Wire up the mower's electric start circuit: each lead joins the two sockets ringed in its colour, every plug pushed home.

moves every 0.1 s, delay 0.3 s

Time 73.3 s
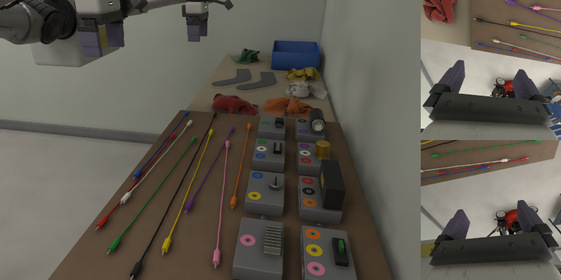C527 R440539434500600500480500402094e368518403 L487549532500600500480500402094e492516612

hold
B505500495
B518500483
B534500466
B547501453
B554503447
B552504449
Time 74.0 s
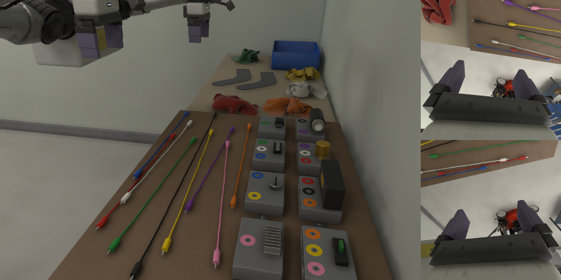C527 R440539430500600500476500403094e368518403 L491550526500600500476500403094e500516606

B542505458
B527505472
hold
hold
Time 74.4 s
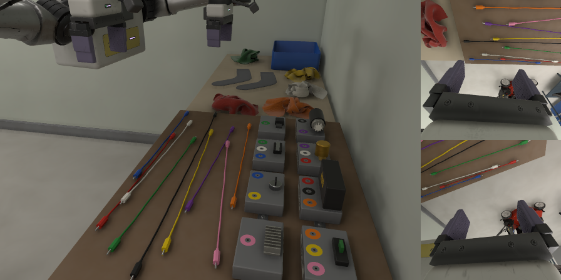C527 R443539419501600500462500407094e367518402 L508549506500600500462500407094e527516584

hold
hold
hold
hold
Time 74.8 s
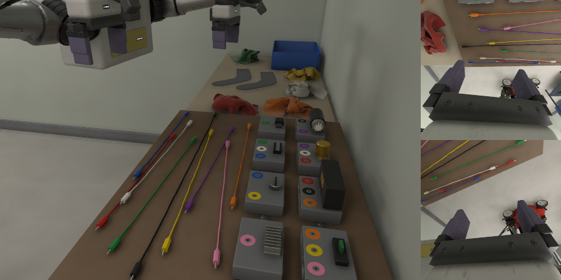C527 R443539418500600500460500408094e367518403 L509550504500600500460500408094e530516581

hold
hold
hold
R500501500 L500501500
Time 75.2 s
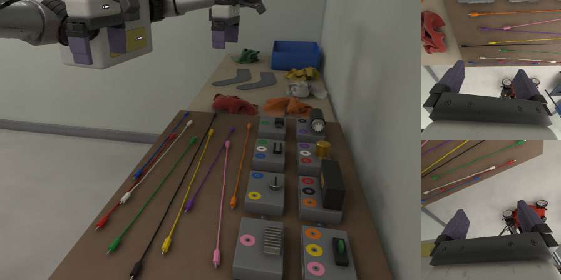C527 R443539418500600500460500408094e366518403 L509549504500600500460500408094e530516582

R500506500e500506500 L500506500e500506500
R500514500e500514500 L500514500e500514500
R500522500e500522500 L500522500e500522500
R500527500e499525500 L500527500e500525500
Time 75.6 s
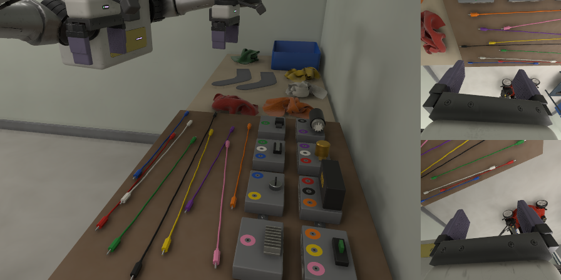C527 R443540418500600500460500408094e366518403 L509550504500600500460500408094e530517582

R500528500e499526500 L500528500e500526500
R500526500e500525500 L500526500e500525500
R500523500e500524500 L500524500e500524500
R500518500e501521500 L500519500e500521500
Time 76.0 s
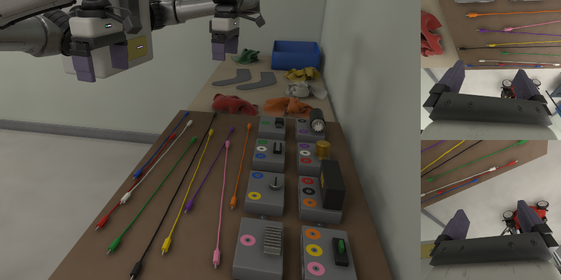C527 R443550418500600500460500408094e366528403 L509561504500600500460500408094e530527582

R500511500e501514500 L500510500e500514500
R500504500
hold
hold
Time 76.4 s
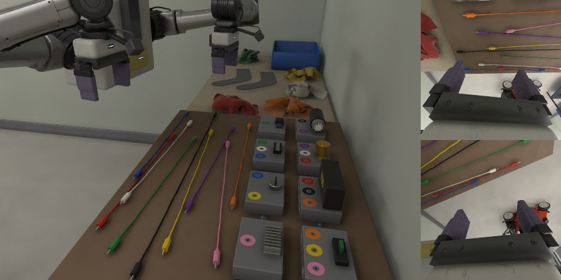C527 R443558418500600500460500408094e366536403 L509568504500600500460500408094e530534582

hold
hold
B500500494
R500500500 B500500480
B500500465
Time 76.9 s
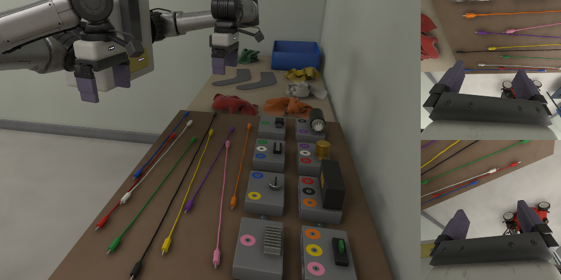C527 R443558418500600500460500408094e366537403 L509568504500600500460500408094e530535582

B500500460
B500500468
hold
hold
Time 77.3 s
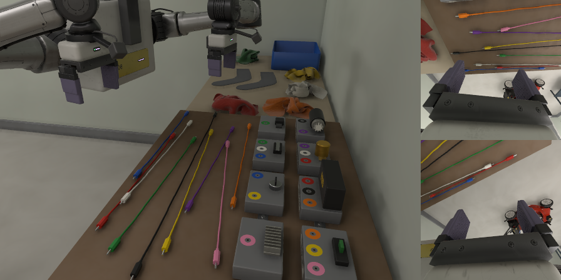C527 R434558416500600500454500411094e359537405 L506568497500600500454500411094e532536575

L501500501
hold
hold
hold
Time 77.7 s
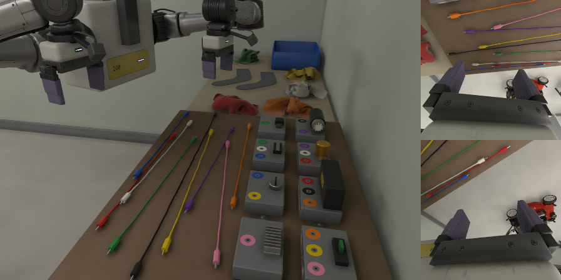C527 R429558415501600500451500413094e351537408 L503568493500600500451500413094e533536568

hold
B500500503
B500500514
B500500529
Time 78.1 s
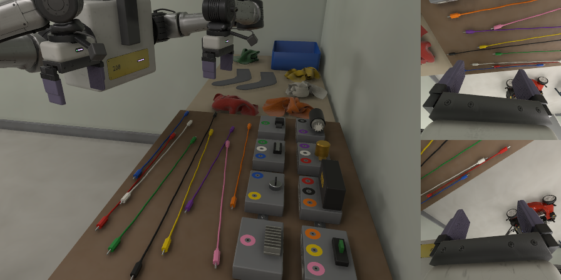C527 R429558415500600500451500413094e351537408 L503568493500600500451500413094e533536568

B500500539
B500500536
B500500520
hold
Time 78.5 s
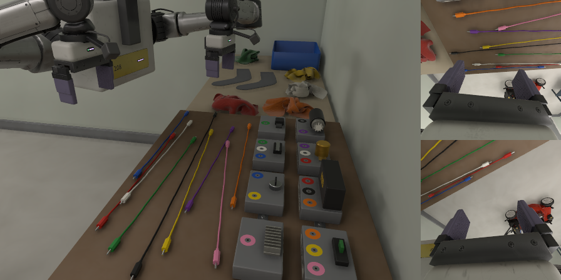C527 R438558417500600500457500410094e361537404 L507568500500600500457500410094e531536577

hold
hold
hold
hold
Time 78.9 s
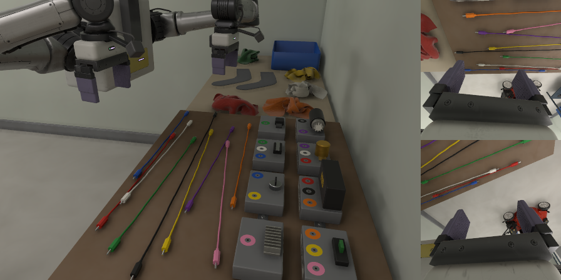C527 R443558418500600500460500408094e366537403 L509568503500600500460500408094e530536581

hold
hold
R501500501
R503500502501501499500
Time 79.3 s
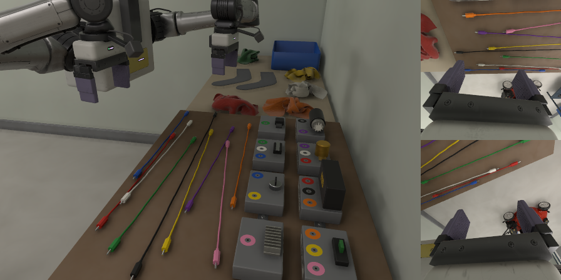C527 R443558418500600500460500408094e366537403 L509568503500600500460500408094e530536581

R505501504503502498500
R508501506505503497500
R511501509506504497500
R515501511508506496500
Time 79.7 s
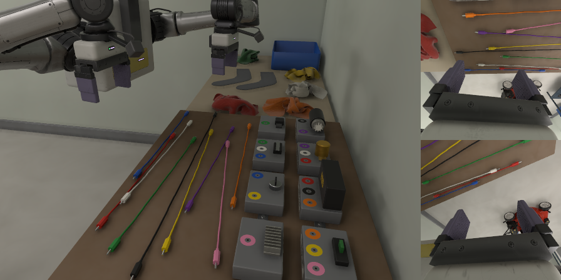C527 R444558419502600502459502409094e366537403 L509568504500600500460500408094e530536581

R518501513510508495500
R520500515512509494500
R523499518514511494500
R526498519516513494500
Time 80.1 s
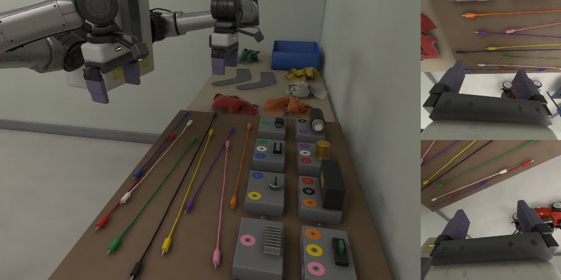C527 R450559423508599512452515413094e368534402 L509568504500600500460500408094e530536581

R529496520518515494500e509490500
R531494521520517494500e510490500
R534492521522519494500e511490500
R537490521524521495500
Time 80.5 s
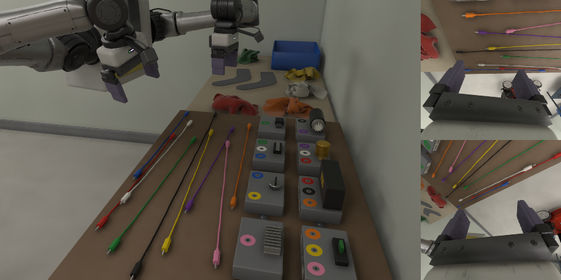C527 R460558431520593531440537429094e372531402 L509569504500600500460500408094e530536581

R540488519526523496500
R543486516528525498500
R545485511529527499500e518490500
R547484506531529500500e518489501
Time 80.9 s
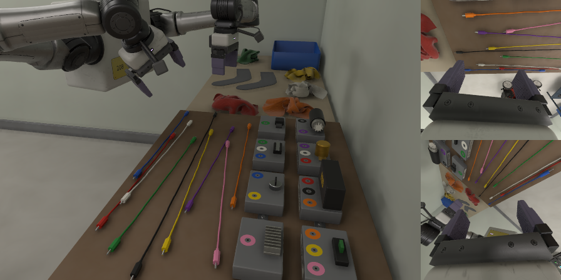C527 R475554439538577551427559465094e377527402 L509568504500600500460500408094e530536581

R549484501532530501500e520490501
R549486495533531502500e521495500
R550488488534533502500e521496500
R549492481535535503500e522496501
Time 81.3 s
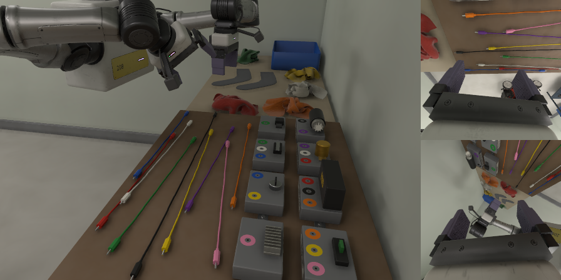C527 R492549442557556560423563515094e383524402 L509569504500600500460500408094e530536581

R547495475536535503500e523495502
R544498472535535503500e524496502
R539502469535536503500
R533504469534535502500
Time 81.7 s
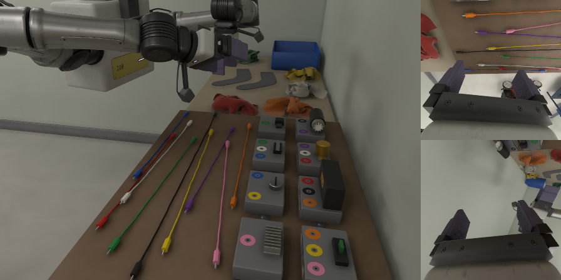C527 R514544436584529545447532578094e395521403 L509569504500600500460500408094e530536581

R526506470531534502500e521499503
R519509472529534502500e520499503
R512514476526533503500e519499503
R506519479524532505500e519499504
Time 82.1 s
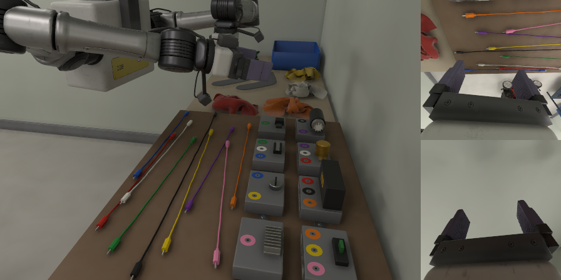C527 R527545425597519516486492599094e402520403 L509568504500600500460500408094e530536581

R500525483522531508500e518499504
R494529485519531510500e520500505
R490533488516530511500e521501505
R486537489513529513500e521502505
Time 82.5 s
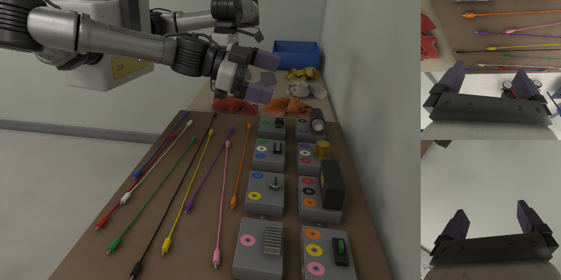C527 R531553414592528474536455582094e412520405 L509569504500600500460500408094e530536581

R484539490509527515500e523504506
R482540491506526516500e524506506
R481539492504524516500e525508507
R480537494502523517500e525509507
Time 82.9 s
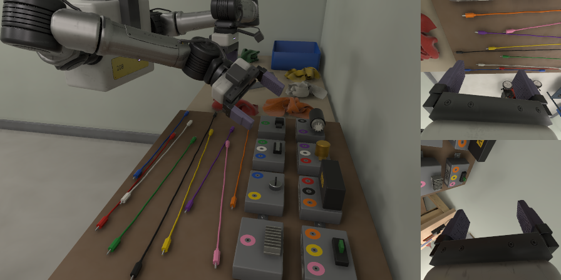C527 R527566410573548450569451553094e418520407 L509568504500600500460500408094e530535581

R480534497501521517500e524510507
R480529500500518515500e522510507
R481525502499516514500e519509507
R482521503499514513500e517511506
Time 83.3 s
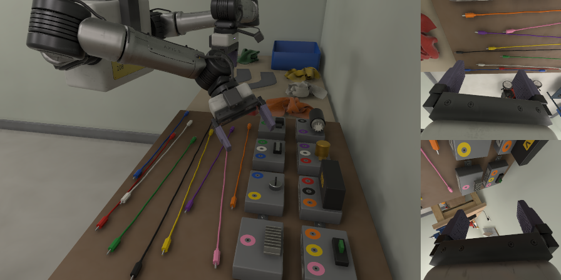C527 R518583407535565432593470520094e430525410 L509568504500600500460500408094e530535581

R484517504499512512500
R486514504499510510500
R488511504499508509500
R491508504499506507500
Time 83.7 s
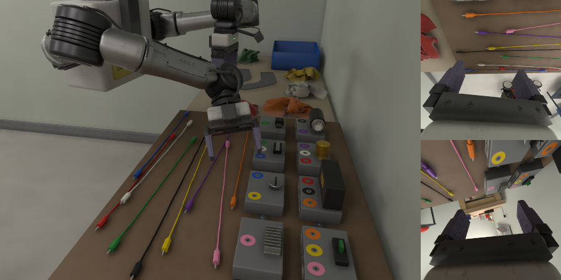C527 R510592408508568427599488500094e437529412 L509568504500600500460500408094e530536581

R494505503499504505500
R496503502500503503500
hold
hold
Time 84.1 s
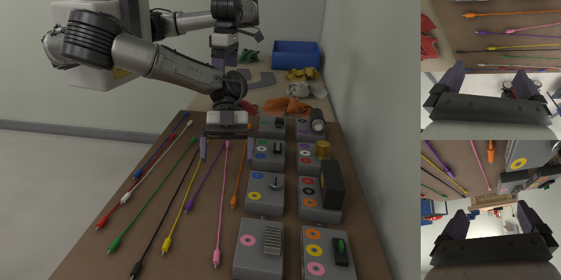C527 R506596410494567426600499491094e441530414 L509568504500600500460500408094e530536581

R500502500500500500460 L502505502503505501460
R501504499500500500460 L505511504508511503460
R502506499500500500460 L508519507514518505460e497494491
R503508499 L511525510518524506500e494481488
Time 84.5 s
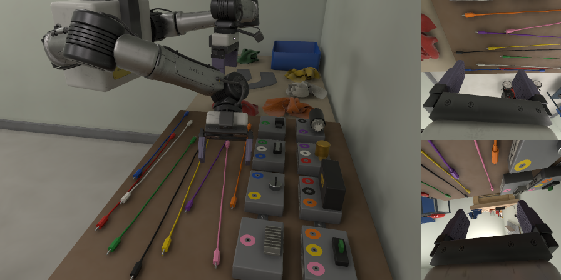C527 R506596410492567426599500490094e442531414 L509569504500600501458501409094e530536581

R504509499500499500460 L514528511520528506460e492479483
R504510499500499500460 L515529512521529507460e490481478
R503510499500500500463 L515528511522529507460e487481473
R503510499 L516527511522529507464e486486470
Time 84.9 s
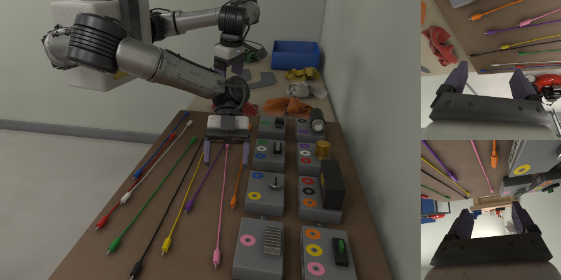C527 R507599410493567426599500490067e443532415 L513579508496597526431516429074e528531576

R504509499 L516527510521529507500e486493469
R504510499 L516527510521529507500e487500470
R503510500 L515526509521529507500e489509472
R503510500 L515526508521529507500e492517476
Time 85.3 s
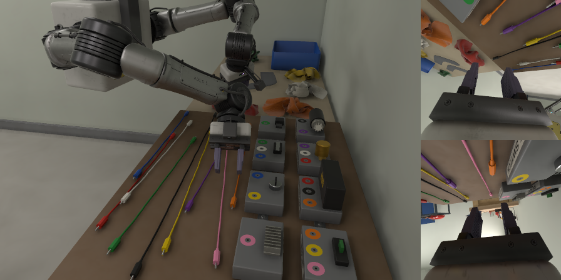C527 R509603409492567426599500490031e445535416 L520590512503584555408523470038e523526564

R503510500 L515527508521529507500e493520478
R503510499 L516526507520529507500
R503511499 L514526506519526506500
R502512500 L512525505516522505500
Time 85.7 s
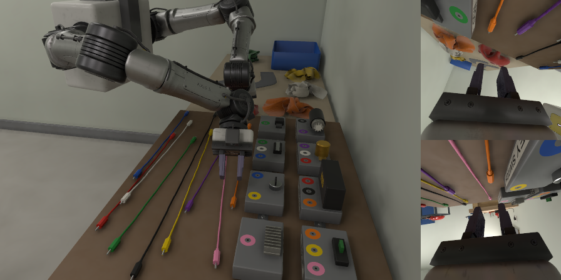C527 R510607409492567426599500490030e447537417 L526601516522565572402515516029e519532554

R501511501 L508519503510515503500
R500509500 L504513501505508502500
R500505500 L501507500
hold
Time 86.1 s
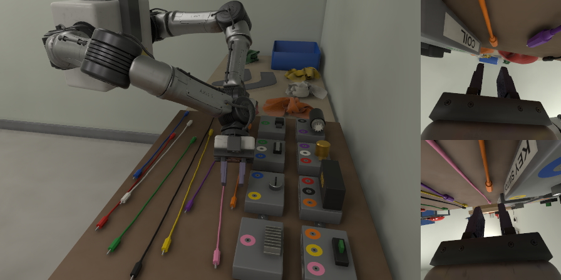C527 R511612409492567426599500490030e448540417 L531610518540552576411502545029e517538549

R500501500
hold
R500500500
hold
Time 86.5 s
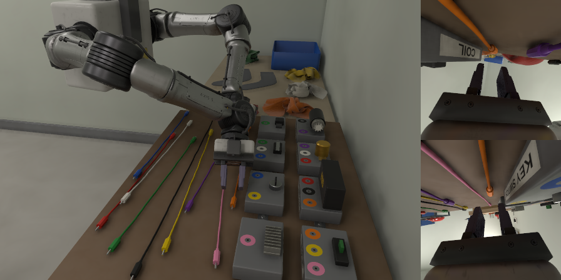C527 R511614409493567426599500490030e448541417 L532613518543550575413500549029e517540548

R501503499500500500496 L501504500500498500500
R503510499500499500500e501509500 L503510499500495500500
R504514499e502516500 L503514499500494500500
R502515499e500517499 L502515499
R501514499e501514500 L501514500
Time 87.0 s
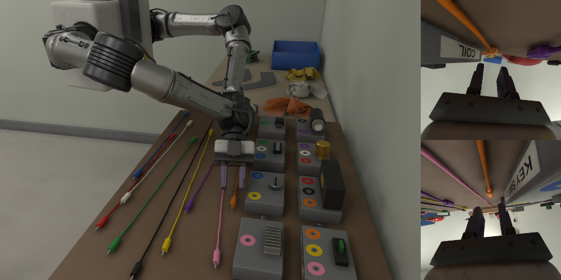C527 R511614409493567426600500490029e449541417 L532614518541550576412500547029e517541548

R500512499e501512500 L500512500
R500507500e502506501 L500508500
R500504500
hold
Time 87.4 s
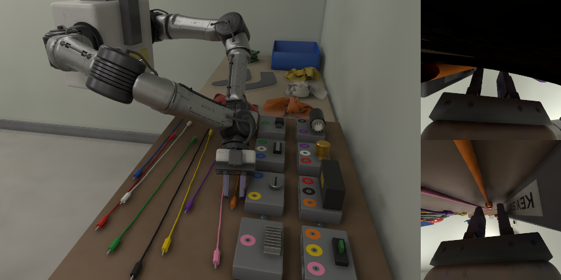C527 R512621408493567426600500491026e449549417 L533620518538550578410500544029e517547546

hold
R500501500500500500474
hold
hold
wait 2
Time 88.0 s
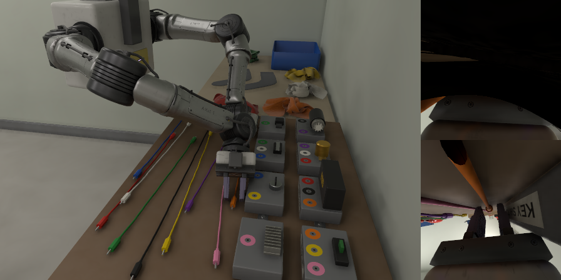C527 R512622408493567426600500491026e449549418 L533621518538550578410500544028e516548546

hold
L500501500500499500472
hold
hold
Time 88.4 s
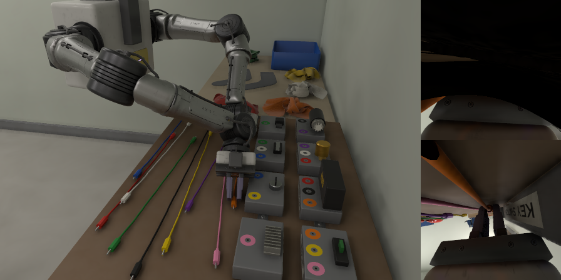C527 R512622408493567426600500491012e449549418 L533621518538550578410500544028e516548546

hold
hold
hold
hold
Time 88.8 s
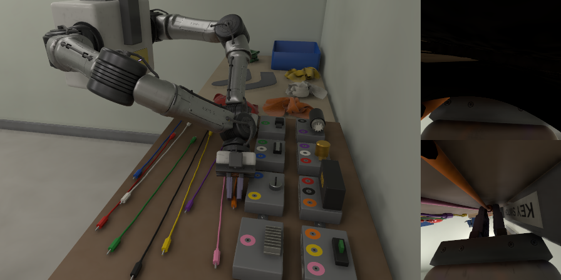C527 R512622408493567426600500491012e449549418 L533621518537549579410500543020e516548546

hold
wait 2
R500492502 L500492499
R500482503 L500481496499500500500
R503470501502503496500 L501470490496498499500e499477501
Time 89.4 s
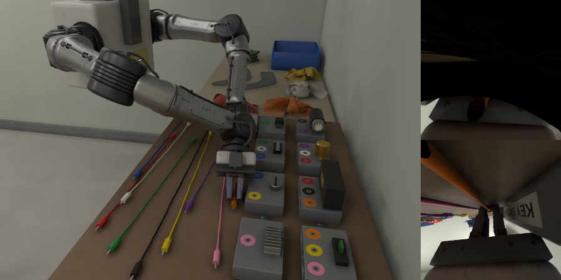C527 R512622408493567426600500491012e449549418 L533621518537550579410500543012e516548546

R507465497506507492500 L501467484491495499500e499475502
R512467488511514486500 L502472476484491498500e499479502
R516473480515519480500 L504481471478487496500
R518478475517522476500 L506486468475485495500
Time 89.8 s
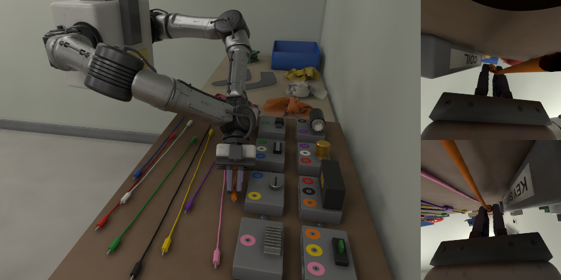C527 R513613409493569428599497488012e447544416 L533613515536552577409502541012e516540547

R520478474518523475500 L506487466474485496500
R521478474518523475500 L506488466474485496500
R521479473518523475500 L507488466474485496500
R521482474518523475500 L507487465473485496500
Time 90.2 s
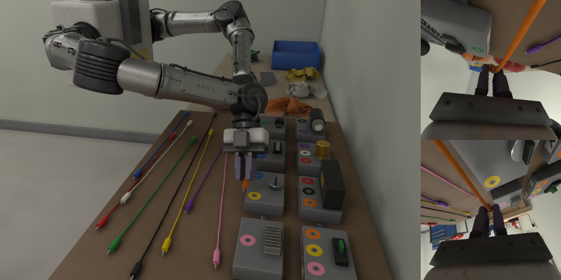C527 R518603402497582443590478463012e443542413 L534605505528570566404515524012e516537548

R521488475518523475500e496504498 L506487465473485496500
R521496477518523475500 L507487464474485495500e500494502
R521501478518523474500 L508487463474485495500e499493501
R520505479518523474500 L508486460474485496500
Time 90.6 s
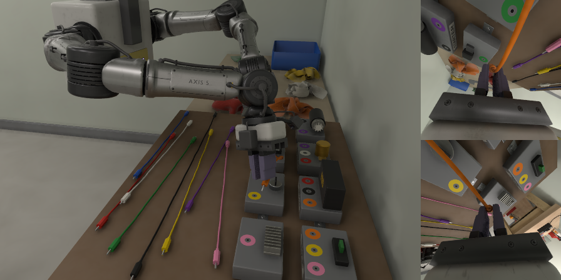C527 R528594390515593468557465426012e440545411 L537599488520591537404525491012e517535550

R520507479518523475500 L509487459474485496500
R520511483518523475500 L510486457473485495500
R520515487517522475500 L510486456473485495500
R519522492514517480500 L510486457474486495500
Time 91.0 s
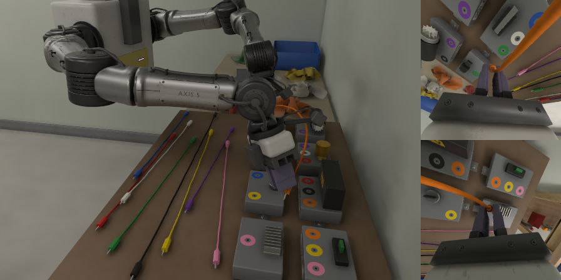C527 R536594382538591481522472407012e439548411 L540594475521597510409523465012e517533549

R517524496510512486500 L509487460475486496500
R513522500505507492500 L508490469480489496500e494500491
R508515500 L506493479487493497500
R504508500500500500500 L502497490
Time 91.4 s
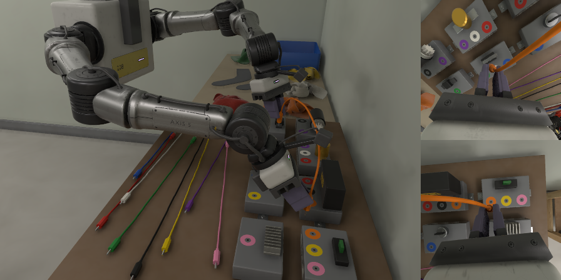C527 R544601376562577487484496401012e440560412 L545587455530592476423509437012e514536545

L500499496
R500500500 L500500500500500500500
hold
R500501500
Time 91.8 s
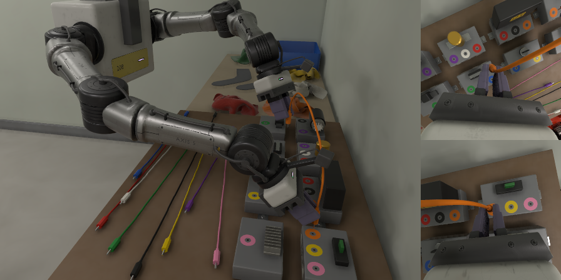C527 R547607375565574486480500402012e443563414 L547585447535587465429500430012e513535543

R500505500
R500509499
R500510500
R500508500
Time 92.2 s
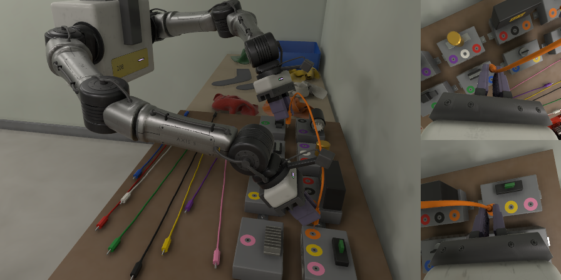C527 R547607375565575486480500402012e443563414 L547585448535587465429500430012e513535543

R500506500
R499506500
hold
hold
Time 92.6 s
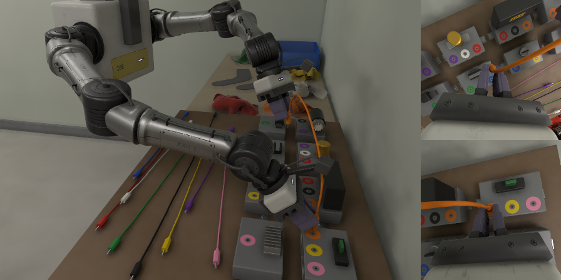C527 R547611375565575487480500402012e443565415 L547585448535587465429500430012e513535543

hold
R498507500500500502500
R497512501
R496517501501500503500
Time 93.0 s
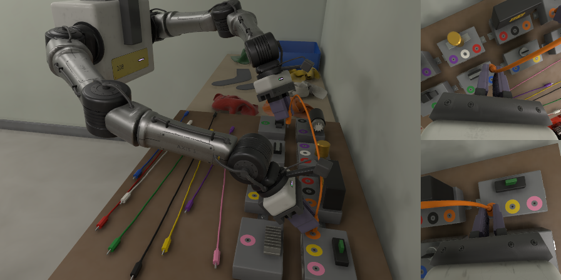C527 R547611375566574487480500402012e443565415 L547585447535587465429500430012e513535543

R495519502501500504500
R494520502
R494517502501500504500
R494518502
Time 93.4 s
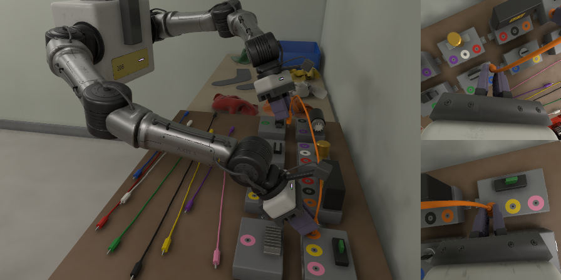C527 R547614375565575487480500402012e443567415 L547585447535587465429500430012e513535543

R494517502
R496511502500500503500
R499504501500500501500
R500500500500501500500
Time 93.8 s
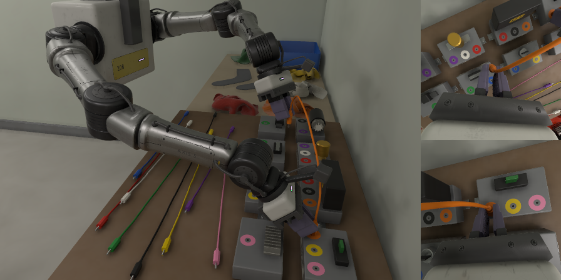C527 R547614375565575487481500402012e443567415 L547585447535587465429500430012e513535543

R501498500500501500500
R501497500
hold
hold
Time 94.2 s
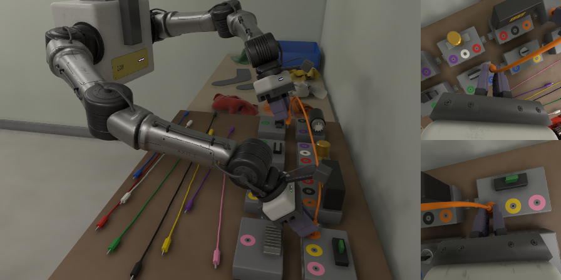C527 R547614375565574487480500402012e444567415 L546585448535587465429500430012e513535543

R500499500500500500510
R500500500500500500509
hold
hold
hold
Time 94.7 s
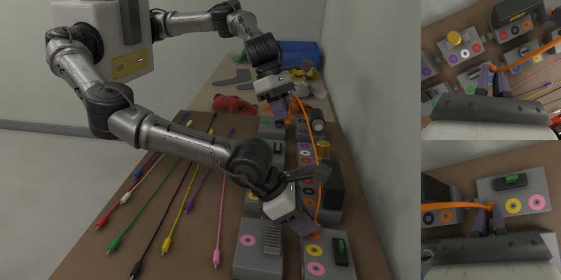C527 R547614375565575487480500402012e444567416 L546585448535587465429500430012e513535543

hold
hold
R497497500
R492491501e487490490
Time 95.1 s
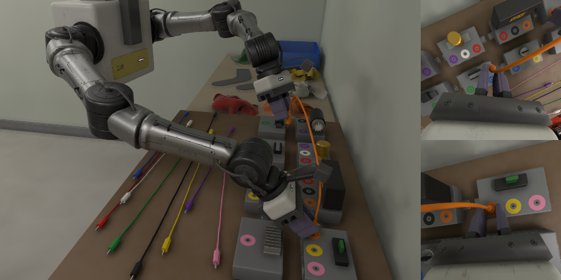C527 R547614375565575487480500402021e444567416 L547585448535587465429500430012e513535543

R481479502
R469469502
R455463499
R446461498
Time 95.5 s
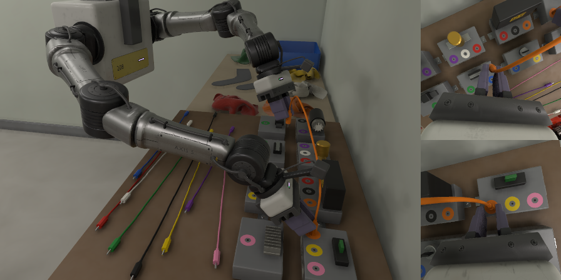C527 R545611376565575486480500402021e442565414 L547585448535587465429500430012e513535543

R442459499
R444458502
R446458504e443482490
R451461505e449485495
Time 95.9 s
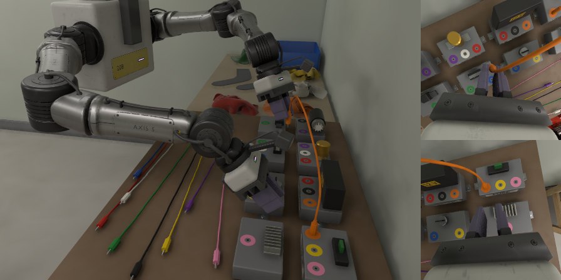C527 R523594375565575486479500402021e414555401 L546585448535587465429500430012e513535543

R463471504e463489499
R478483503
R491493502
hold
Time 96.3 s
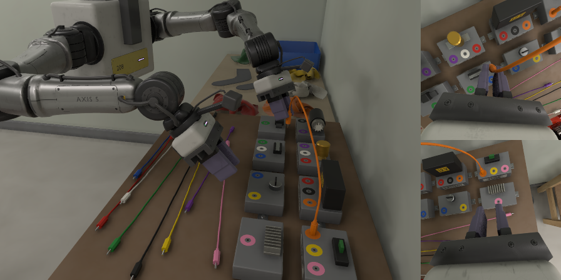C527 R505580377565574486479500402021e397550398 L546585447535587465429500430012e513535543

R500500500
hold
hold
R501500501 L501500501 B500500499
R503500502500499500500 L502500503 B500500498
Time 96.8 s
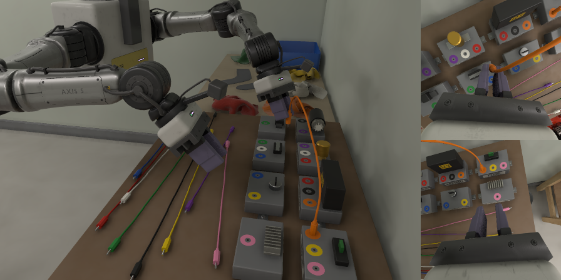C527 R501577377565575486480500402021e391548398 L547585448535587465429500430012e513535543

R505500503 L503500504500499500500 B500500496
R507500503500499500500 L504500505 B500500495
R508500504500499500500 L505500507500498500500 B500500493
R510500505500498500500 L506500509 B500500492
R512500507500498500500 L507500510500498500500 B500500490
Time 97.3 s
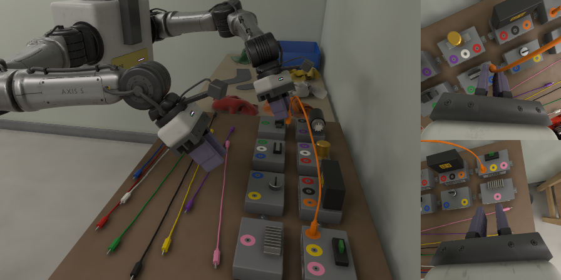C527 R502577378565575487480500402021e391549398 L547585448535587465429500430012e514535543

R514500508500498500500 L508500511500498500500 B500500489
R515500508500497500500 L509500512500497500500 B500500487
R517500510500497500500 L510500514500497500500 B500500486
R518500511500497500500 L511501515500497500500 B500500485
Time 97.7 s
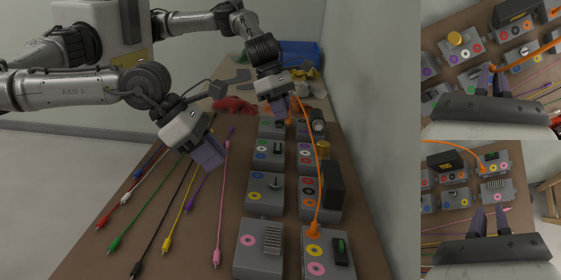C527 R502577378565575487480500402021e391549399 L547585448535587465429500430012e516534544

R520499511500497500500 L512500517500497500500 B500500484
R521500512500496500500 L512500518500497500500e509495515 B500500482
R523500513500496500500 L513500519500496500500e509494515 B500500481
R524500513500496500500 L514500519500496500500e509495516 B500500480
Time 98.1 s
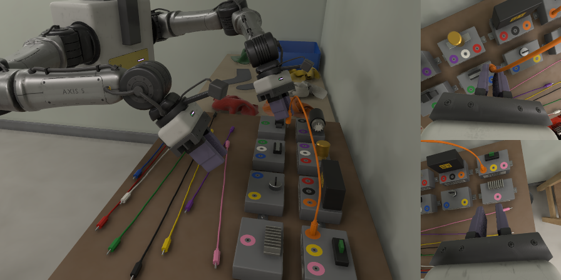C527 R502577378565575487480500402021e392549400 L547585448535587465429500430012e519533544

R525500514500496500500 L515500520500496500500e509494517 B500500480
R526500515500496500500 L516500522500495500500 B500500479
R527500516500495500500 L516500523500495500500 B500500478
R527500516500495500500 L516500523500496500500 B500500476
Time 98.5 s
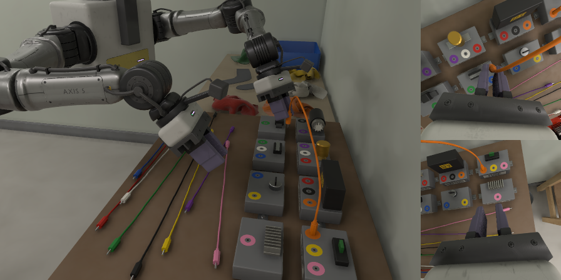C527 R502577377565575487480500402021e392549401 L547585448535587465429500430012e522532544

R528500517500495500500 L517500524500495500500 B500500476
R529500517500495500500 L517500524500495500500 B500500475
R530500518500495500500e527496504 L517499525500495500500e510494521 B500500475
R530500517500496500500 L517500525500495500500e509492521 B500500475
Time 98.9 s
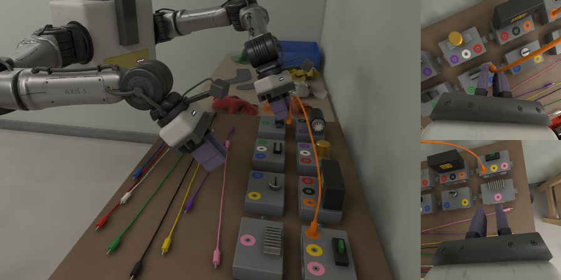C527 R502577378565575487481500402021e393549402 L547585448535587464429500430012e526530545

R530499517500495500500 L518500525500495500500 B500500475
R531500518500495500500 L518500526500495500500 B500500474
R531500518500495500500 L518500527500495500500 B500500474
R531500518500495500500 L518500526500495500500 B500500474
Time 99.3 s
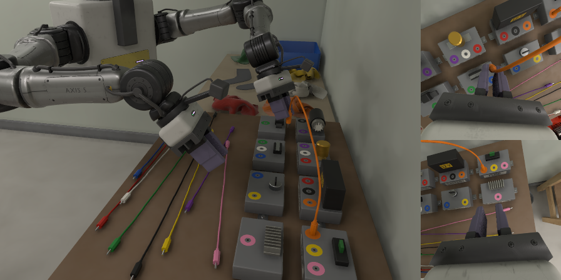C527 R502577378565575487480500402021e394548406 L547585448535587464429500430012e531527544

R531500518500495500500 L519500526500494500500 B500500474
R531500518500495500500 L518500526501494501500e509496521 B500500474
R530500517499495500500 L517500525500495501500e508494520 B500500475
R530500517499495500500 L517500524500495500500 B500500475
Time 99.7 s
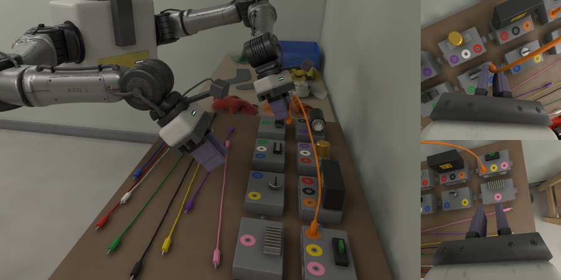C527 R502577378565575487480500402021e395549409 L547585448535586464429500430012e535527544

R529500517500495500500 L517500525500495500500 B500500475
R528500517500495500500e526498508 L517500524500495500500 B500500475
R528500517500495500500e525498509 L517500523500495500500 B500500476
R528499516500495499500e526499508 L515500522500496500500 B500500477
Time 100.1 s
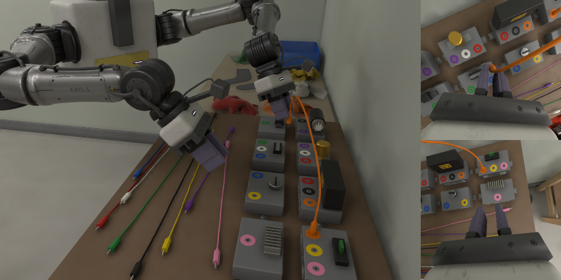C527 R502577378565575486480499402021e396549413 L547585448535587465429500429012e539525543

R526500515500496500500e523501509 L515500522500496500500 B500500478
R525499514500496500500e524498509 L515499521500496500500 B500500479
R524500514500496500500 L514501520500496500500 B500500480
R523499513500496500500 L513500519500496500500 B500500481
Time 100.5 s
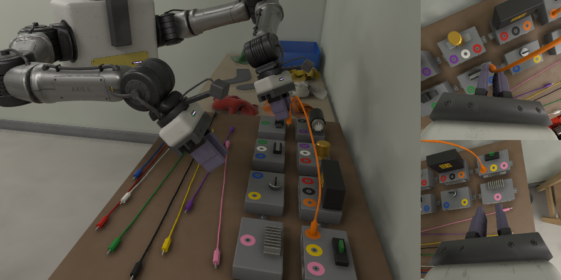C527 R502577378565575487481500402021e397549417 L547585448535587464429500430012e542524543

R521500512500496500500 L513500518500496500500 B500500482
R520501511500497500500 L512500517500496500500 B500500483
R519501510500497500500 L511500515500497500500 B500500484
R517500510500497500500 L510500514500497500500 B500500486
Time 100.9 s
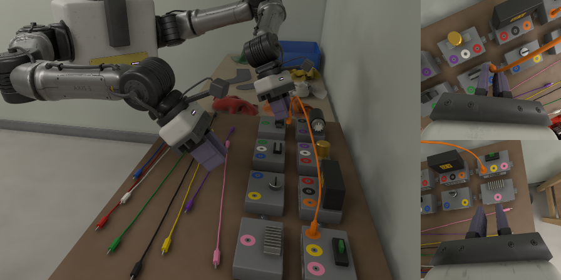C527 R502577378565575487481500402021e399549421 L547585448535587464429500430012e545524542

R516500509 L510500513e503497511 B500500487
R514500508500498500500 L508500512500498500500 B500500488
R512500507500498500500 L507500510500498500500 B500500489
R510499506500498500500 L506500508500498500500 B500500491
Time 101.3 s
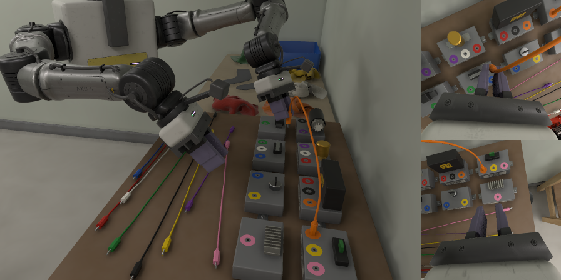C527 R502577378565575487481500402021e401549424 L547585448535587464429499429012e546524542

R509500505 L505500507500498500500 B500500493
R508500504500499500500 L504500506 B500500495
R505500503 L503500505 B500500496
R503500501500499500500 L502500503 B500500497
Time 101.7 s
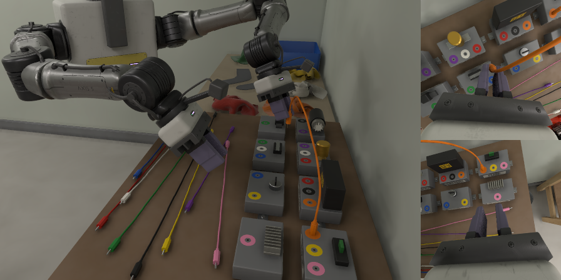C527 R502577377565575487480500402021e402549426 L547585448535587464429499430012e547524542

hold
hold
hold
L501503490
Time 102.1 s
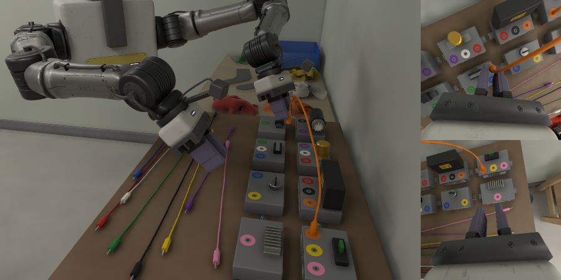C527 R502577377565575487480500402021e403549427 L547585448535587464429500430012e548524542

L501506477
L502510459
L503513445
L503516437e472517443
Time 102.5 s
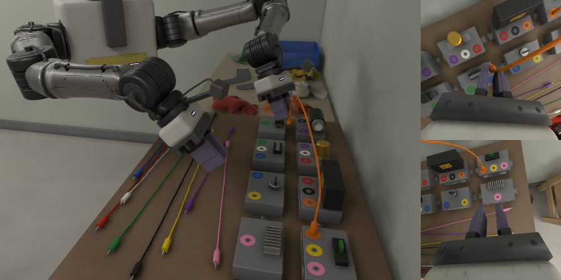C527 R502577378565575487480500402021e403549427 L547585447535587464429500430012e547525541

L504517437
L505519440
L506524447
L506528461
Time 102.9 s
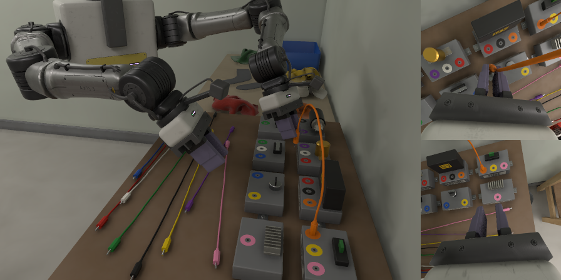C527 R502577377565575487480500402021e403549427 L548592423534587465429500430012e536533516

L507529475
L507523488500500499500
L505515495
L503507498
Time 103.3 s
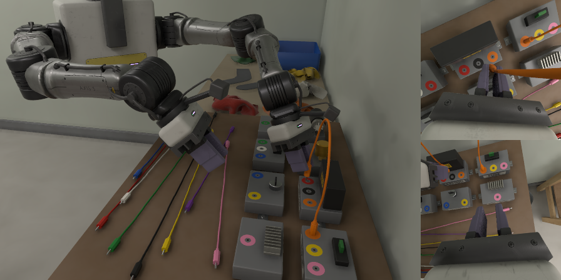C527 R502577377565575487480500402021e403549427 L551602404534587464429499430012e522548499

hold
hold
hold
L500503500
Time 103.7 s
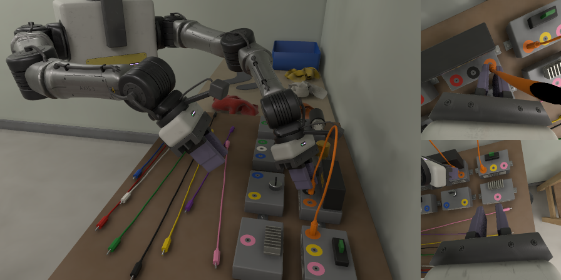C527 R502577377565575487480500402021e403549427 L553607402535587465429500430012e519552497

L500506499
L499508499
L499506500
L500506500
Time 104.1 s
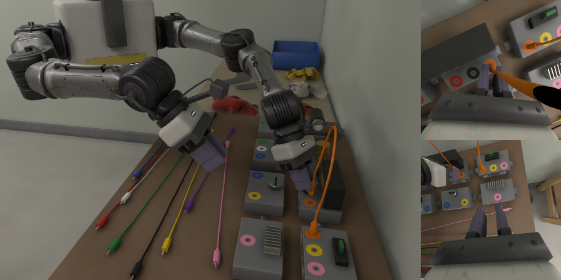C527 R502577377565575487480500402021e403549427 L553608402535587465429500430012e519553496

L500506501
hold
hold
hold
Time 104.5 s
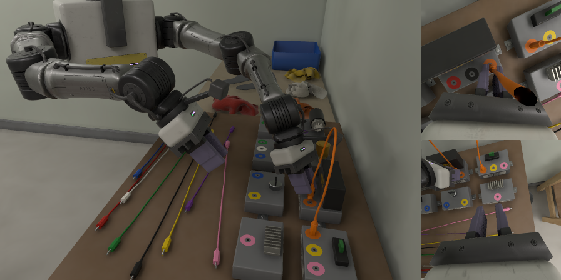C527 R502577377565575487480500402021e403549427 L553611402535587465429500430012e519554496

L499507501
L498511502502500501500
L498515503
L497517504503500501500
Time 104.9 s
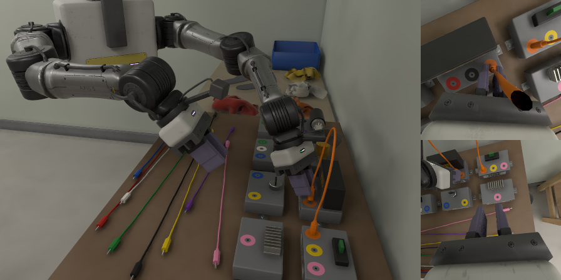C527 R502577377565575487480500402021e403549427 L553611402535586464429500430012e519554496

L497519505
L496518505
hold
L496514505
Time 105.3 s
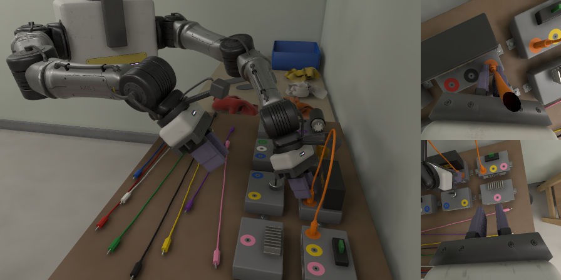C527 R502577377565575487480500402021e403549427 L553614402536587465429501430012e518556496

L497509503502500502500
L499503501501500501500e495500497
L499500500500500501500e496497497
L500498499499500500500
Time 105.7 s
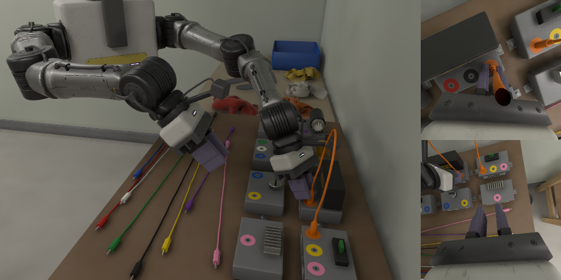C527 R502577377565575487480500402021e403549427 L553614402536586465429501430012e518556496

L500497499
hold
hold
L500498499500500500510
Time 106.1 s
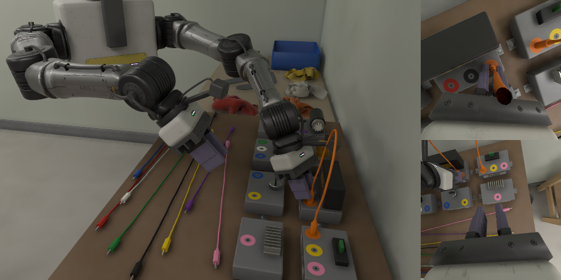C527 R502577378565575487480500402021e403549427 L553614402535586464429500430012e517555495

L500500500500500500509
hold
hold
hold
hold
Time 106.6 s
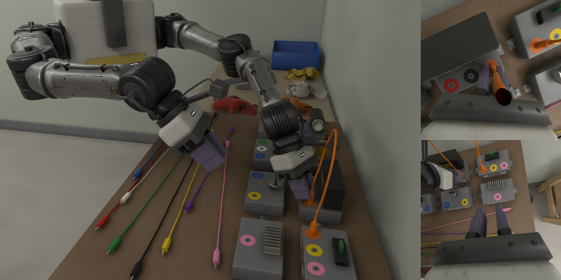C527 R502577378565575487480500402021e403549427 L553614402535587465429500430014e517555495

hold
hold
R493504502498497504508 L498493503
R485509504495494509500 L494485507500500500508
R475514507491490515500 L486474515502501500500
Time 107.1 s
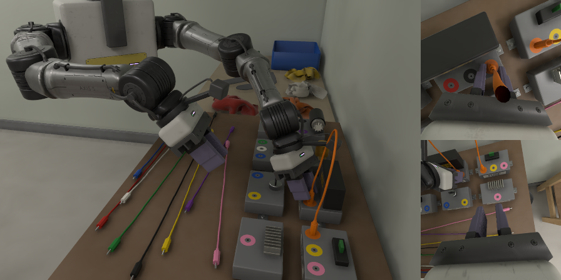C527 R502577377565575487480500402021e403549427 L553614402535586464429500430021e518555495

R467518508488486520500 L477470523506503502500
R461521509486484523500 L466476535512506504500
R459522510486484524500 L455488546517508505500e518469521
R459522510486484524500 L449497553521510506500e514474520
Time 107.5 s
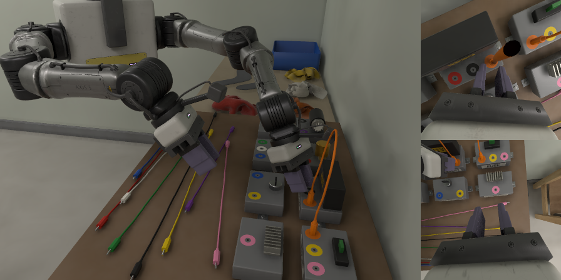C527 R496580379557581486489491401029e399549425 L550608405535587465429501430021e523549499

R460521509486484524500 L447500556523511507500e510481515
R461520508486484524500e483489496 L447501556524511507500e507486512
R462518508486484524500e485488497 L447501556524511507500e503488507
R465518506486484524500e489490498 L448504557526512508500e500494502
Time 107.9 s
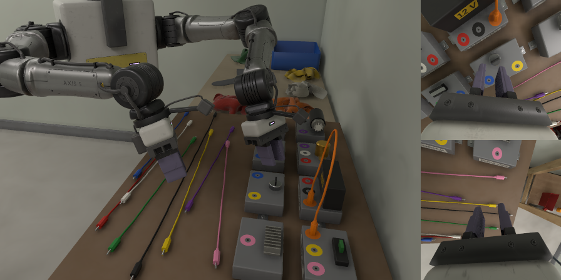C527 R478590383529593477521471407029e387546421 L531601425526595484420511441029e532534510

R468517505487484524500 L448507557528513509500e497499497
R470516505487484524500 L448509557530515509500e494504492
R471515505486484524500 L448510558531516509500e491509487
R471515505486484524500 L449510557532515509500e489514484
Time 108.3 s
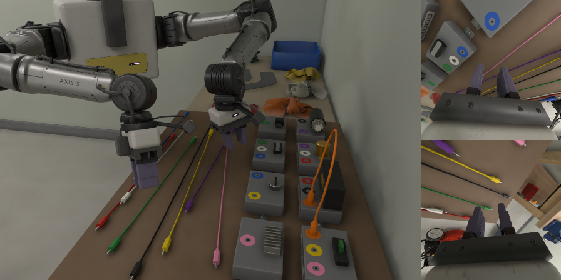C527 R463597386504592462552466422029e382541420 L509602448516598514410520460029e533531512

R471515505486484524500 L449509557533515510500e486518481
R472514505486484523500 L450509557533515510500e482521478
R472514505487484523500 L451509556532515509500
R475514504488485521500 L455509551529514508500
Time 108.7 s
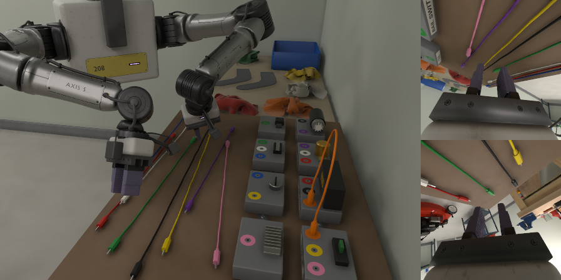C527 R451603388485581443578475443029e381539420 L489606471511586551402519489029e528535506

R478515503489488519500e500507499 L461510544526513508500
R486514503492492512500e499513498 L473511529518508506500
R494512502496496506500e498514498 L486510514509504503500
R499507500e499509499 L496506504
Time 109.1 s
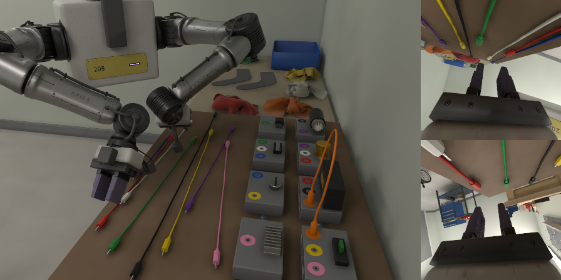C527 R441608390478564427593491464029e380538420 L472609490515563576401508513029e522543499

Re500503500
hold
hold
R501507499500498500495 L500503500500500500490
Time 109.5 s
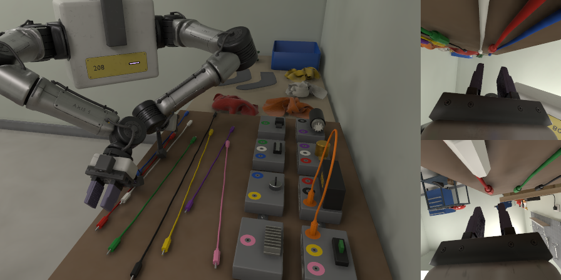C527 R437613390476556420596500471029e380543420 L464613499519550584402500522029e518551495

R503513498500496500500 L501506499500501500500
R502517498 L502508500500502500500
R501515499500498500500 L503508500500502500500
R500513500 L502510500
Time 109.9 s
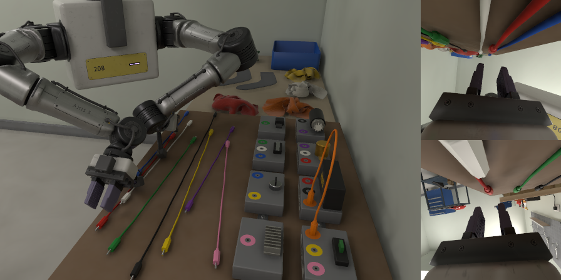C527 R437614390477556420596500472029e380543420 L464613498519550584402500522029e518551495

R501510500500499500476 L501511500500501500500
Re498509499 L500511500
L500509500
hold
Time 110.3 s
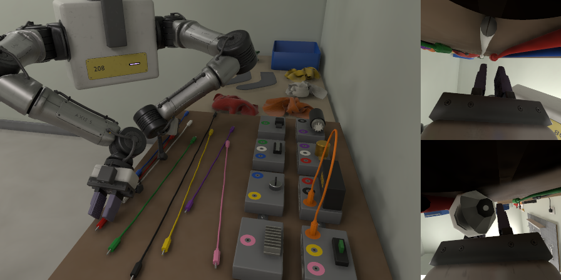C527 R438620390480556420597500476024e381547420 L465617498521550584403500524019e517553495

L501502500
R500502500
L501501500500500500481
hold
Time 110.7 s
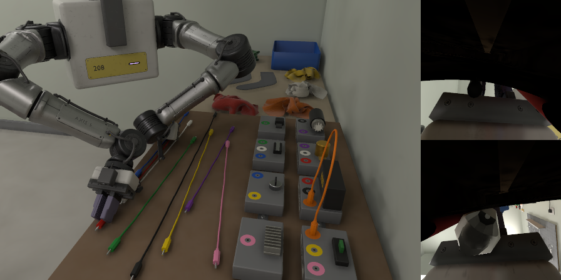C527 R438621390480556419597500476012e380549419 L465620498521550584403500524019e517556495

hold
hold
L501501501
hold
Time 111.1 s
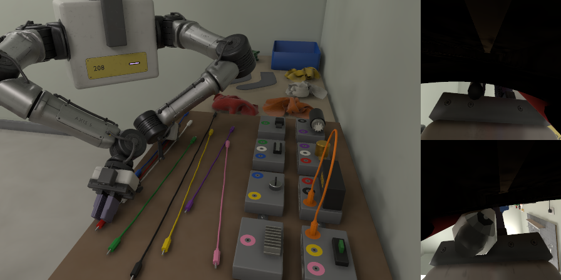C527 R438621390480556419597500476012e380549419 L465620498521550584403499524013e517556495

hold
hold
L501492499
R500500500 L501482497499500499500
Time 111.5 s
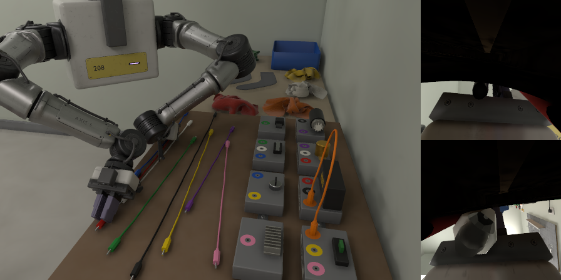C527 R438621390480556419597500476012e380549419 L465620498521550584403499524012e517556495

R501492502 L507472493496498499500
R502481504501501499500 L516468490491496498500
R509470508503504496500 L531472486485492496500
R517467511506508491500 L542479484479489494500e533463533
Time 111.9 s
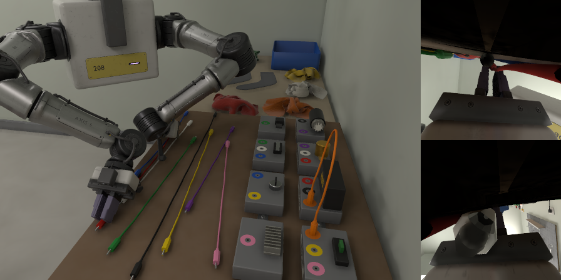C527 R438621390480556419597500476012e380548419 L466616497521551584403501524012e518551496

R528472515510513484500 L549484484476487493500e534465539
R537480518514518478500e514498503 L550485484475487493500e532470542
R542485520516520475500 L549485483475488493500e529475543
R544486520516521474500 L549485481475488493500e526478544
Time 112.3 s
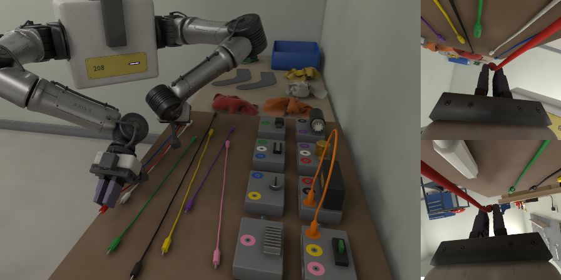C527 R441611392479560423596495471012e380544419 L476606492516565574401509513012e527540504

R544486520516521474500 L550486479475488493500
R546485520516521474500 L550487478475487493500
R552485522517521474500 L550488476474487493500
R558485524517521474500e530508510 L550489474474487493500
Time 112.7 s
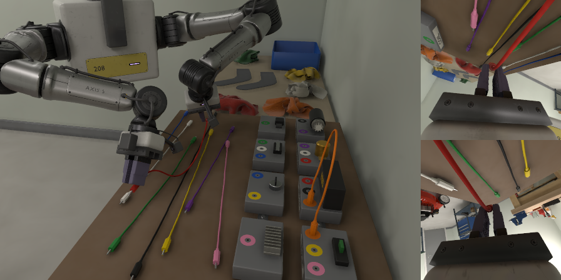C527 R460603401486583446575473439012e388546421 L500599484512588546403520487012e541528526

R563485525516521474500 L551489473474487493500
R566484526516521473500 L552488473475487493500e509499526
R567485526516521473500 L551488473475488493500e508500524
R567484525516521473500 L551488473474488493500
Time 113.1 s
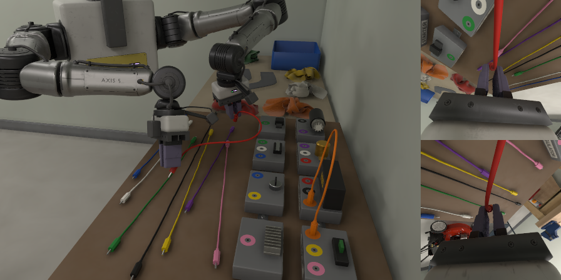C527 R479597409504594467546469417012e395549424 L518595476515597518409520465012e546526537

R565484524516521474500 L550488474475488493500
R562484523515520475500 L548488476476488493500
R547488517511515481500 L536491481482491495500
R531492511506510487500 L523494487488494497500
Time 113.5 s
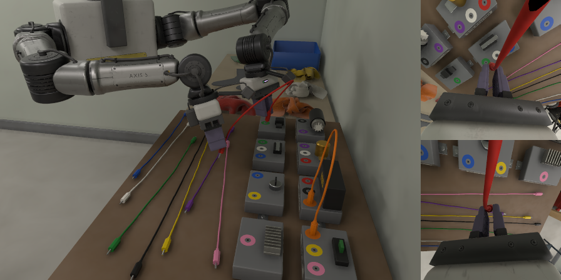C527 R509590421536592485502483401012e413554433 L542589463525595482420510440012e551528549

R514496504503505493500 L510498493494497498500
hold
hold
hold
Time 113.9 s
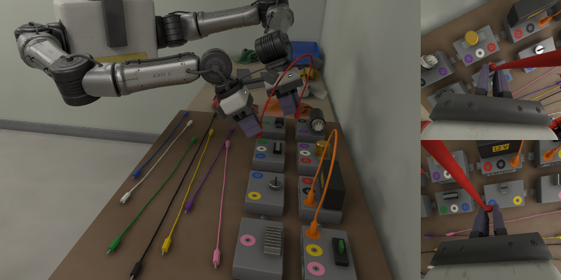C527 R527585428554583489481500402012e421557439 L555585456534587465428500430012e552530552

hold
hold
L499500499
R499500499 L499500498e499497499 B500500501
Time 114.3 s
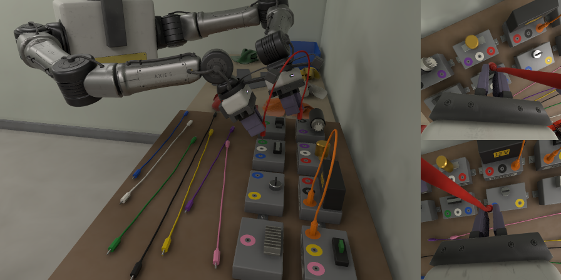C527 R527585428555583489480501402012e421557439 L555585456535587465429500430012e552530552

R497500497499501500500 L498500496500501500500e498496496 B500500504
R495500495e495495495 L496499494 B500500506
R493500494500502500500e494496494 L495499492500501500500 B500500508
R491500491 L493500490500502500500 B500500509
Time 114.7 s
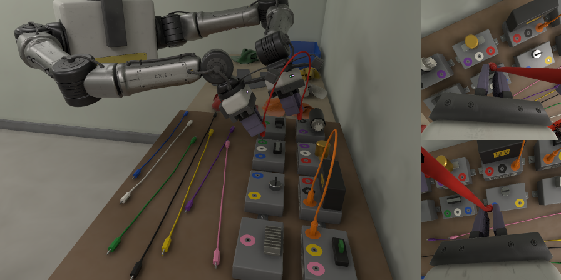C527 R527585428555583489480500402012e420557439 L555585456535587464428500430012e552529552

R490500490500502500500 L492500488500503500500 B500500511
R488500489500503500500 L491500486500503500500 B500500513
R487500488500503500500 L490500485500503500500 B500500515
R486500486500503500500 L489500483500503500500 B500500517
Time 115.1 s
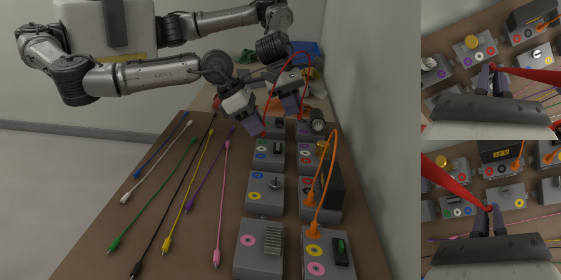C527 R527585428555583489480500402012e420556436 L555585456535587464428500430012e551529552

R484500485500504500500 L488500481499503500500 B500500518
R483500484500504500500 L487500480499504500500 B500500519
R482500483500504500500 L486500479500505500500 B500500520
R481500482500504500500 L485500477500505500500e493498478 B500500522
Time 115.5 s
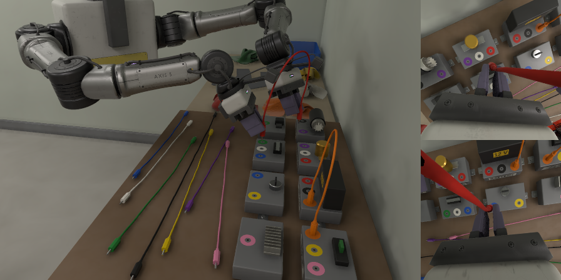C527 R527585428555583489480500402012e420557433 L555585456535587464429500430012e549529552

R480500481500505501500 L484500476500504500500e492497477 B500500523
R480500480500505501500 L484499476500504500500e492498478 B500500524
R479500480500505500500 L484500476500505500500e492499477 B500500524
R478500480500505500500 L484500475500505500500 B500500525
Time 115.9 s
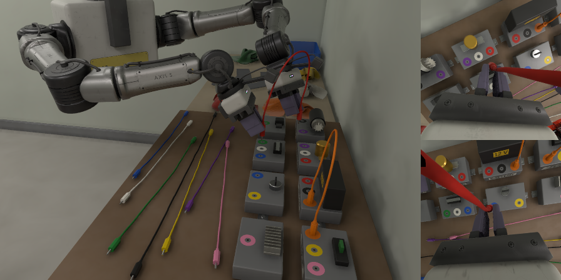C527 R527585428555583488480500402012e420557429 L555585456535587464429500430012e546529552

R478500479500505500500 L483500474500505500500 B500500525
R478500479500505500500e479499487 L482500474500505500500 B500500525
R478500479500505500500e479498487 L482500474500505500500 B500500525
R478500479500505500500e477498487 L482500474500505500500 B500500526
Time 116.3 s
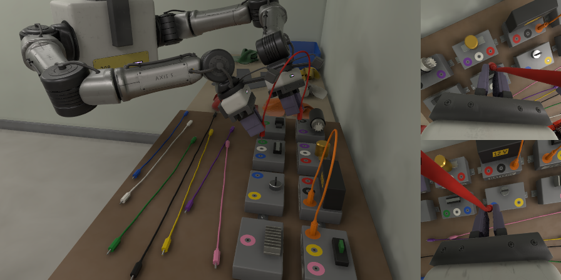C527 R527585428555583488480500402012e421558424 L555585456535587464429500430012e543529552

R478500479500505500500 L483499474500505500500 B500500526
R478500480500505500500 L484500475500505500500 B500500525
R479500481501505500500 L483500475500505500500 B500500524
R480500481501504500500 L483500476500505500500 B500500523
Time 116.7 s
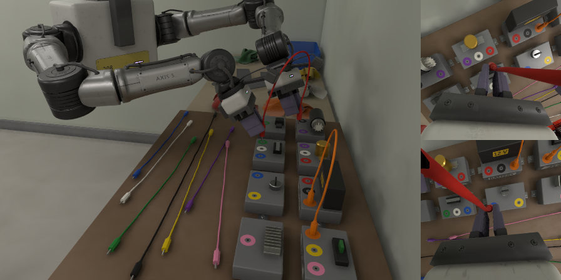C527 R527585428555583488480500402012e421557420 L555585456535587465429500430012e539530553

R480500481500504500500 L485500477500505500500e491500480 B500500523
R481500482500504500500 L486500478499505500500 B500500522
R482500483500504500500 L486499479499504500500 B500500521
R484500484500504500500 L487500480500504500500 B500500519
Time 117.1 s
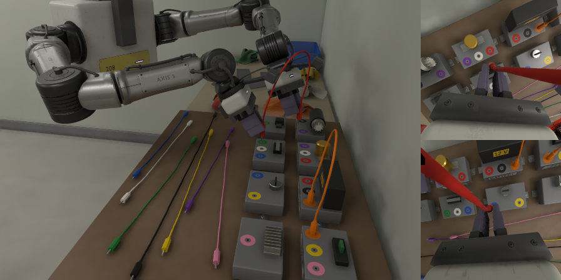C527 R527585428555583489480500402012e422558416 L555585456535587465428500430012e536531553

R485500485500504500500 L488500481500503500500 B500500518
R486500486500504500500 L489500483500503500500 B500500516
R487500488500503500500 L490500485500503500500 B500500515
R489500490500502500500 L492500487500503500500 B500500513
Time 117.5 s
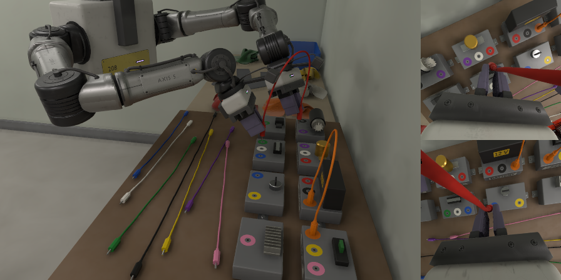C527 R527585428555583489480500402012e423558414 L555585456535587464428500430012e534532553

R490500491500502500500e491496495 L492500489 B500500512
R492500492500502500500 L494500491500502500500 B500500510
R494500494 L495500492 B500500508
R495501495500501500500 L496500494500501500500e497498494 B500500505
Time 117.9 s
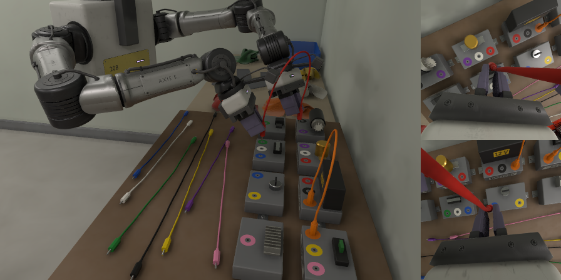C527 R527585428555583489480500402012e423559412 L555585456535587464428500430012e531533553

R497500497 L497500496e497496496 B500500503
hold
hold
hold
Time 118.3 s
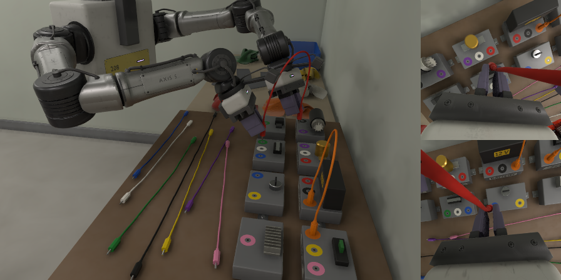C527 R527585428555583489480500402012e423558411 L555585456535587464429500430012e529533553

hold
R509504498 L501505498
R520509496 L503511496
R536516493 L507519492
R547521491 L509525490
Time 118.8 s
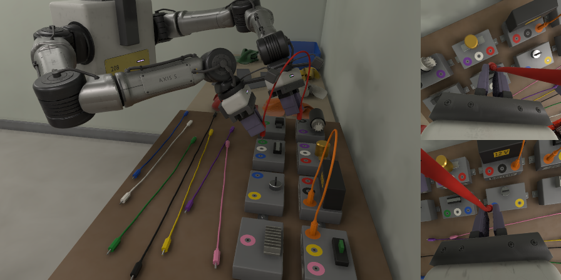C527 R527585428555583489480500402012e423558411 L555585456535587464429500430012e529533553

R550527490 L509529489
R546531491 L508530490
R534532493499501500500 L508528492500500499500
R522529496 L506525493e494516488
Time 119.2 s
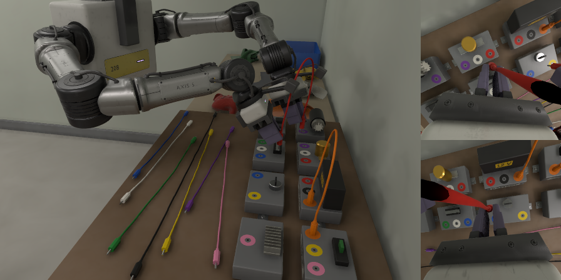C527 R540591425555583490481501402012e434561417 L558592453535587465429500430012e528538549

R512521497 L504519495e495511492
R506513498 L502512496e496506494
R503506498e502501503 L502505499e500504498
Re501496501 Le501501499
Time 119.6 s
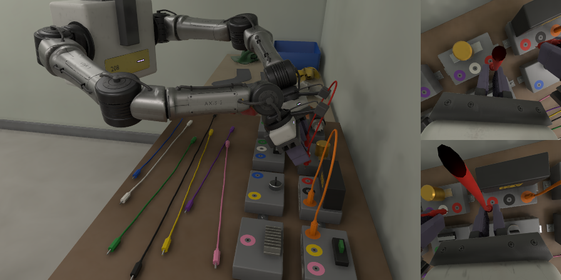C527 R555605422554583489480500402012e449566430 L561605449535587465429500430012e525548543

hold
hold
hold
R499504501 L499504500
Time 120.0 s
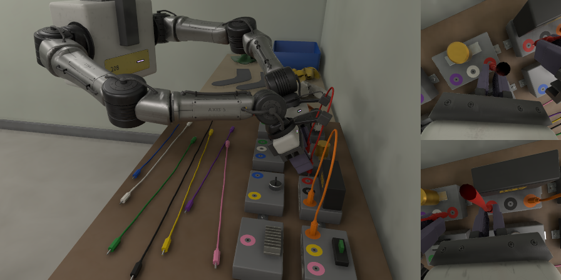C527 R556607422555583489480500402012e449566430 L562607449535587465429500430012e525549542

R499508501 L500507500
R499509500 L500508500
R499507500 L500507500
R500506500 L499506500
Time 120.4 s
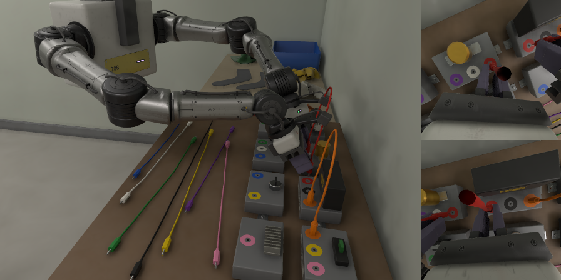C527 R556608422555583489480500402012e449567430 L561608449535587465429500430012e525549542

R500506500 L499506500
R499505500 L499505500500500501500
hold
hold
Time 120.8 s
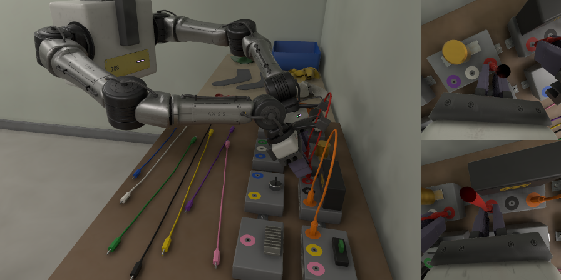C527 R556611422555583488480500402012e449569431 L561611449536586464429500430012e525551542

R498507501501500502500 L498506501
R496513501 L497511502501500501500
R495517501501500503500 L496516503502500501500
R493519501 L495517504502500502500
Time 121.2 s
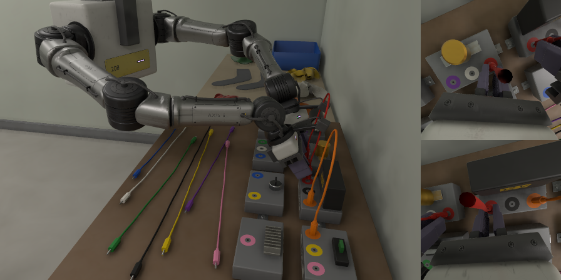C527 R556612422555582488480500402012e449569431 L562611449535587464429500430012e525551542

R492521502500501504500 L494518505
R492522502 L494517505
L494516505503500502500
R492517502501500504500 L494515505
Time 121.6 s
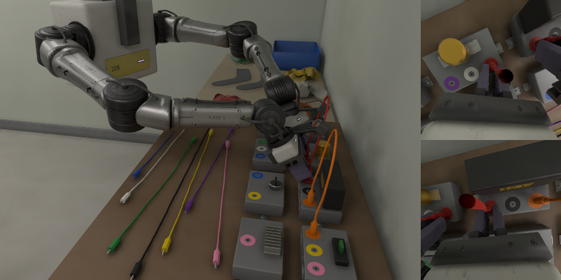C527 R556613422555583489480501402012e448570431 L562613449535587465429500430012e525553542

R495511501501500503500 L496510503502500502500
R498504501500500502500 L498504501501500501500
R499500500500500501500 L499500500
R501497500500500500500 L500498499500500501500
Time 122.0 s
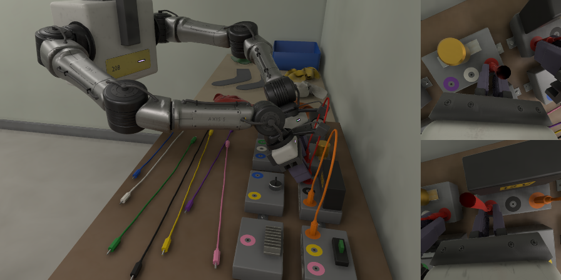C527 R556614422555583489480500402012e448571430 L562614449536586464429500430012e525553542

hold
hold
hold
R500498500500500499510 L500499499500500500510
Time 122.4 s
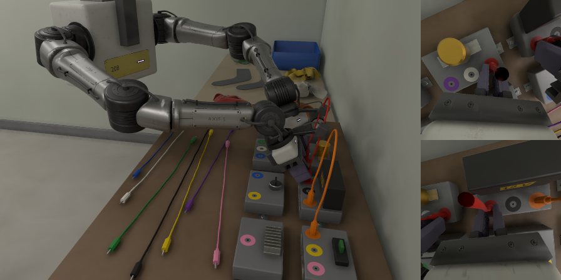C527 R556614422555583489480500402012e449570432 L562614449535587464429500430012e525553542

R500499500500500499509 L500500500500500500509
R500500500
R500500500500500500500
hold
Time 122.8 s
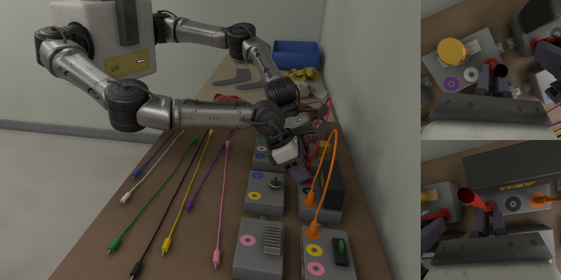C527 R556614422555583488480500402012e450570432 L562614449535587465429500430012e525553541

hold
L500501500
hold
hold
hold
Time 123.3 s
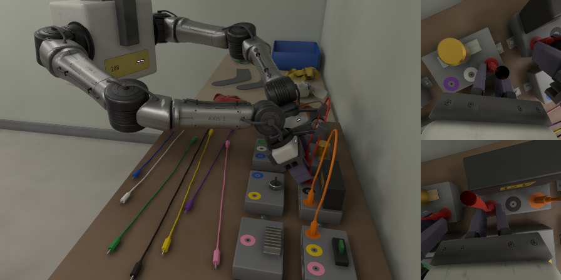C527 R556614422555583488480500402021e449570432 L562614449535587464429500430021e525553542

R495493501 L497493503e503491503
R489485502499499502508 L493484507500500500508
R479475501496495507500 L488473514504502501500
R471471500492490513500 L482470521509505502500
R461477497488485520500e486473483 L475476530517509504500e506471515
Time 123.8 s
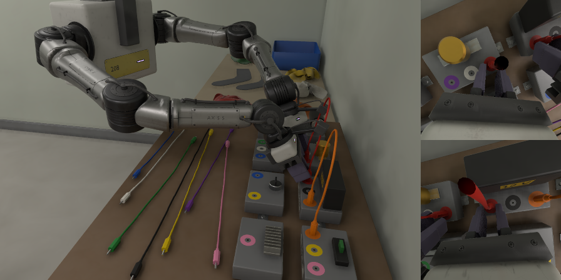C527 R554611422554583488480499402021e447569429 L560611450535587464429500430021e526550543

R455488493485481525500e488474486 L470488537524512507500e503477509
R451496491484479528500 L467496542529515508500e501484505
R450501489483479529500 L466499543531516508500e499488502
R451506488483479530500 L467502544532516508500e497491497
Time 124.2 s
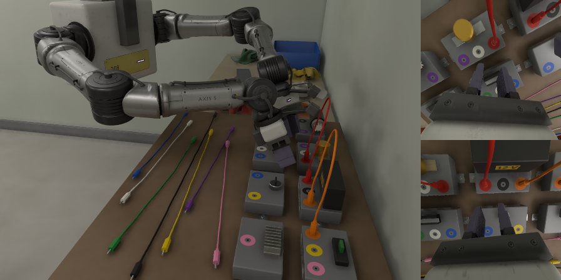C527 R540602421535592483501481402029e442560422 L551601461527594480421510439029e529539549

R451509487483479530500 L468505544532516508500e496493495
R451511486483479529500 L469509544532516509500
R451510486483479529500 L469511545532516509500
R452510486483480529500 L469513545532516509500
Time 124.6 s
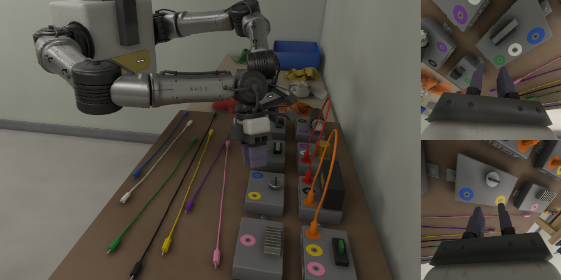C527 R520604416504594466540467415029e437554418 L538602479517597517409522466029e528535550

R453510486482479529500 L470512545532517508500e495506489
R453509485483479529500 L471511544532517508500e494506488
R455509486483480529500 L472510541532516508500e490504482
R464507488484481527500 L477511533530515508500e486502478
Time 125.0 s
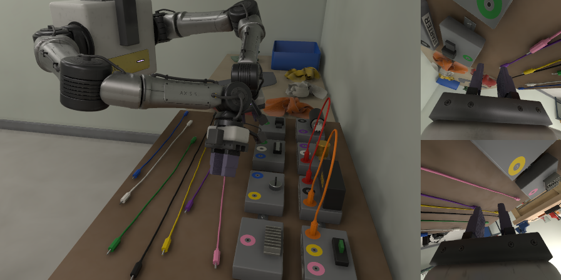C527 R500608410483579442575472440029e432551415 L525606497515583554402519498029e527537547

R476508492486483524500 L484511523526513507500
R488508495491489516500 L492510513518508504500
R496508499495494508500 L498509505509504502500
R500505500 L501506501
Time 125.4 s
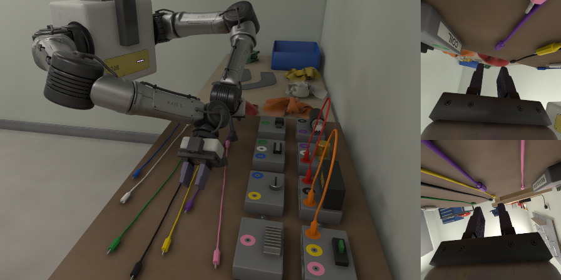C527 R485611405476555420594494467029e429549413 L516611511522556580403504524029e523538540

L500503500
L500501500500500500500
hold
R500501500500500500488 L500501500500500500495
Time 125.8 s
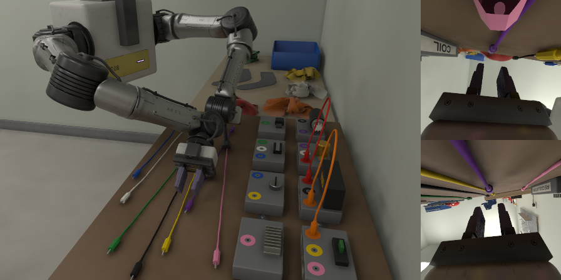C527 R484613405477550417596500473029e430550414 L515613513524550583404500528029e521541538

R501503500 L502506499
R501505499e504500502 L503512499500501500500
R502507499500501500500 L503516499
R502508499 L502515499
R502511500 L501513500
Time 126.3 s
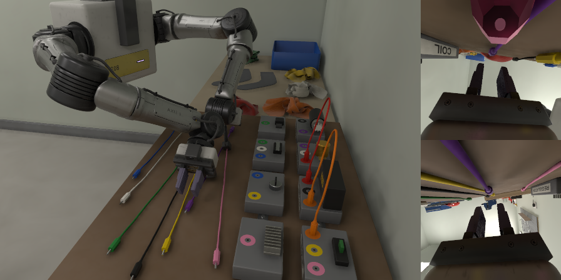C527 R484614405476550417596500473017e431550414 L516616512524550583404500528029e521543537

R502511500 L500510500500500500476
R501509500
R502506499 L500502500
R503504498
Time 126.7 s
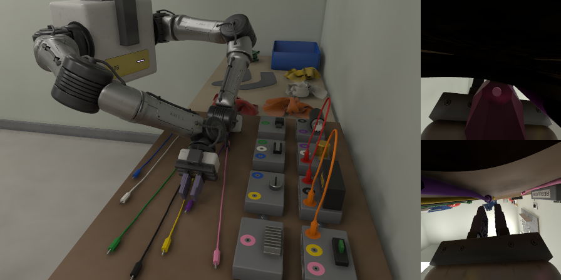C527 R485618405476550417596500472017e432553415 L516621512525550583404500528016e521548536

R505502498
R504503499
R502505500
R500505500
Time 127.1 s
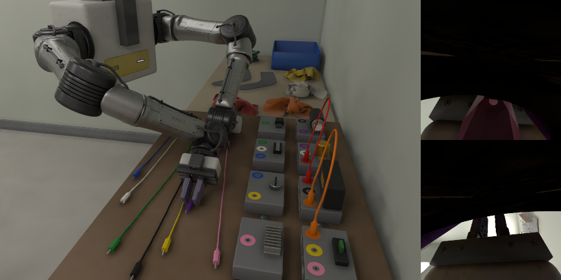C527 R486620404476550417596500472017e433554416 L516621512525550583404500528012e521548536

hold
R499502500500500500483
hold
hold
hold
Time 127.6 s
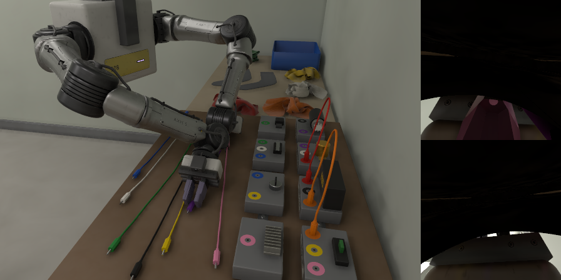C527 R487621404475550417596500472017e434555416 L516621512525550583404500528012e521548536

hold
hold
hold
hold
L500493498
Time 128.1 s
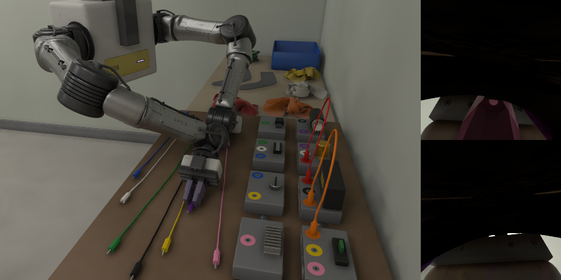C527 R487621404475550417596500472012e434555416 L516621512525550583404500528012e521548536

R501500500 L500482497
R501492501 L502467495496497498500e502472506
R502481503501500499500 L506459494491493496500
R505467507504503496500 L516460492484487492500
R510461512508506491500 L526468492478482489500
R524466524515511484500e505475504 L533473491474479487500
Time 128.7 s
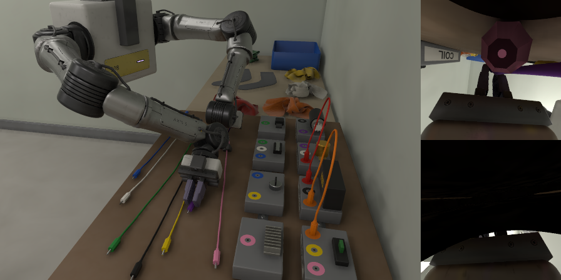C527 R487620404476550417596500472012e434554416 L516614511524551582404501527012e521542537

R539476535520515479500e518482512 L535476491473479486500
R552483544522517476500e525493517 L537480491473479486500
R556487548523517476500 L537485490473479486500
R558489550523517475500 L537494489473479486500
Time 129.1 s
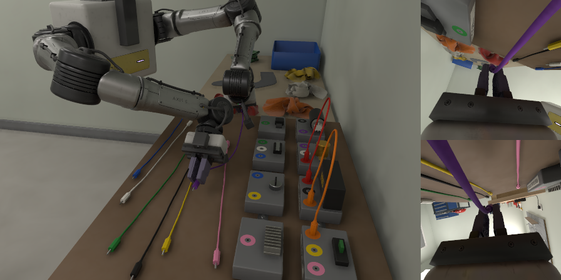C527 R493605412477566428591490461012e435544417 L527599507514574566403522496012e527527551

R559488549523517475500 L537500489472480486500e509495526
R560487549524517475500 L538503489472479486500
R560486549524517475500 L538503488472479486500
R561489549523517474500 L538504488472479486500
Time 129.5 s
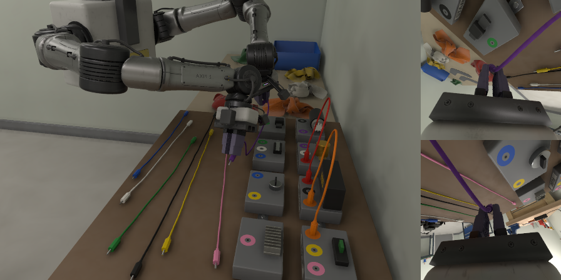C527 R514600429487588455575479438012e443546423 L541594503515589542413532462012e530524560

R561494547523517474500 L537504489473479485500
R560505545523517475500 L533509490473480486500e506507516
R557516540521516476500 L527516490474481487500e505509512
R545526529516513481500 L519524493479485489500e505514506
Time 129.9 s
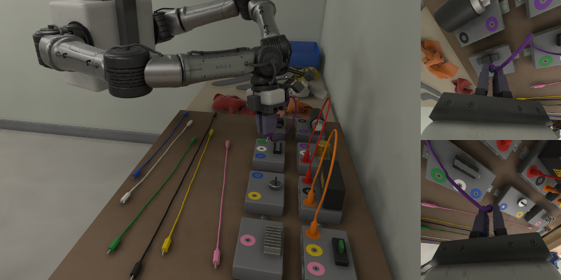C527 R541594451518598490546483413012e456553435 L559595498527596507440523424012e534525572

R531530518511508487500 L512527495486489492500e504516501
R517526507505504493500 L507524496492494496500e503515497
R508518502 L505516497
R503509499 L503508499
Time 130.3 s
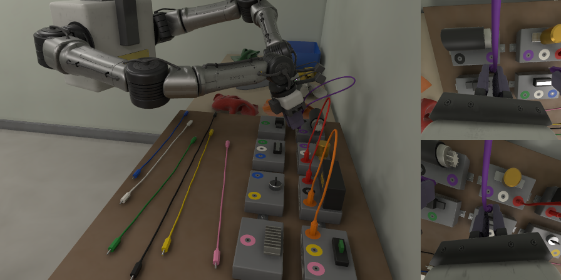C527 R562601466545589510524499403012e462564445 L569602495545588486464503407012e536529575

hold
hold
R500500500
hold
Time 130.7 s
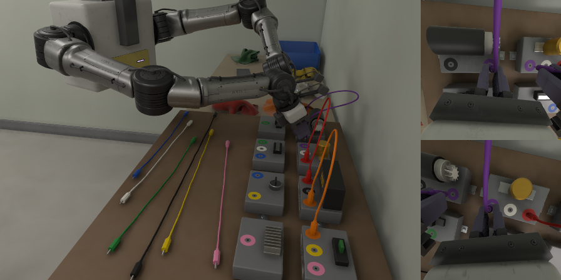C527 R566607468549586511522500402012e463566447 L571607494547587483467499406012e537532574

hold
R500505500 L500503500
R499509499 L500507499
R499510499 L500508499
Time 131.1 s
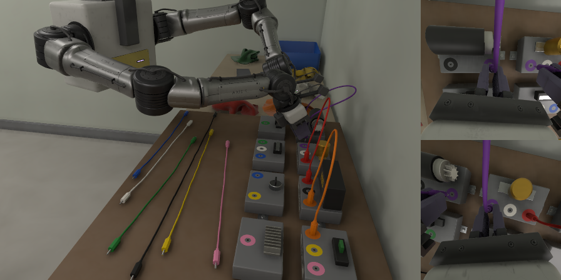C527 R566607468549587511522500402012e463566448 L571607494547587483467500406012e537532574

R500507499 L500507500e502509501
R500506500 L500506500e502510503
R500507501 L500507501e502510503
R499505500 Le501506502
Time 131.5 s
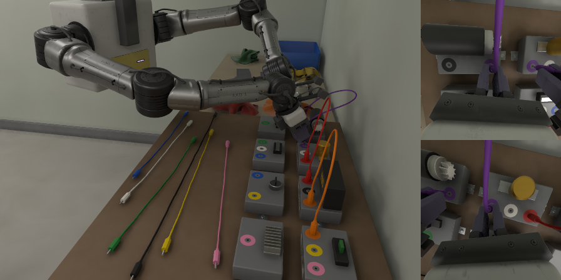C527 R565610467549587511522500402012e462568448 L571610494547587483467500406012e537535574

R499503500500500501500 L499503500
hold
hold
R498506500 L498507501501501500500
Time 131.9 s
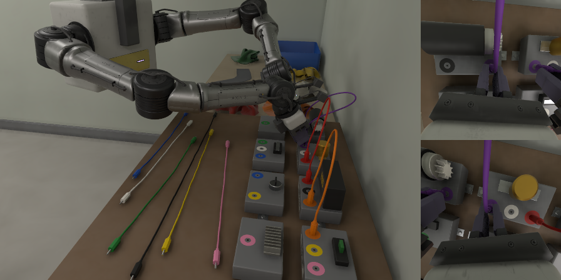C527 R566612467549586511522500402012e462569448 L571611494547587483467500406012e538537575

R497511500500500502500 L497511502501501501500
R495516500 L496515503
R494517500500501503500 L495516504501500502500
R493518500 L494518504
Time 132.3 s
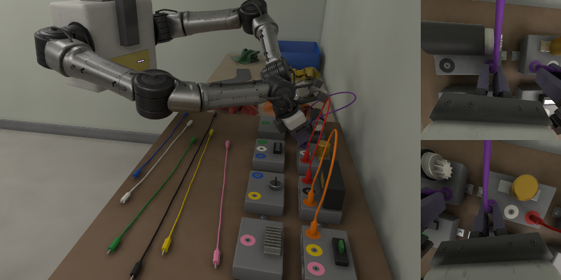C527 R566613467549586511522500402012e462570448 L571612494548586483466500406012e538538575

R493516500500500504500 L494518504502500503500
L494515504
R493515500 L494514504
R495510500499501502500 L496509502502500502500
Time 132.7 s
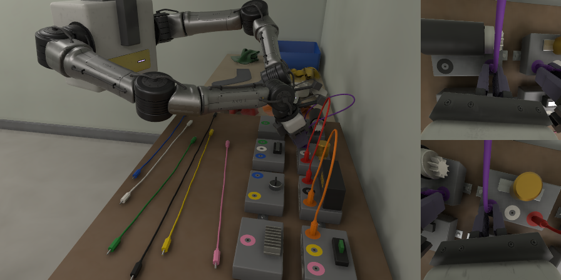C527 R566614467549586511521500402012e462571448 L571614494548586483466500406012e538539575

R498504500499500501500 L498504501501500501500
R500500500 L499501500
R501498500500500500500 L500499499500500500500
L500498499
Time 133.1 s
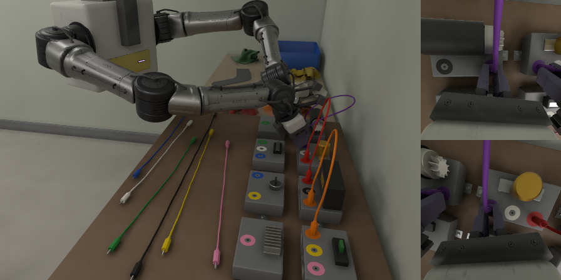C527 R566614467549586511522500402012e462571448 L571614494548586483466500406012e538539575

hold
hold
R501499500500500500510 L500499499500500500510
R500500500500500500509 L500500499500500500509
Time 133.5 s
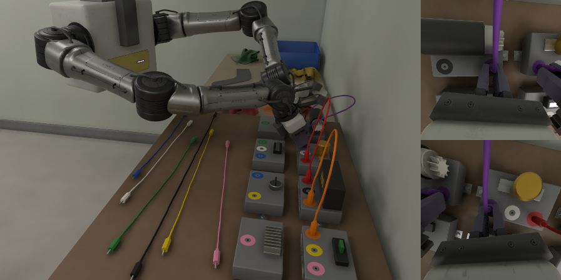C527 R566614467549586511522500402012e463571449 L571614494548586483466501406012e538539575

hold
hold
hold
L500501501
hold
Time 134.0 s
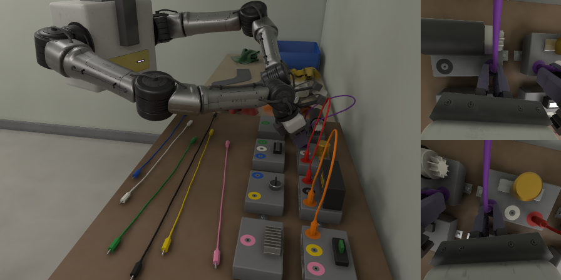C527 R566614467549587511522500402016e463570449 L571614494548586483466501406018e538539574

hold
hold
R497494499e497494494 L497494501
R492486498 L493487503
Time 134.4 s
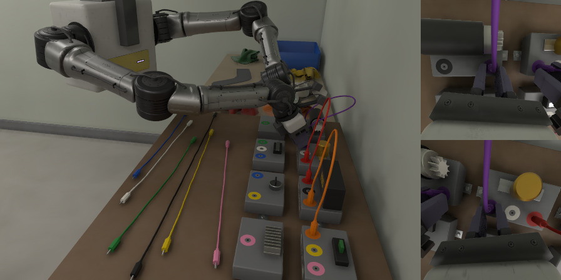C527 R566614467549587511522500402021e463570449 L571614494548586483466501406021e538539575

R485475493499499501500 L487477505501501501500
R478470488498498503508 L482473508504503502508
R468474475494496506500 L477478513509507505500e497477507
R460484463491493510500 L472489518515511508500
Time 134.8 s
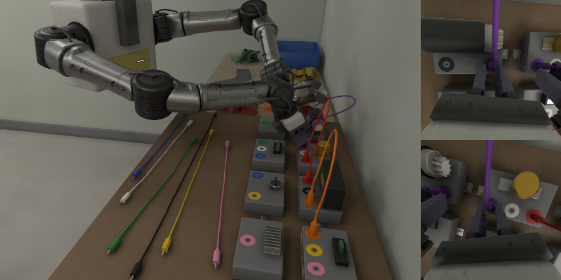C527 R564610467549587511522500402021e460567444 L569610495548586483466501406021e538536577

R453493453488491512500e471484465 L468497521519514510500
R450498449487490513500e471485467 L466500523521515512500
R449500448487490514500e468486469 L466501524521515512500
R449500448487490515500e467487472 L466502524521515512500
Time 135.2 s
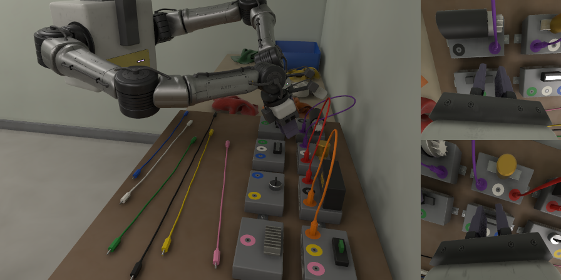C527 R550601455540592505529493405025e451561431 L559603500539592492455511411023e537528580

R449499447487489514500e468486474 L467502525522516512500
R449500446486489515500 L467502525522516512500
R449502446485489516500 L467503524522515512500
R450505447484488517500 L467505525522515512500
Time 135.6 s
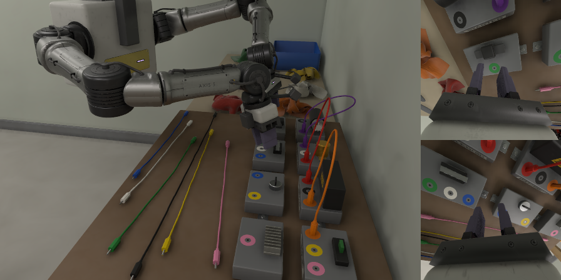C527 R529601434522597492544483412029e437555418 L545603510524596513434526429029e536525579

R452507446483487518500 L467506525522516512500
R452509445481486519500e474492487 L467507525521516512500e498503486
R453510445481486519500e474492488 L468507524521515512500e497504483
R453510445481486519500e474493489 L468507524522515512500e497506481
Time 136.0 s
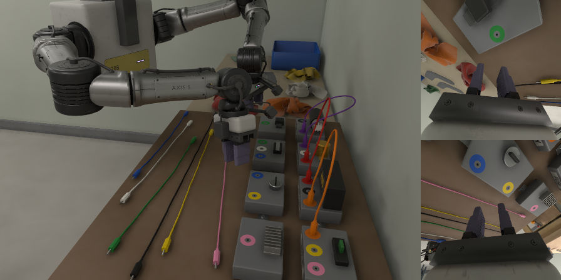C527 R509601412503596473563477426029e425552411 L532604520514592537416531455029e535526575

R453509445481486519500 L468507524522516512500e497509480
R454508446481486519500 L469506524521516512500e496510479
R454509446481486519500 L469506524521515512500
R455509447481486519500 L470506524521515512500
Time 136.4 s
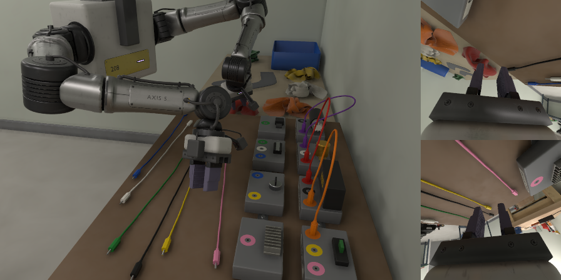C527 R492605392488586451580478444029e417550407 L520606529510581558406526480029e534527570

R459509452482487517500 L473508521519514511500
R466510460485489515500 L477510518517512509500
R479510474491493509500 L485510511511507506500
R490509487495496504500e497500499 L493508506505503503500
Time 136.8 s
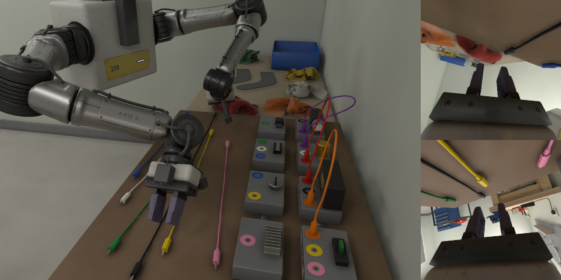C527 R471609367480562424595492468029e403550403 L506609540514560579401509511029e532534559

R498506496e502498500 L499505502
Re502499500
L500500499500500500500
hold
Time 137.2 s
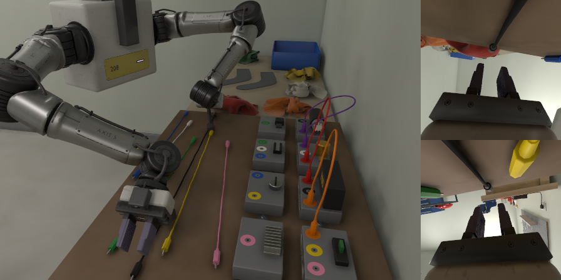C527 R462613358481550415598500478029e400551403 L500613544518550585402500521029e532539555

R500501500500500500495 L500501500500500500495
R501507499500499501500 L503507502
R502513499500498501500 L504513503
R502516499 L503515502
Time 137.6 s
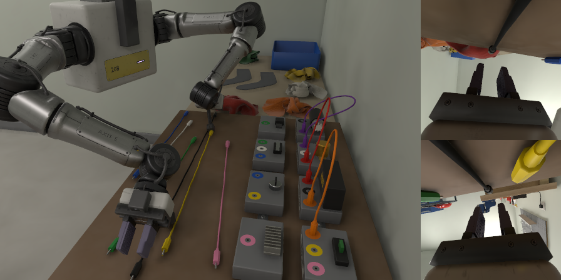C527 R463613358481550415598500478029e400551403 L500613544518550585402499521029e531539555

R502515500 L502515500
R501513500 L501513500e499506496
R500509500 L500510500
R500505500 L500505500
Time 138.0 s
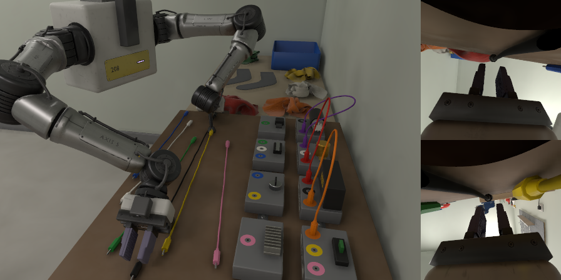C527 R463618357482550415598500480024e402554403 L502618545518550585402500520024e532543555

hold
R500502500501499500476 L500503500500500500476
L500502500
hold
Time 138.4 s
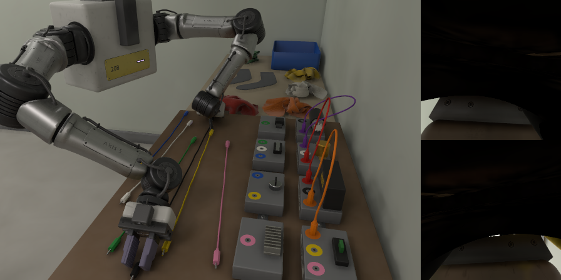C527 R464621357482549415598500480024e403554403 L502621545518550585402500521024e531544554

hold
hold
R498502500
hold
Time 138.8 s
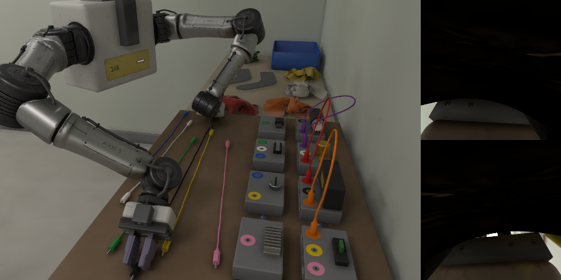C527 R464621357483550415598501480013e403555403 L502621545518549585402500520013e531544554

hold
R498493502 L498494498
R500484506500501499500 L498485495499500500500
R508471512502503497500 L503472490496498498500
R518465518504506493500 L511466486493495495500
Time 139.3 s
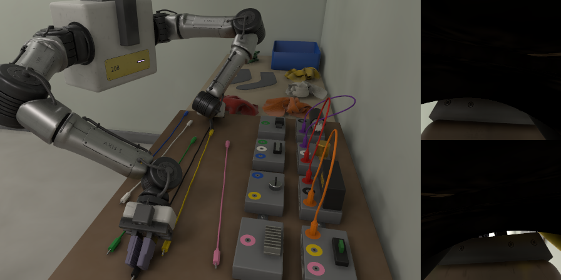C527 R464620358483550415598501481012e402554403 L502620545518549585402500520012e531544554

R535467527509511486500 L527469484486488491500
R548474534513517480500 L539477483480482487500
R556480538516521477500 L547482483476479484500e507473537
R559481539517522475500 L550483482475479483500e505476536
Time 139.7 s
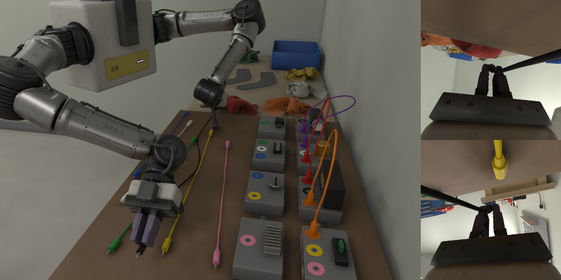C527 R470608365482557420596491472012e404549403 L506609539515558580401508512012e532533559

R560480538517521474500 L550484481474479483500e504481535
R560481538517521474500 L551484480474478483500e503487534
R560484538517521474500 L551484481474478483500e502490531
R561489537517522474500 L552484481473478482500e502493528
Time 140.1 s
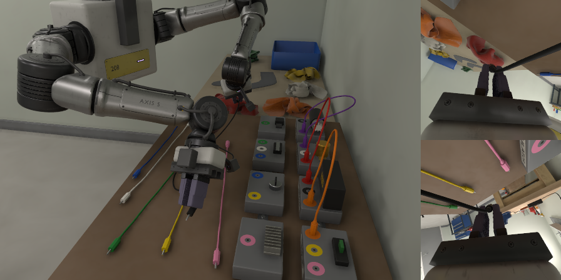C527 R494599381485580442575471441012e421549409 L526601532509580560407529475012e535523574

R562494536517522474500 L551488481473478482500e502497524
R562499535518522474500 L550494481473478482500e502500520
R561501533517522474500 L548500483474478483500
R560502531517522473500 L546503484474478483500
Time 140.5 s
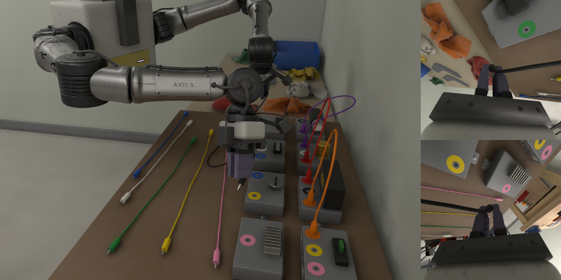C527 R520594396503594466540468414012e437550418 L548595524516594530430533437012e535520586

R553508526517522473500 L541510486474478483500
R544514519516521474500e511518512 L534516488474479483500
R530522508513517479500e503519506 L524525491479483486500
R518527501509512485500 L515529494485489490500e506527506
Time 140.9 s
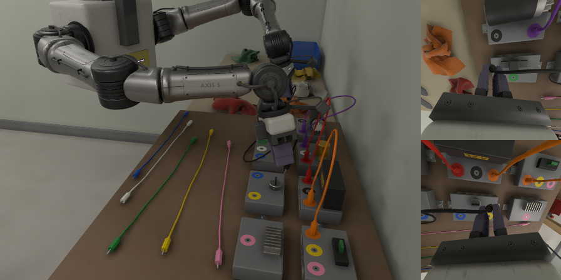C527 R544596409530594485501484401012e449556428 L567595518534594503461517409012e537524591

R510523497504506492500 L508525497493494495500e506527502
R506516498 L505517499497498498500e503516502
R503508499 L503507499e501506498
hold
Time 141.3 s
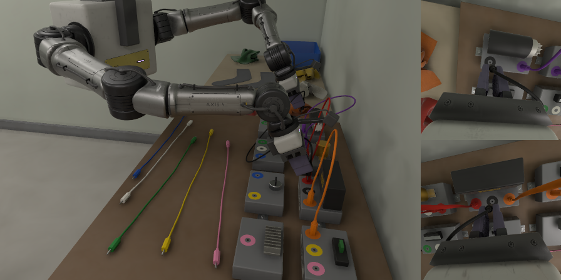C527 R553605412549587491480501402012e450563431 L575605515548587491480501402012e539533594

hold
L499501500
hold
hold
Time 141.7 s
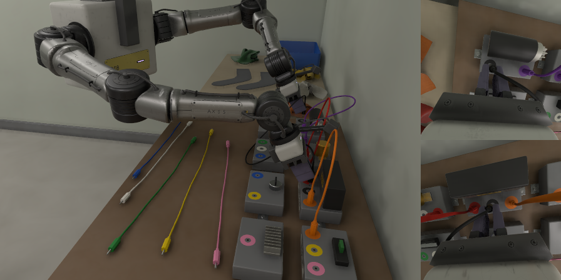C527 R554607411549587490480500402012e451564432 L575607515549587490480500402012e539535594

R500505499 L500504500
R500509499 L499507500
R500510500 L499508500
R500507501 L499507500
R500507500 L500507500
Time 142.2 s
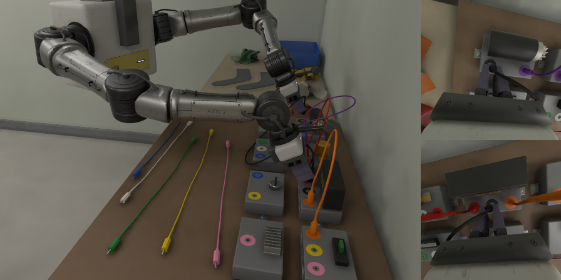C527 R554608411549587490481500402012e451564432 L575608515549587490480500402012e539535594

R499507500500501500500 L500506500
L499505500
L499503500
hold
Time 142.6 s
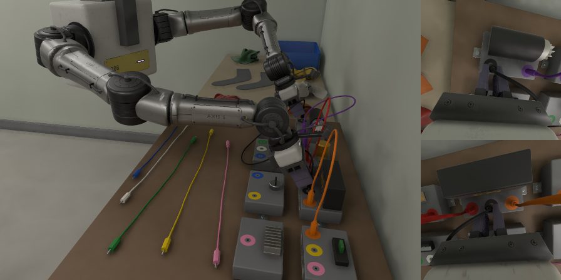C527 R554611411549587490480500402012e451566432 L575611515549586490480500402012e540537593

hold
R498508501 L498506501501500501500
R497513501501500502500 L497510502
R495517501501500503500 L496514503501500502500
R493519502 L495515504
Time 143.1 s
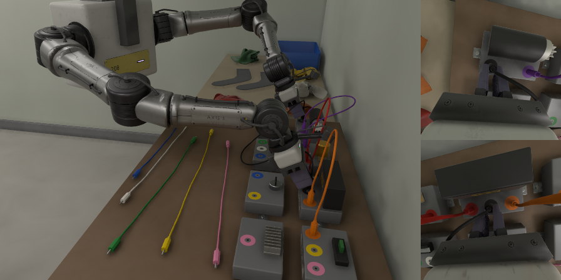C527 R554611411549586490480500402012e451567432 L575611515549586490480500402012e540538593

R492521502500500503500 L494517504501500503500
R492521502501500504500 L494515504
R492518502
R492517502 L494513504
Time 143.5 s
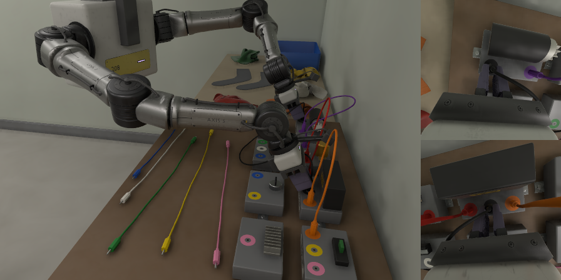C527 R554614411549586490480500402012e450568432 L575614515549586490480500402012e540539593

R495511501500500503500 L496509503501500502500
R498504501500500501500 L498504501500500501500
R500500500 L499501500e500498496
R501498500500500500500 L500499499e500497496
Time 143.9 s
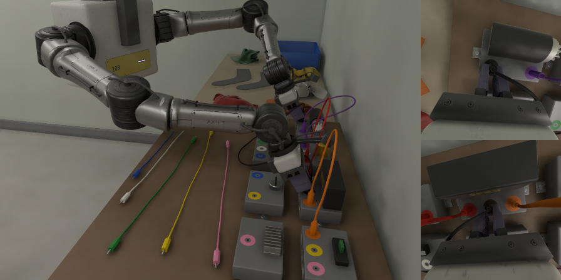C527 R554614411549586490480500402012e450568432 L575614515550586490480500402012e540539593

R501497500 L501499499500500500500e500498497
hold
hold
hold
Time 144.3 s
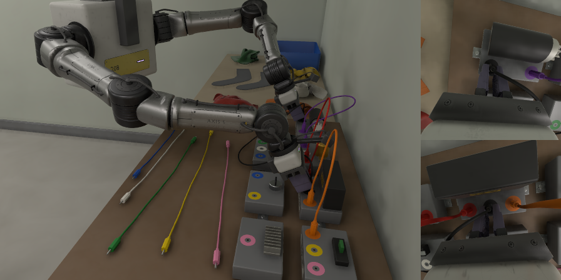C527 R554614411549587490480500402012e452568433 L575614515549587490480500402012e540539592

R500498500500500499510 L500499499500500500510
R500500500500500500509 L500500500
hold
hold
hold
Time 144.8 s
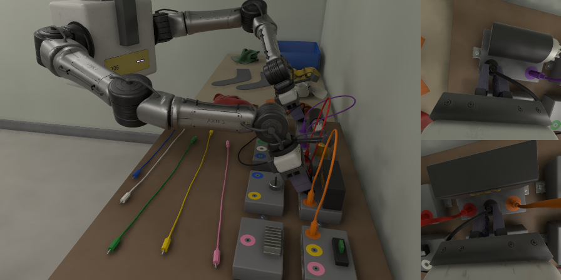C527 R554614411549586490480500402012e452568433 L575614515549586491480501402012e540538592

hold
L500501500
hold
hold
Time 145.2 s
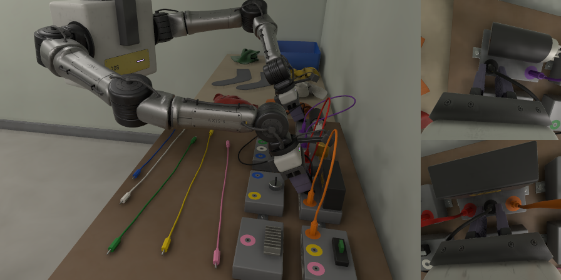C527 R554614411549587490480500402021e452568433 L575614515549586490480500402022e540538592

hold
R496494501 L497494501
R491486502 L492486502
R482473502 L483473504
R473463503 L474463507e495474515
R461458503e458483463 L464457512
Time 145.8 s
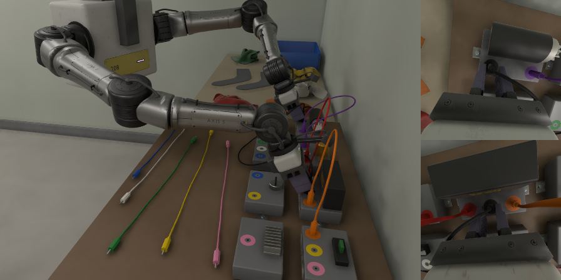C527 R553612411549587490480500402021e449567431 L575612515549586490480500402022e540537593

R451460504e453483463 L455458517
R445462504e448483466 L448462521
R443465504e447486471 L445466523
R443466503e450486476 L446468523
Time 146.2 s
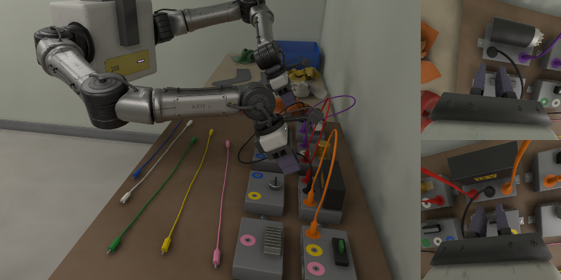C527 R543600412549586490480500402021e439563420 L565599518550586490480500402022e538529598

R447469502e452487481 L450471521
R459476501 L462478517
R474485501 L476485511
R489493501 L489493505
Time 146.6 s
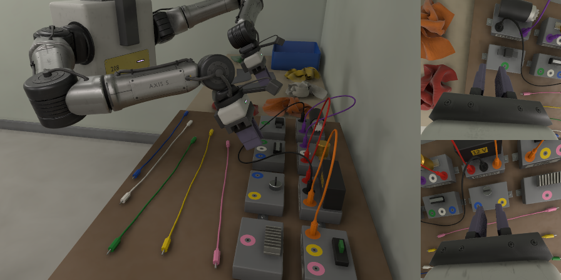C527 R520585414549586489480499402021e417557408 L543584527550586490480500402022e534519608

R497497501
hold
hold
B500500499
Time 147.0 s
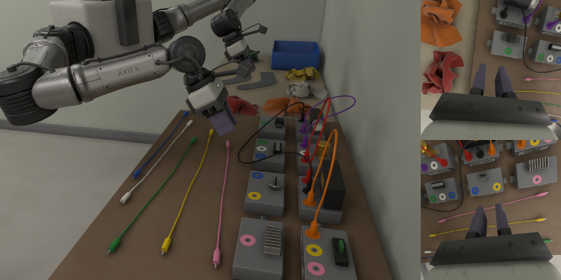C527 R508577414549586490480500402021e406554404 L532577532550586490480500402022e532515611

B500500489
B500500472
B500500454
B500500443
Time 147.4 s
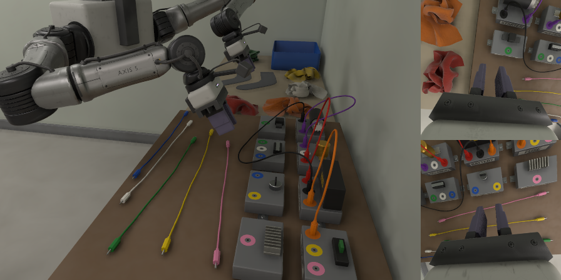C527 R508578414549587490480500402021e405554404 L532577531549586490480500402022e532515610

B500500443
B500500453
R501500501 B500500471
hold
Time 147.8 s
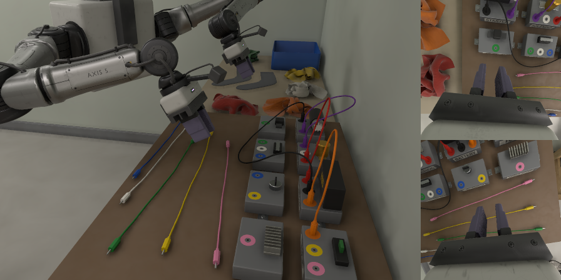C527 R489577402547587483467500406021e384554406 L528578515548586484467500406022e540515591

hold
L501500501
hold
hold
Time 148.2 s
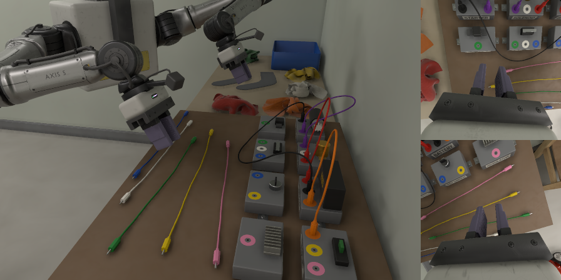C527 R477577396546587480460500408021e376554407 L525578506546586481460501408022e542515584

R496504502498496504508 L494504502504503502507
R492508505496492510500 L488508504509507504500
R486514508492486517500 L479514507516512508500
R481519510489482523500 L472519510522516510500
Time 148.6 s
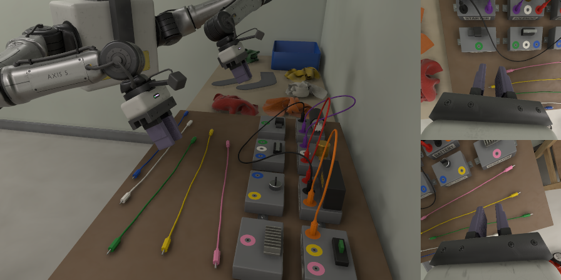C527 R478578396546587480461500408021e377553407 L525578507546587481460501408022e542515584

R478522511488479526500 L467522512526518512500
R477522511488478527500 L466523513526519512500
R477521511488478527500 L467522513526519512500e496504465
R477520511488479527500 L468521513526519512500
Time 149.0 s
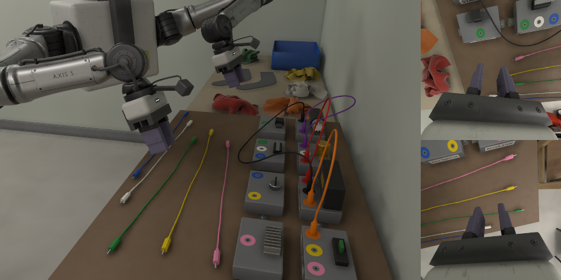C527 R472584400527594477484480403029e379552407 L516584510534594496443517419029e542515576

R478520511488479527500e511494500 L468520512526519512500
R479519510488478527500e511495501 L469520512526519512500
R480518509488478526500e512496501 L471519512526519512500
R481519508488479526500 L473518511526519512500
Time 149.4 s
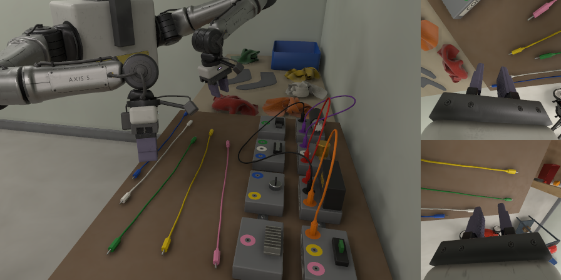C527 R462593404499593464524466409029e382550408 L502593515520595525420531448029e540518560

R482519509488479527500e520479504 L475517511526519512500
R483518508488479527500e523474505 L476517510526518512500
R483515506488479526500e523483506 L477516510526518512500
R484516507488479526500 L478516509526518512500
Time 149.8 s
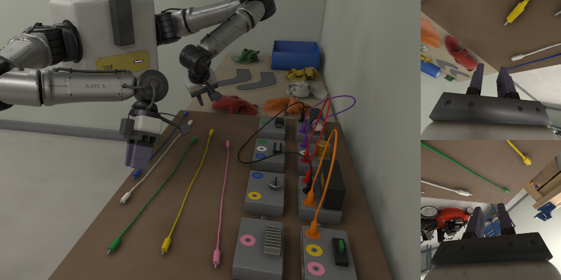C527 R454600408480581445563468429029e388547408 L490601520515583554405528484029e536527543

R485517508489481524500 L479517508523517511500
R488518507491483520500 L482517507519515509500
R493515504495489513500 L489514505512510506500
R497512502497495506500 L495511502506504503500
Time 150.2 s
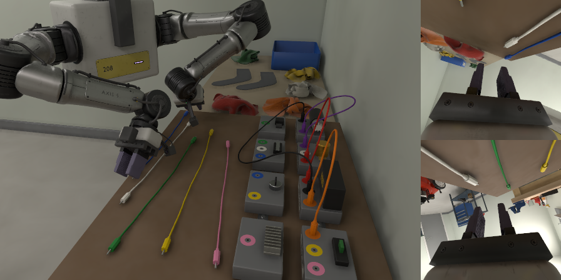C527 R447607411473560425590487457029e397543411 L481608524520561577402511517029e529541528

R500506501499499502500 L499506500502501501500
hold
R500500500
L500500500
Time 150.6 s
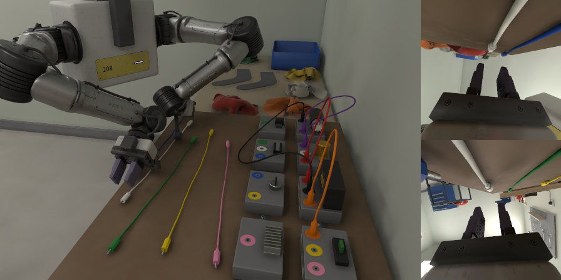C527 R444613413474550417596500470029e401545411 L477613525525550583404500529029e525548523

R500501499500500500495 L501501500500500500495
R502506498500499500500 L503507500
R503513498 L504513499
R502516499500499499500 L504515499
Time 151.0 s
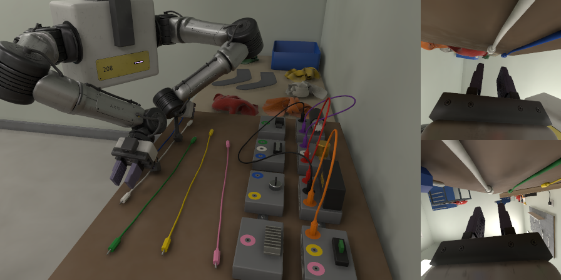C527 R444613413474550417595500470029e401545411 L477613525525550583405500530029e525548523

R501516500 L502515500
R500512499500499500500 L500513500
R500510499 L500510500
L500505500
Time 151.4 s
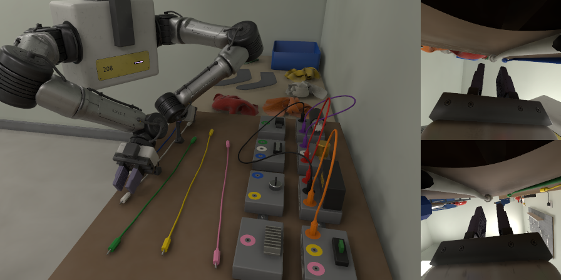C527 R445618412476550417596500472024e402549412 L478618525525550583404500530024e525552523

hold
R500503500501500500476 L500503500499500500477
hold
hold
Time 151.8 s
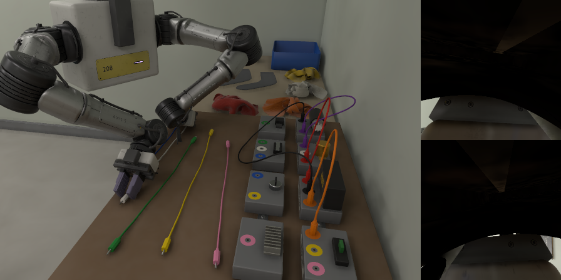C527 R445621412476549417596500472024e402550412 L478621525526550583405500530024e525554522

R500502501
hold
R500502500
L499502501
hold
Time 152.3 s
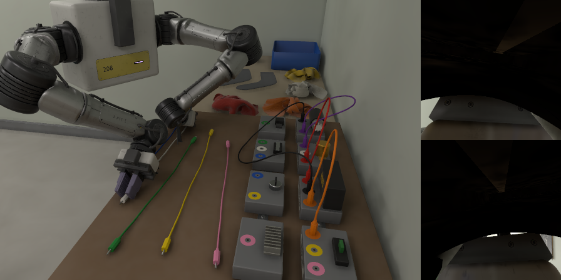C527 R446621412476550417596500472013e402550412 L479621525526550583404500530013e525554522

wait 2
R500493502
R501483504501500499500 L499499501
R505471506502502497500 L499488499
R509467507504505494500e495480499 L500475495499498499500
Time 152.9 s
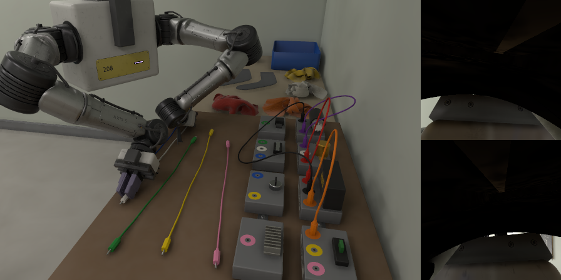C527 R446621412476550417596500472012e403550412 L479621525526550583405500530012e525553522

R517472507508509489500e499480501 L509468486494494496500
R524481506512512484500e503481503 L521470478488489492500
R528487507514514482500e503489502 L537476470481484489500
R529488508514514481500e499495500 L548482464477480486500
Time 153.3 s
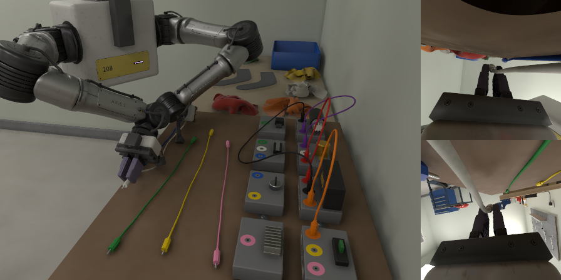C527 R449608415475557422594494466012e401542412 L479613523524552582404503527012e526547524

R528489507514514481500 L554485460475478485500
R528489507515514480500 L555486457474478484500e511474527
R530489507515514480500 L556485456473478484500e508477523
R532489507514514481500 L557486456473478484500e506483519
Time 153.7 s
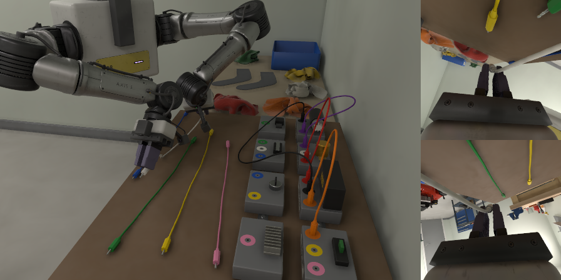C527 R461603418479577440581479445012e401540412 L497604509515572568403524496012e533533535

R536489508514514481500 L558487455473478484500e505489515
R540489508514514481500e507512501 L557489454474478484500e502493508
R541489507515514480500 L557490451473478484500e500497502
R541489506515514480500 L557492451473478484500e498500496
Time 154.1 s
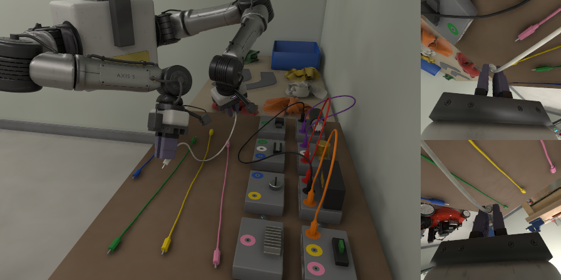C527 R474599421493592461561473425012e402541412 L520598491516589542418536455012e536526543

R541488507514514480500 L557493450473478484500
R542488507514514481500 L555495453474478484500
R542488507514514481500 L547506461474478484500
R542488507514514481500 L537517471475479485500e499514492
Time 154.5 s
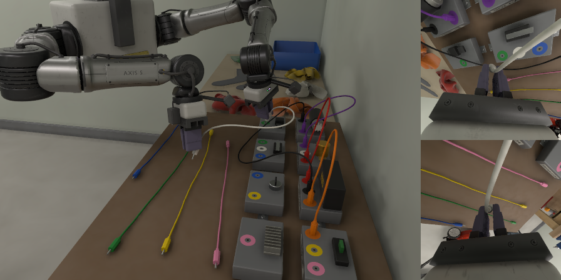C527 R491594424513597481537477410012e406546413 L544594471527595514446527421012e535526542

R541487507514514481500 L525528484480484488500e501515495
R539488506514513481500 L516531492486489491500e501516496
R530490504510510485500 L509527497492495495500e502515498
R519495503506507491500 L505518498e501511498
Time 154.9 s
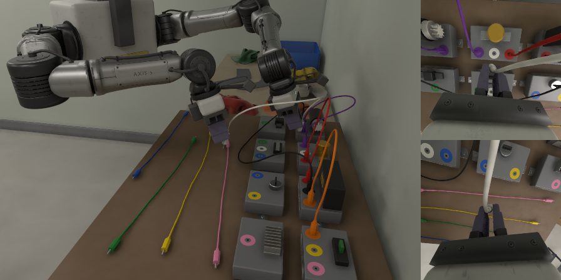C527 R506589426533594494515488402012e410550415 L560598459543590495473508404012e534530539

R510497502503504495500 L502509499
hold
hold
hold
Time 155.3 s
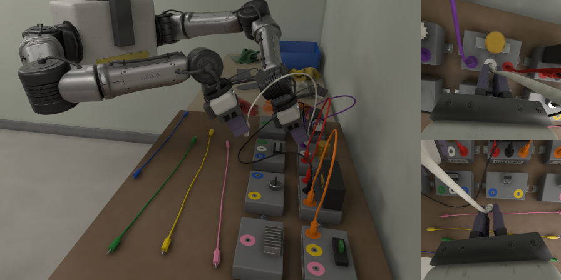C527 R518586428550587500501500400012e414554417 L564607458549586490480500402012e535536538

hold
hold
hold
hold
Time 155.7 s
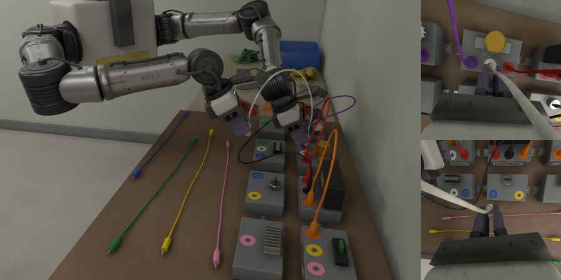C527 R518586428550586501500500400012e414554417 L563607458549586490480500402012e535536538

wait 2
L500503500
L500506500500499500500
L500508500
L500507500
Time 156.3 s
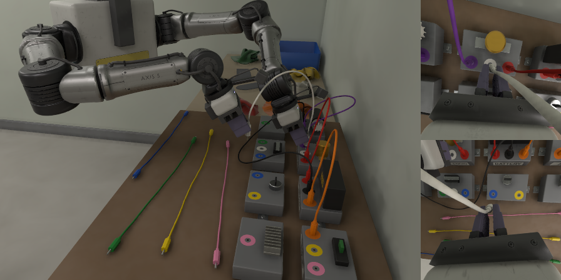C527 R518586428550586500500500400012e414554417 L563607458549586490480500402012e535536538

L500506500
L500505500
L499504500
L499503500501500501500
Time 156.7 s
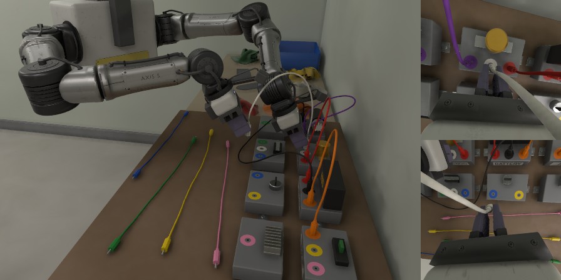C527 R518586428550586500500500400012e414554417 L563610458549587490481500402012e535538537

hold
hold
L498506501
L498510502
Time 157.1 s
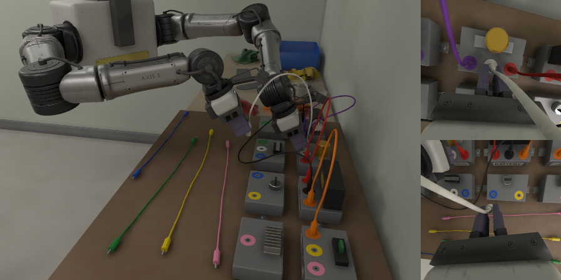C527 R518586428550586500500500400012e414554417 L564611458549586491481500402012e535539537

L497514502501501502500
R499500500 L496515503
L496515503501500503500
L495514504
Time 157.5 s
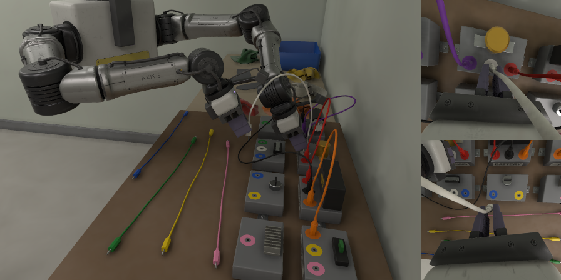C527 R518586428550586500500500400012e414554417 L564612458550586490481500402012e535539537

hold
L495512503
L497507502501500502500
L498503501501500501500e498498498
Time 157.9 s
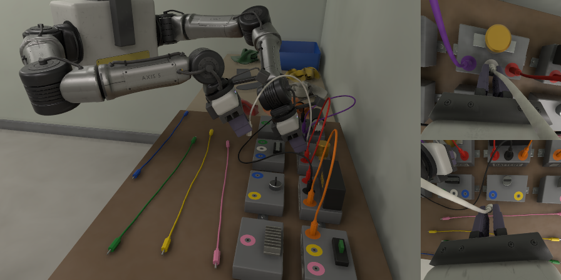C527 R519585428550586500500500400012e414554417 L564614458549586490480500402012e535540537

L499500500500500501500
L500498500
L500498500500500500500
hold
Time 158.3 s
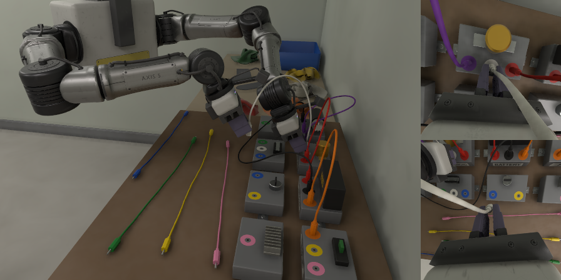C527 R518586428550586500500500400012e414554417 L564614458549586490480500402012e535540536

hold
L500499500500500500510
L500500500500500500509
hold
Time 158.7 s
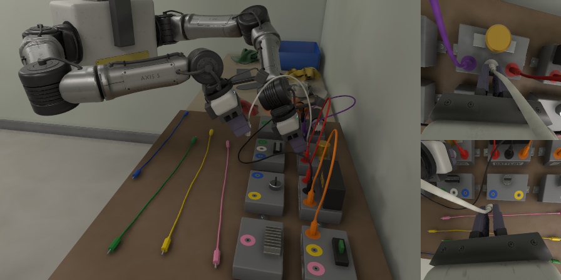C527 R518586428550586500500500400012e414554417 L564614458549586490480500402012e535540536

hold
hold
hold
hold
hold
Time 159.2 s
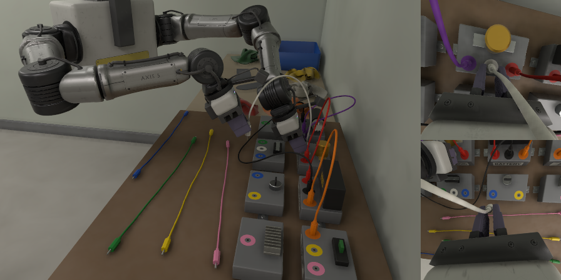C527 R518586428550586500500500400012e414554417 L564614458549586490480500402021e535540536

R502500501 L497496501
R505501503500502500500 L493489502
R512504512500505500500 L486475508500502500500
R517508523500507500500 L479465517500504500500
R517513536500507500500 L472464534e509463534
R513516544500507501500 L466470549500502501500e510463543
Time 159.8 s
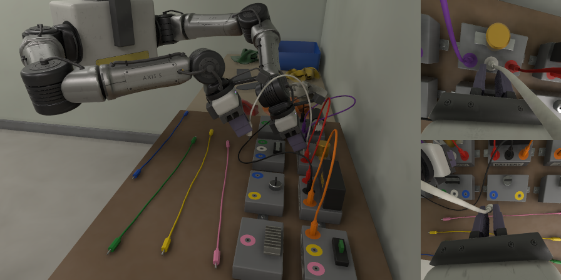C527 R520586430550586499497500400012e416554418 L560609459549586490479500402021e535536539

R510517548500506501500 L463475559e510467550
R509516548500505500500 L463477560501502500500e508474549
R510518546500505500500 L464475553501508500500e505477549
R510519541500505500500 L464473544501517501500e503480549
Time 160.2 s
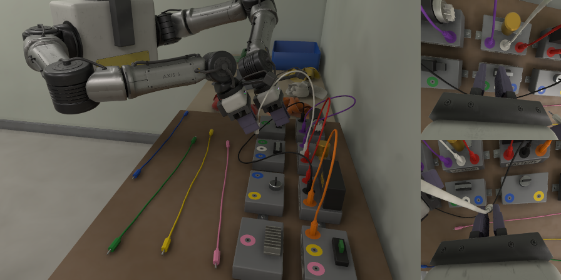C527 R525591444549587494488500401012e423555422 L549597473549586487476499403021e538525550

R511524528 L466472535501527501500e501484550
R511527515500502500500 L468472527500533500500e499488549
R508524504 L474477518500528500500
R505516500 L482484511500520501500
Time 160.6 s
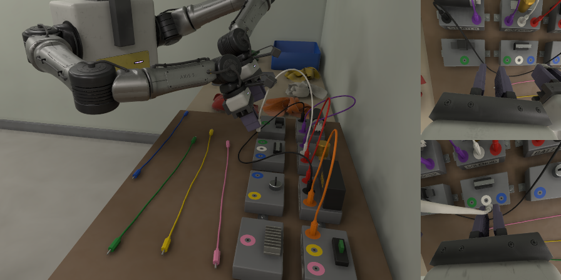C527 R530600463549587491481500402012e434560431 L533585495545587478455500411021e541513576

R503507499 L491493504501510501500
L497498501
hold
L500500500500500500500
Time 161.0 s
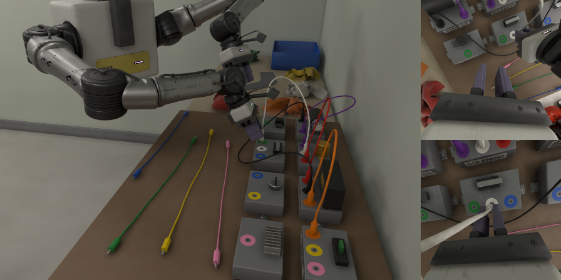C527 R533608464549587490480500402012e436564433 L525578501536587465430500428021e540511588

hold
hold
hold
hold
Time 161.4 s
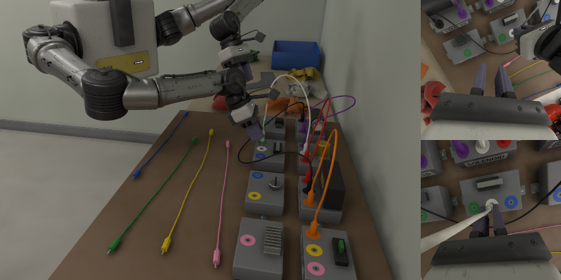C527 R533608464549587490480500402012e436564433 L525578501536587465430500428021e540511588

hold
hold
hold
hold
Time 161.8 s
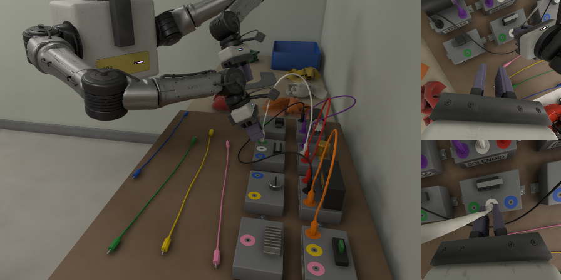C527 R533608464549587490480500402012e436564433 L525578501536587465430500428021e540511588

hold
hold
hold
hold
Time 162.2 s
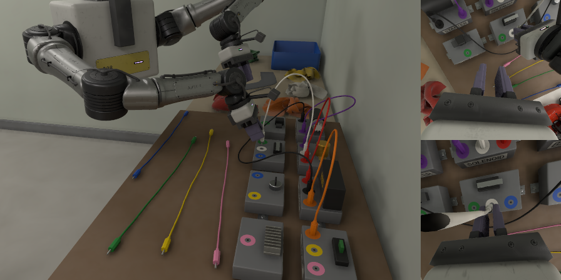C527 R533608464549587490480500402012e436564433 L525578501536587465430500428021e540511588

R500504499
R499508499
R499509500
R500507500
R500506500
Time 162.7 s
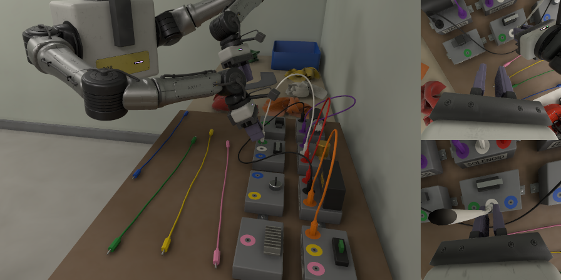C527 R533609464549587490480500402012e436565433 L525578501536587465430500428021e540511588

R500506500
hold
hold
hold
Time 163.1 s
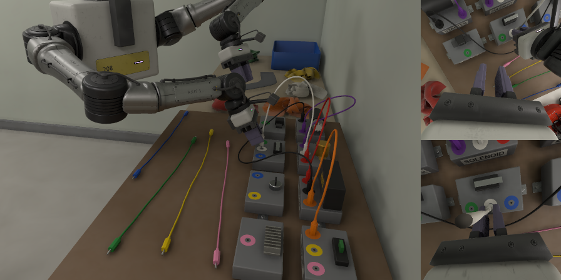C527 R533611464549587490480500402012e436566434 L525578501536587465430500428021e540511588

R498505500 L500500500
R497509500500500502500e501500501
R497513500
R496513500500501503500
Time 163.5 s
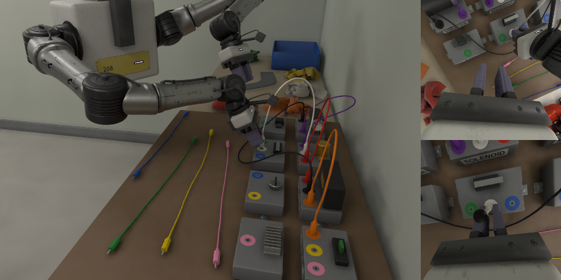C527 R533612464549586490480500402012e436567434 L525578501536587465430500428021e540511588

R495514500
R495513500
hold
hold
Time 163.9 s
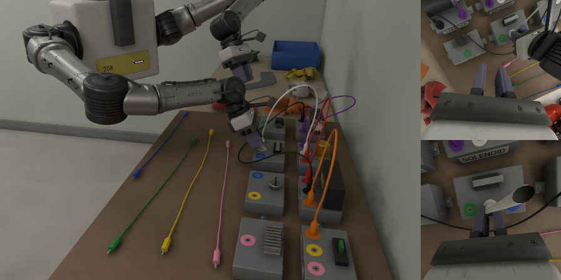C527 R533614464549587490480500402012e436567434 L525577501536587465430500428021e540511587

R497507500
R498502500500500501500
R499500500
R500499499500500500500
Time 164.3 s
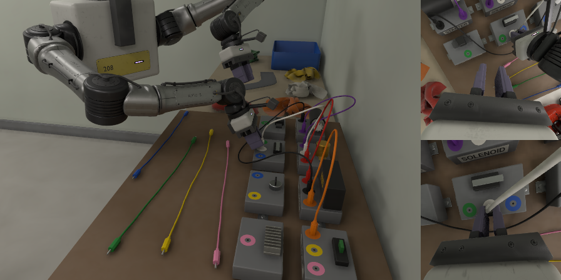C527 R533614464549586490480500402012e436567434 L526577501536587465430500428021e540511587

R500498499
hold
hold
R500499499500500500510
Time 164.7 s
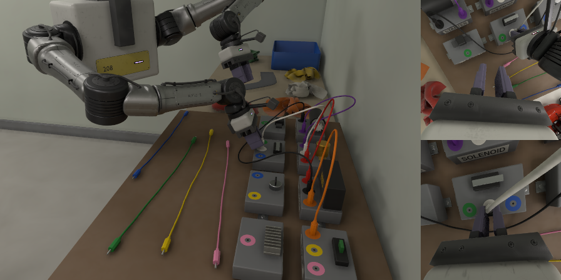C527 R533614464549587490480500402012e436567434 L525578501536587465430500428021e540511587

R500500499500500500509
hold
hold
hold
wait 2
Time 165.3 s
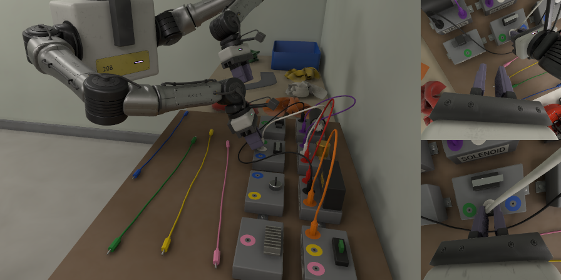C527 R533614464549587490480500402019e436567434 L525577501536587465430500428021e540511587

hold
R496494501 L495504499504502501508
R491486501500500500508 L490508498508505502500
R483476497498498502500 L482513495515508504500
R475471490496495506500 L476518494520510505500
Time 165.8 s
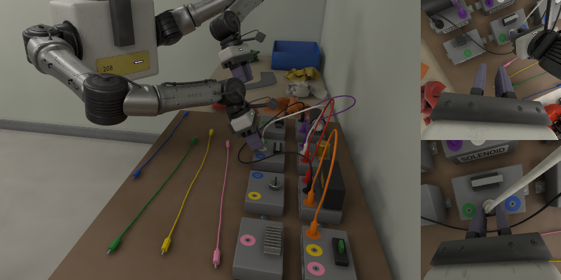C527 R533614463549587490480500402021e436567434 L525578501536587466430500429021e540511587

R466478474492490513500e482473481 L473520493523512506500
R457491460489485519500e477473479 L472520493523513506500
R451500450486481524500e473476479 L472520494524513507500
R448503446485480526500e475480482 L472520494524513507500
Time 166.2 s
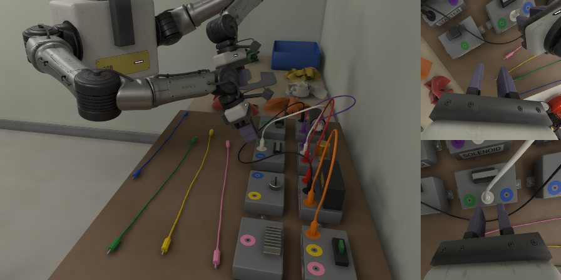C527 R525604461545589489485495401029e431559428 L517584499527595483422511439029e539509572

R449504445484480526500e476481484 L474519495524513506500
R449505445484480526500 L476518495524512506500
R449504444484479526500 L477517496524512506500
R449505443485480526500e477485489 L479517496523513506500
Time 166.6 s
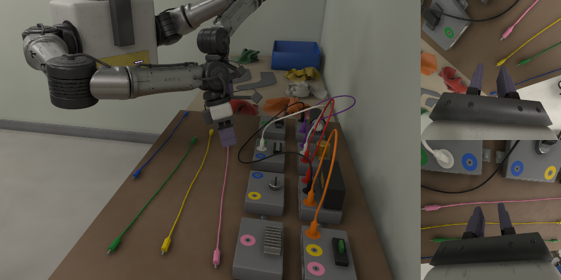C527 R508604444522595480511477403029e422552421 L507591497518598508412520458029e536511557

R451506443485480526500e479485491 L481516497523513506500
R452506443484480526500 L482515497524512506500e480522460
R453506444484480526500 L482514496524512506500e477522460
R453506443484480526500 L481514496524513506500
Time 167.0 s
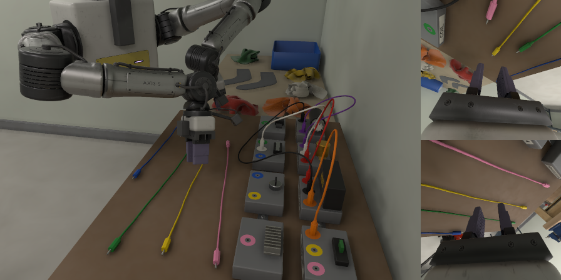C527 R487605421496592462548468418029e412546416 L498598495514591538404522482029e530518538

R453506443484480526500 L482515496524513506500
R455506445484480525500 L483515496523513506500
R460507450486482523500e475504493 L484515496521511505500
R466509457488484519500e474512493 L486515497518509504500
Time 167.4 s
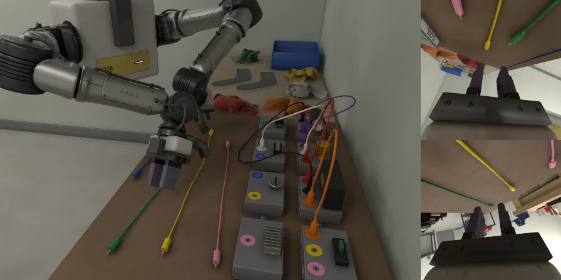C527 R465608394478573436582478447029e400541412 L489605493517572567401514510029e519531518

R477510472492489513500e479517494 L492514498512506503500
R489509487496495506500e489512497 L496511499505503502500
R498505497e497506499
L502503500500501500500
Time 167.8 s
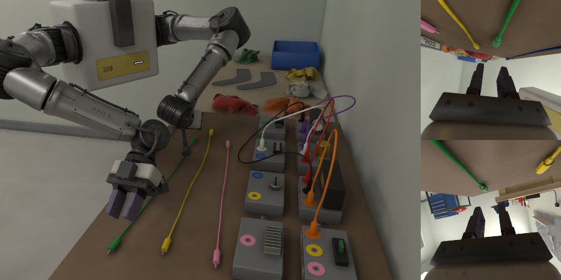C527 R451611376476554420595496469029e392543409 L483610492523554581403503525029e511540510

R500499500500500500500 L501499500
hold
R500501500500500500495 L500501500500499499495
R502507500 L503506500500495499500
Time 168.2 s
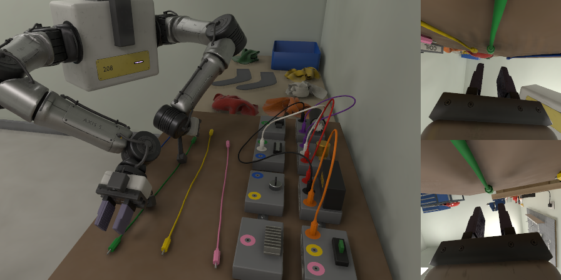C527 R448613373477550417596500473029e389546409 L483613491525550583404500528029e509544508

R504513499499501500500 L505512499500492500500
R504516499 L505515499500493500500
R502515500500501500500 L502515500
R500513500 L500513500500499500500
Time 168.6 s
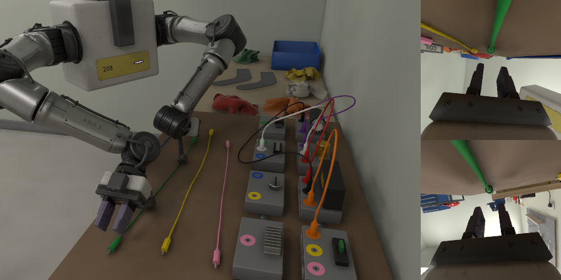C527 R448614373477550417596500473027e390547409 L483614491523550584403500526029e510545508

R499510500 L499511500
R500506500
hold
hold
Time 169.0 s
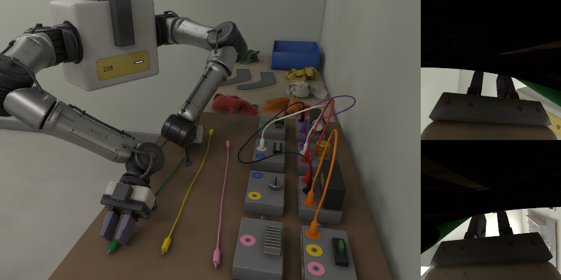C527 R449621373476550417596500472024e393551409 L484621491517550585402500519024e510550509

R500503500500500500476 L500502500499500500476
R500502500
hold
hold
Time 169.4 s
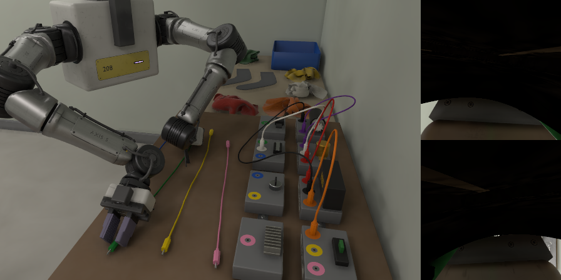C527 R449621373475549417596500472024e393552409 L484621491517549585402500519016e510551509

hold
hold
hold
hold
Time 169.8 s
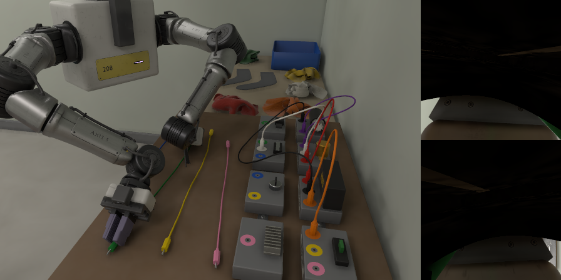C527 R449621373475549416596500472012e393552409 L484621491517550585402500519012e510551509

R501494501 L501493499
R502484504501500499500 L501484498
R507472512502502497500 L503472497497498498500e504475504
R514467521504504494500 L508468499493494495500e510467510
R527474536508509489500 L518473505487488491500e520462521
R538483549512513483500 L528482511482484488500
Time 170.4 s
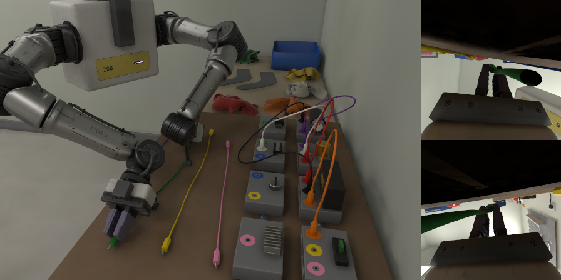C527 R450617374476550417596500472012e393550409 L484617491517550585402501519012e511549509

R544491557514515481500e529501508 L534488515479481486500
R545492558515515480500e530504509 L535490515477480485500
R545492557515516479500e530506510 L534490514477481485500
R546493557515517478500e530508511 L534490514477481485500e528477549
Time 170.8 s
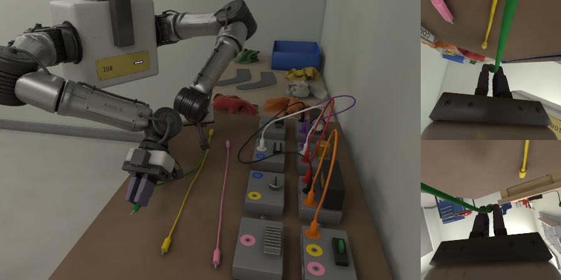C527 R464607393476567430588485455012e400546411 L494606494510568573402519496012e521531521

R547495558516517478500e529511512 L534491514477481485500e528486553
R548496559517517477500e528513513 L535492515477480485500e525489554
R548496558517518477500e526514514 L535493514477481485500e523495554
R548496557517518476500e526515515 L535495513477481485500e520499553
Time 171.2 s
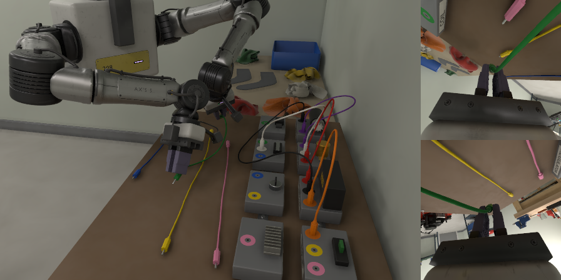C527 R480604414484584448571474435012e409548414 L506603499509585553412531465012e530522535

R549496557517518476500 L535496513478481485500e518505552
R549495558517518475500 L535496514478481485500e515509550
R549494557517518476500 L536497514477481485500
R549494556516518476500 L534497513477481485500e509512546
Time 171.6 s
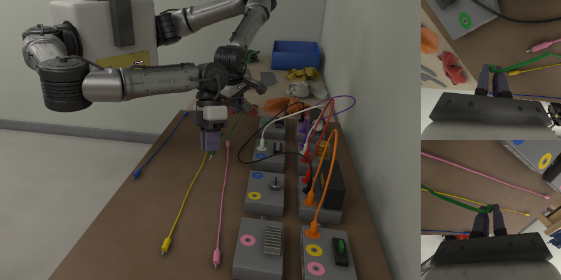C527 R500602438505596472542473413012e421554420 L521600505518595526433531432012e539519558

R548497554516518477500 L529501509478481485500e509520539
R545501548514516478500 L522506505479482485500
R536511533510511484500 L516514501483485488500
R525519517506506490500 L511518498488490492500
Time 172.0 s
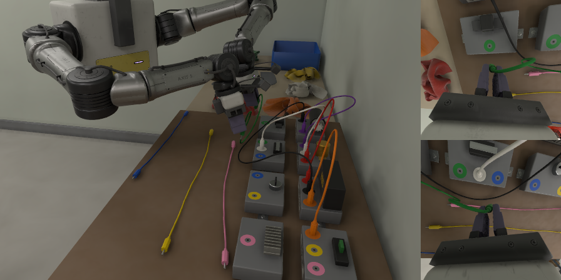C527 R521600462532594491510487401012e431561428 L535599510534594502461517410012e544523578

R514520505 L507517497494495496500
R507515500500501498500 L505513498
R503508499 L503507499
L501503500
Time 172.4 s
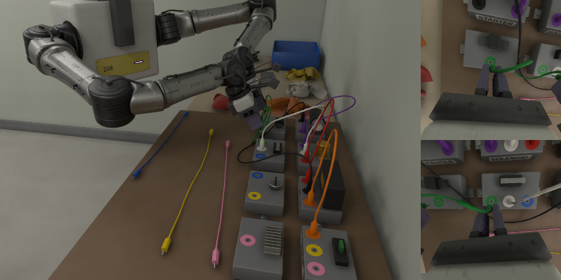C527 R534605474549587497494500400012e439570437 L541605511549587491480501402012e547531585

hold
hold
L500500500
L500501500
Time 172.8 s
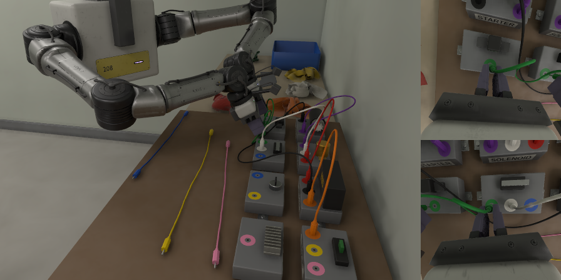C527 R535608474550587497494500400012e439572439 L542607510549587490480500402012e547533584

R499504500 L500504500
R499507500 L500507500
R499508500 L500507500
R500506500 L500506501
R500506500 L500506501
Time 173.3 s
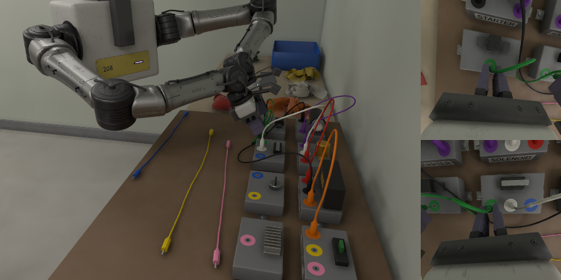C527 R535609474550587497494500400012e439573439 L542608510549587490480500402012e547534584

R500506500 L499506500
R499505501 L499504500
R498504500500500501500
hold
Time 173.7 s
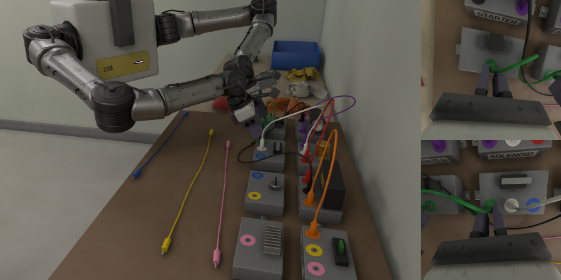C527 R535611474550587497494500400012e439574439 L542611511549587490480500402012e547535583

hold
R498506500 L498505501500500501500
R497510500500501502500 L498509502
R496514500500501503500 L497512503501500502500e502511503
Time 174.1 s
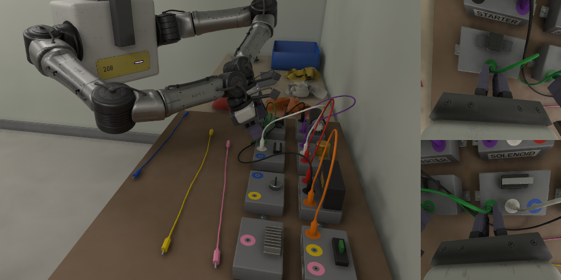C527 R535612474550586497494500400012e439575439 L543611510549586490480500402012e548536583

R495515500 L496513503e502514503
R494516500500500503500 L495513504e501513501
R494517500 L495513504
R494513500500501504500 L495510504501500503500
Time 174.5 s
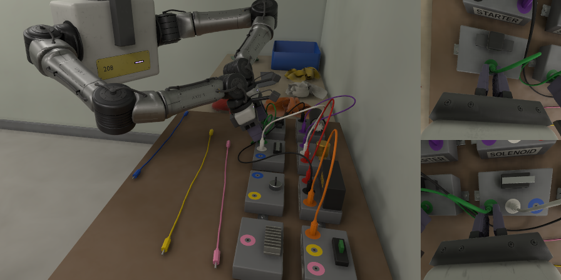C527 R535613474550587497494500400012e438576439 L543613510549586490480500402012e548539584

R494512500
R496508500500500502500e502498501 L497505502501500502500
R498503500500500501500 L498502501501500501500
R499500500500500500500 L499500500
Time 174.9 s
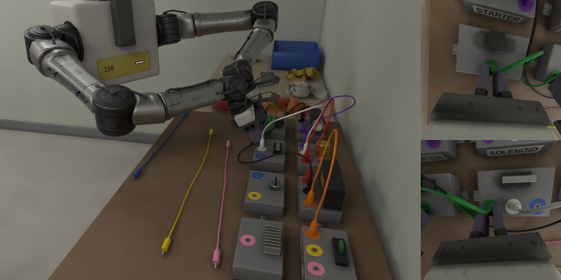C527 R535614474550587497494500400012e438577439 L542614510549586489480499402012e548540584

R500498500 L500499499500500500500
hold
hold
R500499500500500500510 L500499500500500500510
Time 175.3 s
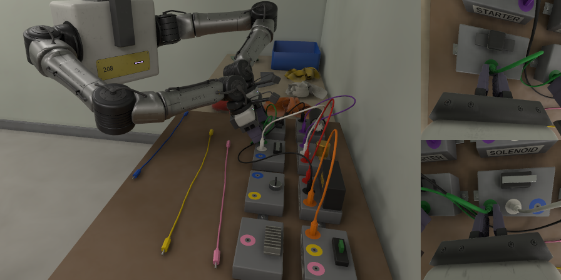C527 R535614474550587497494500400012e439576439 L543614510549586490480500402012e548540584

R500500500500500500509 L500500500
hold
hold
hold
hold
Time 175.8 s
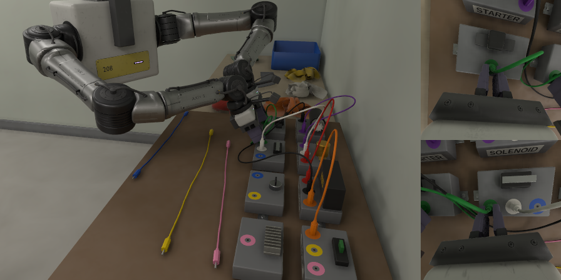C527 R535614474550587497494500400017e439575439 L543614510549586490480500402012e548540584

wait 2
R496493500 L496494501
R490484500499499501508 L492487502501501501508
R478475497497497504500 L484478504504504503500
R467474493494493509500 L476475508509507505500
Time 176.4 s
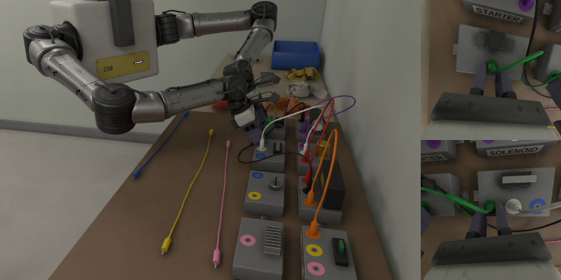C527 R535614474550587497494500400021e439575439 L542614510549586490480500402022e548540584

R454482486489488515500 L467481514515512510500e497480498
R445493481484483521500 L461493519521517514500e497484492
R439501478482480525500 L458501522524520515500e498490487
R438503477481479527500 L457505523525521516500e498496481
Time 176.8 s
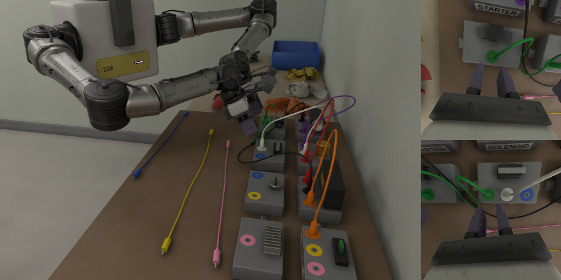C527 R527606473545589495499495400028e436570434 L536606512546589493475505403030e547535585

R438504476480479527500 L457505523525521516500e499497479
R438504475480479527500 L457505524525521517500e498500475
R439506475481479527500e486468489 L456504524526521517500e497502469
R439508474481479527500e489456493 L456504524526521516500
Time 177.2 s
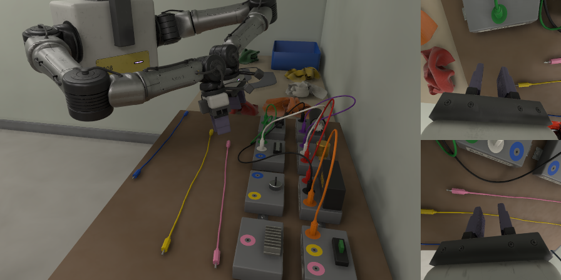C527 R503604465518596481529476407029e428560426 L520604521528595512448525418030e547531580

R440508472480479527500e494447499 L457503524525521516500
R440508472480479527500e496458502 L458503524525520517500
R441507473480480527500e496474500 L460503523525520517500
R444508474481480527500 L463505522525521516500
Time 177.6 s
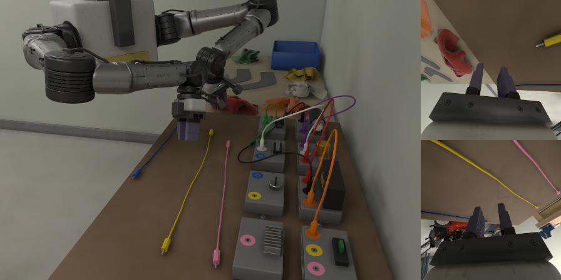C527 R476607453491588453568471433029e422542421 L500606532513590543418534454030e545533565

R455507479482481525500 L465506520525521516500
R468507484484483523500 L468507519525520516500
R484507492489488515500 L473508517522518514500
R495508497494494508500 L479510514518515512500
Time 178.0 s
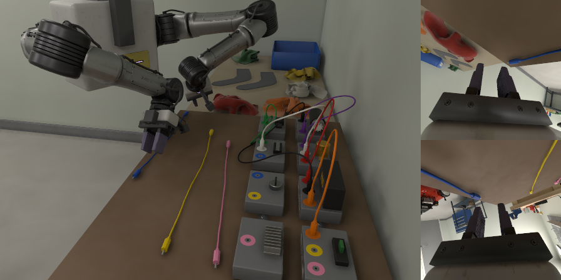C527 R452610442480565427592486463029e421535422 L484607541511572568403523491030e540541547

R499506500497498503500 L486511509512509507500
L493509504506505503500
R500500500500500500500 L498505501
L500502500500500501500
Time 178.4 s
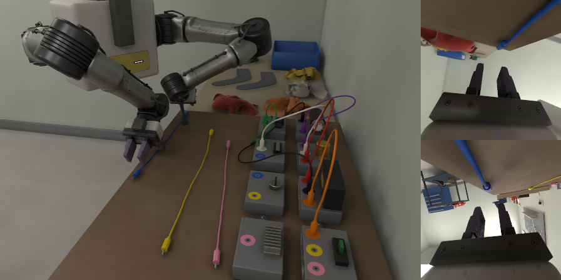C527 R446613439481550416597500478029e425537424 L473611547517552584402502519030e534553535

hold
hold
R501507500500501500495 L501507500500501500494
R502514499 L503513500500502500500
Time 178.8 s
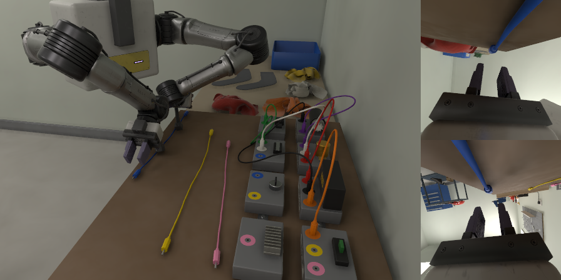C527 R446613439481550415598500478029e425537424 L472613548519550585402500521030e533555534

R502517499500501500500 L502516500
R501515500 L501515500
R501513500 L500513500
R500510500 L500510500
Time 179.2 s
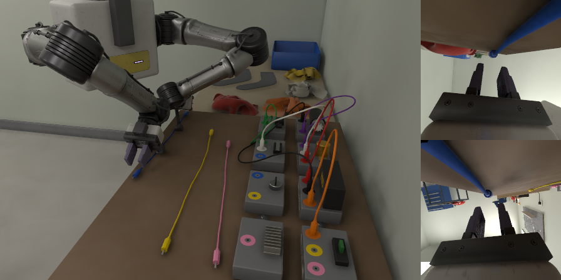C527 R447617439480550416597500477024e426541424 L473616548519550585403500523029e533558534

R500505500 L500505500
hold
R500502500501500500476 L500502500499500500477
hold
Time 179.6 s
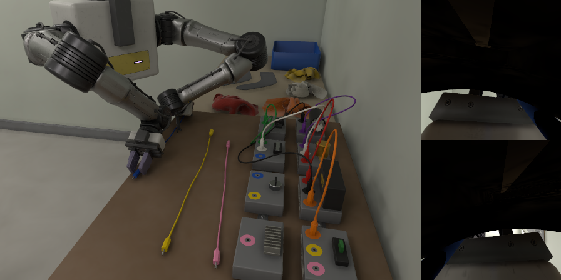C527 R447621439480549415597500476024e427544425 L473621548520550585403500523023e533561533

hold
hold
hold
hold
hold
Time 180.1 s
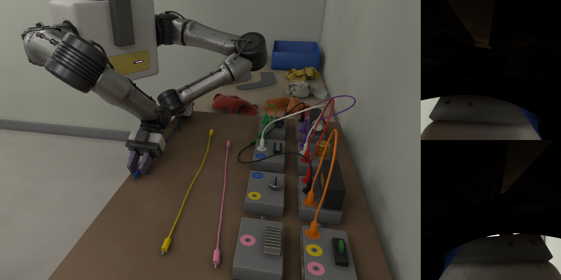C527 R447621439479550416597500476024e427544425 L473621548520550585403500523013e533561533

hold
hold
hold
hold
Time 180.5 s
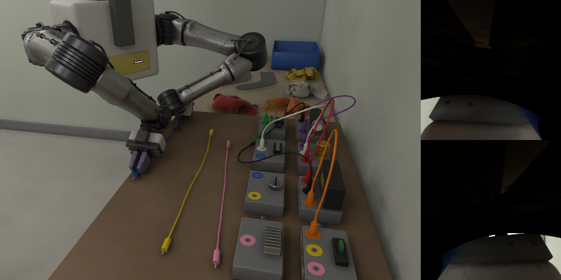C527 R447621439480550416597500476012e427544425 L473621548520550584403500523012e533561533

hold
R499495501
R500485502 L500500500
R505472503502502498500e494477499 L500493499
R511465502505504495500e493463501 L500482496
R521469499511507490500e488460500 L505472487496497497500
R529476495516509486500e481470495 L510467476492493494500
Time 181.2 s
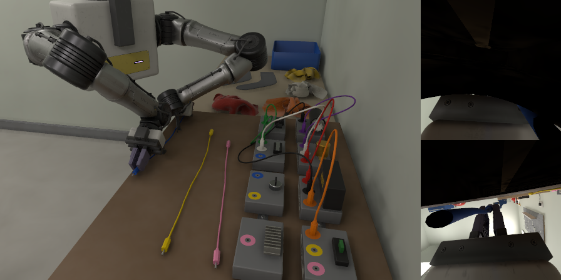C527 R448615440479551417597499476012e426539424 L473620548520550584403500523012e533560533

R535483492519511484500 L520474461485487490500
R537485492520512483500 L528482449479482486500
R540490491520512482500e479510486 L533489442475478484500
R543493491520512482500e483516487 L535490440473478483500
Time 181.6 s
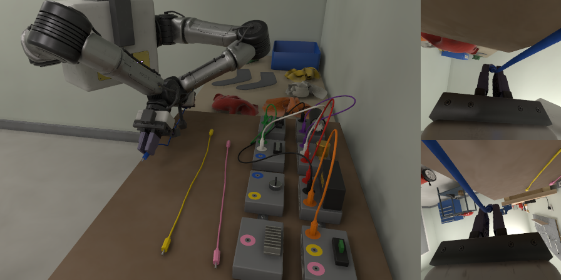C527 R458605438480570431592489463012e419527422 L477609538516558580401510513012e535547536

R544497490520512482500e490518491 L535490440473478483500
R546498490520511482500e495517494 L536490439473478483500
R547499491520511482500e499518496 L537490438473478483500
R547499491520512482500e503519498 L537490438473477483500
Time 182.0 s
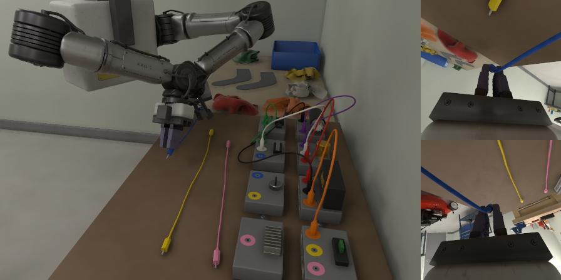C527 R476601435491590458580481443012e412532418 L491604514510581558408530474012e537534543

R547499491520512482500 L536492438473477483500
R547498490520512482500 L536494438473478482500e492491490
R548498490520512482500 L536496438472478482500e490494485
R548498491520512483500 L535497438472478482500e489498482
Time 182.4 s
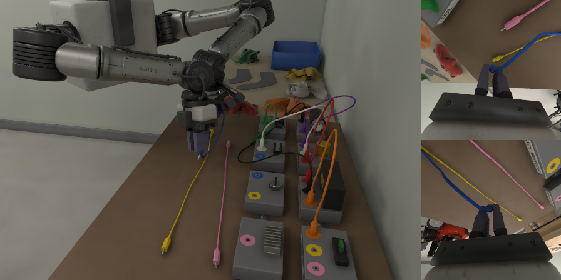C527 R493600431507598482566482427012e412537417 L505600492516593533428533440012e536529543

R546500492519511483500 L535501441473478483500e488503479
R543503493518511484500 L533506447475480484500
R533513497514508487500 L526516463480484487500
R523522501509506492500 L519524478487490491500
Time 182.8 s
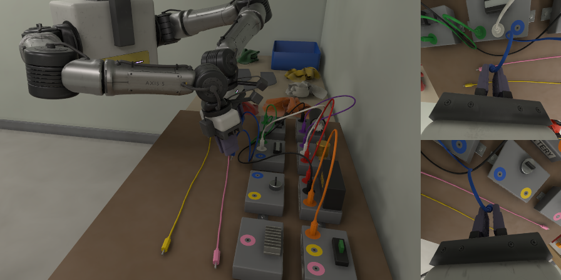C527 R515599427533594509547492412012e418549419 L521598464536593502463516409012e531527535

R513523504504503496500 L512524491493495495500
R507517504 L506518497
R503509502 L502510499
L501504500
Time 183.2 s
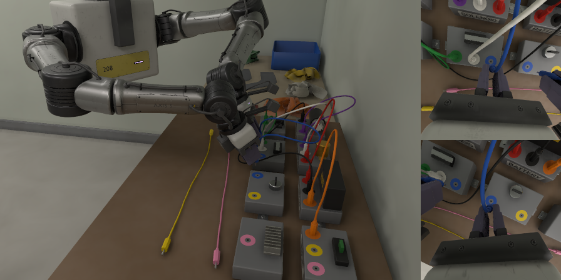C527 R525604426546587519538500408012e421557421 L530604453548587491480501402012e529531530

hold
hold
hold
hold
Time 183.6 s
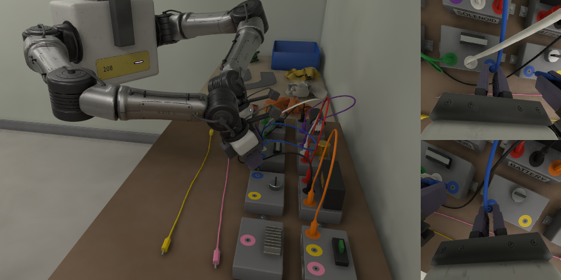C527 R526607426546587519538500408012e423560422 L531607453549586490480500402012e529535530

hold
hold
hold
R500504500 L500504500
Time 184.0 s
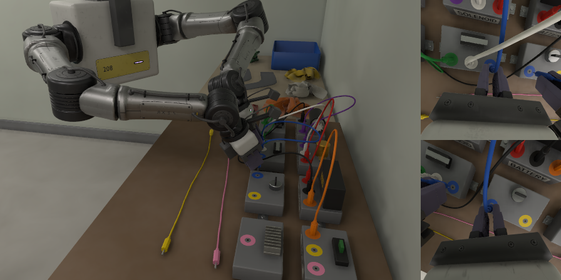C527 R526607427546587519538500408012e423560422 L531607453549586490480500402012e529535530

R500508500 L499507500
R500509500 L499508500
R500507500 L500507500
R500506500 L500507500
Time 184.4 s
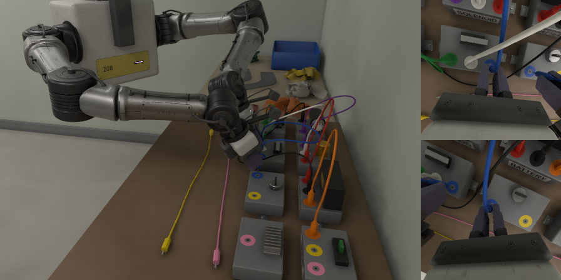C527 R526608427546587519538500408012e423560422 L531608453549586490480500402012e529535530

R499506500 L500506500
R499505500
R499503500
hold
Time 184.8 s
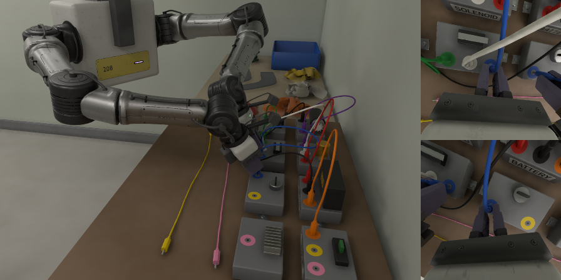C527 R526611427546587519538500408012e423562423 L531611453550586490480500402012e529537529

R499502500500500501500
hold
L499502500500500501500
L499503501
R498506501 L498506501501500501500
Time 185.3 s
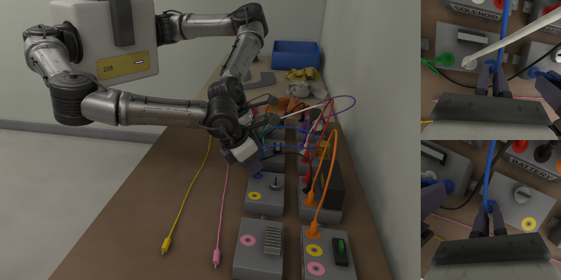C527 R526612427546587519538500408012e423562423 L531611453550586490480500402012e529537529

R497511501500499502500 L498510502e499503498
R496515502 L496514503501500502500e499504498
R494516502500500503500 L495514504
R493518502 L495516504
R493515503500500503500 L495516504502501503500
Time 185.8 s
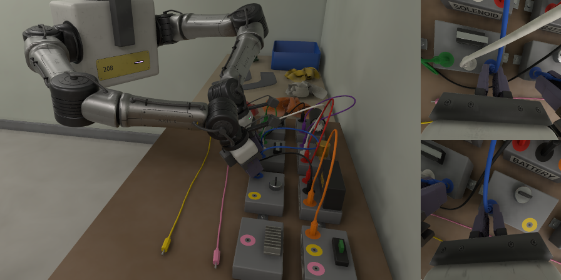C527 R526613427546587520539500408012e423563423 L531612453550586490480500402012e529538529

hold
hold
R496509502500500503500e504499503 L496507503501500502500
R498503501499500501500e505497502 L498503501500500501500
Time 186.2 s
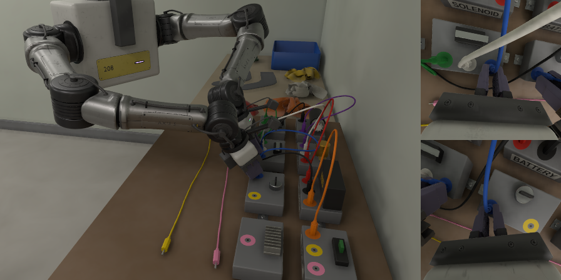C527 R526614427546586520539500408012e422564423 L531614453550586490480500402012e529538528

R500500500e504496502 L499500500
R501498500500500500500 L500498499500500501500
R501497500
hold
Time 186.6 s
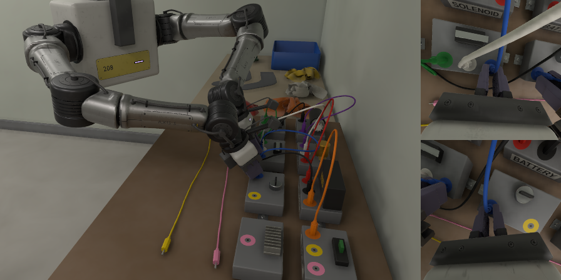C527 R526614427546587519539500408012e423563423 L531614453550586490480500402012e529538528

L500498499
R501497500500500499500
hold
hold
R500499500500500500510 L500499500500500500510
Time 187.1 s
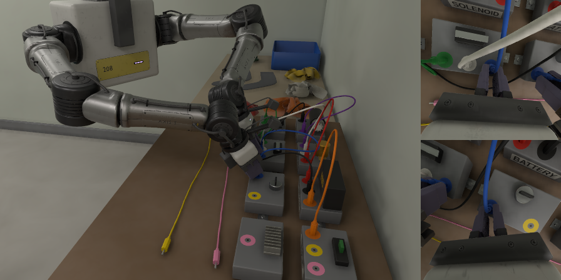C527 R526614427546587519538500408012e424563423 L531614453549587490480500402012e529538528

R500500500500500500509 L500500500500500500509
hold
hold
hold
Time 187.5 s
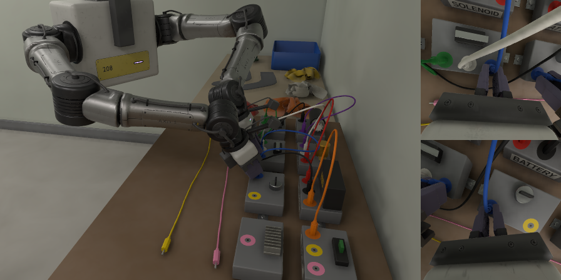C527 R526614427546587518538500408012e424563423 L531614453549587490480500402012e529538528

hold
hold
hold
R497495499 L496493501
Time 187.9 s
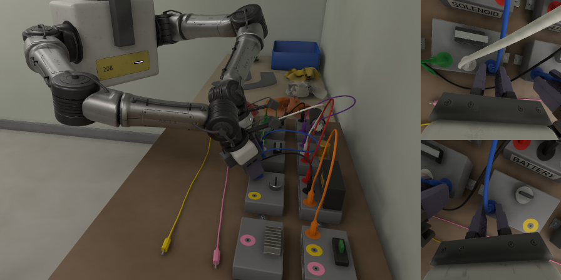C527 R526614427546587519538500408021e424563423 L531614453549587490480500402021e529538528

R493487497 L491485502502501501508
R487472494498498502500 L484476506507506505500
R482462491495497504508 L480472512513511509500
R478465484489493509500e490466492 L477479521519516513500
R473478477484490514500 L476491527524520516500e503493507
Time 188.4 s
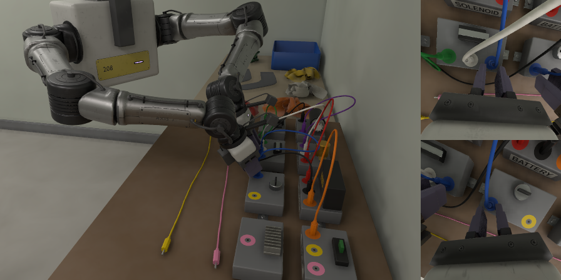C527 R524611426546587519538500408021e422562422 L528610454548587491479502402021e529536529

R469491471479487518500 L476502532526522518500e503499504
R467499467475485520500 L478504534526522518500
R467506464474484521500 L480509536527522518500
R467507464474484521500 L480508537527522518500
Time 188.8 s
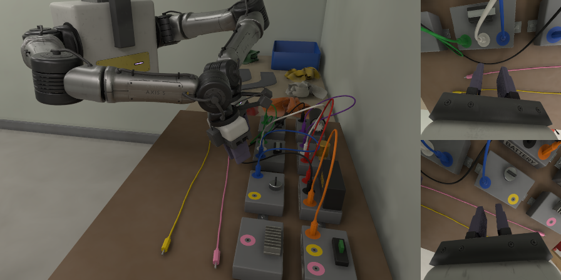C527 R512598417528596504552488415027e418546419 L518603464527596511450524417029e530531532

R466509463474484522500 L481508536527522518500
R466512462474484522500 L481507536527522518500
R467514462474484521500 L481507537527522518500
R468515462474484521500e497496499 L482507537527522518500e494507490
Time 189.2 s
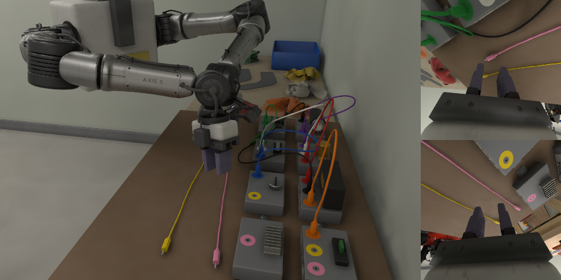C527 R499600402502596471574479436029e417541419 L510606479511591540421533448029e532536532

R468514463474484521500e497496499 L483507536527522518500e491502487
R469513463475485520500e494504497 L484505534526522517500e489499485
R471514466477486519500e490516493 L485507531524520516500e489503486
R475515471480488517500e488523492 L487508528521517514500e491509488
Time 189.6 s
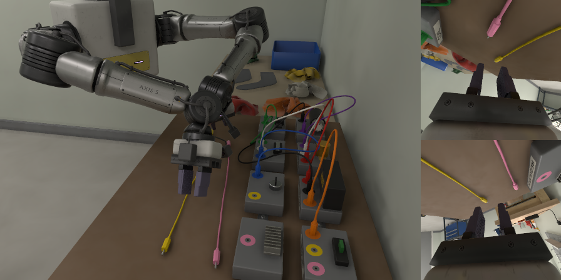C527 R485606386486576437591485462029e416539418 L502609494508572569403522488029e530540529

R484514481486491511500e491522494 L492509519515511510500
R492512490492495505500e496515497 L497509509508506505500
Re498506499 L500505503
R500502499 L500502500
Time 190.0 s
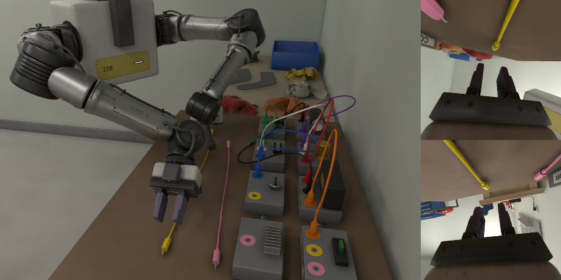C527 R475612374484552416598499481029e412547416 L497612505514552585401501515029e526543524

hold
hold
R502507500500500501495 L502506499500495500495
R503513499 L504513499500491500500
R503516500 L505516500500492500500
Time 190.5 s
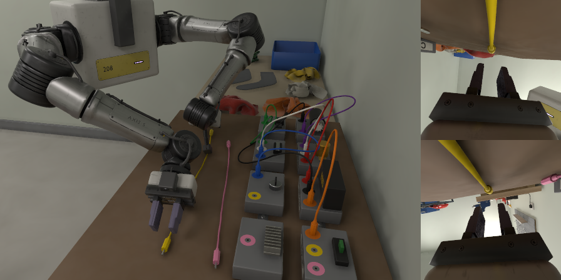C527 R475613373485550415598500483029e411548415 L497613506515550585401500517029e526544524

R501514500 L503515500500495500500
R500513500 L500513499
R500510499 L499511499
R500505500 L500506500
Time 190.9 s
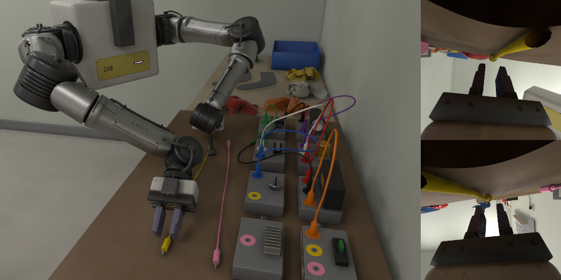C527 R476617373485550415598501483024e413551416 L498617506507550586400500508024e527548525

hold
R500502500
R500502500501500500476 L501502501499500500476
hold
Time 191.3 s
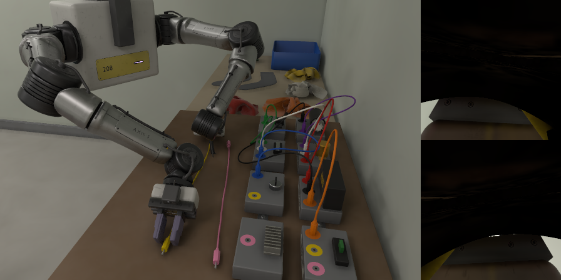C527 R475621373485549414598500483024e414554417 L498621505506549587400500507024e527551524

hold
hold
hold
hold
hold
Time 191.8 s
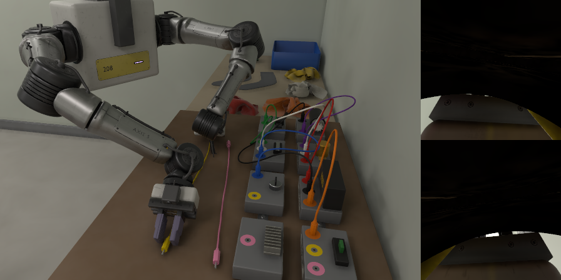C527 R476621373485550415598500483014e414554417 L498621505506550586400500507012e527551524

hold
R499493502 L499493499
R500484504500500499500 L499483497
R504471506501503496500 L499470493497499499500
R508466507504507493500 L501464488493498498500e502469505
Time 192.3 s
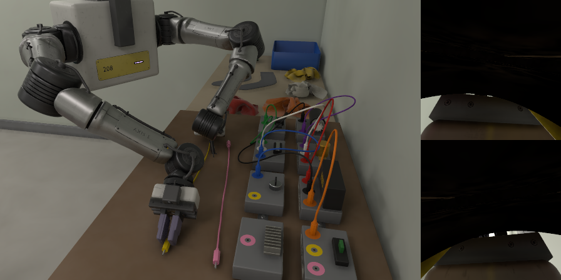C527 R476620373485550415598501483012e413554416 L498620505506550586400500506011e527550525

R515470506508513486500 L504469483486496497500
R520478505510519479500 L507478479480494496500
R523485505512522475500 L509485476476493495500
R525486505513523474500 L509487474475493495500
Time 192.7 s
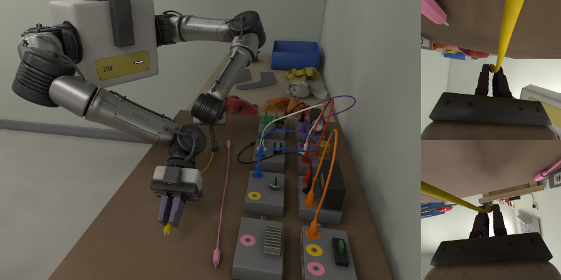C527 R479608376483557419596491473012e413548416 L498608501505559581400503504011e528540527

R526486505513523474500e513501507 L509488473475493495500
R526486504512524474500e514499508 L510488473475493494500
R527487505512523474500 L510487473475493494500
R528487504513523474500 L510487473475493495500e505484515
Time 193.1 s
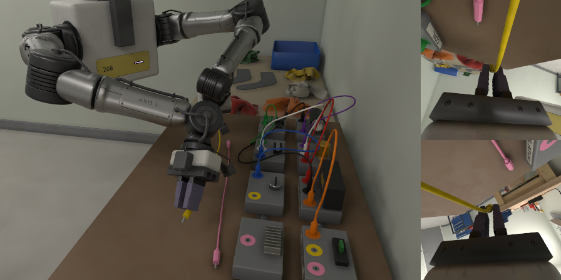C527 R487603378483574435578470445012e416549418 L502603492503580560401509493011e530533531

R529487504513523474500 L510487472475493495500
R529488503513523475500 L511487471474493495500
R530488504512522475500 L511487470474493494500
R530487503512523474500 L512487470474493494500
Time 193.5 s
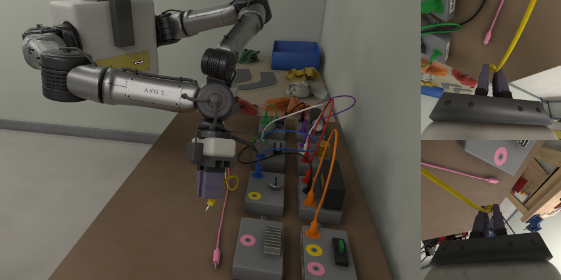C527 R500597380496590456535460415012e423549422 L506597479506597525403512477011e533525539

R530486503512523474500 L512488470475493495500
R530486502513523474500 L513486470474493495500
R530486502512522474500 L513486471475493495500e502495508
R528487502512521476500 L511486473476493495500
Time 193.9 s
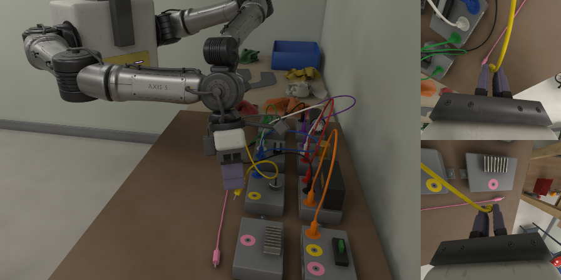C527 R512591381518594471491472404012e428550425 L511591466513599489407509464012e535523544

R521489501509516482500 L508490479482495496500
R514493501506510488500 L505493487488497497500
R506497500502505494500 L503497494494498499500
hold
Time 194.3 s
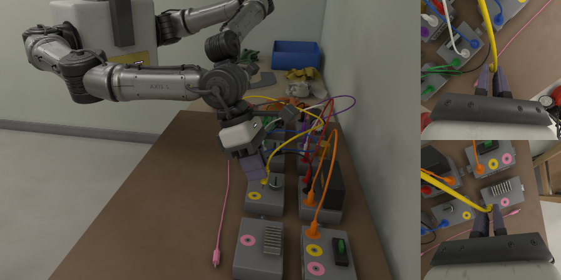C527 R524586382541588477458496409012e431551428 L516586456522589460411501454012e536522546

L500500500500500500500
R500500499500500500500 L500500500
hold
hold
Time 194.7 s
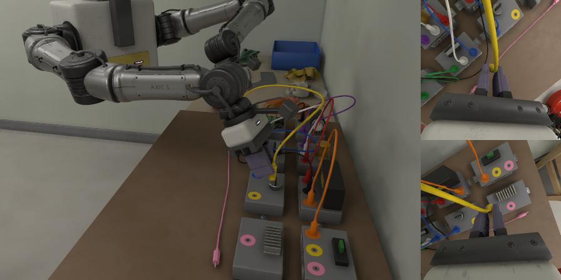C527 R525585382544587477454500411012e431552427 L516585454524587456412500452012e536522547

hold
hold
hold
hold
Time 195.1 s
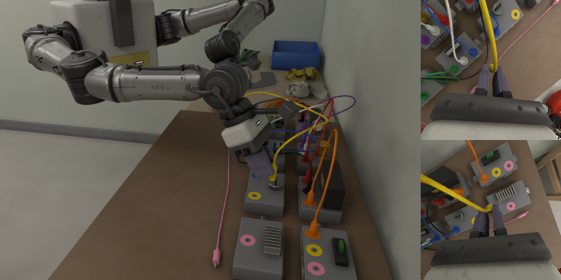C527 R525585382544587477454500411012e431552427 L517585454524587456412500452012e536522547

hold
hold
hold
hold
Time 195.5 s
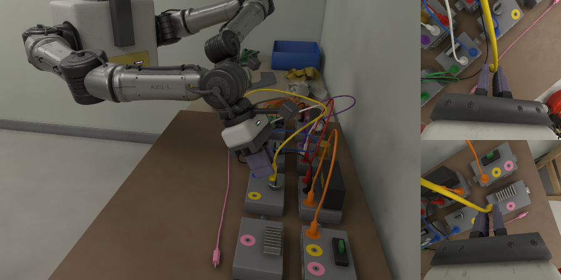C527 R525585382544587477454500411012e431552427 L517585454524587456412500452012e536522547

hold
hold
hold
hold
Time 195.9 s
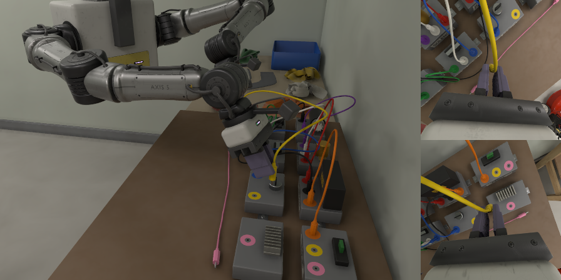C527 R525585382544587477454500411012e431552427 L517585454524587456412500452012e536522547

R498500499 L499500499 B500500501
R496500498500501500500 L498500498 B500500503
R493500496 L496500496500501500500 B500500505
R492500494500502500500 L495500494500502500500 B500500507
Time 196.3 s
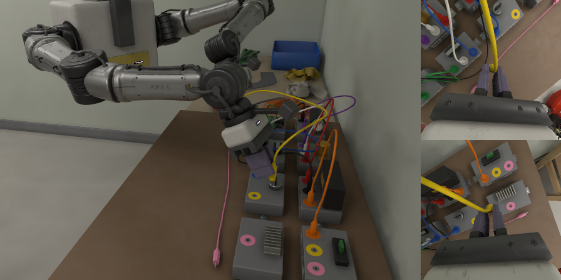C527 R525585382545587477454500411012e431552427 L517585454524587456412500452012e536522547

R489500492500502500500e489497492 L494500493500502500500e499502496 B500500509
R487500491500502500500 L493500491500502500500e496499492 B500500511
R485499490500502500500 L491500490500503500500e494498489 B500500513
R483500488500503500500 L490500489500503499500 B500500515
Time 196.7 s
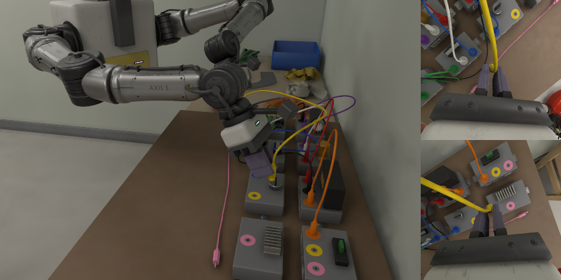C527 R525585382544587477454500411012e430552426 L516585454524587456412500452012e535522547

R481500487500503500500 L489500488500503500500 B500500516
R479501486501504500500 L488500486500504500500 B500500517
R477500485501504500500 L487500485499504500500 B500500519
R476500484500504500500 L486500485499504500500 B500500520
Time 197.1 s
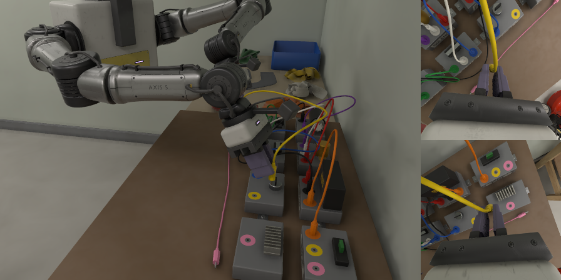C527 R525585382544587477454500411012e428551421 L516585454524587456412500452012e533522548

R474500483500504500500 L486500484500504500500 B500500522
R473500482500504500500 L484500483500505500500 B500500522
R472499480500505500500 L484500482500505500500e490499483 B500500523
R472500480500505500500e473498487 L483500482500505500500 B500500524
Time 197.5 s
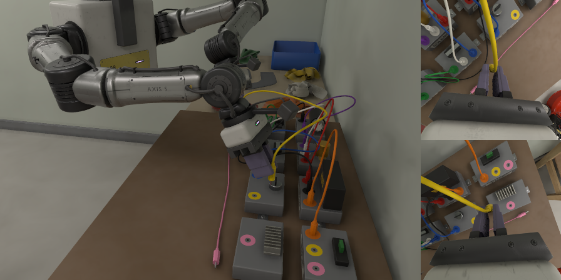C527 R525585382544587477454500411012e427552418 L516585454524586456412500452012e531523549

R471501481500505500500 L483499482500505500500 B500500525
R470500480500505500500 L482500481500505500500 B500500525
R469500479500505500500 L483500481500505500500 B500500525
R469500479500505500500 L482500481500505500500 B500500526
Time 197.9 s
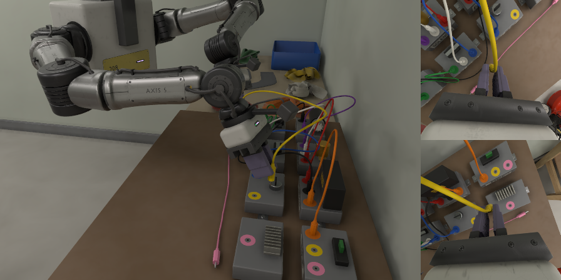C527 R525585382544587477454500411012e426553413 L516585454524587456412500453012e528524550

R469500480500505500500 L483500481500505500500 B500500526
R470500480500505500500 L483500481500505500500 B500500526
R471500480500505500500 L483500481500505500500 B500500525
R471500480500505500500e473497490 L483500481500505500500 B500500524
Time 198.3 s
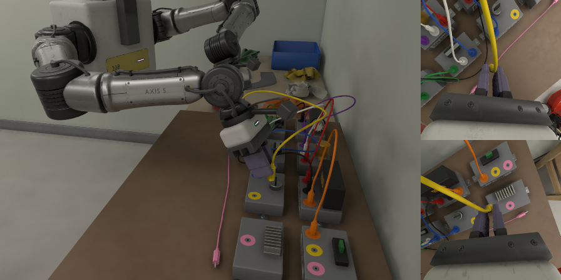C527 R525585382544587477454500411012e424553408 L516585454524587456412500452012e523526551

R471500481500505500500 L483500482500505500500 B500500523
R472500481500505500500 L484500483499504500500e490499485 B500500523
R474500483500504500500 L485500484499504500500e491500485 B500500522
R476500484500504500500 L486499485500504500500 B500500521
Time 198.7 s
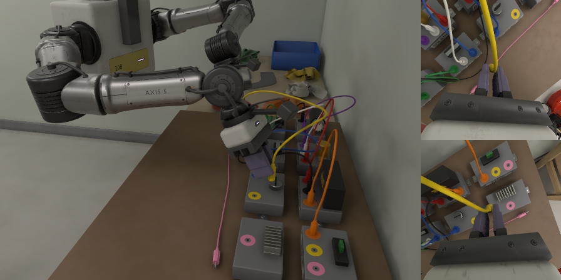C527 R525585382545586477454500411012e423552405 L516585454524587456412500453012e520528552

R477500484500504500500 L486499485500504500500 B500500520
R478500485500504501500 L488500486500504500500 B500500519
R480500486500503500500 L488500487500504500500 B500500517
R482500488500503500500 L490500489500503500500 B500500515
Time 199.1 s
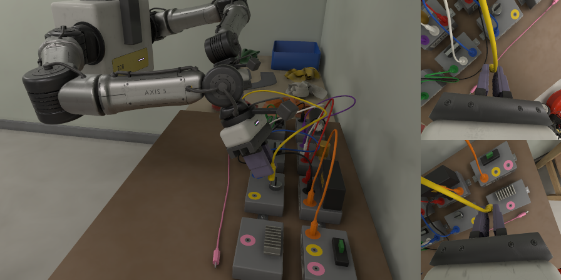C527 R525585382545586477454500411012e423553403 L516585454524587456412500452012e516528553

R484500489500503500500 L490500490500502500500 B500500513
R486499490 L492500491500502500500 B500500512
R488500492500502500500 L494500492500502500500 B500500510
R491500494 L495500494500502500500 B500500508
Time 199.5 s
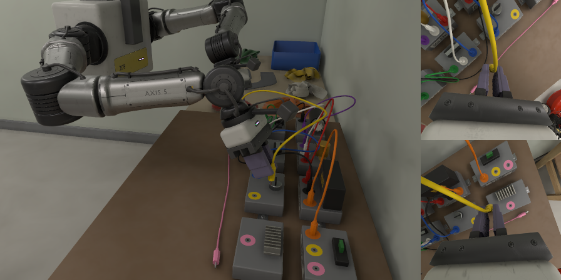C527 R525585382544587477454500411012e423553401 L516585454524587456412500452012e514530554

R493500495 L496500495 B500500507
R495500496500501500500 L497500497500501500500 B500500505
L498500498
hold
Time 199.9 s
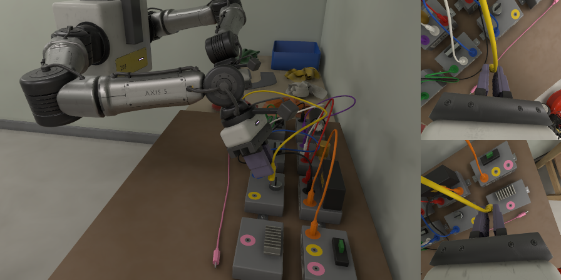C527 R525585382544587477454500411012e423553401 L516585454524587456412500452012e512530554

hold
R500500500
hold
hold
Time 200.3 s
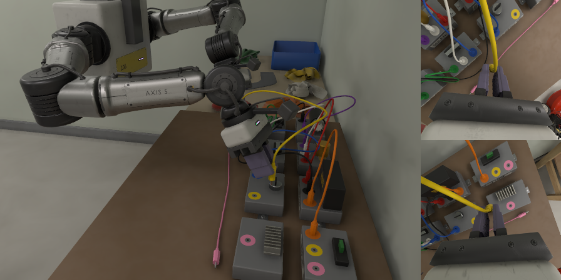C527 R525585382544587477454500411012e423553400 L516585454524587456412500452012e512531554

R506502493
R513506485
R525512475
R533518469
R535527471
R531534477 L501500501
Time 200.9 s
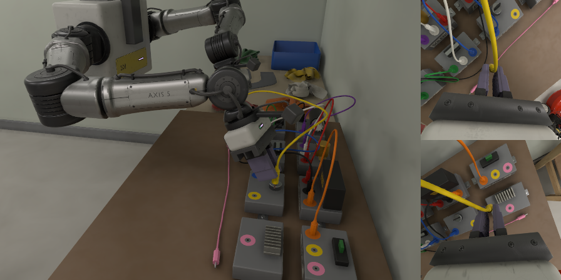C527 R527586379544587477454500411012e426553401 L516585454524587456412500452012e512531554

R522536485
R514532491 L500500501
R507523495
R504514497
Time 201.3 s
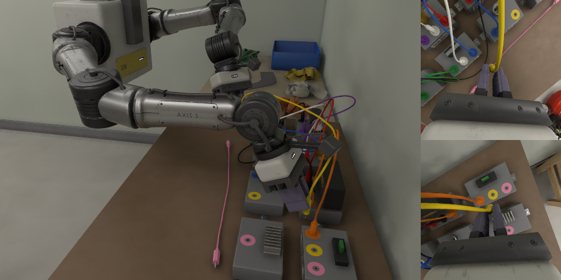C527 R541597368544587478454500411012e444558410 L517585454524587456412500452012e512530554

R502506498
hold
hold
hold
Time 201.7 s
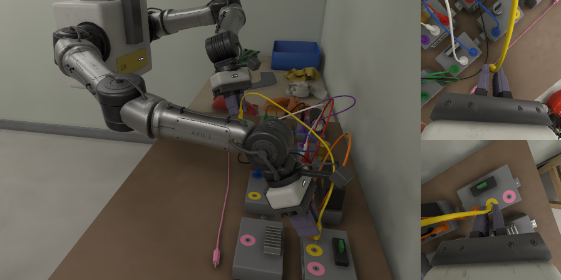C527 R545607365544587477454500411012e453562416 L516585454524587456412500452012e512530555

hold
hold
R499504500
R499508500
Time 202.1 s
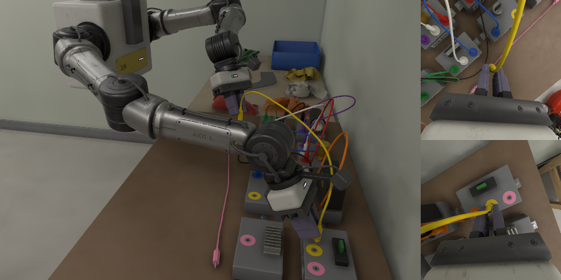C527 R545607365544587477454500411012e453562416 L517585454524587456412500452012e512530555

R499509500
R500506501
R500505500
R500506500
hold
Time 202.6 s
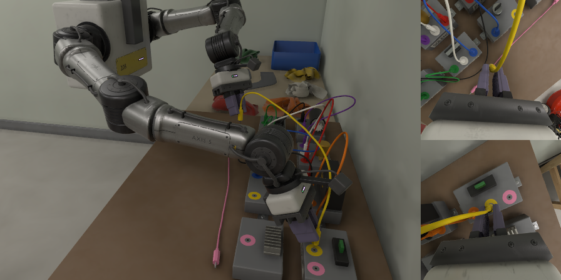C527 R544610365544587477454500411012e453563416 L517585454524587456412500452012e512530555

hold
R499502500
hold
R499503500
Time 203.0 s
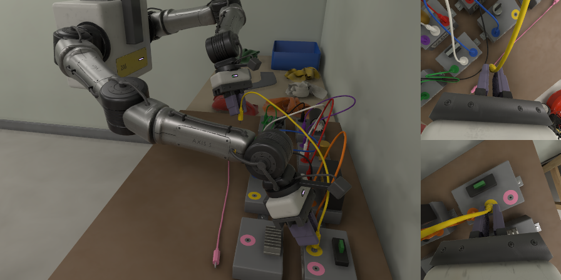C527 R545611365545586477454500411012e453564416 L517585454524587456412500452012e512530555

R498506501
R497511501501500502500
R496515501501500503500
R495516502501501504500
R495517502
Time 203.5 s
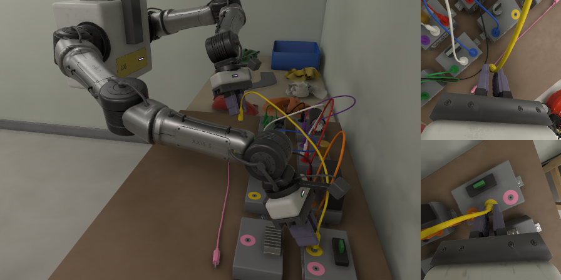C527 R545612365545586477454500411012e453565416 L517585454524587456412500452012e512530555

R494518502
R494514502501500503500
R494513502
R496508502501500502500
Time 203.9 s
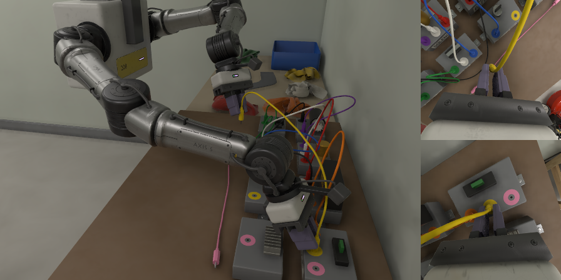C527 R545614365544587477454500411012e453566416 L517585454524587456412500452012e512530555

R498503501500500501500
R500500500500500500500
R501498500
R501497500500500499500
hold
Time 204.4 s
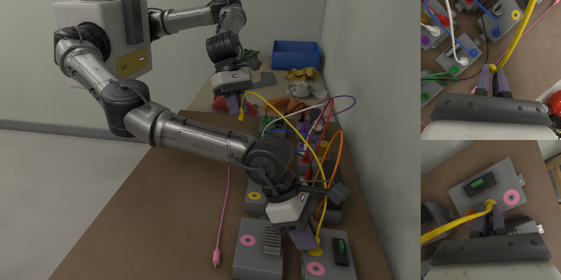C527 R545614365545587477454500411012e454566417 L517585454524587456412500452012e512531555

hold
hold
R500498500500500500510
R500499500500500500509
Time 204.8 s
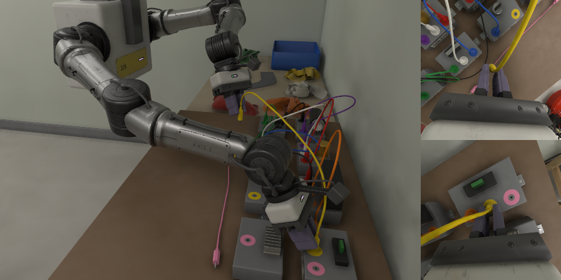C527 R545614365545586477454500411012e454566417 L516585454524587456412500452012e512531555

R500500500
hold
hold
hold
hold
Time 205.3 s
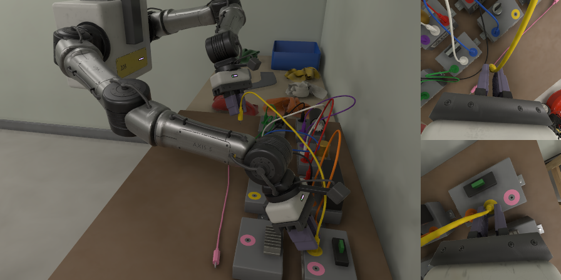C527 R545614365545586477454500411022e454566417 L517585454524587456412500452012e512530555

hold
R497495501e492495494
R493488503e484491487
R483475505
R471466507
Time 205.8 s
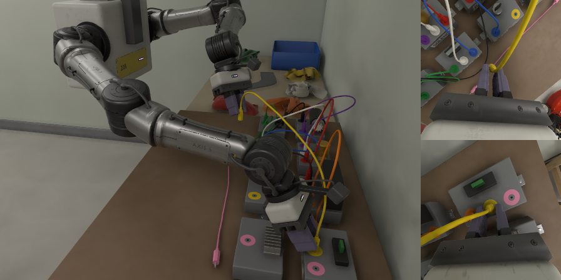C527 R545614365545586477454500411021e453565416 L517585454524587456412500452012e512530555

R454465506
R442469505
R436470504
R438466504
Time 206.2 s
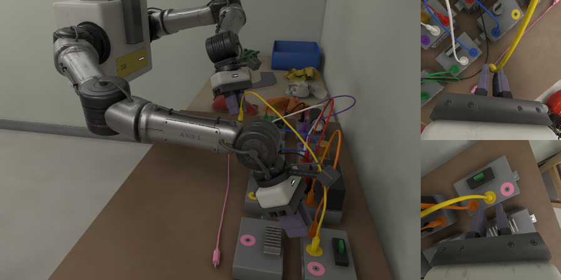C527 R536603368545586477454500411021e435560405 L517585454524587456412500452012e512530555

R445459502
R454456501
R467466500
R480480500
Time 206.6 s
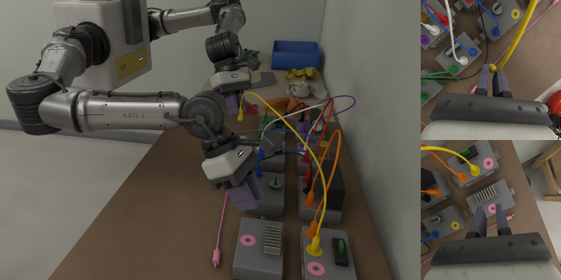C527 R514592369545586476454500411021e414556398 L516585454523587456412500452012e512530555

R491492500
R498497500
hold
hold
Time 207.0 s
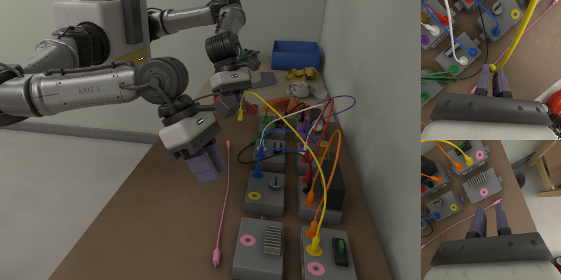C527 R499578369545586477454500411021e399551397 L516585454524587456412500452012e512530555

hold
R502500501 L501500501 B500500499
R504500502500499500500 L502500503 B500500498
R506499503 L504500504500499500500 B500500496
R508499504500499500500 L505500505500498500500 B500500494
R510500506500498500500e508497500 L505500506500498500500 B500500492
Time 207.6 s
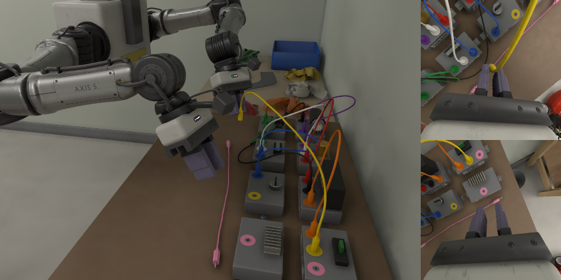C527 R499578369545586477454500411021e399551397 L517585454524587456412500452012e512530555

R512500507 L506500508500498500500 B500500490
R514500507500498500500 L508500509500498500500 B500500488
R516501508500497500500 L509501510500497500500 B500500487
R518500510500497500500 L510500511500497500500 B500500486
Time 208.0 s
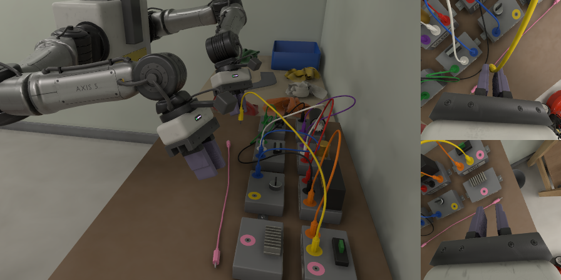C527 R499577370545586477454500411021e400551397 L517585454524587456412500452012e513530555

R520500511500497500500 L510500513500497500500 B500500484
R522500512500497500500 L511500514500497500500 B500500483
R524500512500496500500 L513499515500496500500 B500500481
R525500513500496500500 L513500515500496500500 B500500480
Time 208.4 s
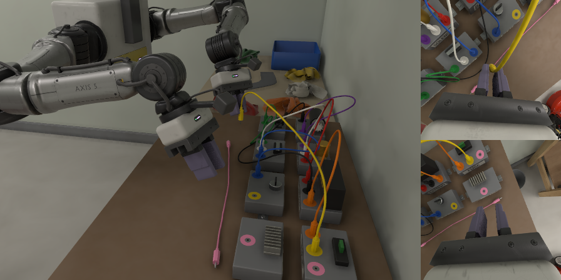C527 R499577370545586477454500411021e400551398 L517585454524587456412500452012e516529554

R526499514500496500500 L514500516500496500500 B500500479
R528499515500495500500e523497503 L514500517500496500500e506495515 B500500478
R529500515500495500500 L516499518500495500500 B500500477
R529500516500495500500 L515499519500495500500 B500500476
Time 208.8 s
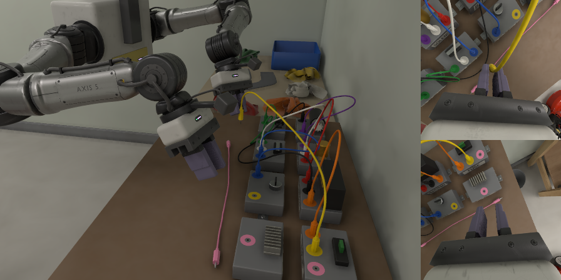C527 R499578370545586477454500411021e400552399 L517585454524587456412500452012e520529554

R530500517500495500500 L516500519500495500500 B500500476
R531500517500495500500 L516501520500495500500 B500500475
R532501517500495500500 L517500520500495500500 B500500475
R532500517500495500500 L517500520500495500500e507494517 B500500474
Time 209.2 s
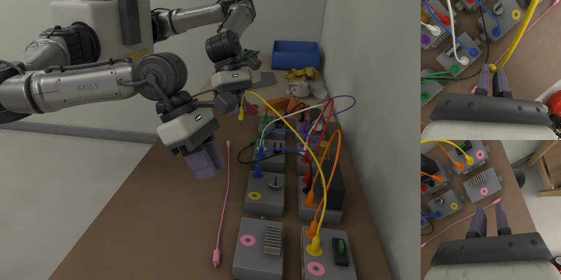C527 R499577370545586477454500411021e400551401 L517585455524587456412500452012e523527553

R532500517500495500500 L517500520500495500500 B500500474
R531500517500495500500 L516500520500495500500 B500500474
R531500517500495500500 L516500520501495500500 B500500475
R532500517500495500500 L517500520501495500500 B500500475
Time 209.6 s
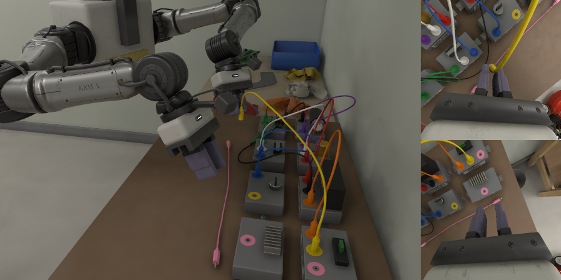C527 R499577370545587477454500411021e401552403 L517585454524586456412500452012e527525551

R531500517500495499500e526496506 L516500519500495500500 B500500475
R530500516500495499500 L516500519500495500500 B500500475
R529499516500495500500 L515500518500495500500 B500500476
R529499515500496500500 L515500518500495500500 B500500477
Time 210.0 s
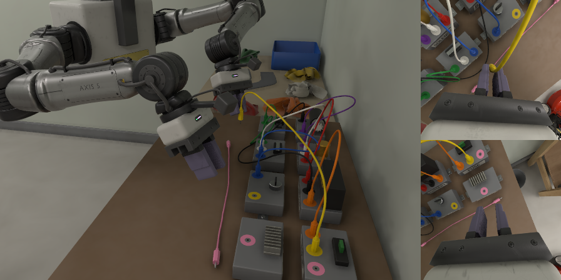C527 R499578370545587478454501411021e402551406 L517585455524587456412500452012e531525550

R528499515500496500500 L515500517500495500500e506496516 B500500478
R526500514500496500500 L515500517500496500500 B500500479
R525500514500496500500 L513500516500496500500 B500500480
R524500513500496500500 L512500515500496500500 B500500481
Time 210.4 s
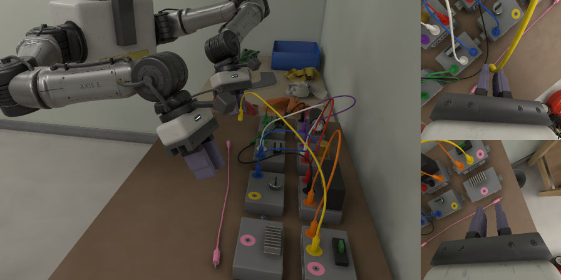C527 R499577370545587478454501411021e403551408 L517585454524587456412500452012e533524549

R522500512500496500500 L511500513500496500500 B500500482
R520500510500497500500 L510500512500497500500 B500500484
R518500509499497500500 L510500511500497500500 B500500485
R517500509 L509500510 B500500487
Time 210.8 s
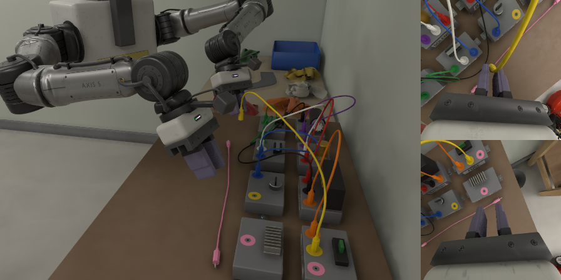C527 R499577370545587478454501411021e404550412 L517585454524587456412500452012e536523547

R514500508500498500500 L508500509500498500500 B500500488
R512500506500498500500 L506500508500498500500e502497507 B500500490
R510500505500498500500 L505500506500498500500e501496506 B500500492
R508500504 L504499505 B500500494
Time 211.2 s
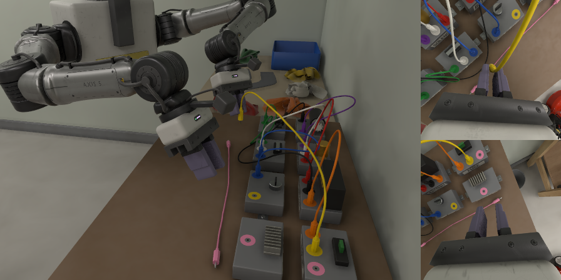C527 R499577369545586477454500411021e405550414 L517585454524587456412500452012e538524547

R506500503 L503500504500499500500 B500500495
R504500502 L502500502
hold
hold
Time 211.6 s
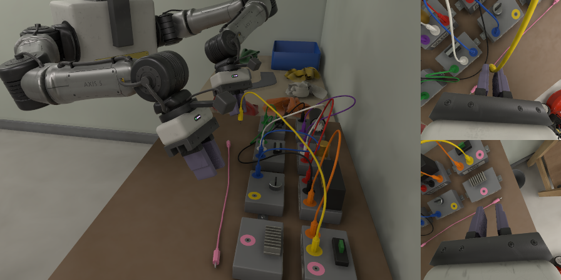C527 R499577369545586477454500411021e406550416 L517585454524587456412500452012e539523546

hold
R500500500 L500502490500498500500
L501505477500495500500
L501510459500492500500
L502513445500490500500
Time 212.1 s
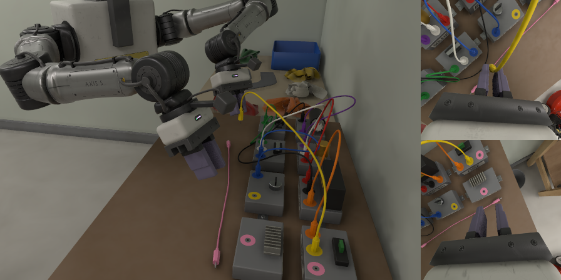C527 R499577370545586477454500411021e406550416 L517585454524587456412500452012e538523545

L503516438500488500500e467518444
L504518436499488499500
L505521440499490499500
L505525446499492499500
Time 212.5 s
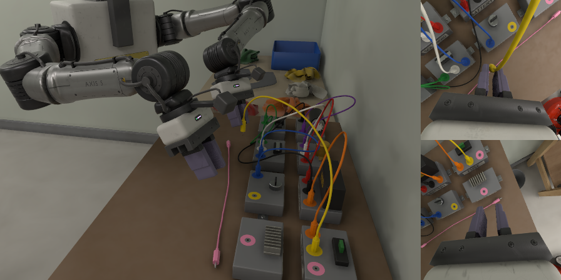C527 R499577370545586477454500411021e406550416 L518590436528587460419500442012e529529526

L507528461499495500500
L507528476499497500500
L507522488
L504514494
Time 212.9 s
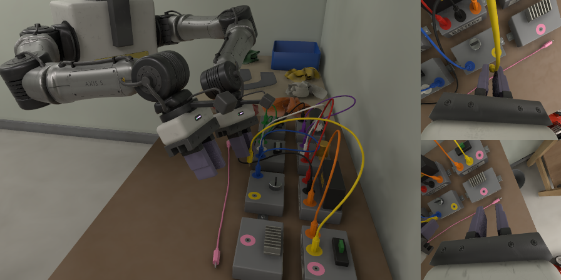C527 R499577369545586477454500411021e406550416 L520599413534587464427500431012e513543507

L502506498500500499500
hold
hold
hold
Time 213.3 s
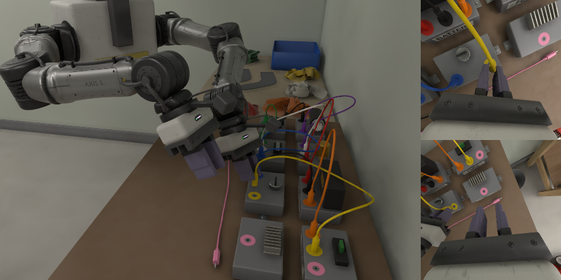C527 R499577370545586477454500411021e406550416 L522607408535587464429500430012e509549504

hold
hold
hold
hold
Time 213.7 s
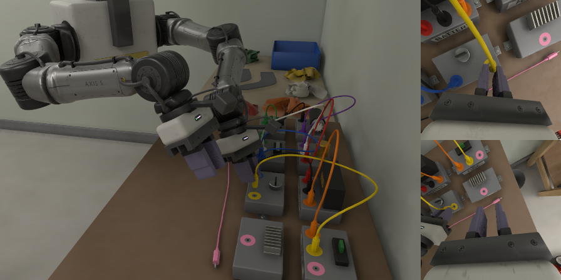C527 R499577370545586477454500411021e406550416 L522607408535586464429500430012e509549504

hold
hold
hold
L500504500
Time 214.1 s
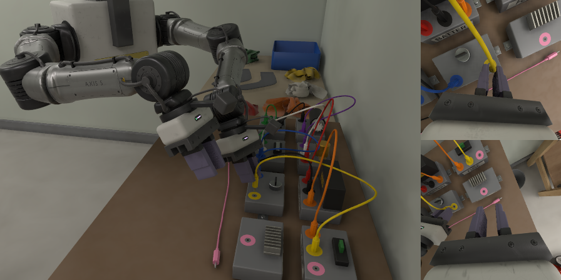C527 R499577370545586477454500411021e406550416 L522607408535587464429500430012e509549504

L500508500
L500509500
L500506500
L500506500
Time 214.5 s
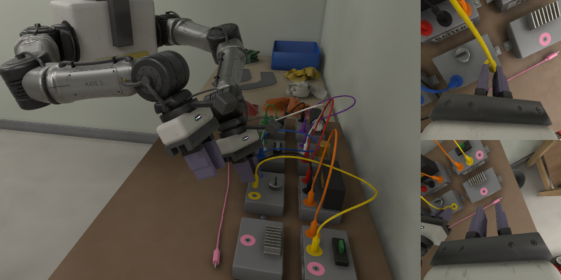C527 R499577369545586477454500411021e406550416 L522608408535587464429500430012e509550504

L500506500e498501498
Le498498498
hold
hold
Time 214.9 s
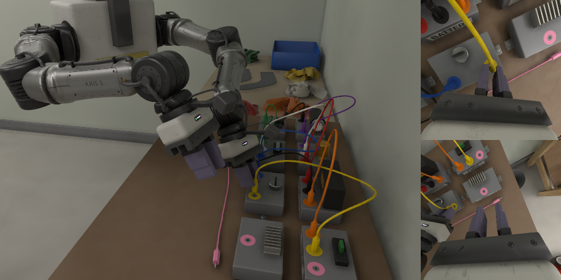C527 R499577370545586477454500411021e406550416 L522610408535586464429500430012e509551504

hold
L499506501501500501500
L499510502
L498515503502500501500
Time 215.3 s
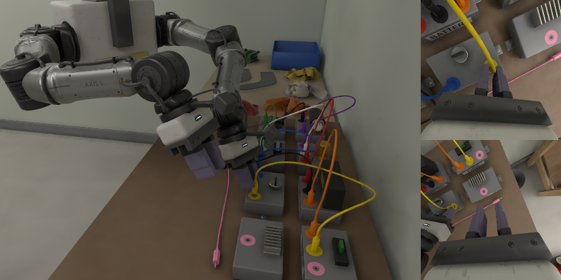C527 R499577369545586477454500411021e406550416 L522611408535586464429500430012e508550504

L497516504
L497517504503500502500
L497516504
L496514505
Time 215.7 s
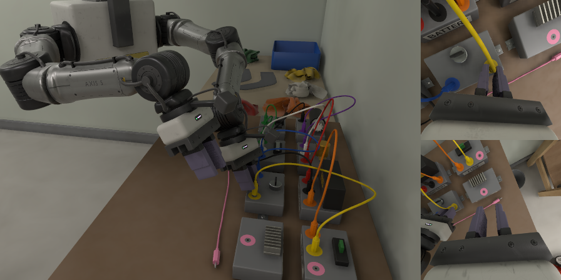C527 R499577369545586477454500411021e406550416 L522613408536586464429500430012e508552504

L496513504
L498508503502500501500
L499503501501500501500
L500500500500500500500
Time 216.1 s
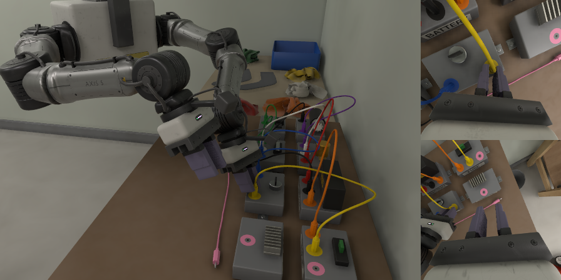C527 R499577369545586477454500411021e406550416 L522614408535587464429500430012e508552504

L500498500
hold
hold
L500499500500500500510
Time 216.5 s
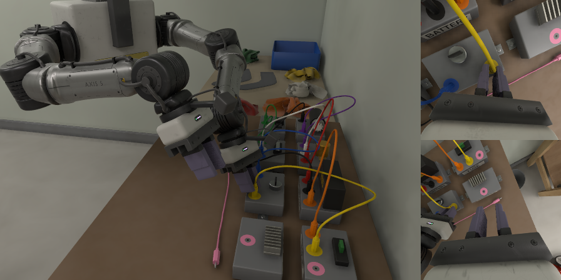C527 R499577369545586477454500411021e406550416 L522614408535587464429500430012e508553503

L500500500
hold
hold
hold
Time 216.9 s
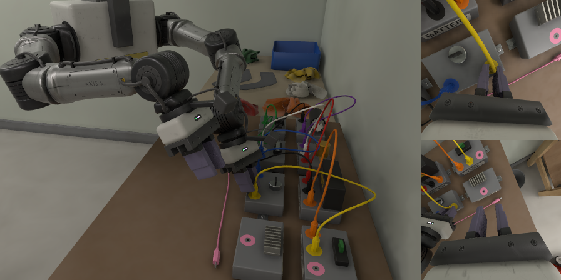C527 R499577370545586477454500411021e406550416 L522614408535587465429500430017e508553503

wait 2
R500503500498496504508 L498495502
R500507500494491508500 L496488505
R500513500490485514500 L493475509501501500500
R500517499487480520500 L490467514503501501508
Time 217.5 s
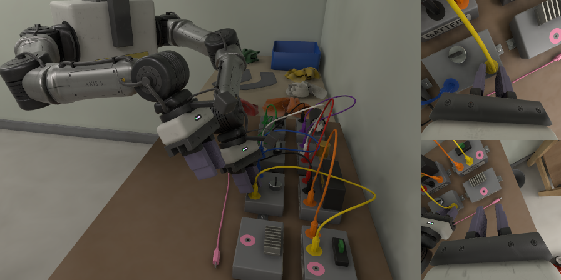C527 R499577369544587477454500411021e407550416 L522614408535587465429500430022e508552504

R500518499485477523500 L489469522509504504500e513472511
R500518498485476523500 L491480531516507506500e512477511
R499518498485476523500 L492491538523510508500
R499518498485476523500 L491499543527511510500
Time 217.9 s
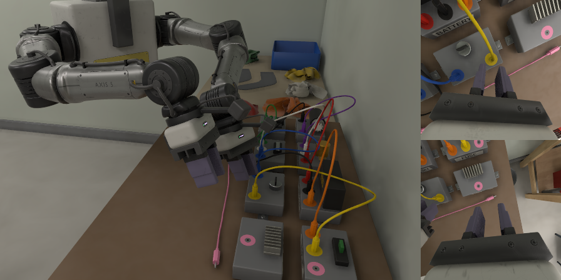C527 R499583369530591472479478405029e414549420 L518603412534588467428502431022e513542508

R499518498484476523500 L492503545528512511500
R500518498484476524500 L493504545529513511500
R501518498484476524500 L494506546529513510500
R501518498485476523500 L494508547529512510500
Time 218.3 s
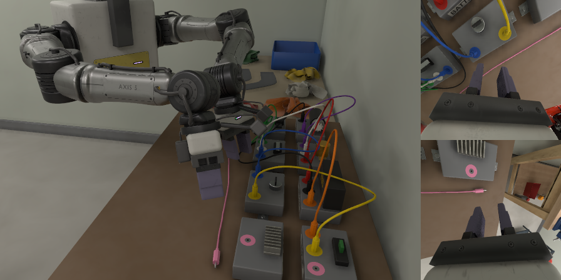C527 R499590368512591460522458412029e420550424 L515599428520598493418513444030e518539511

R500518498485476523500e506504504 L495511548529512511500e504509503
R501518498485476523500 L496512548529512511500e504510503
R502517497484476523500 L496512548529512510500e503510502
R502517498484475523500 L497512548529512510500e500503500
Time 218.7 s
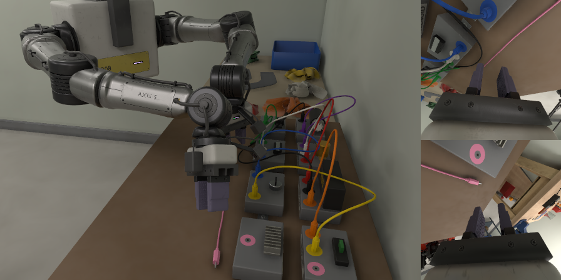C527 R499597367500583444559455433029e424552426 L513601445509596525409518463030e519541513

R502517499485475523500 L497512547528512511500e498499498
R502516498485476523500 L497511546528512511500e499503499
R503516498486479521500 L497512541526511509500e499510498
R502515499489482517500 L498512536522510508500e498508497
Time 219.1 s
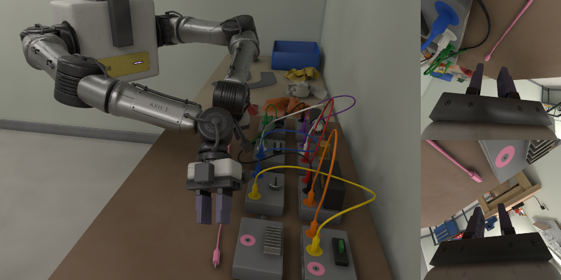C527 R500604367498568427590469469029e425555427 L511606464504580559402515486030e521544514

R501513500493489511500 L499512523515506505500e496506496
R500509499496495505500 L500510511508503503500e497505498
R501504500499498501500 L500506503e498502499
hold
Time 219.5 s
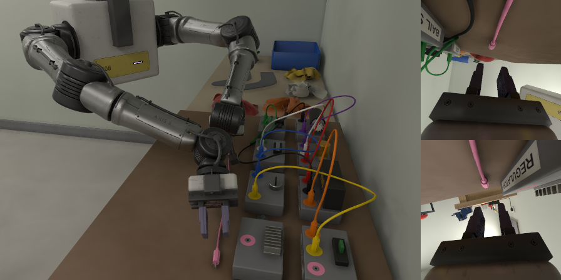C527 R501611366505553415600495502029e425557427 L510610481506556583400503505030e520546513

R500500500500500500500
hold
R500501500500500500497 L500501500500499500494
R501507500 L503506500500497499500
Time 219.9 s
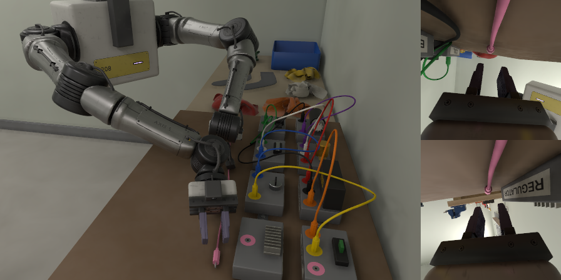C527 R501613366506550414600500507029e425558427 L510613484507550586400499508030e519547512

R502513500 L505512500500495499500
R503516500500499500500 L505516500500495500500
R502515500 L503516500
R500512500 L501513500499499500500
R500510500 L500510500
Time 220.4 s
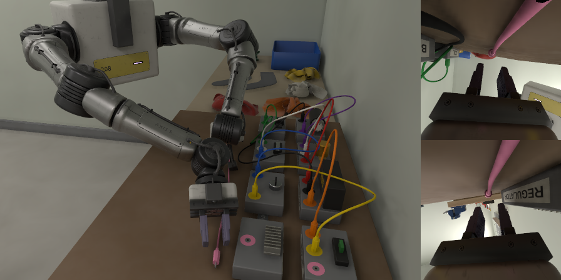C527 R501617366507550414600500508026e427562429 L511616484503550587400500503027e520551512

R500505500 L500506500
hold
R500502500 L500502500500500500476
hold
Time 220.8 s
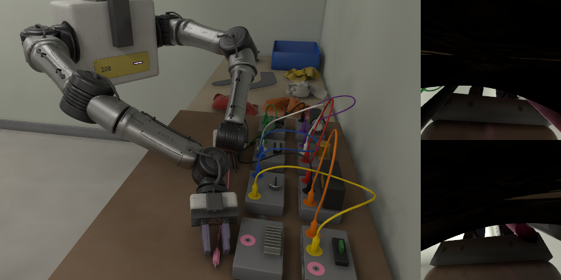C527 R501621366507550414600500508026e427565430 L512621484501550587400500501024e519554512

hold
hold
hold
hold
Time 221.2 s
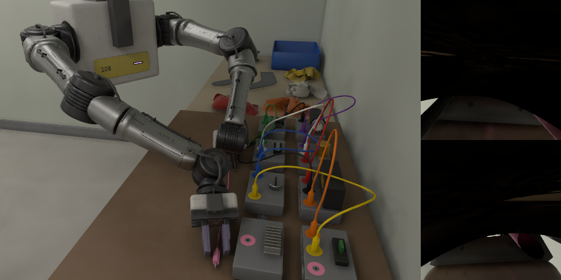C527 R501621366507550413600500508026e428565430 L512621484501550587400500501016e519554512

R500502500500500500474
hold
hold
hold
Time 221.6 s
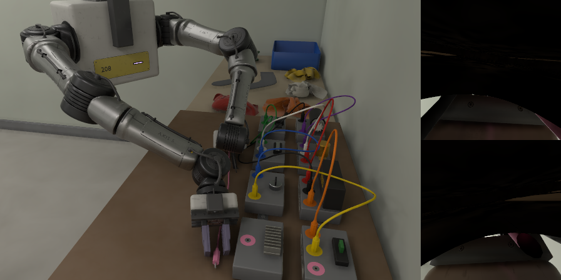C527 R501621366507550414600500508026e428565430 L512621484501550587400500501012e519554512

hold
hold
hold
hold
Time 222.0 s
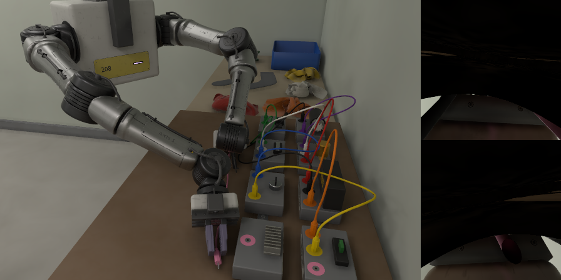C527 R502621366507550413600501508012e428565430 L512621484501550587400500501012e519554512

R500493502 L499493499
R499483504501500499500 L499484497499500500500
R498471505503503497500 L500471492497499499500
R496466505505506494500 L500466486493498499500e501471502
R492469506510512489500 L500470477486497497500
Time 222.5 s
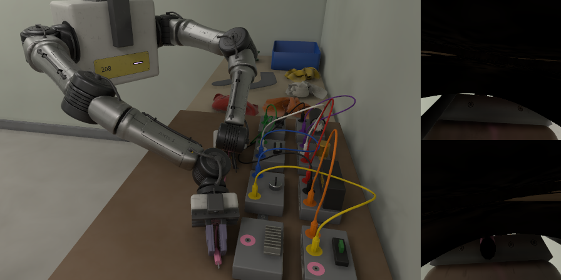C527 R502619366507550414600500508012e427562429 L512619484501550587400500501012e520552512

R487476507515518483500 L499479469480496496500
R484482508518522480500 L499485463476495496500
R483482508519523479500e481487488 L499486460474495496500
R484484508520524478500e480489488 L501485458474495495500
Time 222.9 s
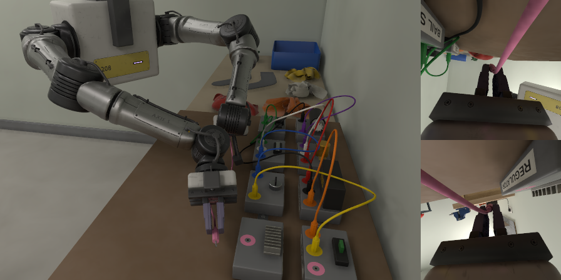C527 R499607369503558419599488495012e421554424 L512607477500562579400503498012e520541513

R485485507520523478500 L501486457474495495500
R486487507520523478500 L500487454474495495500
R486488507520523479500 L500488451474495495500e491489495
R488489507520524479500 L500488449475495495500
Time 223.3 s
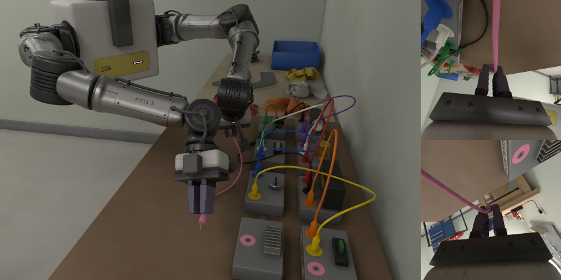C527 R492600372500578437584466458012e413550419 L512601460501585552401507489012e519535513

R488488506520524478500 L501487447474495495500
R489488506519523478500 L501488447474495495500
R488488506519523478500e469503490 L501487447474494495500
R489488506520523478500 L501487447475494495500
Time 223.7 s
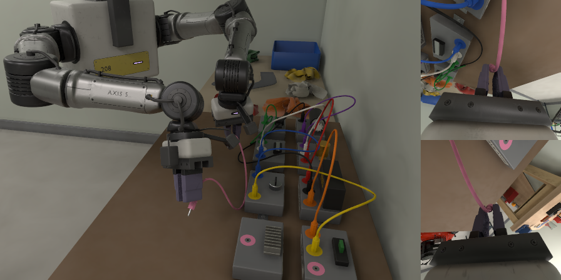C527 R487595375509591460552461424012e402550415 L512596440505598518403509479012e514532510

R489487506520523478500 L502487448475495495500e484502487
R490487505519522479500 L501487448475496495500e483504488
R491488505518521480500 L501487452476496496500e483505488
R493491504513516485500 L501491463482496497500
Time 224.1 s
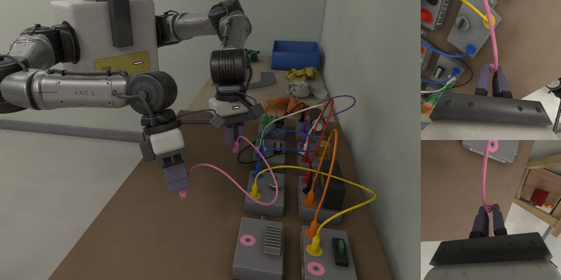C527 R482590378529594480512475404012e389552411 L513590418511598483405506468011e508533506

R496494502508510491500 L502494476488497497500
R499498501504504496500 L501497489494499498500
hold
hold
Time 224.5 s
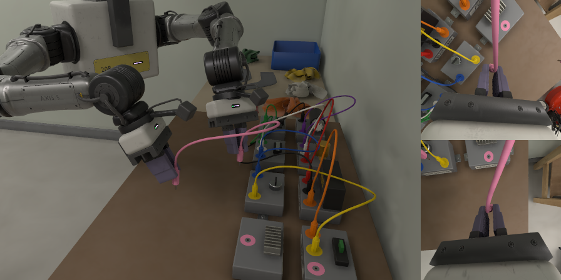C527 R479585380547587489482497402012e380555410 L513585400518588457407500462011e502535501

hold
hold
L500501500
hold
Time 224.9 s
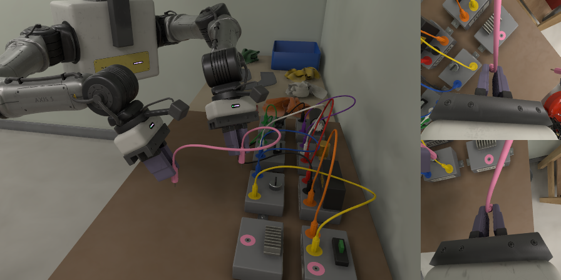C527 R479585380549587490480500402012e379556409 L513585399519587454408500462011e502535501

L500502500
hold
hold
hold
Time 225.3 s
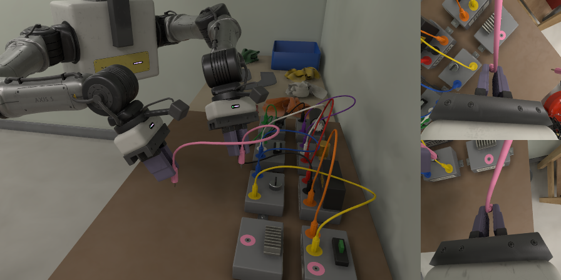C527 R479585380549587490480500402012e379556409 L513585399519587454408500462011e502535501

hold
R502500501 L501500501 B500500499
R504500502500499500500 L503500502500499500500 B500500497
R507500503 L506499504 B500500495
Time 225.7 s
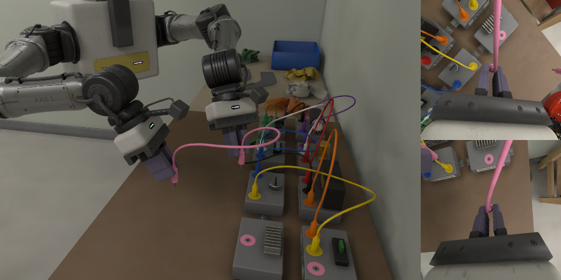C527 R479585380549587490480500402012e379556409 L513585399519587454408500462011e502536501

R509499504500498500500 L509499506500498500500 B500500493
R511499505 L511500507500498500500 B500500491
R513500506500498500500 L512500508500498500500 B500500488
R516500507500497500500 L514500510500497500500 B500500486
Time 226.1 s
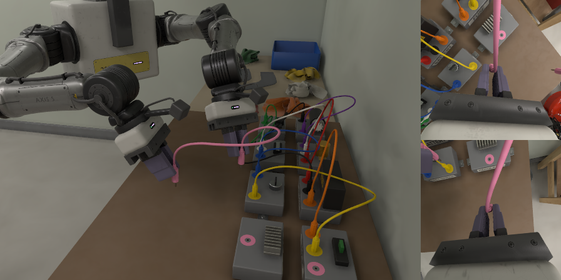C527 R479585380549587490480500402012e380556410 L513585399519587454408500462011e503535501

R518500507500497500500 L516499512500497500500 B500500485
R520500509500497500500 L518500513500497500500 B500500483
R522500510500496500500 L520500514500496500500e515492512 B500500482
R524500510500496500500 L521501515500496500500e515490513 B500500480
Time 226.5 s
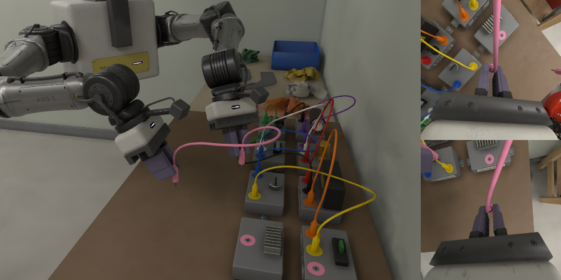C527 R479585380549587490480500402012e380556412 L513585399519587454408500461011e507533501

R525500511500496500500 L521500516500496500500 B500500479
R526500512499496500500 L524499517500495500500 B500500477
R527500513499495500500 L525500518500495500500 B500500477
R528500513500495500500 L525500519500495500500 B500500476
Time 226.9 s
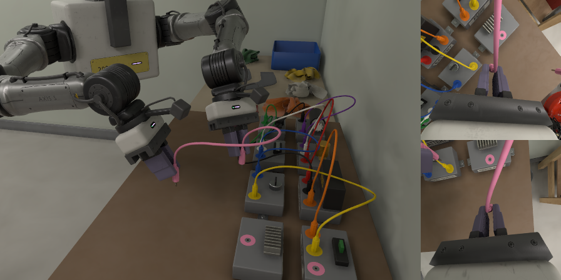C527 R479585380549587490480500402012e382556415 L513585399519587454408500462011e510530500

R529500513500495500500e525495506 L525500519500495500500 B500500475
R530500513500495499500 L526499519500495500500 B500500475
R530499513500495500500 L526500519500495500500e517491516 B500500475
R530500513500495500500 L527500519500495500500e516490516 B500500475
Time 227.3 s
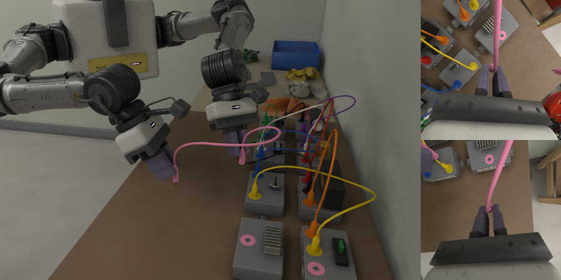C527 R479585380549587490480500402012e383555418 L513585399520586454408500461011e515527499

R530500513500495500500 L526500519500495500500 B500500475
R528501513500495500500 L525500519500495500500 B500500475
R528500513500495500500 L525500519500495500500 B500500475
R527499512500496500500 L525500518500496500500 B500500476
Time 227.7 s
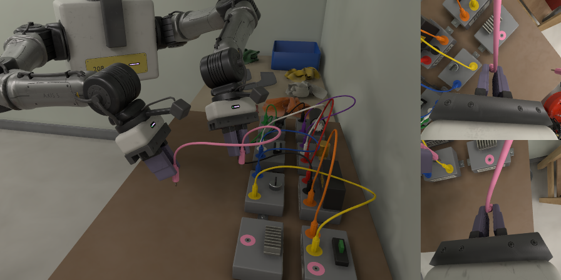C527 R479585380549587490480500402012e385554423 L514585399519586454408500461011e518524498

R527499512500496500500 L524500517501496500500e514494515 B500500477
R526500511500496500500 L522500516500496500500e512493513 B500500479
R524500511500496500500 L520500515500496500500 B500500480
R522500510500496500500 L520500514500496500500 B500500481
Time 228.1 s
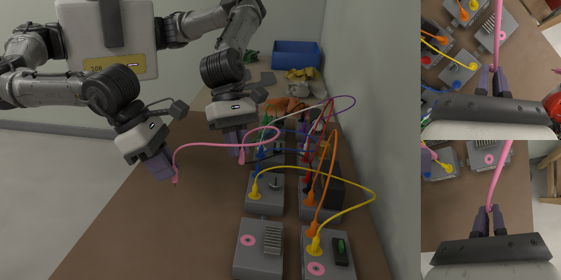C527 R479585380549587490480500402012e387554427 L513585399519586453408500462011e521522497

R520500509499496500500 L518500513500496500500 B500500482
R518500508499497500500 L516500512500497500500 B500500484
R516500507500498500500 L515500511500497500500 B500500486
R514500506500498500500 L512500509 B500500488
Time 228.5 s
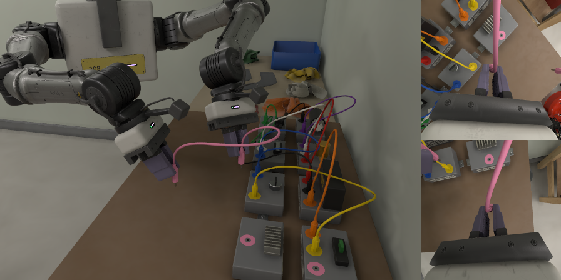C527 R479585380549587490480500402012e391553432 L513585398519587454408500462011e524520495

R512500505500498500500 L510500507500498500500 B500500490
R509499504500498500500 L508499505 B500500492
R507499503 L506500504500499500500 B500500495
R504500501 L504500503 B500500497
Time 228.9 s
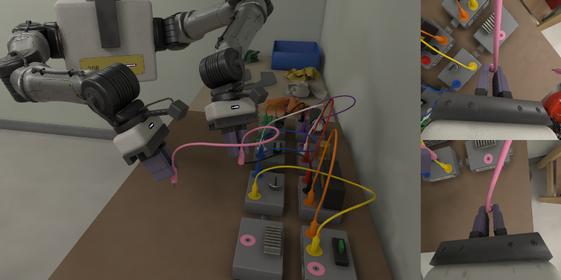C527 R479585380549587490480500402012e393553435 L513585399519586454407500462011e526519494

hold
R501500500
hold
hold
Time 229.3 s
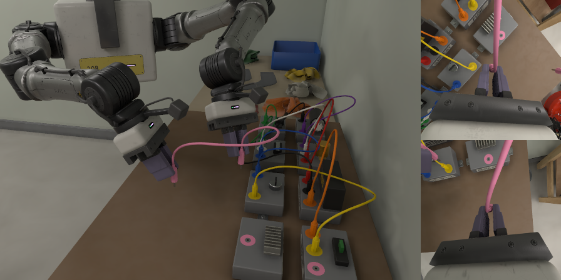C527 R479585380549587490480500402012e394552437 L513585399519586454408500462011e526519494

hold
L500506488e498515492
L501513475e492527481
L502523460e479536469
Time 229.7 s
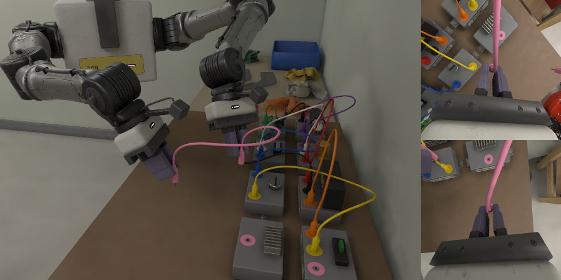C527 R479585380549587490480500402012e394552437 L513585399519586453407500462011e526519494

L503527450e465540461
L503534453
L504537463
L504532477
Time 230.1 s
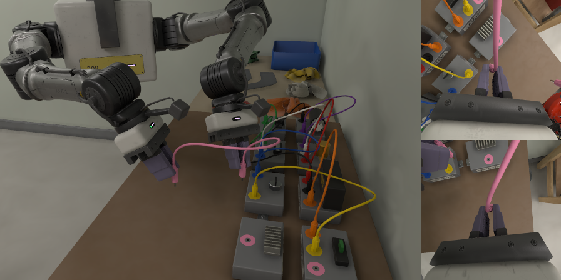C527 R479585380549587490480500402012e394552437 L514592387519587454407500462011e518533483

L503522488
R500500500 L503511495
hold
hold
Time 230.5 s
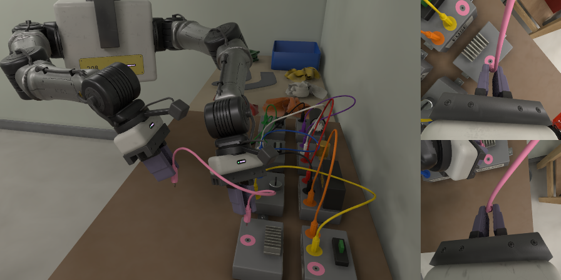C527 R479585380549587490480500402012e394552437 L515605373519587454408500462011e506548474

hold
hold
hold
L500499499
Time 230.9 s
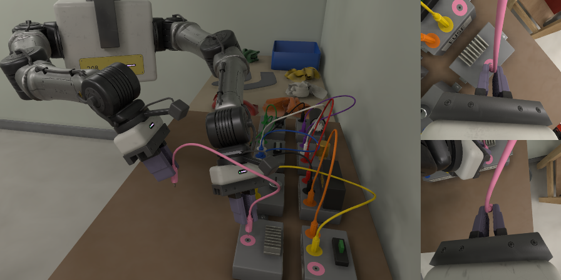C527 R479585379549587490480500402012e394552437 L516607373519586453407500462011e506550474

L500498499
hold
hold
hold
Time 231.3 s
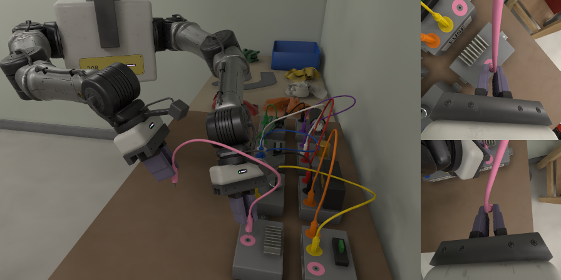C527 R479585379549587490480500402012e394552437 L516607373519586453407500462011e506550474

hold
hold
L500504500
L499508500
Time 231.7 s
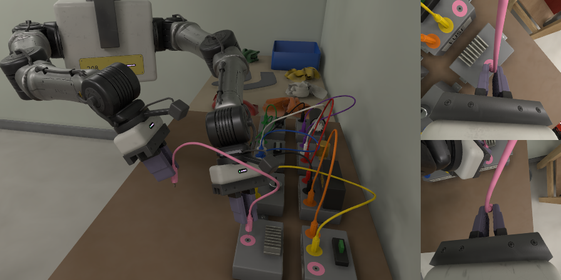C527 R479585379549587490480500402012e394552437 L516606373519586453407500462011e506549474

L499509500
L499507500500499500500
L500506500
L500506500501500500500
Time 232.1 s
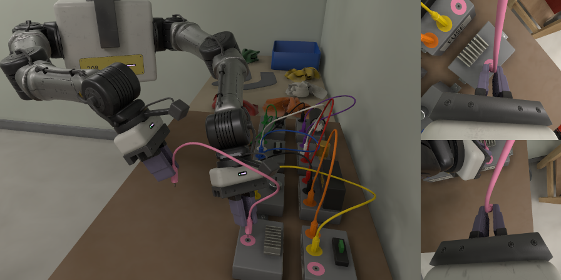C527 R479585380549587490480500402012e394552437 L515609373519587454407500462011e505551474

L500504500
hold
hold
L499506502
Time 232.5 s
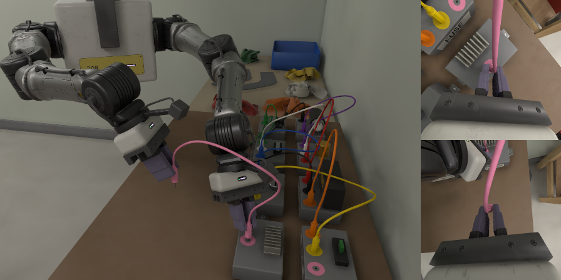C527 R479585379549587490480500402012e394552437 L516611373519587454408500462011e504553473

L499511503501500500500
L498516504502500501500
L498517505503500501500
L498518506
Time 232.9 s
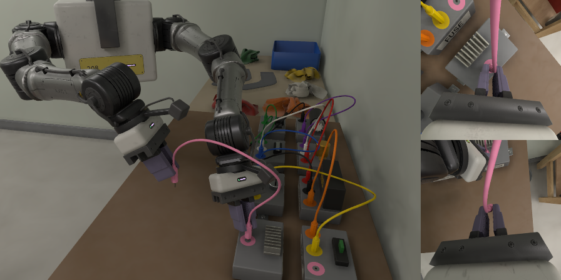C527 R479585379549587490480500402012e394552437 L515611373520587454408500462011e505553473

L497516506
L497516506504500501500
L497515505
L498509503502500500500
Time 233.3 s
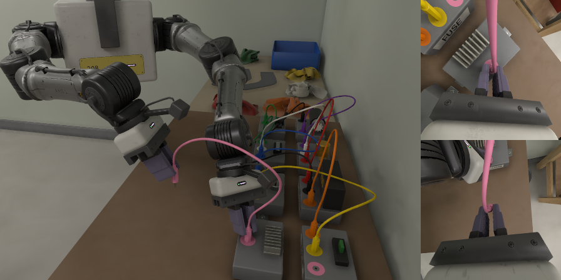C527 R479584379549587490480500402012e394552437 L516613373519587454408500461012e505554474

L499503501500500500500
L500499500500500500500
L500497499499500500500
hold
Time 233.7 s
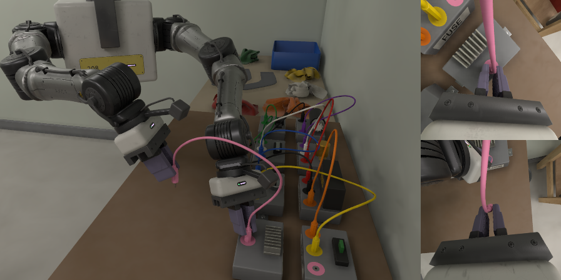C527 R479585379549587490480500402012e394552437 L516613373519587454408500461012e504554473

L500496498
hold
hold
L500498499500500500510
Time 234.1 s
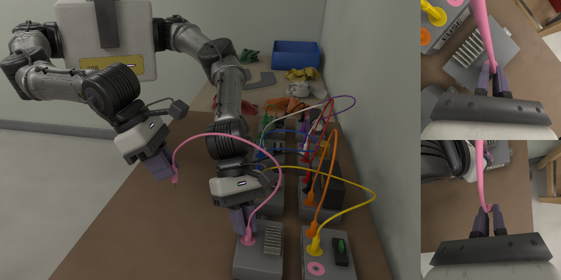C527 R479585380549587490480500402012e394552437 L516613373519587454408500461012e504555473

L500499500
hold
hold
hold
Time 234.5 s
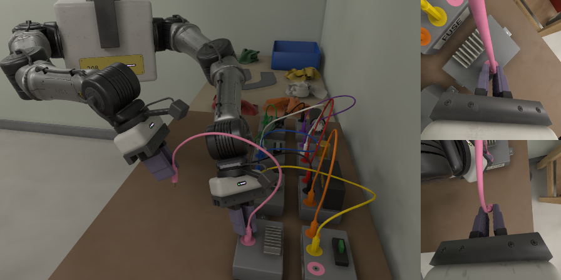C527 R479585380549587490480500402012e394552437 L516613373519587454408500461012e504555473

hold
hold
hold
hold
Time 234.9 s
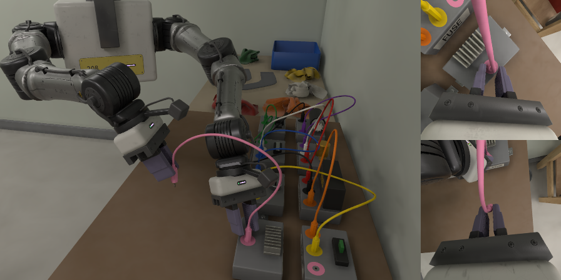C527 R479585379549587490480500402012e394552437 L515613373519587454408500461022e504554473

hold
L500501500
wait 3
L499494504e507488503
L497485509
L495470518
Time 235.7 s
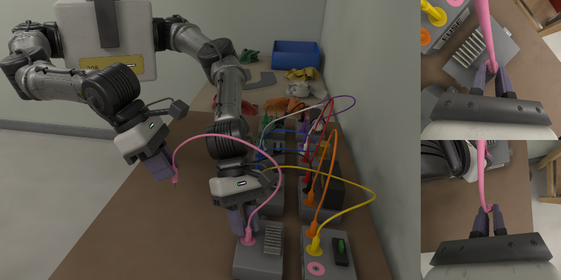C527 R479585379549587490480500402012e394552437 L516613373519587454408500461022e504555473

L491461528
L488458541e536445530
L485461551e538453536
L484462557e537461540
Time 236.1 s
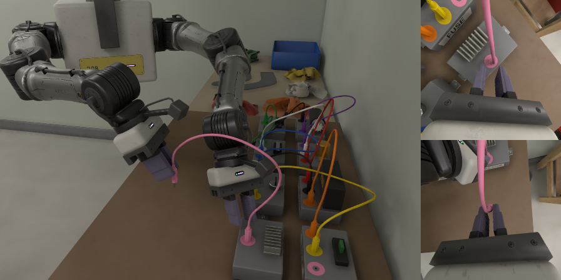C527 R479585379549587490480500402012e394552437 L514607376519587454408500461022e510546476

L483463558e532465541
L483462558e525465540
L483464558e521469539
L484465559e519473540
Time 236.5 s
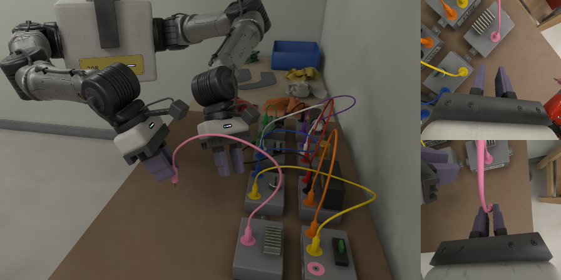C527 R479585379549587490480500402012e394552437 L508591395520586454408500461022e525527490

L488470559e518478541
L497482562e522487545
L507495564e526498549
L515505567e531513554
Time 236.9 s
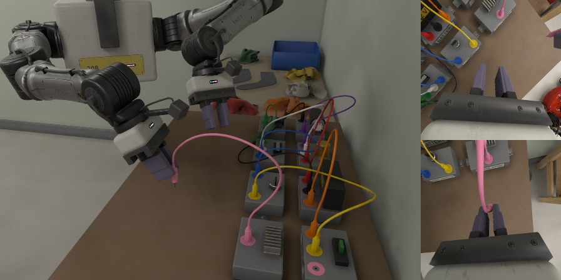C527 R479585379549587490480500402012e394552437 L501574422520586453408500461022e537511512

L518511567e534528558
L519513565
L518513561e525537559
L514510545e517534546
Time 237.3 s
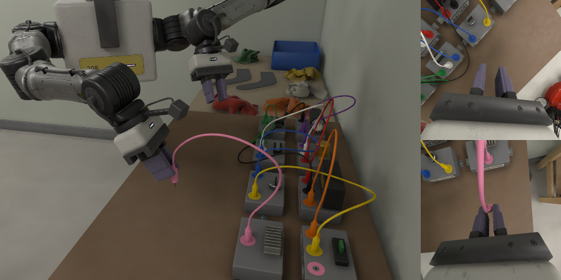C527 R479585379549587490480500402012e394552437 L504572449519586454408500461022e549515534

L509507527e509524528
L505504511
hold
hold
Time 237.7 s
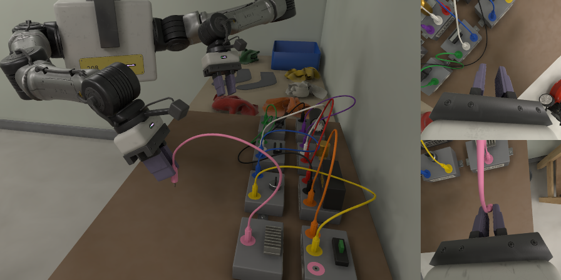C527 R479585380549587490480500402012e394552437 L510577471519586454408500461022e556528553

hold
hold
R499500500
R498500499 L499500499 B500500501
R497500499 B500500502
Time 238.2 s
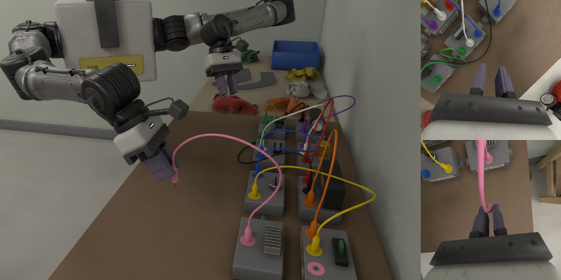C527 R479585380549587490480500402012e394552437 L511578472519587454408500461022e557529554

R497500499 L498500498500501500500 B500500503
R496500498500501500500 L498500497 B500500504
R495500497 L497500496500501500500 B500500505
R493500497500501500500 L497499496500501500500 B500500506
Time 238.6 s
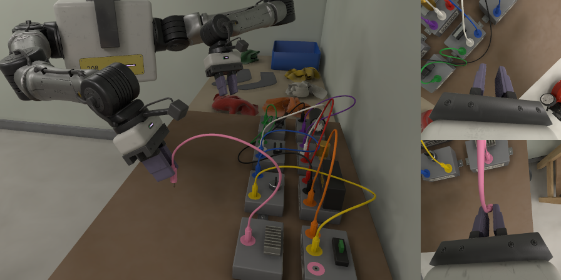C527 R478585380549587490480500402012e393552436 L511578473519587454408500461022e557529554

R492500497500501500500 L497499495500501500500 B500500506
R491500497500502500500 L496500495500501500500 B500500507
R490500496 L495501494500502500500 B500500508
R489500495500502500500 L495500494500502500500 B500500509
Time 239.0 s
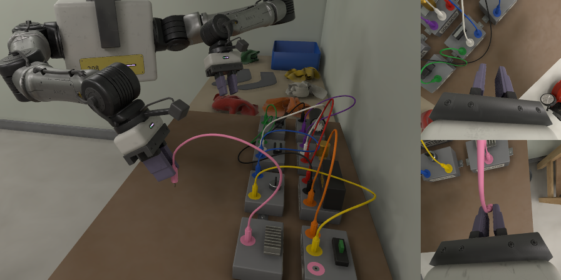C527 R479585379549587490480500402012e393553435 L511577472520587454408500461022e556528554

R489500495 L495500493500502500500 B500500509
R488500495500502500500 L495500493500502500500 B500500510
R486500495500502500500 L494500492500502500500 B500500511
R485500494500503500500 L493500491500502500500 B500500512
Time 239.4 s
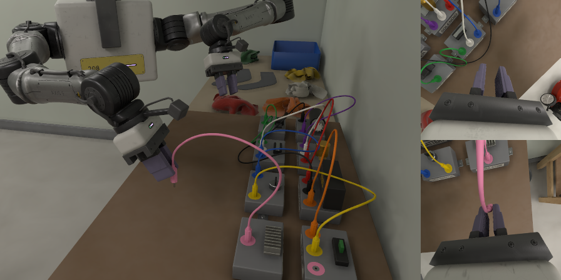C527 R478585379549587490480500402012e391554432 L511577472519587454408500461022e555526554

R484500494500503500500 L493500490500503500500 B500500513
R484500493500503500500 L492500490500503500500 B500500514
R483500493500502500500 L492500490500503500500 B500500514
R482500493500503500500 L492500490500503500500 B500500515
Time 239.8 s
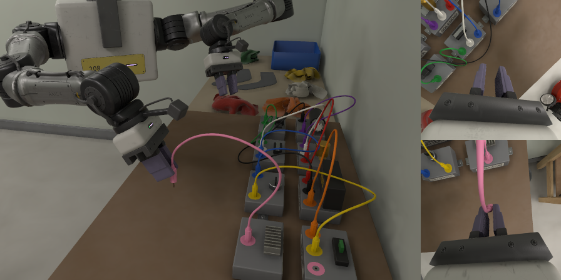C527 R478585379549587490480500402012e389554430 L511578472520587454408500461022e555525554

R481500492500503500500 L491500489500503500500 B500500516
R481500492500503500500e481499494 L491500488500503500500e496493485 B500500516
R480500492501503500500e480498494 L491500487500504500500e495492485 B500500517
R478499492500504500500 L490500487500504500500 B500500518
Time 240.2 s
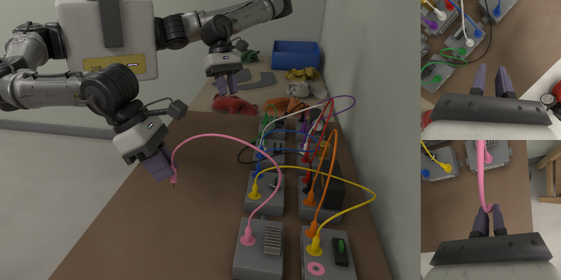C527 R478585379549587489480500402012e387555427 L511577472520587454408500461022e554524555

R477499491500504500500 L490500487500504500500 B500500519
R477500491500504500500 L490499487500504500500 B500500519
R477500490500504500500 L489500486500504500500 B500500519
R476500490500504500500 L488500485500504500500 B500500520
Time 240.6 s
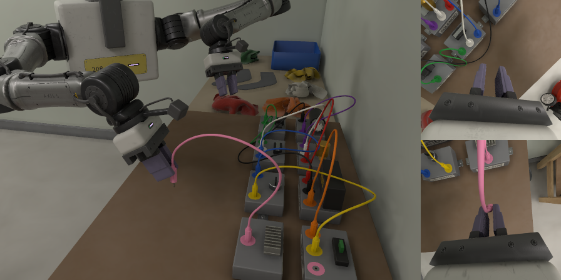C527 R478585379549587490480500402012e385555424 L511578472519587454408500461022e552521556

R475500490500504500500 L488500485500504500500 B500500521
R474501490500504500500 L488500485500504500500 B500500521
R474500490500504500500 L488500485500504500500 B500500521
R473500489501504500500 L488500484500505500500e494494481 B500500522
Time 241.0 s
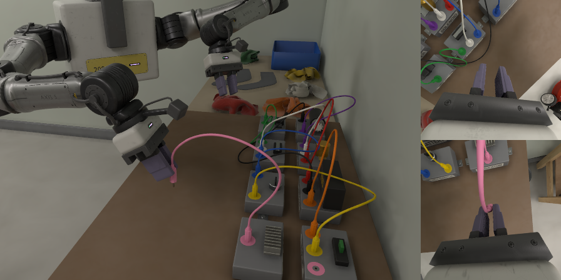C527 R478585379549587490480500402012e383556419 L511577472520587454408500461022e549519557

R473500489500505500500 L487500483500505500500 B500500523
R472500489500505500500 L487499483500505500500 B500500524
R471500489500505500500e473498496 L487500483500505500500 B500500524
R471500489500504500500 L487500483499505500500 B500500524
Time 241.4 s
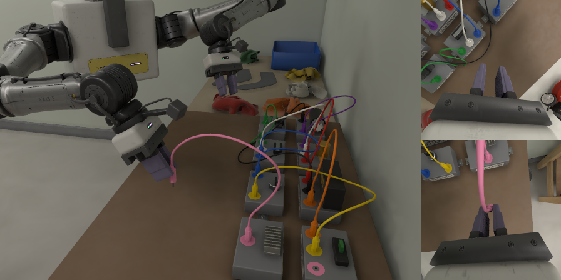C527 R478585379549587490480500402012e381557416 L511577472519587455408501462022e547517558

R471500488500504500500 L486500483500504500500 B500500524
R471500488500505500500 L486500483500505500500 B500500524
R470500488500505500500 L486500482500505500500 B500500525
R469500489500505500500 L486500482500505500500e493497480 B500500525
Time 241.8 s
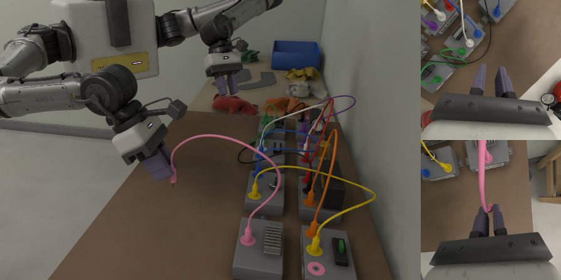C527 R478585379549587490480500402012e380557413 L511578472519587454408500462022e545517560

R469500488501505500500 L486500482500505500500e493497480 B500500526
R469500487500505500500 L486500482500505500500e493497481 B500500526
R469500488500505500500 L485500481500505500500 B500500526
R468500488500506500500e470497499 L485499481500506500500 B500500526
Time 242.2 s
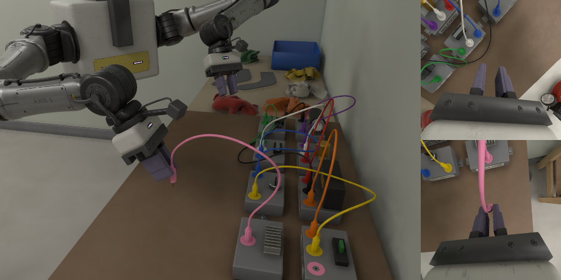C527 R478585379549587490480500402012e378557409 L511577472520587454408501461022e541516562

R468500487500506500500 L485500481500506500500 B500500527
R468500487500505500500 L485500481499505500500 B500500527
R468500488500505500500 L485500481500505500500 B500500527
R468500488500505500500 L485500481500505500500 B500500526
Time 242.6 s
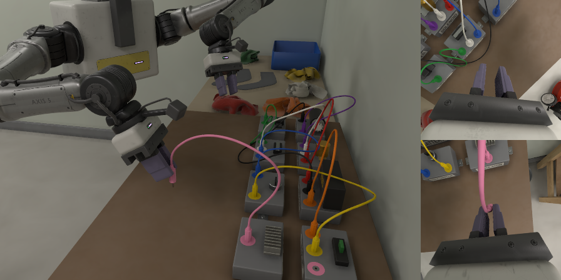C527 R478585379549587490479500402012e377557406 L511577472519587455408501462022e537515563

R468500487500505500500 L485500481500505500500e494499481 B500500526
R468500487500505500500 L485500481500506500500e493498481 B500500527
R468500487500506500500 L485500481500506500500 B500500527
R468500488500506500500 L485500481500505500500 B500500527
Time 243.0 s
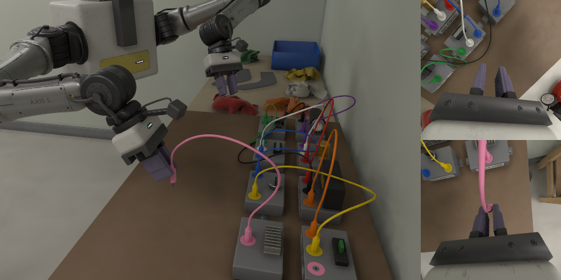C527 R478585379549587490480500402012e377557404 L511578472520587454408501461022e535516564

R467500487500505500500 L485500481500505500500 B500500527
R468500487500505500500 L485500481500505500500 B500500527
R468500488500505500500 L485500481499506500500 B500500526
R469500488500506500500 L485500481499505500500e494500482 B500500526
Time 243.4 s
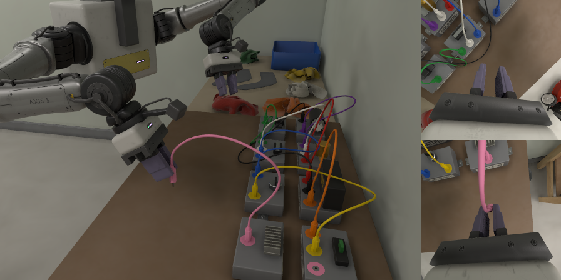C527 R478585379549586490480500402012e376556402 L511577472520587455408501461022e530516567

R468500487500505500500 L486500482500505500500e493499482 B500500526
R469500487500505501500 L485500482500505500500e493500481 B500500526
R469500488500505500500 L486500482500505500500e494502482 B500500526
R470500489501505500500 L486499482500505500500 B500500525
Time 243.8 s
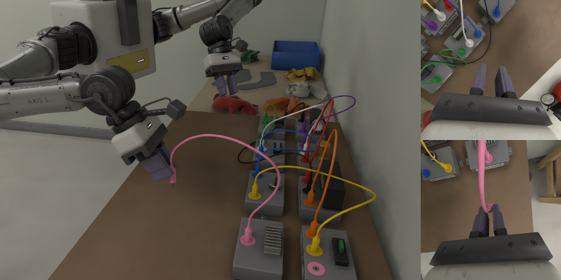C527 R478585379549586489480500402012e376555401 L510578472520587454408500461022e527517568

R469501488501505500500 L486500482500505500500 B500500525
R470500488500505500500 L485500482500506500500 B500500525
R470500488500505500500 L486500482500505500500 B500500525
R471500489500505500500 L487500483500505500500 B500500524
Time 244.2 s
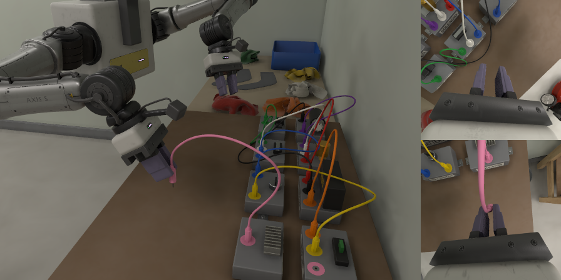C527 R478585379549587490480500402012e375553400 L510577472520587454408501461022e523518569

R471500489500505500500 L487500483500505500500 B500500524
R472500489500505500500 L487500483500505500500e494500484 B500500523
R473500489500505500500 L487500483500504500500 B500500523
R473500489500504500500 L488500484500504500500 B500500522
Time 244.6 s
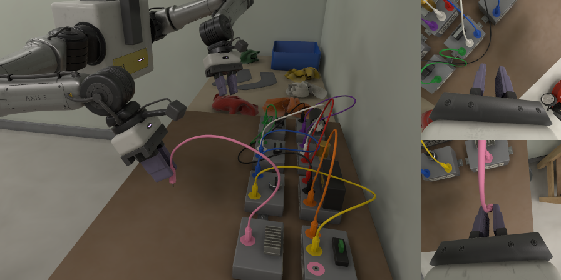C527 R478585379549587490480500402012e375552400 L511577472520587454408501462022e521519570

R473500490500504500500 L488500485500504500500 B500500522
R474500490500504501500 L488500485500505500500 B500500522
R475500490500504501500 L488500485500505500500 B500500522
R476500490500504500500 L488500485499504500500 B500500521
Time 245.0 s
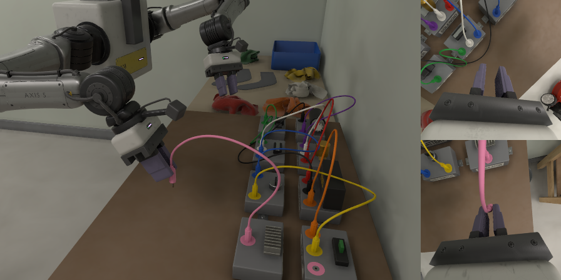C527 R478585379549586490480500402012e375549400 L511577472520587455408501461022e517519571

R476500490500504500500 L489500486499504500500 B500500520
R477500491500504500500e480499506 L489500486500504500500 B500500519
R478500491500504500500e481498507 L489500486500504500500e494499487 B500500518
R479500491500504500500e483497506 L490500487500503500500 B500500518
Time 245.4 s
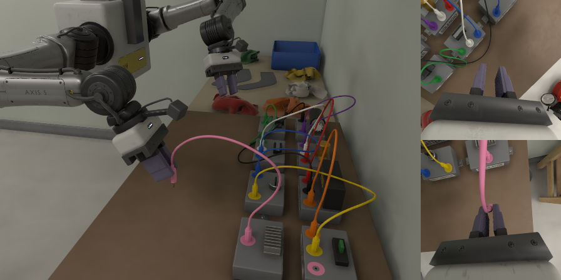C527 R478585379549587490480500402012e375545401 L511578472520587454408500462022e514521573

R479500491500503500500 L491499488500503500500 B500500517
R480500492500503500500 L491500488500503500500 B500500517
R481500493500503500500 L491500488500503500500 B500500516
R482500493500503500500 L491500489500503500500 B500500516
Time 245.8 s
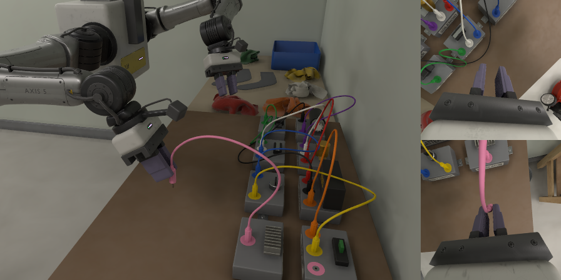C527 R478585379549587490479500402012e376545401 L511578472520587454408500461022e511521573

R482499493500503500500 L492500490500503500500 B500500515
R483500493500503500500 L492500490500503500500 B500500514
R484500493500503500500 L493500491500503500500 B500500513
R485500494500503500500 L493500491500503500500 B500500512
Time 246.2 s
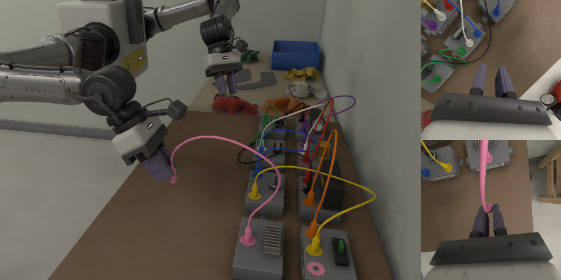C527 R478585379549587490480500402012e376543402 L510577472520587454408500461022e509522573

R486500495 L494500492500502500500 B500500512
R487500495500502500500 L494500492500502500500 B500500511
R488500495500502500500 L494500493500502500500 B500500510
R489500495500502500500 L495500493500502500500 B500500509
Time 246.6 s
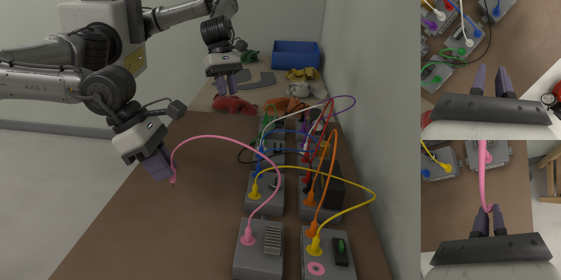C527 R478585379549587490480500402012e376541403 L511578472519587454408500461022e506524574

R490500496500502500500 L496500494 B500500508
R491500497 L496500494500501500500 B500500508
R492500497500501500500 L496500495500502500500 B500500507
R493500497500501500500 L497500496 B500500506
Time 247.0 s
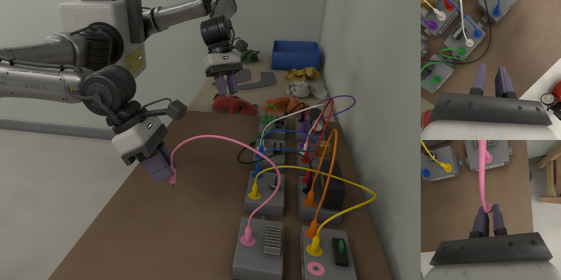C527 R478585379549587490479500402012e376540404 L511578472520587454408500461022e505524574

R494500497500501500500 L497500497 B500500505
R495500498500501500500 L497500497500501500500 B500500504
R496500498 L498500497 B500500503
B500500503
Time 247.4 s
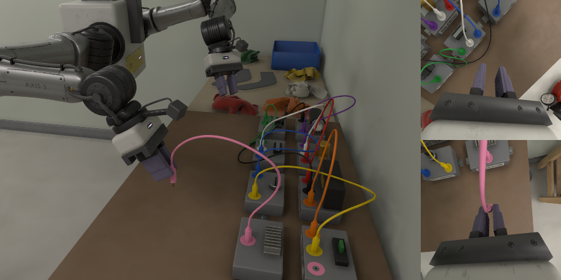C527 R478585379549587490480500402012e376540405 L511578472519587454408500461022e504525574

R498500499 L499500499
hold
hold
hold
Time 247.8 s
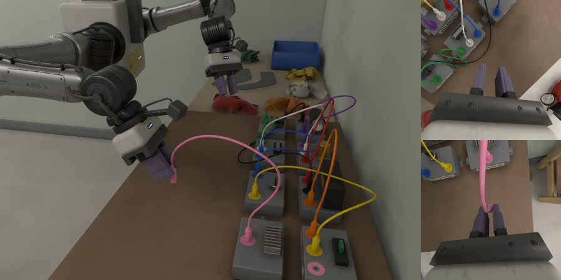C527 R478585379549587490480500402012e377539405 L511578472519587454408500461022e503525574

hold
R511502496
R525504490
R544506482
R557508477
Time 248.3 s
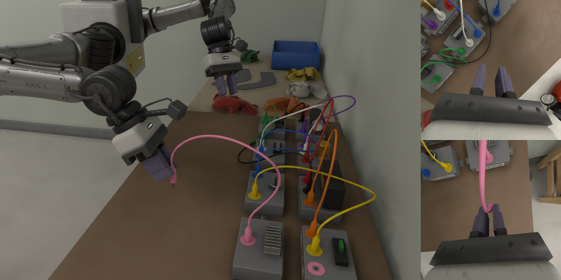C527 R478585379549587490480500402012e378539405 L510578472519587454408500461022e503525574

R565510474
R566512474
R566514473
R565516473
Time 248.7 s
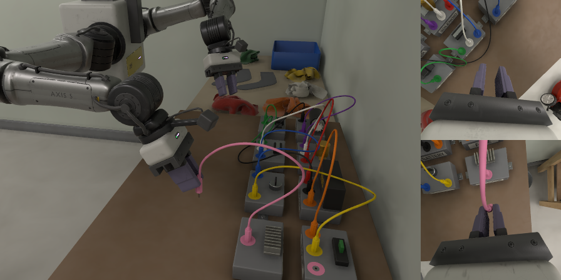C527 R497588372549587491480501402012e400545398 L510577472520587454408500461022e503525574

R562517475
R558517477e574516516
R545522482
R533525487
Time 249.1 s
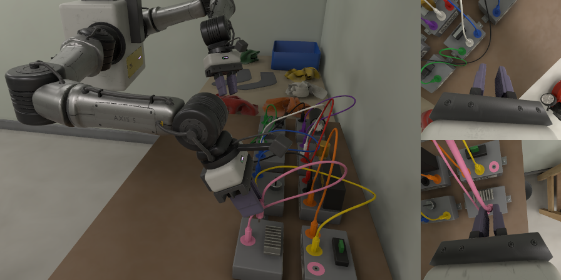C527 R520593362549587491481501402012e422552397 L510578472520587454408500461022e503525574

R519525493
R509517497
R503509498
hold
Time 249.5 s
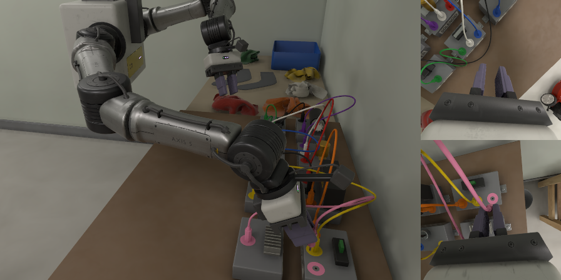C527 R541603354549587491480501402012e453560406 L511577472520587454408500461022e503525574

hold
hold
R500504500
R499508500
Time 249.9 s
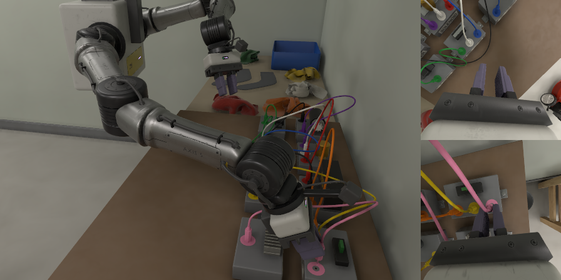C527 R542607354549587490480500402012e454561407 L510578472520587454408500461022e503525574

R499509500
R500506500
R500506500
R500506500
hold
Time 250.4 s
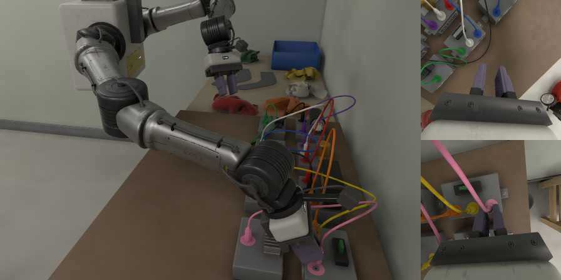C527 R542610354549587490480500402012e454562407 L510578472519587454408500461022e503525574

hold
R500501500
hold
hold
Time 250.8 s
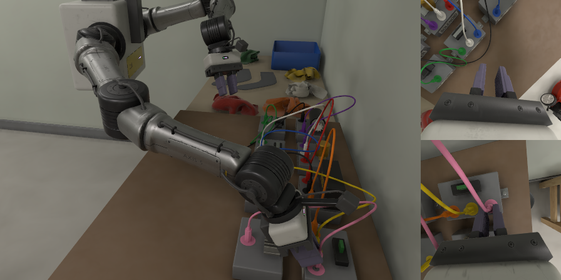C527 R542611354549587490480500402012e455563407 L511578472520587454408500461022e503525574

R499505501
R498508501500500501500
R498511501500500502500
R497512502500500503500
R497512502
R496510502
R496510502
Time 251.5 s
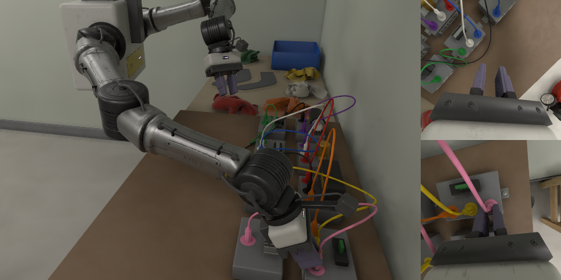C527 R542613354549587490480500402012e455564407 L511577472520587454408500461022e503525574

hold
R498506501500500502500
R499502501500500501500
R500500500500500500500
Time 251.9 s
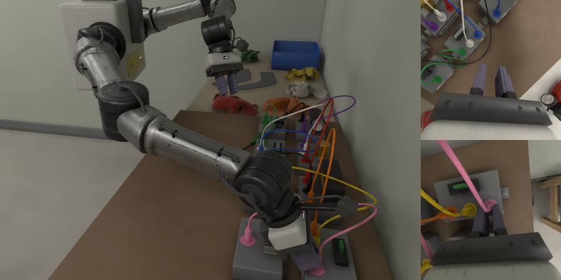C527 R542613354549587490480500402012e454564407 L511577472520587454408500461022e503525574

R500499500500500499500
hold
R500498499
hold
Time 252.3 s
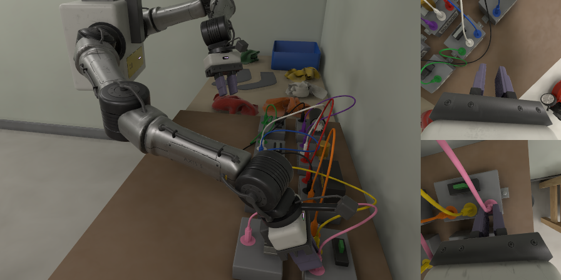C527 R542613354549587490480500402012e455564407 L511578472519587454408500461022e503525574

hold
R500499500500500500510
R500500500500500500509
hold
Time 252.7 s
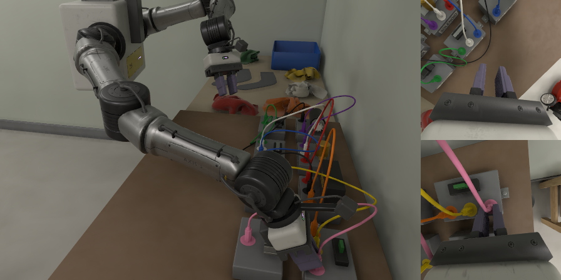C527 R542613354549586490480500402012e455564408 L510578472519587454408500461022e503525574

hold
hold
hold
hold
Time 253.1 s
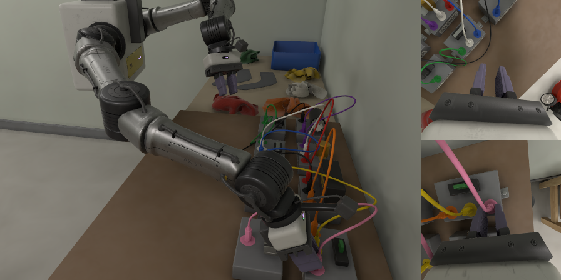C527 R542613354549586490480500402022e455564407 L510577472520587454408500461022e503525574

hold
R496493501
R491482502
R485464502
R480449503
R476440503
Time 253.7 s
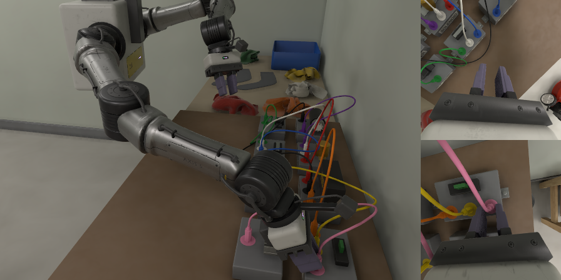C527 R541612354549586490480500402021e451562406 L511577472520587454408500461022e503525574

R470440502
R457452499
R443468497
R432482498
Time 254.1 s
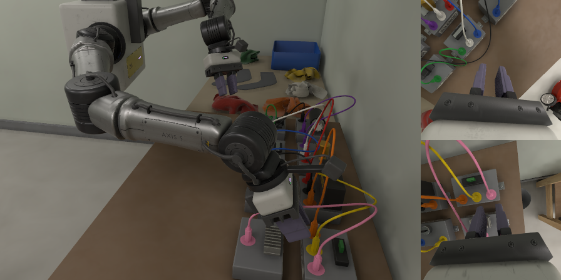C527 R533591355549586490480500402021e437554400 L510577472519587454408500461022e503525574

R432491501501500500540 L499500500500500500540
R445496503501500500540e444489501 L500500500500500500540
R464498503501499500540e464496503 L500500500500500500540
R483499502501499500540 L501500500500500500540
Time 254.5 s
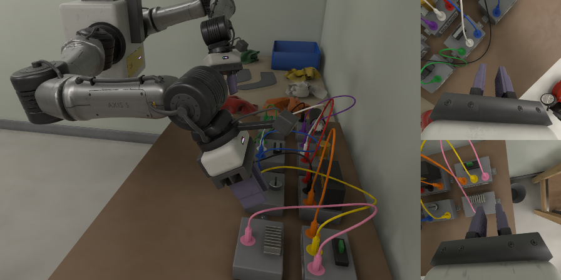C527 R509578355549586489480500402021e411547397 L510578472519587454408500461022e503525574

R495500500500500500540 L501500500500500500540
R500501500500500500540 L501500500500500500540
R500501500500500500540 L500500500500500500540
R500500500500500500534 L500500500500500500539
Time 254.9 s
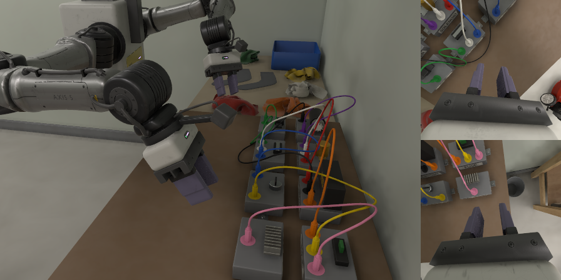C527 R496577356550586490480500402042e401546398 L510578472519587454408500461038e503525574

hold
hold
hold
hold
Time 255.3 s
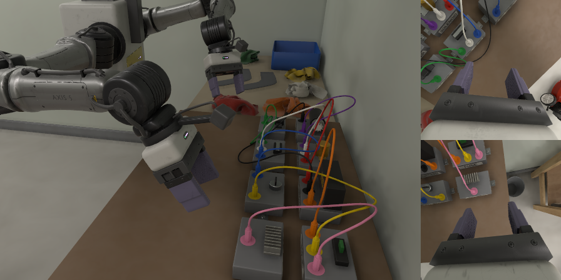C527 R496578356550586490480500402068e401546398 L510578472519587454408500461069e503525574

hold
hold
hold
hold
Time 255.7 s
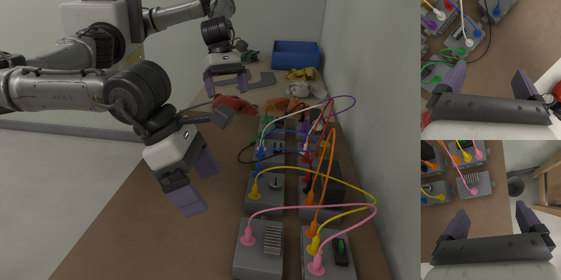C527 R496577356550586490480500402090e401546398 L511578472519587454408500461090e503525574

hold
hold
hold
hold
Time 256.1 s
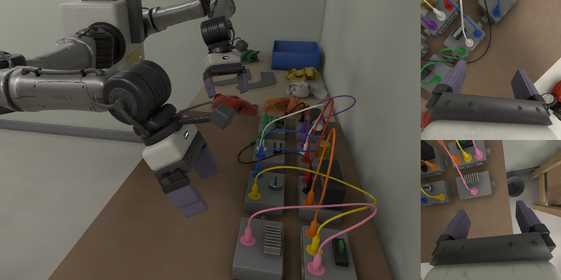C527 R496577356550586490480500402090e401546398 L511578472519587454408500461090e503525574

hold
hold
hold
hold
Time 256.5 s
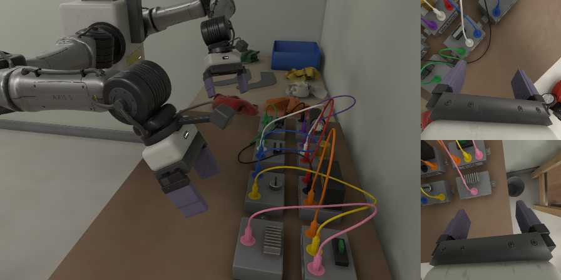C527 R496577356550586490480500402090e401546398 L511578472519587454408500461090e503525574

done
